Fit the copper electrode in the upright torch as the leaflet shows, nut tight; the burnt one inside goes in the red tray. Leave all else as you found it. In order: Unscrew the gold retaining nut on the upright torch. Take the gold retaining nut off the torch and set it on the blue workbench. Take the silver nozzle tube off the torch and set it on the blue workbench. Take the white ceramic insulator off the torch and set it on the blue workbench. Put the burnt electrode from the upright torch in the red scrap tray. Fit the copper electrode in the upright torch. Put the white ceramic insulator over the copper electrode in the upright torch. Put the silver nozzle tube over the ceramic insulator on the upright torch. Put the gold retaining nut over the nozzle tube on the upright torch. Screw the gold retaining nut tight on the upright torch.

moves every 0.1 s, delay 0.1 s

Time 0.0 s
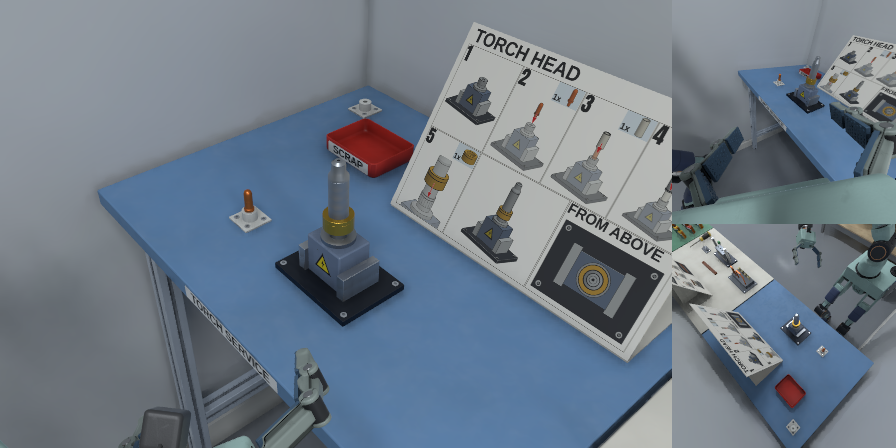C538 R478621343499534594591462515138e424534304

hold
B504500500
B512500500
B518499500
B516499500
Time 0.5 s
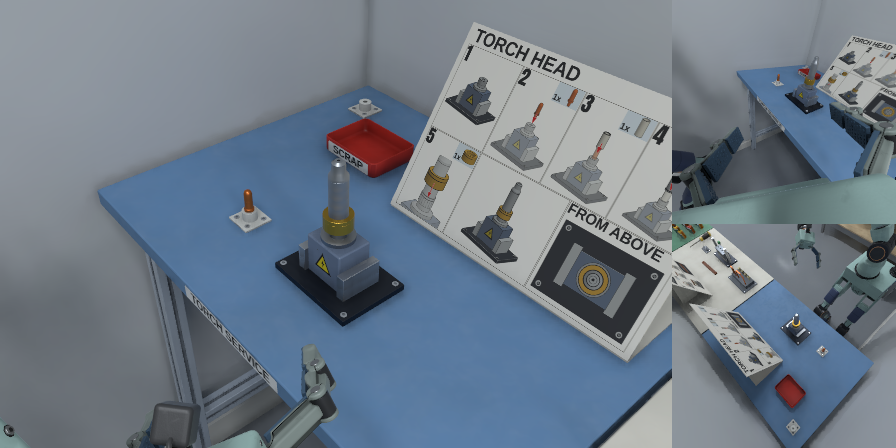C538 R481621346499534594591461515138e428534307

hold
hold
hold
hold
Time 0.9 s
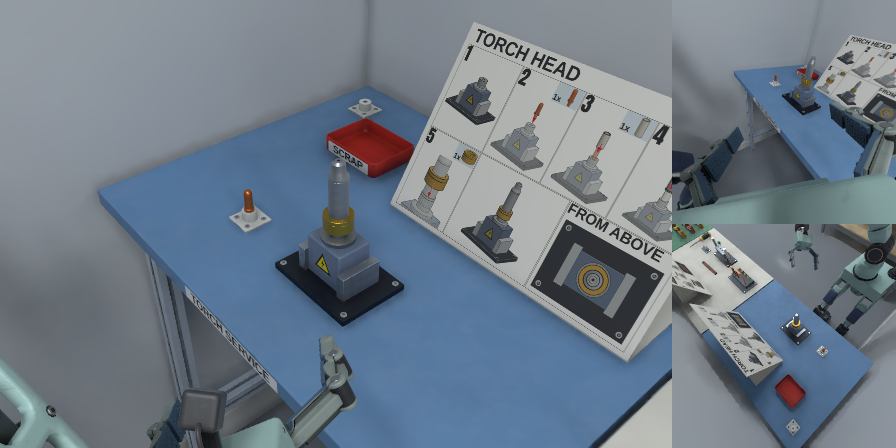C538 R483621346499533594591462515138e429534308

hold
R501499506497501503460
R504497514493503506460
R507494528488505511460
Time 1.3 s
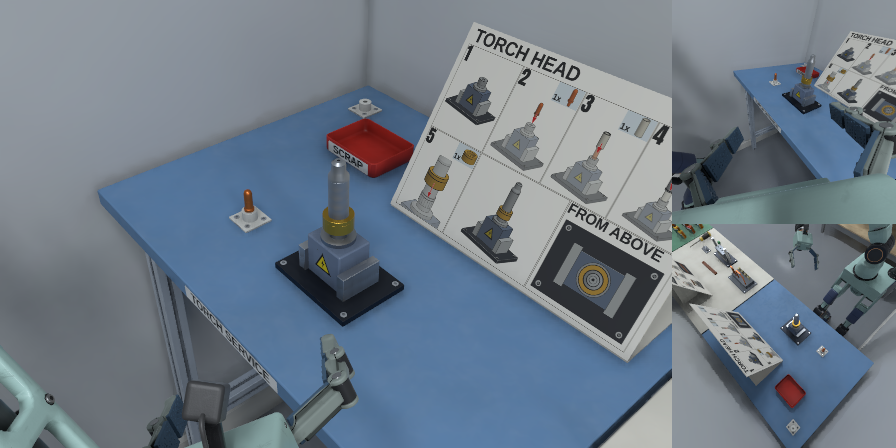C538 R483620348499536593592465515135e429533309

R509491538483508516460
R511490546479512518460
R512489548477514518465
R512488549476516518500
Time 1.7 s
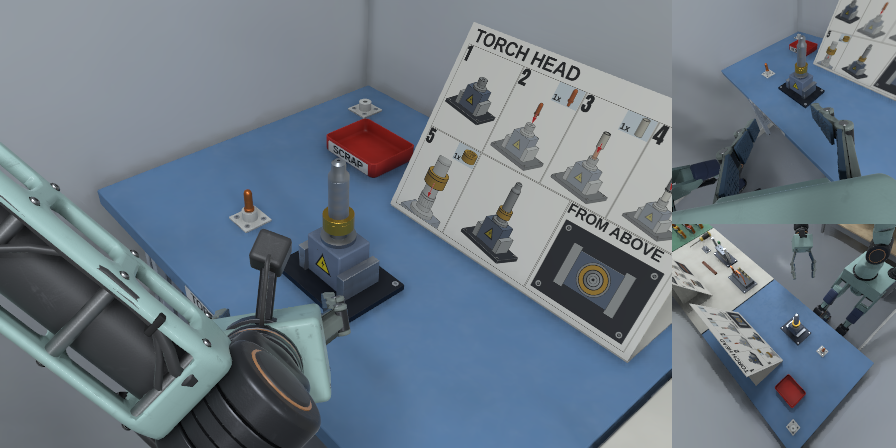C538 R488617365499559581599492507083e421524324

R513488549477518517500
R513488550477519515500
R513488549477520513500
R513487550477522511500
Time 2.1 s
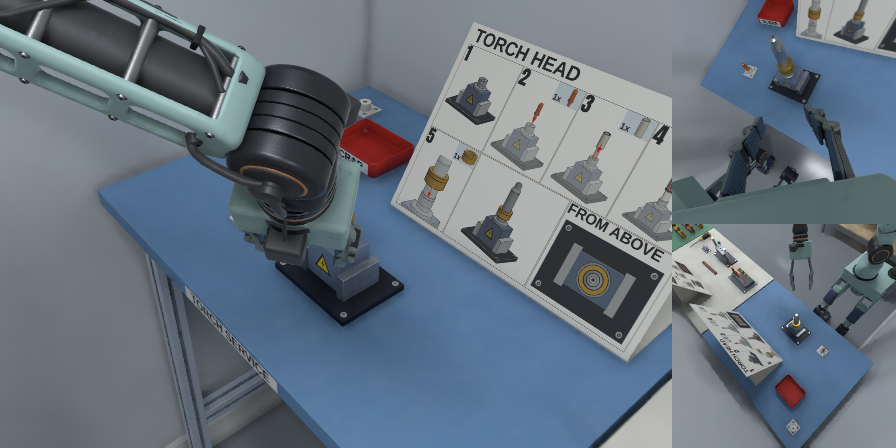C538 R494611390498586552596516476070e414520341

R513487550478524509500
R514488551478525507500
R513489548479524505500
R510495537484519502500
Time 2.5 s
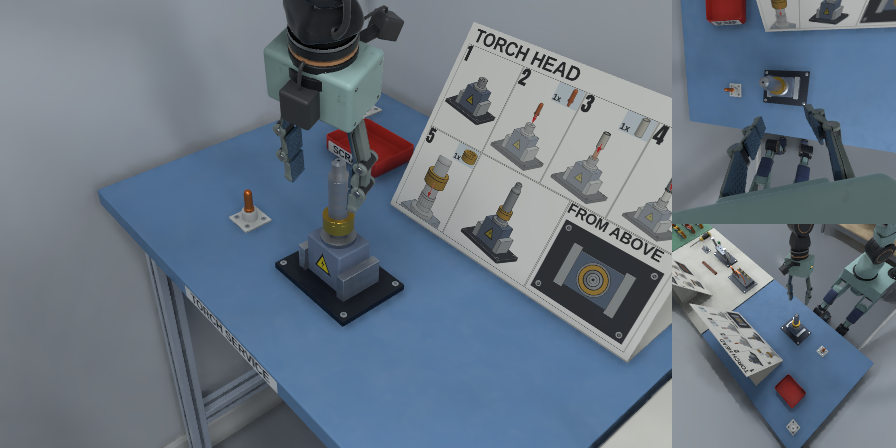C538 R499606409499597525582515444070e420523349

R506502522490512501500
R504504515493509501500
R505505515494508501500e508511523
R504506516493508500500e500512536
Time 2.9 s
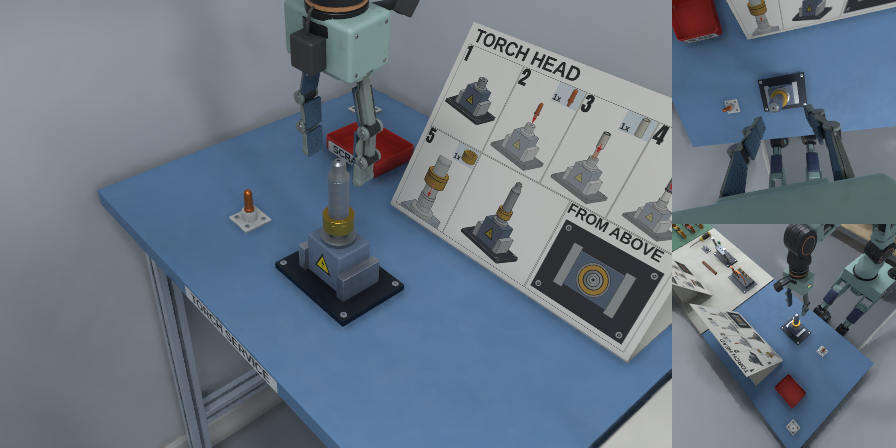C538 R501606419500600509570506429070e429529361

R503516514494507500500e495512539
R501531511496505500500e496511532
R502534505497503500500e498509520
R501525502
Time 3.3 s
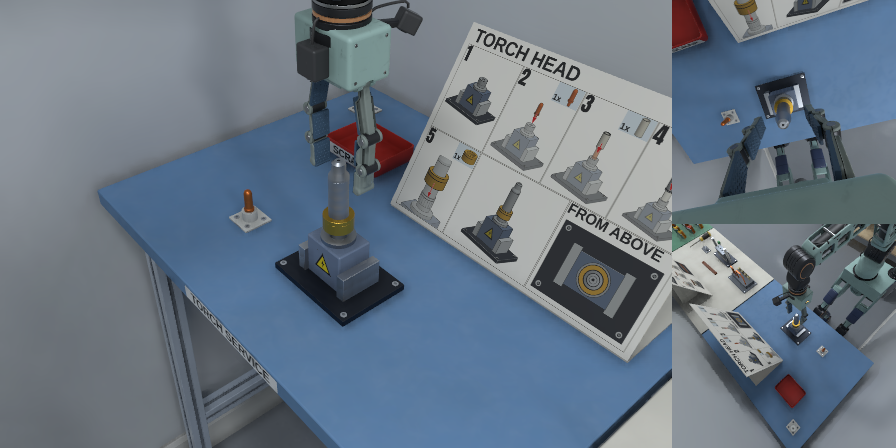C538 R503617424500600500563500422070e429535378

R500513500500500499500
hold
R500501500
hold
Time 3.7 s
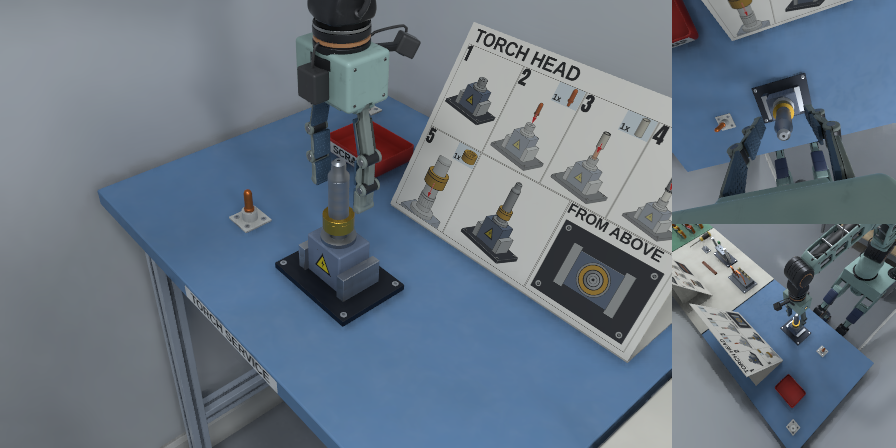C538 R503620424500600500563500422070e429536379

hold
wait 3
R499505500500497500486
R499512500500492500500
R498520499500486500500
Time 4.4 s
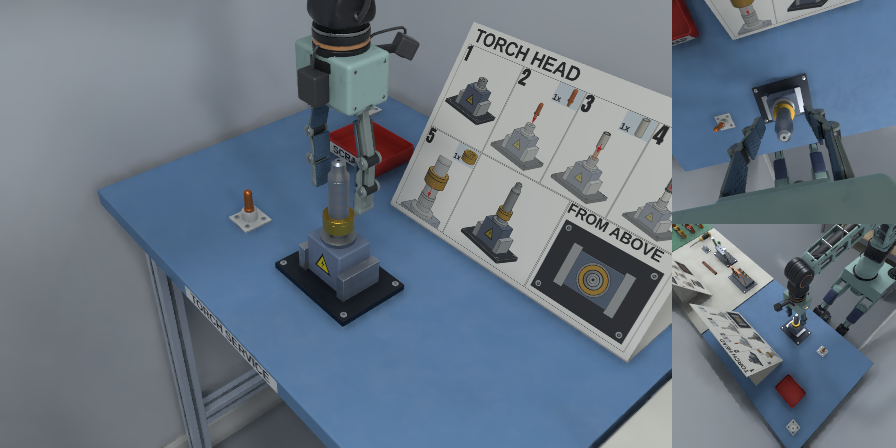C538 R503622424501600500565500424066e429536379

R498525499500483500500
R497522499500485500500
R498515500500489500500
R499507500
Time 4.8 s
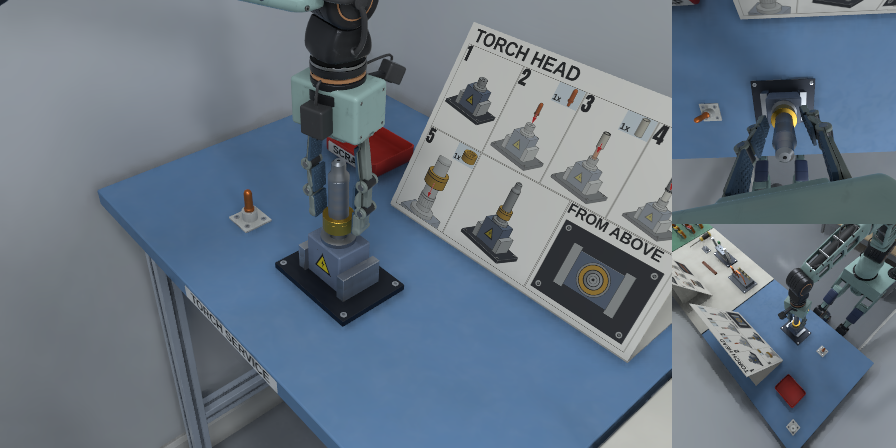C538 R502632424500600500580500440056e430536379

R500502500500499500475
hold
hold
hold
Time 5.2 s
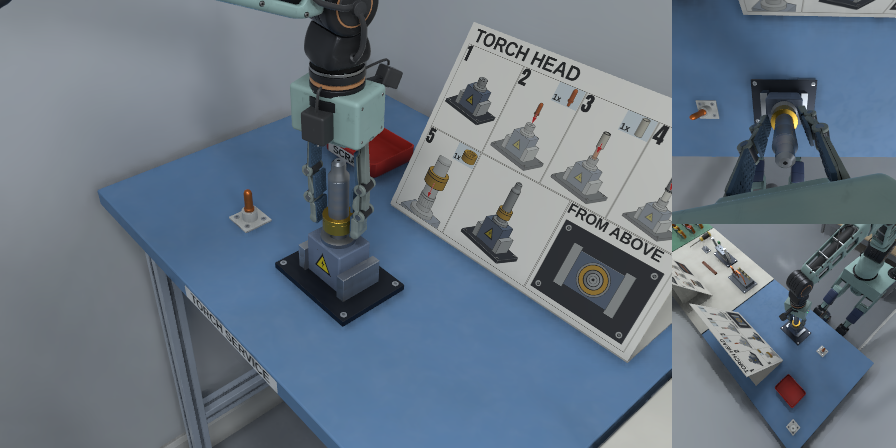C538 R502633424501600500582500443041e431537379

hold
hold
R500500501500496500500
R500500501500477500500
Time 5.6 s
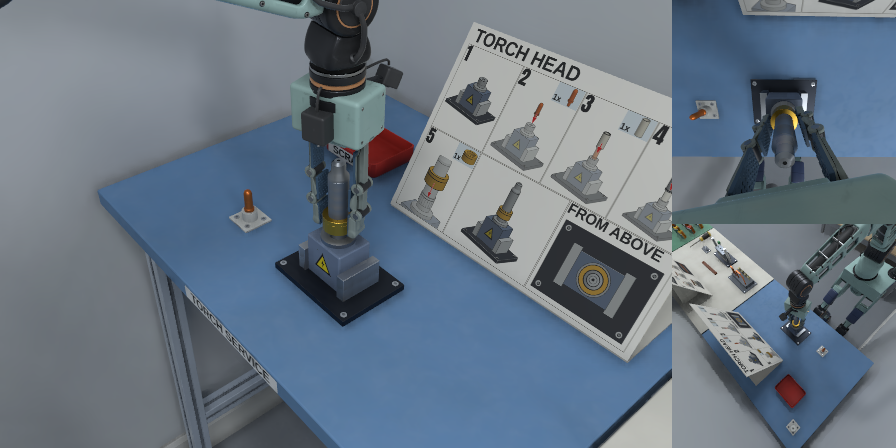C538 R502633424501600500582500443041e431537379

R500499501500455500500
R500499501500444500500
R500499501500443500500
R500499501500444500500
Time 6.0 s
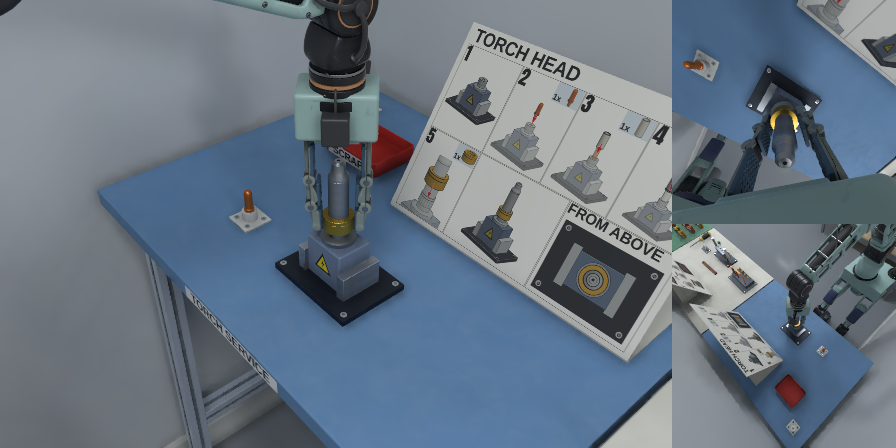C538 R502633424501600500600499504041e432536376

R500499501499445500500
R500498501499445500500
R500498501500445501500
R500498501500445501500e510502488
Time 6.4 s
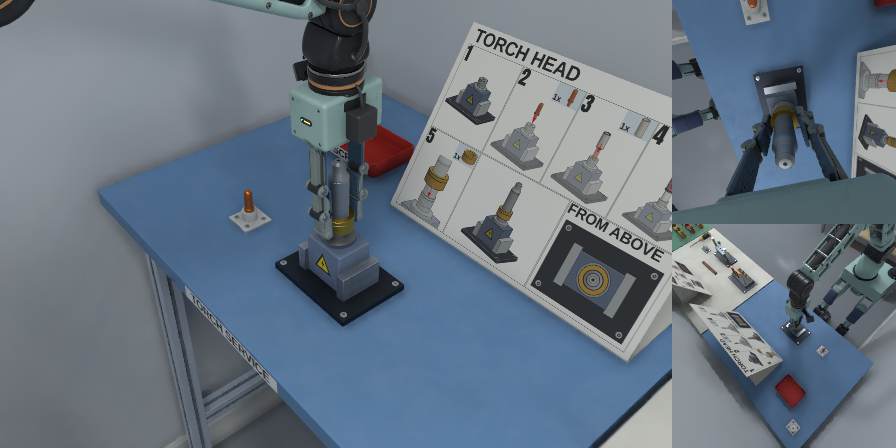C538 R502633424501600500564499577041e435536373

R500498501499445500500
R500498501499445500500
R500497501499445500500
R500497501499445500500
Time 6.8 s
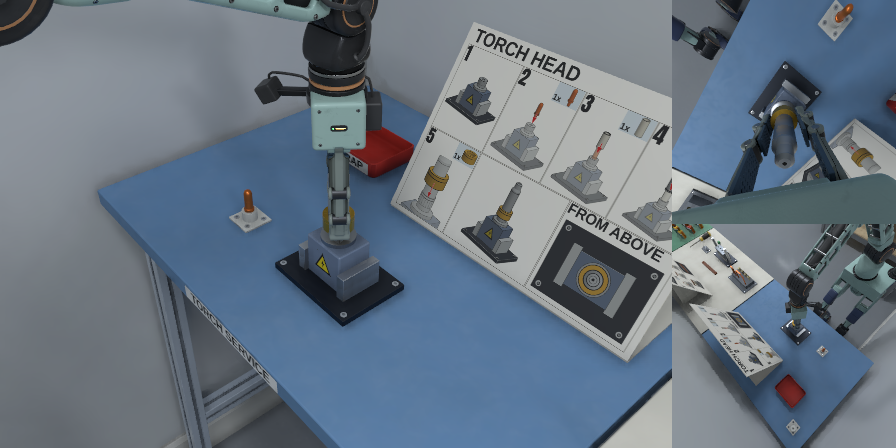C538 R502633424501600501487499599041e438537368

R500497501499443500500
R500497501499445500500
R500497501499444499500
R500497501500444499500e509504489
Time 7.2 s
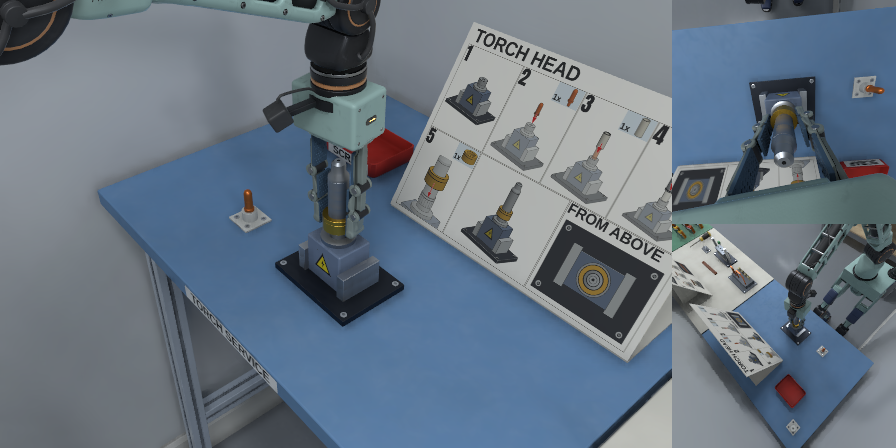C538 R502632424500600500418500557041e442538364

R500496501500445499500
R500496501500444499500
R500496502500445499500
R500496502500444499500
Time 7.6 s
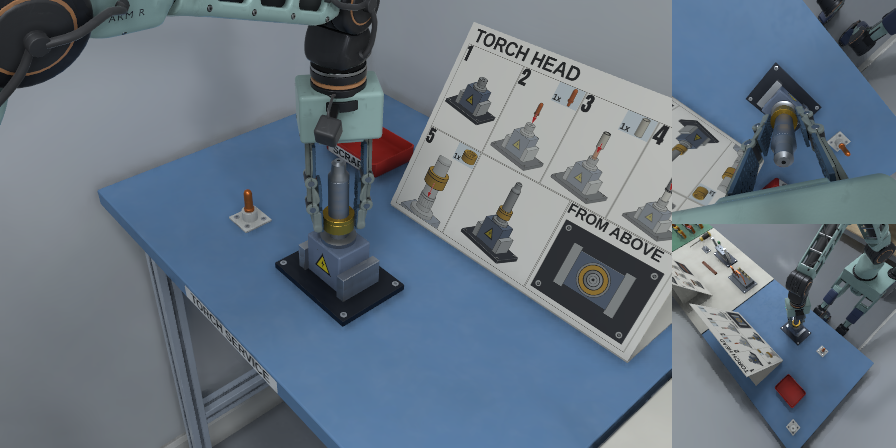C538 R502632424500600500403500477041e446540360

R500496501500445500500
R500495501500445500500e511507488
R500495501500445500500
R500495501500444500500
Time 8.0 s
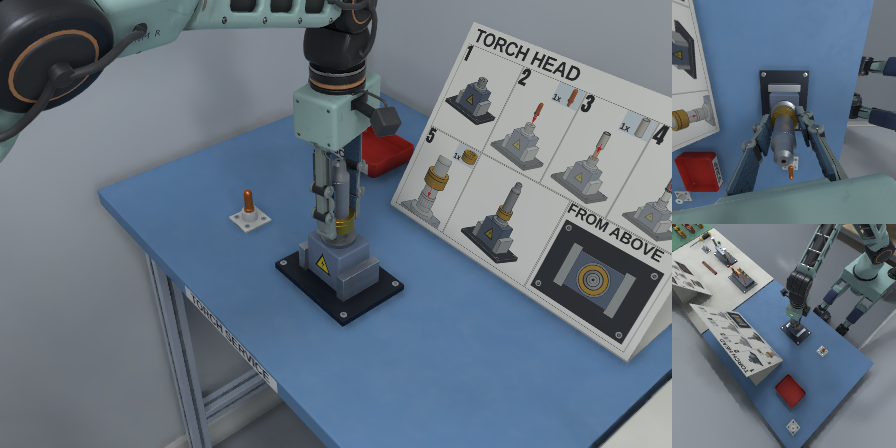C538 R502632424500600500461500408041e451543354

R500495502500448500500
R500495502500468500500
R500495501500488500500
hold
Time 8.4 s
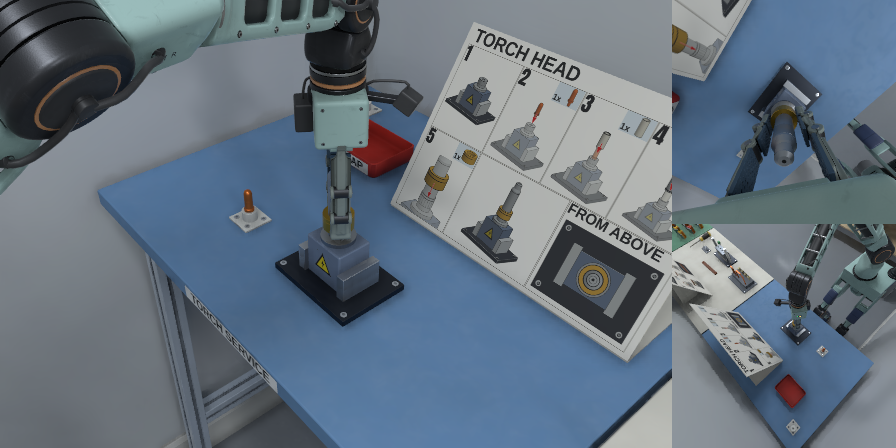C538 R502632424500600500509500400041e453545352

hold
R500495502500500499515
R500495502500500499511
R500497500500501500500
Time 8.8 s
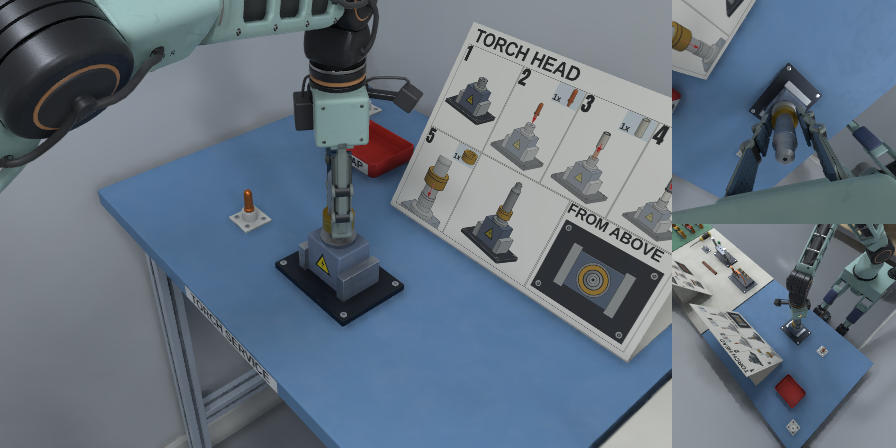C538 R502631424501600500511500401052e453545353

R501501499
R500501499500504500500
R499501500500523500500
R500501500500544500500
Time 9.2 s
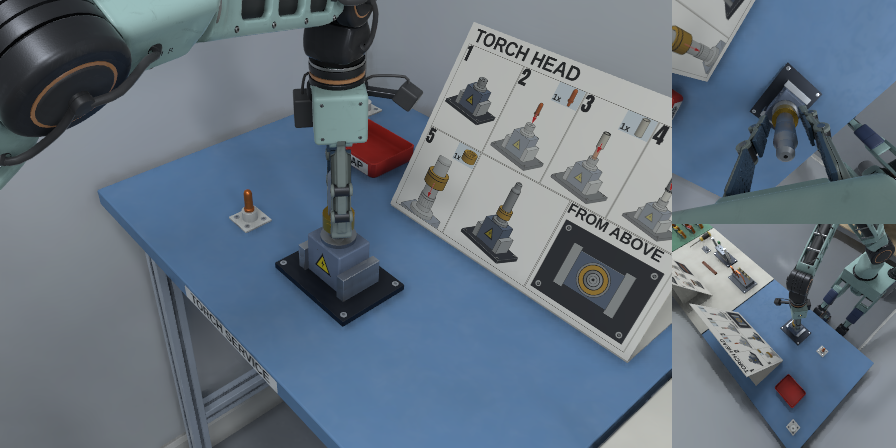C538 R502631424501600500504500400052e453545352

R500500500501554500500
R500500500501555500500e492494507
R500500499500556500500
R500501499500555501500
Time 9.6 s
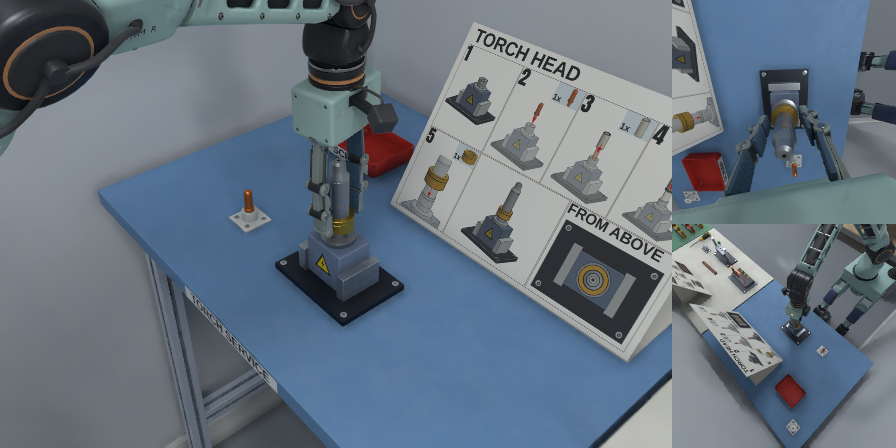C538 R502631424501600500431501428052e449542356

R500500500501556500500
R500500500501555500500
R500500500500554500500
R500500500500555500500
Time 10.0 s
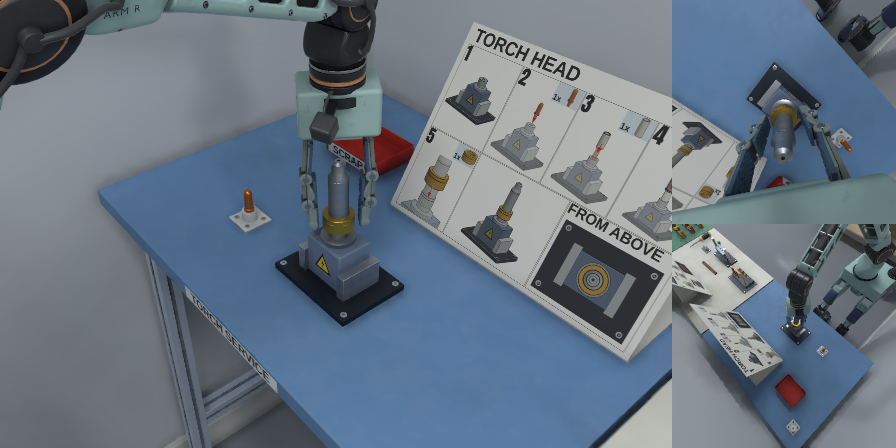C538 R502632424500600500400500503052e445539360

R500501500500555500500
R500501500500556500500
R500500500500554500500e494497507
R500500500501555500500
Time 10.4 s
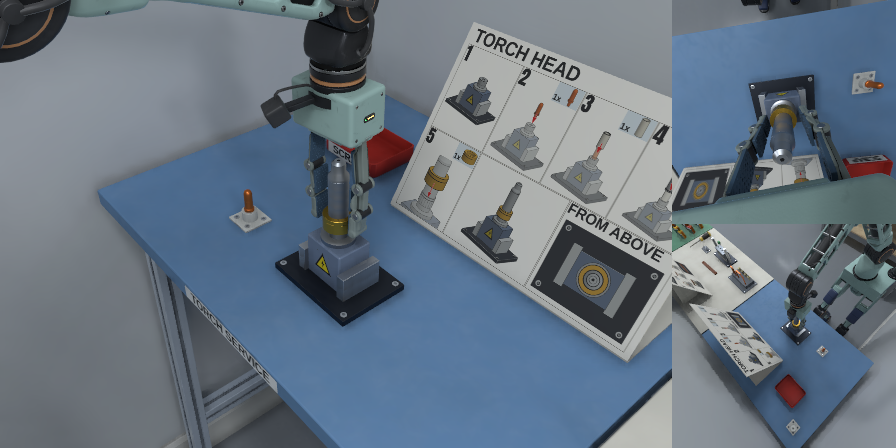C538 R502632424500600500435500576052e441538365

R500501500501555500500
R500501500500555500500
R500500500500556500500
R500500499500555500500
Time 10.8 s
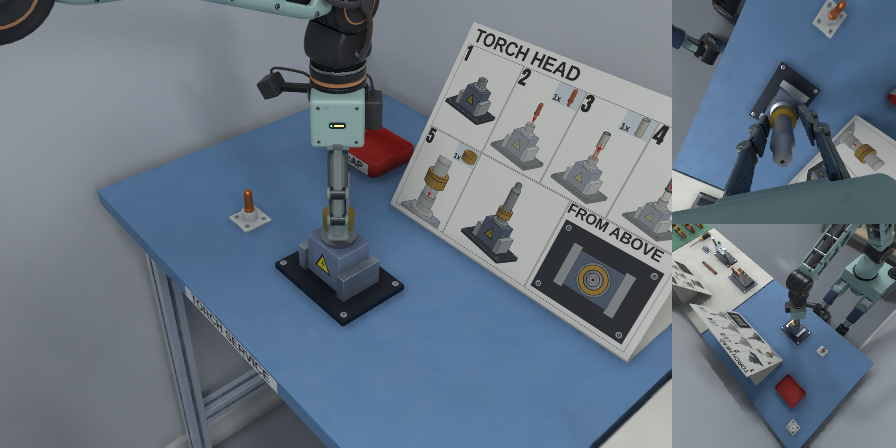C538 R502632424500600500523500597052e437537370

R500500499500555500500
R500500500500555500500
R500500500500555499500e494499506
R500500500500556499500
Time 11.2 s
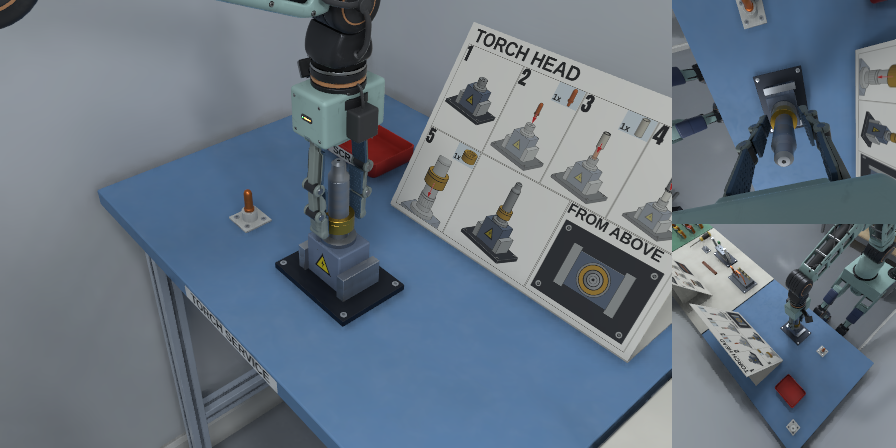C538 R502632424500600500587500549052e435536373

R500501500500556500500
R500501501501555500500
R500501500500555500500
R500500499500552500500
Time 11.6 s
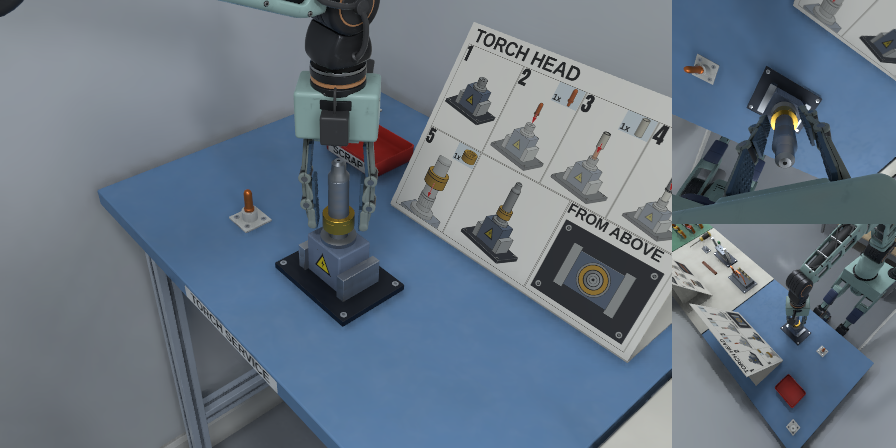C538 R502632424500600500598500479052e433536376

R500500500500532500500
R500500500500512499500
hold
R500500500500500500479
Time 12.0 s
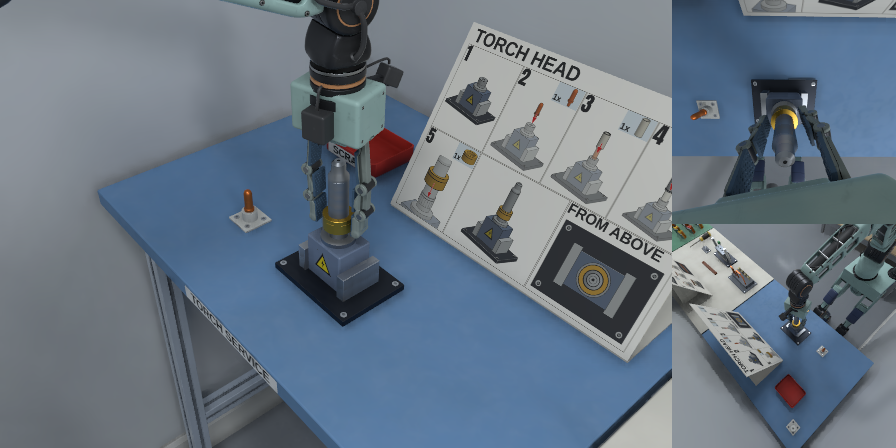C538 R502632424501600500582500442052e431537379

R500500500
hold
hold
hold
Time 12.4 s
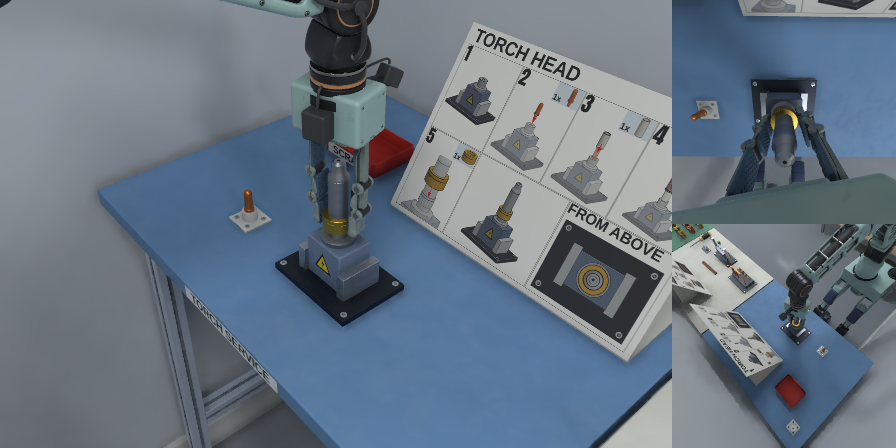C538 R502632424500600500582500442041e431537379

hold
R499500500500496500500
R499500500500476500500
R499499500500456500500
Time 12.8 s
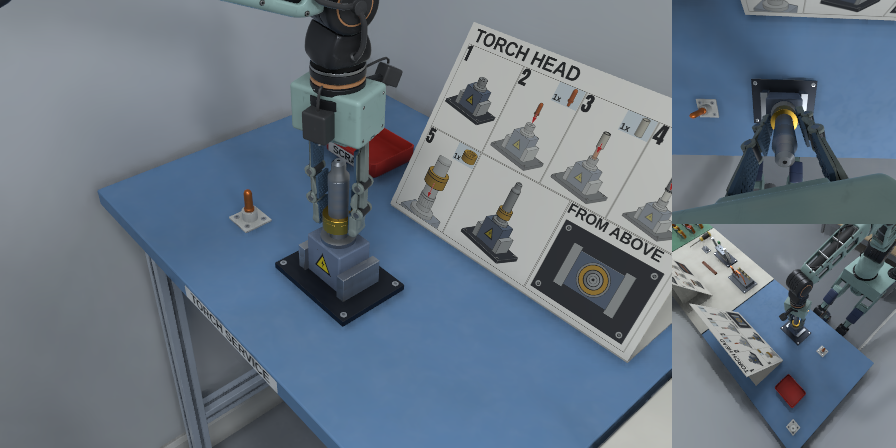C538 R502632424500600500585500448041e431537379

R499499500500446500500
R500499500499444500500
R500499500499445500500
R500499500500444500500e509500488
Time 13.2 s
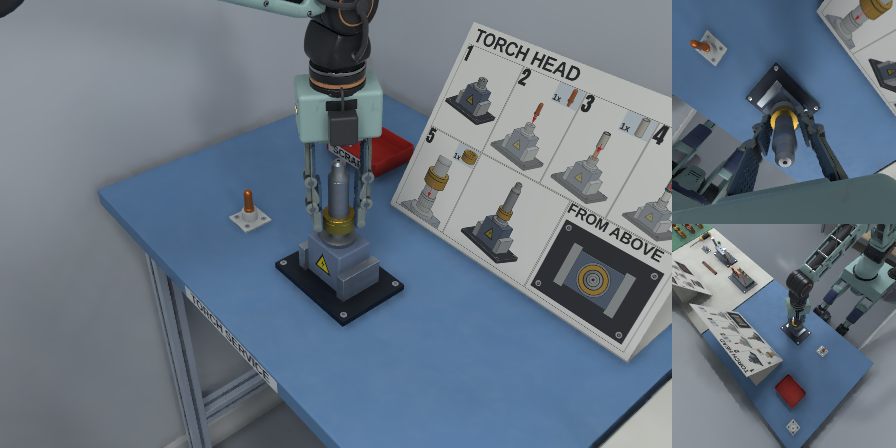C538 R502632424501600500594499535041e433536375

R500498500500445501500
R500498501500445501500
R500498501500444500500
R500498501499444500500
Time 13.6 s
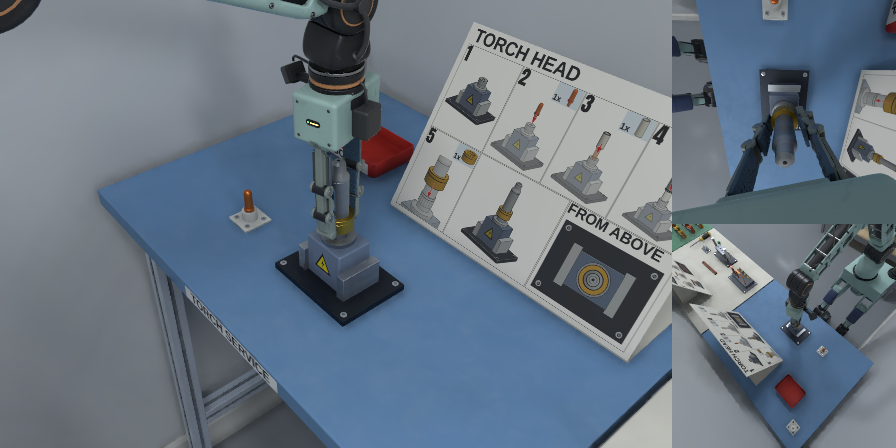C538 R502632424501600500547499588041e436536371

R500498501499445500500
R501498501499445500500
R501497501499445500500
R501497501499444500500e510504490
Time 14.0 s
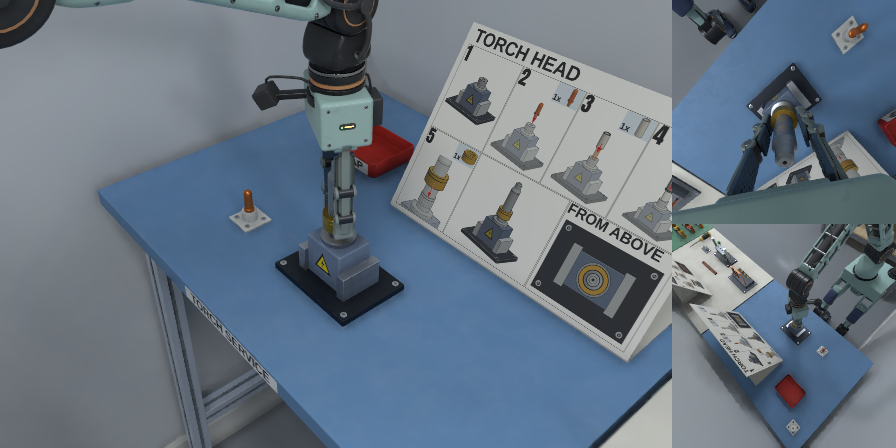C538 R502632424500600501467499594041e439537367

R500497501499444500500
R500497502499445499500
R500497502500445499500
R500496502500445499500
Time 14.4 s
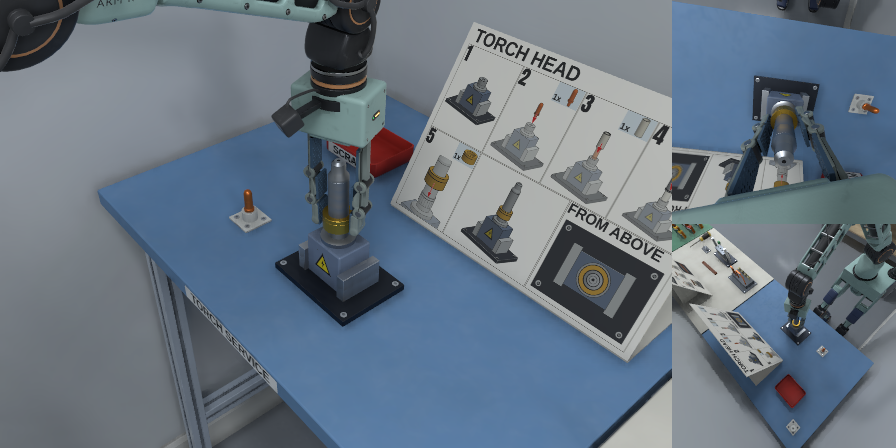C538 R502632424500600500404500528041e444539362

R500496502500445499500
R500496502500444499500e509505489
R500496502500444499500
R500496502501445500500
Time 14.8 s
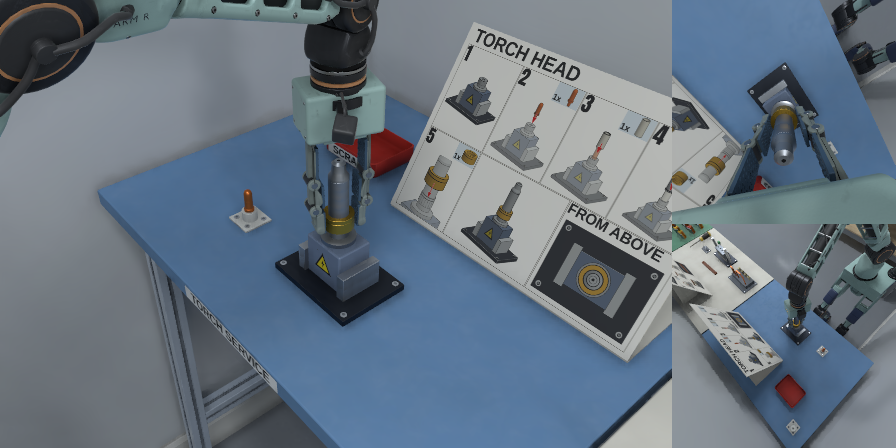C538 R502632424500600499410500457041e447541359

R500495502501444500500
R500495502500445500500
R500495502500445500500
R500495502500450500500
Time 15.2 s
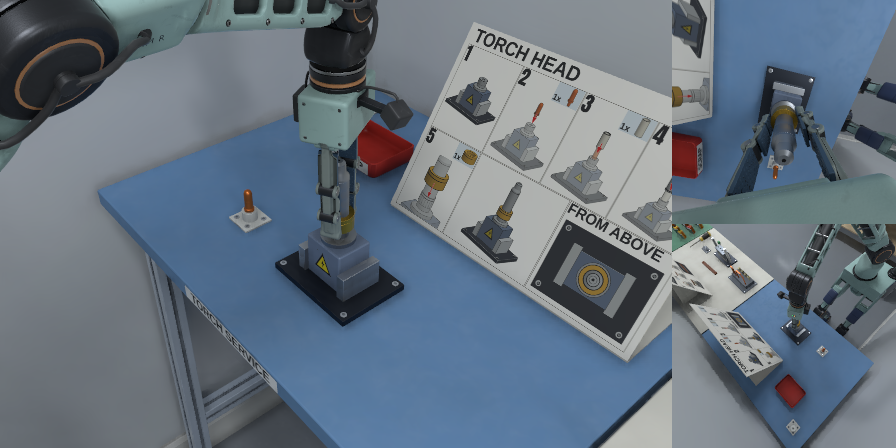C538 R502632424500600500482500402041e451544354

R500495502500469500500e507506494
R500495501500488500500
hold
hold
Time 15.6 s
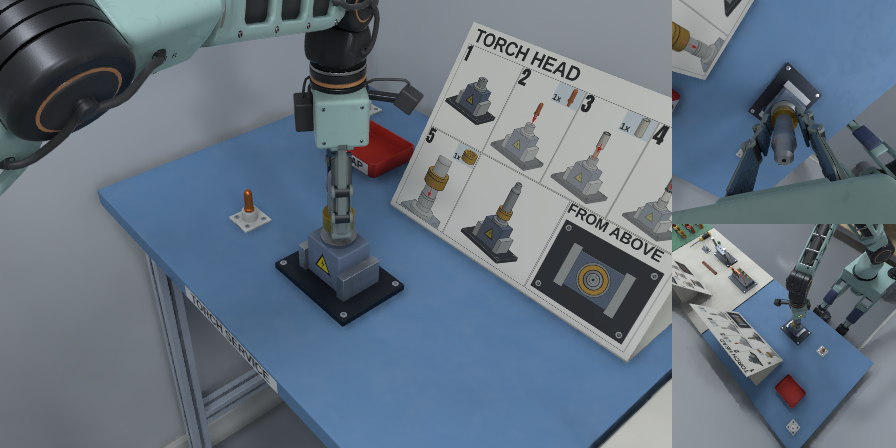C538 R502632424500600500510500401041e453546352

R500495502500501500515
R500495502500501500511
hold
hold
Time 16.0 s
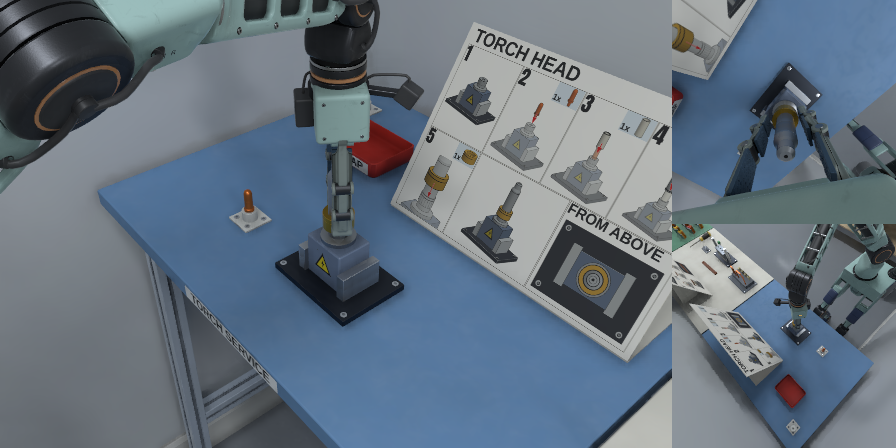C538 R502631424500600500510500400052e453545352

R500501499500504500500
R500501499500523500500
R500501499500544500500
R500500500500554500500
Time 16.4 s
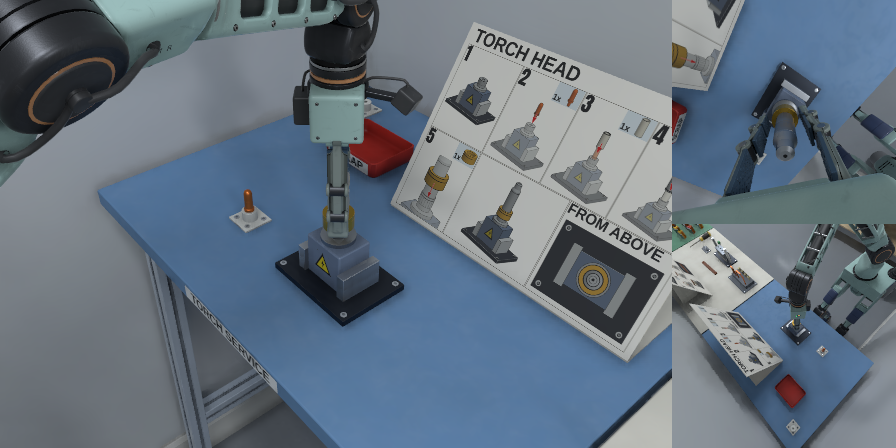C538 R502631424500600500487500401052e452545353

R499500500501556500500
R500500500501554500500
R500500500500555500500
R500500500500555500500e493495508
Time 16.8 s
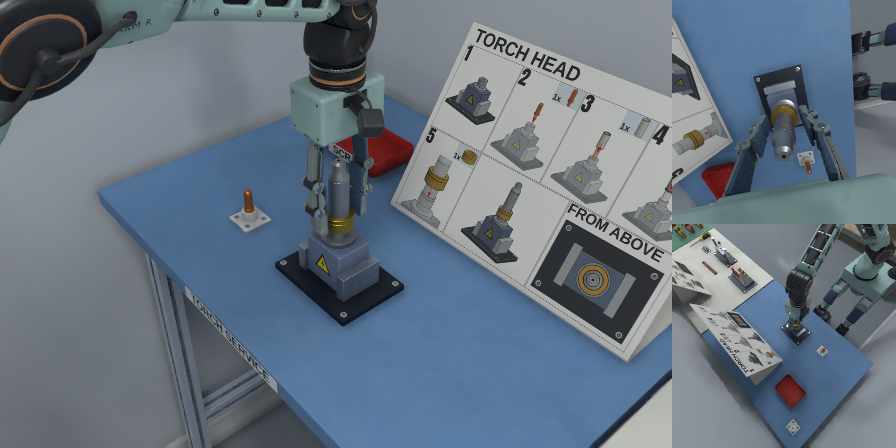C538 R502631424500600500417500444052e448541357

R500501500500555500500
R500501499500555500500
R500500500501556500500
R499500500501556500500
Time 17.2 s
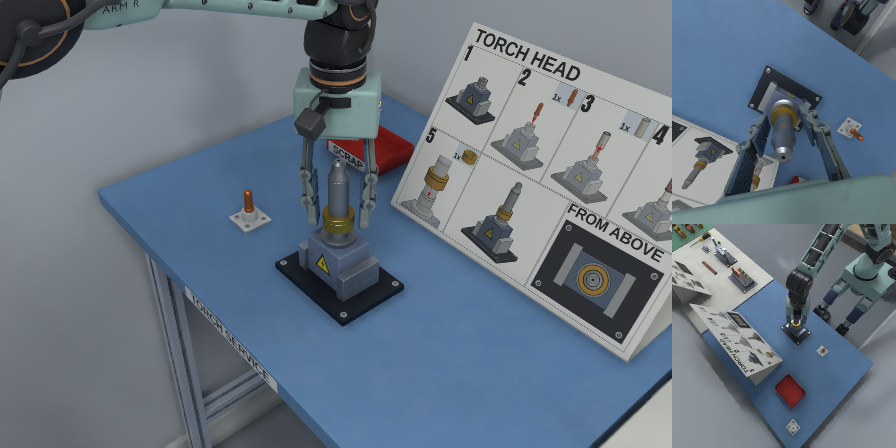C538 R502631424500600500402500522052e444539361

R500500500500556500500
R500500501500555500500
R500501500500556500500
R500501499500555500500
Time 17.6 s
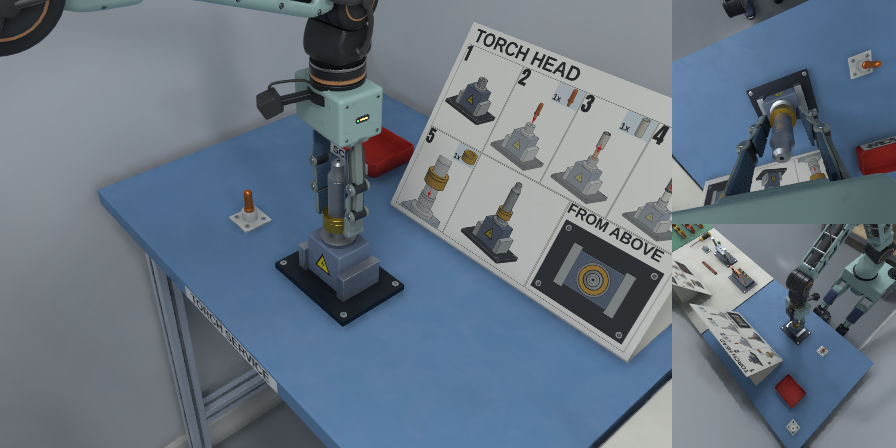C538 R502631424500600500452500588052e440537366

R500500500501554500500e494499506
R500500500501555500500
R500500500500555500500
R500500501500556500500
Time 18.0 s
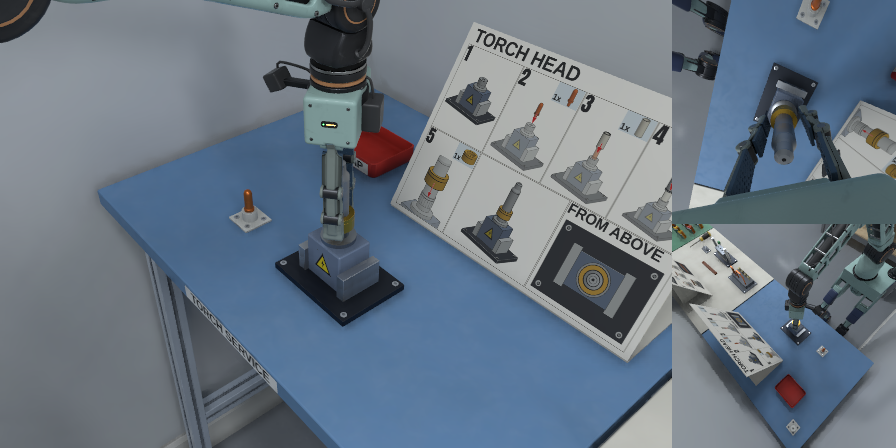C538 R502632424500600500532500595052e438537369

R499500500500555500500
R500500499500556500500
R500501500500555499500
R500501500500556499500
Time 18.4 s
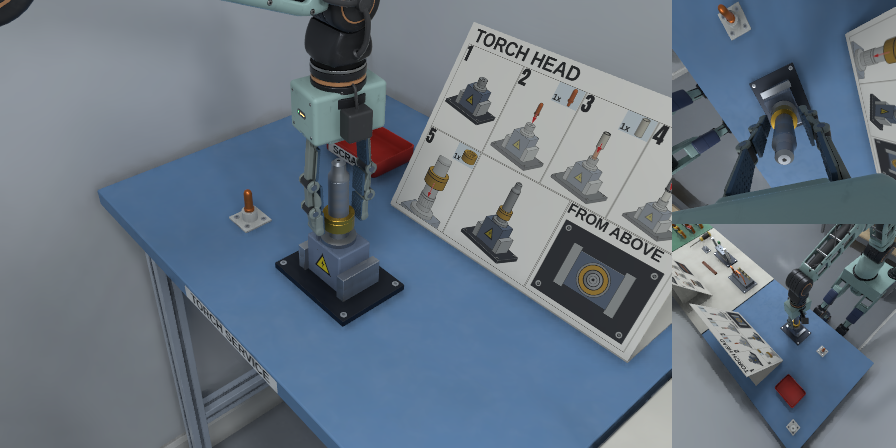C538 R502632424500600500595500530052e433536375

R500500500501555500500e495499506
R500500500501555500500
R500501500500552500500
R499501501500532500500
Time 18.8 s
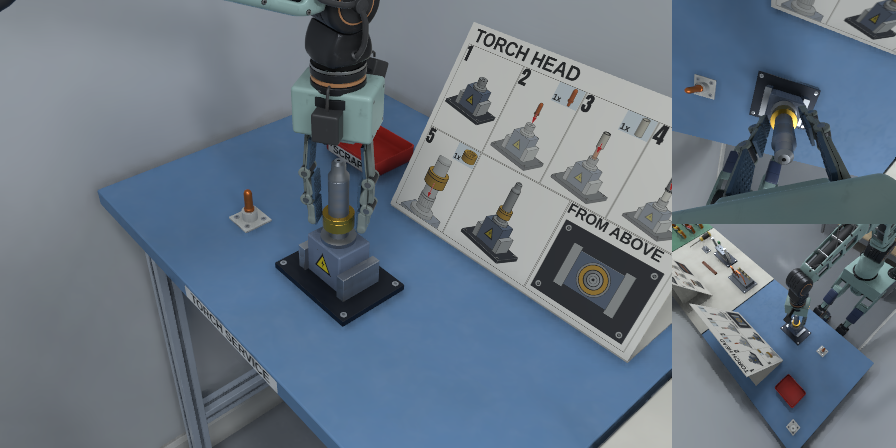C538 R502632424500600501591500459052e432536377

R500500500500512500500
hold
R500500500500500500479
hold
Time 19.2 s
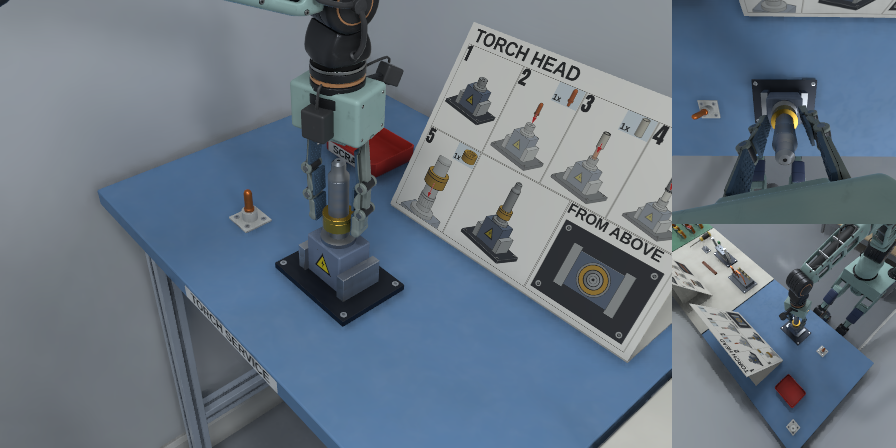C538 R502632424500600500582500442052e431536379

hold
hold
hold
hold
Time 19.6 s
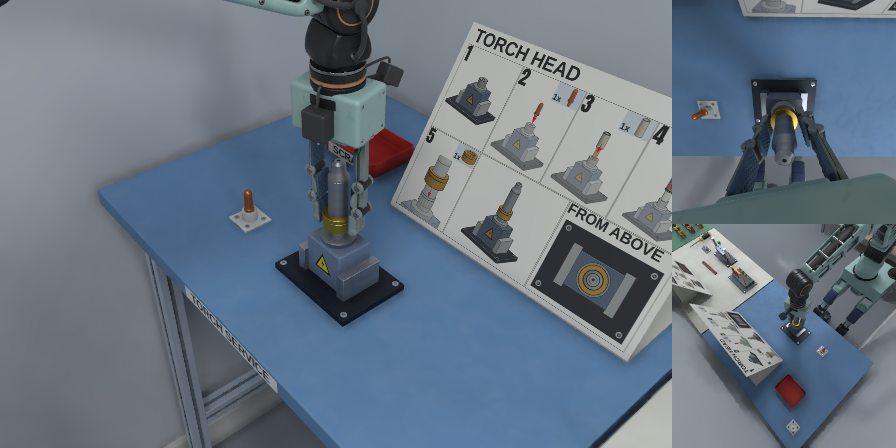C538 R502632424500600500582500442041e431536379

R499500500500496500500
R499500500500476500500
R499500500499456500500
R500499500499447500500
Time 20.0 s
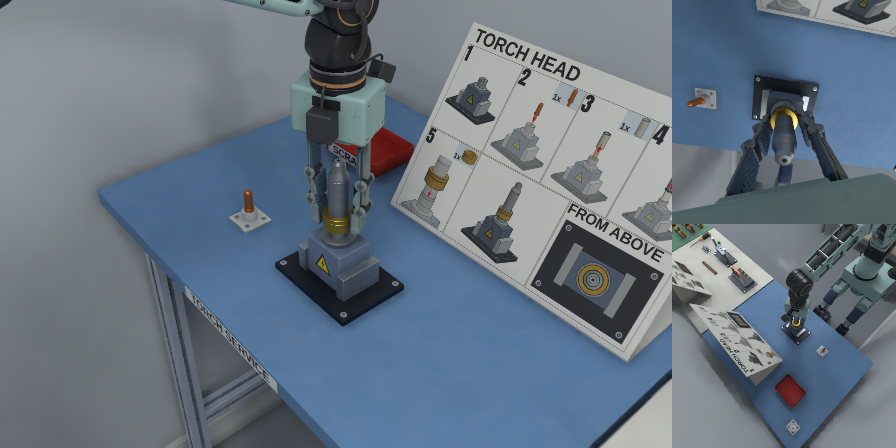C538 R502632424500600500593500464041e431536378

R500499500500445500500
R500499500500443500500
R500499500500445500500e508500489
R500499501500445500500
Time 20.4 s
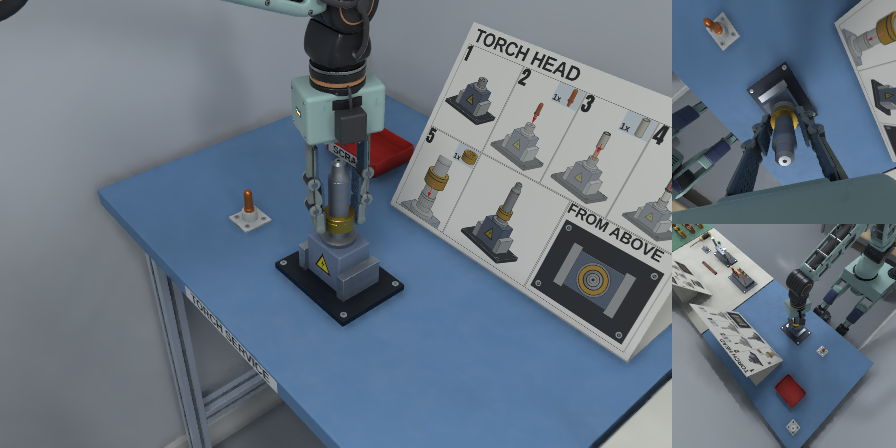C538 R502632424500600500590500545041e434536375

R500499501500445500500
R500498501500444500500
R500498501499444500500
R500498501499445500500
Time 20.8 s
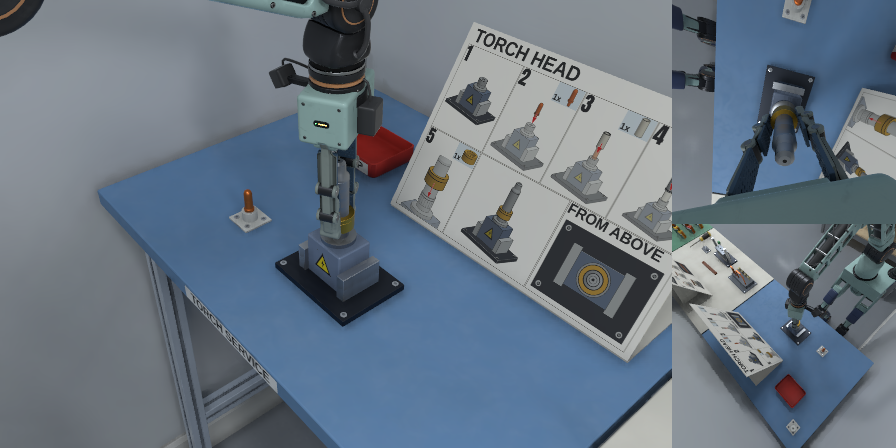C538 R502632424501600500528499596041e436536370

R500498501499444500500
R500498501499445500500e510504490
R500497501499445500500
R500497501499445500500
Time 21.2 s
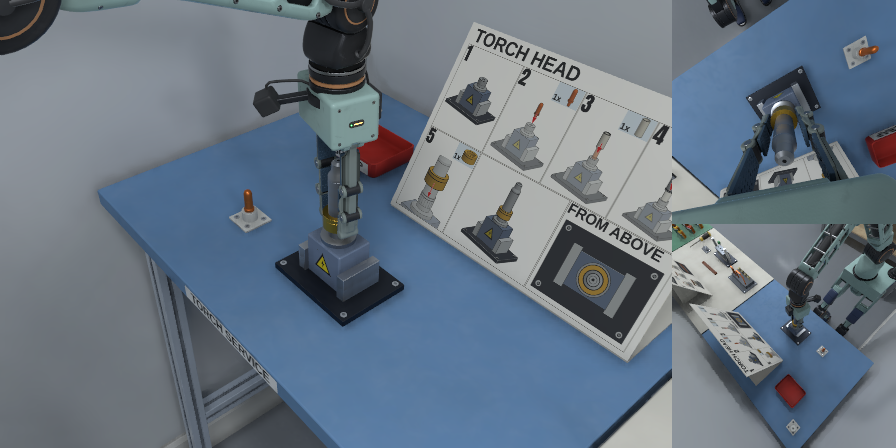C538 R502632424500600501448500585041e440537366

R500497502499444500500
R500497502499445499500
R500497502500444499500
R500496502500445499500
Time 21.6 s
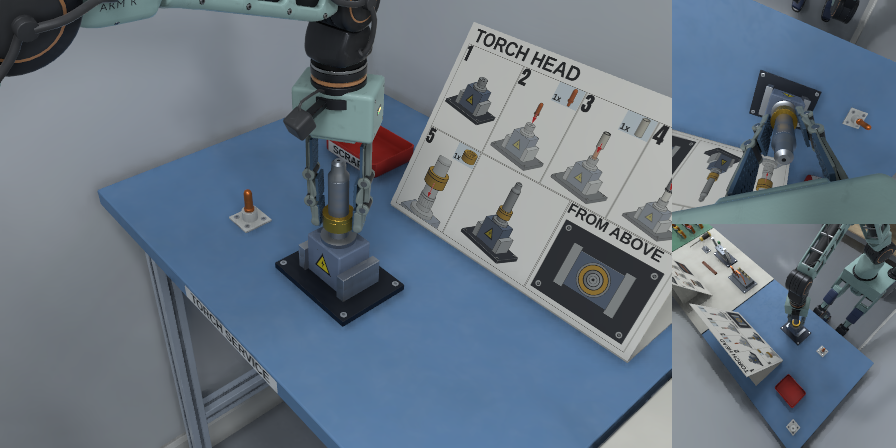C538 R502632424500600500400500509041e444539361

R500496502500443499500e510504488
R500496502500445499500
R500496502501445500500
R500496502501445500500
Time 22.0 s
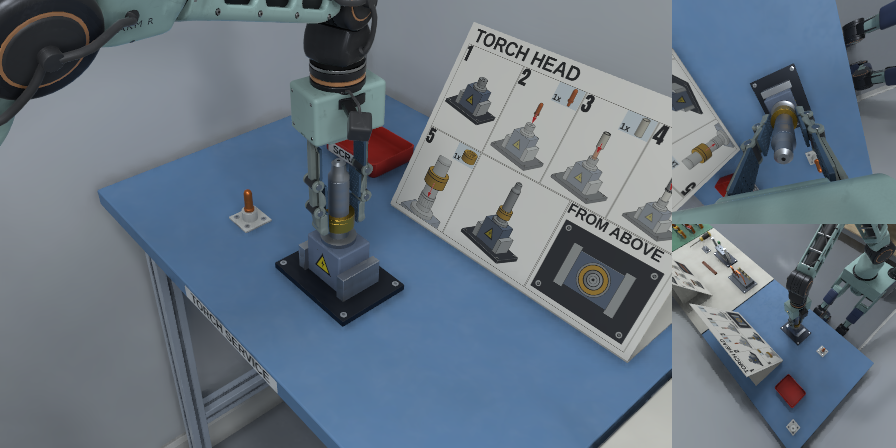C538 R502632424500600499427500432041e449542357

R500495502500444500500
R500495502500443500500
R500495502500449500500
R500495502500468500500
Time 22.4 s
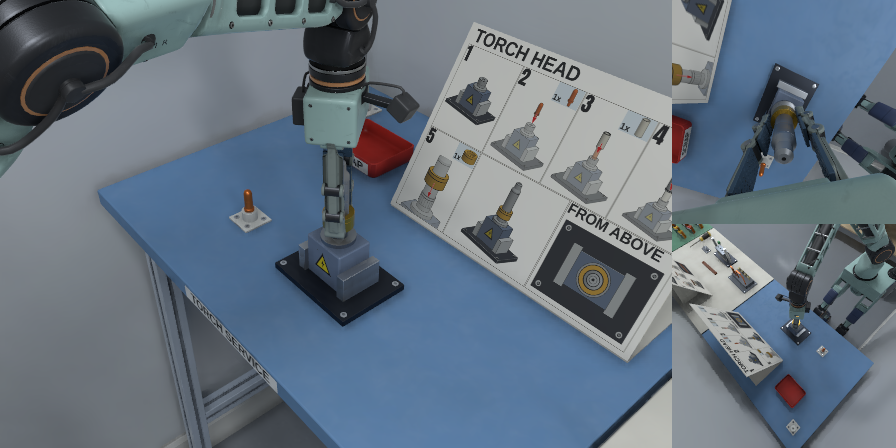C538 R502632424500600500491500400041e451544354

R500495501500489500500
hold
hold
R500495502500500500514
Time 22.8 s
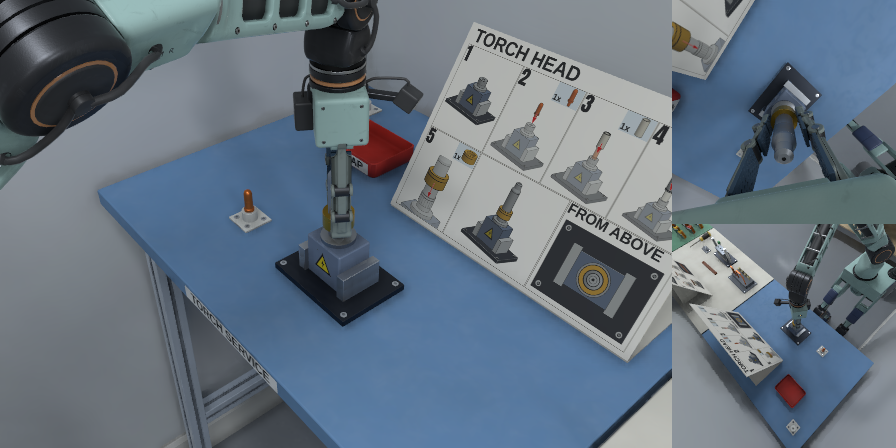C538 R502632424500600500510500400041e453545352

R500495502500500500511
hold
hold
R500501499500505500500
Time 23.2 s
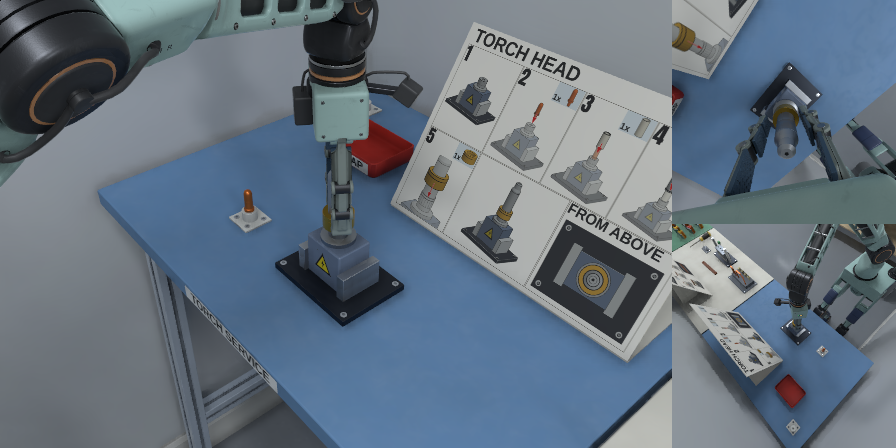C538 R502630424500600500510500401052e453545353

R500501499500524500500
R500500500500544500500e494495505
R500500501501554500500
R500501500501555500500
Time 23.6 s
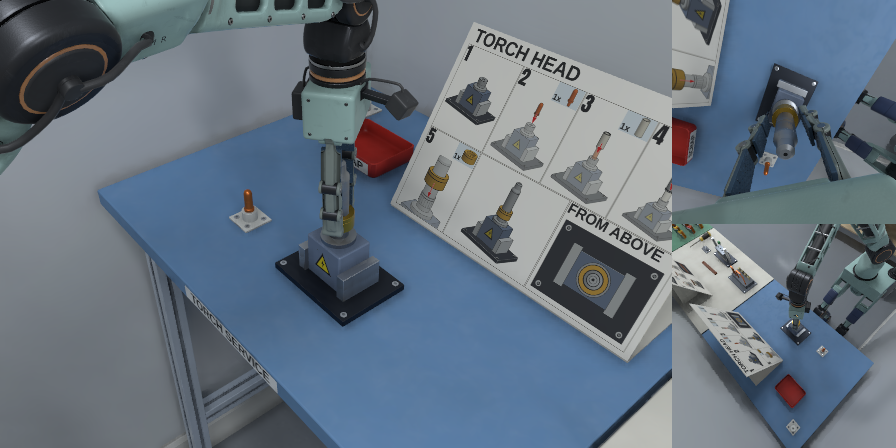C538 R502631424500600500466500406052e451543354

R499500499500555500500
R499500500500554500500
R500500500500555500500
R500501500501556500500
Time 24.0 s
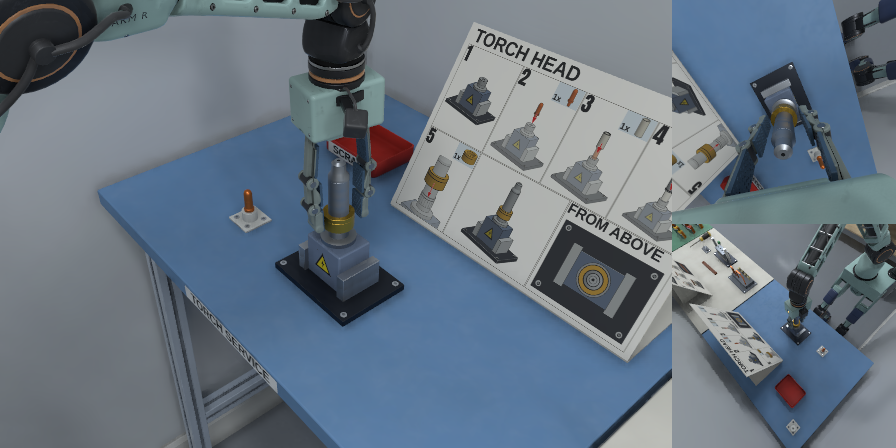C538 R502631424501600500408501462052e447540358

R500500500501555500500
R500500499500555500500
R500500500500555500500e494498508
R500500500501554500500
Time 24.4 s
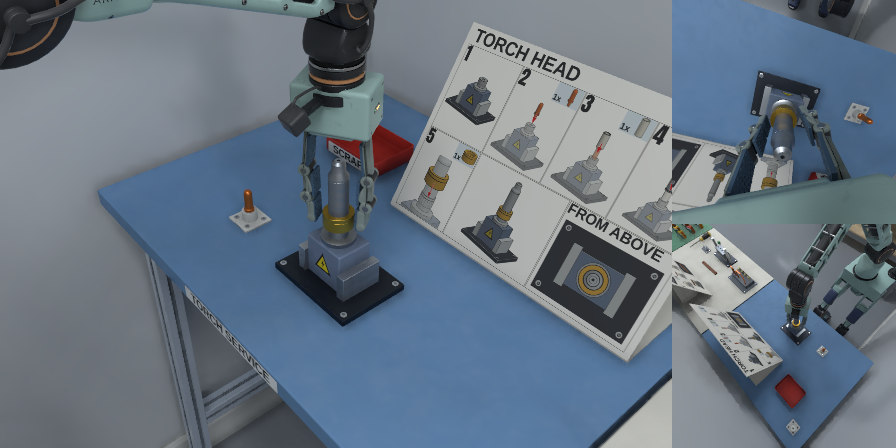C538 R502631424501600500410501543052e443538363

R501500499501555500500
R500501500500556500500
R499501501500555500500
R500500500500555500500
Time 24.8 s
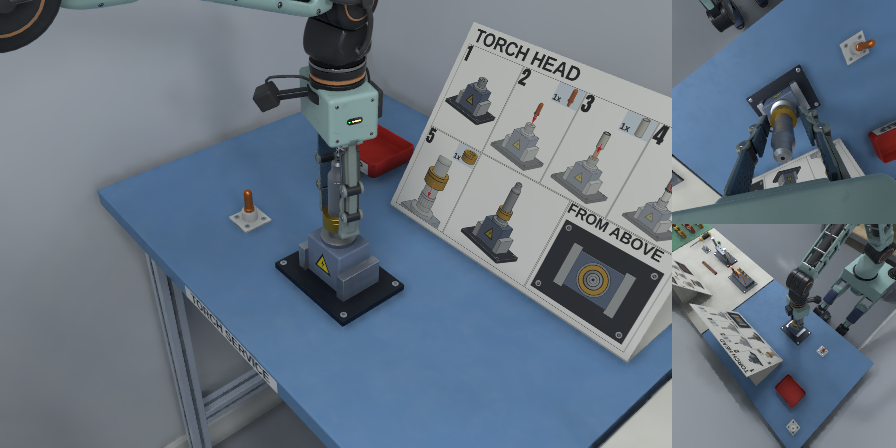C538 R502631424500600500481500598052e439537368

R500500499501555500500
R500500500501555500500
R500500500500556500500
R500501500500555500500
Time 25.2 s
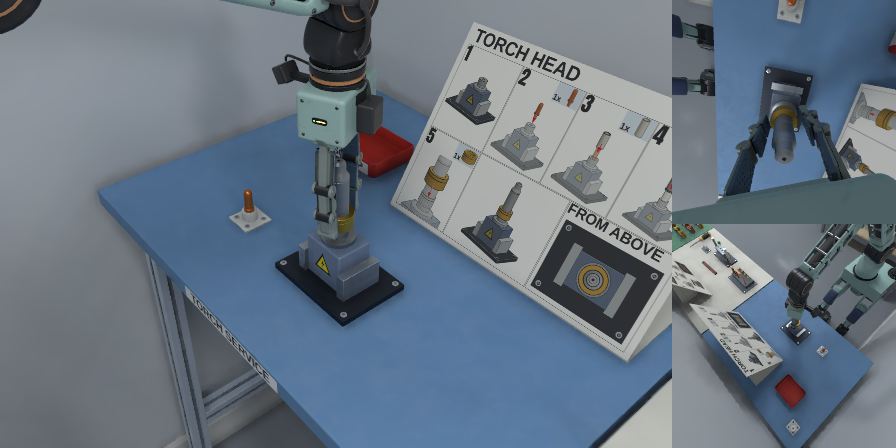C538 R502631424500600500552499586052e436536371

R500501500500555500500e495500506
R500500500500556500500
R500501500500555500500
R500501500500555500500
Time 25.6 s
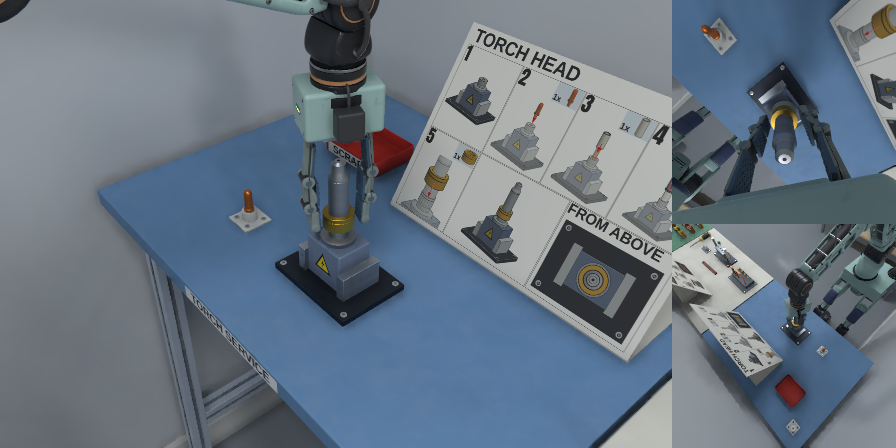C538 R502631424500600500598500520052e434536374

R500500500500555499500
R500500500500552499500
R500500500500532500500
R500500499500512500500
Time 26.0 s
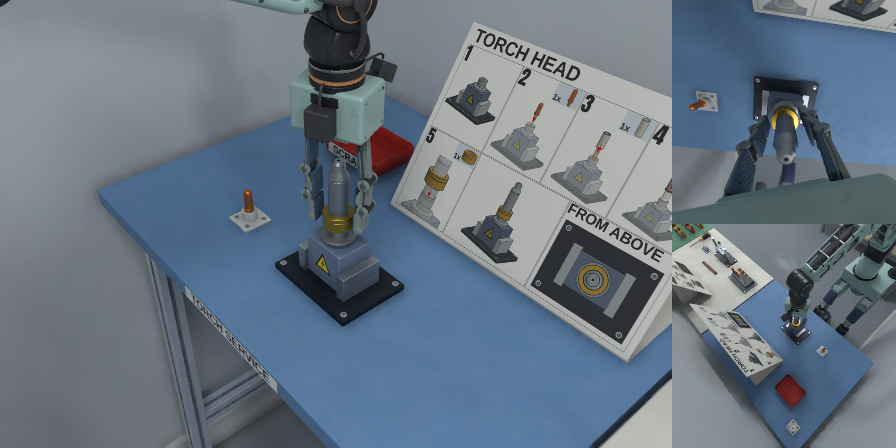C538 R502631424500600500584500446052e431536379

R500500500
R500500500500500500479
hold
hold
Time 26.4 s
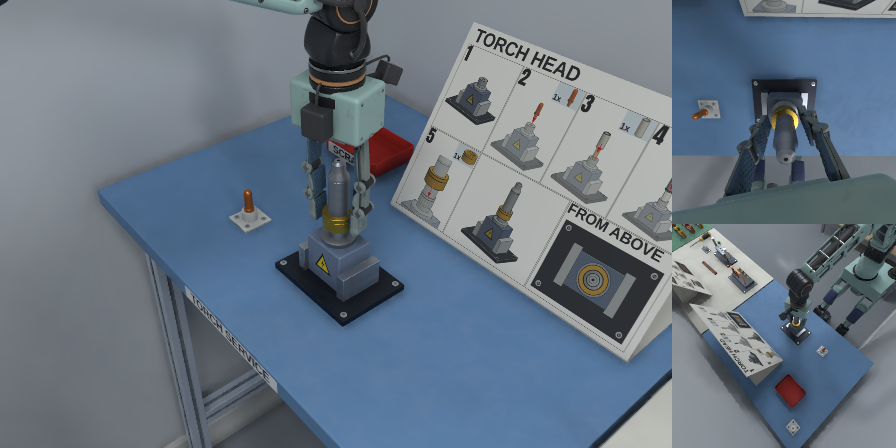C538 R502632424500600500582500442045e430537379

hold
hold
hold
R499500500500496500500
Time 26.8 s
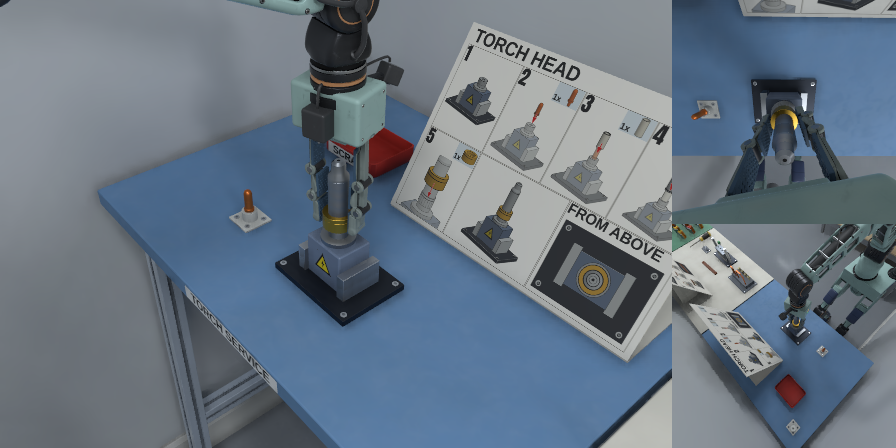C538 R502632424500600500582500442041e430537379

R499500500500476500500
R499499500500456500500
R499499500500446500500
R500499500500445500500
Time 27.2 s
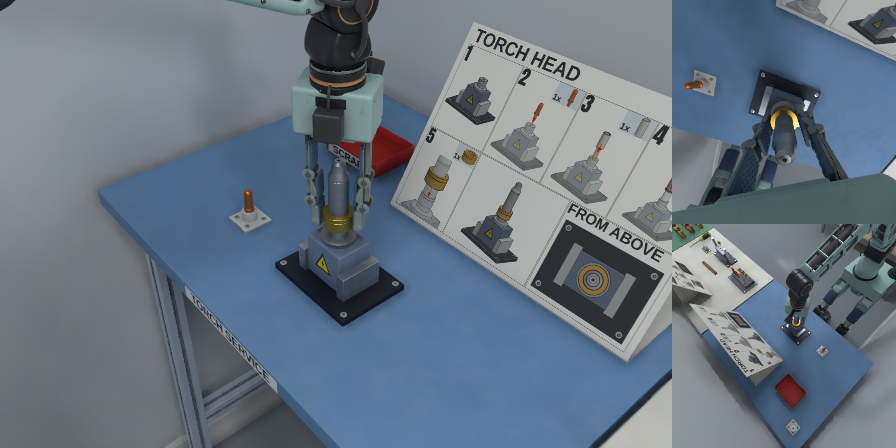C538 R502632424500600500599500483041e431536377

R500499500499445500500e509500489
R500499500499444500500
R500498500500446500500
R500498500500445501500
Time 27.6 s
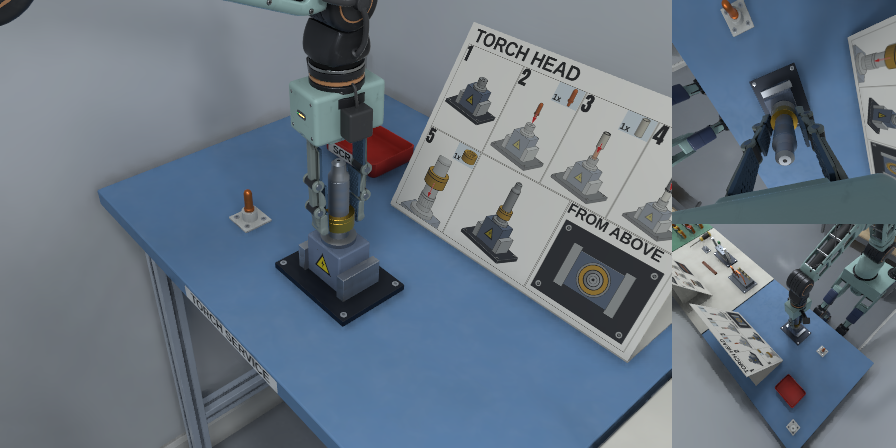C538 R502632424501600500578500562041e435536373

R500498501500445501500
R500498501500445501500
R500498501499446500500
R500497501499445500500
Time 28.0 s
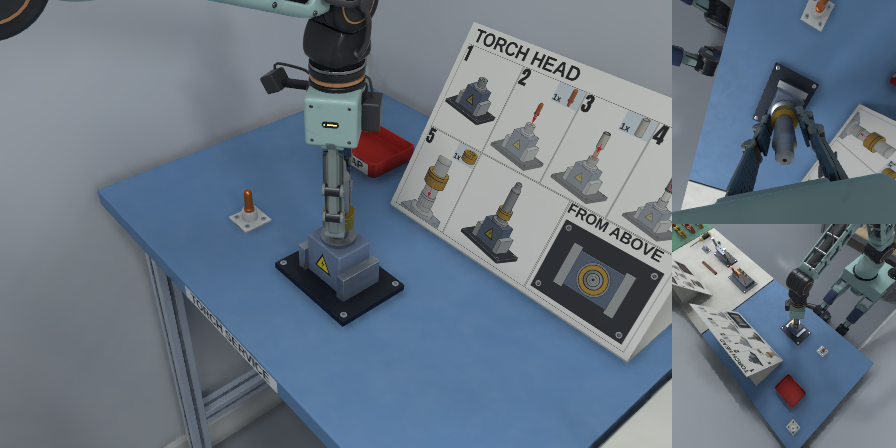C538 R502632424500600501507499600041e437536369

R500497501499445500500
R500497501499444500500e510504490
R500497501499444500500
R500497502499445500500
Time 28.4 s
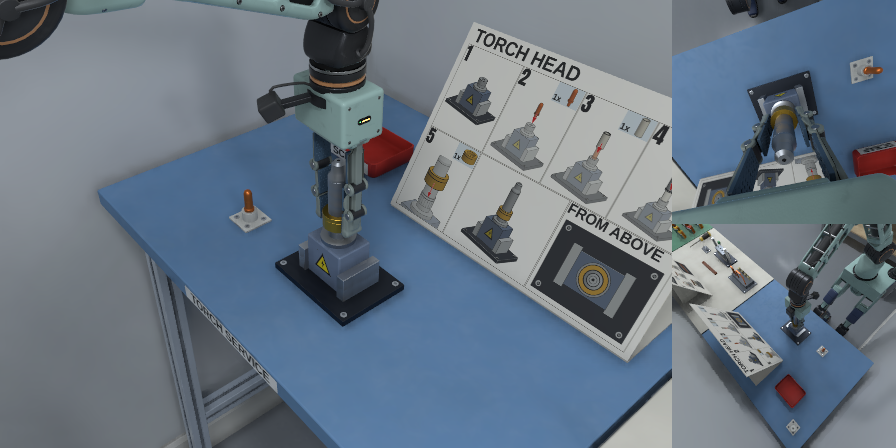C538 R502632424500600500431500572041e441537365

R500496502500444499500
R500496502500444499500
R500496502500445499500
R500496502500445499500
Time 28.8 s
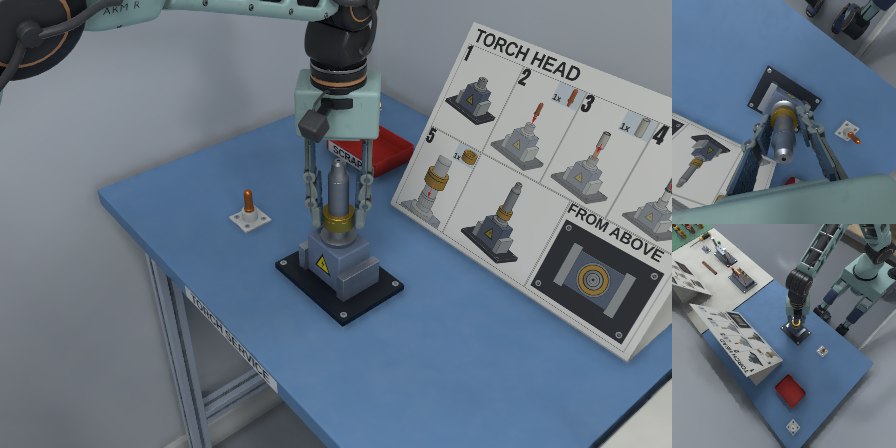C538 R502632424500600500400500498041e444539361

R500496502500444499500e510505489
R500495502500444500500
R500495502501445500500
R500495502501445500500
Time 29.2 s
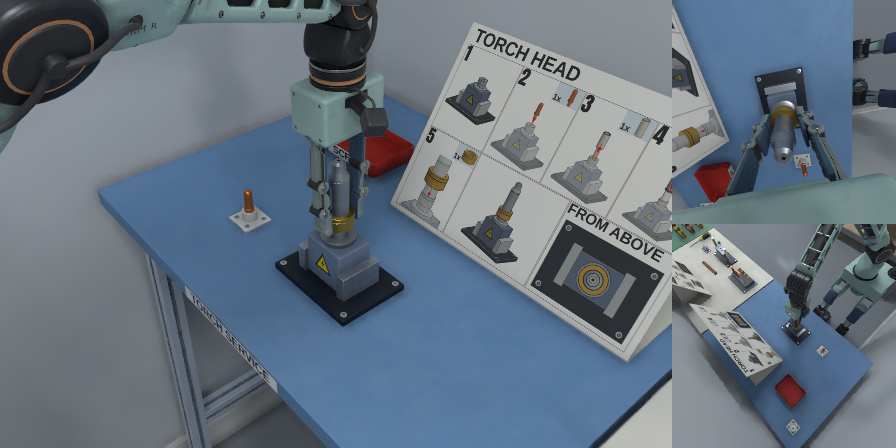C538 R502632424500600499435500424041e449542357

R500495502500445500500
R500495502500448500500
R500495502500467500500
R500495501500488500500
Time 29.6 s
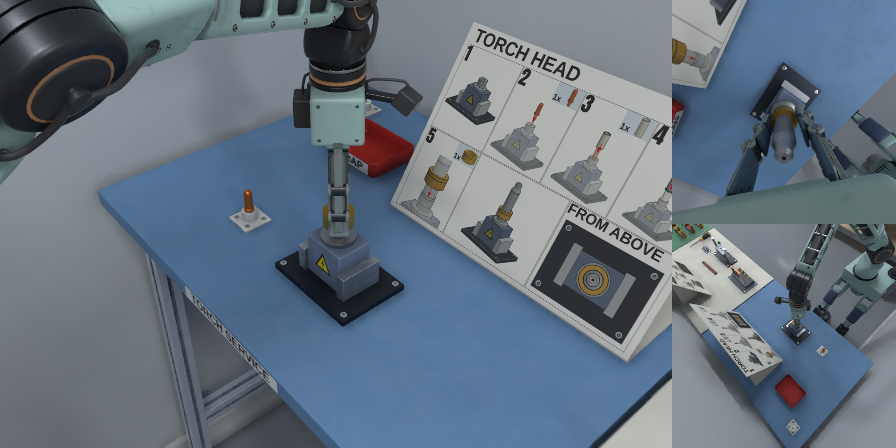C538 R502632424500600500505500400041e452544353

hold
hold
R500495502500501500515
R500495502500501500511
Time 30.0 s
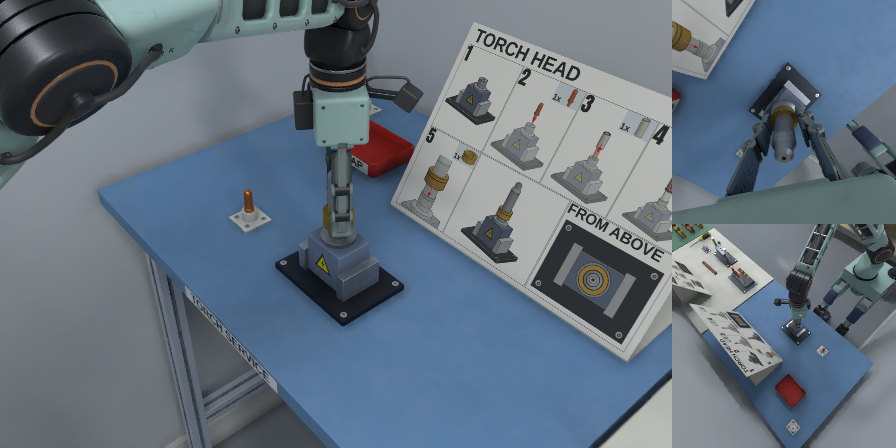C538 R502631424500600500510500401042e453545352

hold
R500501499
R500501499500504500500
R500500499500523500500
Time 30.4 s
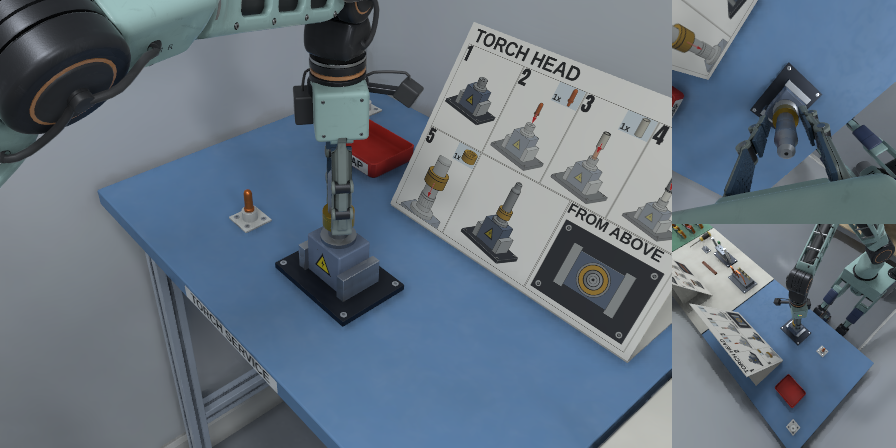C538 R502630424500600500507500400052e453544353

R500500500500544500500
R499500501501553500500e492494507
R500501500501556500500
R500501499500556500500
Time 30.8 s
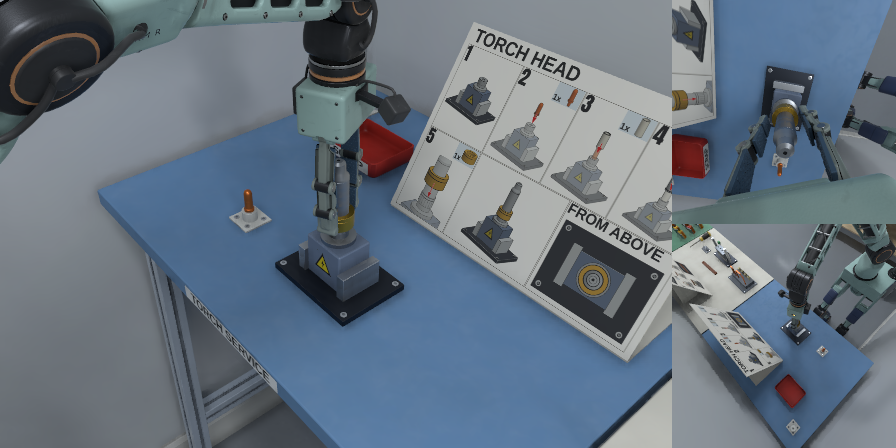C538 R502630424500600500447500415052e450542355

R500500500500554500500
R500500500500555500500
R500500500501556500500
R500500500501556500500
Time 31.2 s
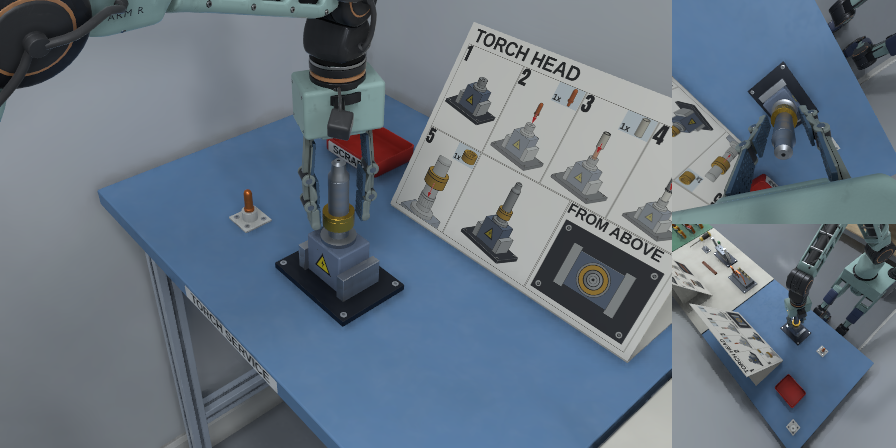C538 R502631424500600500402500482052e446540359

R500500500500554500500
R500501500500555500500e494498508
R500500500500555500500
R500500499501556500500
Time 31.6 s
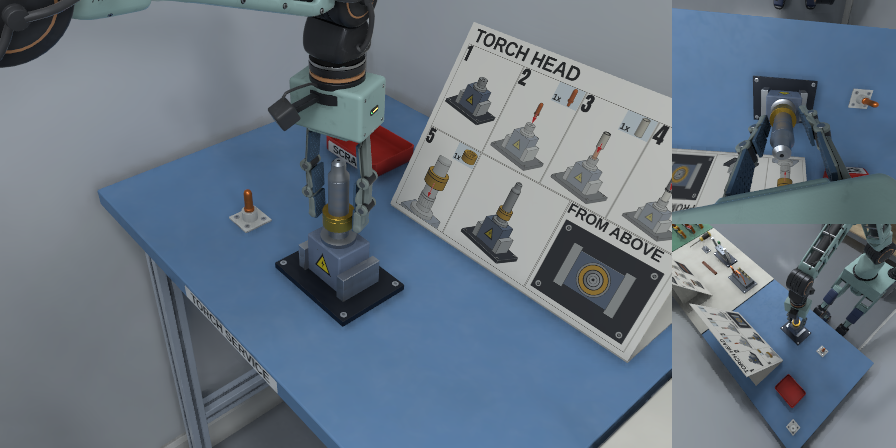C538 R502631424500600500427500568052e441538364

R500500500501555500500
R500501500500554500500
R500500500500556500500
R499500500500556500500
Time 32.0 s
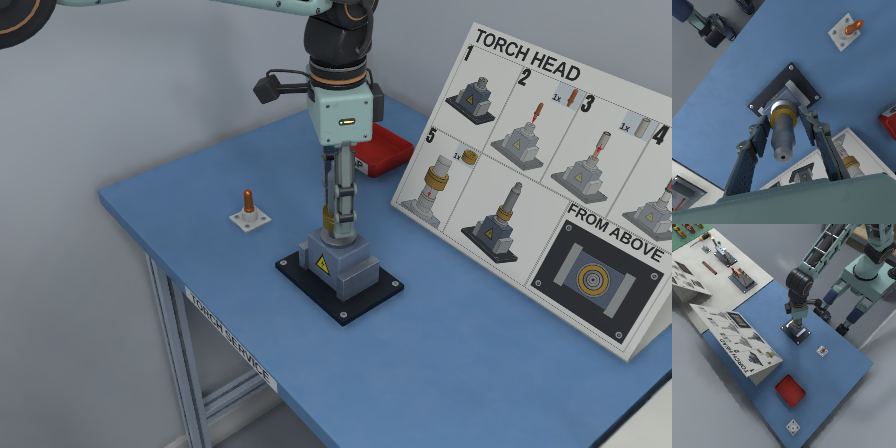C538 R502631424500600500491500600052e439537367

R500500500500555500500
R500501500500555500500
R500501500500552500500
R500500500500533499500e497499502
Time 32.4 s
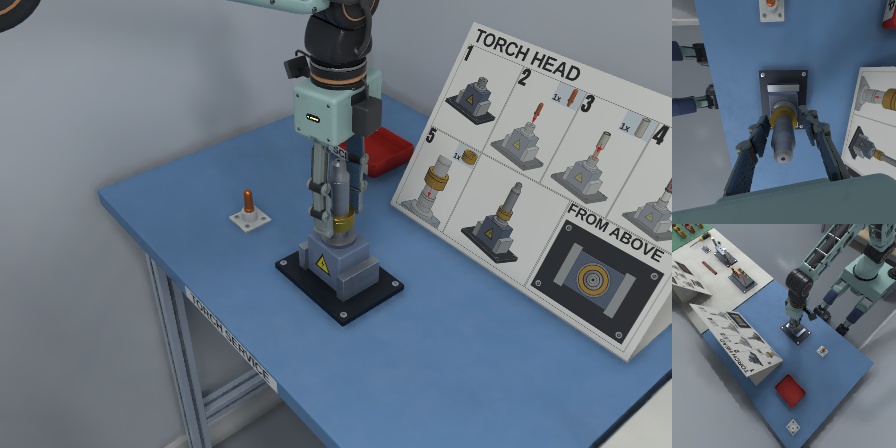C538 R502631424500600500567500574052e436536372

R500500500500512499500
hold
R500500500500500500479
hold
hold
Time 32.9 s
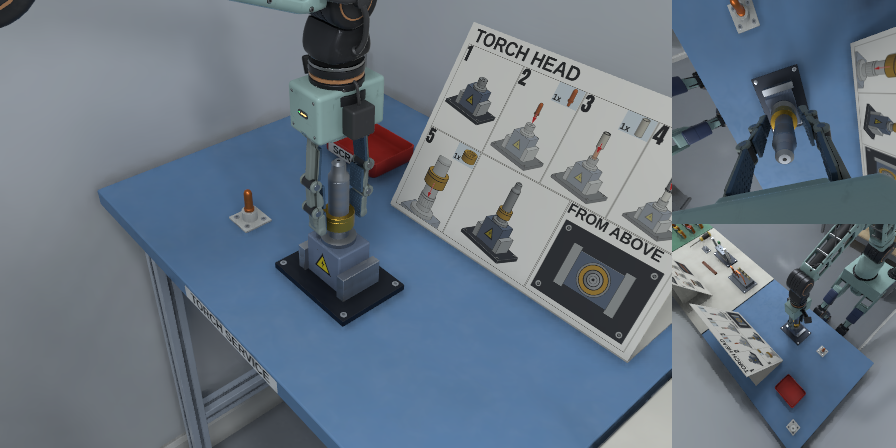C538 R502631424501600500580500560052e435536372

hold
hold
hold
hold
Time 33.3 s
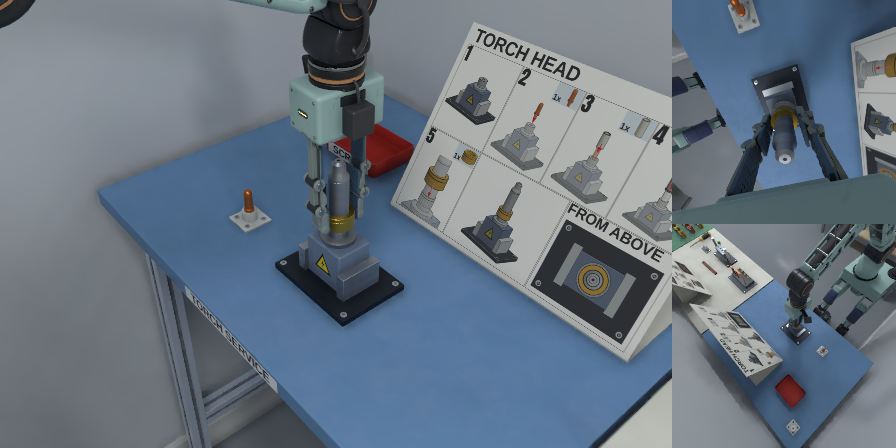C538 R502631424501600500580500560041e435536372

hold
R500500500501496500500
R500500500500477500500
R501500500500456500500
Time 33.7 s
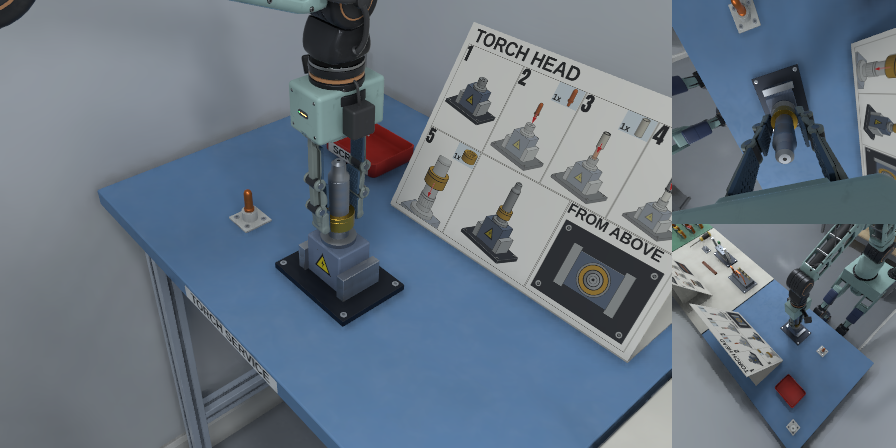C538 R502631424500600500579500561040e435536372

R501499500500446500500
R501499500500444500500
R501499501500445500500
R501499501499444500500
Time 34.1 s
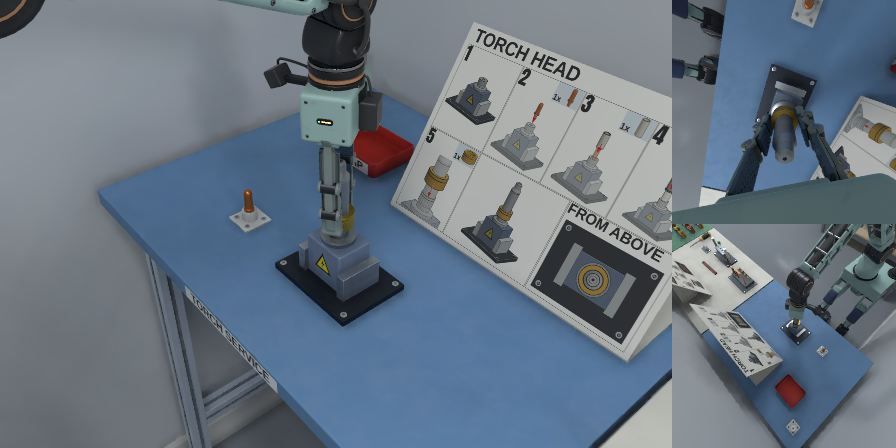C538 R501631424501600500518500598040e437536369

R501498501499446500500
R501498501499445500500
R501498502499445500500
R501498502500443499500e510504489
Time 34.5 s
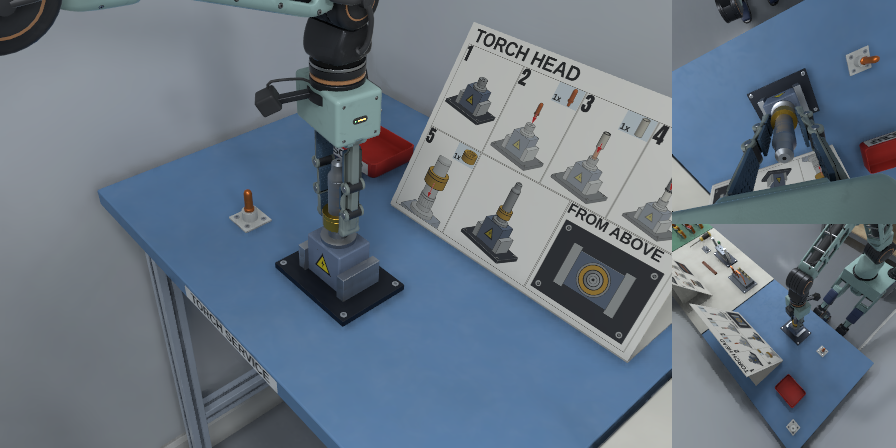C538 R501631424500600500440500580040e440537365

R501497502500445499500
R501497502500445499500
R500497502500445499500
R500497502500444499500
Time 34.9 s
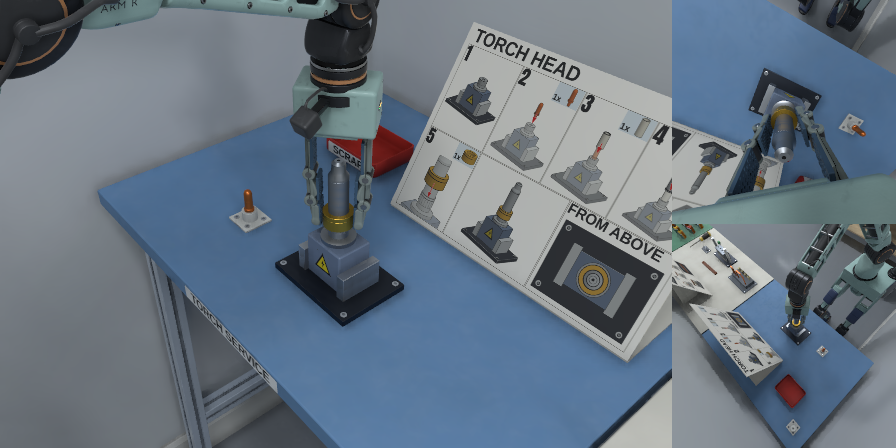C538 R502631424500600500400500508040e444539361

R500496502500445499500
R500496502500444500500
R500496502500445500500e511507488
R500496502500445500500
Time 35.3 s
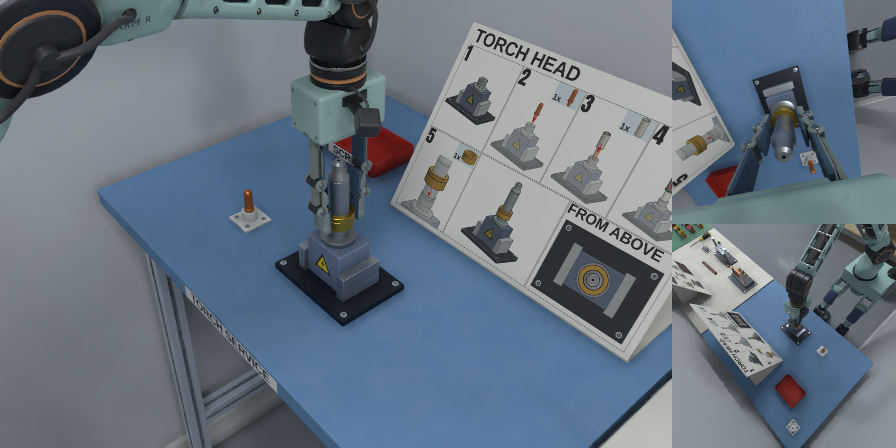C538 R502631424500600499427500432040e448541357

R499496502500443500500
R500499501500447500500
R500499500500468500500
hold
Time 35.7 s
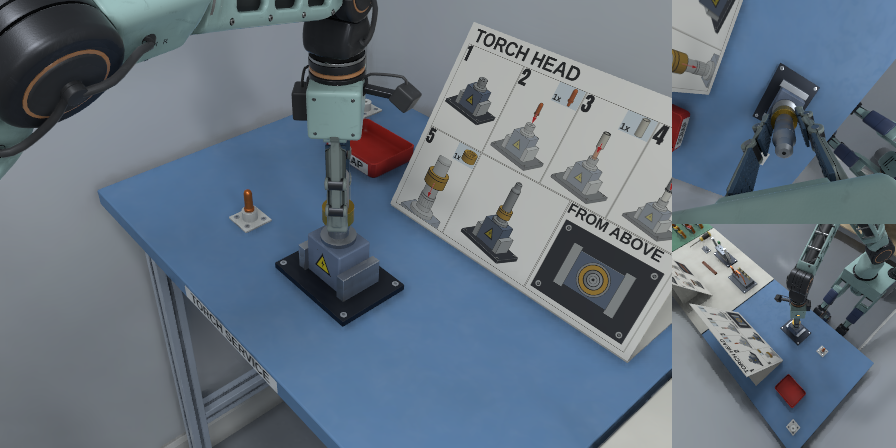C538 R502630424501600500506500400040e453545353

hold
R500500500
hold
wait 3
R500493499
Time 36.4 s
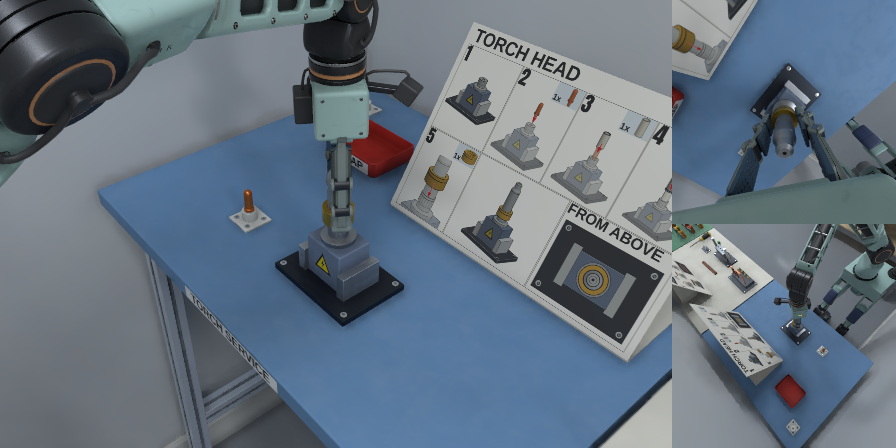C538 R502630424501600500509500400040e453545353

R499485499
R499473499
R500463500
R500456500
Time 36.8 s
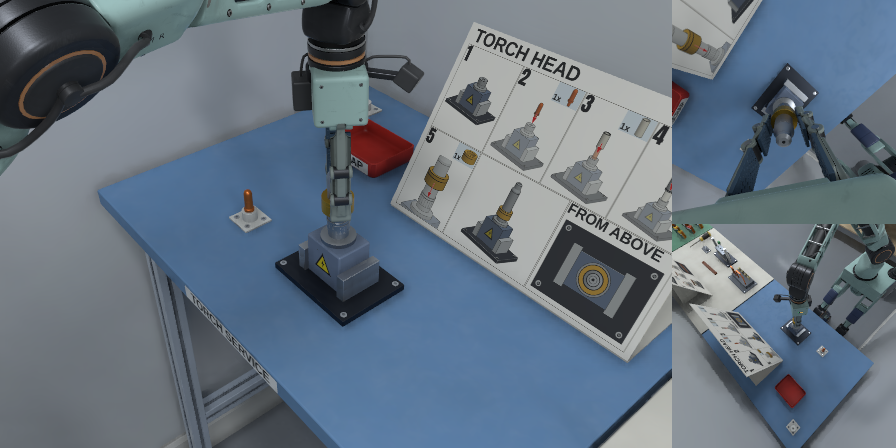C538 R502621424501600500509500400040e450542353

R499455500
R493461501500499500500
R486470504500498500500
R473487508499497500500
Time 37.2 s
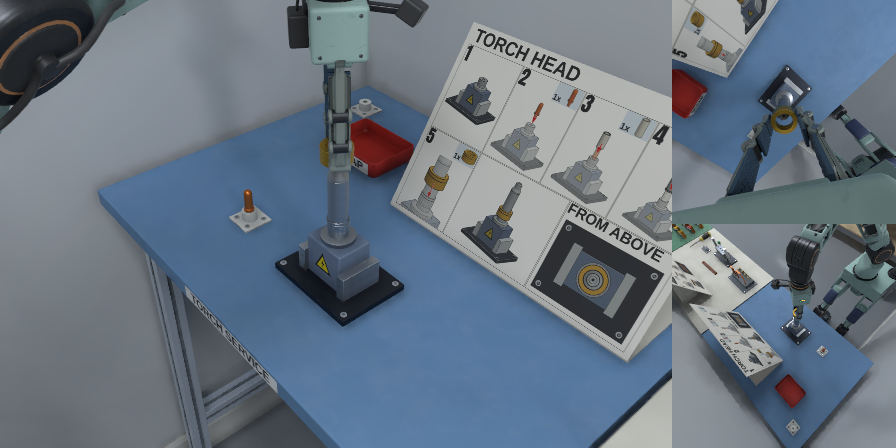C538 R500605424501600501510500401040e447539354

R461503511499496500500e486488494
R455516512500495500500
R457522511501495501500
R461531510500496501500
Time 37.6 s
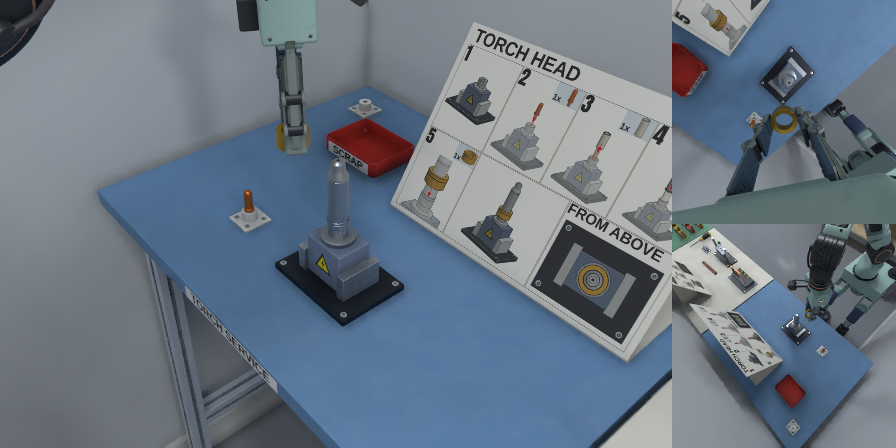C538 R485605428502600500516500401040e441534352

R466538509500497501500
R474542507500497501500
R481546505
R484549505501498500500
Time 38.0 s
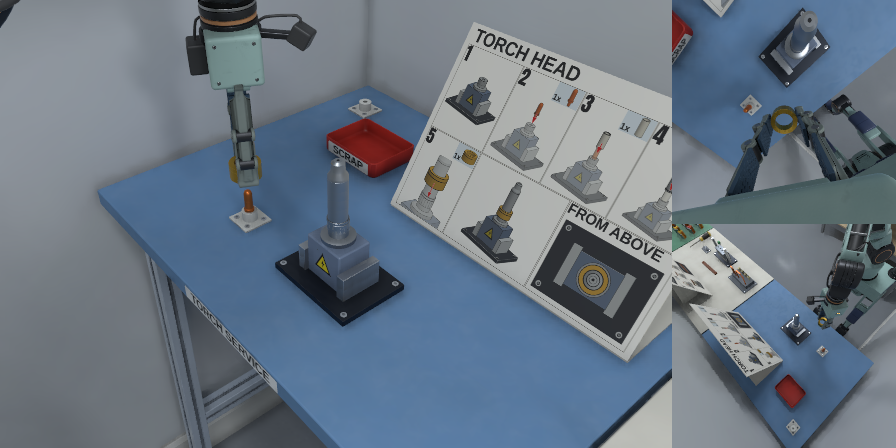C538 R470623432500600499521499402040e439533353

R484549504501498500500
R487546503
R489546503500499500500
R494538502
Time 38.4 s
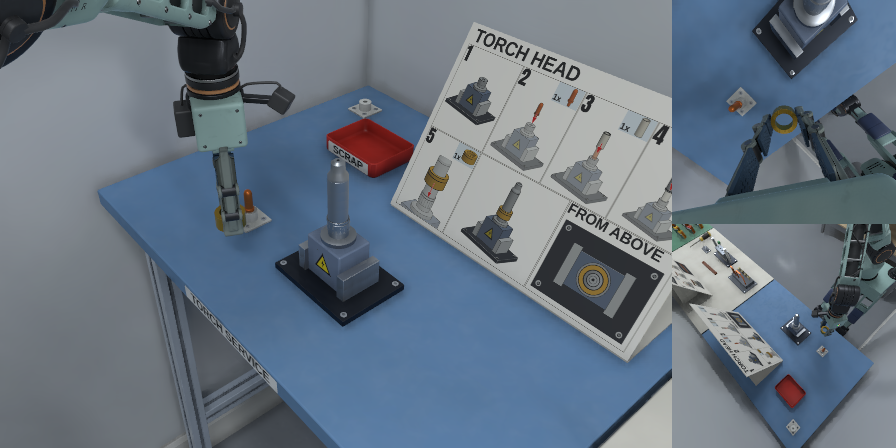C538 R464644434500600500523500403040e444538358

R498527500501499500500
R500517500
R500510500
R500504500
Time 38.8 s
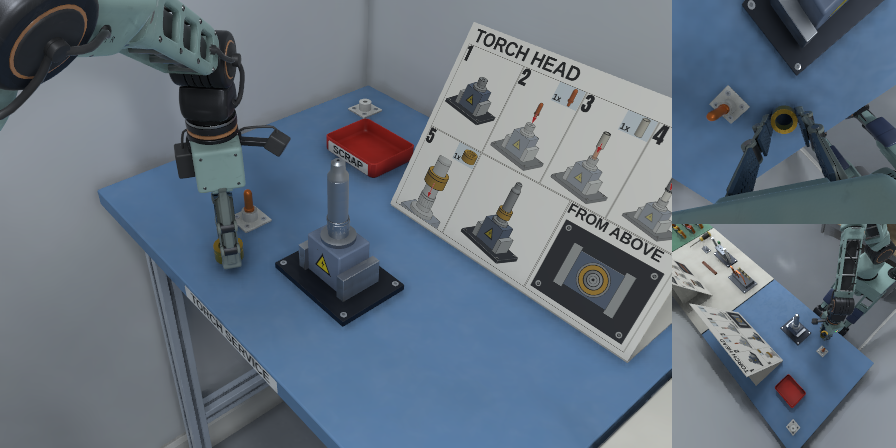C538 R463656434500600500524500403040e447541360

R500502500
hold
hold
R500502500500500500525
hold
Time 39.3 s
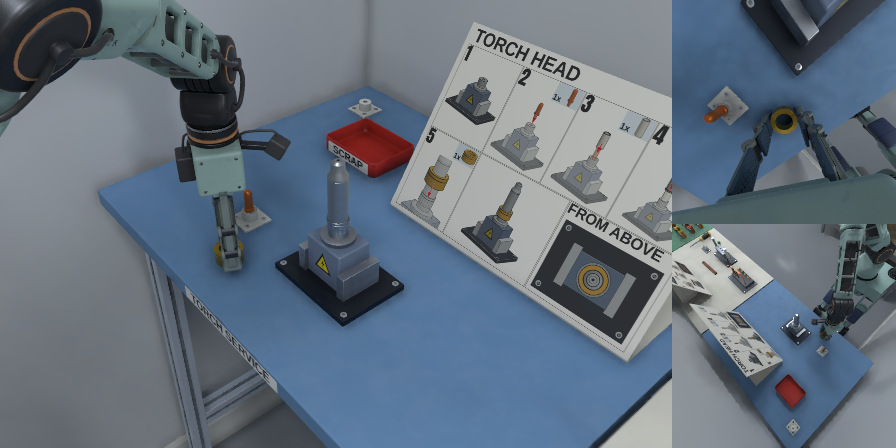C538 R463656434500600500524500403040e447541360

hold
hold
hold
hold
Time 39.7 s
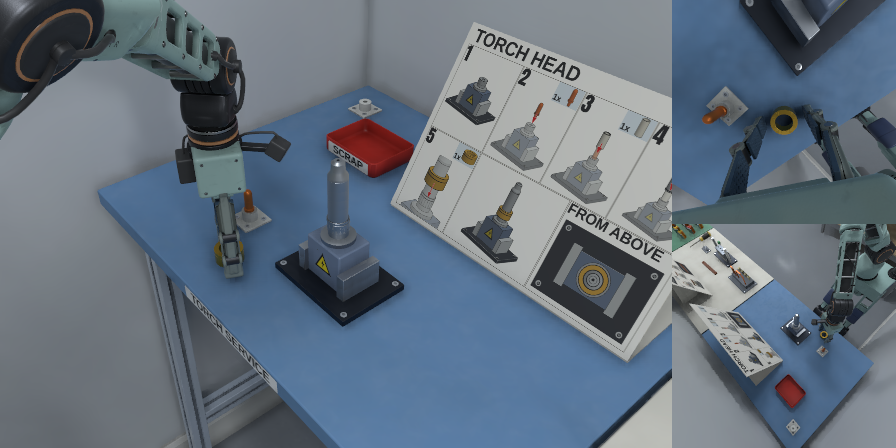C538 R463656434500600500524500403066e447541360

R500496500
R500490500501500498500
R501479500502500496500
R502465499503499493500
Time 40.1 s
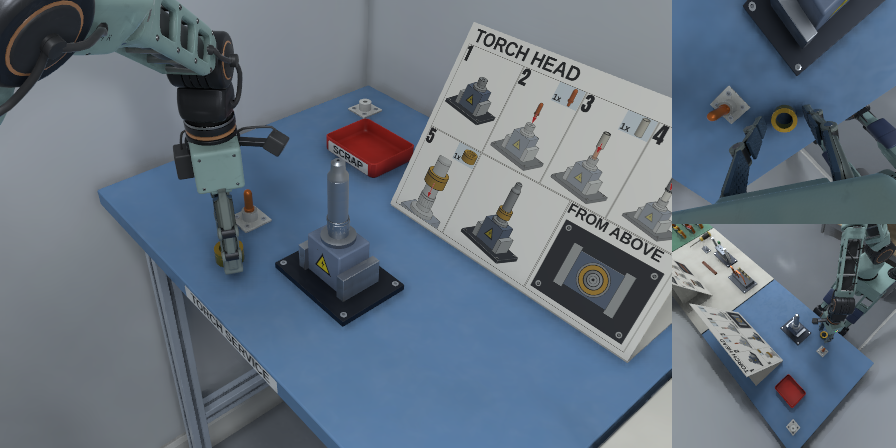C538 R463652434503600502524501403066e444538359

R507457495504498488486
R515455490506497482500e453467477
R524456485509496476500
R530459481510496472500
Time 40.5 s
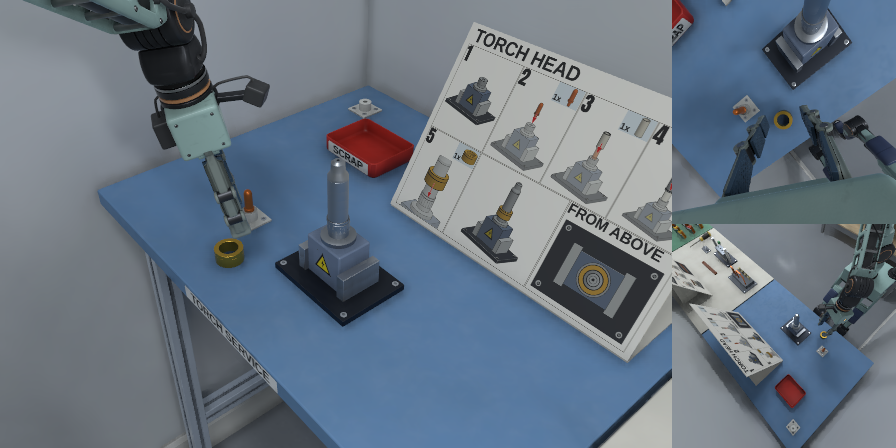C538 R470633430529595512529503404052e423524350

R531464481509496471500
R530468482508496473500
R528471483507497476500
R524482488505498481500
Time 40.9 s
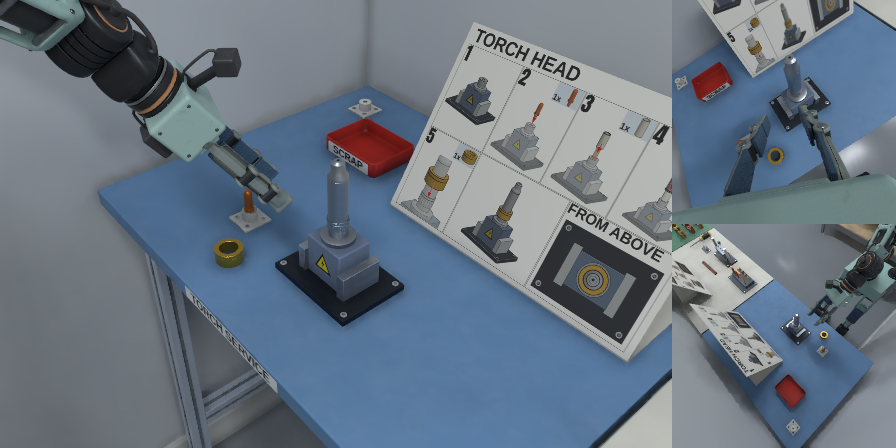C538 R483618422563574525535502406051e394517348

R523492494504498486500
R525498497503499488500
R526508503502499492500
R528520510502499496500e564512495
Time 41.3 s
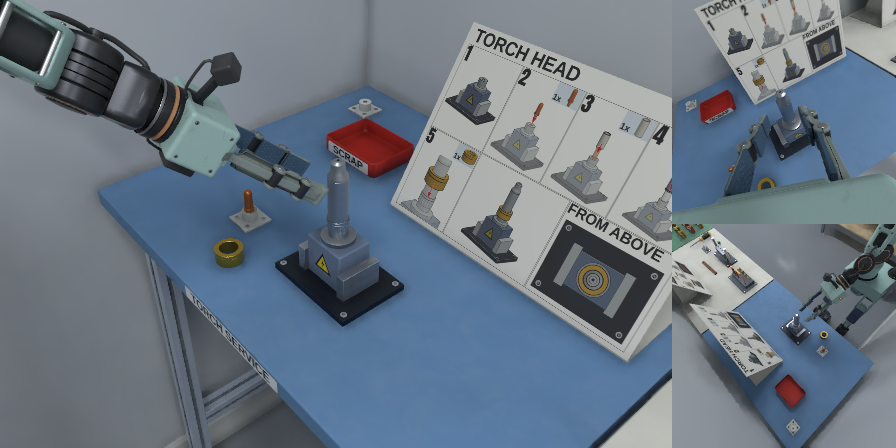C538 R492617420573561529537500407052e396517347

R524521510
R515514506
R506506503
hold
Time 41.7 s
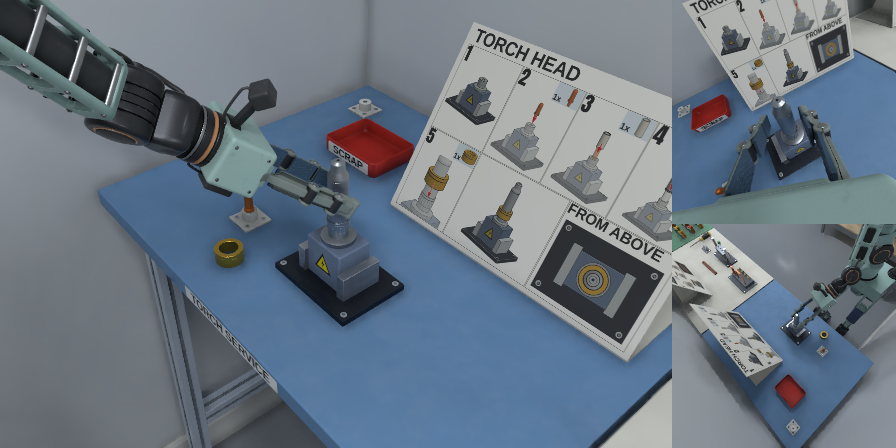C538 R500625423574560530538500407052e418522346

hold
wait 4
R502501500
R503501499500500500465
hold
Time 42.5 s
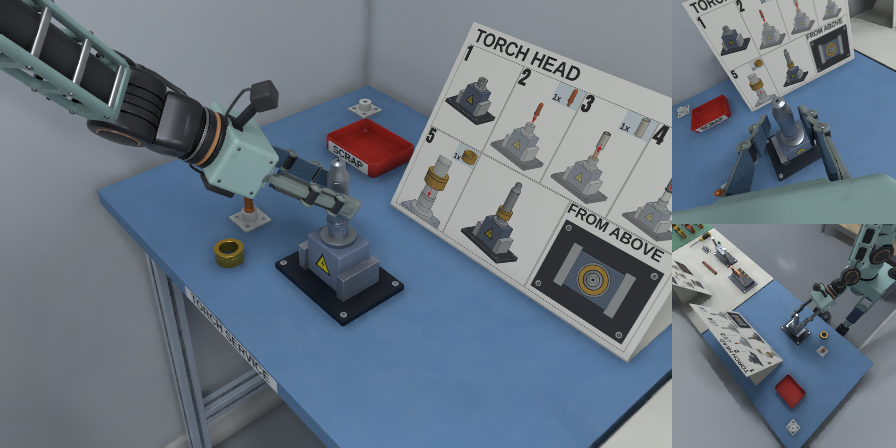C538 R501625423574560530538500407052e419522346

R501500500
hold
hold
hold
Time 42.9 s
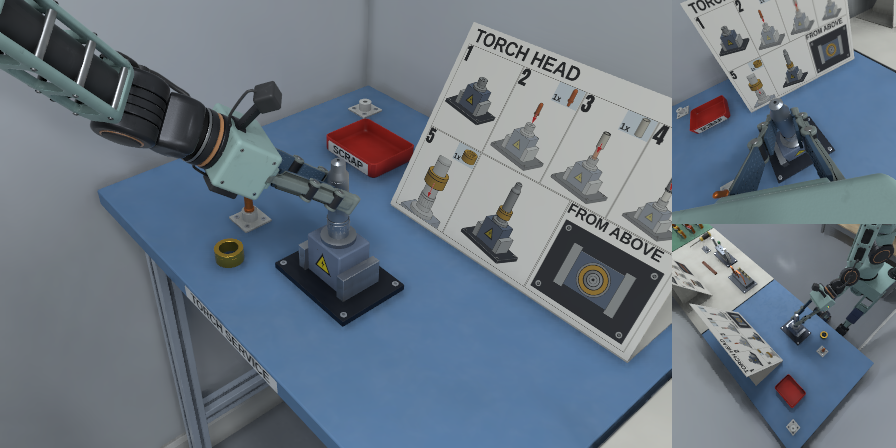C538 R501625423574560530538500407026e420522346

hold
hold
R500493500
R500484500
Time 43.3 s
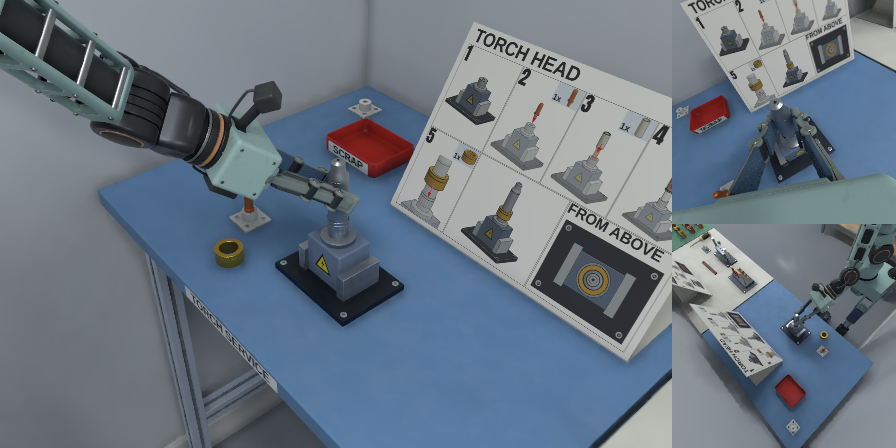C538 R501625423574560530538500407025e420522346

R500473500
R500466498500501500500
R503466491499502500500
R508472483499504500500
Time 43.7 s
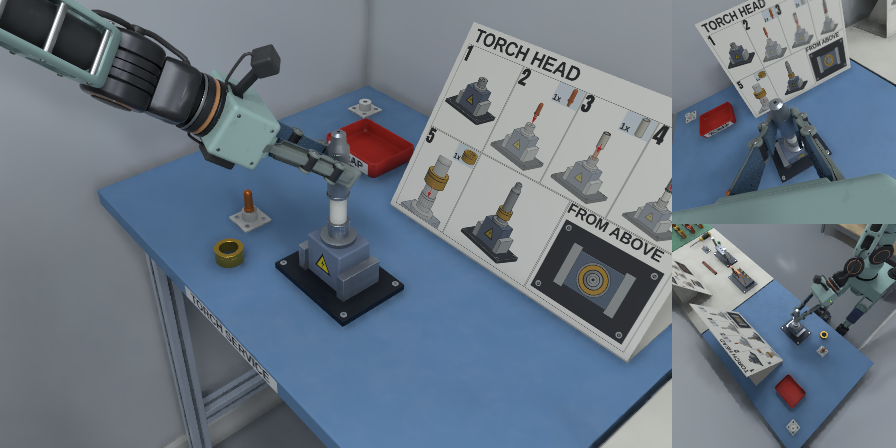C538 R502611422574560529537500407025e404518346

R515487469500507500500
R520500456500510501500
R522507449500512501500
R522507449500513500500
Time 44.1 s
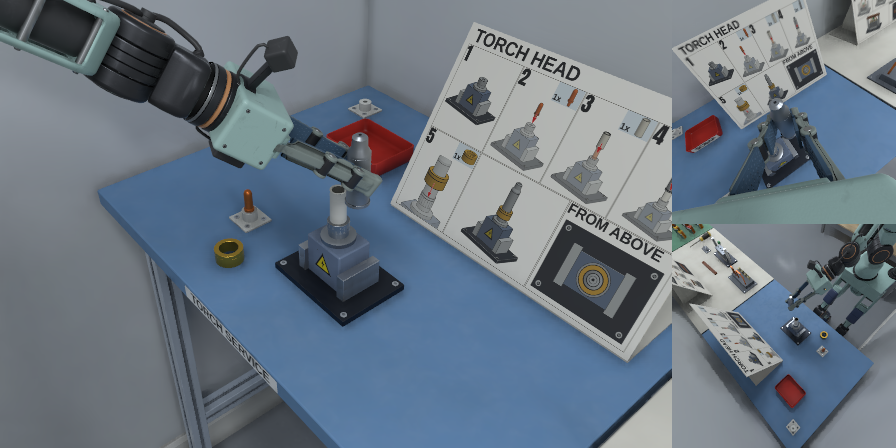C538 R508608407576561521526500403025e399517346

R522508449500512500500
R522511449499512500500
R521519454499511499500
R519529459500510498500e534507486
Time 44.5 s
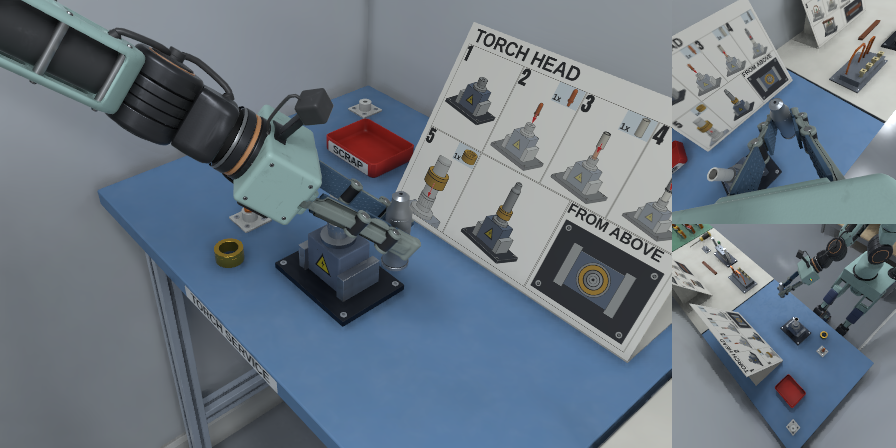C538 R518613385579561507509500400025e402517344

R514540469500508499500
R508548480500505499500
R503552493
R500552500501500500500
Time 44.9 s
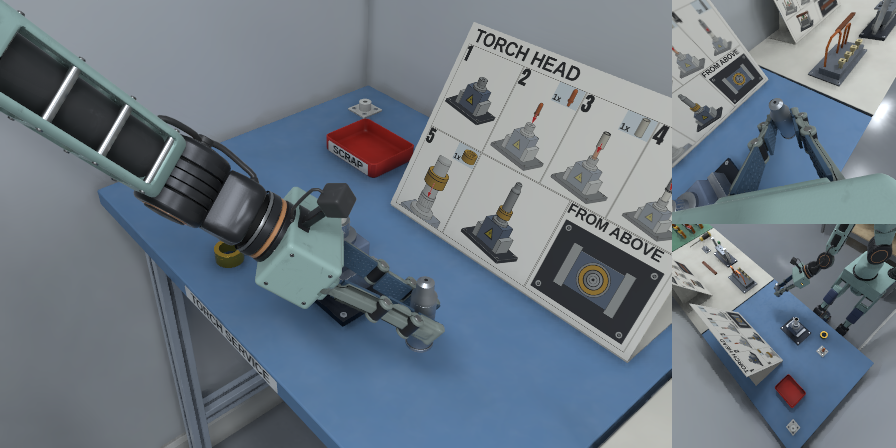C538 R523631373580560498498499400025e420522338

R500545502
R500533501
R499522500e523516494
R499512500
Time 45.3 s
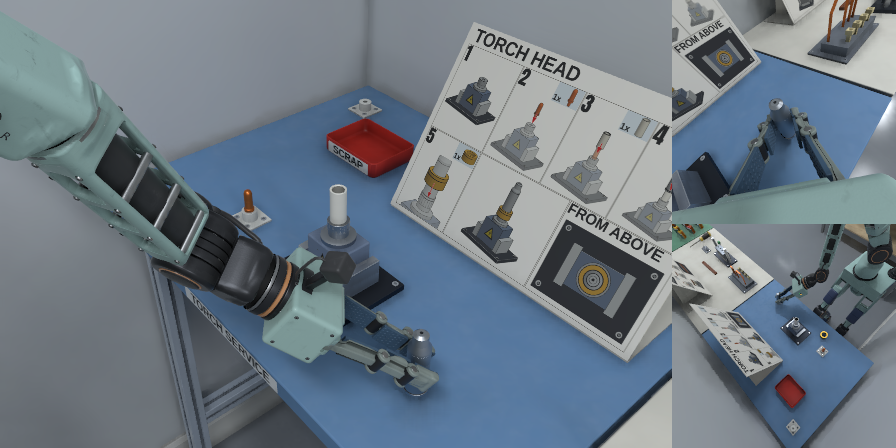C538 R523649374580560499499500400025e440533334

R499506499
R499502500
hold
hold
R499503500500500500526
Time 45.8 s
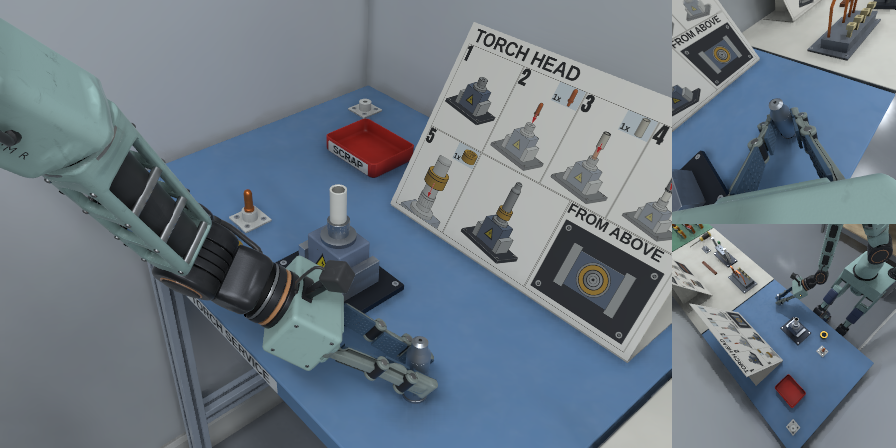C538 R523651374580559499499500400025e443536333

hold
hold
hold
hold
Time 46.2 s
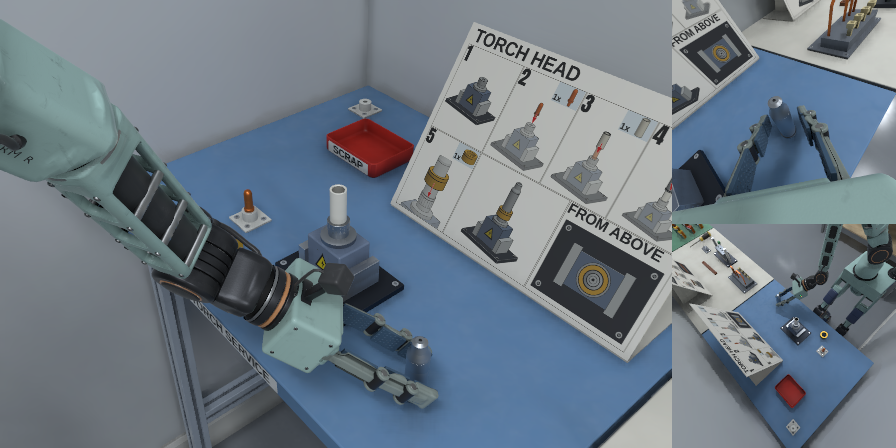C538 R523652374580559499499500400052e444536333

hold
R497497500
R493493500500499500500
R485485500500498501500
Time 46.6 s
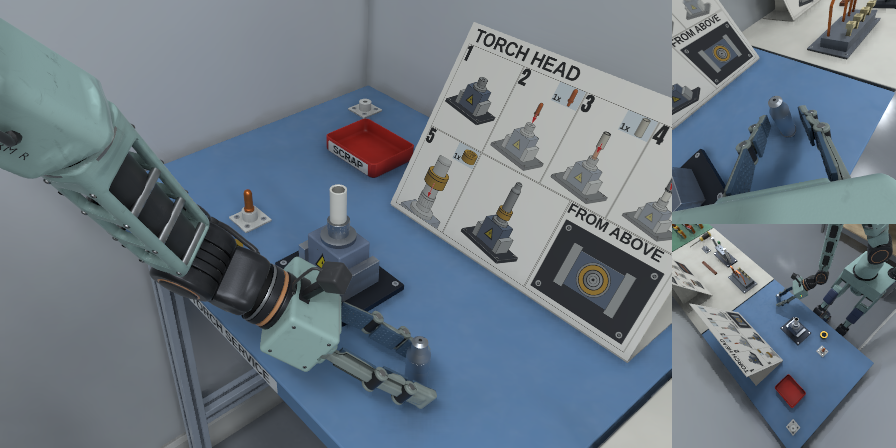C538 R522651374580559499499500400052e443536333

R475476501500497501500
R468470507500496501495
R468468517499494501500
R471470528499493501500
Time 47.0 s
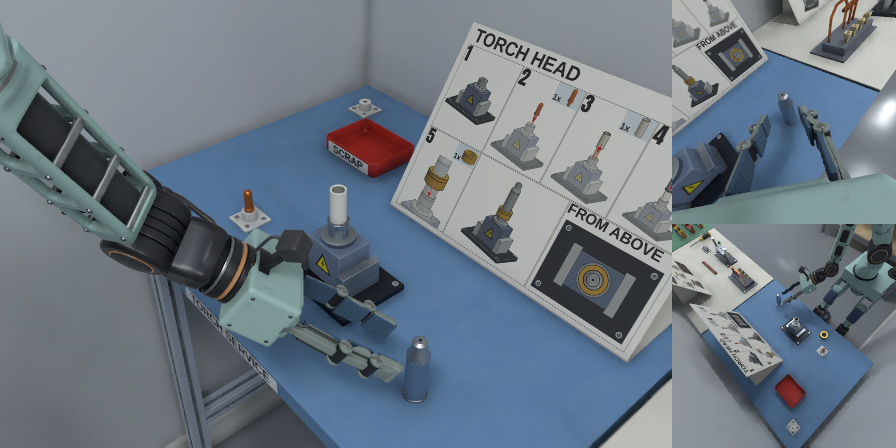C538 R511640376580560504504500400048e428526335

R475474539500491501500
R479478545500490500500
R482479546500490500500
R482479547500490500500
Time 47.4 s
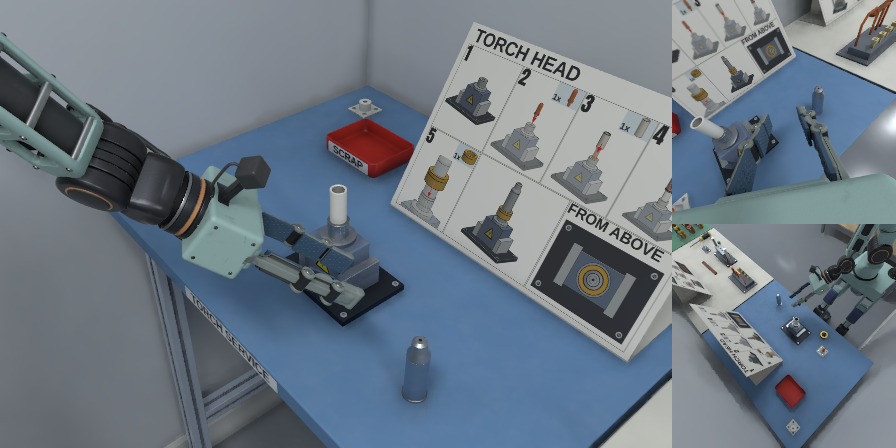C538 R501629393578561514518500402047e408519343

R482478547500489500500
R485482544500490499500
R489486543501491499500
R500498536501493499500e528505498
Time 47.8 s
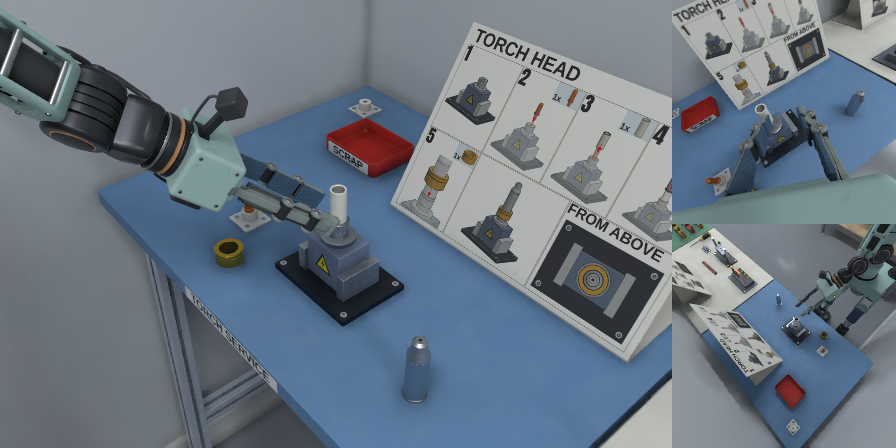C538 R493620415576560526533500406047e401517347

R515513525e554512495
R522520515501498500500
R518518509
R509509504
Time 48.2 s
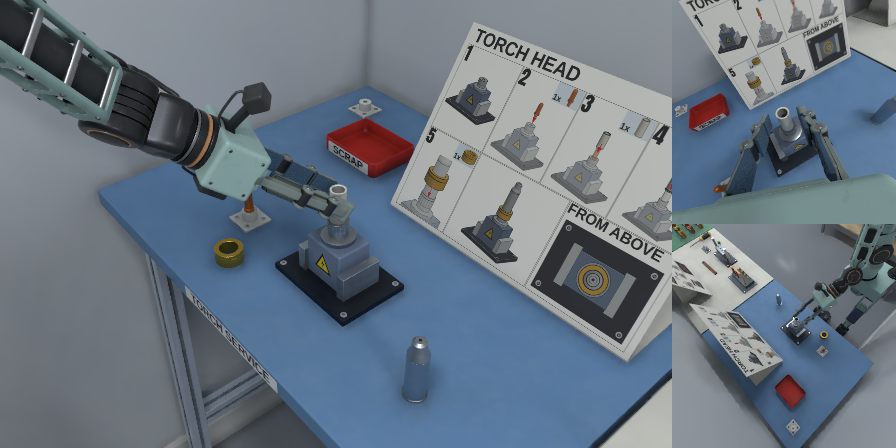C538 R500626423575560529536500407047e418522346

R504504501
hold
hold
hold
hold
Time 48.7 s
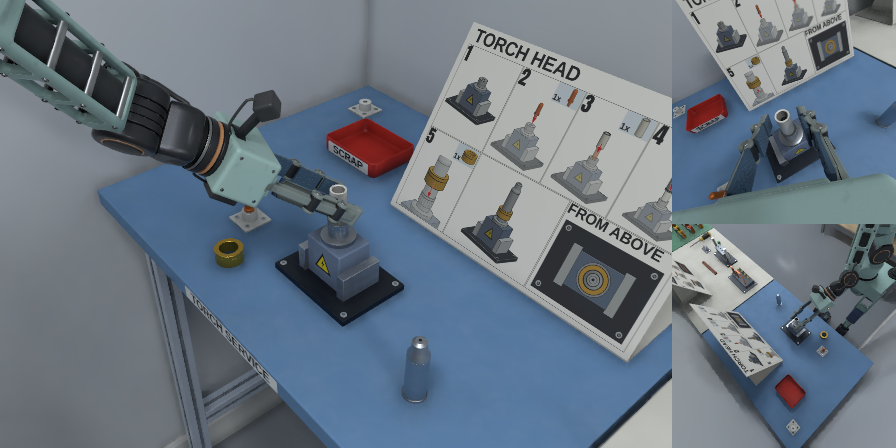C538 R501627423575560530537500407047e424524345

hold
hold
hold
R499499499500500500465
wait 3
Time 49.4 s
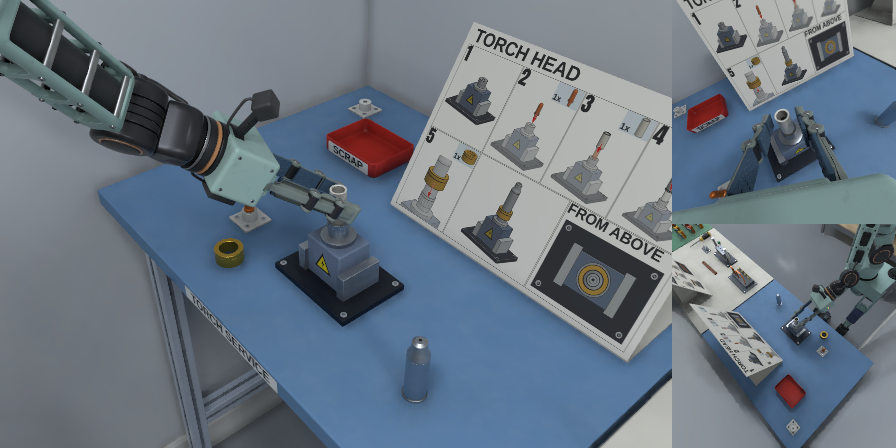C538 R501627423575559530537500407029e423523345

hold
hold
hold
hold
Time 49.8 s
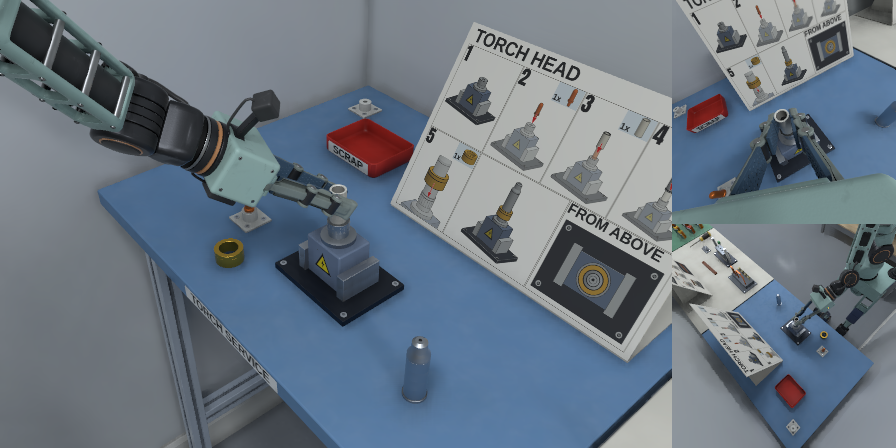C538 R501627423575559530537500407020e423523345

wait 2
R500493500
R500485500
R500474499
R502469497499501500500
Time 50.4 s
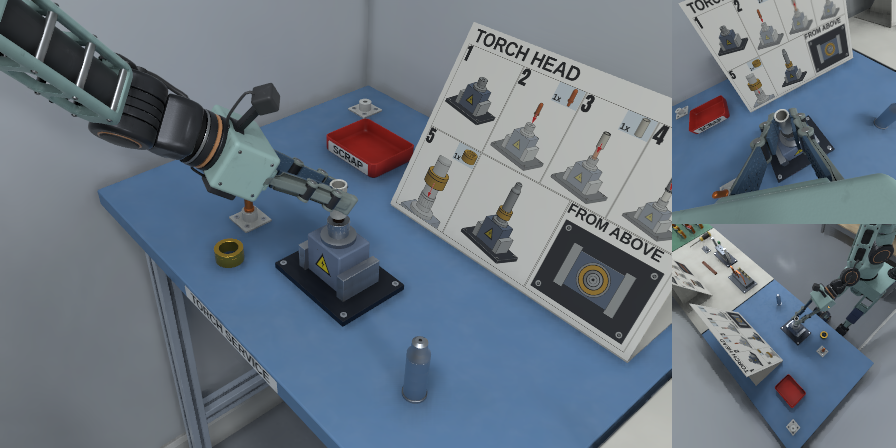C538 R501624423575560530537500407020e419522345

R507473489499503500500
R514485478500506500500
R522499465500508500500
R525510457500510500500
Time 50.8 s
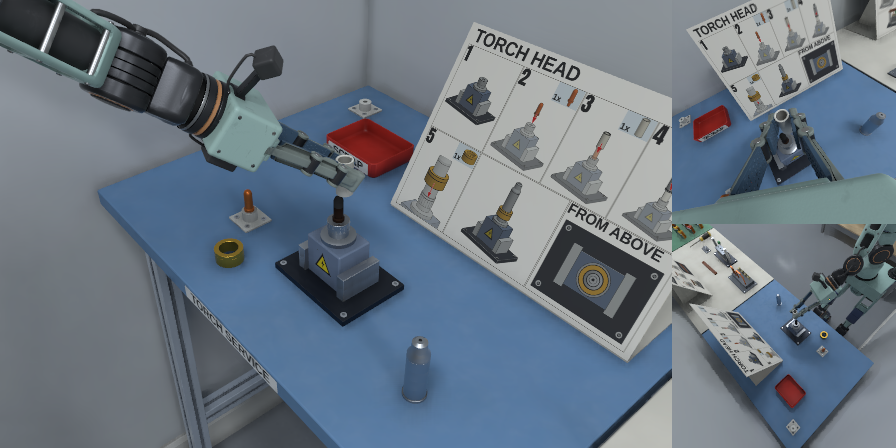C538 R504613418576560526533500405020e407518346

R526521457500511500500
R524529461500510500500e535509488
R517539471500507499500
R511547481501504499500
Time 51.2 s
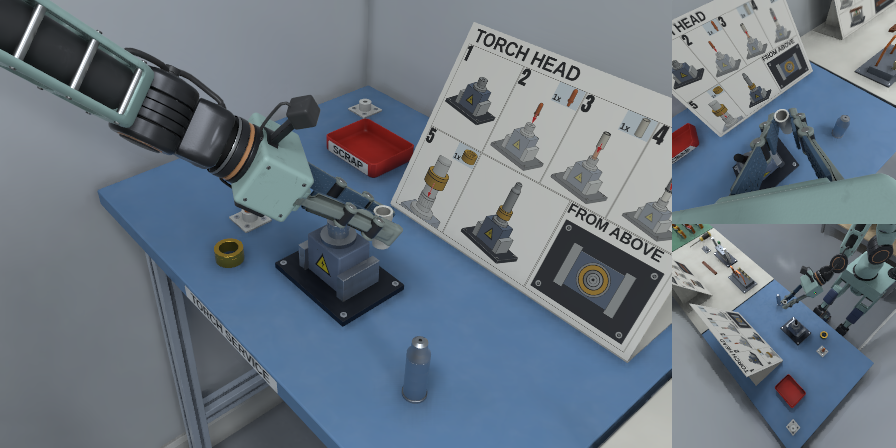C538 R516624398579560514517500401020e420522341

R505552492
R501551498500501500500
R499542501
R500532501e532525498
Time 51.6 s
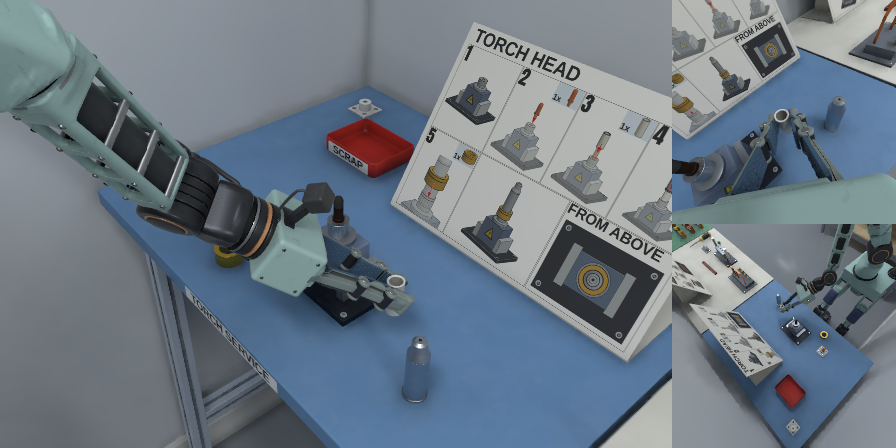C538 R518643395580559512515500401020e438532339

R500521500e521518497
R500512500
R499506500
R500502500
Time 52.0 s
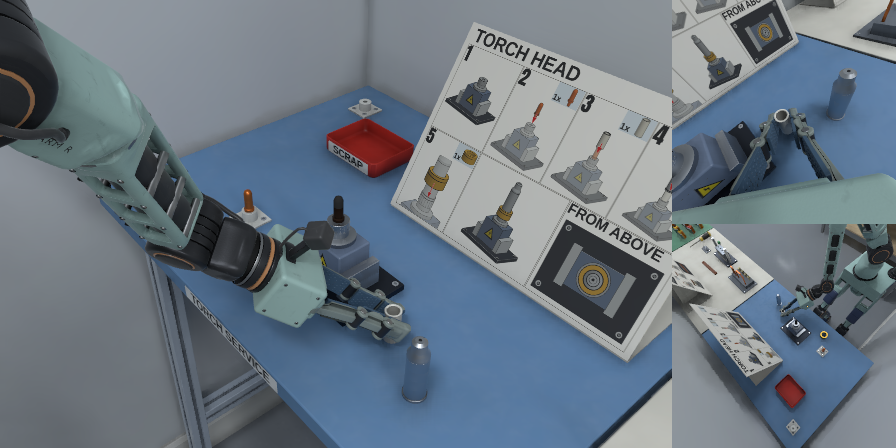C538 R518653395580559512514500401020e448540338

hold
hold
R500502500500500501527
hold
hold
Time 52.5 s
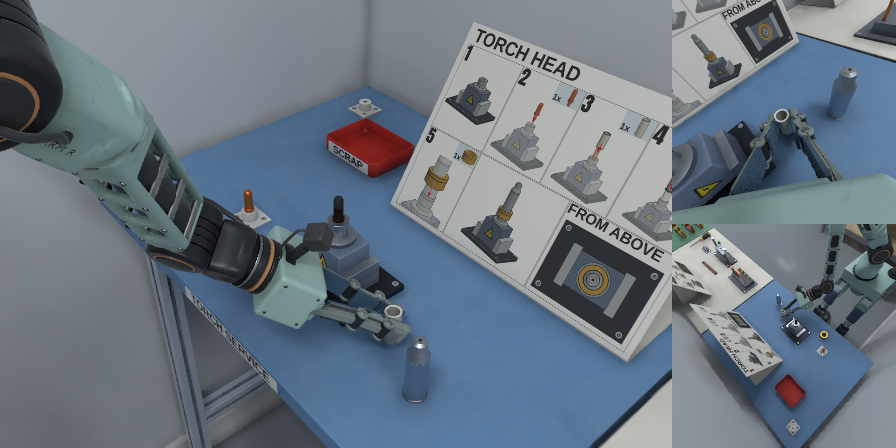C538 R518653395580559512514500401021e449540338

hold
hold
hold
R497498499
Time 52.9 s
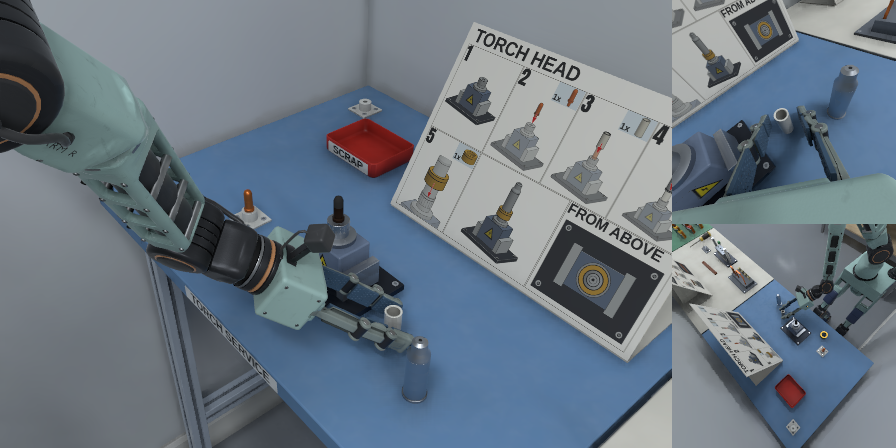C538 R518654395579560512514500401047e449540338

R493494498
R486486498500499500500
R477476498500498500500
R471469503500497500492
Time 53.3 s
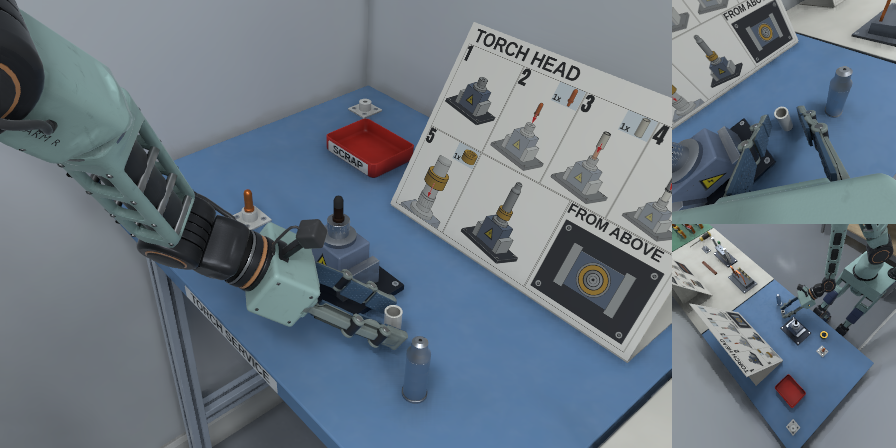C538 R514651395579560512515500401047e445537338

R470466511499495500500
R473466520499494501500
R475466529500493501500
R478468533500492500500
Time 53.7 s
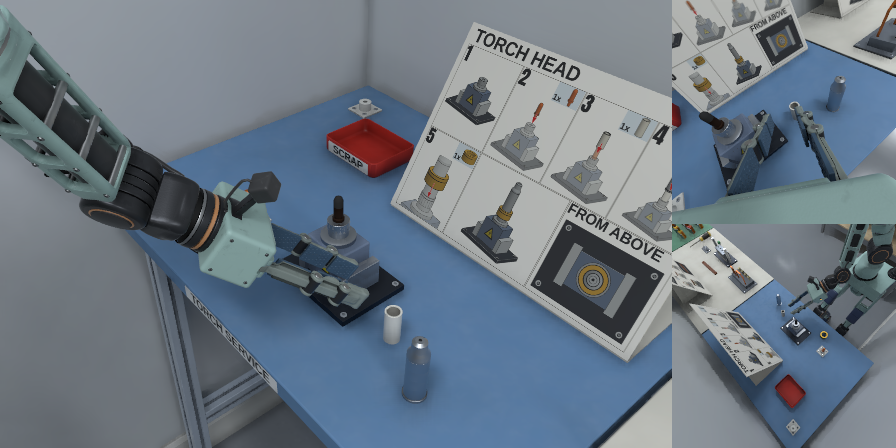C538 R501634400578560518523500403039e418522342

R480468536500492500500
R484472534500492500500
R492482530500494500500
R504497525500495500500e521504498
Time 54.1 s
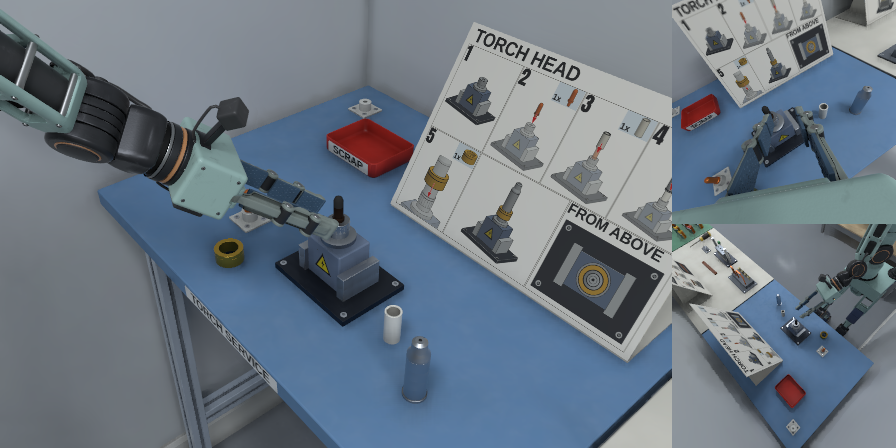C538 R494623414576560526533500405039e405518346

R516513517
R521519511
R516516508
R508508504
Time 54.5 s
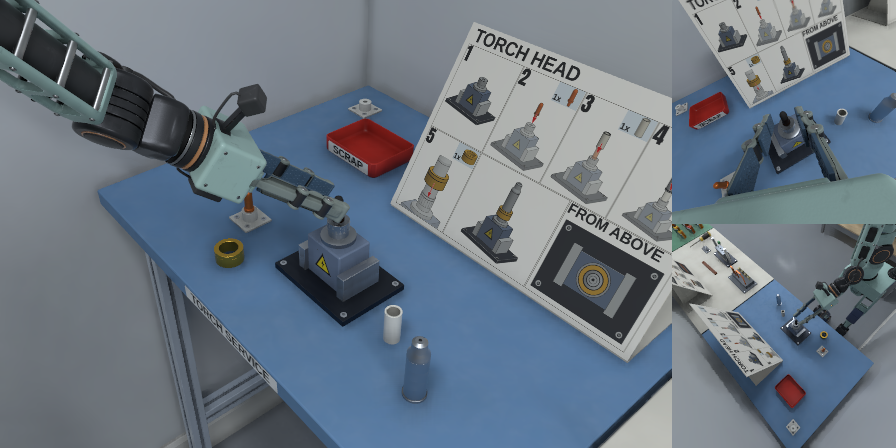C538 R499627422574560529537500407039e423523345

R503503501
hold
hold
hold
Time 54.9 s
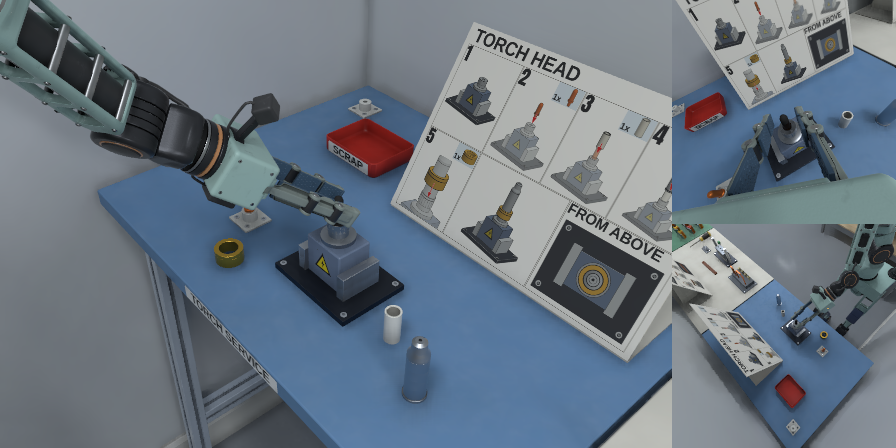C538 R501628423574560529537500407039e425524345

hold
hold
hold
R500500500500500499467
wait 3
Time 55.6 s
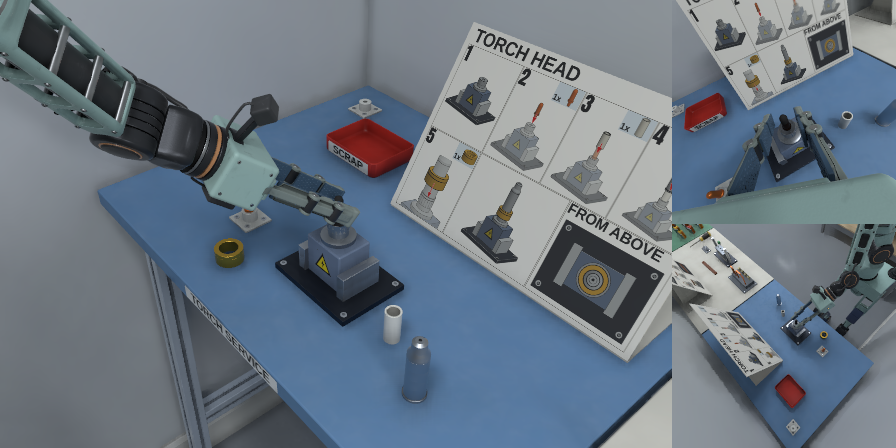C538 R501628423575559529537500407027e425524345

hold
hold
hold
hold
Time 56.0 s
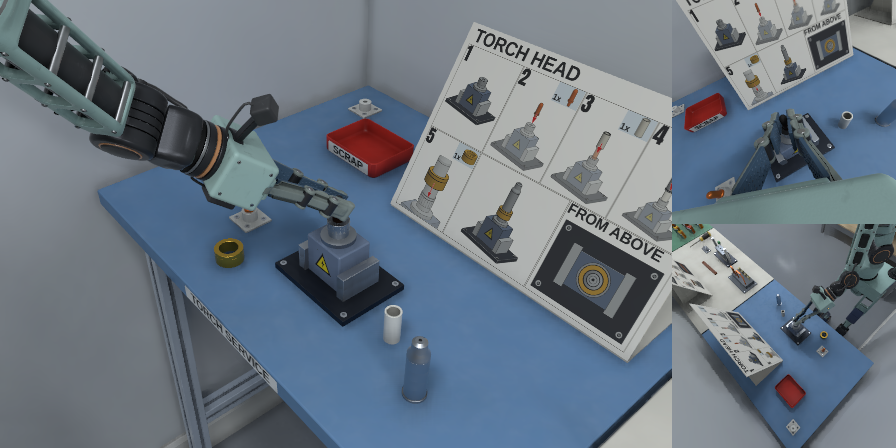C538 R501628423575559529537500407011e425524345

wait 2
R500493500
R500485501
R501476506500500501500
R503474516499499502500
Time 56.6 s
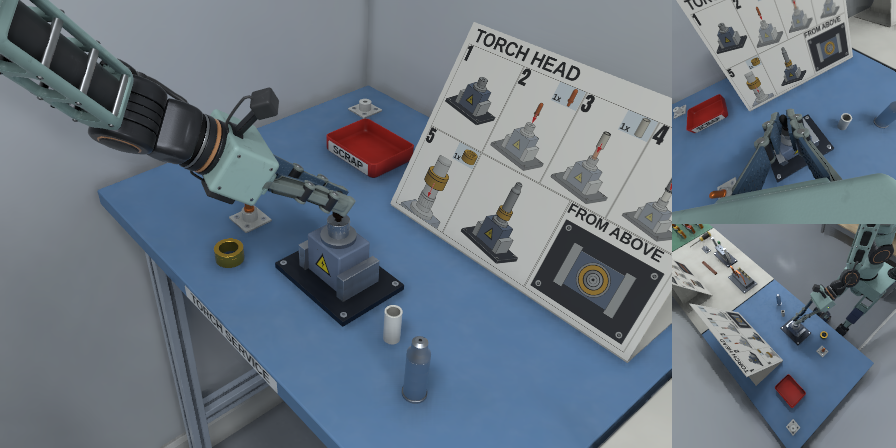C538 R501624423575560529537500407011e419522345

R506481533498497503500
R508494546498496503500e533514510
R510502552498495504500e544521515
R509503555497494504500e543524520
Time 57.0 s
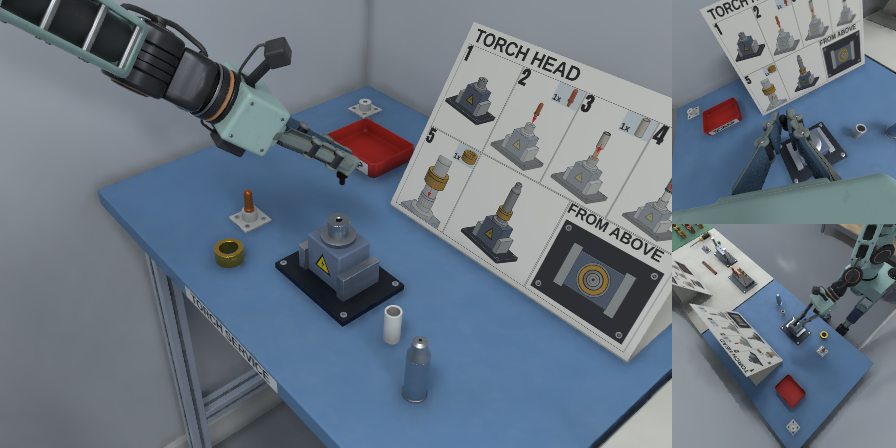C538 R504618439570564531541499409011e429527350

R508502553498494504500e537526524
R509503553498494504500e534529527
R510503553498494503500e530530530
R509502555498494503500e526533534
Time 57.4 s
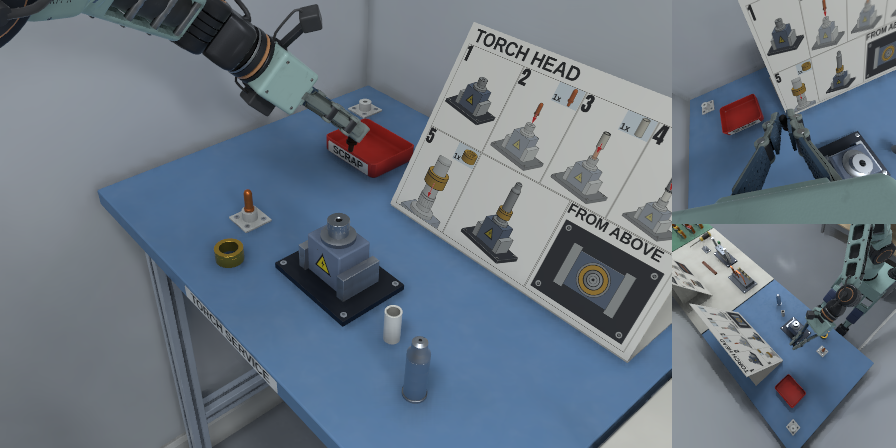C538 R507620462562571533549498413011e444539362

R509503554499495504500
R510504554499494504500
R510509552499494503500
R509517548499495503500
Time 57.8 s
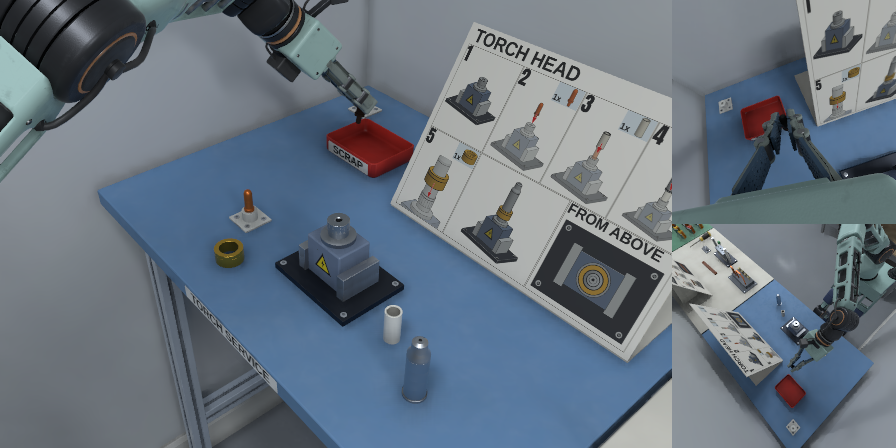C538 R511622483555576535555499417011e451551375

R507528539500496502500
R506534527500497500500
R504528514501498499500
R501518505e505511503
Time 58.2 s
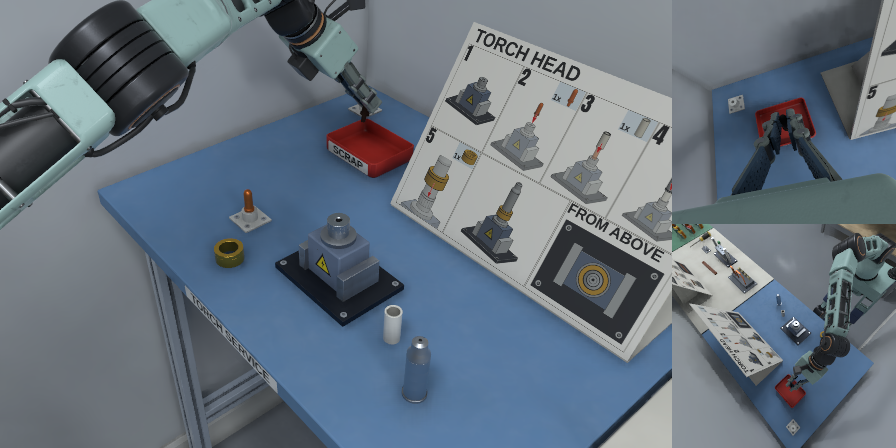C538 R514633500549579537560499420011e453568391

R501508500
hold
hold
hold
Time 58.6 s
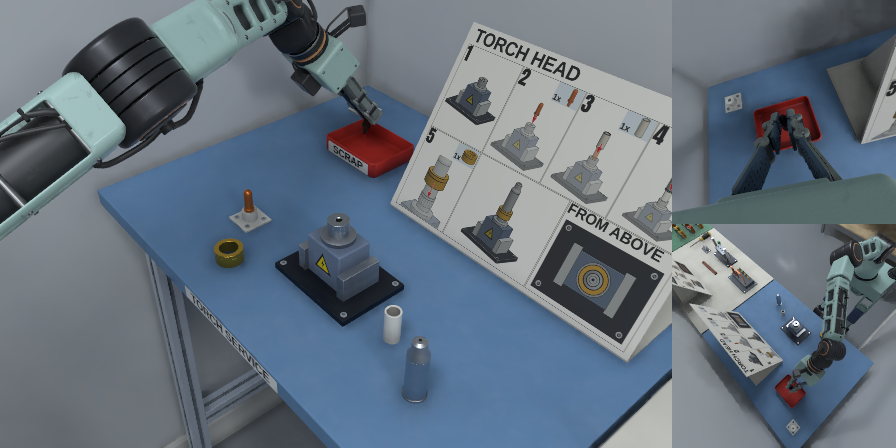C538 R514638501549578538561500421011e454571391

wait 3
R498504501
R497509502
R497517503
R498521502
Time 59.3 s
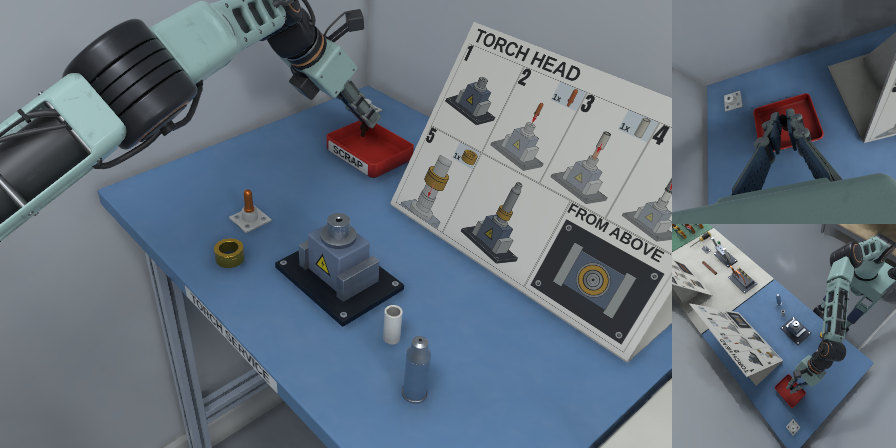C538 R513642502549578538561500421011e454572392

R499521501
R499516501
R499512500
R500509500
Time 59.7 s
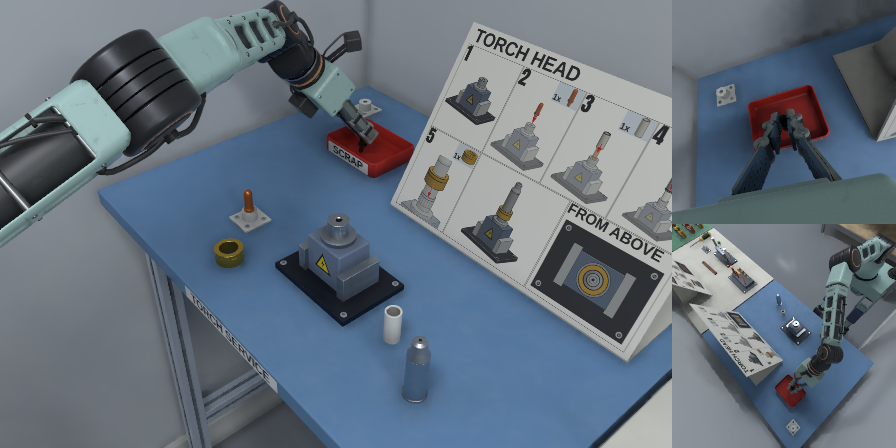C538 R513649502550578538561500421011e454575393

hold
R500501500
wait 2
R500501500499500501516
hold
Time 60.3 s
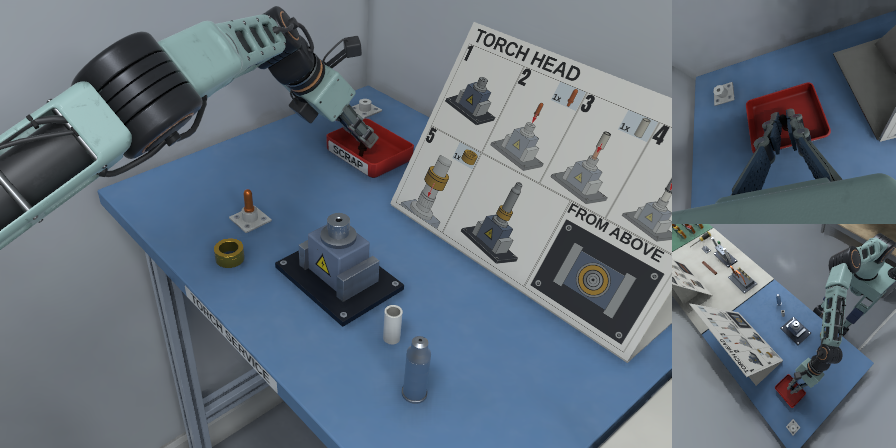C538 R513650502550578538561500421011e455576394

R500501500500500500500
hold
hold
hold
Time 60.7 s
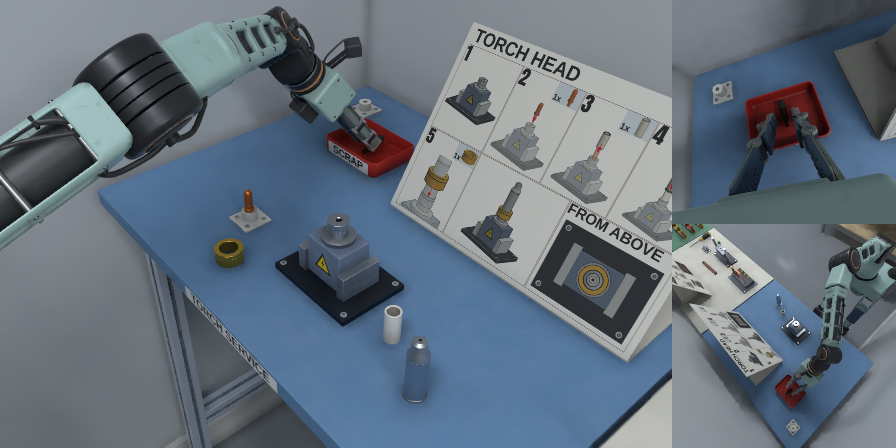C538 R513651502549579537561500421028e455576394

hold
hold
hold
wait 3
R498495499
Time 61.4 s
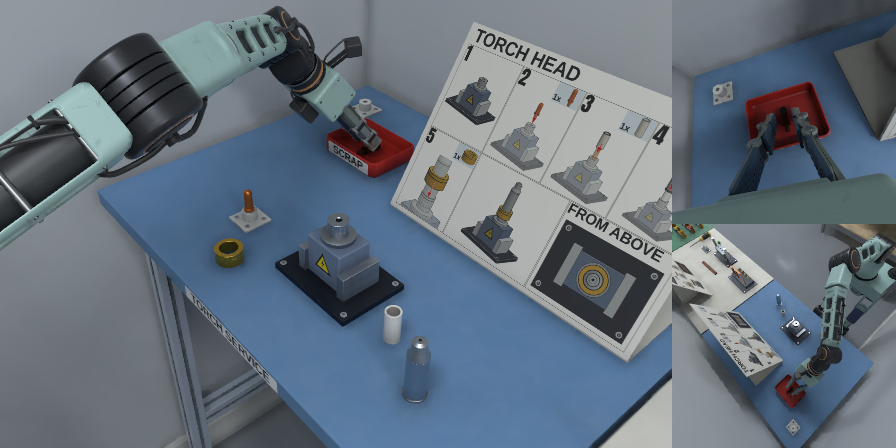C538 R513650502549579537561500421028e455576394

R495487496
R489476491501500499500
R483469487502499498512e498469479
R476470479502499497500e496462472
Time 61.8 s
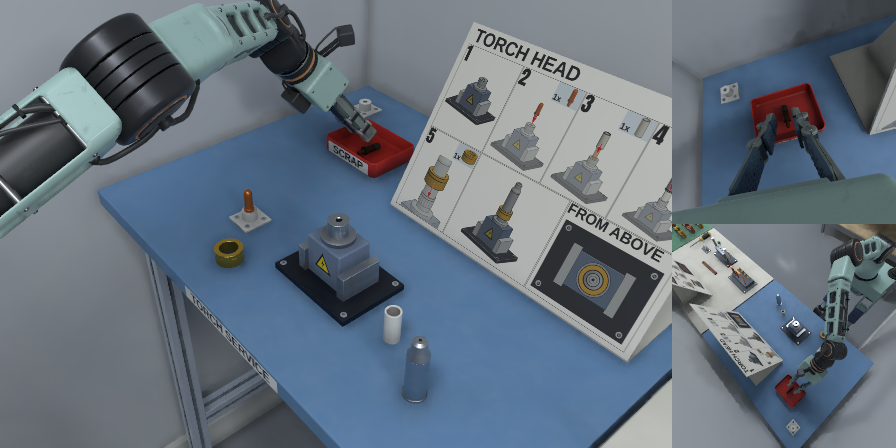C538 R509643500550577539561500421028e454570391

R469477471503499497500
R465488467503499497500
R463497463502499497500
R464502463502499497500e482468474
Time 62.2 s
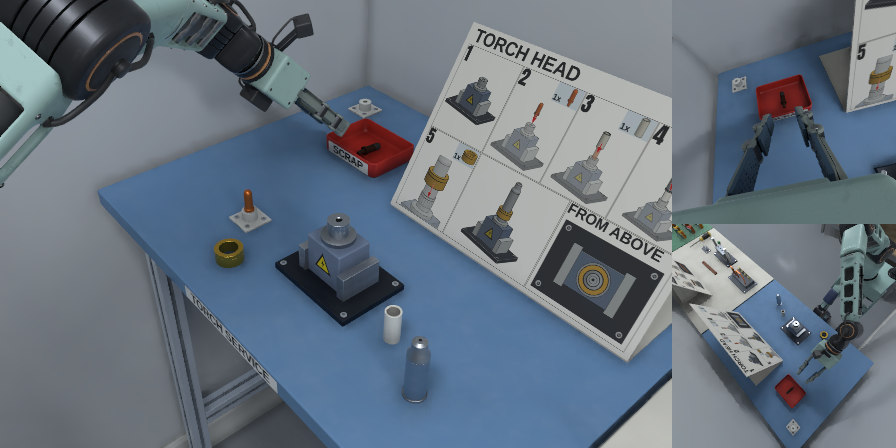C538 R494635485554572544563500422040e447547375

R464503463502499498500
R464502463502499498500
R463501464502499497500
R463502463502499497500e479479481
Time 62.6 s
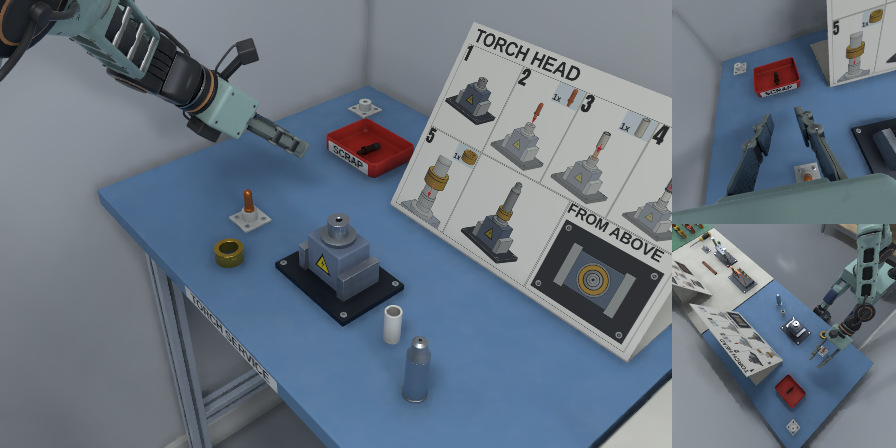C538 R480635471556568547564500423040e440538367

R463502463502499497500e480482481
R464502464503499497500e479483484
R466502466503499497500e480486488
R475506474502499497500
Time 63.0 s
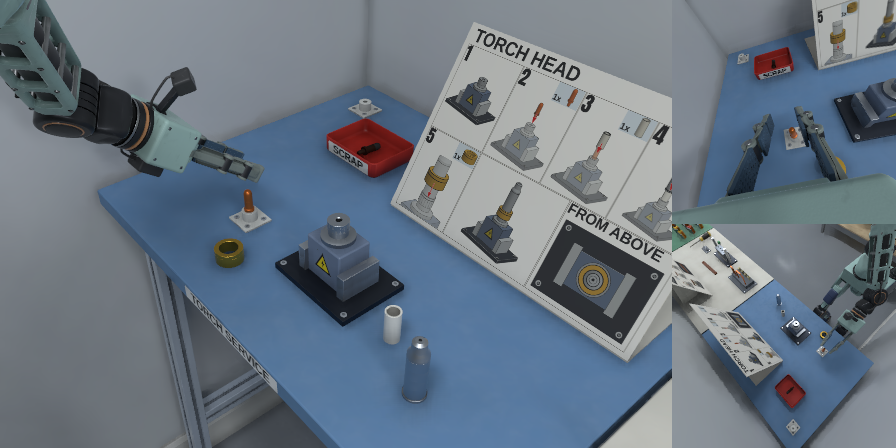C538 R464636455559562551565501424040e431529359

R486511484501500498500
R496513496
R503512503500500500500
R504507504
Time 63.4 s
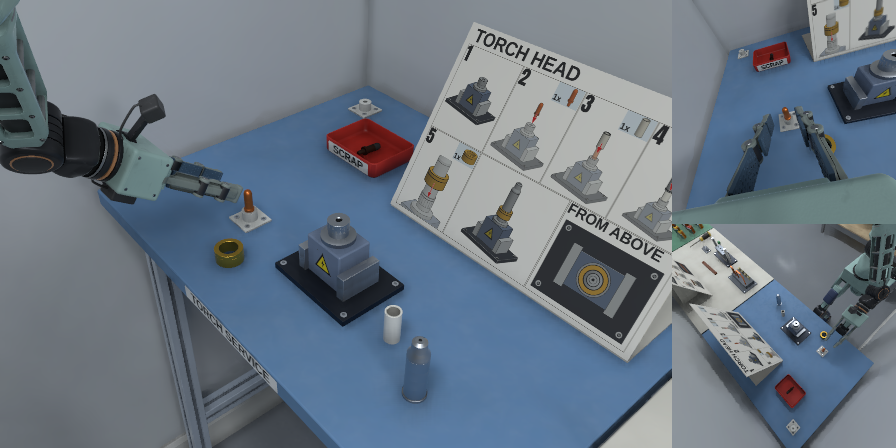C538 R459640449561560553566500425040e430529359

hold
hold
hold
hold
hold
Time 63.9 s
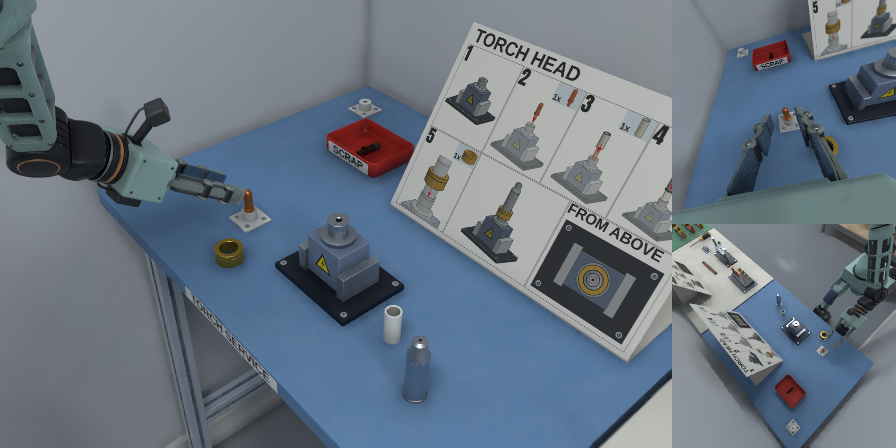C538 R460641450560560553566500425040e433531360

hold
R504504503
R508508506
R513515510
R515518512
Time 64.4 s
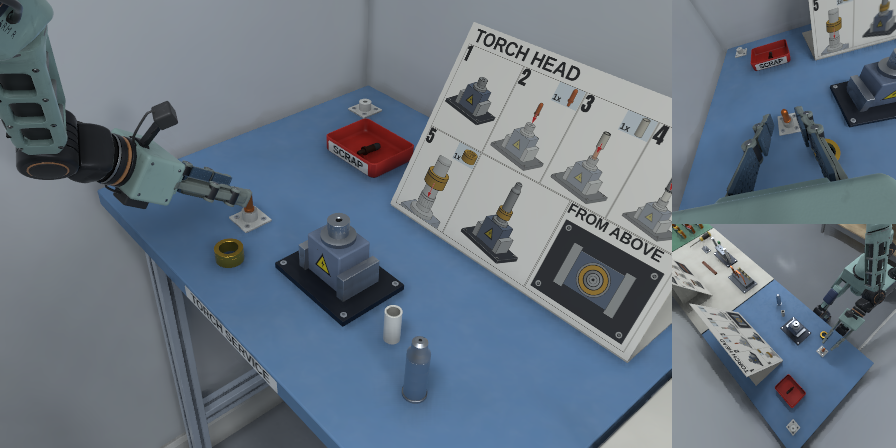C538 R463644452561560553566500425040e436533362

R514517511
R509511507
R504505504
hold
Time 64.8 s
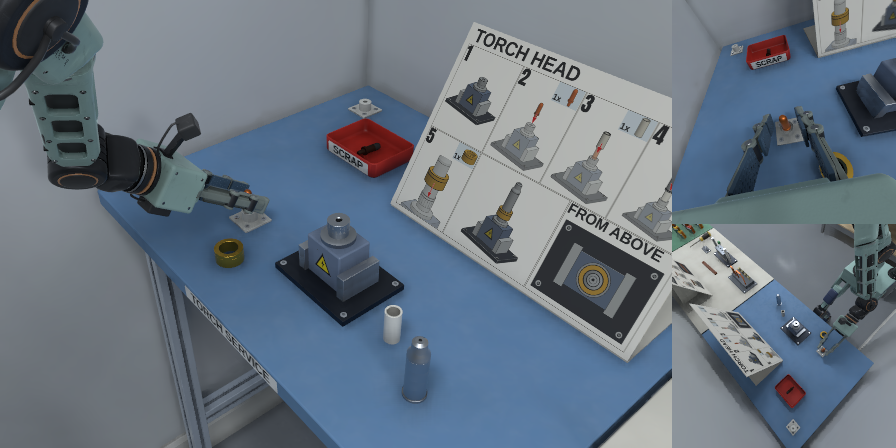C538 R468650456560560553566500425040e443540366

hold
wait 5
R499499500
R499499500500500500467
hold
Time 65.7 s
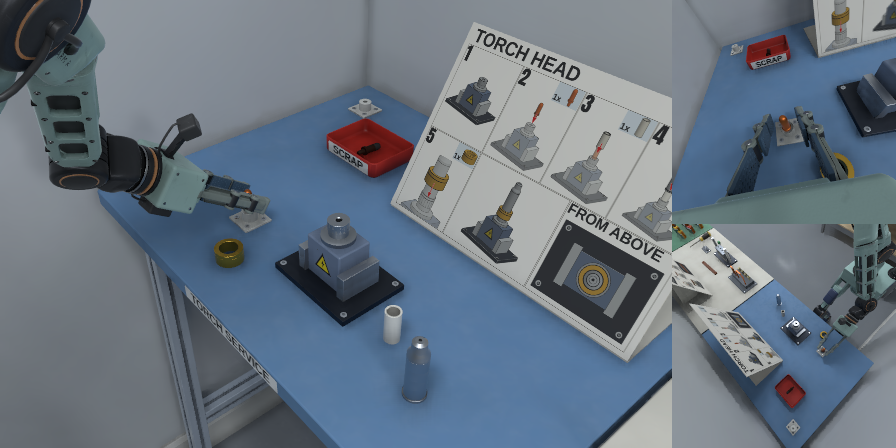C538 R468650456560560553566500425040e444540366

hold
hold
hold
hold
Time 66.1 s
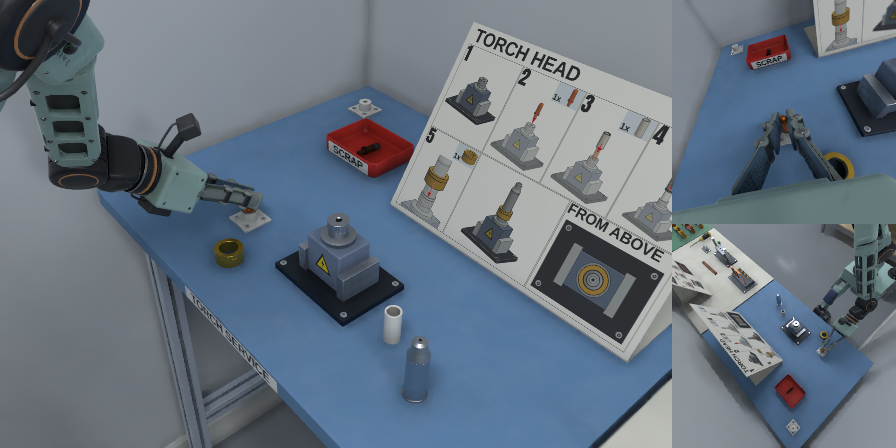C538 R467650456560560553566500425012e443540366

R499500500
hold
hold
R500494500
R500486500
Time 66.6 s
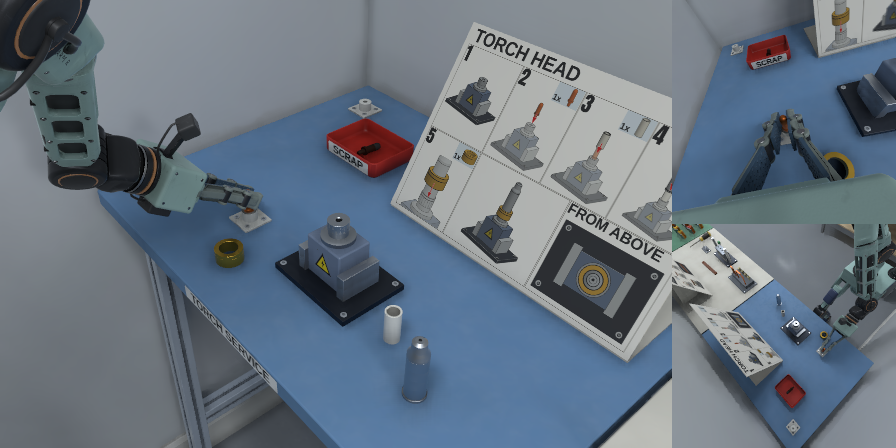C538 R467650456561560553566500425011e443540366

R500475499e482482486
R501465498e473476481
R507457493500502500500e461470476
R513453487500504500500e452469474
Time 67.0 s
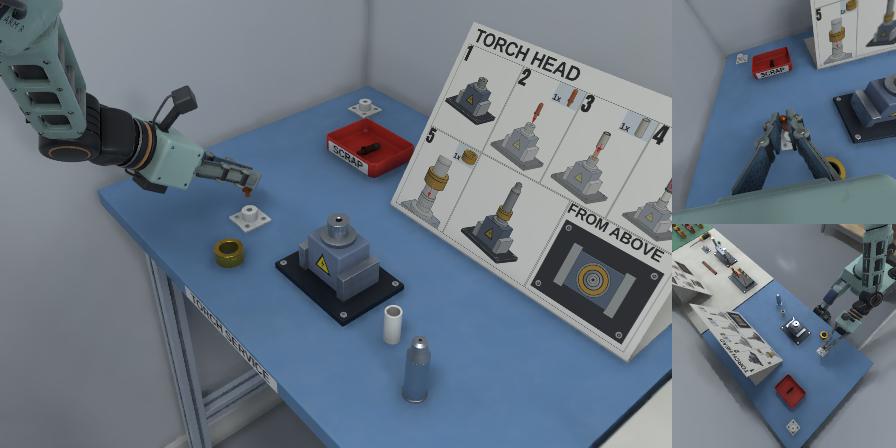C538 R468637455560560553566500425011e436533361

R521459479499506500500
R529468472499509500500
R534481467500510500500
R538488464500511500500
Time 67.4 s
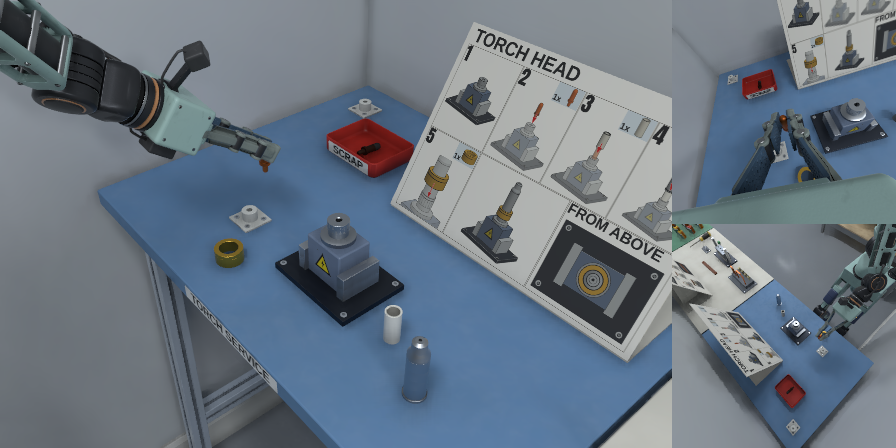C538 R480621443566560544556500417011e413520350

R539492462500512500500
R538495464500511499500
R534500467500510499500
R529504471500509499500
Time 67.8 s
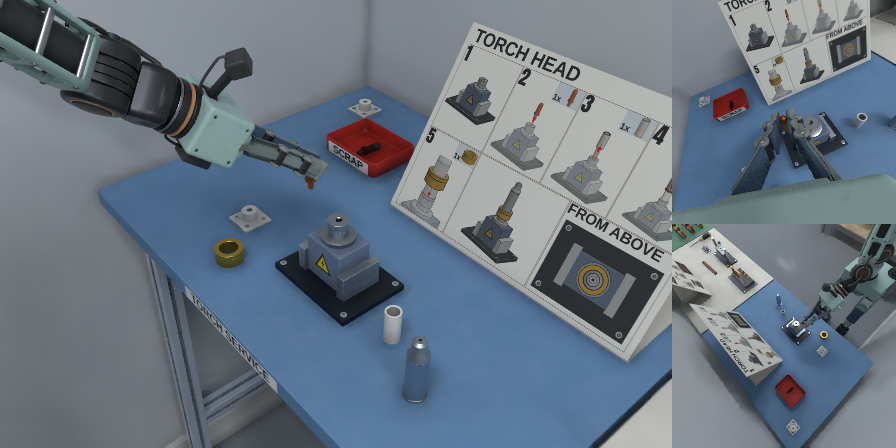C538 R494618429572560535544500410011e410519348

R518509482500506499500
R508512493e519506497
R502509499
hold
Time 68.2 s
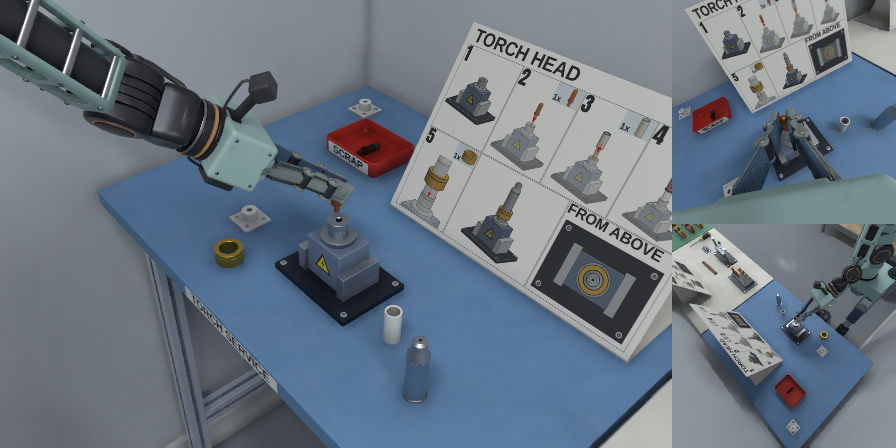C538 R501623423575560530537500407011e415521346

R499500500
hold
hold
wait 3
R500503500
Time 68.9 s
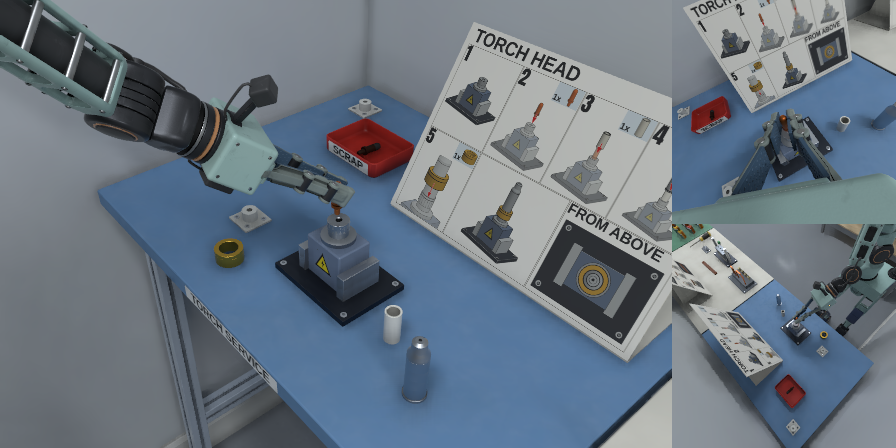C538 R501623423575560530537500407011e417521346

R500505501
R501506501
R500506500
R500506499
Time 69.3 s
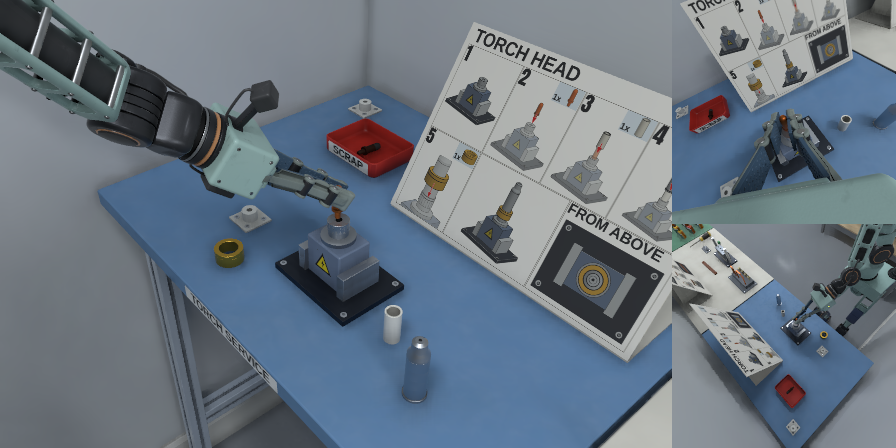C538 R501625423575560530537500407011e419522346

R500505500
hold
R499501500
hold
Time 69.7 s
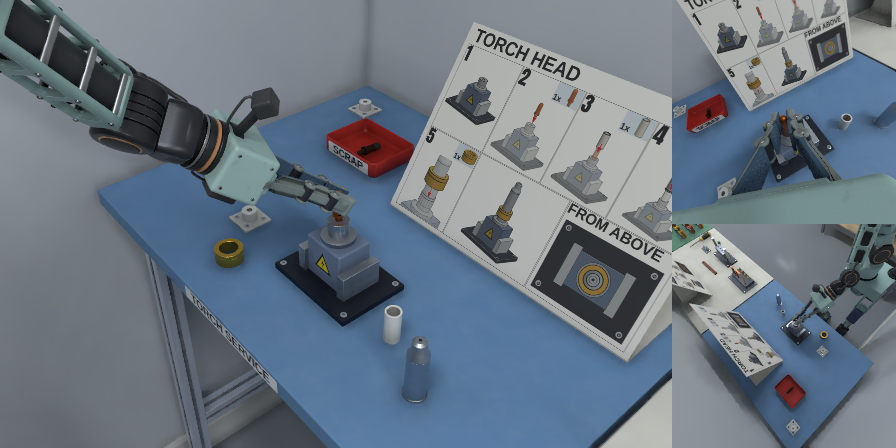C538 R501627423575559530537500407011e421523346

hold
R499503500
R499505500
R499506500
R499505500
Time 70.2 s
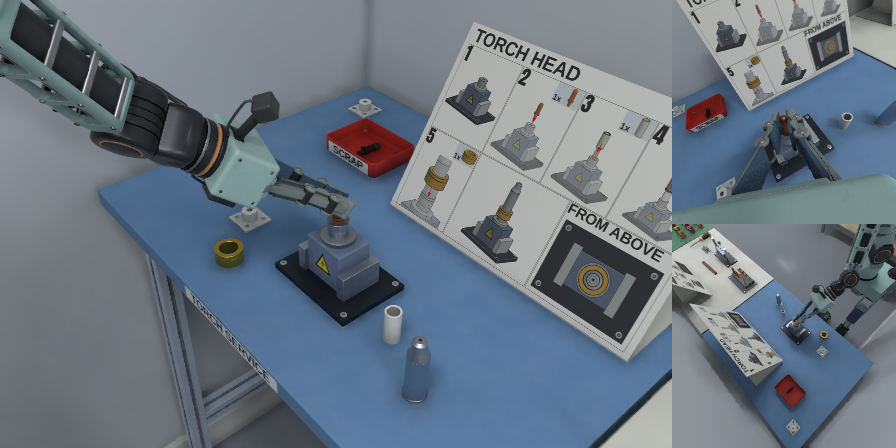C538 R501628423575559530537500407011e423523346

hold
hold
R499502500500500501528
hold
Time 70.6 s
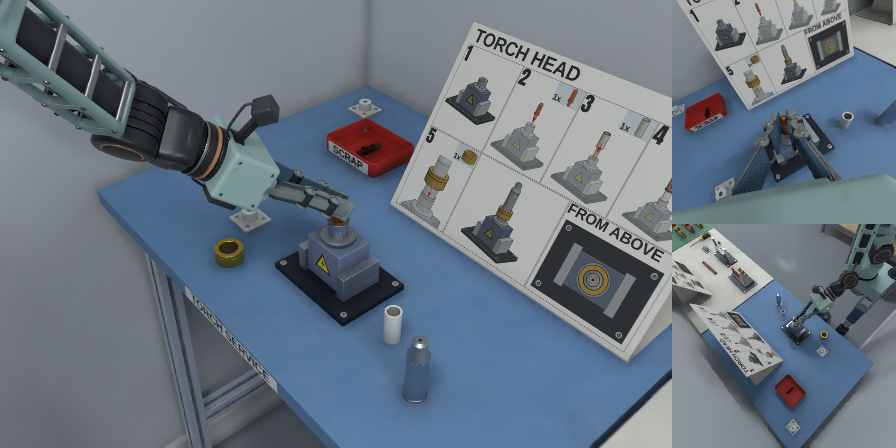C538 R501629423575559530537500407012e424524346

hold
hold
hold
hold
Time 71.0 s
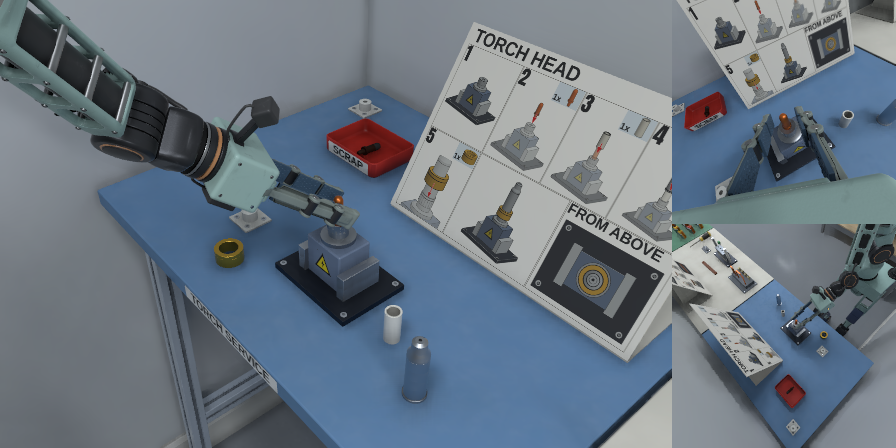C538 R501629423574560530537500407039e424524346

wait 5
R496496499
R491491496500501500500
R483482492500502500500
R479479487500503500507
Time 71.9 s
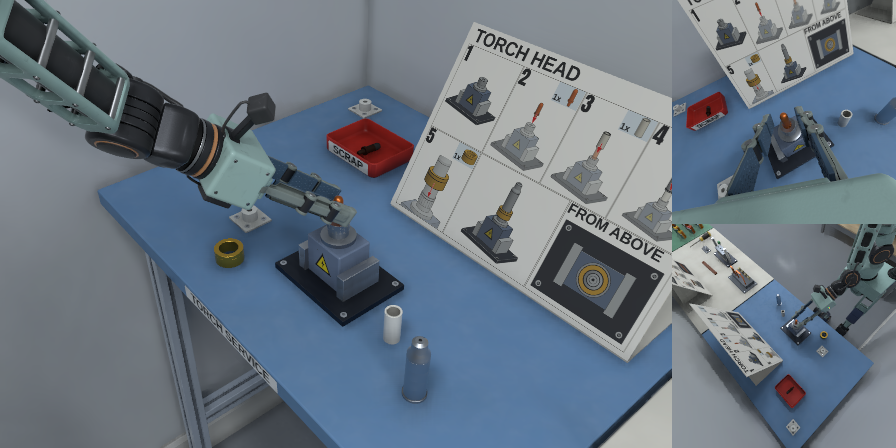C538 R499627422575560529537500407039e420522346

R484487479500504500500
R495501472499506500500
R509516467499508501500
R516527466500508501500
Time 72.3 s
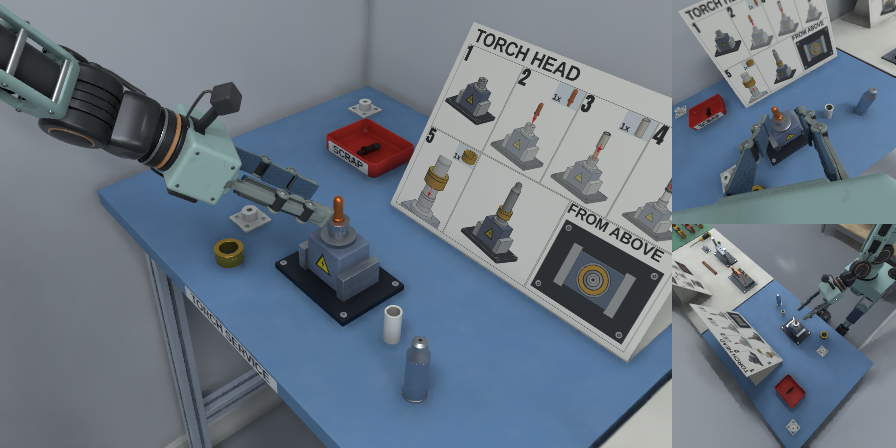C538 R493622414576559525531500405046e403518347

R521532466500508500500
R522532466500508499500e550515488
R523531473500507499500
R523529482500505500500
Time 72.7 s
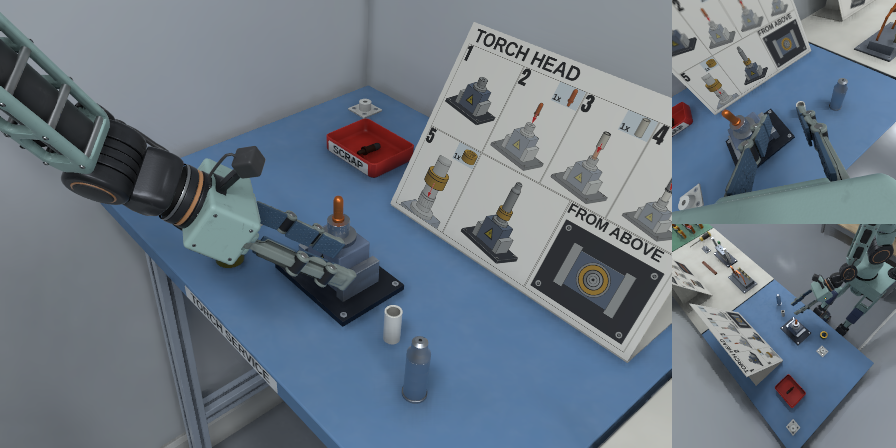C538 R502636397579560514518500402046e425524342

R518521493
R512513498500501500500
R506505499
R502501500
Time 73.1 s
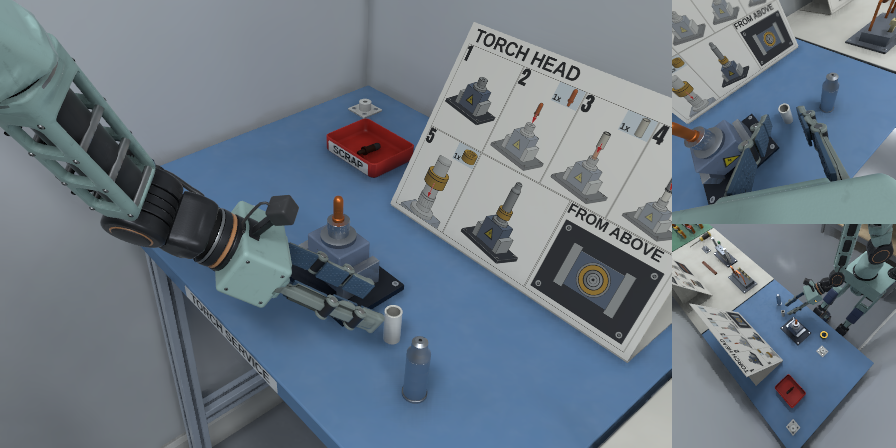C538 R509644394579560512515500401046e435529340

hold
hold
hold
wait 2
R504504501
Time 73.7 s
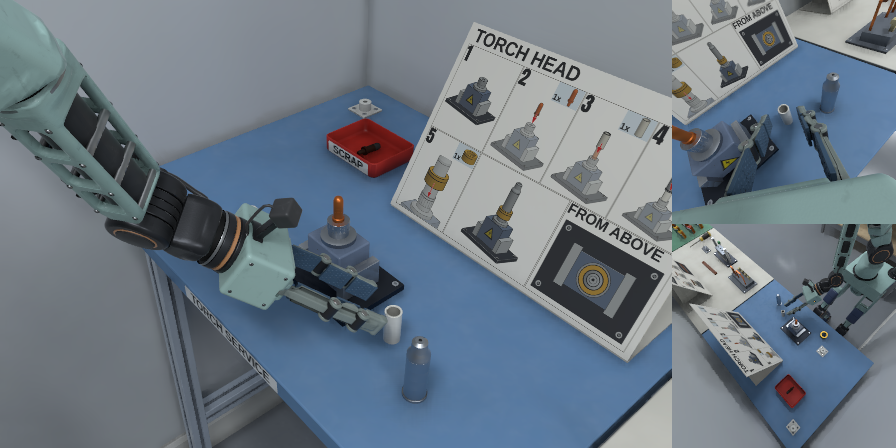C538 R509645394579560512515500401046e435530340

R508509501
R515515502
R518518503
R516516503
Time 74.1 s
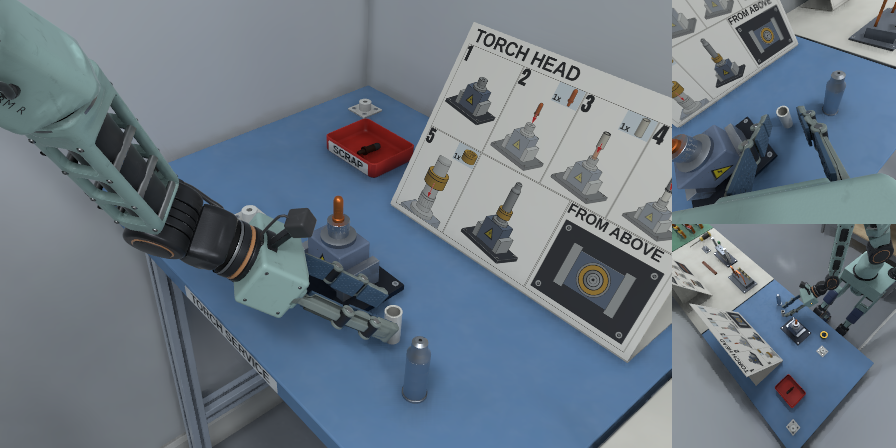C538 R515650395579560512515500401046e444535340

R511511501
R505505500
hold
hold
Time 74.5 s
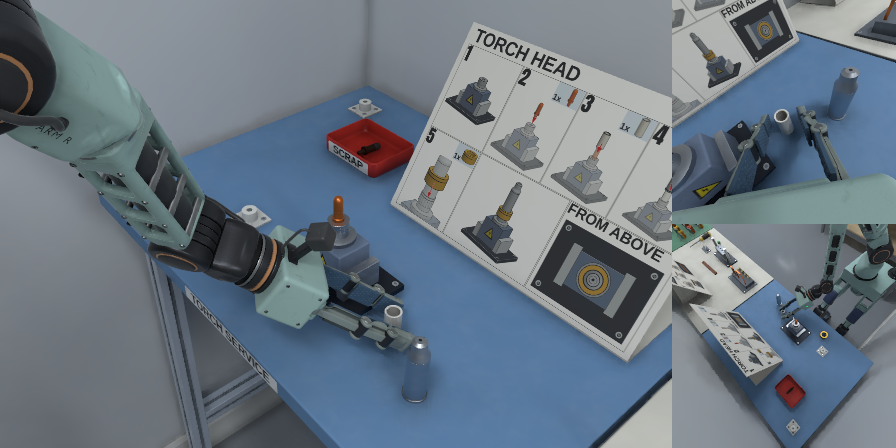C538 R518653395579560512515500401046e447539340

hold
R500500500
hold
hold
R500500500500500500465
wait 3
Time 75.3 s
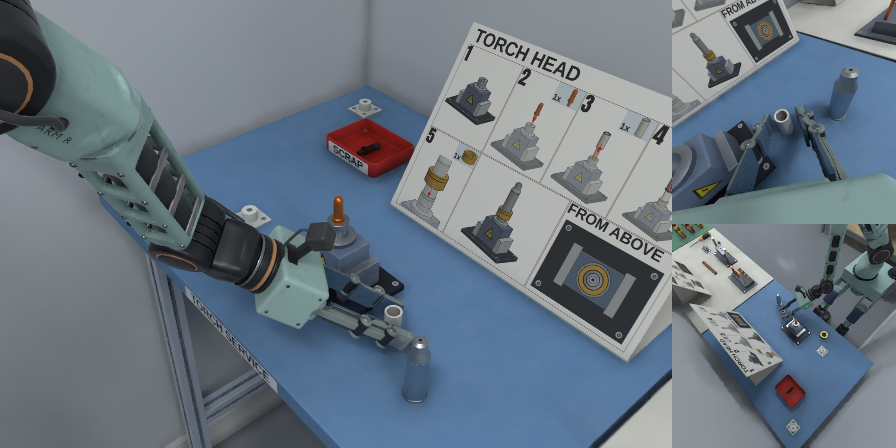C538 R518653395579560512515500401036e447539340

hold
hold
hold
hold
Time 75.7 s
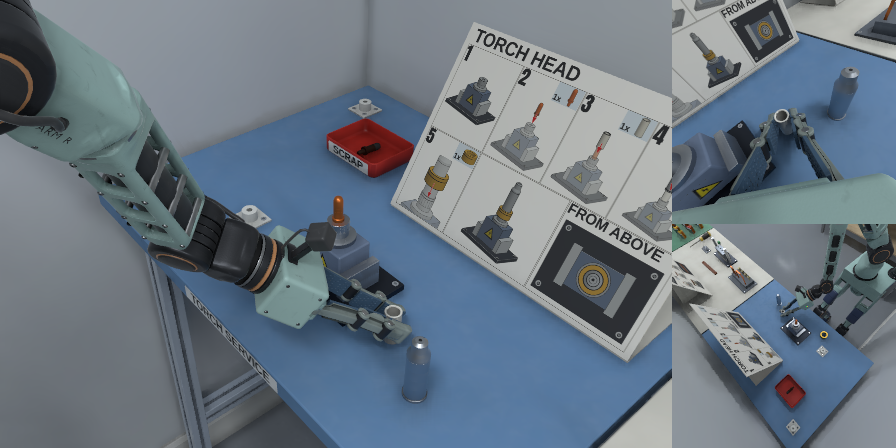C538 R518653395579560512515500401020e447539340

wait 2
R500494500
R500486500
R499474500
R500463500e466475498
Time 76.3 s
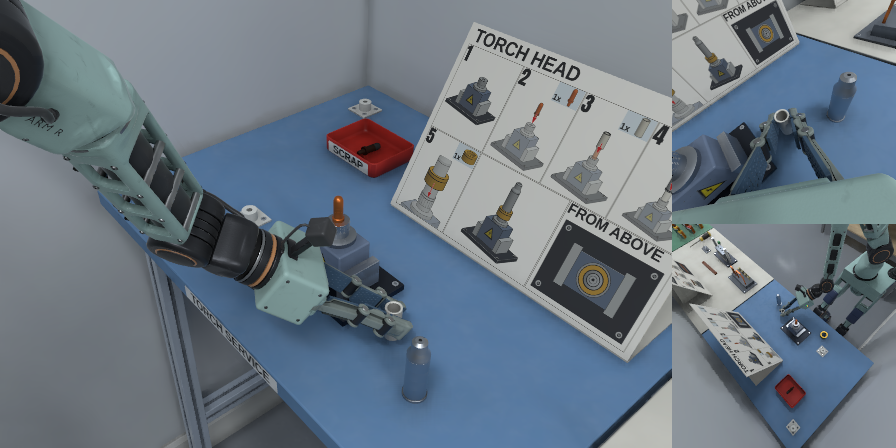C538 R518649395579560512515500401020e441534340

R499455501e457473499
R499452502
R496450507500499500500
R492453513500497500500
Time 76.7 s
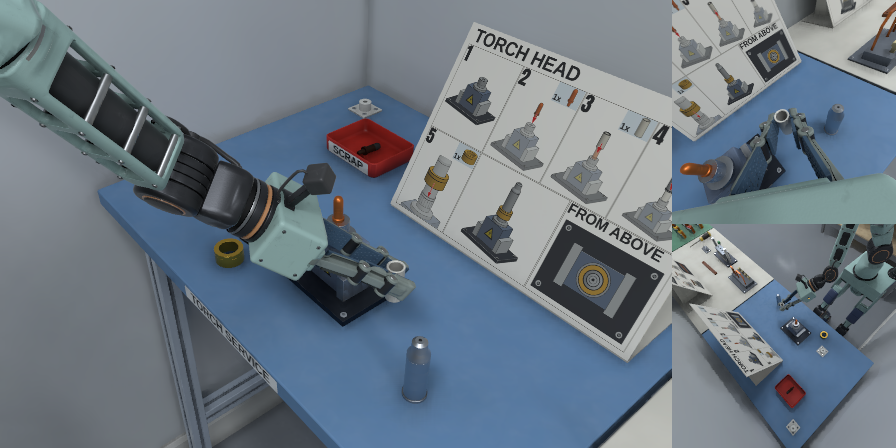C538 R518632395579560512515500401020e426525340

R486460523499494500500
R481469531499492500500
R478480538500491500500
R476490540500491500500
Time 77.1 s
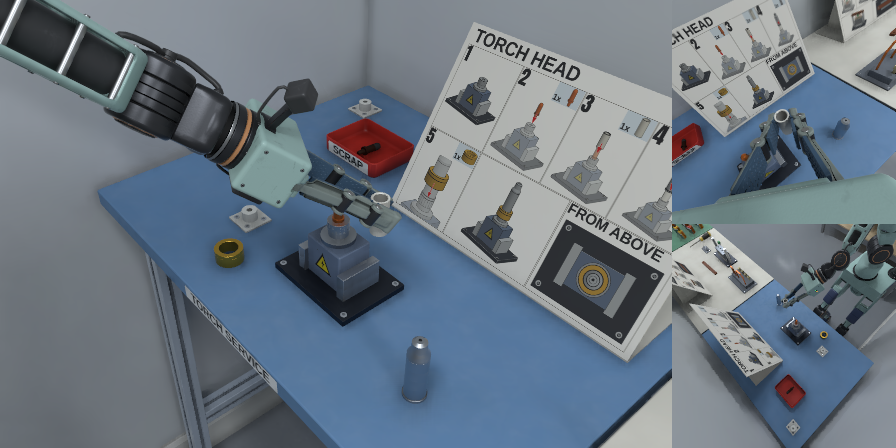C538 R511613407578560519524500403020e405518345

R477498539501491499500
R481504532501492499500
R489509518500495500500
R496511507
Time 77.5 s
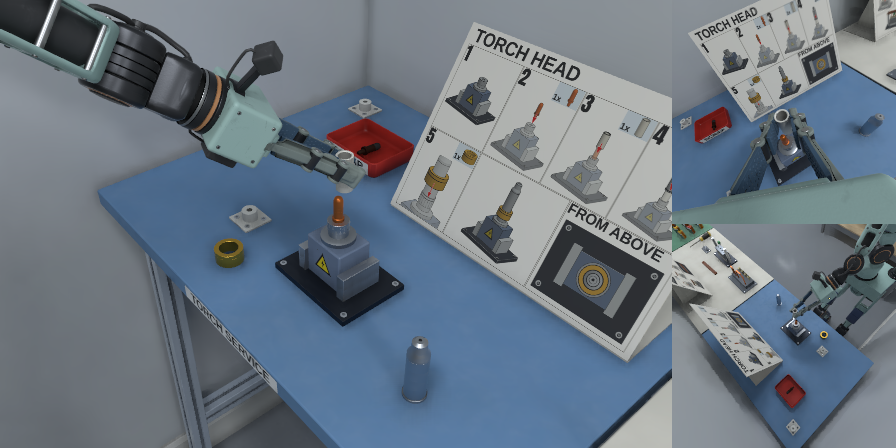C538 R502613421575559528535500406020e406518347

R499508502
hold
hold
hold
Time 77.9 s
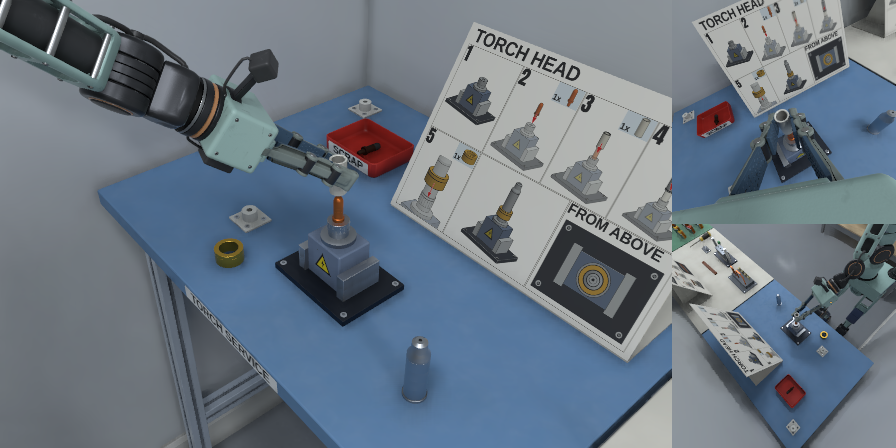C538 R501616423575560529536500407020e409519347

hold
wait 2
R500504500
R501509500
R501515500e518505497
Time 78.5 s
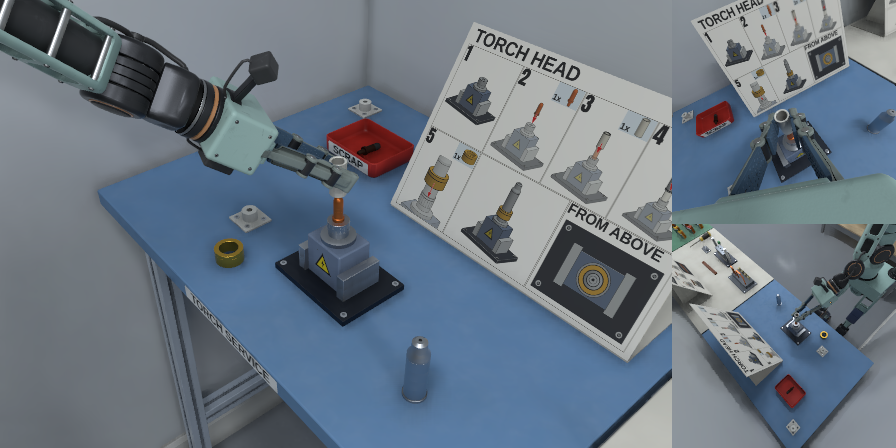C538 R501617423575560529536500407020e410519347

R500518500501499500500
R500516500
R499512500
R500509500
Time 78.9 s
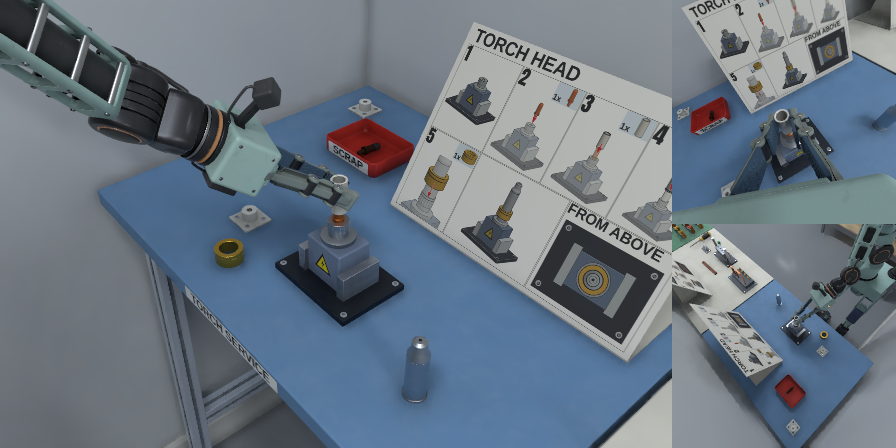C538 R501625423575559530537500407020e419522346

R500508500
R500507501
R500506500
hold
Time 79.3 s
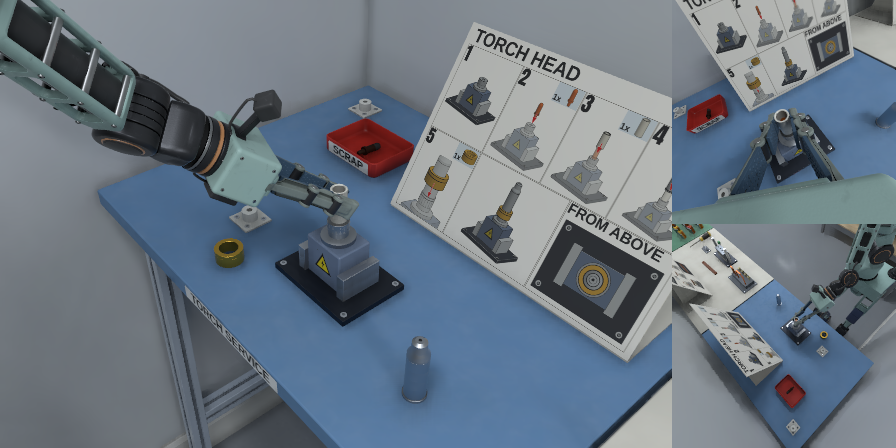C538 R501627423575559530537500407020e422523346

hold
R500503500500501501527
hold
R500501500500500500500
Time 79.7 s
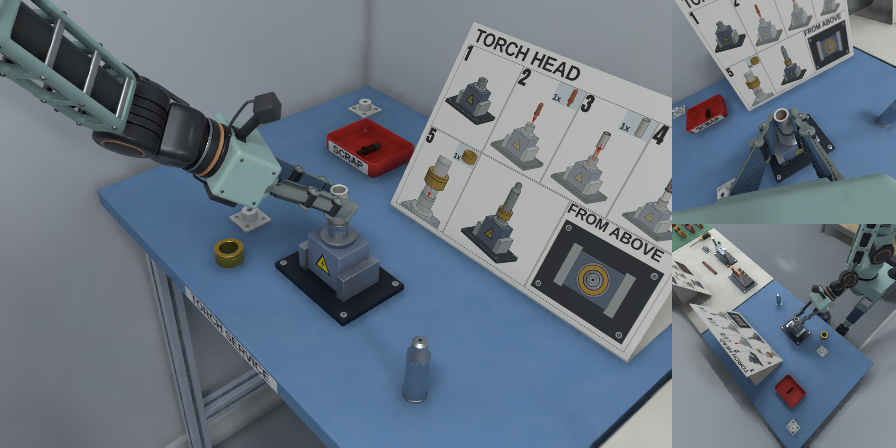C538 R501628423575560530536501407027e422523347

hold
hold
hold
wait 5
R496496498
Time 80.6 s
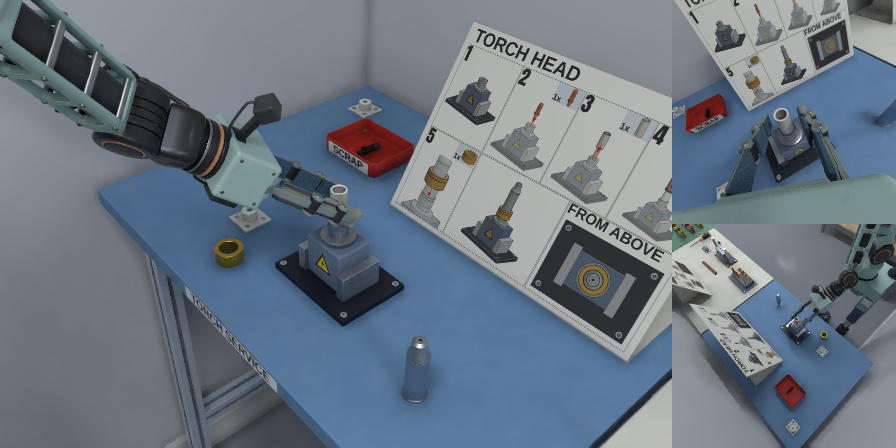C538 R501628423575560530537500407047e422523347

R491490496499501500500
R482482491499503500500
R477478485500504501505
R484484473500506501500
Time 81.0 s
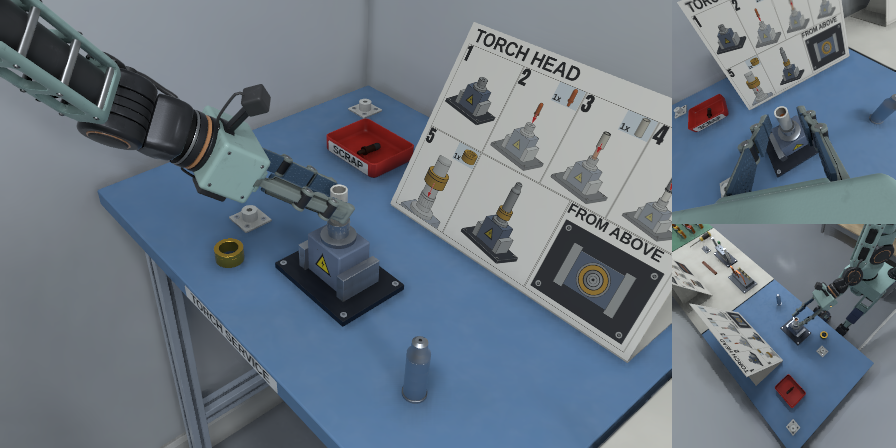C538 R496623420575560527534500406047e407519347

R497497462499509501500
R510511457499510501500
R516518455500510501500
R519520455500510500500
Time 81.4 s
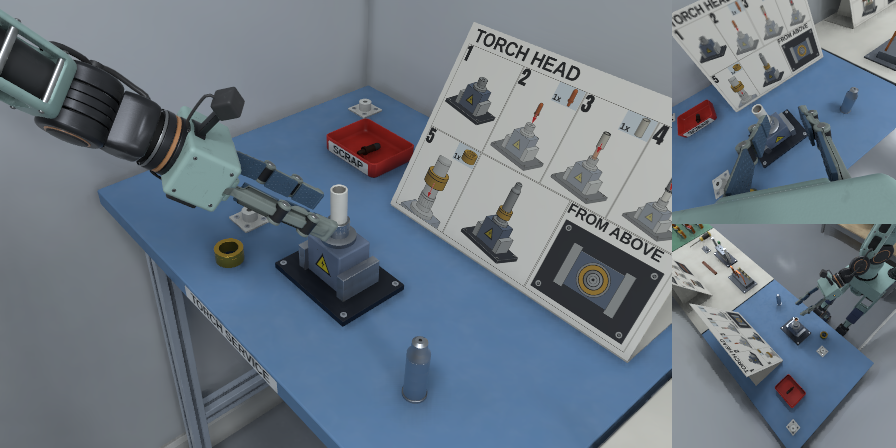C538 R495621406577561519524500403052e399517347

R519521454500511500500
R519521455500511500500e530505489
R520521456500510499500
R522523463500509499500
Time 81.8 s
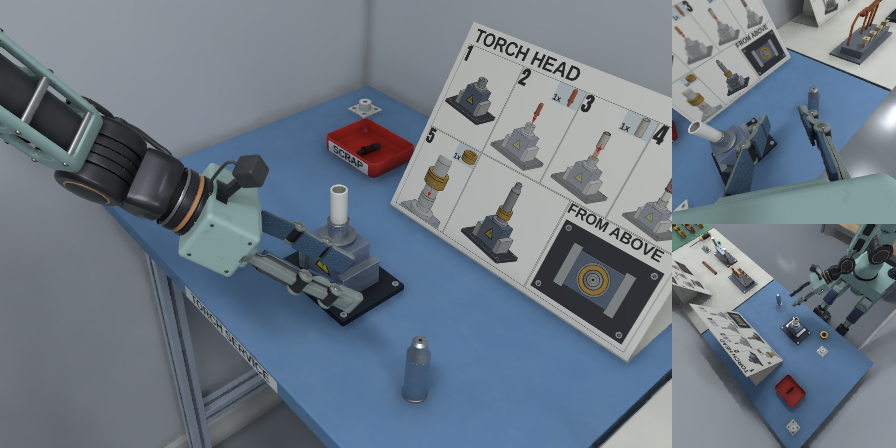C538 R503630387579561507509501400052e409519343

R523524472500507499500
R519518485
R513512494
R506506499
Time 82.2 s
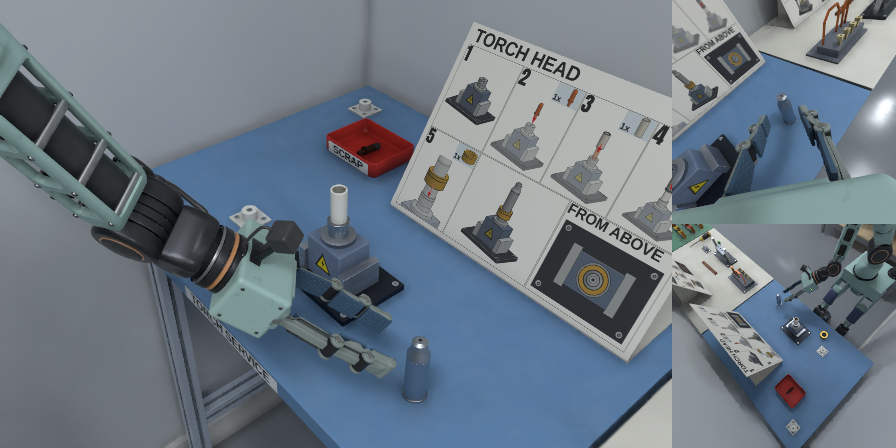C538 R512640374580560500499501400052e425524338

hold
hold
hold
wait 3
R505504500
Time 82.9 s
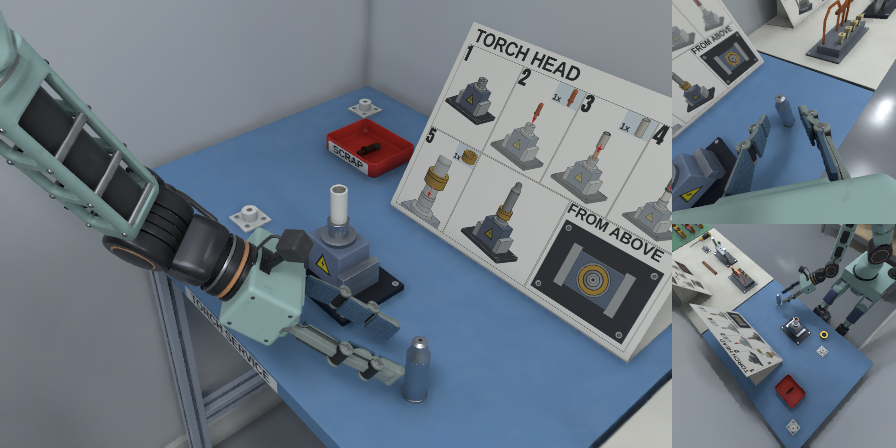C538 R513641374580560500499500400052e427525337

R511509499
R517516499
R521520500
R519518500
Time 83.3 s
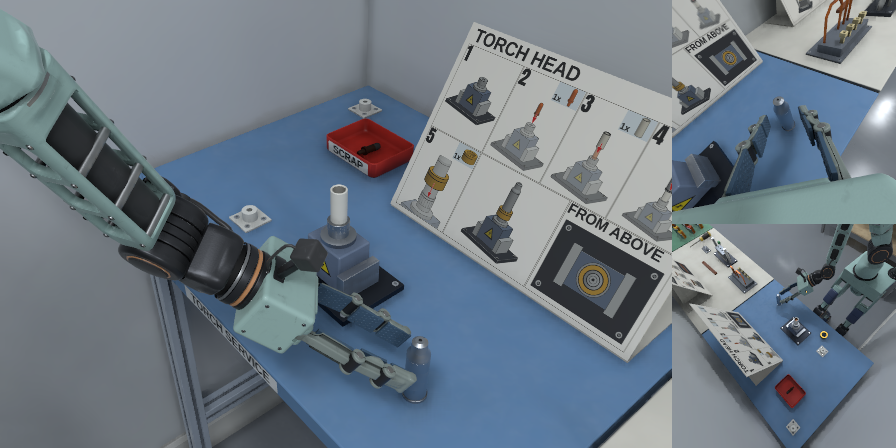C538 R518645374580560499499500400052e434529336

R512512500
R505505500
R502502500
hold
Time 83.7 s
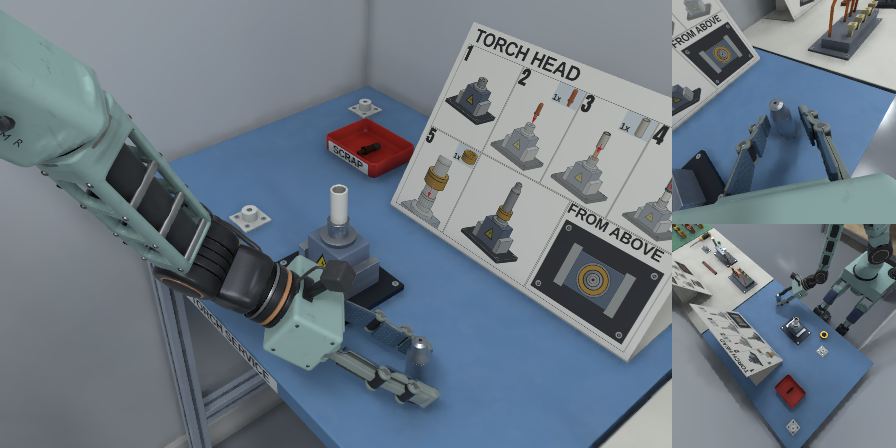C538 R524651374580560500499500400052e442535335

hold
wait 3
R500500500500501500465
hold
hold
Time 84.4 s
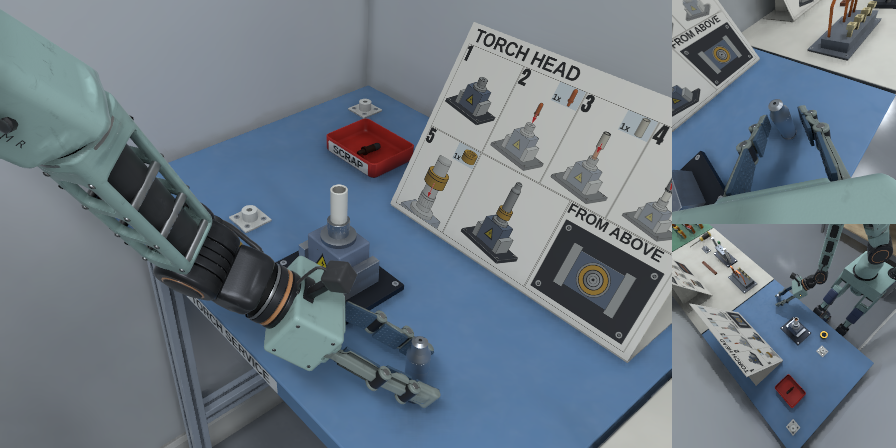C538 R524651374580560499498500400046e442535335

hold
hold
hold
hold
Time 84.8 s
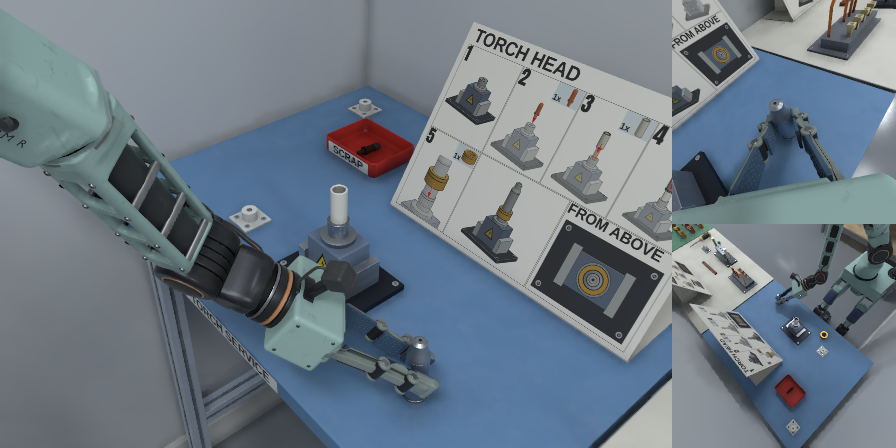C538 R524651374580560499498500400026e442535335

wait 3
R500494500
R500486500
R500473500
R499462500
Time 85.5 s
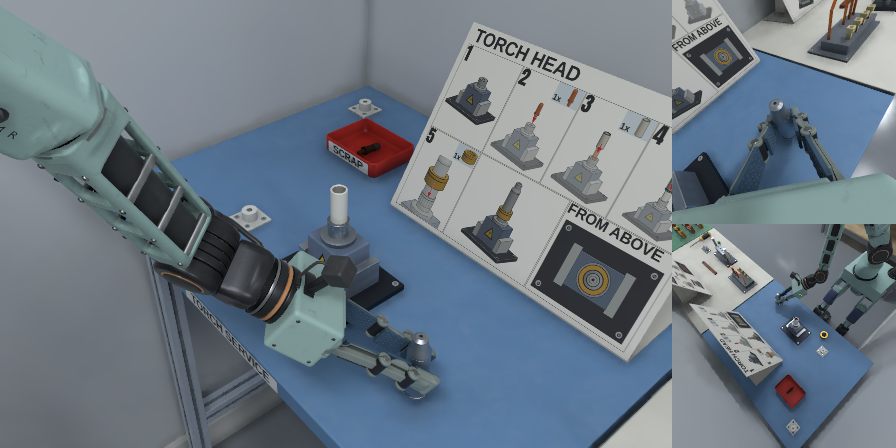C538 R524648374580560499498500400025e439533335

R499453500
R499450502499499500500
R497450506499498500500
R494453513500497500500
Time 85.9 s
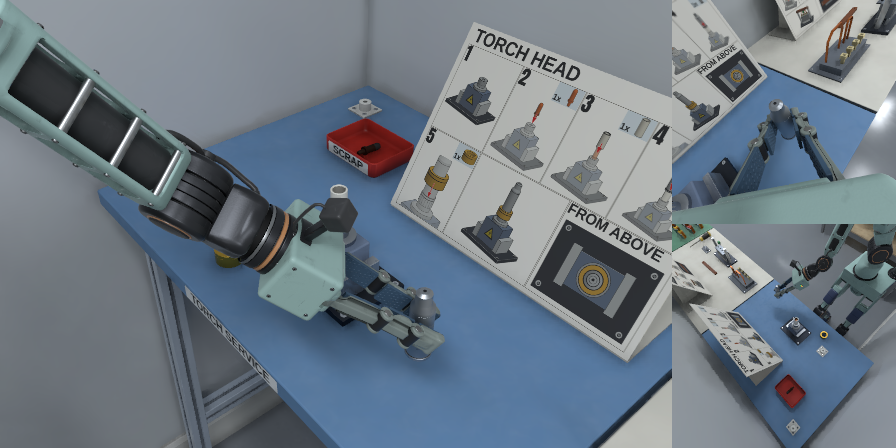C538 R523629374580560499499500400025e420522339

R490457523500495500500
R486465533500493501500
R483478540500491501500
R481486544500490500500
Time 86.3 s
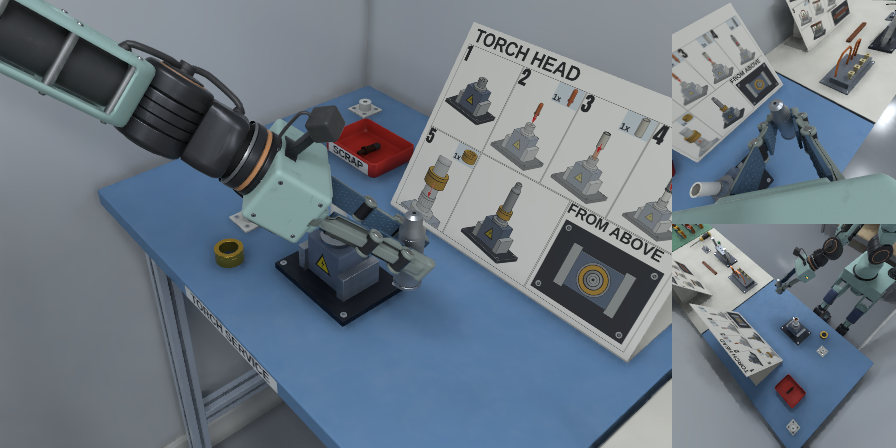C538 R519611383579561505506500400025e402517344

R479492546500490500500
R479494547500489500500
R480495546500489499500
R480497545500490499500
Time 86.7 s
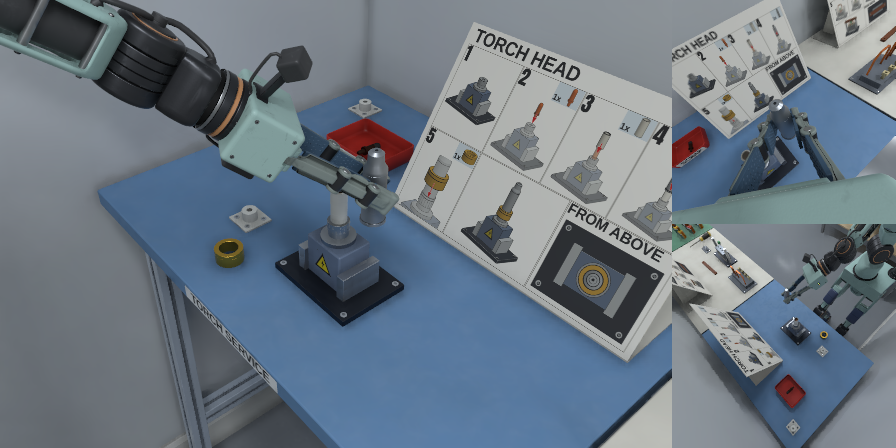C538 R509607406577561519524500403025e398517346

R481501541501491499500
R485506533501492499500
R491510521500494500500e515503499
R496512508
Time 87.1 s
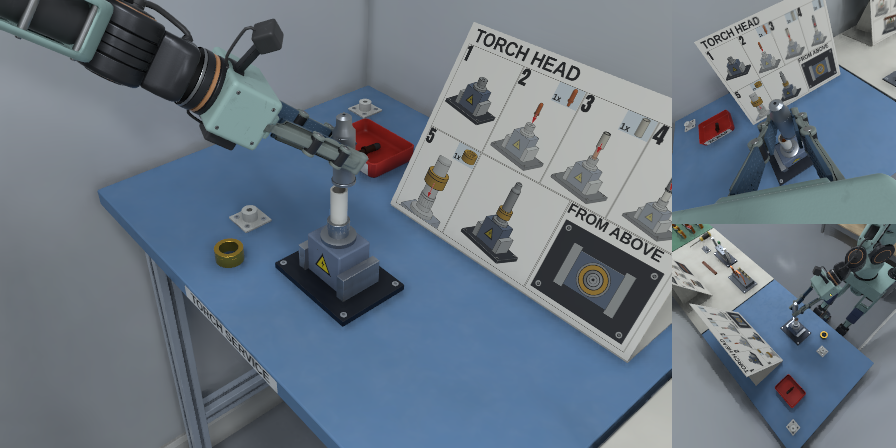C538 R503607421575559528535500406025e401517347

R500507501
R499502501501499500500
hold
hold
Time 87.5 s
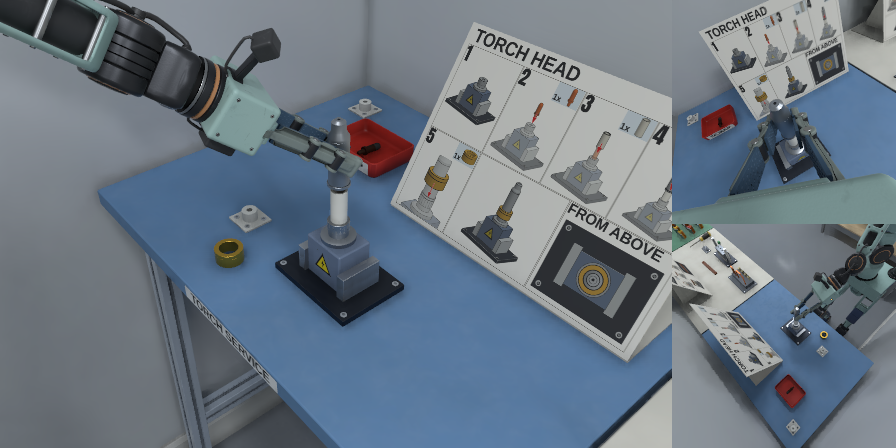C538 R502611423574560530537500407025e404518347

hold
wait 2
R501500500
R501501500
R501502499
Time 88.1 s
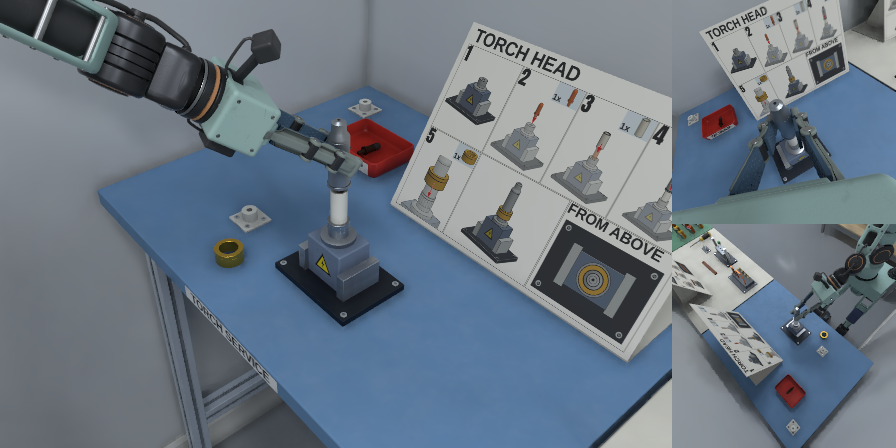C538 R502611423574560530537500407025e405518347

R500503499
R500504500
R500505501
R500506500
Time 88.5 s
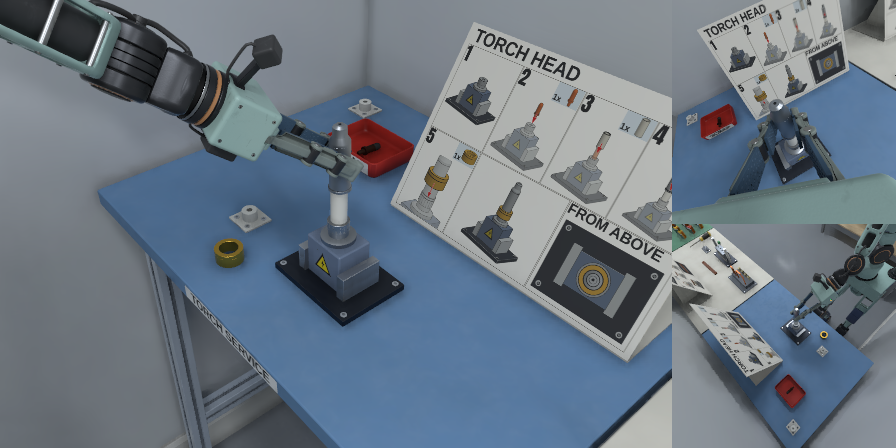C538 R502612423574560530537500407025e406518347

R500505500
hold
R499501500
R499500500
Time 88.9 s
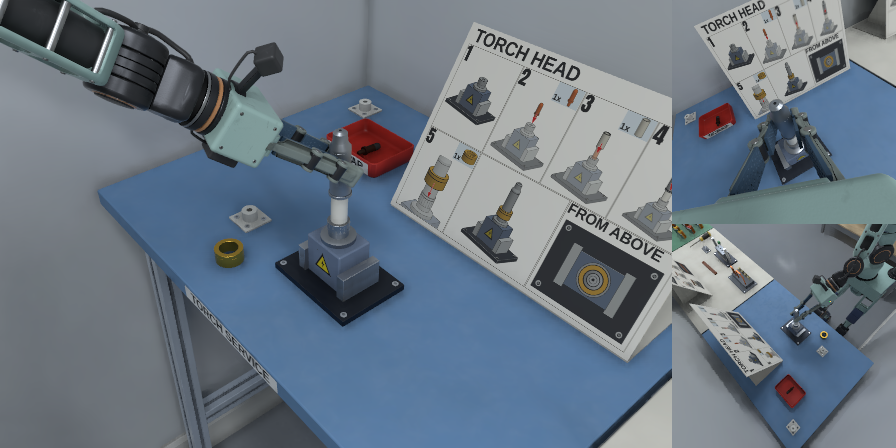C538 R502614423574560530537500407025e408519347

hold
hold
R500507500
R500514500
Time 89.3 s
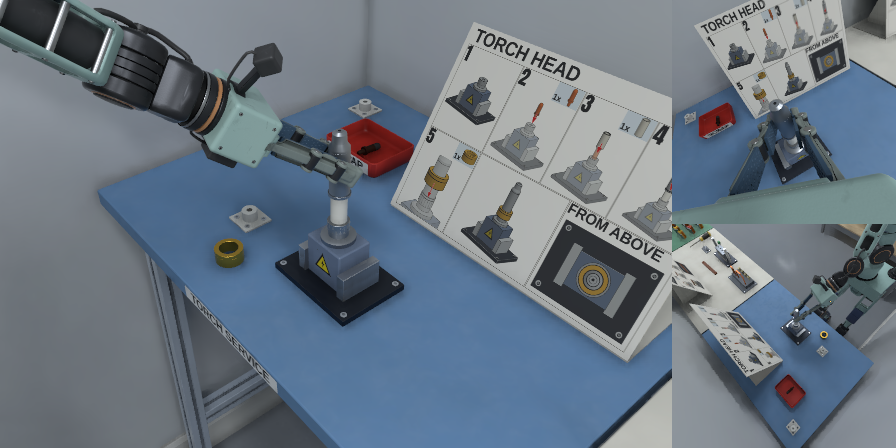C538 R502615423574560530537500407025e409519347

R500519500
R500519499
R500515499
R500510499
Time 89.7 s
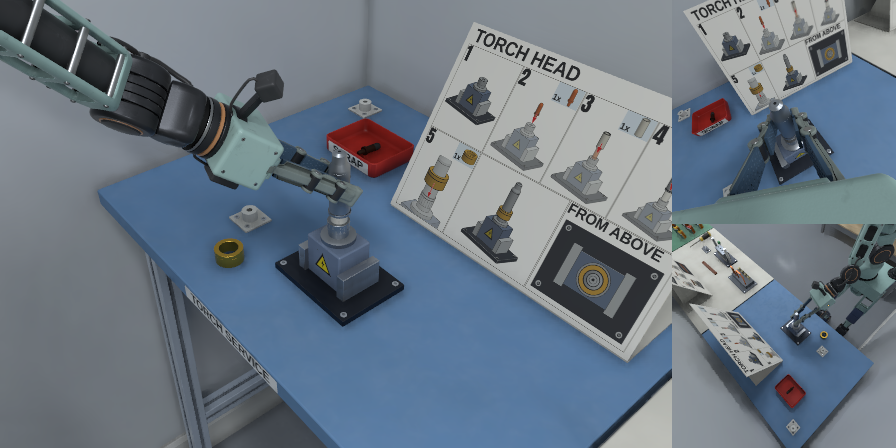C538 R502623423574560530537500407025e417521347

R500506499
R500505500
hold
hold
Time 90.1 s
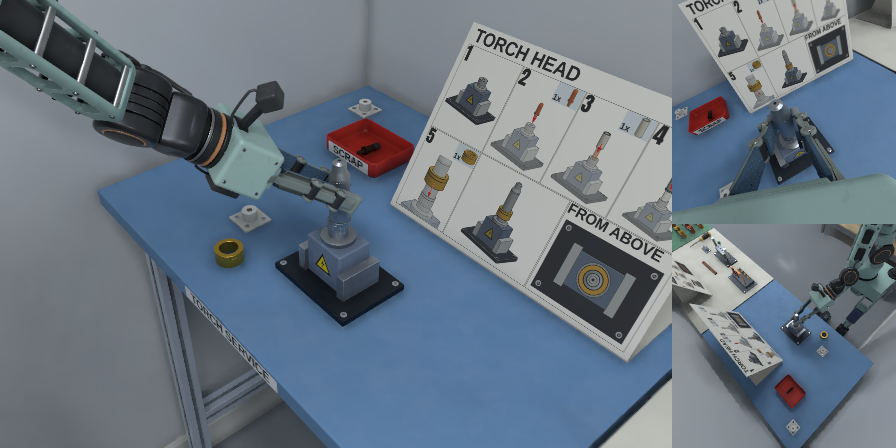C538 R502625423575560530537500407025e419522347

R500502500500500500526
hold
R500502500
hold
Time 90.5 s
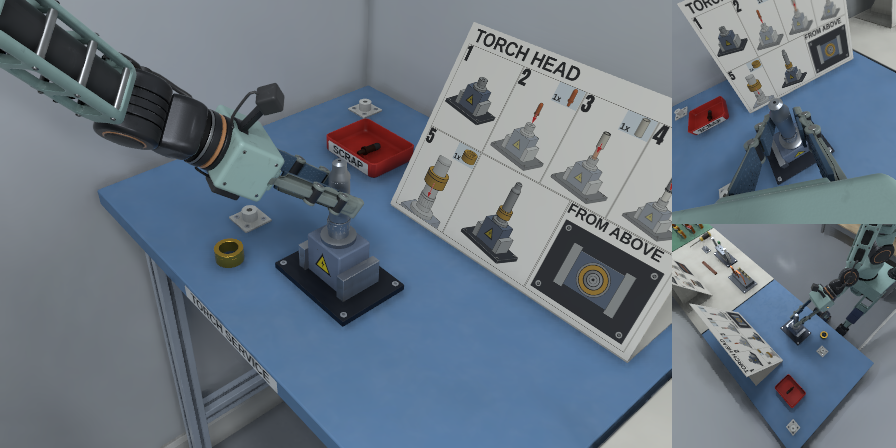C538 R502625423575560530537500407040e419522347

hold
hold
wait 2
R496496498499500501500
R490490496499501502500
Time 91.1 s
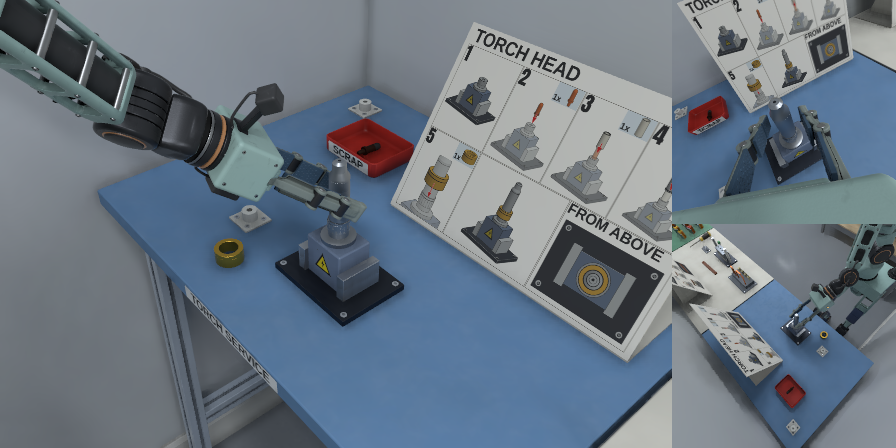C538 R502625423574560530537500407052e418522347

R482482492498501504500
R476478490498501506514
R476482494498501508500
R478493499497501511500
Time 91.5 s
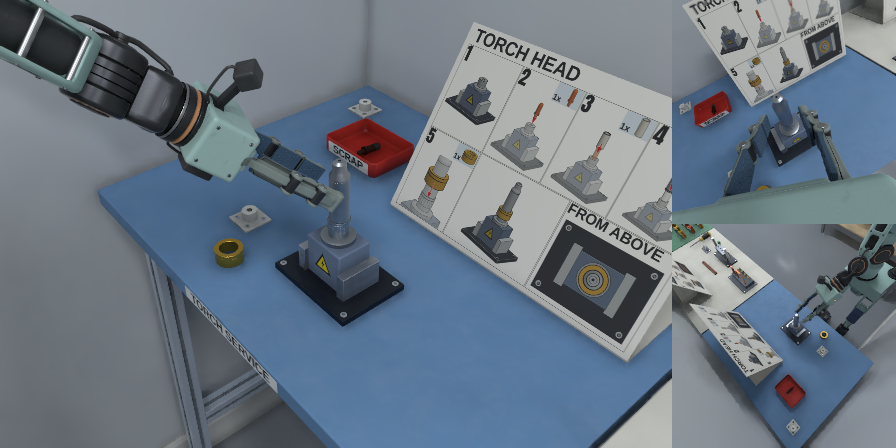C538 R494617420571565527536501407056e403518347

R481500503496501512500
R480502504496501513500
R477507507495502516500
R471520515493503523500
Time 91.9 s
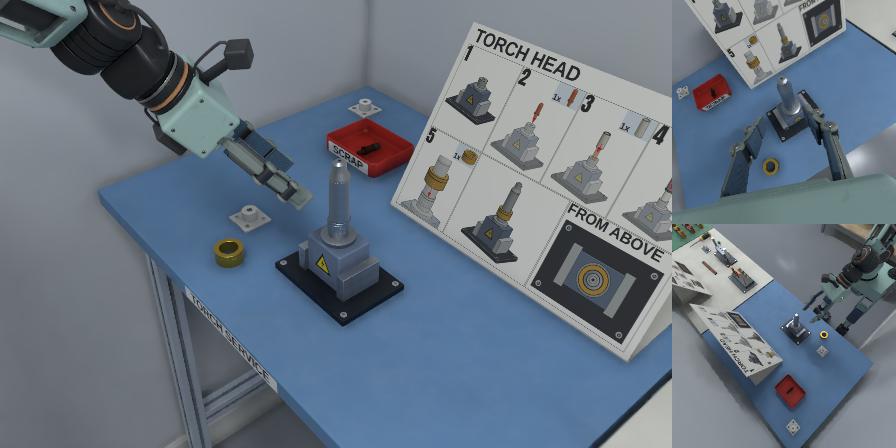C538 R485617421558578523534502406066e395517347

R466531522491504529500
R464535523489505532500e583525511
R465536521489504530500
R473538517491503524500
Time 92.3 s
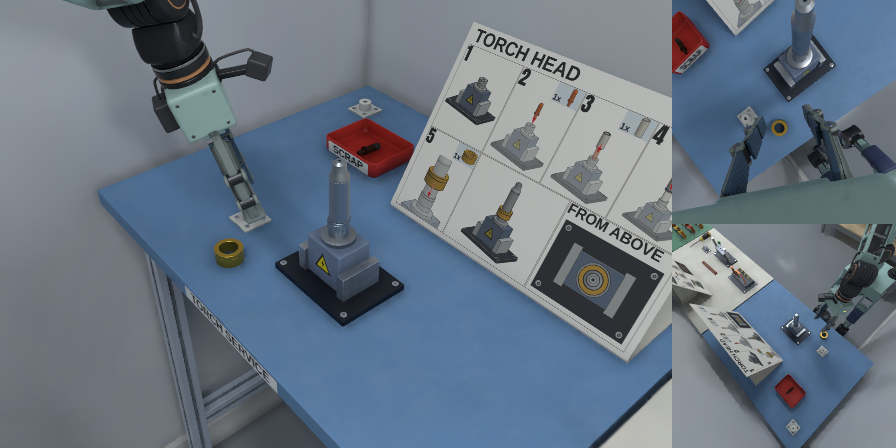C538 R468631431516598506526502404066e427526352

R481535512494503517500
R490527506497502509500
R497515501
R499507500
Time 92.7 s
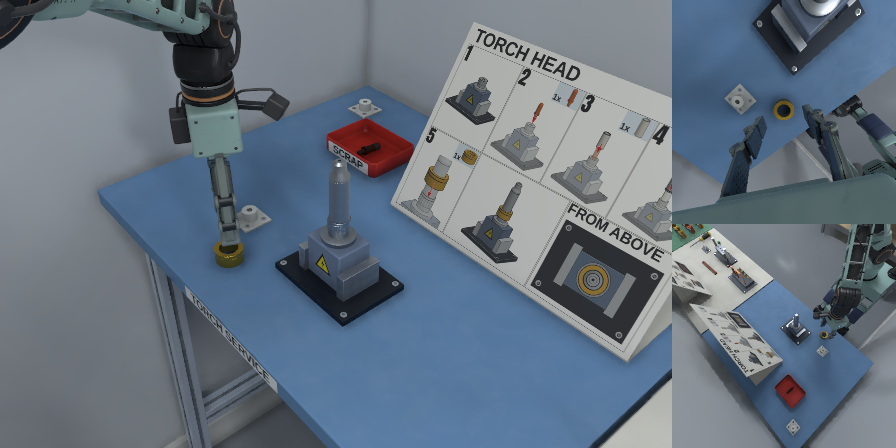C538 R463642434500600500524500403066e439534358

R501502500500500500500
hold
hold
hold
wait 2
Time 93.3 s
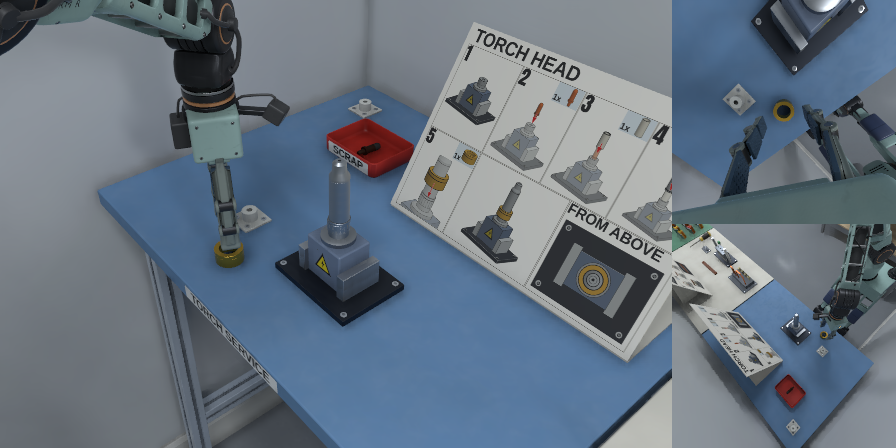C538 R463643434500600500524500403066e440535359

R499506500
R499512500
R499521501
R499526501
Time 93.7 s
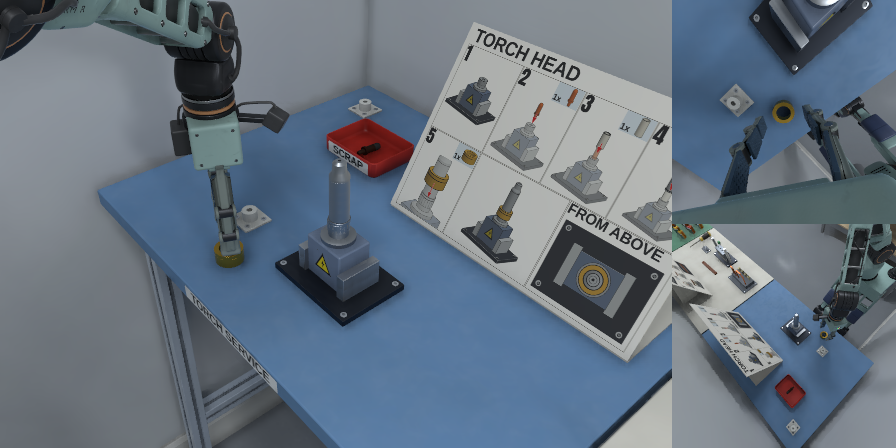C538 R463647434501600500524500403066e441536359

R500523500
R500515500
R500508500
hold
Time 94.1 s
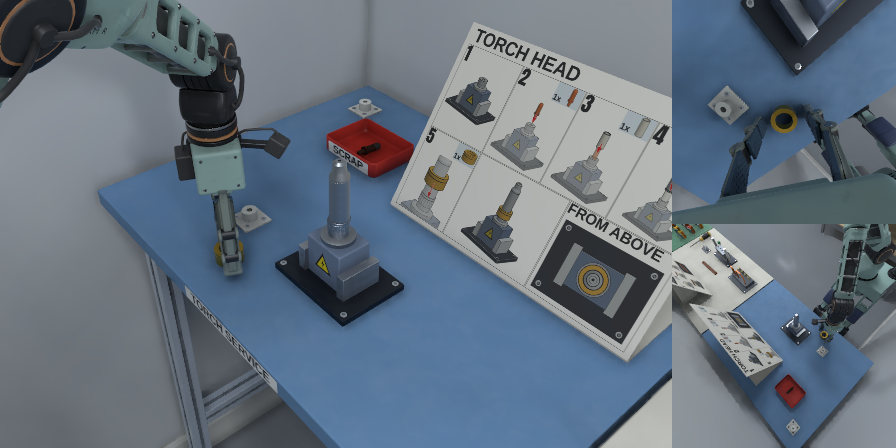C538 R463656434500600500524500403066e444539362

hold
hold
R500500500
hold
hold
R500500500500500500466
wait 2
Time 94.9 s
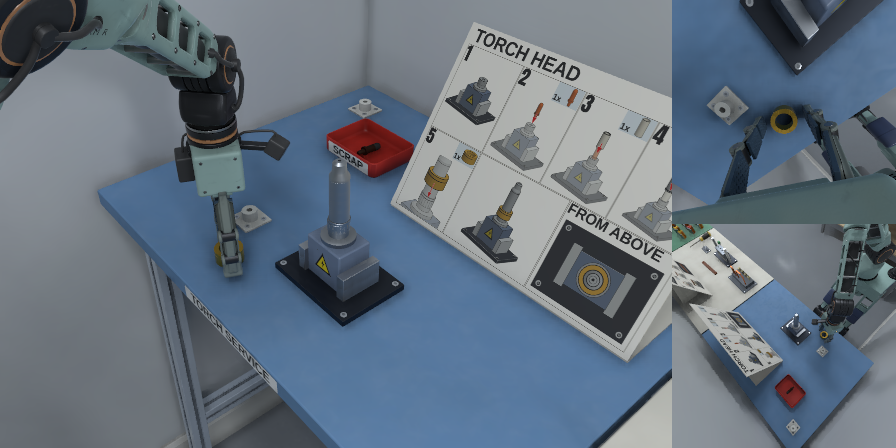C538 R463656434501600500524500403065e444539362

hold
hold
hold
hold
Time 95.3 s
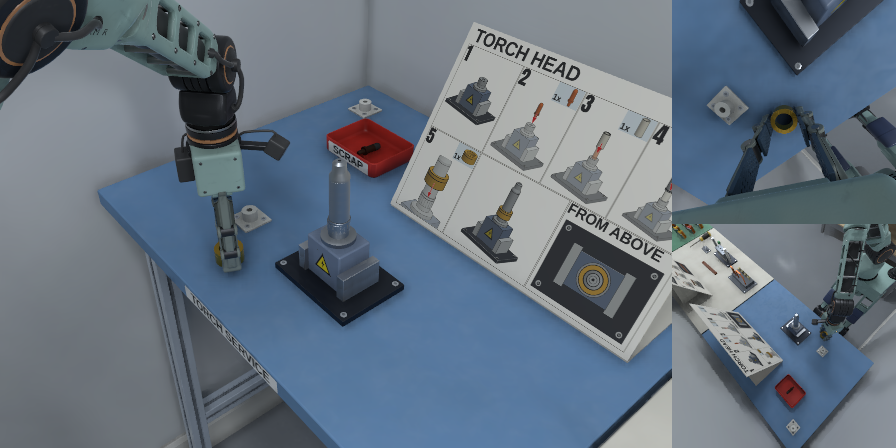C538 R463656434501600500524500403041e444539362

hold
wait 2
R500494500
R500485500
R502472499500499500500
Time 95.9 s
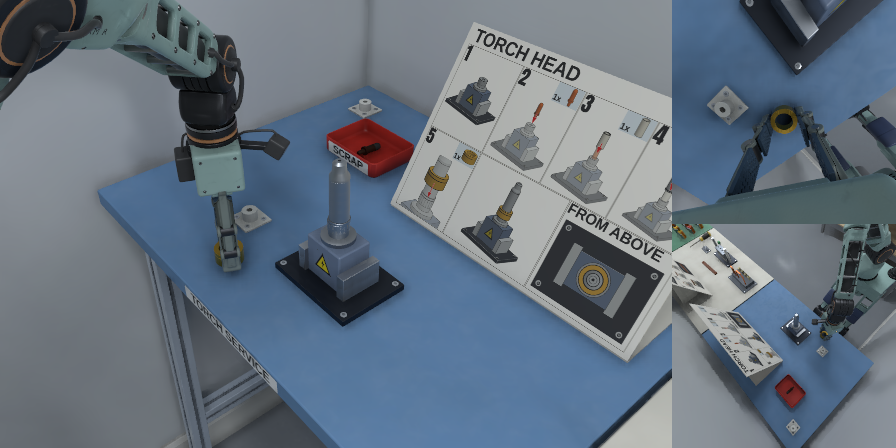C538 R463655434501600500524500403040e444539362

R505461499500497500500
R508453498500496500500
R511451497500494501500
R513451496499493501500
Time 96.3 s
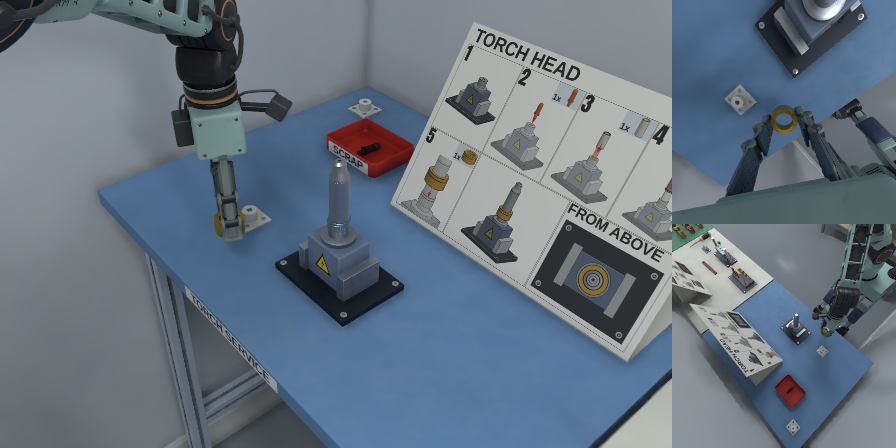C538 R465639434501600500527500404040e439534357

R515451496499493500500
R515451496499493500500
R518453495500492500500
R526458493500491500500
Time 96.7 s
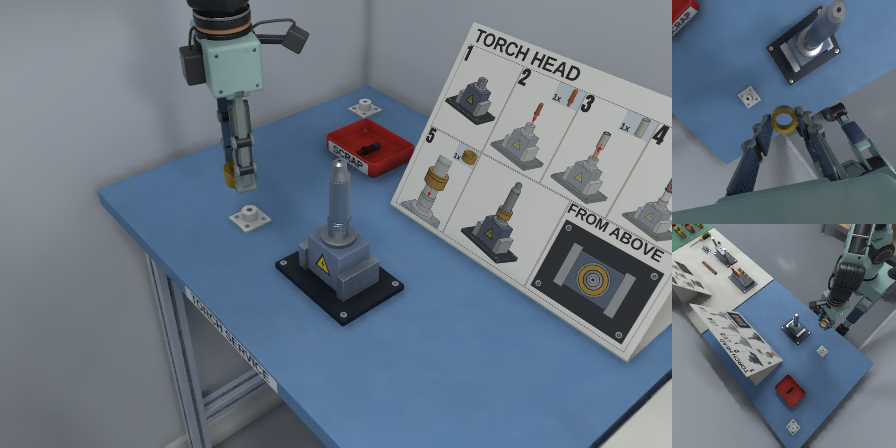C538 R471618432500600500538500407040e435531353

R534465491499490500500
R542476489499489500500
R547487488500489500500
R546497488500490499500
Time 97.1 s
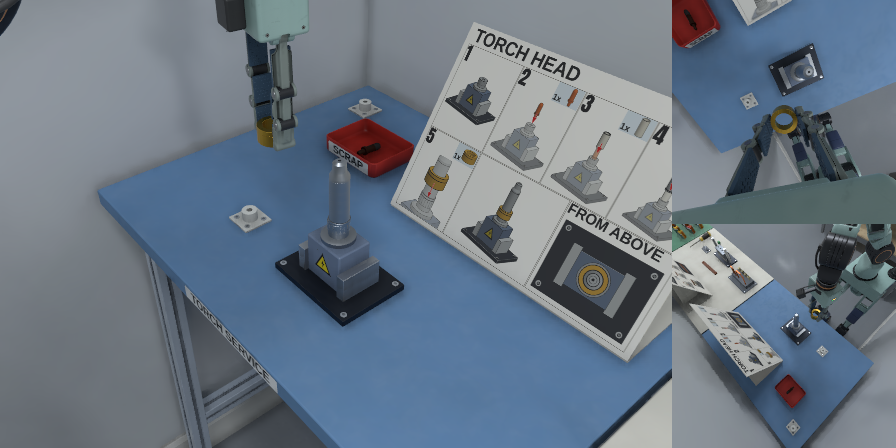C538 R484602428500600500552500414040e440534353

R541502490500491499500
R526508494500494499500
R511511498e509507498
R502507499
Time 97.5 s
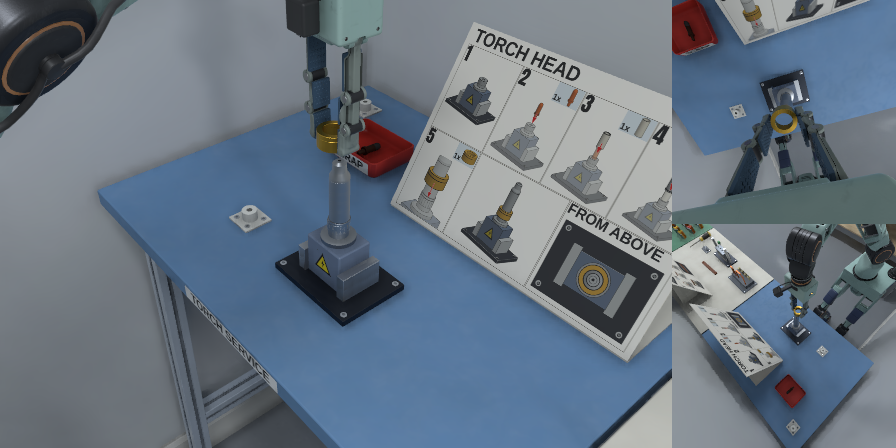C538 R501603424500600500562501422040e449541354

hold
hold
hold
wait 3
R500505501
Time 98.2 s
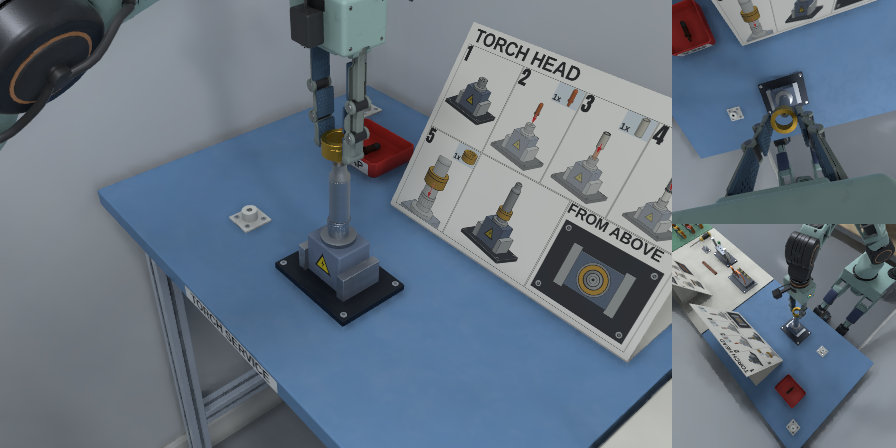C538 R501604424500600500562500422040e449541353

R499512501
R499521500500502500500
R500526500500505500500
R501531500500507500500
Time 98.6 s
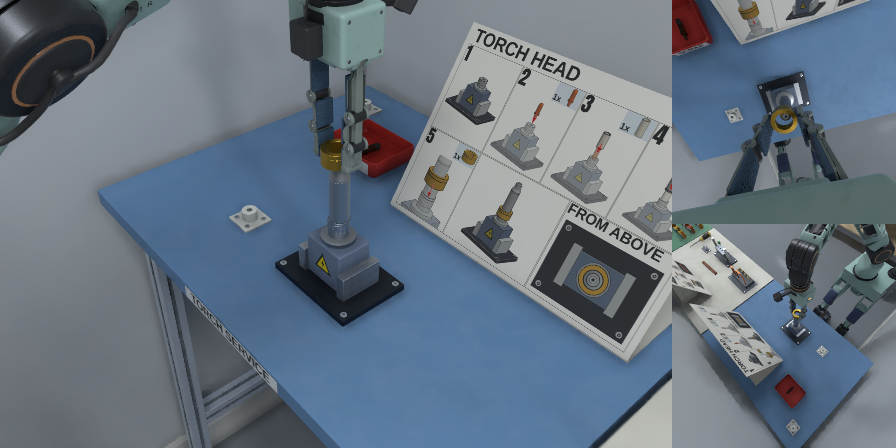C538 R501609424500600500561500421040e449542353

R500532500500508500500
R499532500500508500500
R500529500501507500500
R500522501501504500500
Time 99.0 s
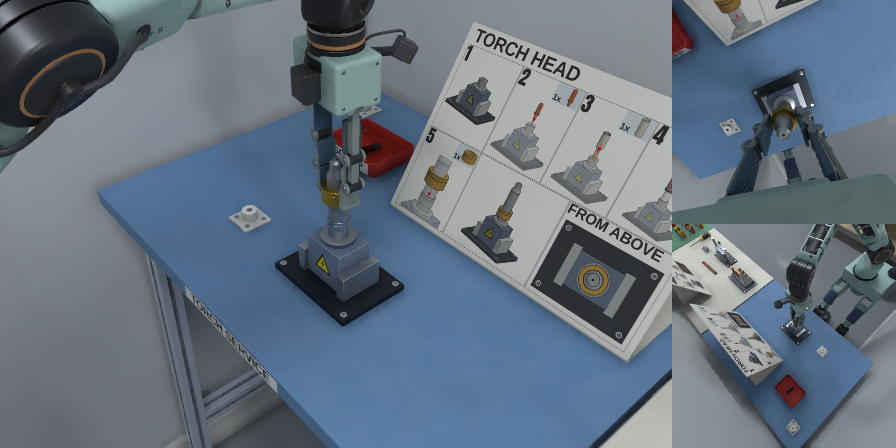C538 R501625424500600500551500414040e452544352

R500514500500502500500
R500509500
R500507500
R499504501
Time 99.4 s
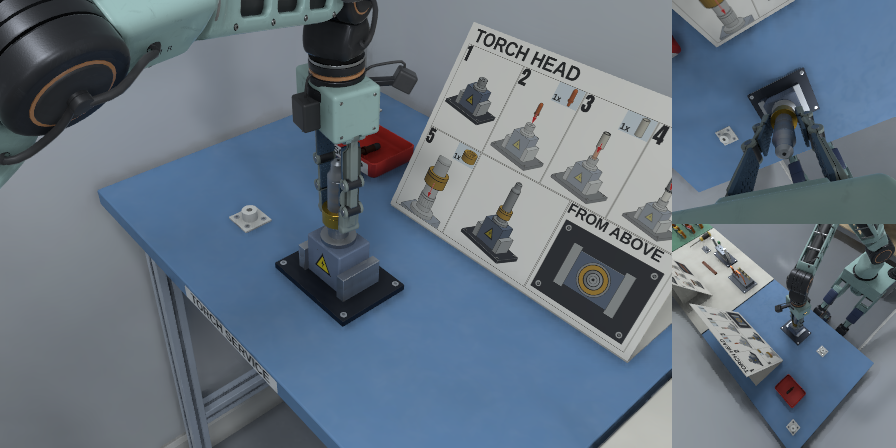C538 R501631424500600500548500412040e453545352

hold
hold
R499503501500523500500
R499503501501546500500
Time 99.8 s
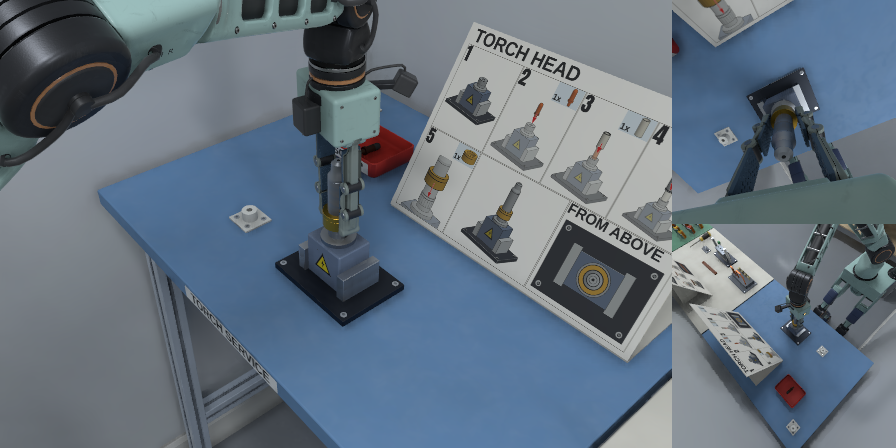C538 R502631424500600500537500407040e452544353

R499503502501556500500
R498503502501555501500
R498503502501556501500
R498503502501556500500e493495507
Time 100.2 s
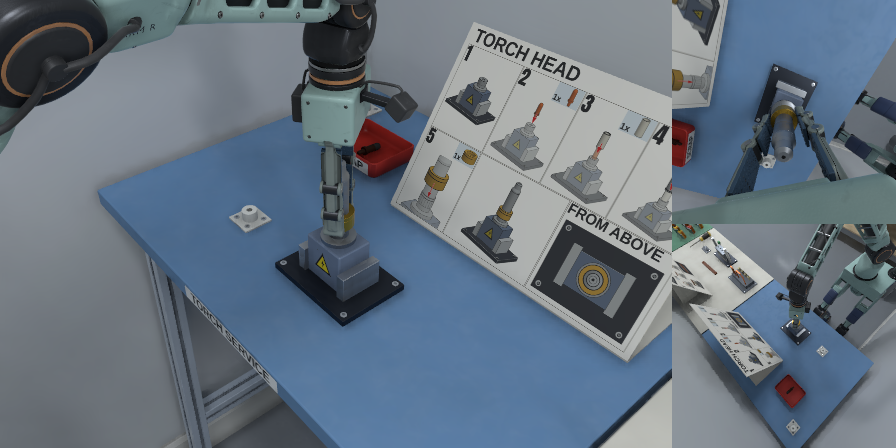C538 R502631424500600500456500410040e448541358

R498503501501556500500
R498503501501556500500
R498503501501556500500
R498503501501555500500
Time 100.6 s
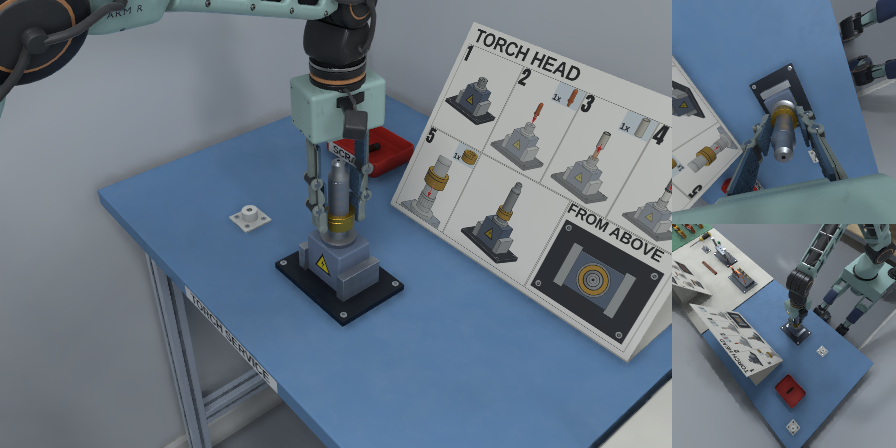C538 R502631424500600499407500463040e445540360

R498503501501555500500
R498503501501557500500
R498503501501555500500
R498503501500555500500
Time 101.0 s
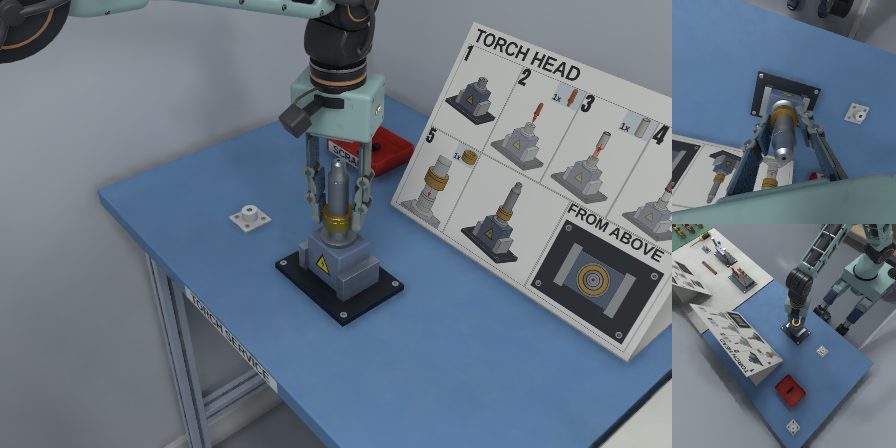C538 R502631424500600501415500552040e440537365

R498503501500556500500
R498503501500557500500
R498503501500556500500
R498503501500555500500
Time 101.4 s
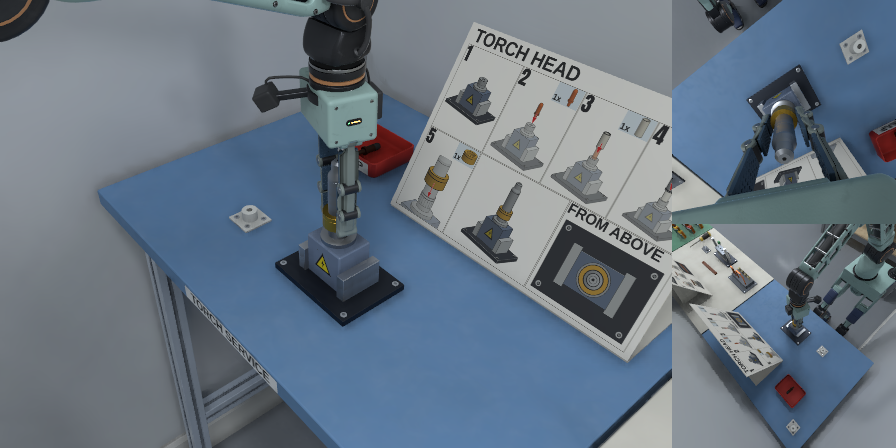C538 R502631424501600500471500596040e438536369

R498503501500556500500e495500507
R498503501500556500500
R498503501501555500500
R498503501501556500500
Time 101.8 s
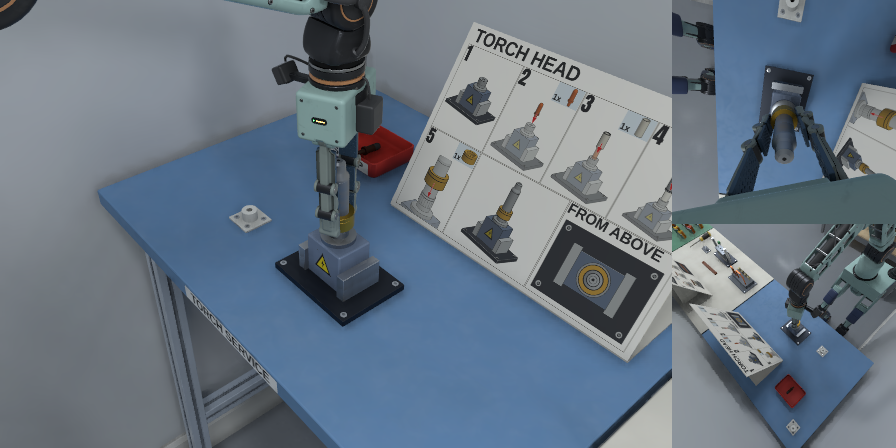C538 R502631424501600500551500586040e435536372

R498502501501556500500
R498502501501557500500
R498502501501556500500
R498502501501553500500
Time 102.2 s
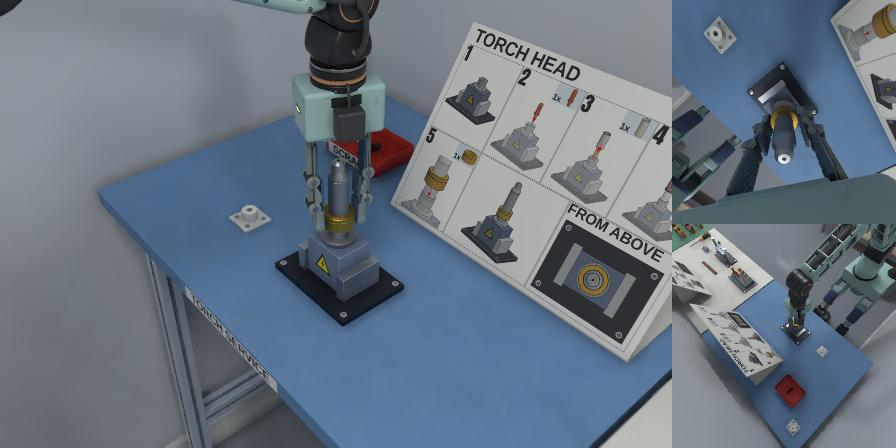C538 R502631424500600500600500508040e432537378

R498502501500532499500
R498502501500512499500
hold
R498502501500500500500
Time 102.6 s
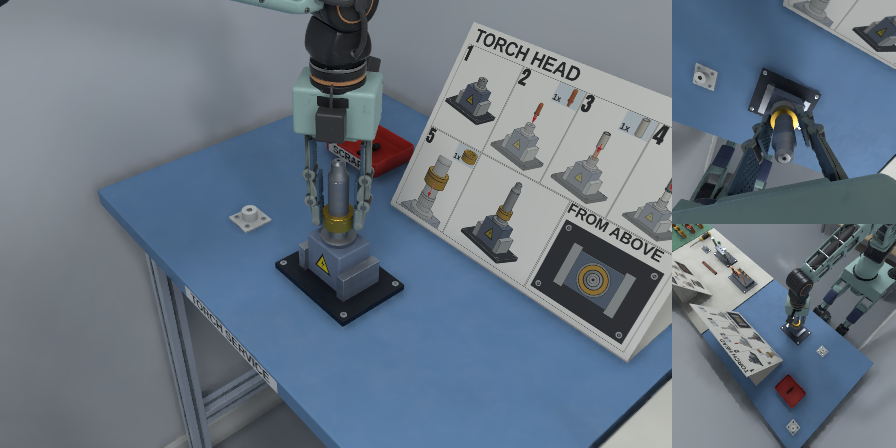C538 R502631424500600500598500480040e430537379

hold
R498502501500500500515
R498502501500500500511
hold
hold
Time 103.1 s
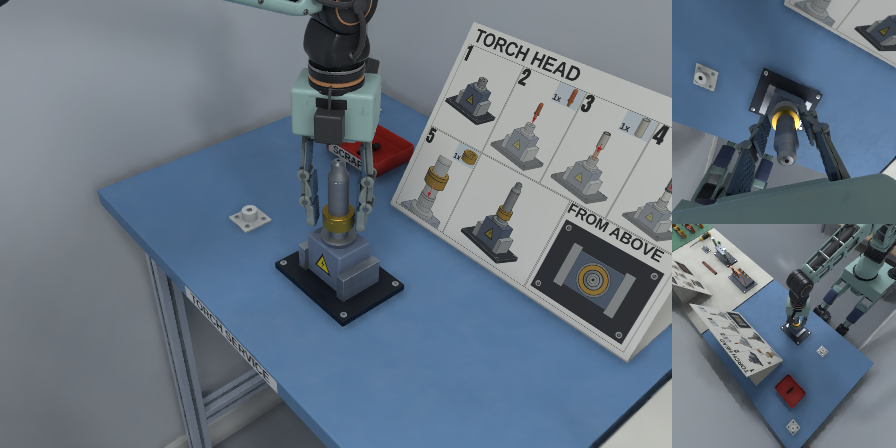C538 R501632424500600500598500480052e430537379

R500500499500496500500
R500500500500477500500
R500500500500456500500
R500500500500447500500
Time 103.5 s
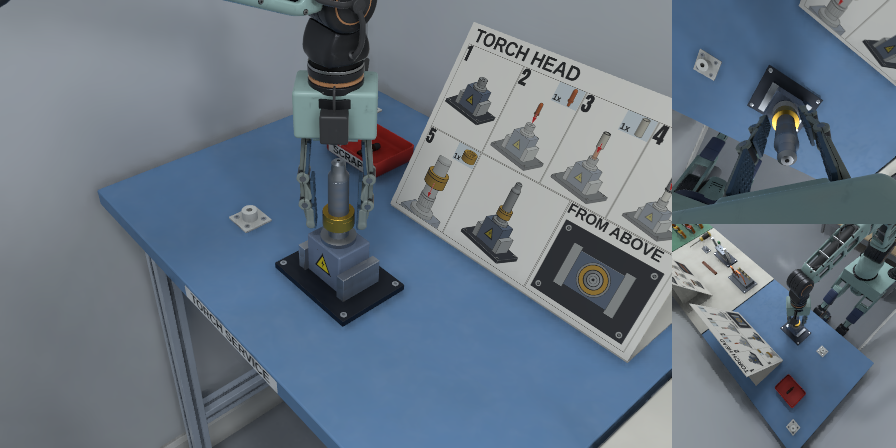C538 R501632424500600500599500514051e431536377

R500500500500446500500
R500500500500444500500
R500500500499444500500
R500500500499445500500e509501489
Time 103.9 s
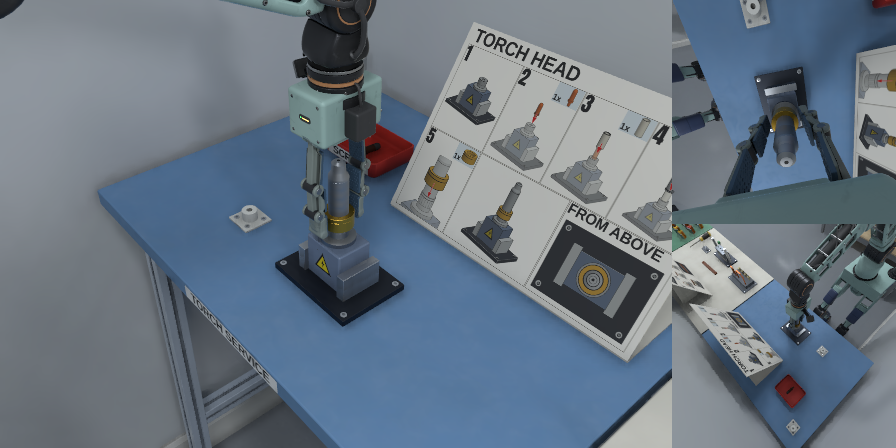C538 R501632424501600500556500583051e434536374

R500500500500446501500
R501500499500445501500
R500500500500445500500
R500500501500445500500
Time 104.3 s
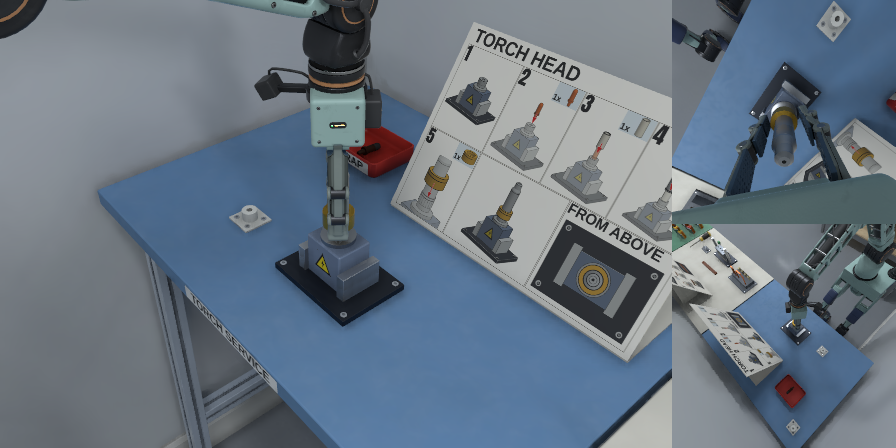C538 R501632424500600500488500599051e437536370

R500499500500445500500
R500500500500444500500
R500500500499445500500
R500500500499444500500
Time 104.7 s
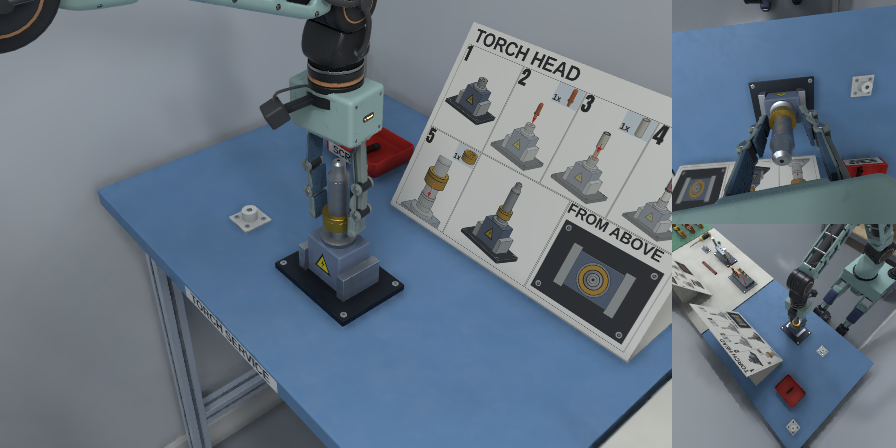C538 R501632424500600500418500557051e440537366

R500500500500445500500
R500500500500444500500
R500500500499445500500e511505489
R500500501499444500500
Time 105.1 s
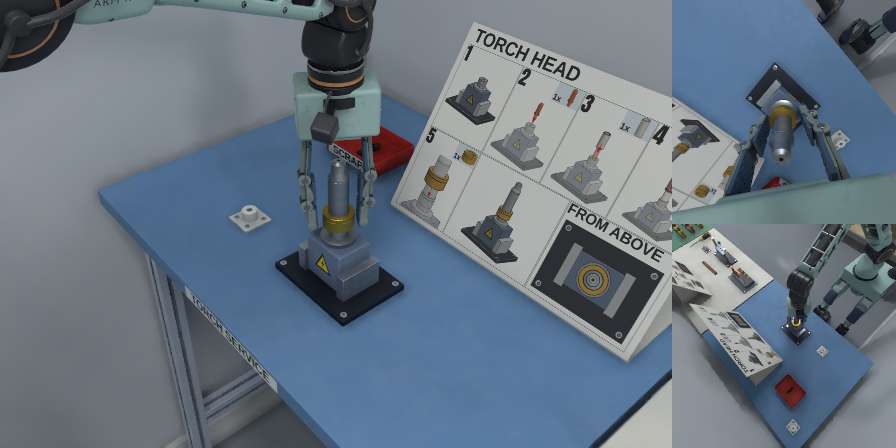C538 R501632424500600500405500468051e444539361

R501500500500444500500
R500500500500444500500
R500500500500445500500
R500500500500446500500
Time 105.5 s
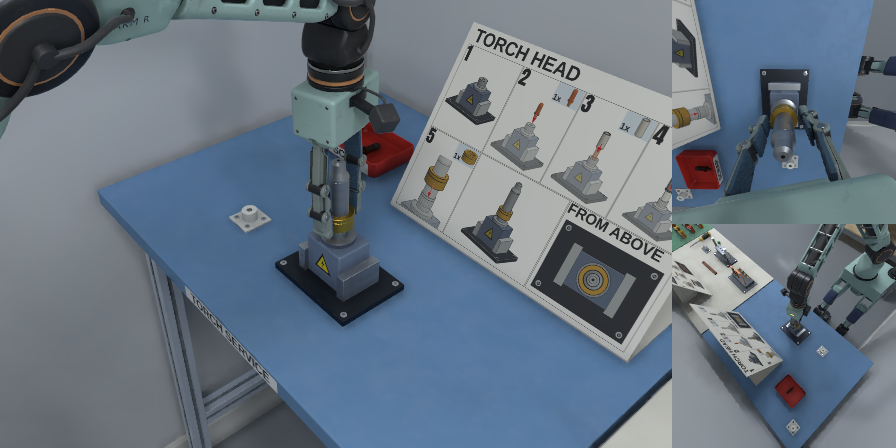C538 R501632424500600500451500413051e447541358

R500500500499445500500
R500500500499445500500
R501500500500449500500
R500500500500468500500e508507492
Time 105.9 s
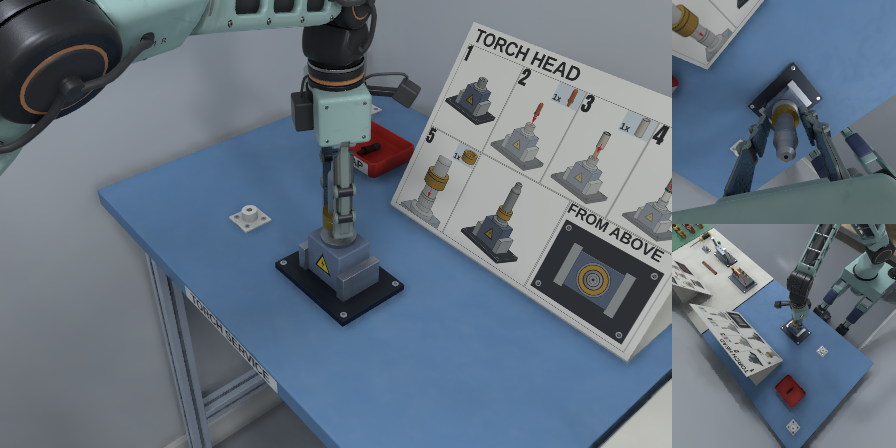C538 R501632424500600500531500405051e451544354

R499500500500489500500
R500500500
R500500500500500500479
hold
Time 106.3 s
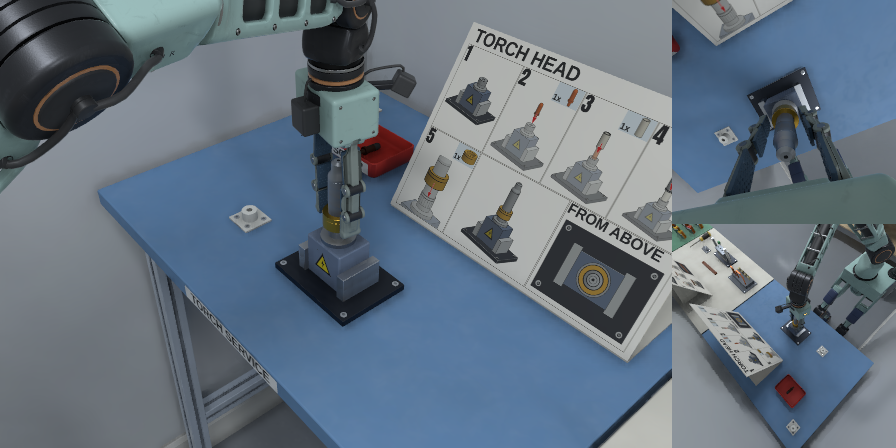C538 R501631424500600500549500413052e453545352

hold
hold
hold
hold
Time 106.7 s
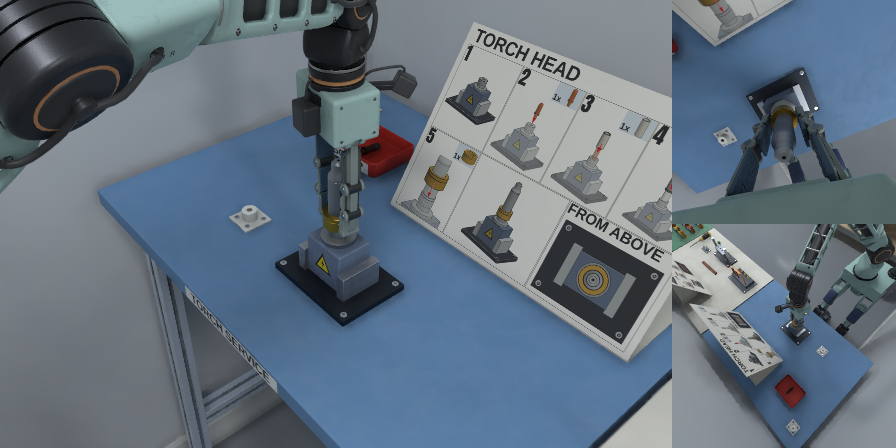C538 R502632424500600500548500413041e453545352

R499500502500504500500
R499500502501524500500
R499500502501544500500
R499500502501554500500
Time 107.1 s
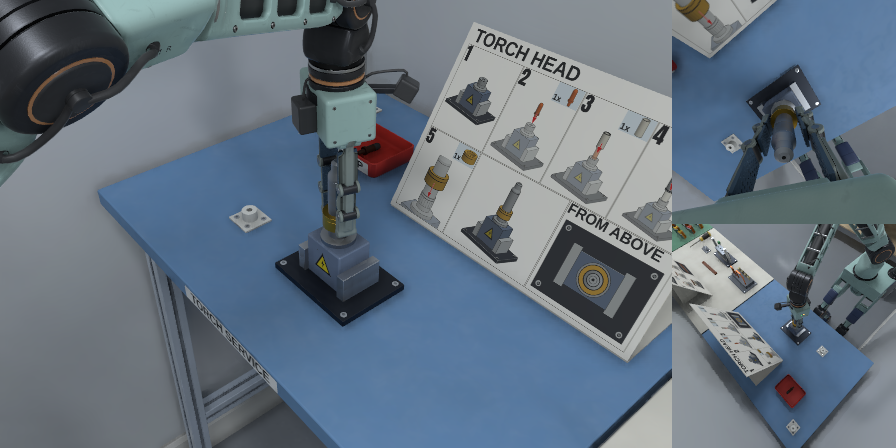C538 R502632424501600500526499403040e452545353

R499500502501555500500
R499501501501556500500
R499501501501556500500
R499501501501557500500
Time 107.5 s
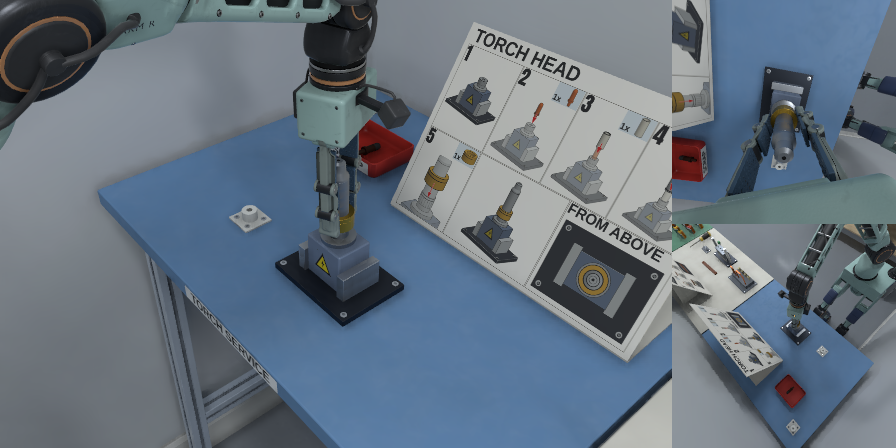C538 R502632424500600499448499415040e448541357

R499501501501557499500
R498501501501557499500
R498501501501555499500
R498501501501556499500e492496507
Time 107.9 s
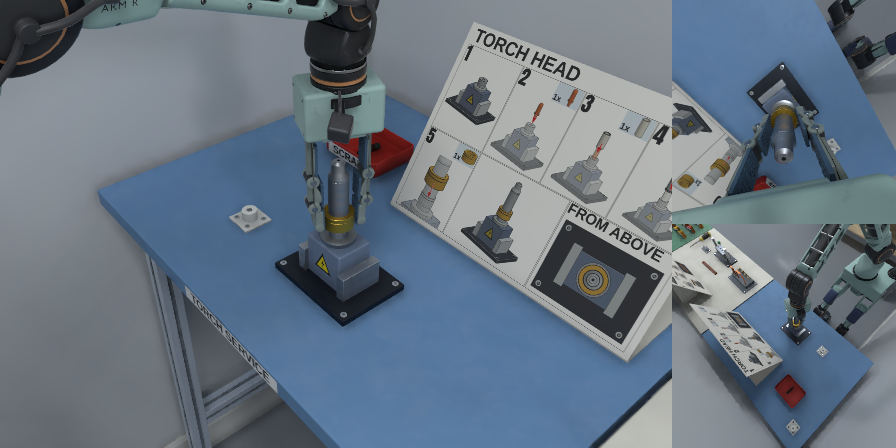C538 R502632424500600500402500482040e444539362

R498501501500557499500
R498501501500556500500
R498501501500557500500
R498501501500556500500
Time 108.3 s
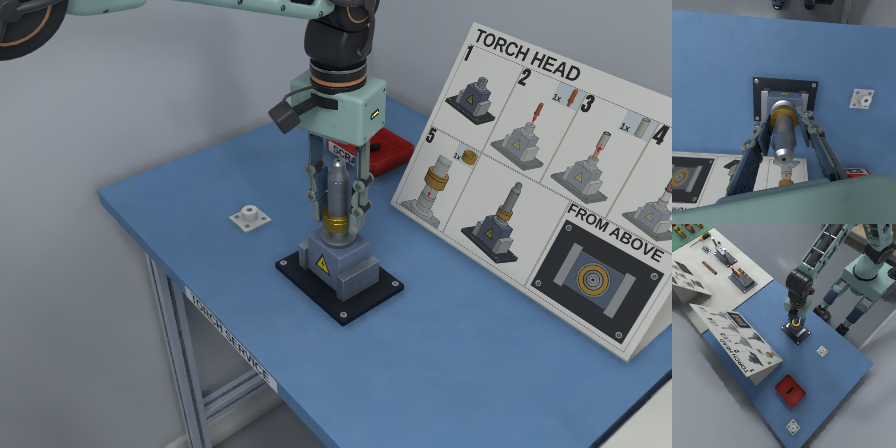C538 R502632424500600500420500560040e441538365

R498501501500557500500
R498501501500556500500
R498501501500555500500
R498501501500556500500
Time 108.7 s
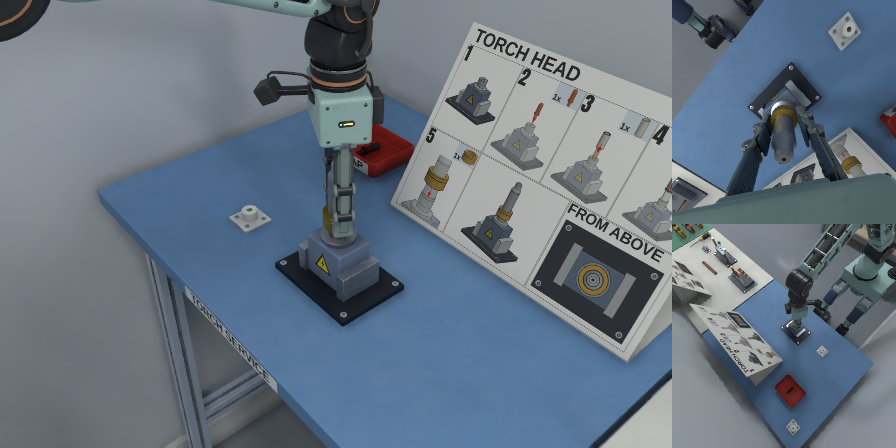C538 R502632424500600500491500600040e437537370

R498501501500557500500
R498501501501557500500
R498501501501556500500
R498501501501556499500e494498506
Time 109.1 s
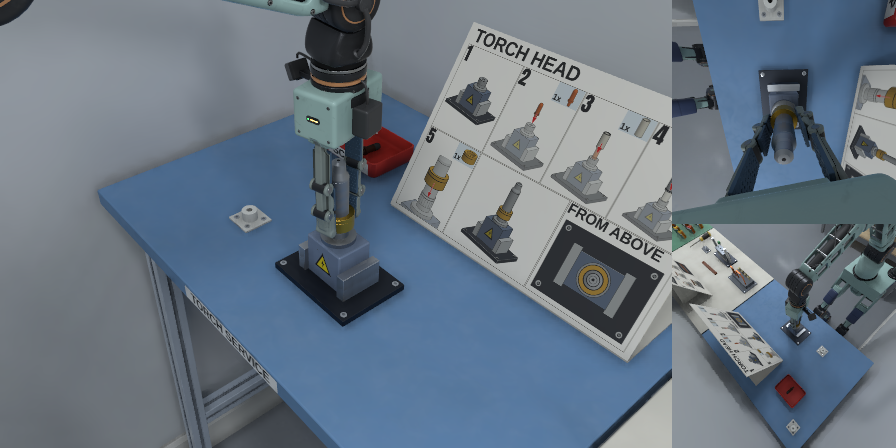C538 R502632424500600500568500573040e434536374

R498501501500556499500
R498501501500556499500
R498501501501554499500
R498501501501533499500
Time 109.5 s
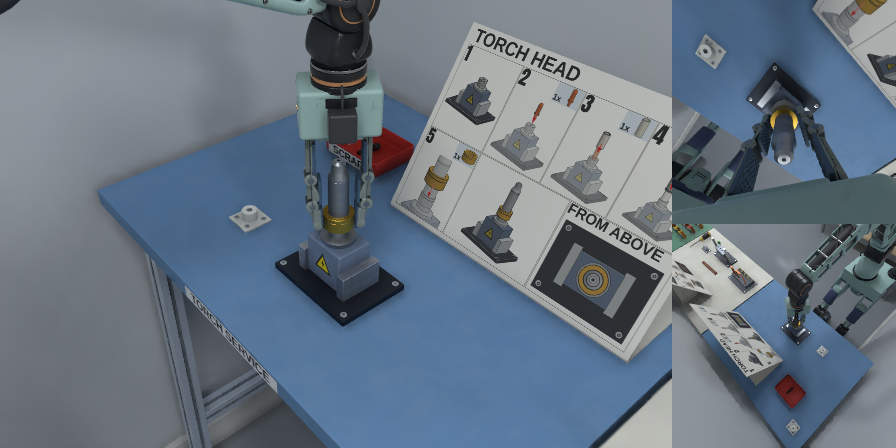C538 R502632424500600500600500491040e431536378

R498501501500512500500
hold
hold
R498501501500500500514
R498501501500500500511
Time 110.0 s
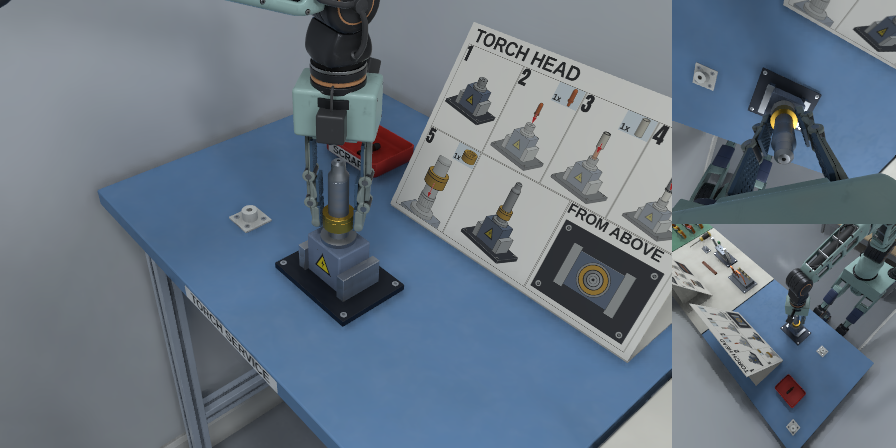C538 R502632424500600500598500480040e431536379

hold
hold
R500500500500497500500
R500500500500477500500
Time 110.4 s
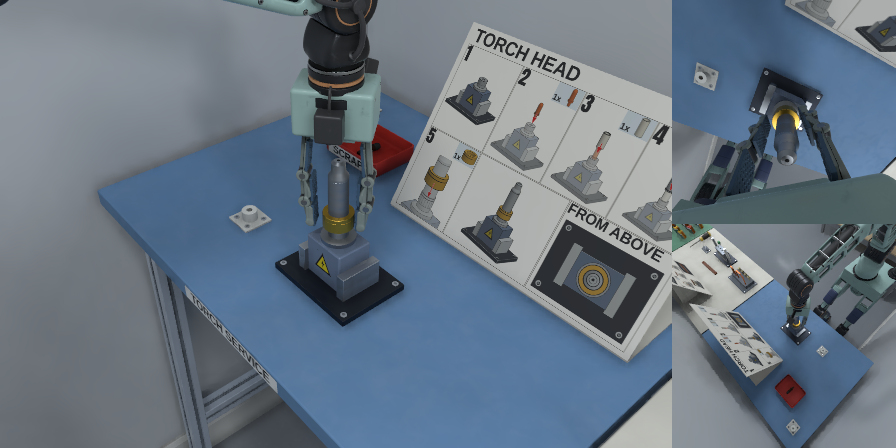C538 R501632424500600500598500480052e430536379

R500500500500456500500
R501500499500447500500
R500500500500445500500
R500500500500445500500
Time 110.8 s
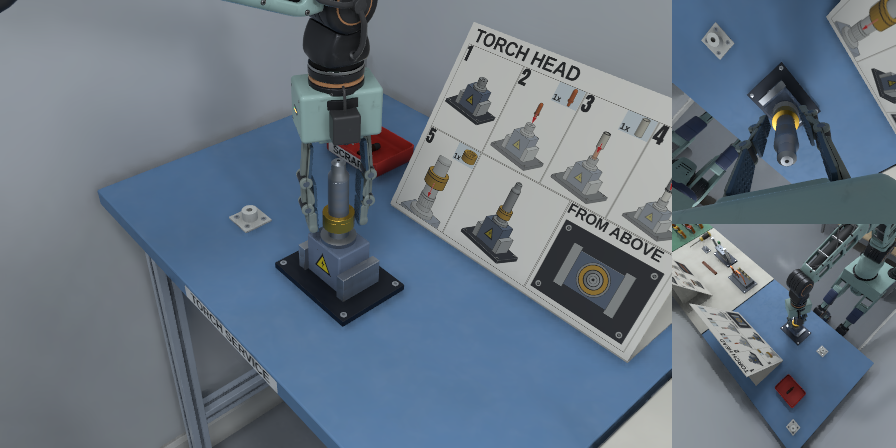C538 R501632424500600500594500533052e432536376

R500500500499444500500
R501500500499444500500
R500500500500445500500
R500500500500446500500
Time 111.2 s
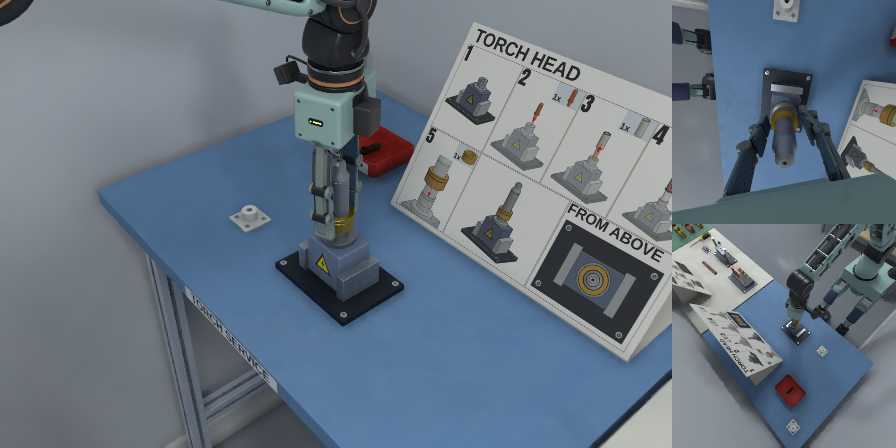C538 R501632424500600500528500596052e435536372

R500500500500445500500e509502488
R500500500500445500500
R501500499500445500500
R500500500499444500500
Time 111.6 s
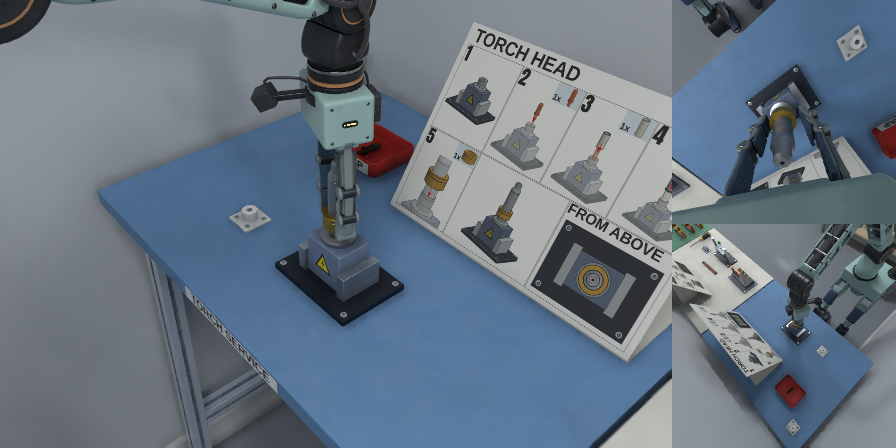C538 R501632424501600500458500591052e438537368

R500500501499444500500
R500500501499445500500
R500500500500446500500
R500500500500445501500
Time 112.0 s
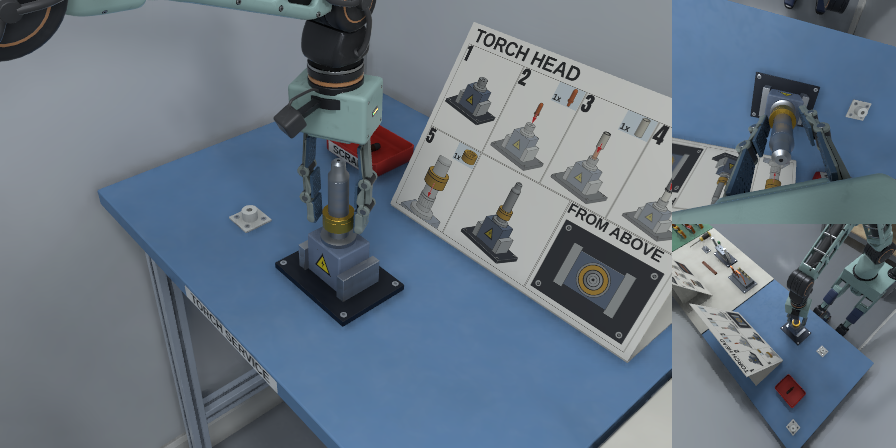C538 R501632424501600500404501529052e441538364

R500500499499445500500
R500500500499445500500e511505489
R499500500500444500500
R501500500500444500500
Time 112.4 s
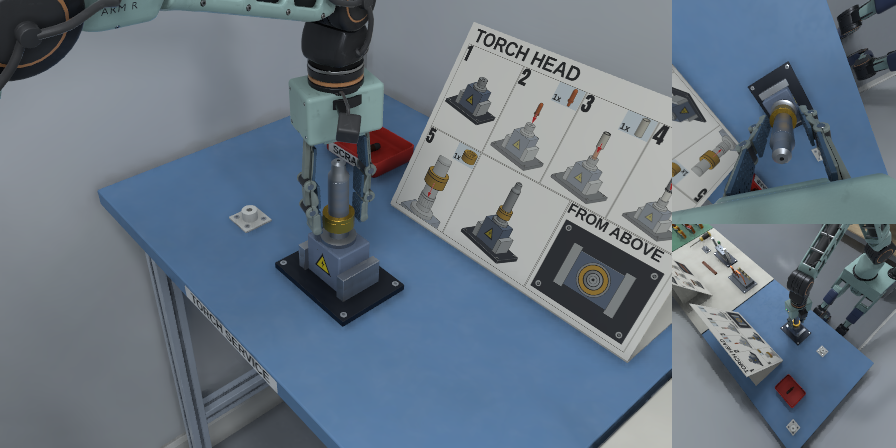C538 R501632424500600500414500450052e445540360

R500500500500445500500
R500500501499444500500
R500500500499446500500
R500500500500445500500
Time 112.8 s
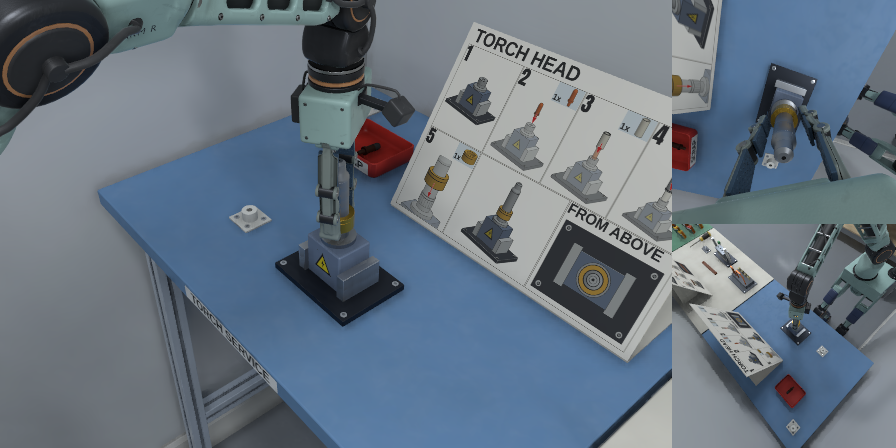C538 R501632424500600500480500402052e449542356

R501500500500448500500
R500500500500468500500
R500500500500489500500
hold
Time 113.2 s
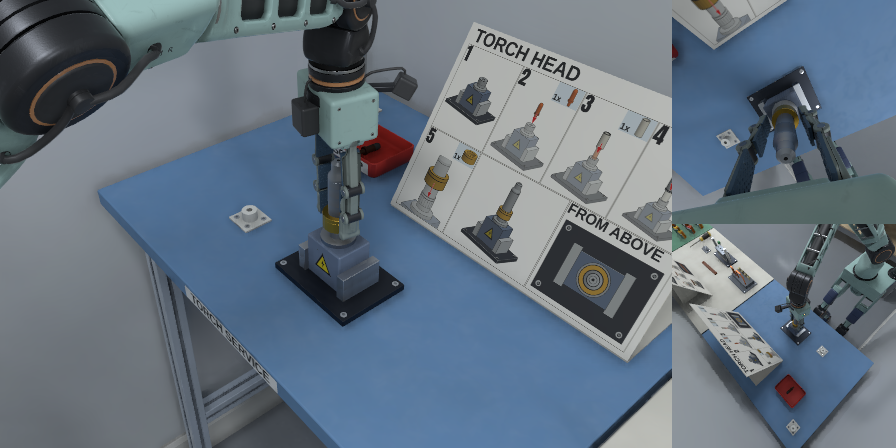C538 R501632424500600500547500412052e453545353

R500500500500500500479
hold
hold
hold
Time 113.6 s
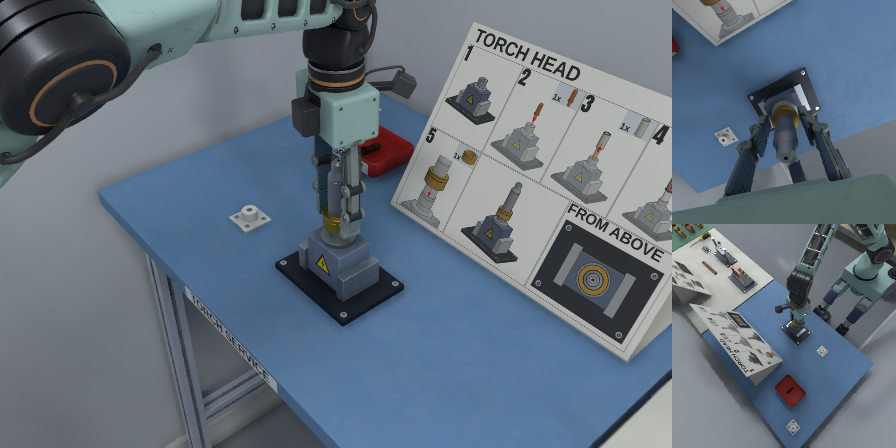C538 R501632424500600500548500413046e453545353

hold
hold
R499500502500504500500
R499500502501523500500
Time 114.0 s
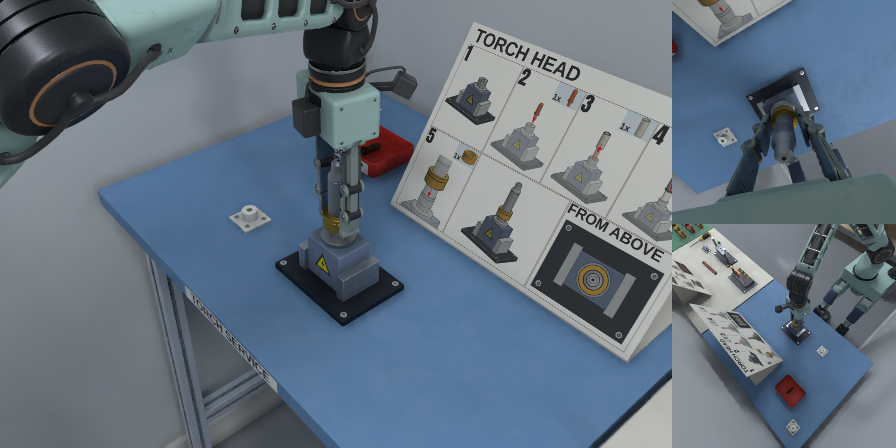C538 R502632424501600500548500412041e453545353

R499501502501544500500e494495505
R499501502501554500500
R499501502501555500500
R499501501501556500500
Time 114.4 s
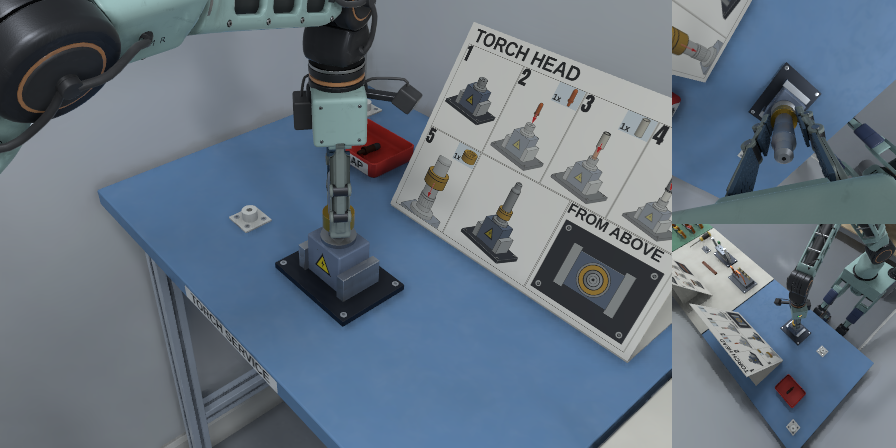C538 R502632424501600499496499400041e450543355

R499501501501555500500
R499501501501556500500
R498501501501555499500
R498501501501555499500
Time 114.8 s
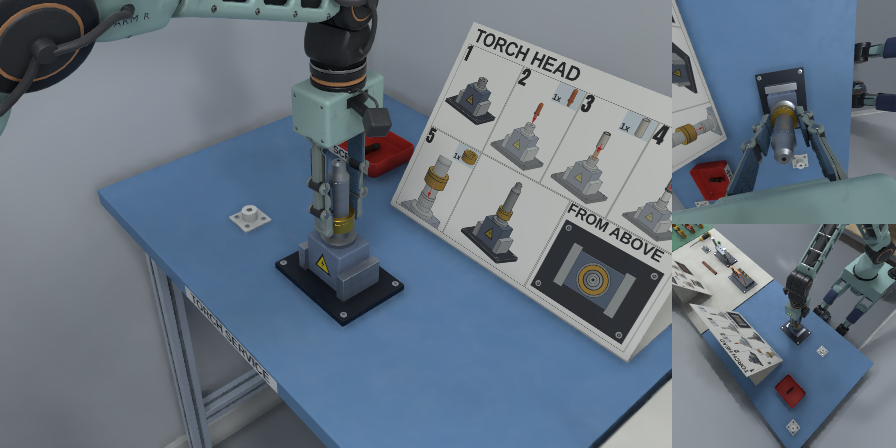C538 R502632424500600499423499436041e446540360

R498501501501557499500
R498501501501557499500
R498501501501556499500
R498501501501556499500e493497507
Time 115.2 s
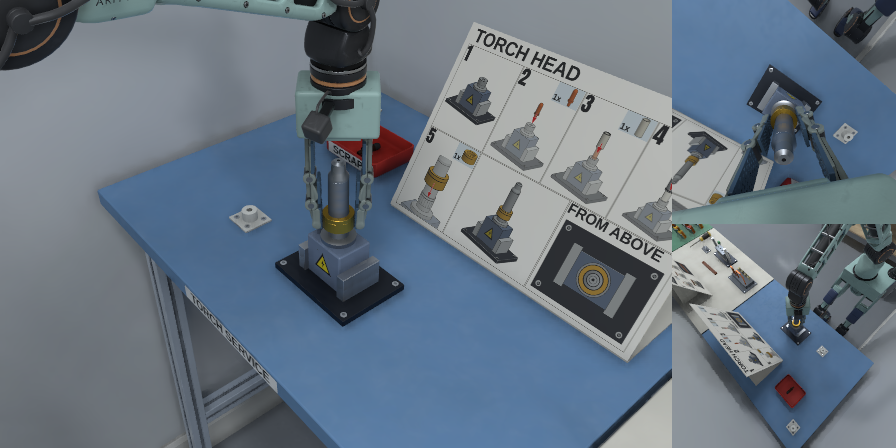C538 R502632424500600500401500513041e442538364

R498501501500555500500
R498501501500556500500
R498501501500556500500
R498501501500555500500
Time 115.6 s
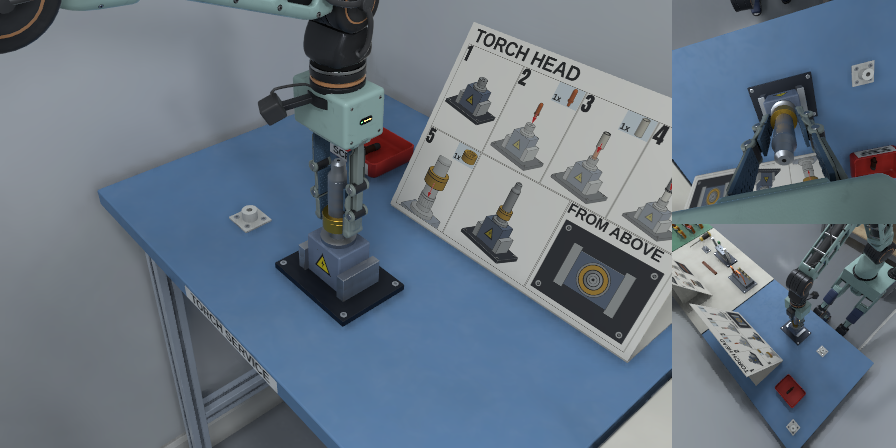C538 R502632424500600500452500588041e438537368

R498501501500557500500
R498501501500557500500
R498501501501555500500
R498501501501556500500
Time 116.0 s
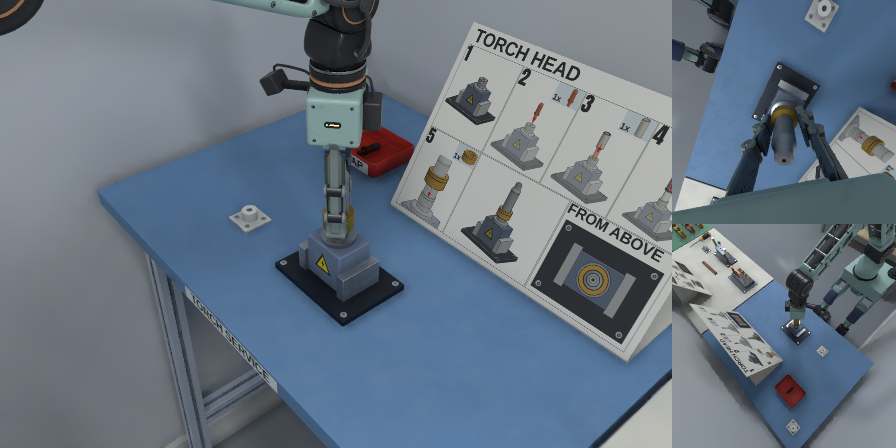C538 R502632424500600500533500594041e435536373

R498501501501556500500
R498502501501557500500
R498502501501557499500
R498502501500556499500
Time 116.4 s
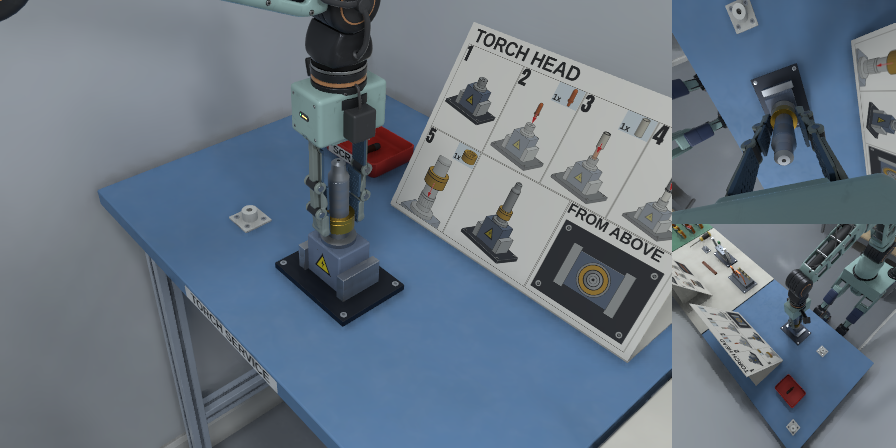C538 R502632424500600500592500539041e432537377

R498502501500552499500e494499506
R498501501500532500500
R498501501500513500500
hold
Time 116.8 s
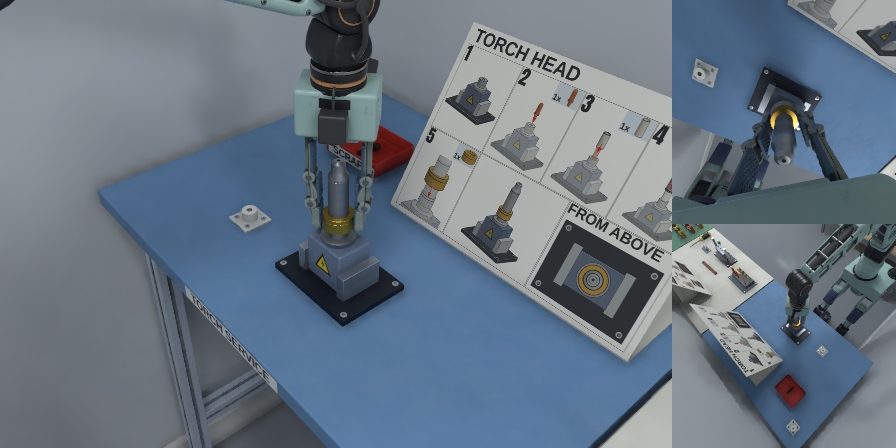C538 R502632424500600500598500480041e431537379

hold
R498501501500499500515
R498501501500499500511
hold
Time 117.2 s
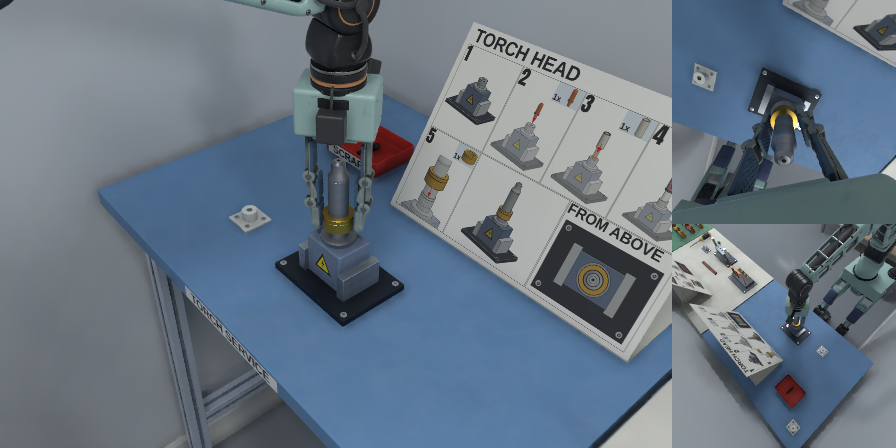C538 R502632424500600500598500480042e431537379

hold
R500500499500496499500
R500500500500477500500
R500500500500457500500
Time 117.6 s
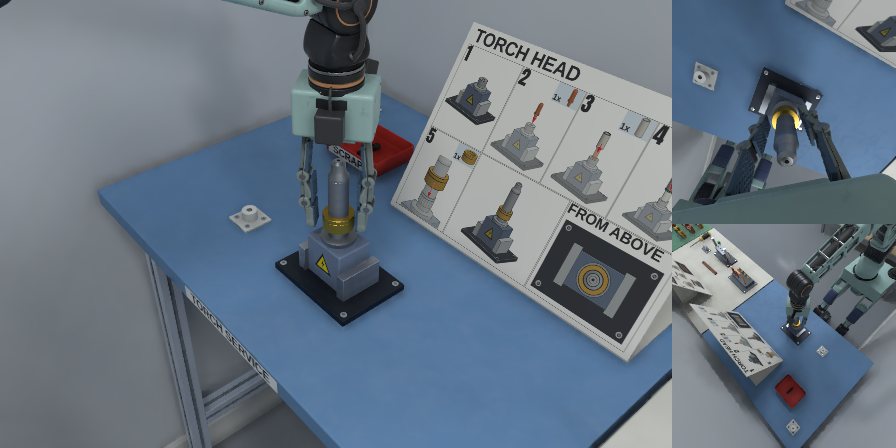C538 R501632424501600500599499487052e431536378

R501501500500447500500
R500500500500445500500
R500500500500444500500
R500500500499444500500
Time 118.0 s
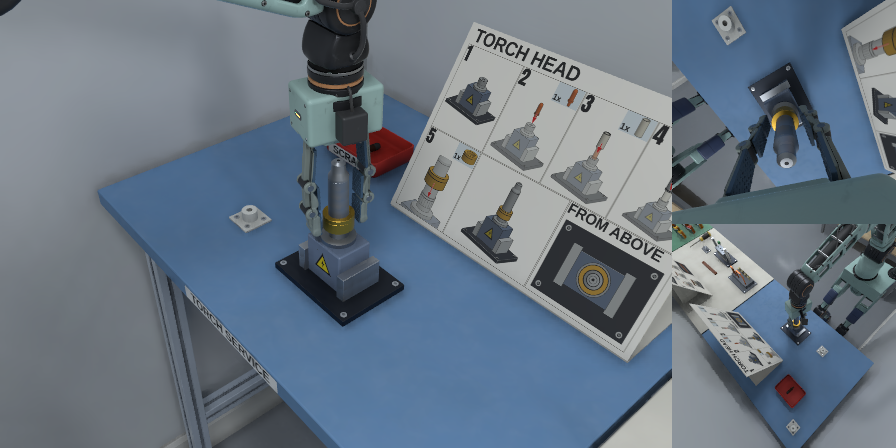C538 R501632424501600500579499561052e433536374

R500500500499445500500
R500500500500445501500
R500500499500445501500
R501500500500445500500
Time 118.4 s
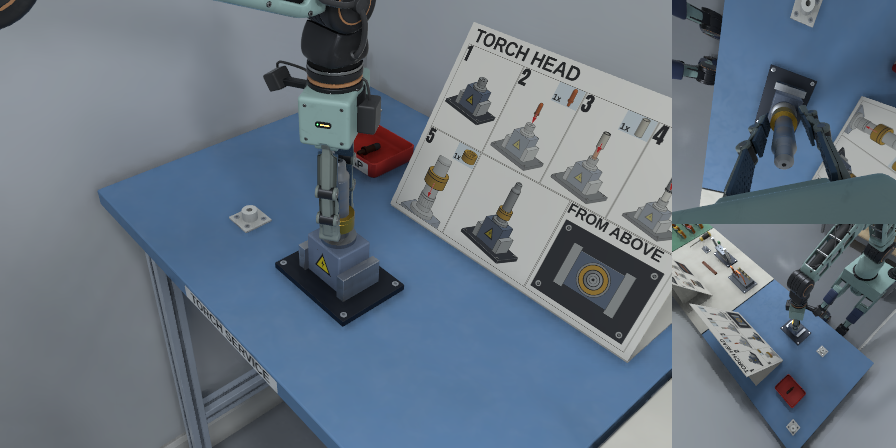C538 R501632424500600500519500598052e436536371

R500500501500446500500
R500500500499444500500
R500500500499445500500e510503489
R500500500500445500500
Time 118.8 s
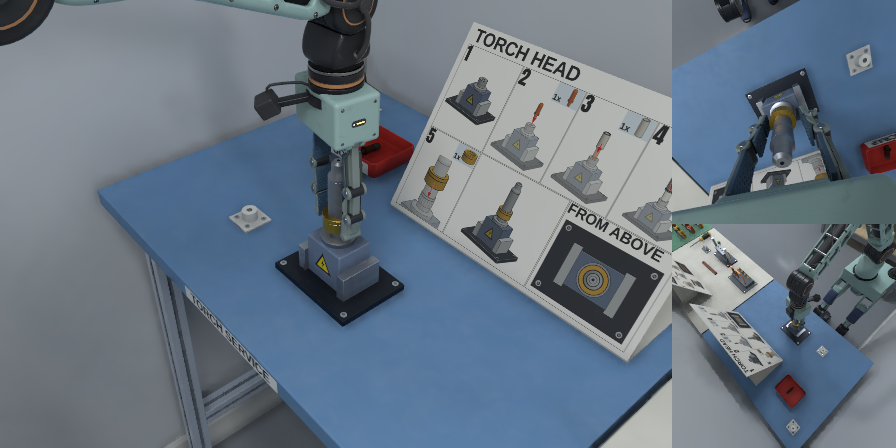C538 R501632424500600500440500580052e439537368

R500500500500445500500
R500500500500444500500
R500500500499445500500
R500500499499445500500
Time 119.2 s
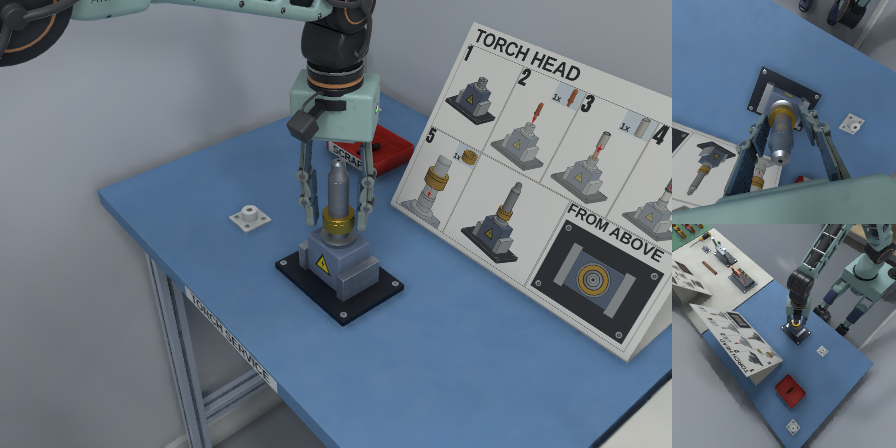C538 R501632424501600500400500508052e443538363

R500500500500444500500
R500500500500445500500
R500500500499446500500
R500500501499444500500e512508489
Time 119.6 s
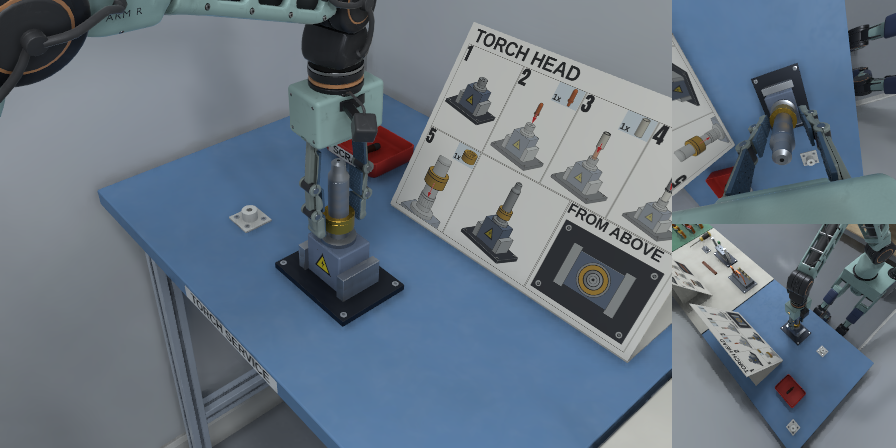C538 R501632424500600500426501433052e446540359

R501500500500444500500
R501500500500444500500
R499500500499445500500
R500500501500449500500
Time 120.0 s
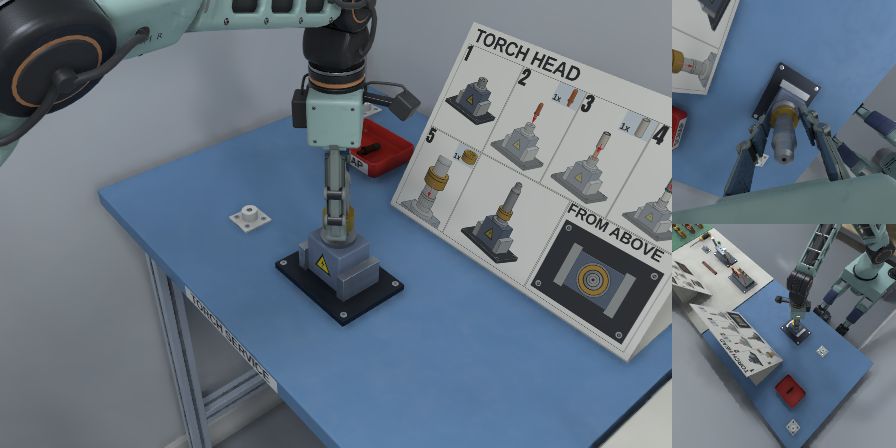C538 R501632424500600500501500400052e451543354

R501500500500468500500
R500500499500488500500
hold
R500500500500501500479
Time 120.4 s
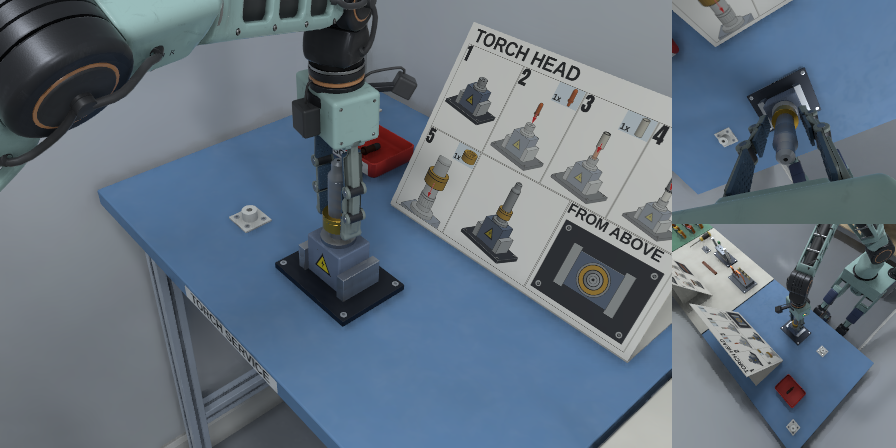C538 R501632424500600500549500413052e453545352

R500500500500501500500
hold
hold
hold
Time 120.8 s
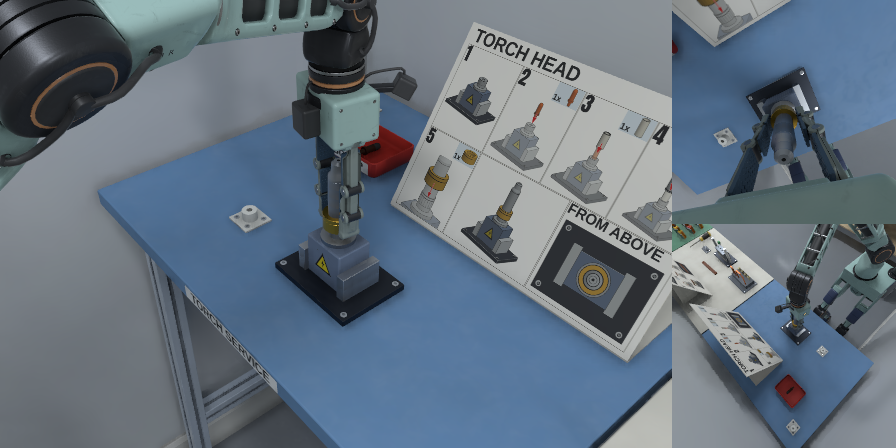C538 R502632424501600500548500412041e453545352

hold
R499500502500504500500
R499500502500523500500
R499500502501544500500
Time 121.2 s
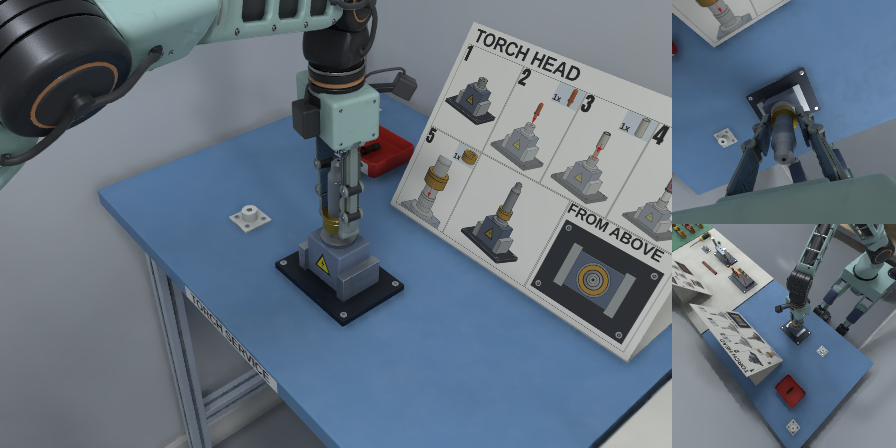C538 R502632424501600500546500411041e453545352

R499501502501553500500
R499501502501555500500
R499501502501557500500
R499501501501556500500e492495507
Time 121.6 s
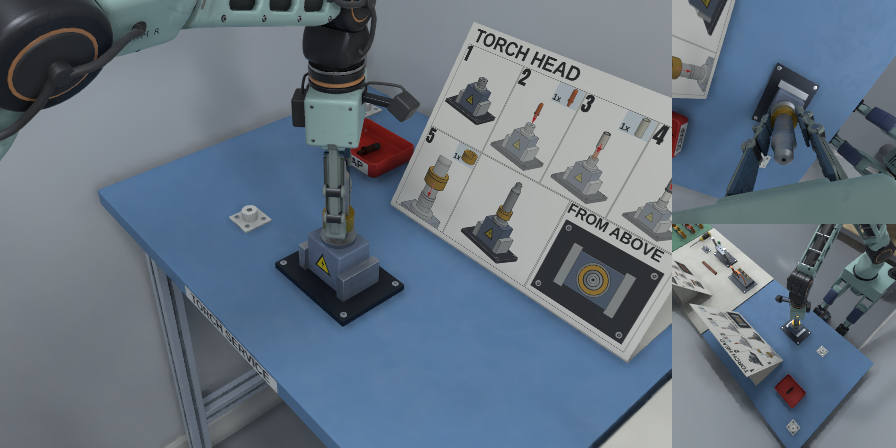C538 R502632424501600499476499403041e449542357

R499501501501557500500
R499501501502557500500
R498501501501556499500
R498501501501555499500
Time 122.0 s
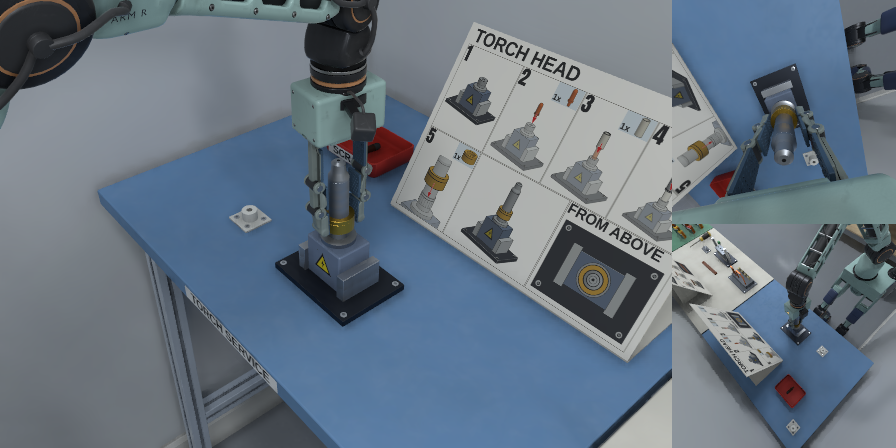C538 R502632424500600500412500453041e446540360

R498501501501557499500
R498501501501555499500
R498501501500557500500
R498501501500557500500
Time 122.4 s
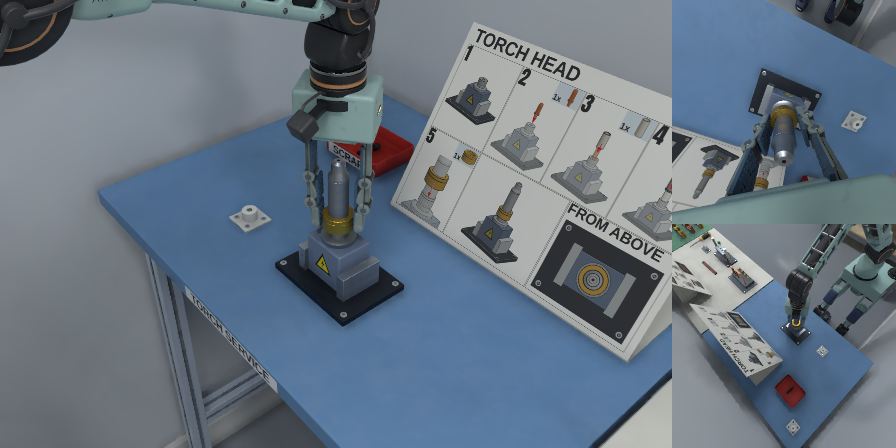C538 R502632424500600500410500543041e441537366

R498501501500556500500
R498501501500555500500
R498501501500555500500e494499507
R498501501500557500500
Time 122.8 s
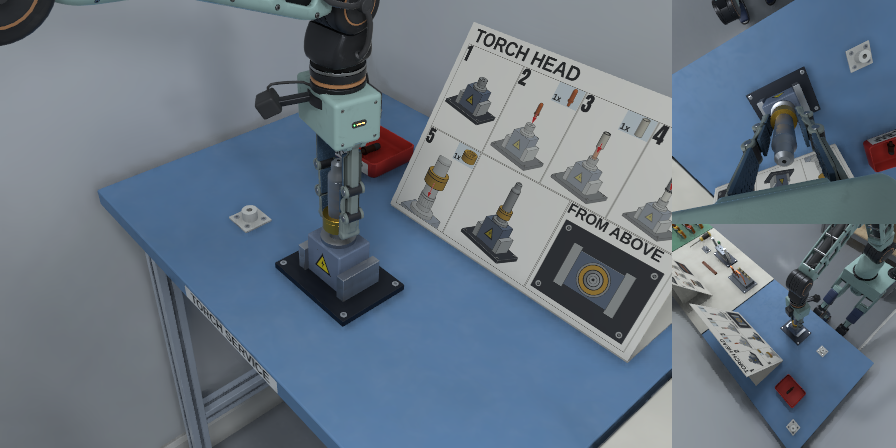C538 R502632424500600500461500592041e438537369

R498501501500555500500
R498501501500555500500
R498501501501557500500
R498501501501557500500
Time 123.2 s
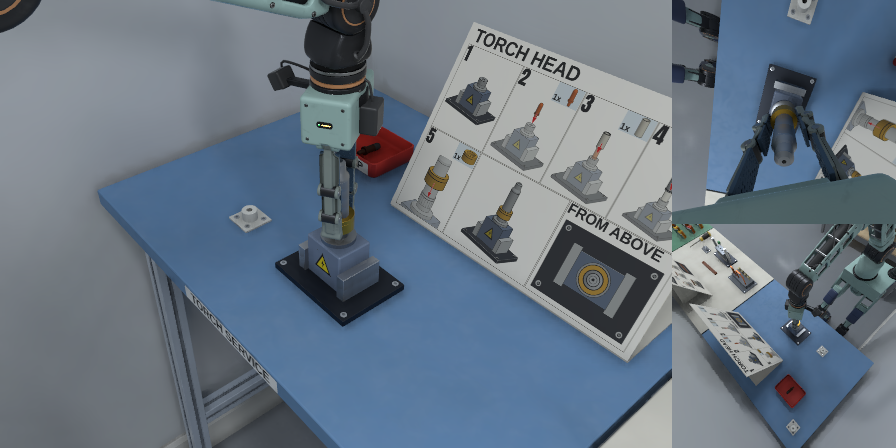C538 R502632424500600500542500591041e435536373

R498501501501556500500
R498502501500556499500
R498502501500556499500
R498502501501552499500
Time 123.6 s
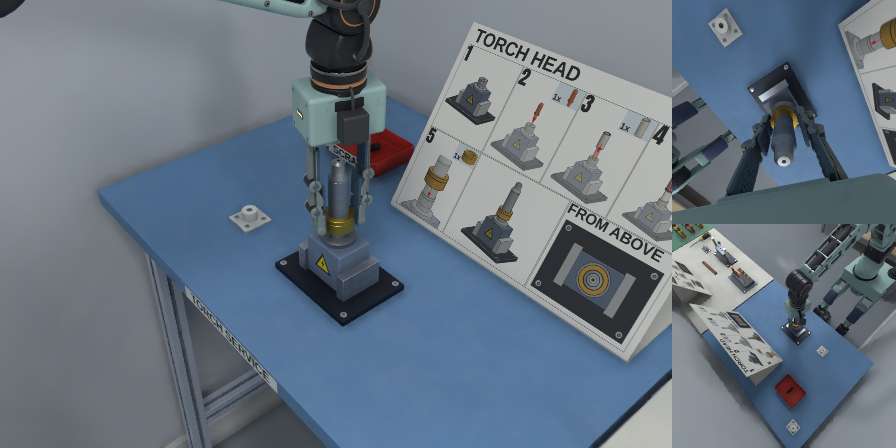C538 R502632424500600500596500529041e432537377

R498501501501533499500
R498501501500512500500
hold
hold
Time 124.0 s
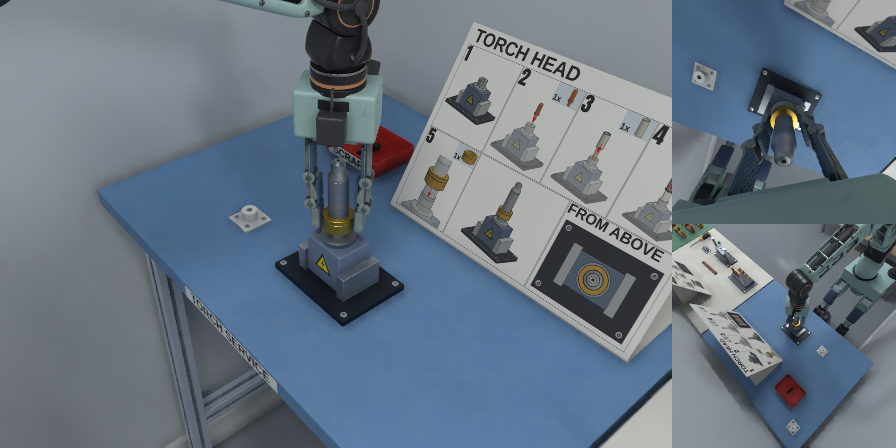C538 R502632424500600500598500480041e430537379

R498501501500500500515
R498501501500500500511
hold
hold
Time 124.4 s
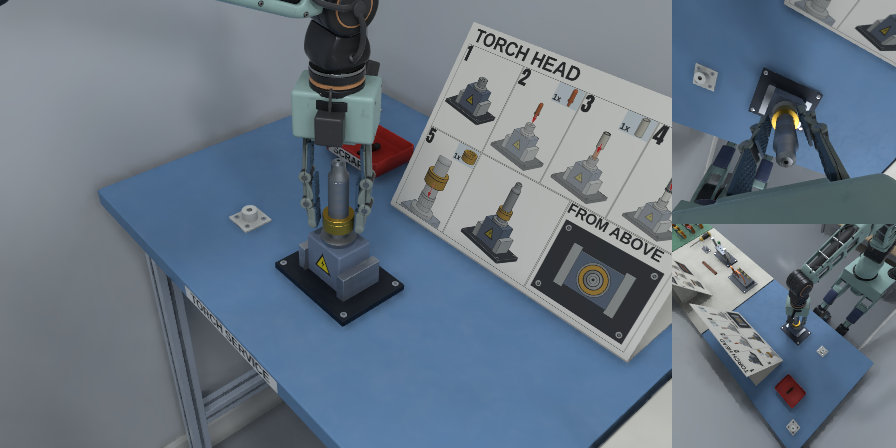C538 R501632424500600500598500480052e430537379

R500500499500496500500
R500500500500477500500
R501500500500456500500
R501500500500446500500
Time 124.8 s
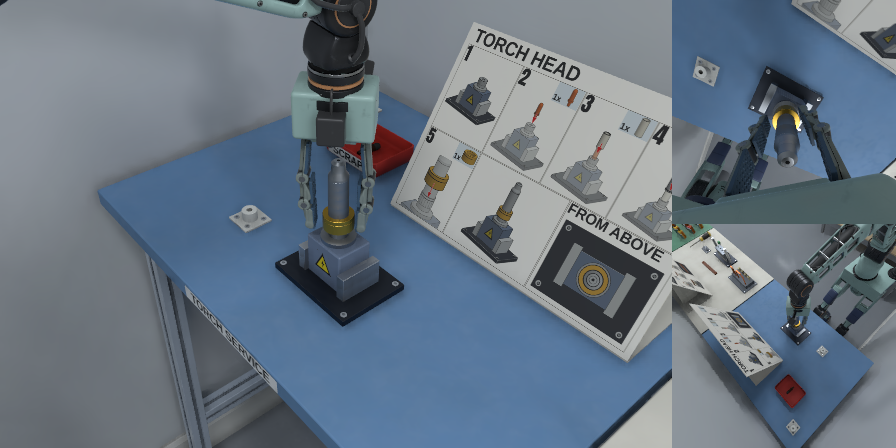C538 R501632424500600500600500494052e431536379

R500500500500445500500e508499488
R499500500500444500500
R500500500499445500500
R500500500499445500500
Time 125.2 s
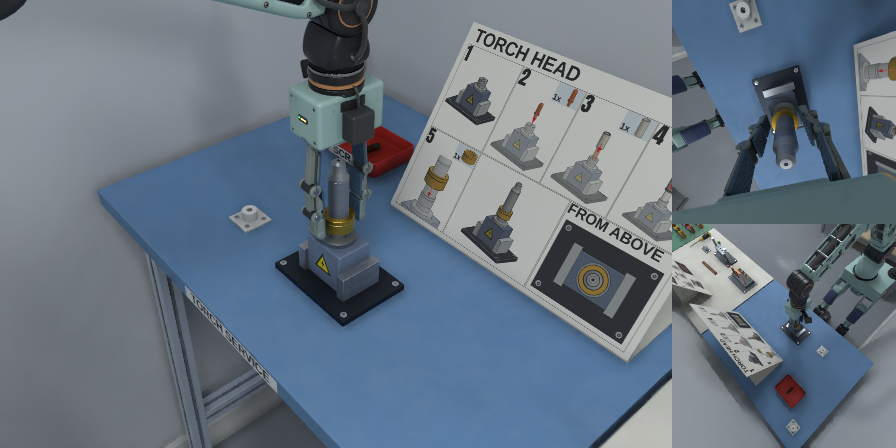C538 R501632424500600500572500569052e434536374

R500500500500446500500
R500500500500444500500
R500500500500444500500
R500500500500445501500
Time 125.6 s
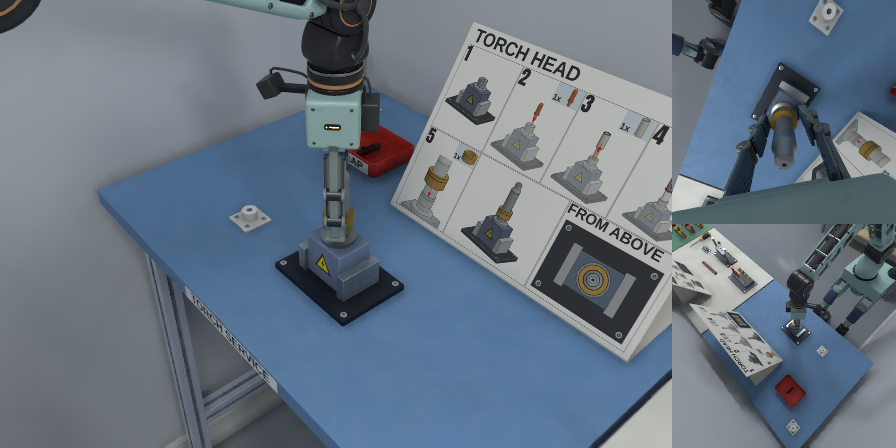C538 R501632424501600500497500600052e436536370

R500500500499446500500
R501500500499445500500e510503489
R500500500500445500500
R501500500500445500500
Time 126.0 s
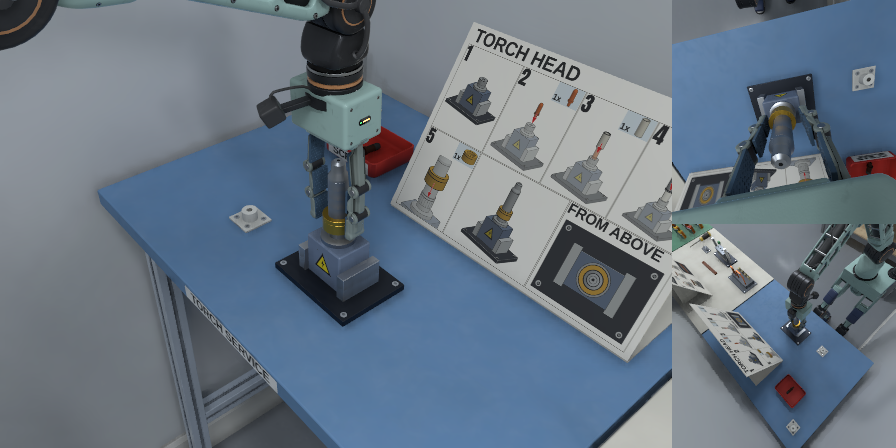C538 R501632424501600500424501565052e440537366

R499500500500444500500
R500500501499446500500
R500500500499446500500
R500500500500445500500
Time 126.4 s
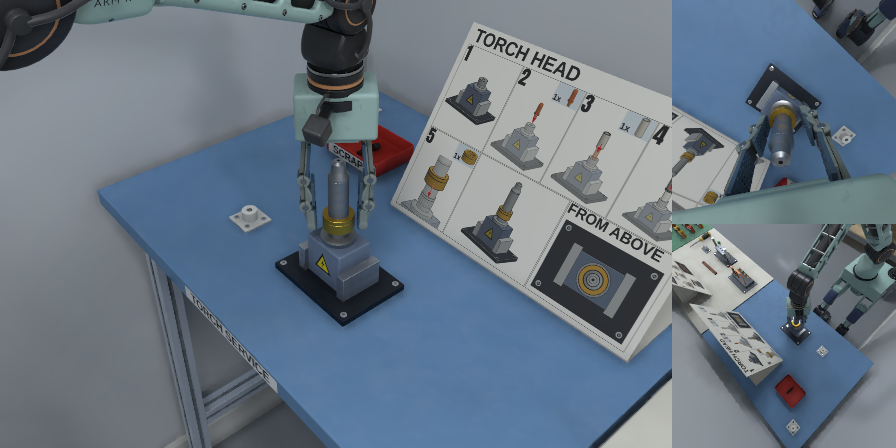C538 R501632424501600500401501488052e443538362

R500500499500448500500
R501500500500467500500
hold
hold
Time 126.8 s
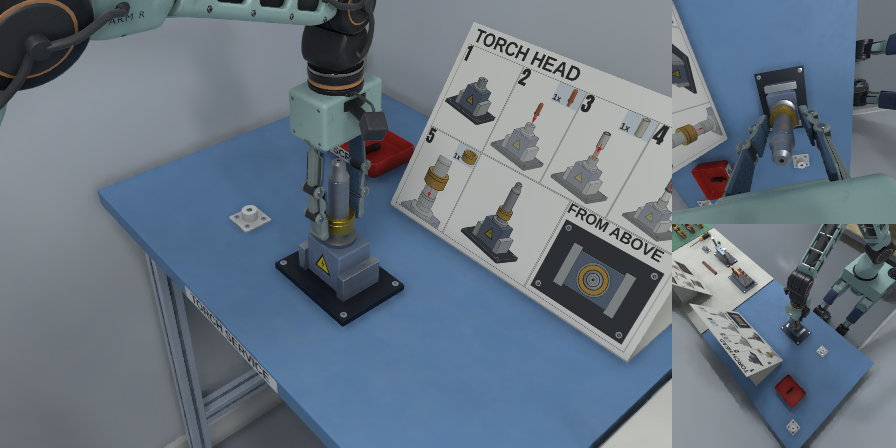C538 R501632424500600501432501427052e447540359

R499500500500500500479
hold
hold
hold
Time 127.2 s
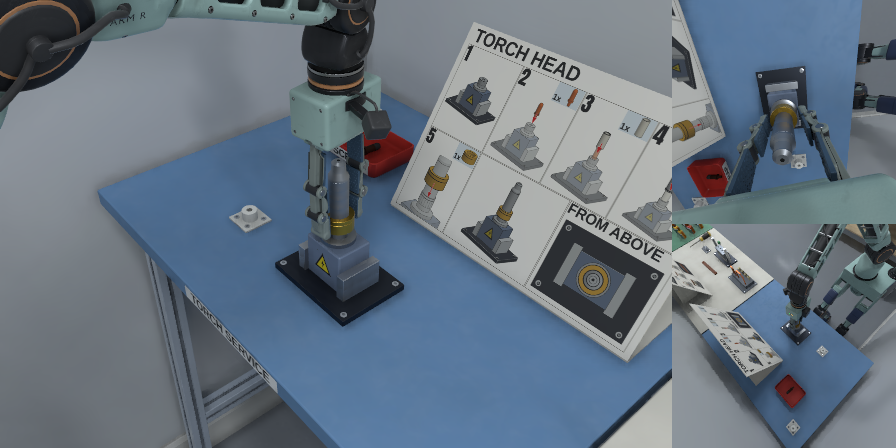C538 R501632424500600500432501426044e446540359

hold
hold
R501500500500504500500
R500500500500524500500
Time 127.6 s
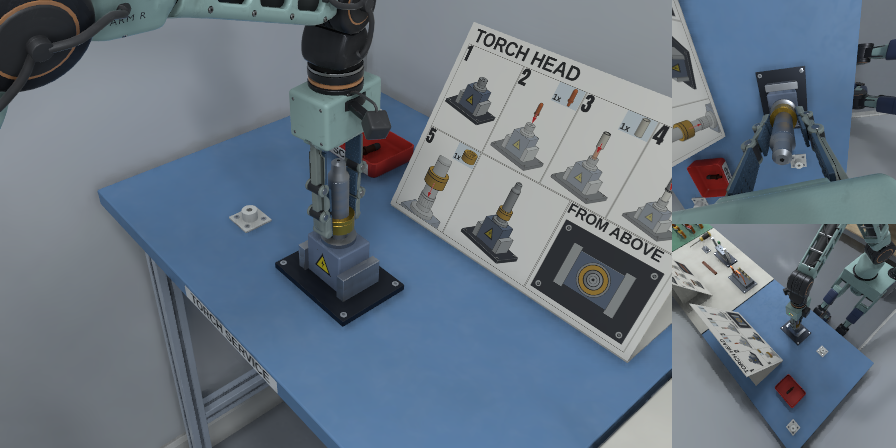C538 R501632424500600500432501427040e446540359

R500500500500544500500e495498506
R500500500500554500500
R500501499500556500500
R499501499501556500500
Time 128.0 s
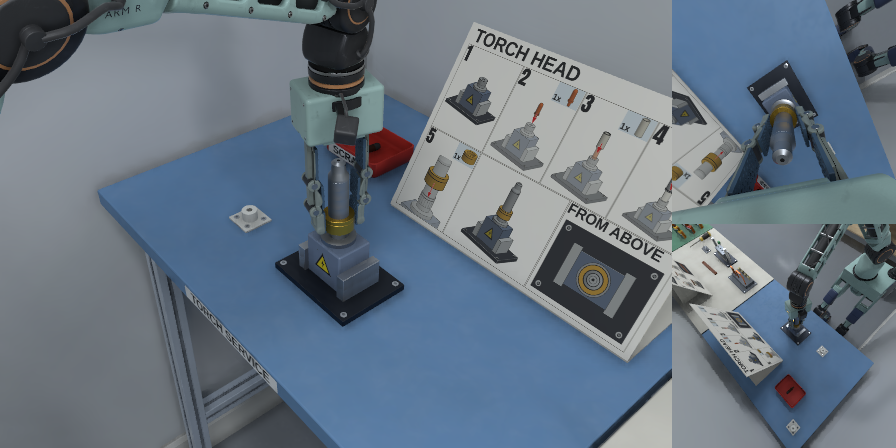C538 R501632424500600500404500472040e444539361

R499501499501554500500
R498501499500555500500
R498501499500556500500
R497501499500556500500
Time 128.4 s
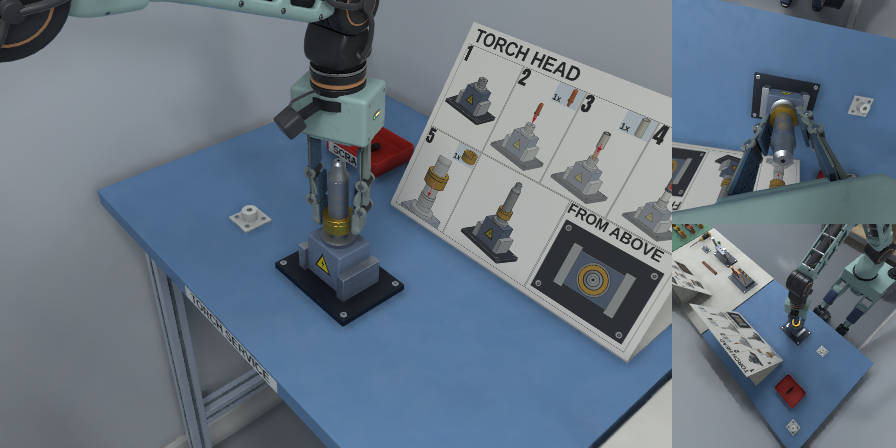C538 R502632424501600500415500552040e441538365

R497501499500555501500
R496501500500555501500
R496501500500555501500
R496501500501556501500
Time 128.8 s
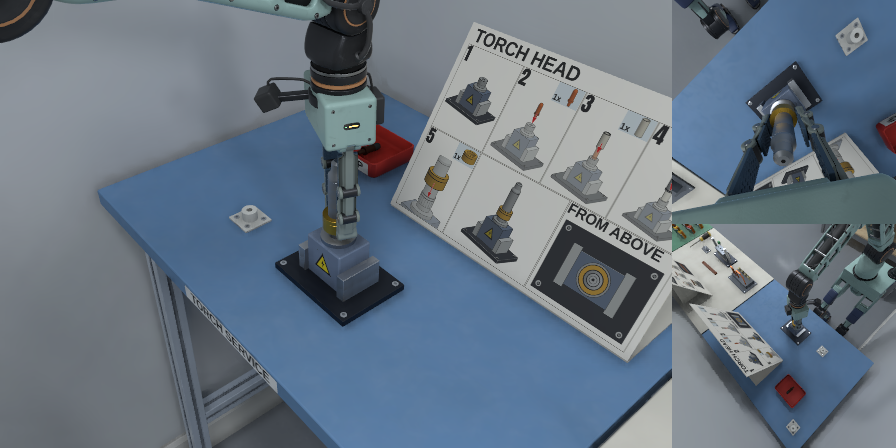C538 R502632424501600500482500598040e437537370

R496501501501555500500e494498506
R496501501501555500500
R496501502501555501500
R496501502502556500500
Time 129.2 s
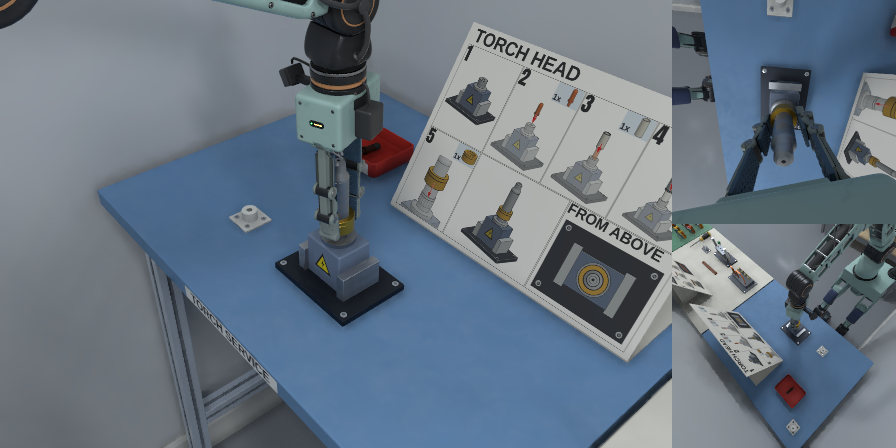C538 R502632424501600499560500580040e435536374

R496501503502555500500
R497501503501556500500
R498501501501554500500
R498501499500535500500
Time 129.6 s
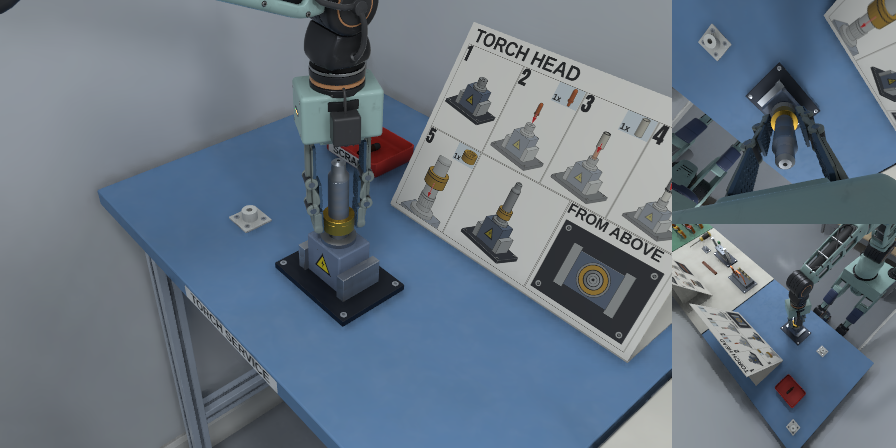C538 R502633424500600500599500511041e432537378

R498501499500513500500
hold
hold
R498501499500501501529
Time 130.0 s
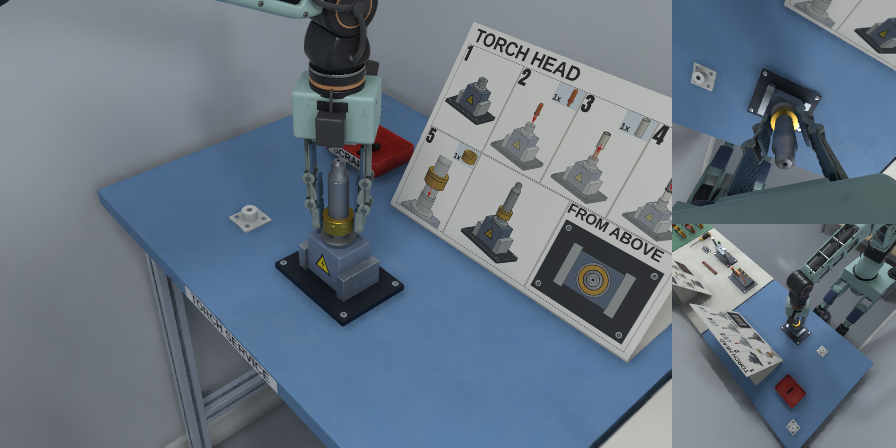C538 R502633424501600500598499481041e430537379

hold
hold
hold
R500500500
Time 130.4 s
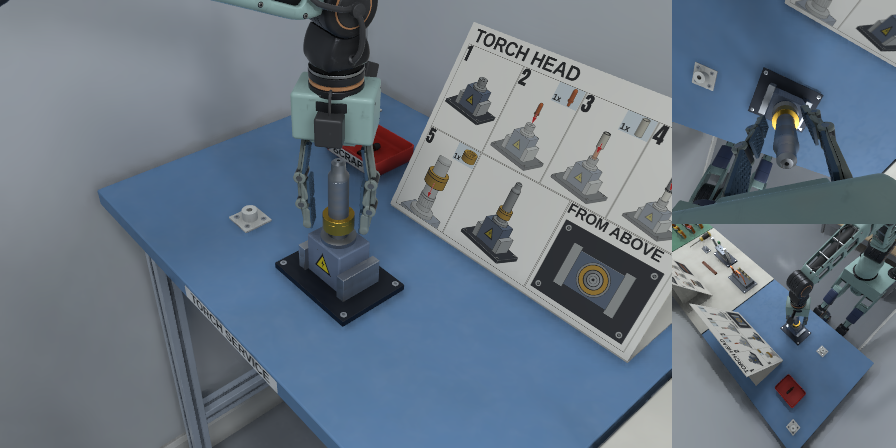C538 R501633424500600500598500480067e430537379

hold
R500497500
R500492500
R500483500
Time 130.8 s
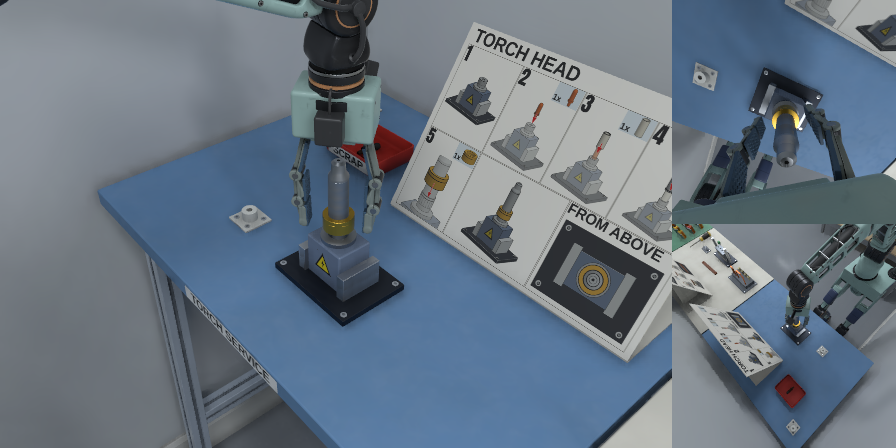C538 R501632424500600500598500480070e430537379

R500473500
R500464500
R500457500
R500456500
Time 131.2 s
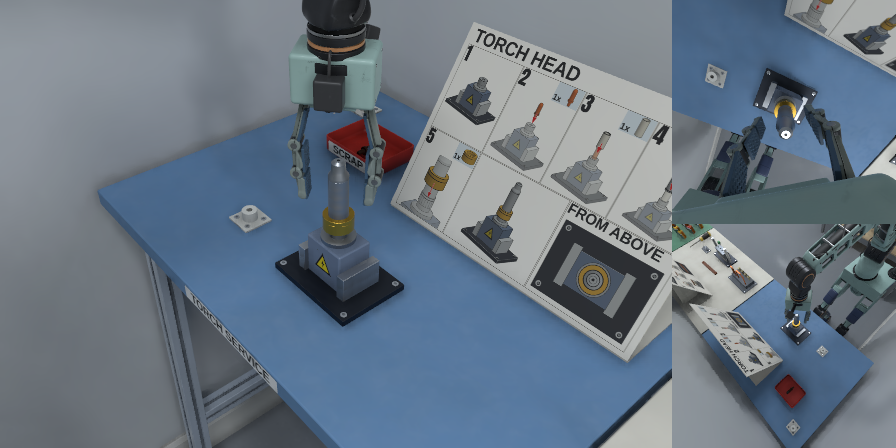C538 R501619424500600501598500480070e428535378

R500460500
R500469500
R500479500500501500500
R500489500
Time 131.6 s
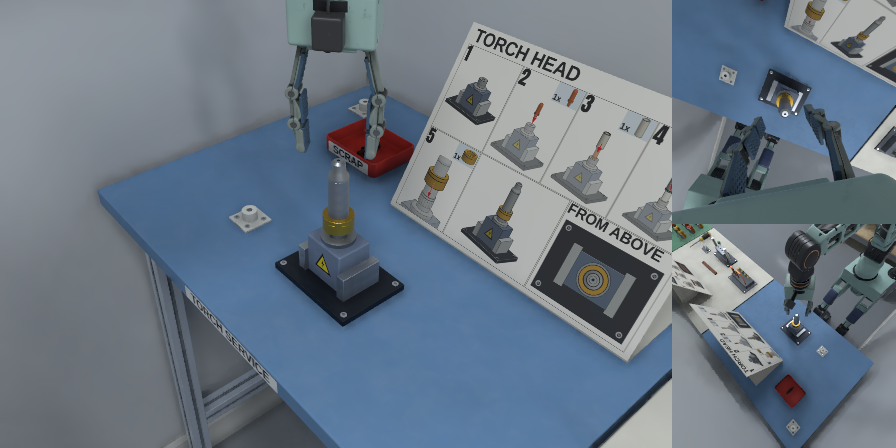C538 R501603424500600501598500480070e427533376

hold
hold
hold
hold
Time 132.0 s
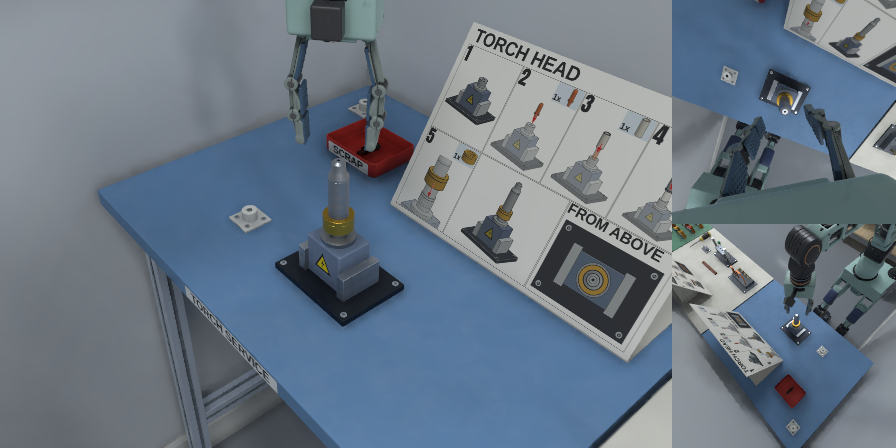C538 R501601424500600501598500479070e427533376

hold
hold
hold
hold
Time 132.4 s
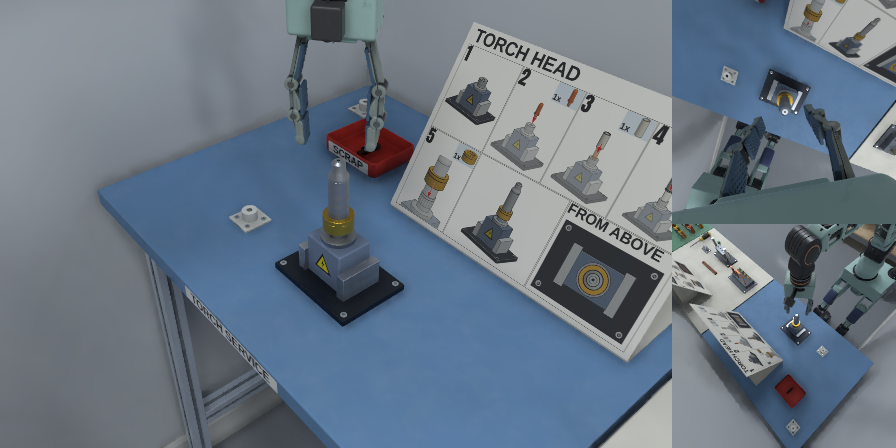C538 R501602424500600501598500479070e427533376

hold
hold
hold
hold
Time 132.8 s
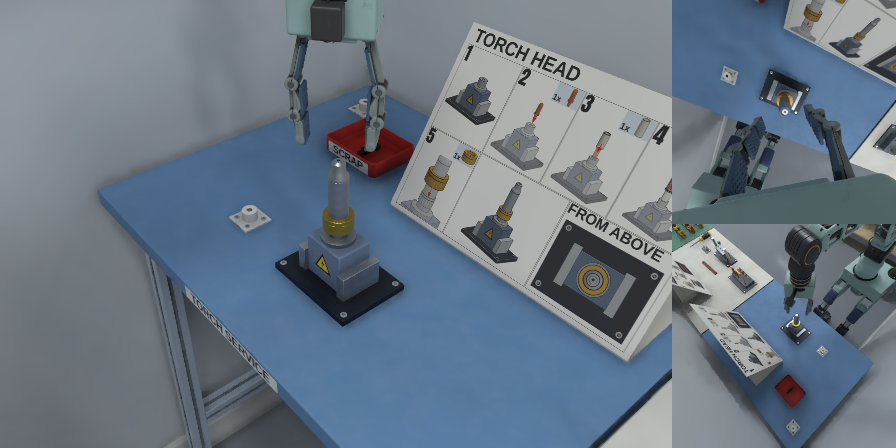C538 R501602424500600501598500479070e427533376

done
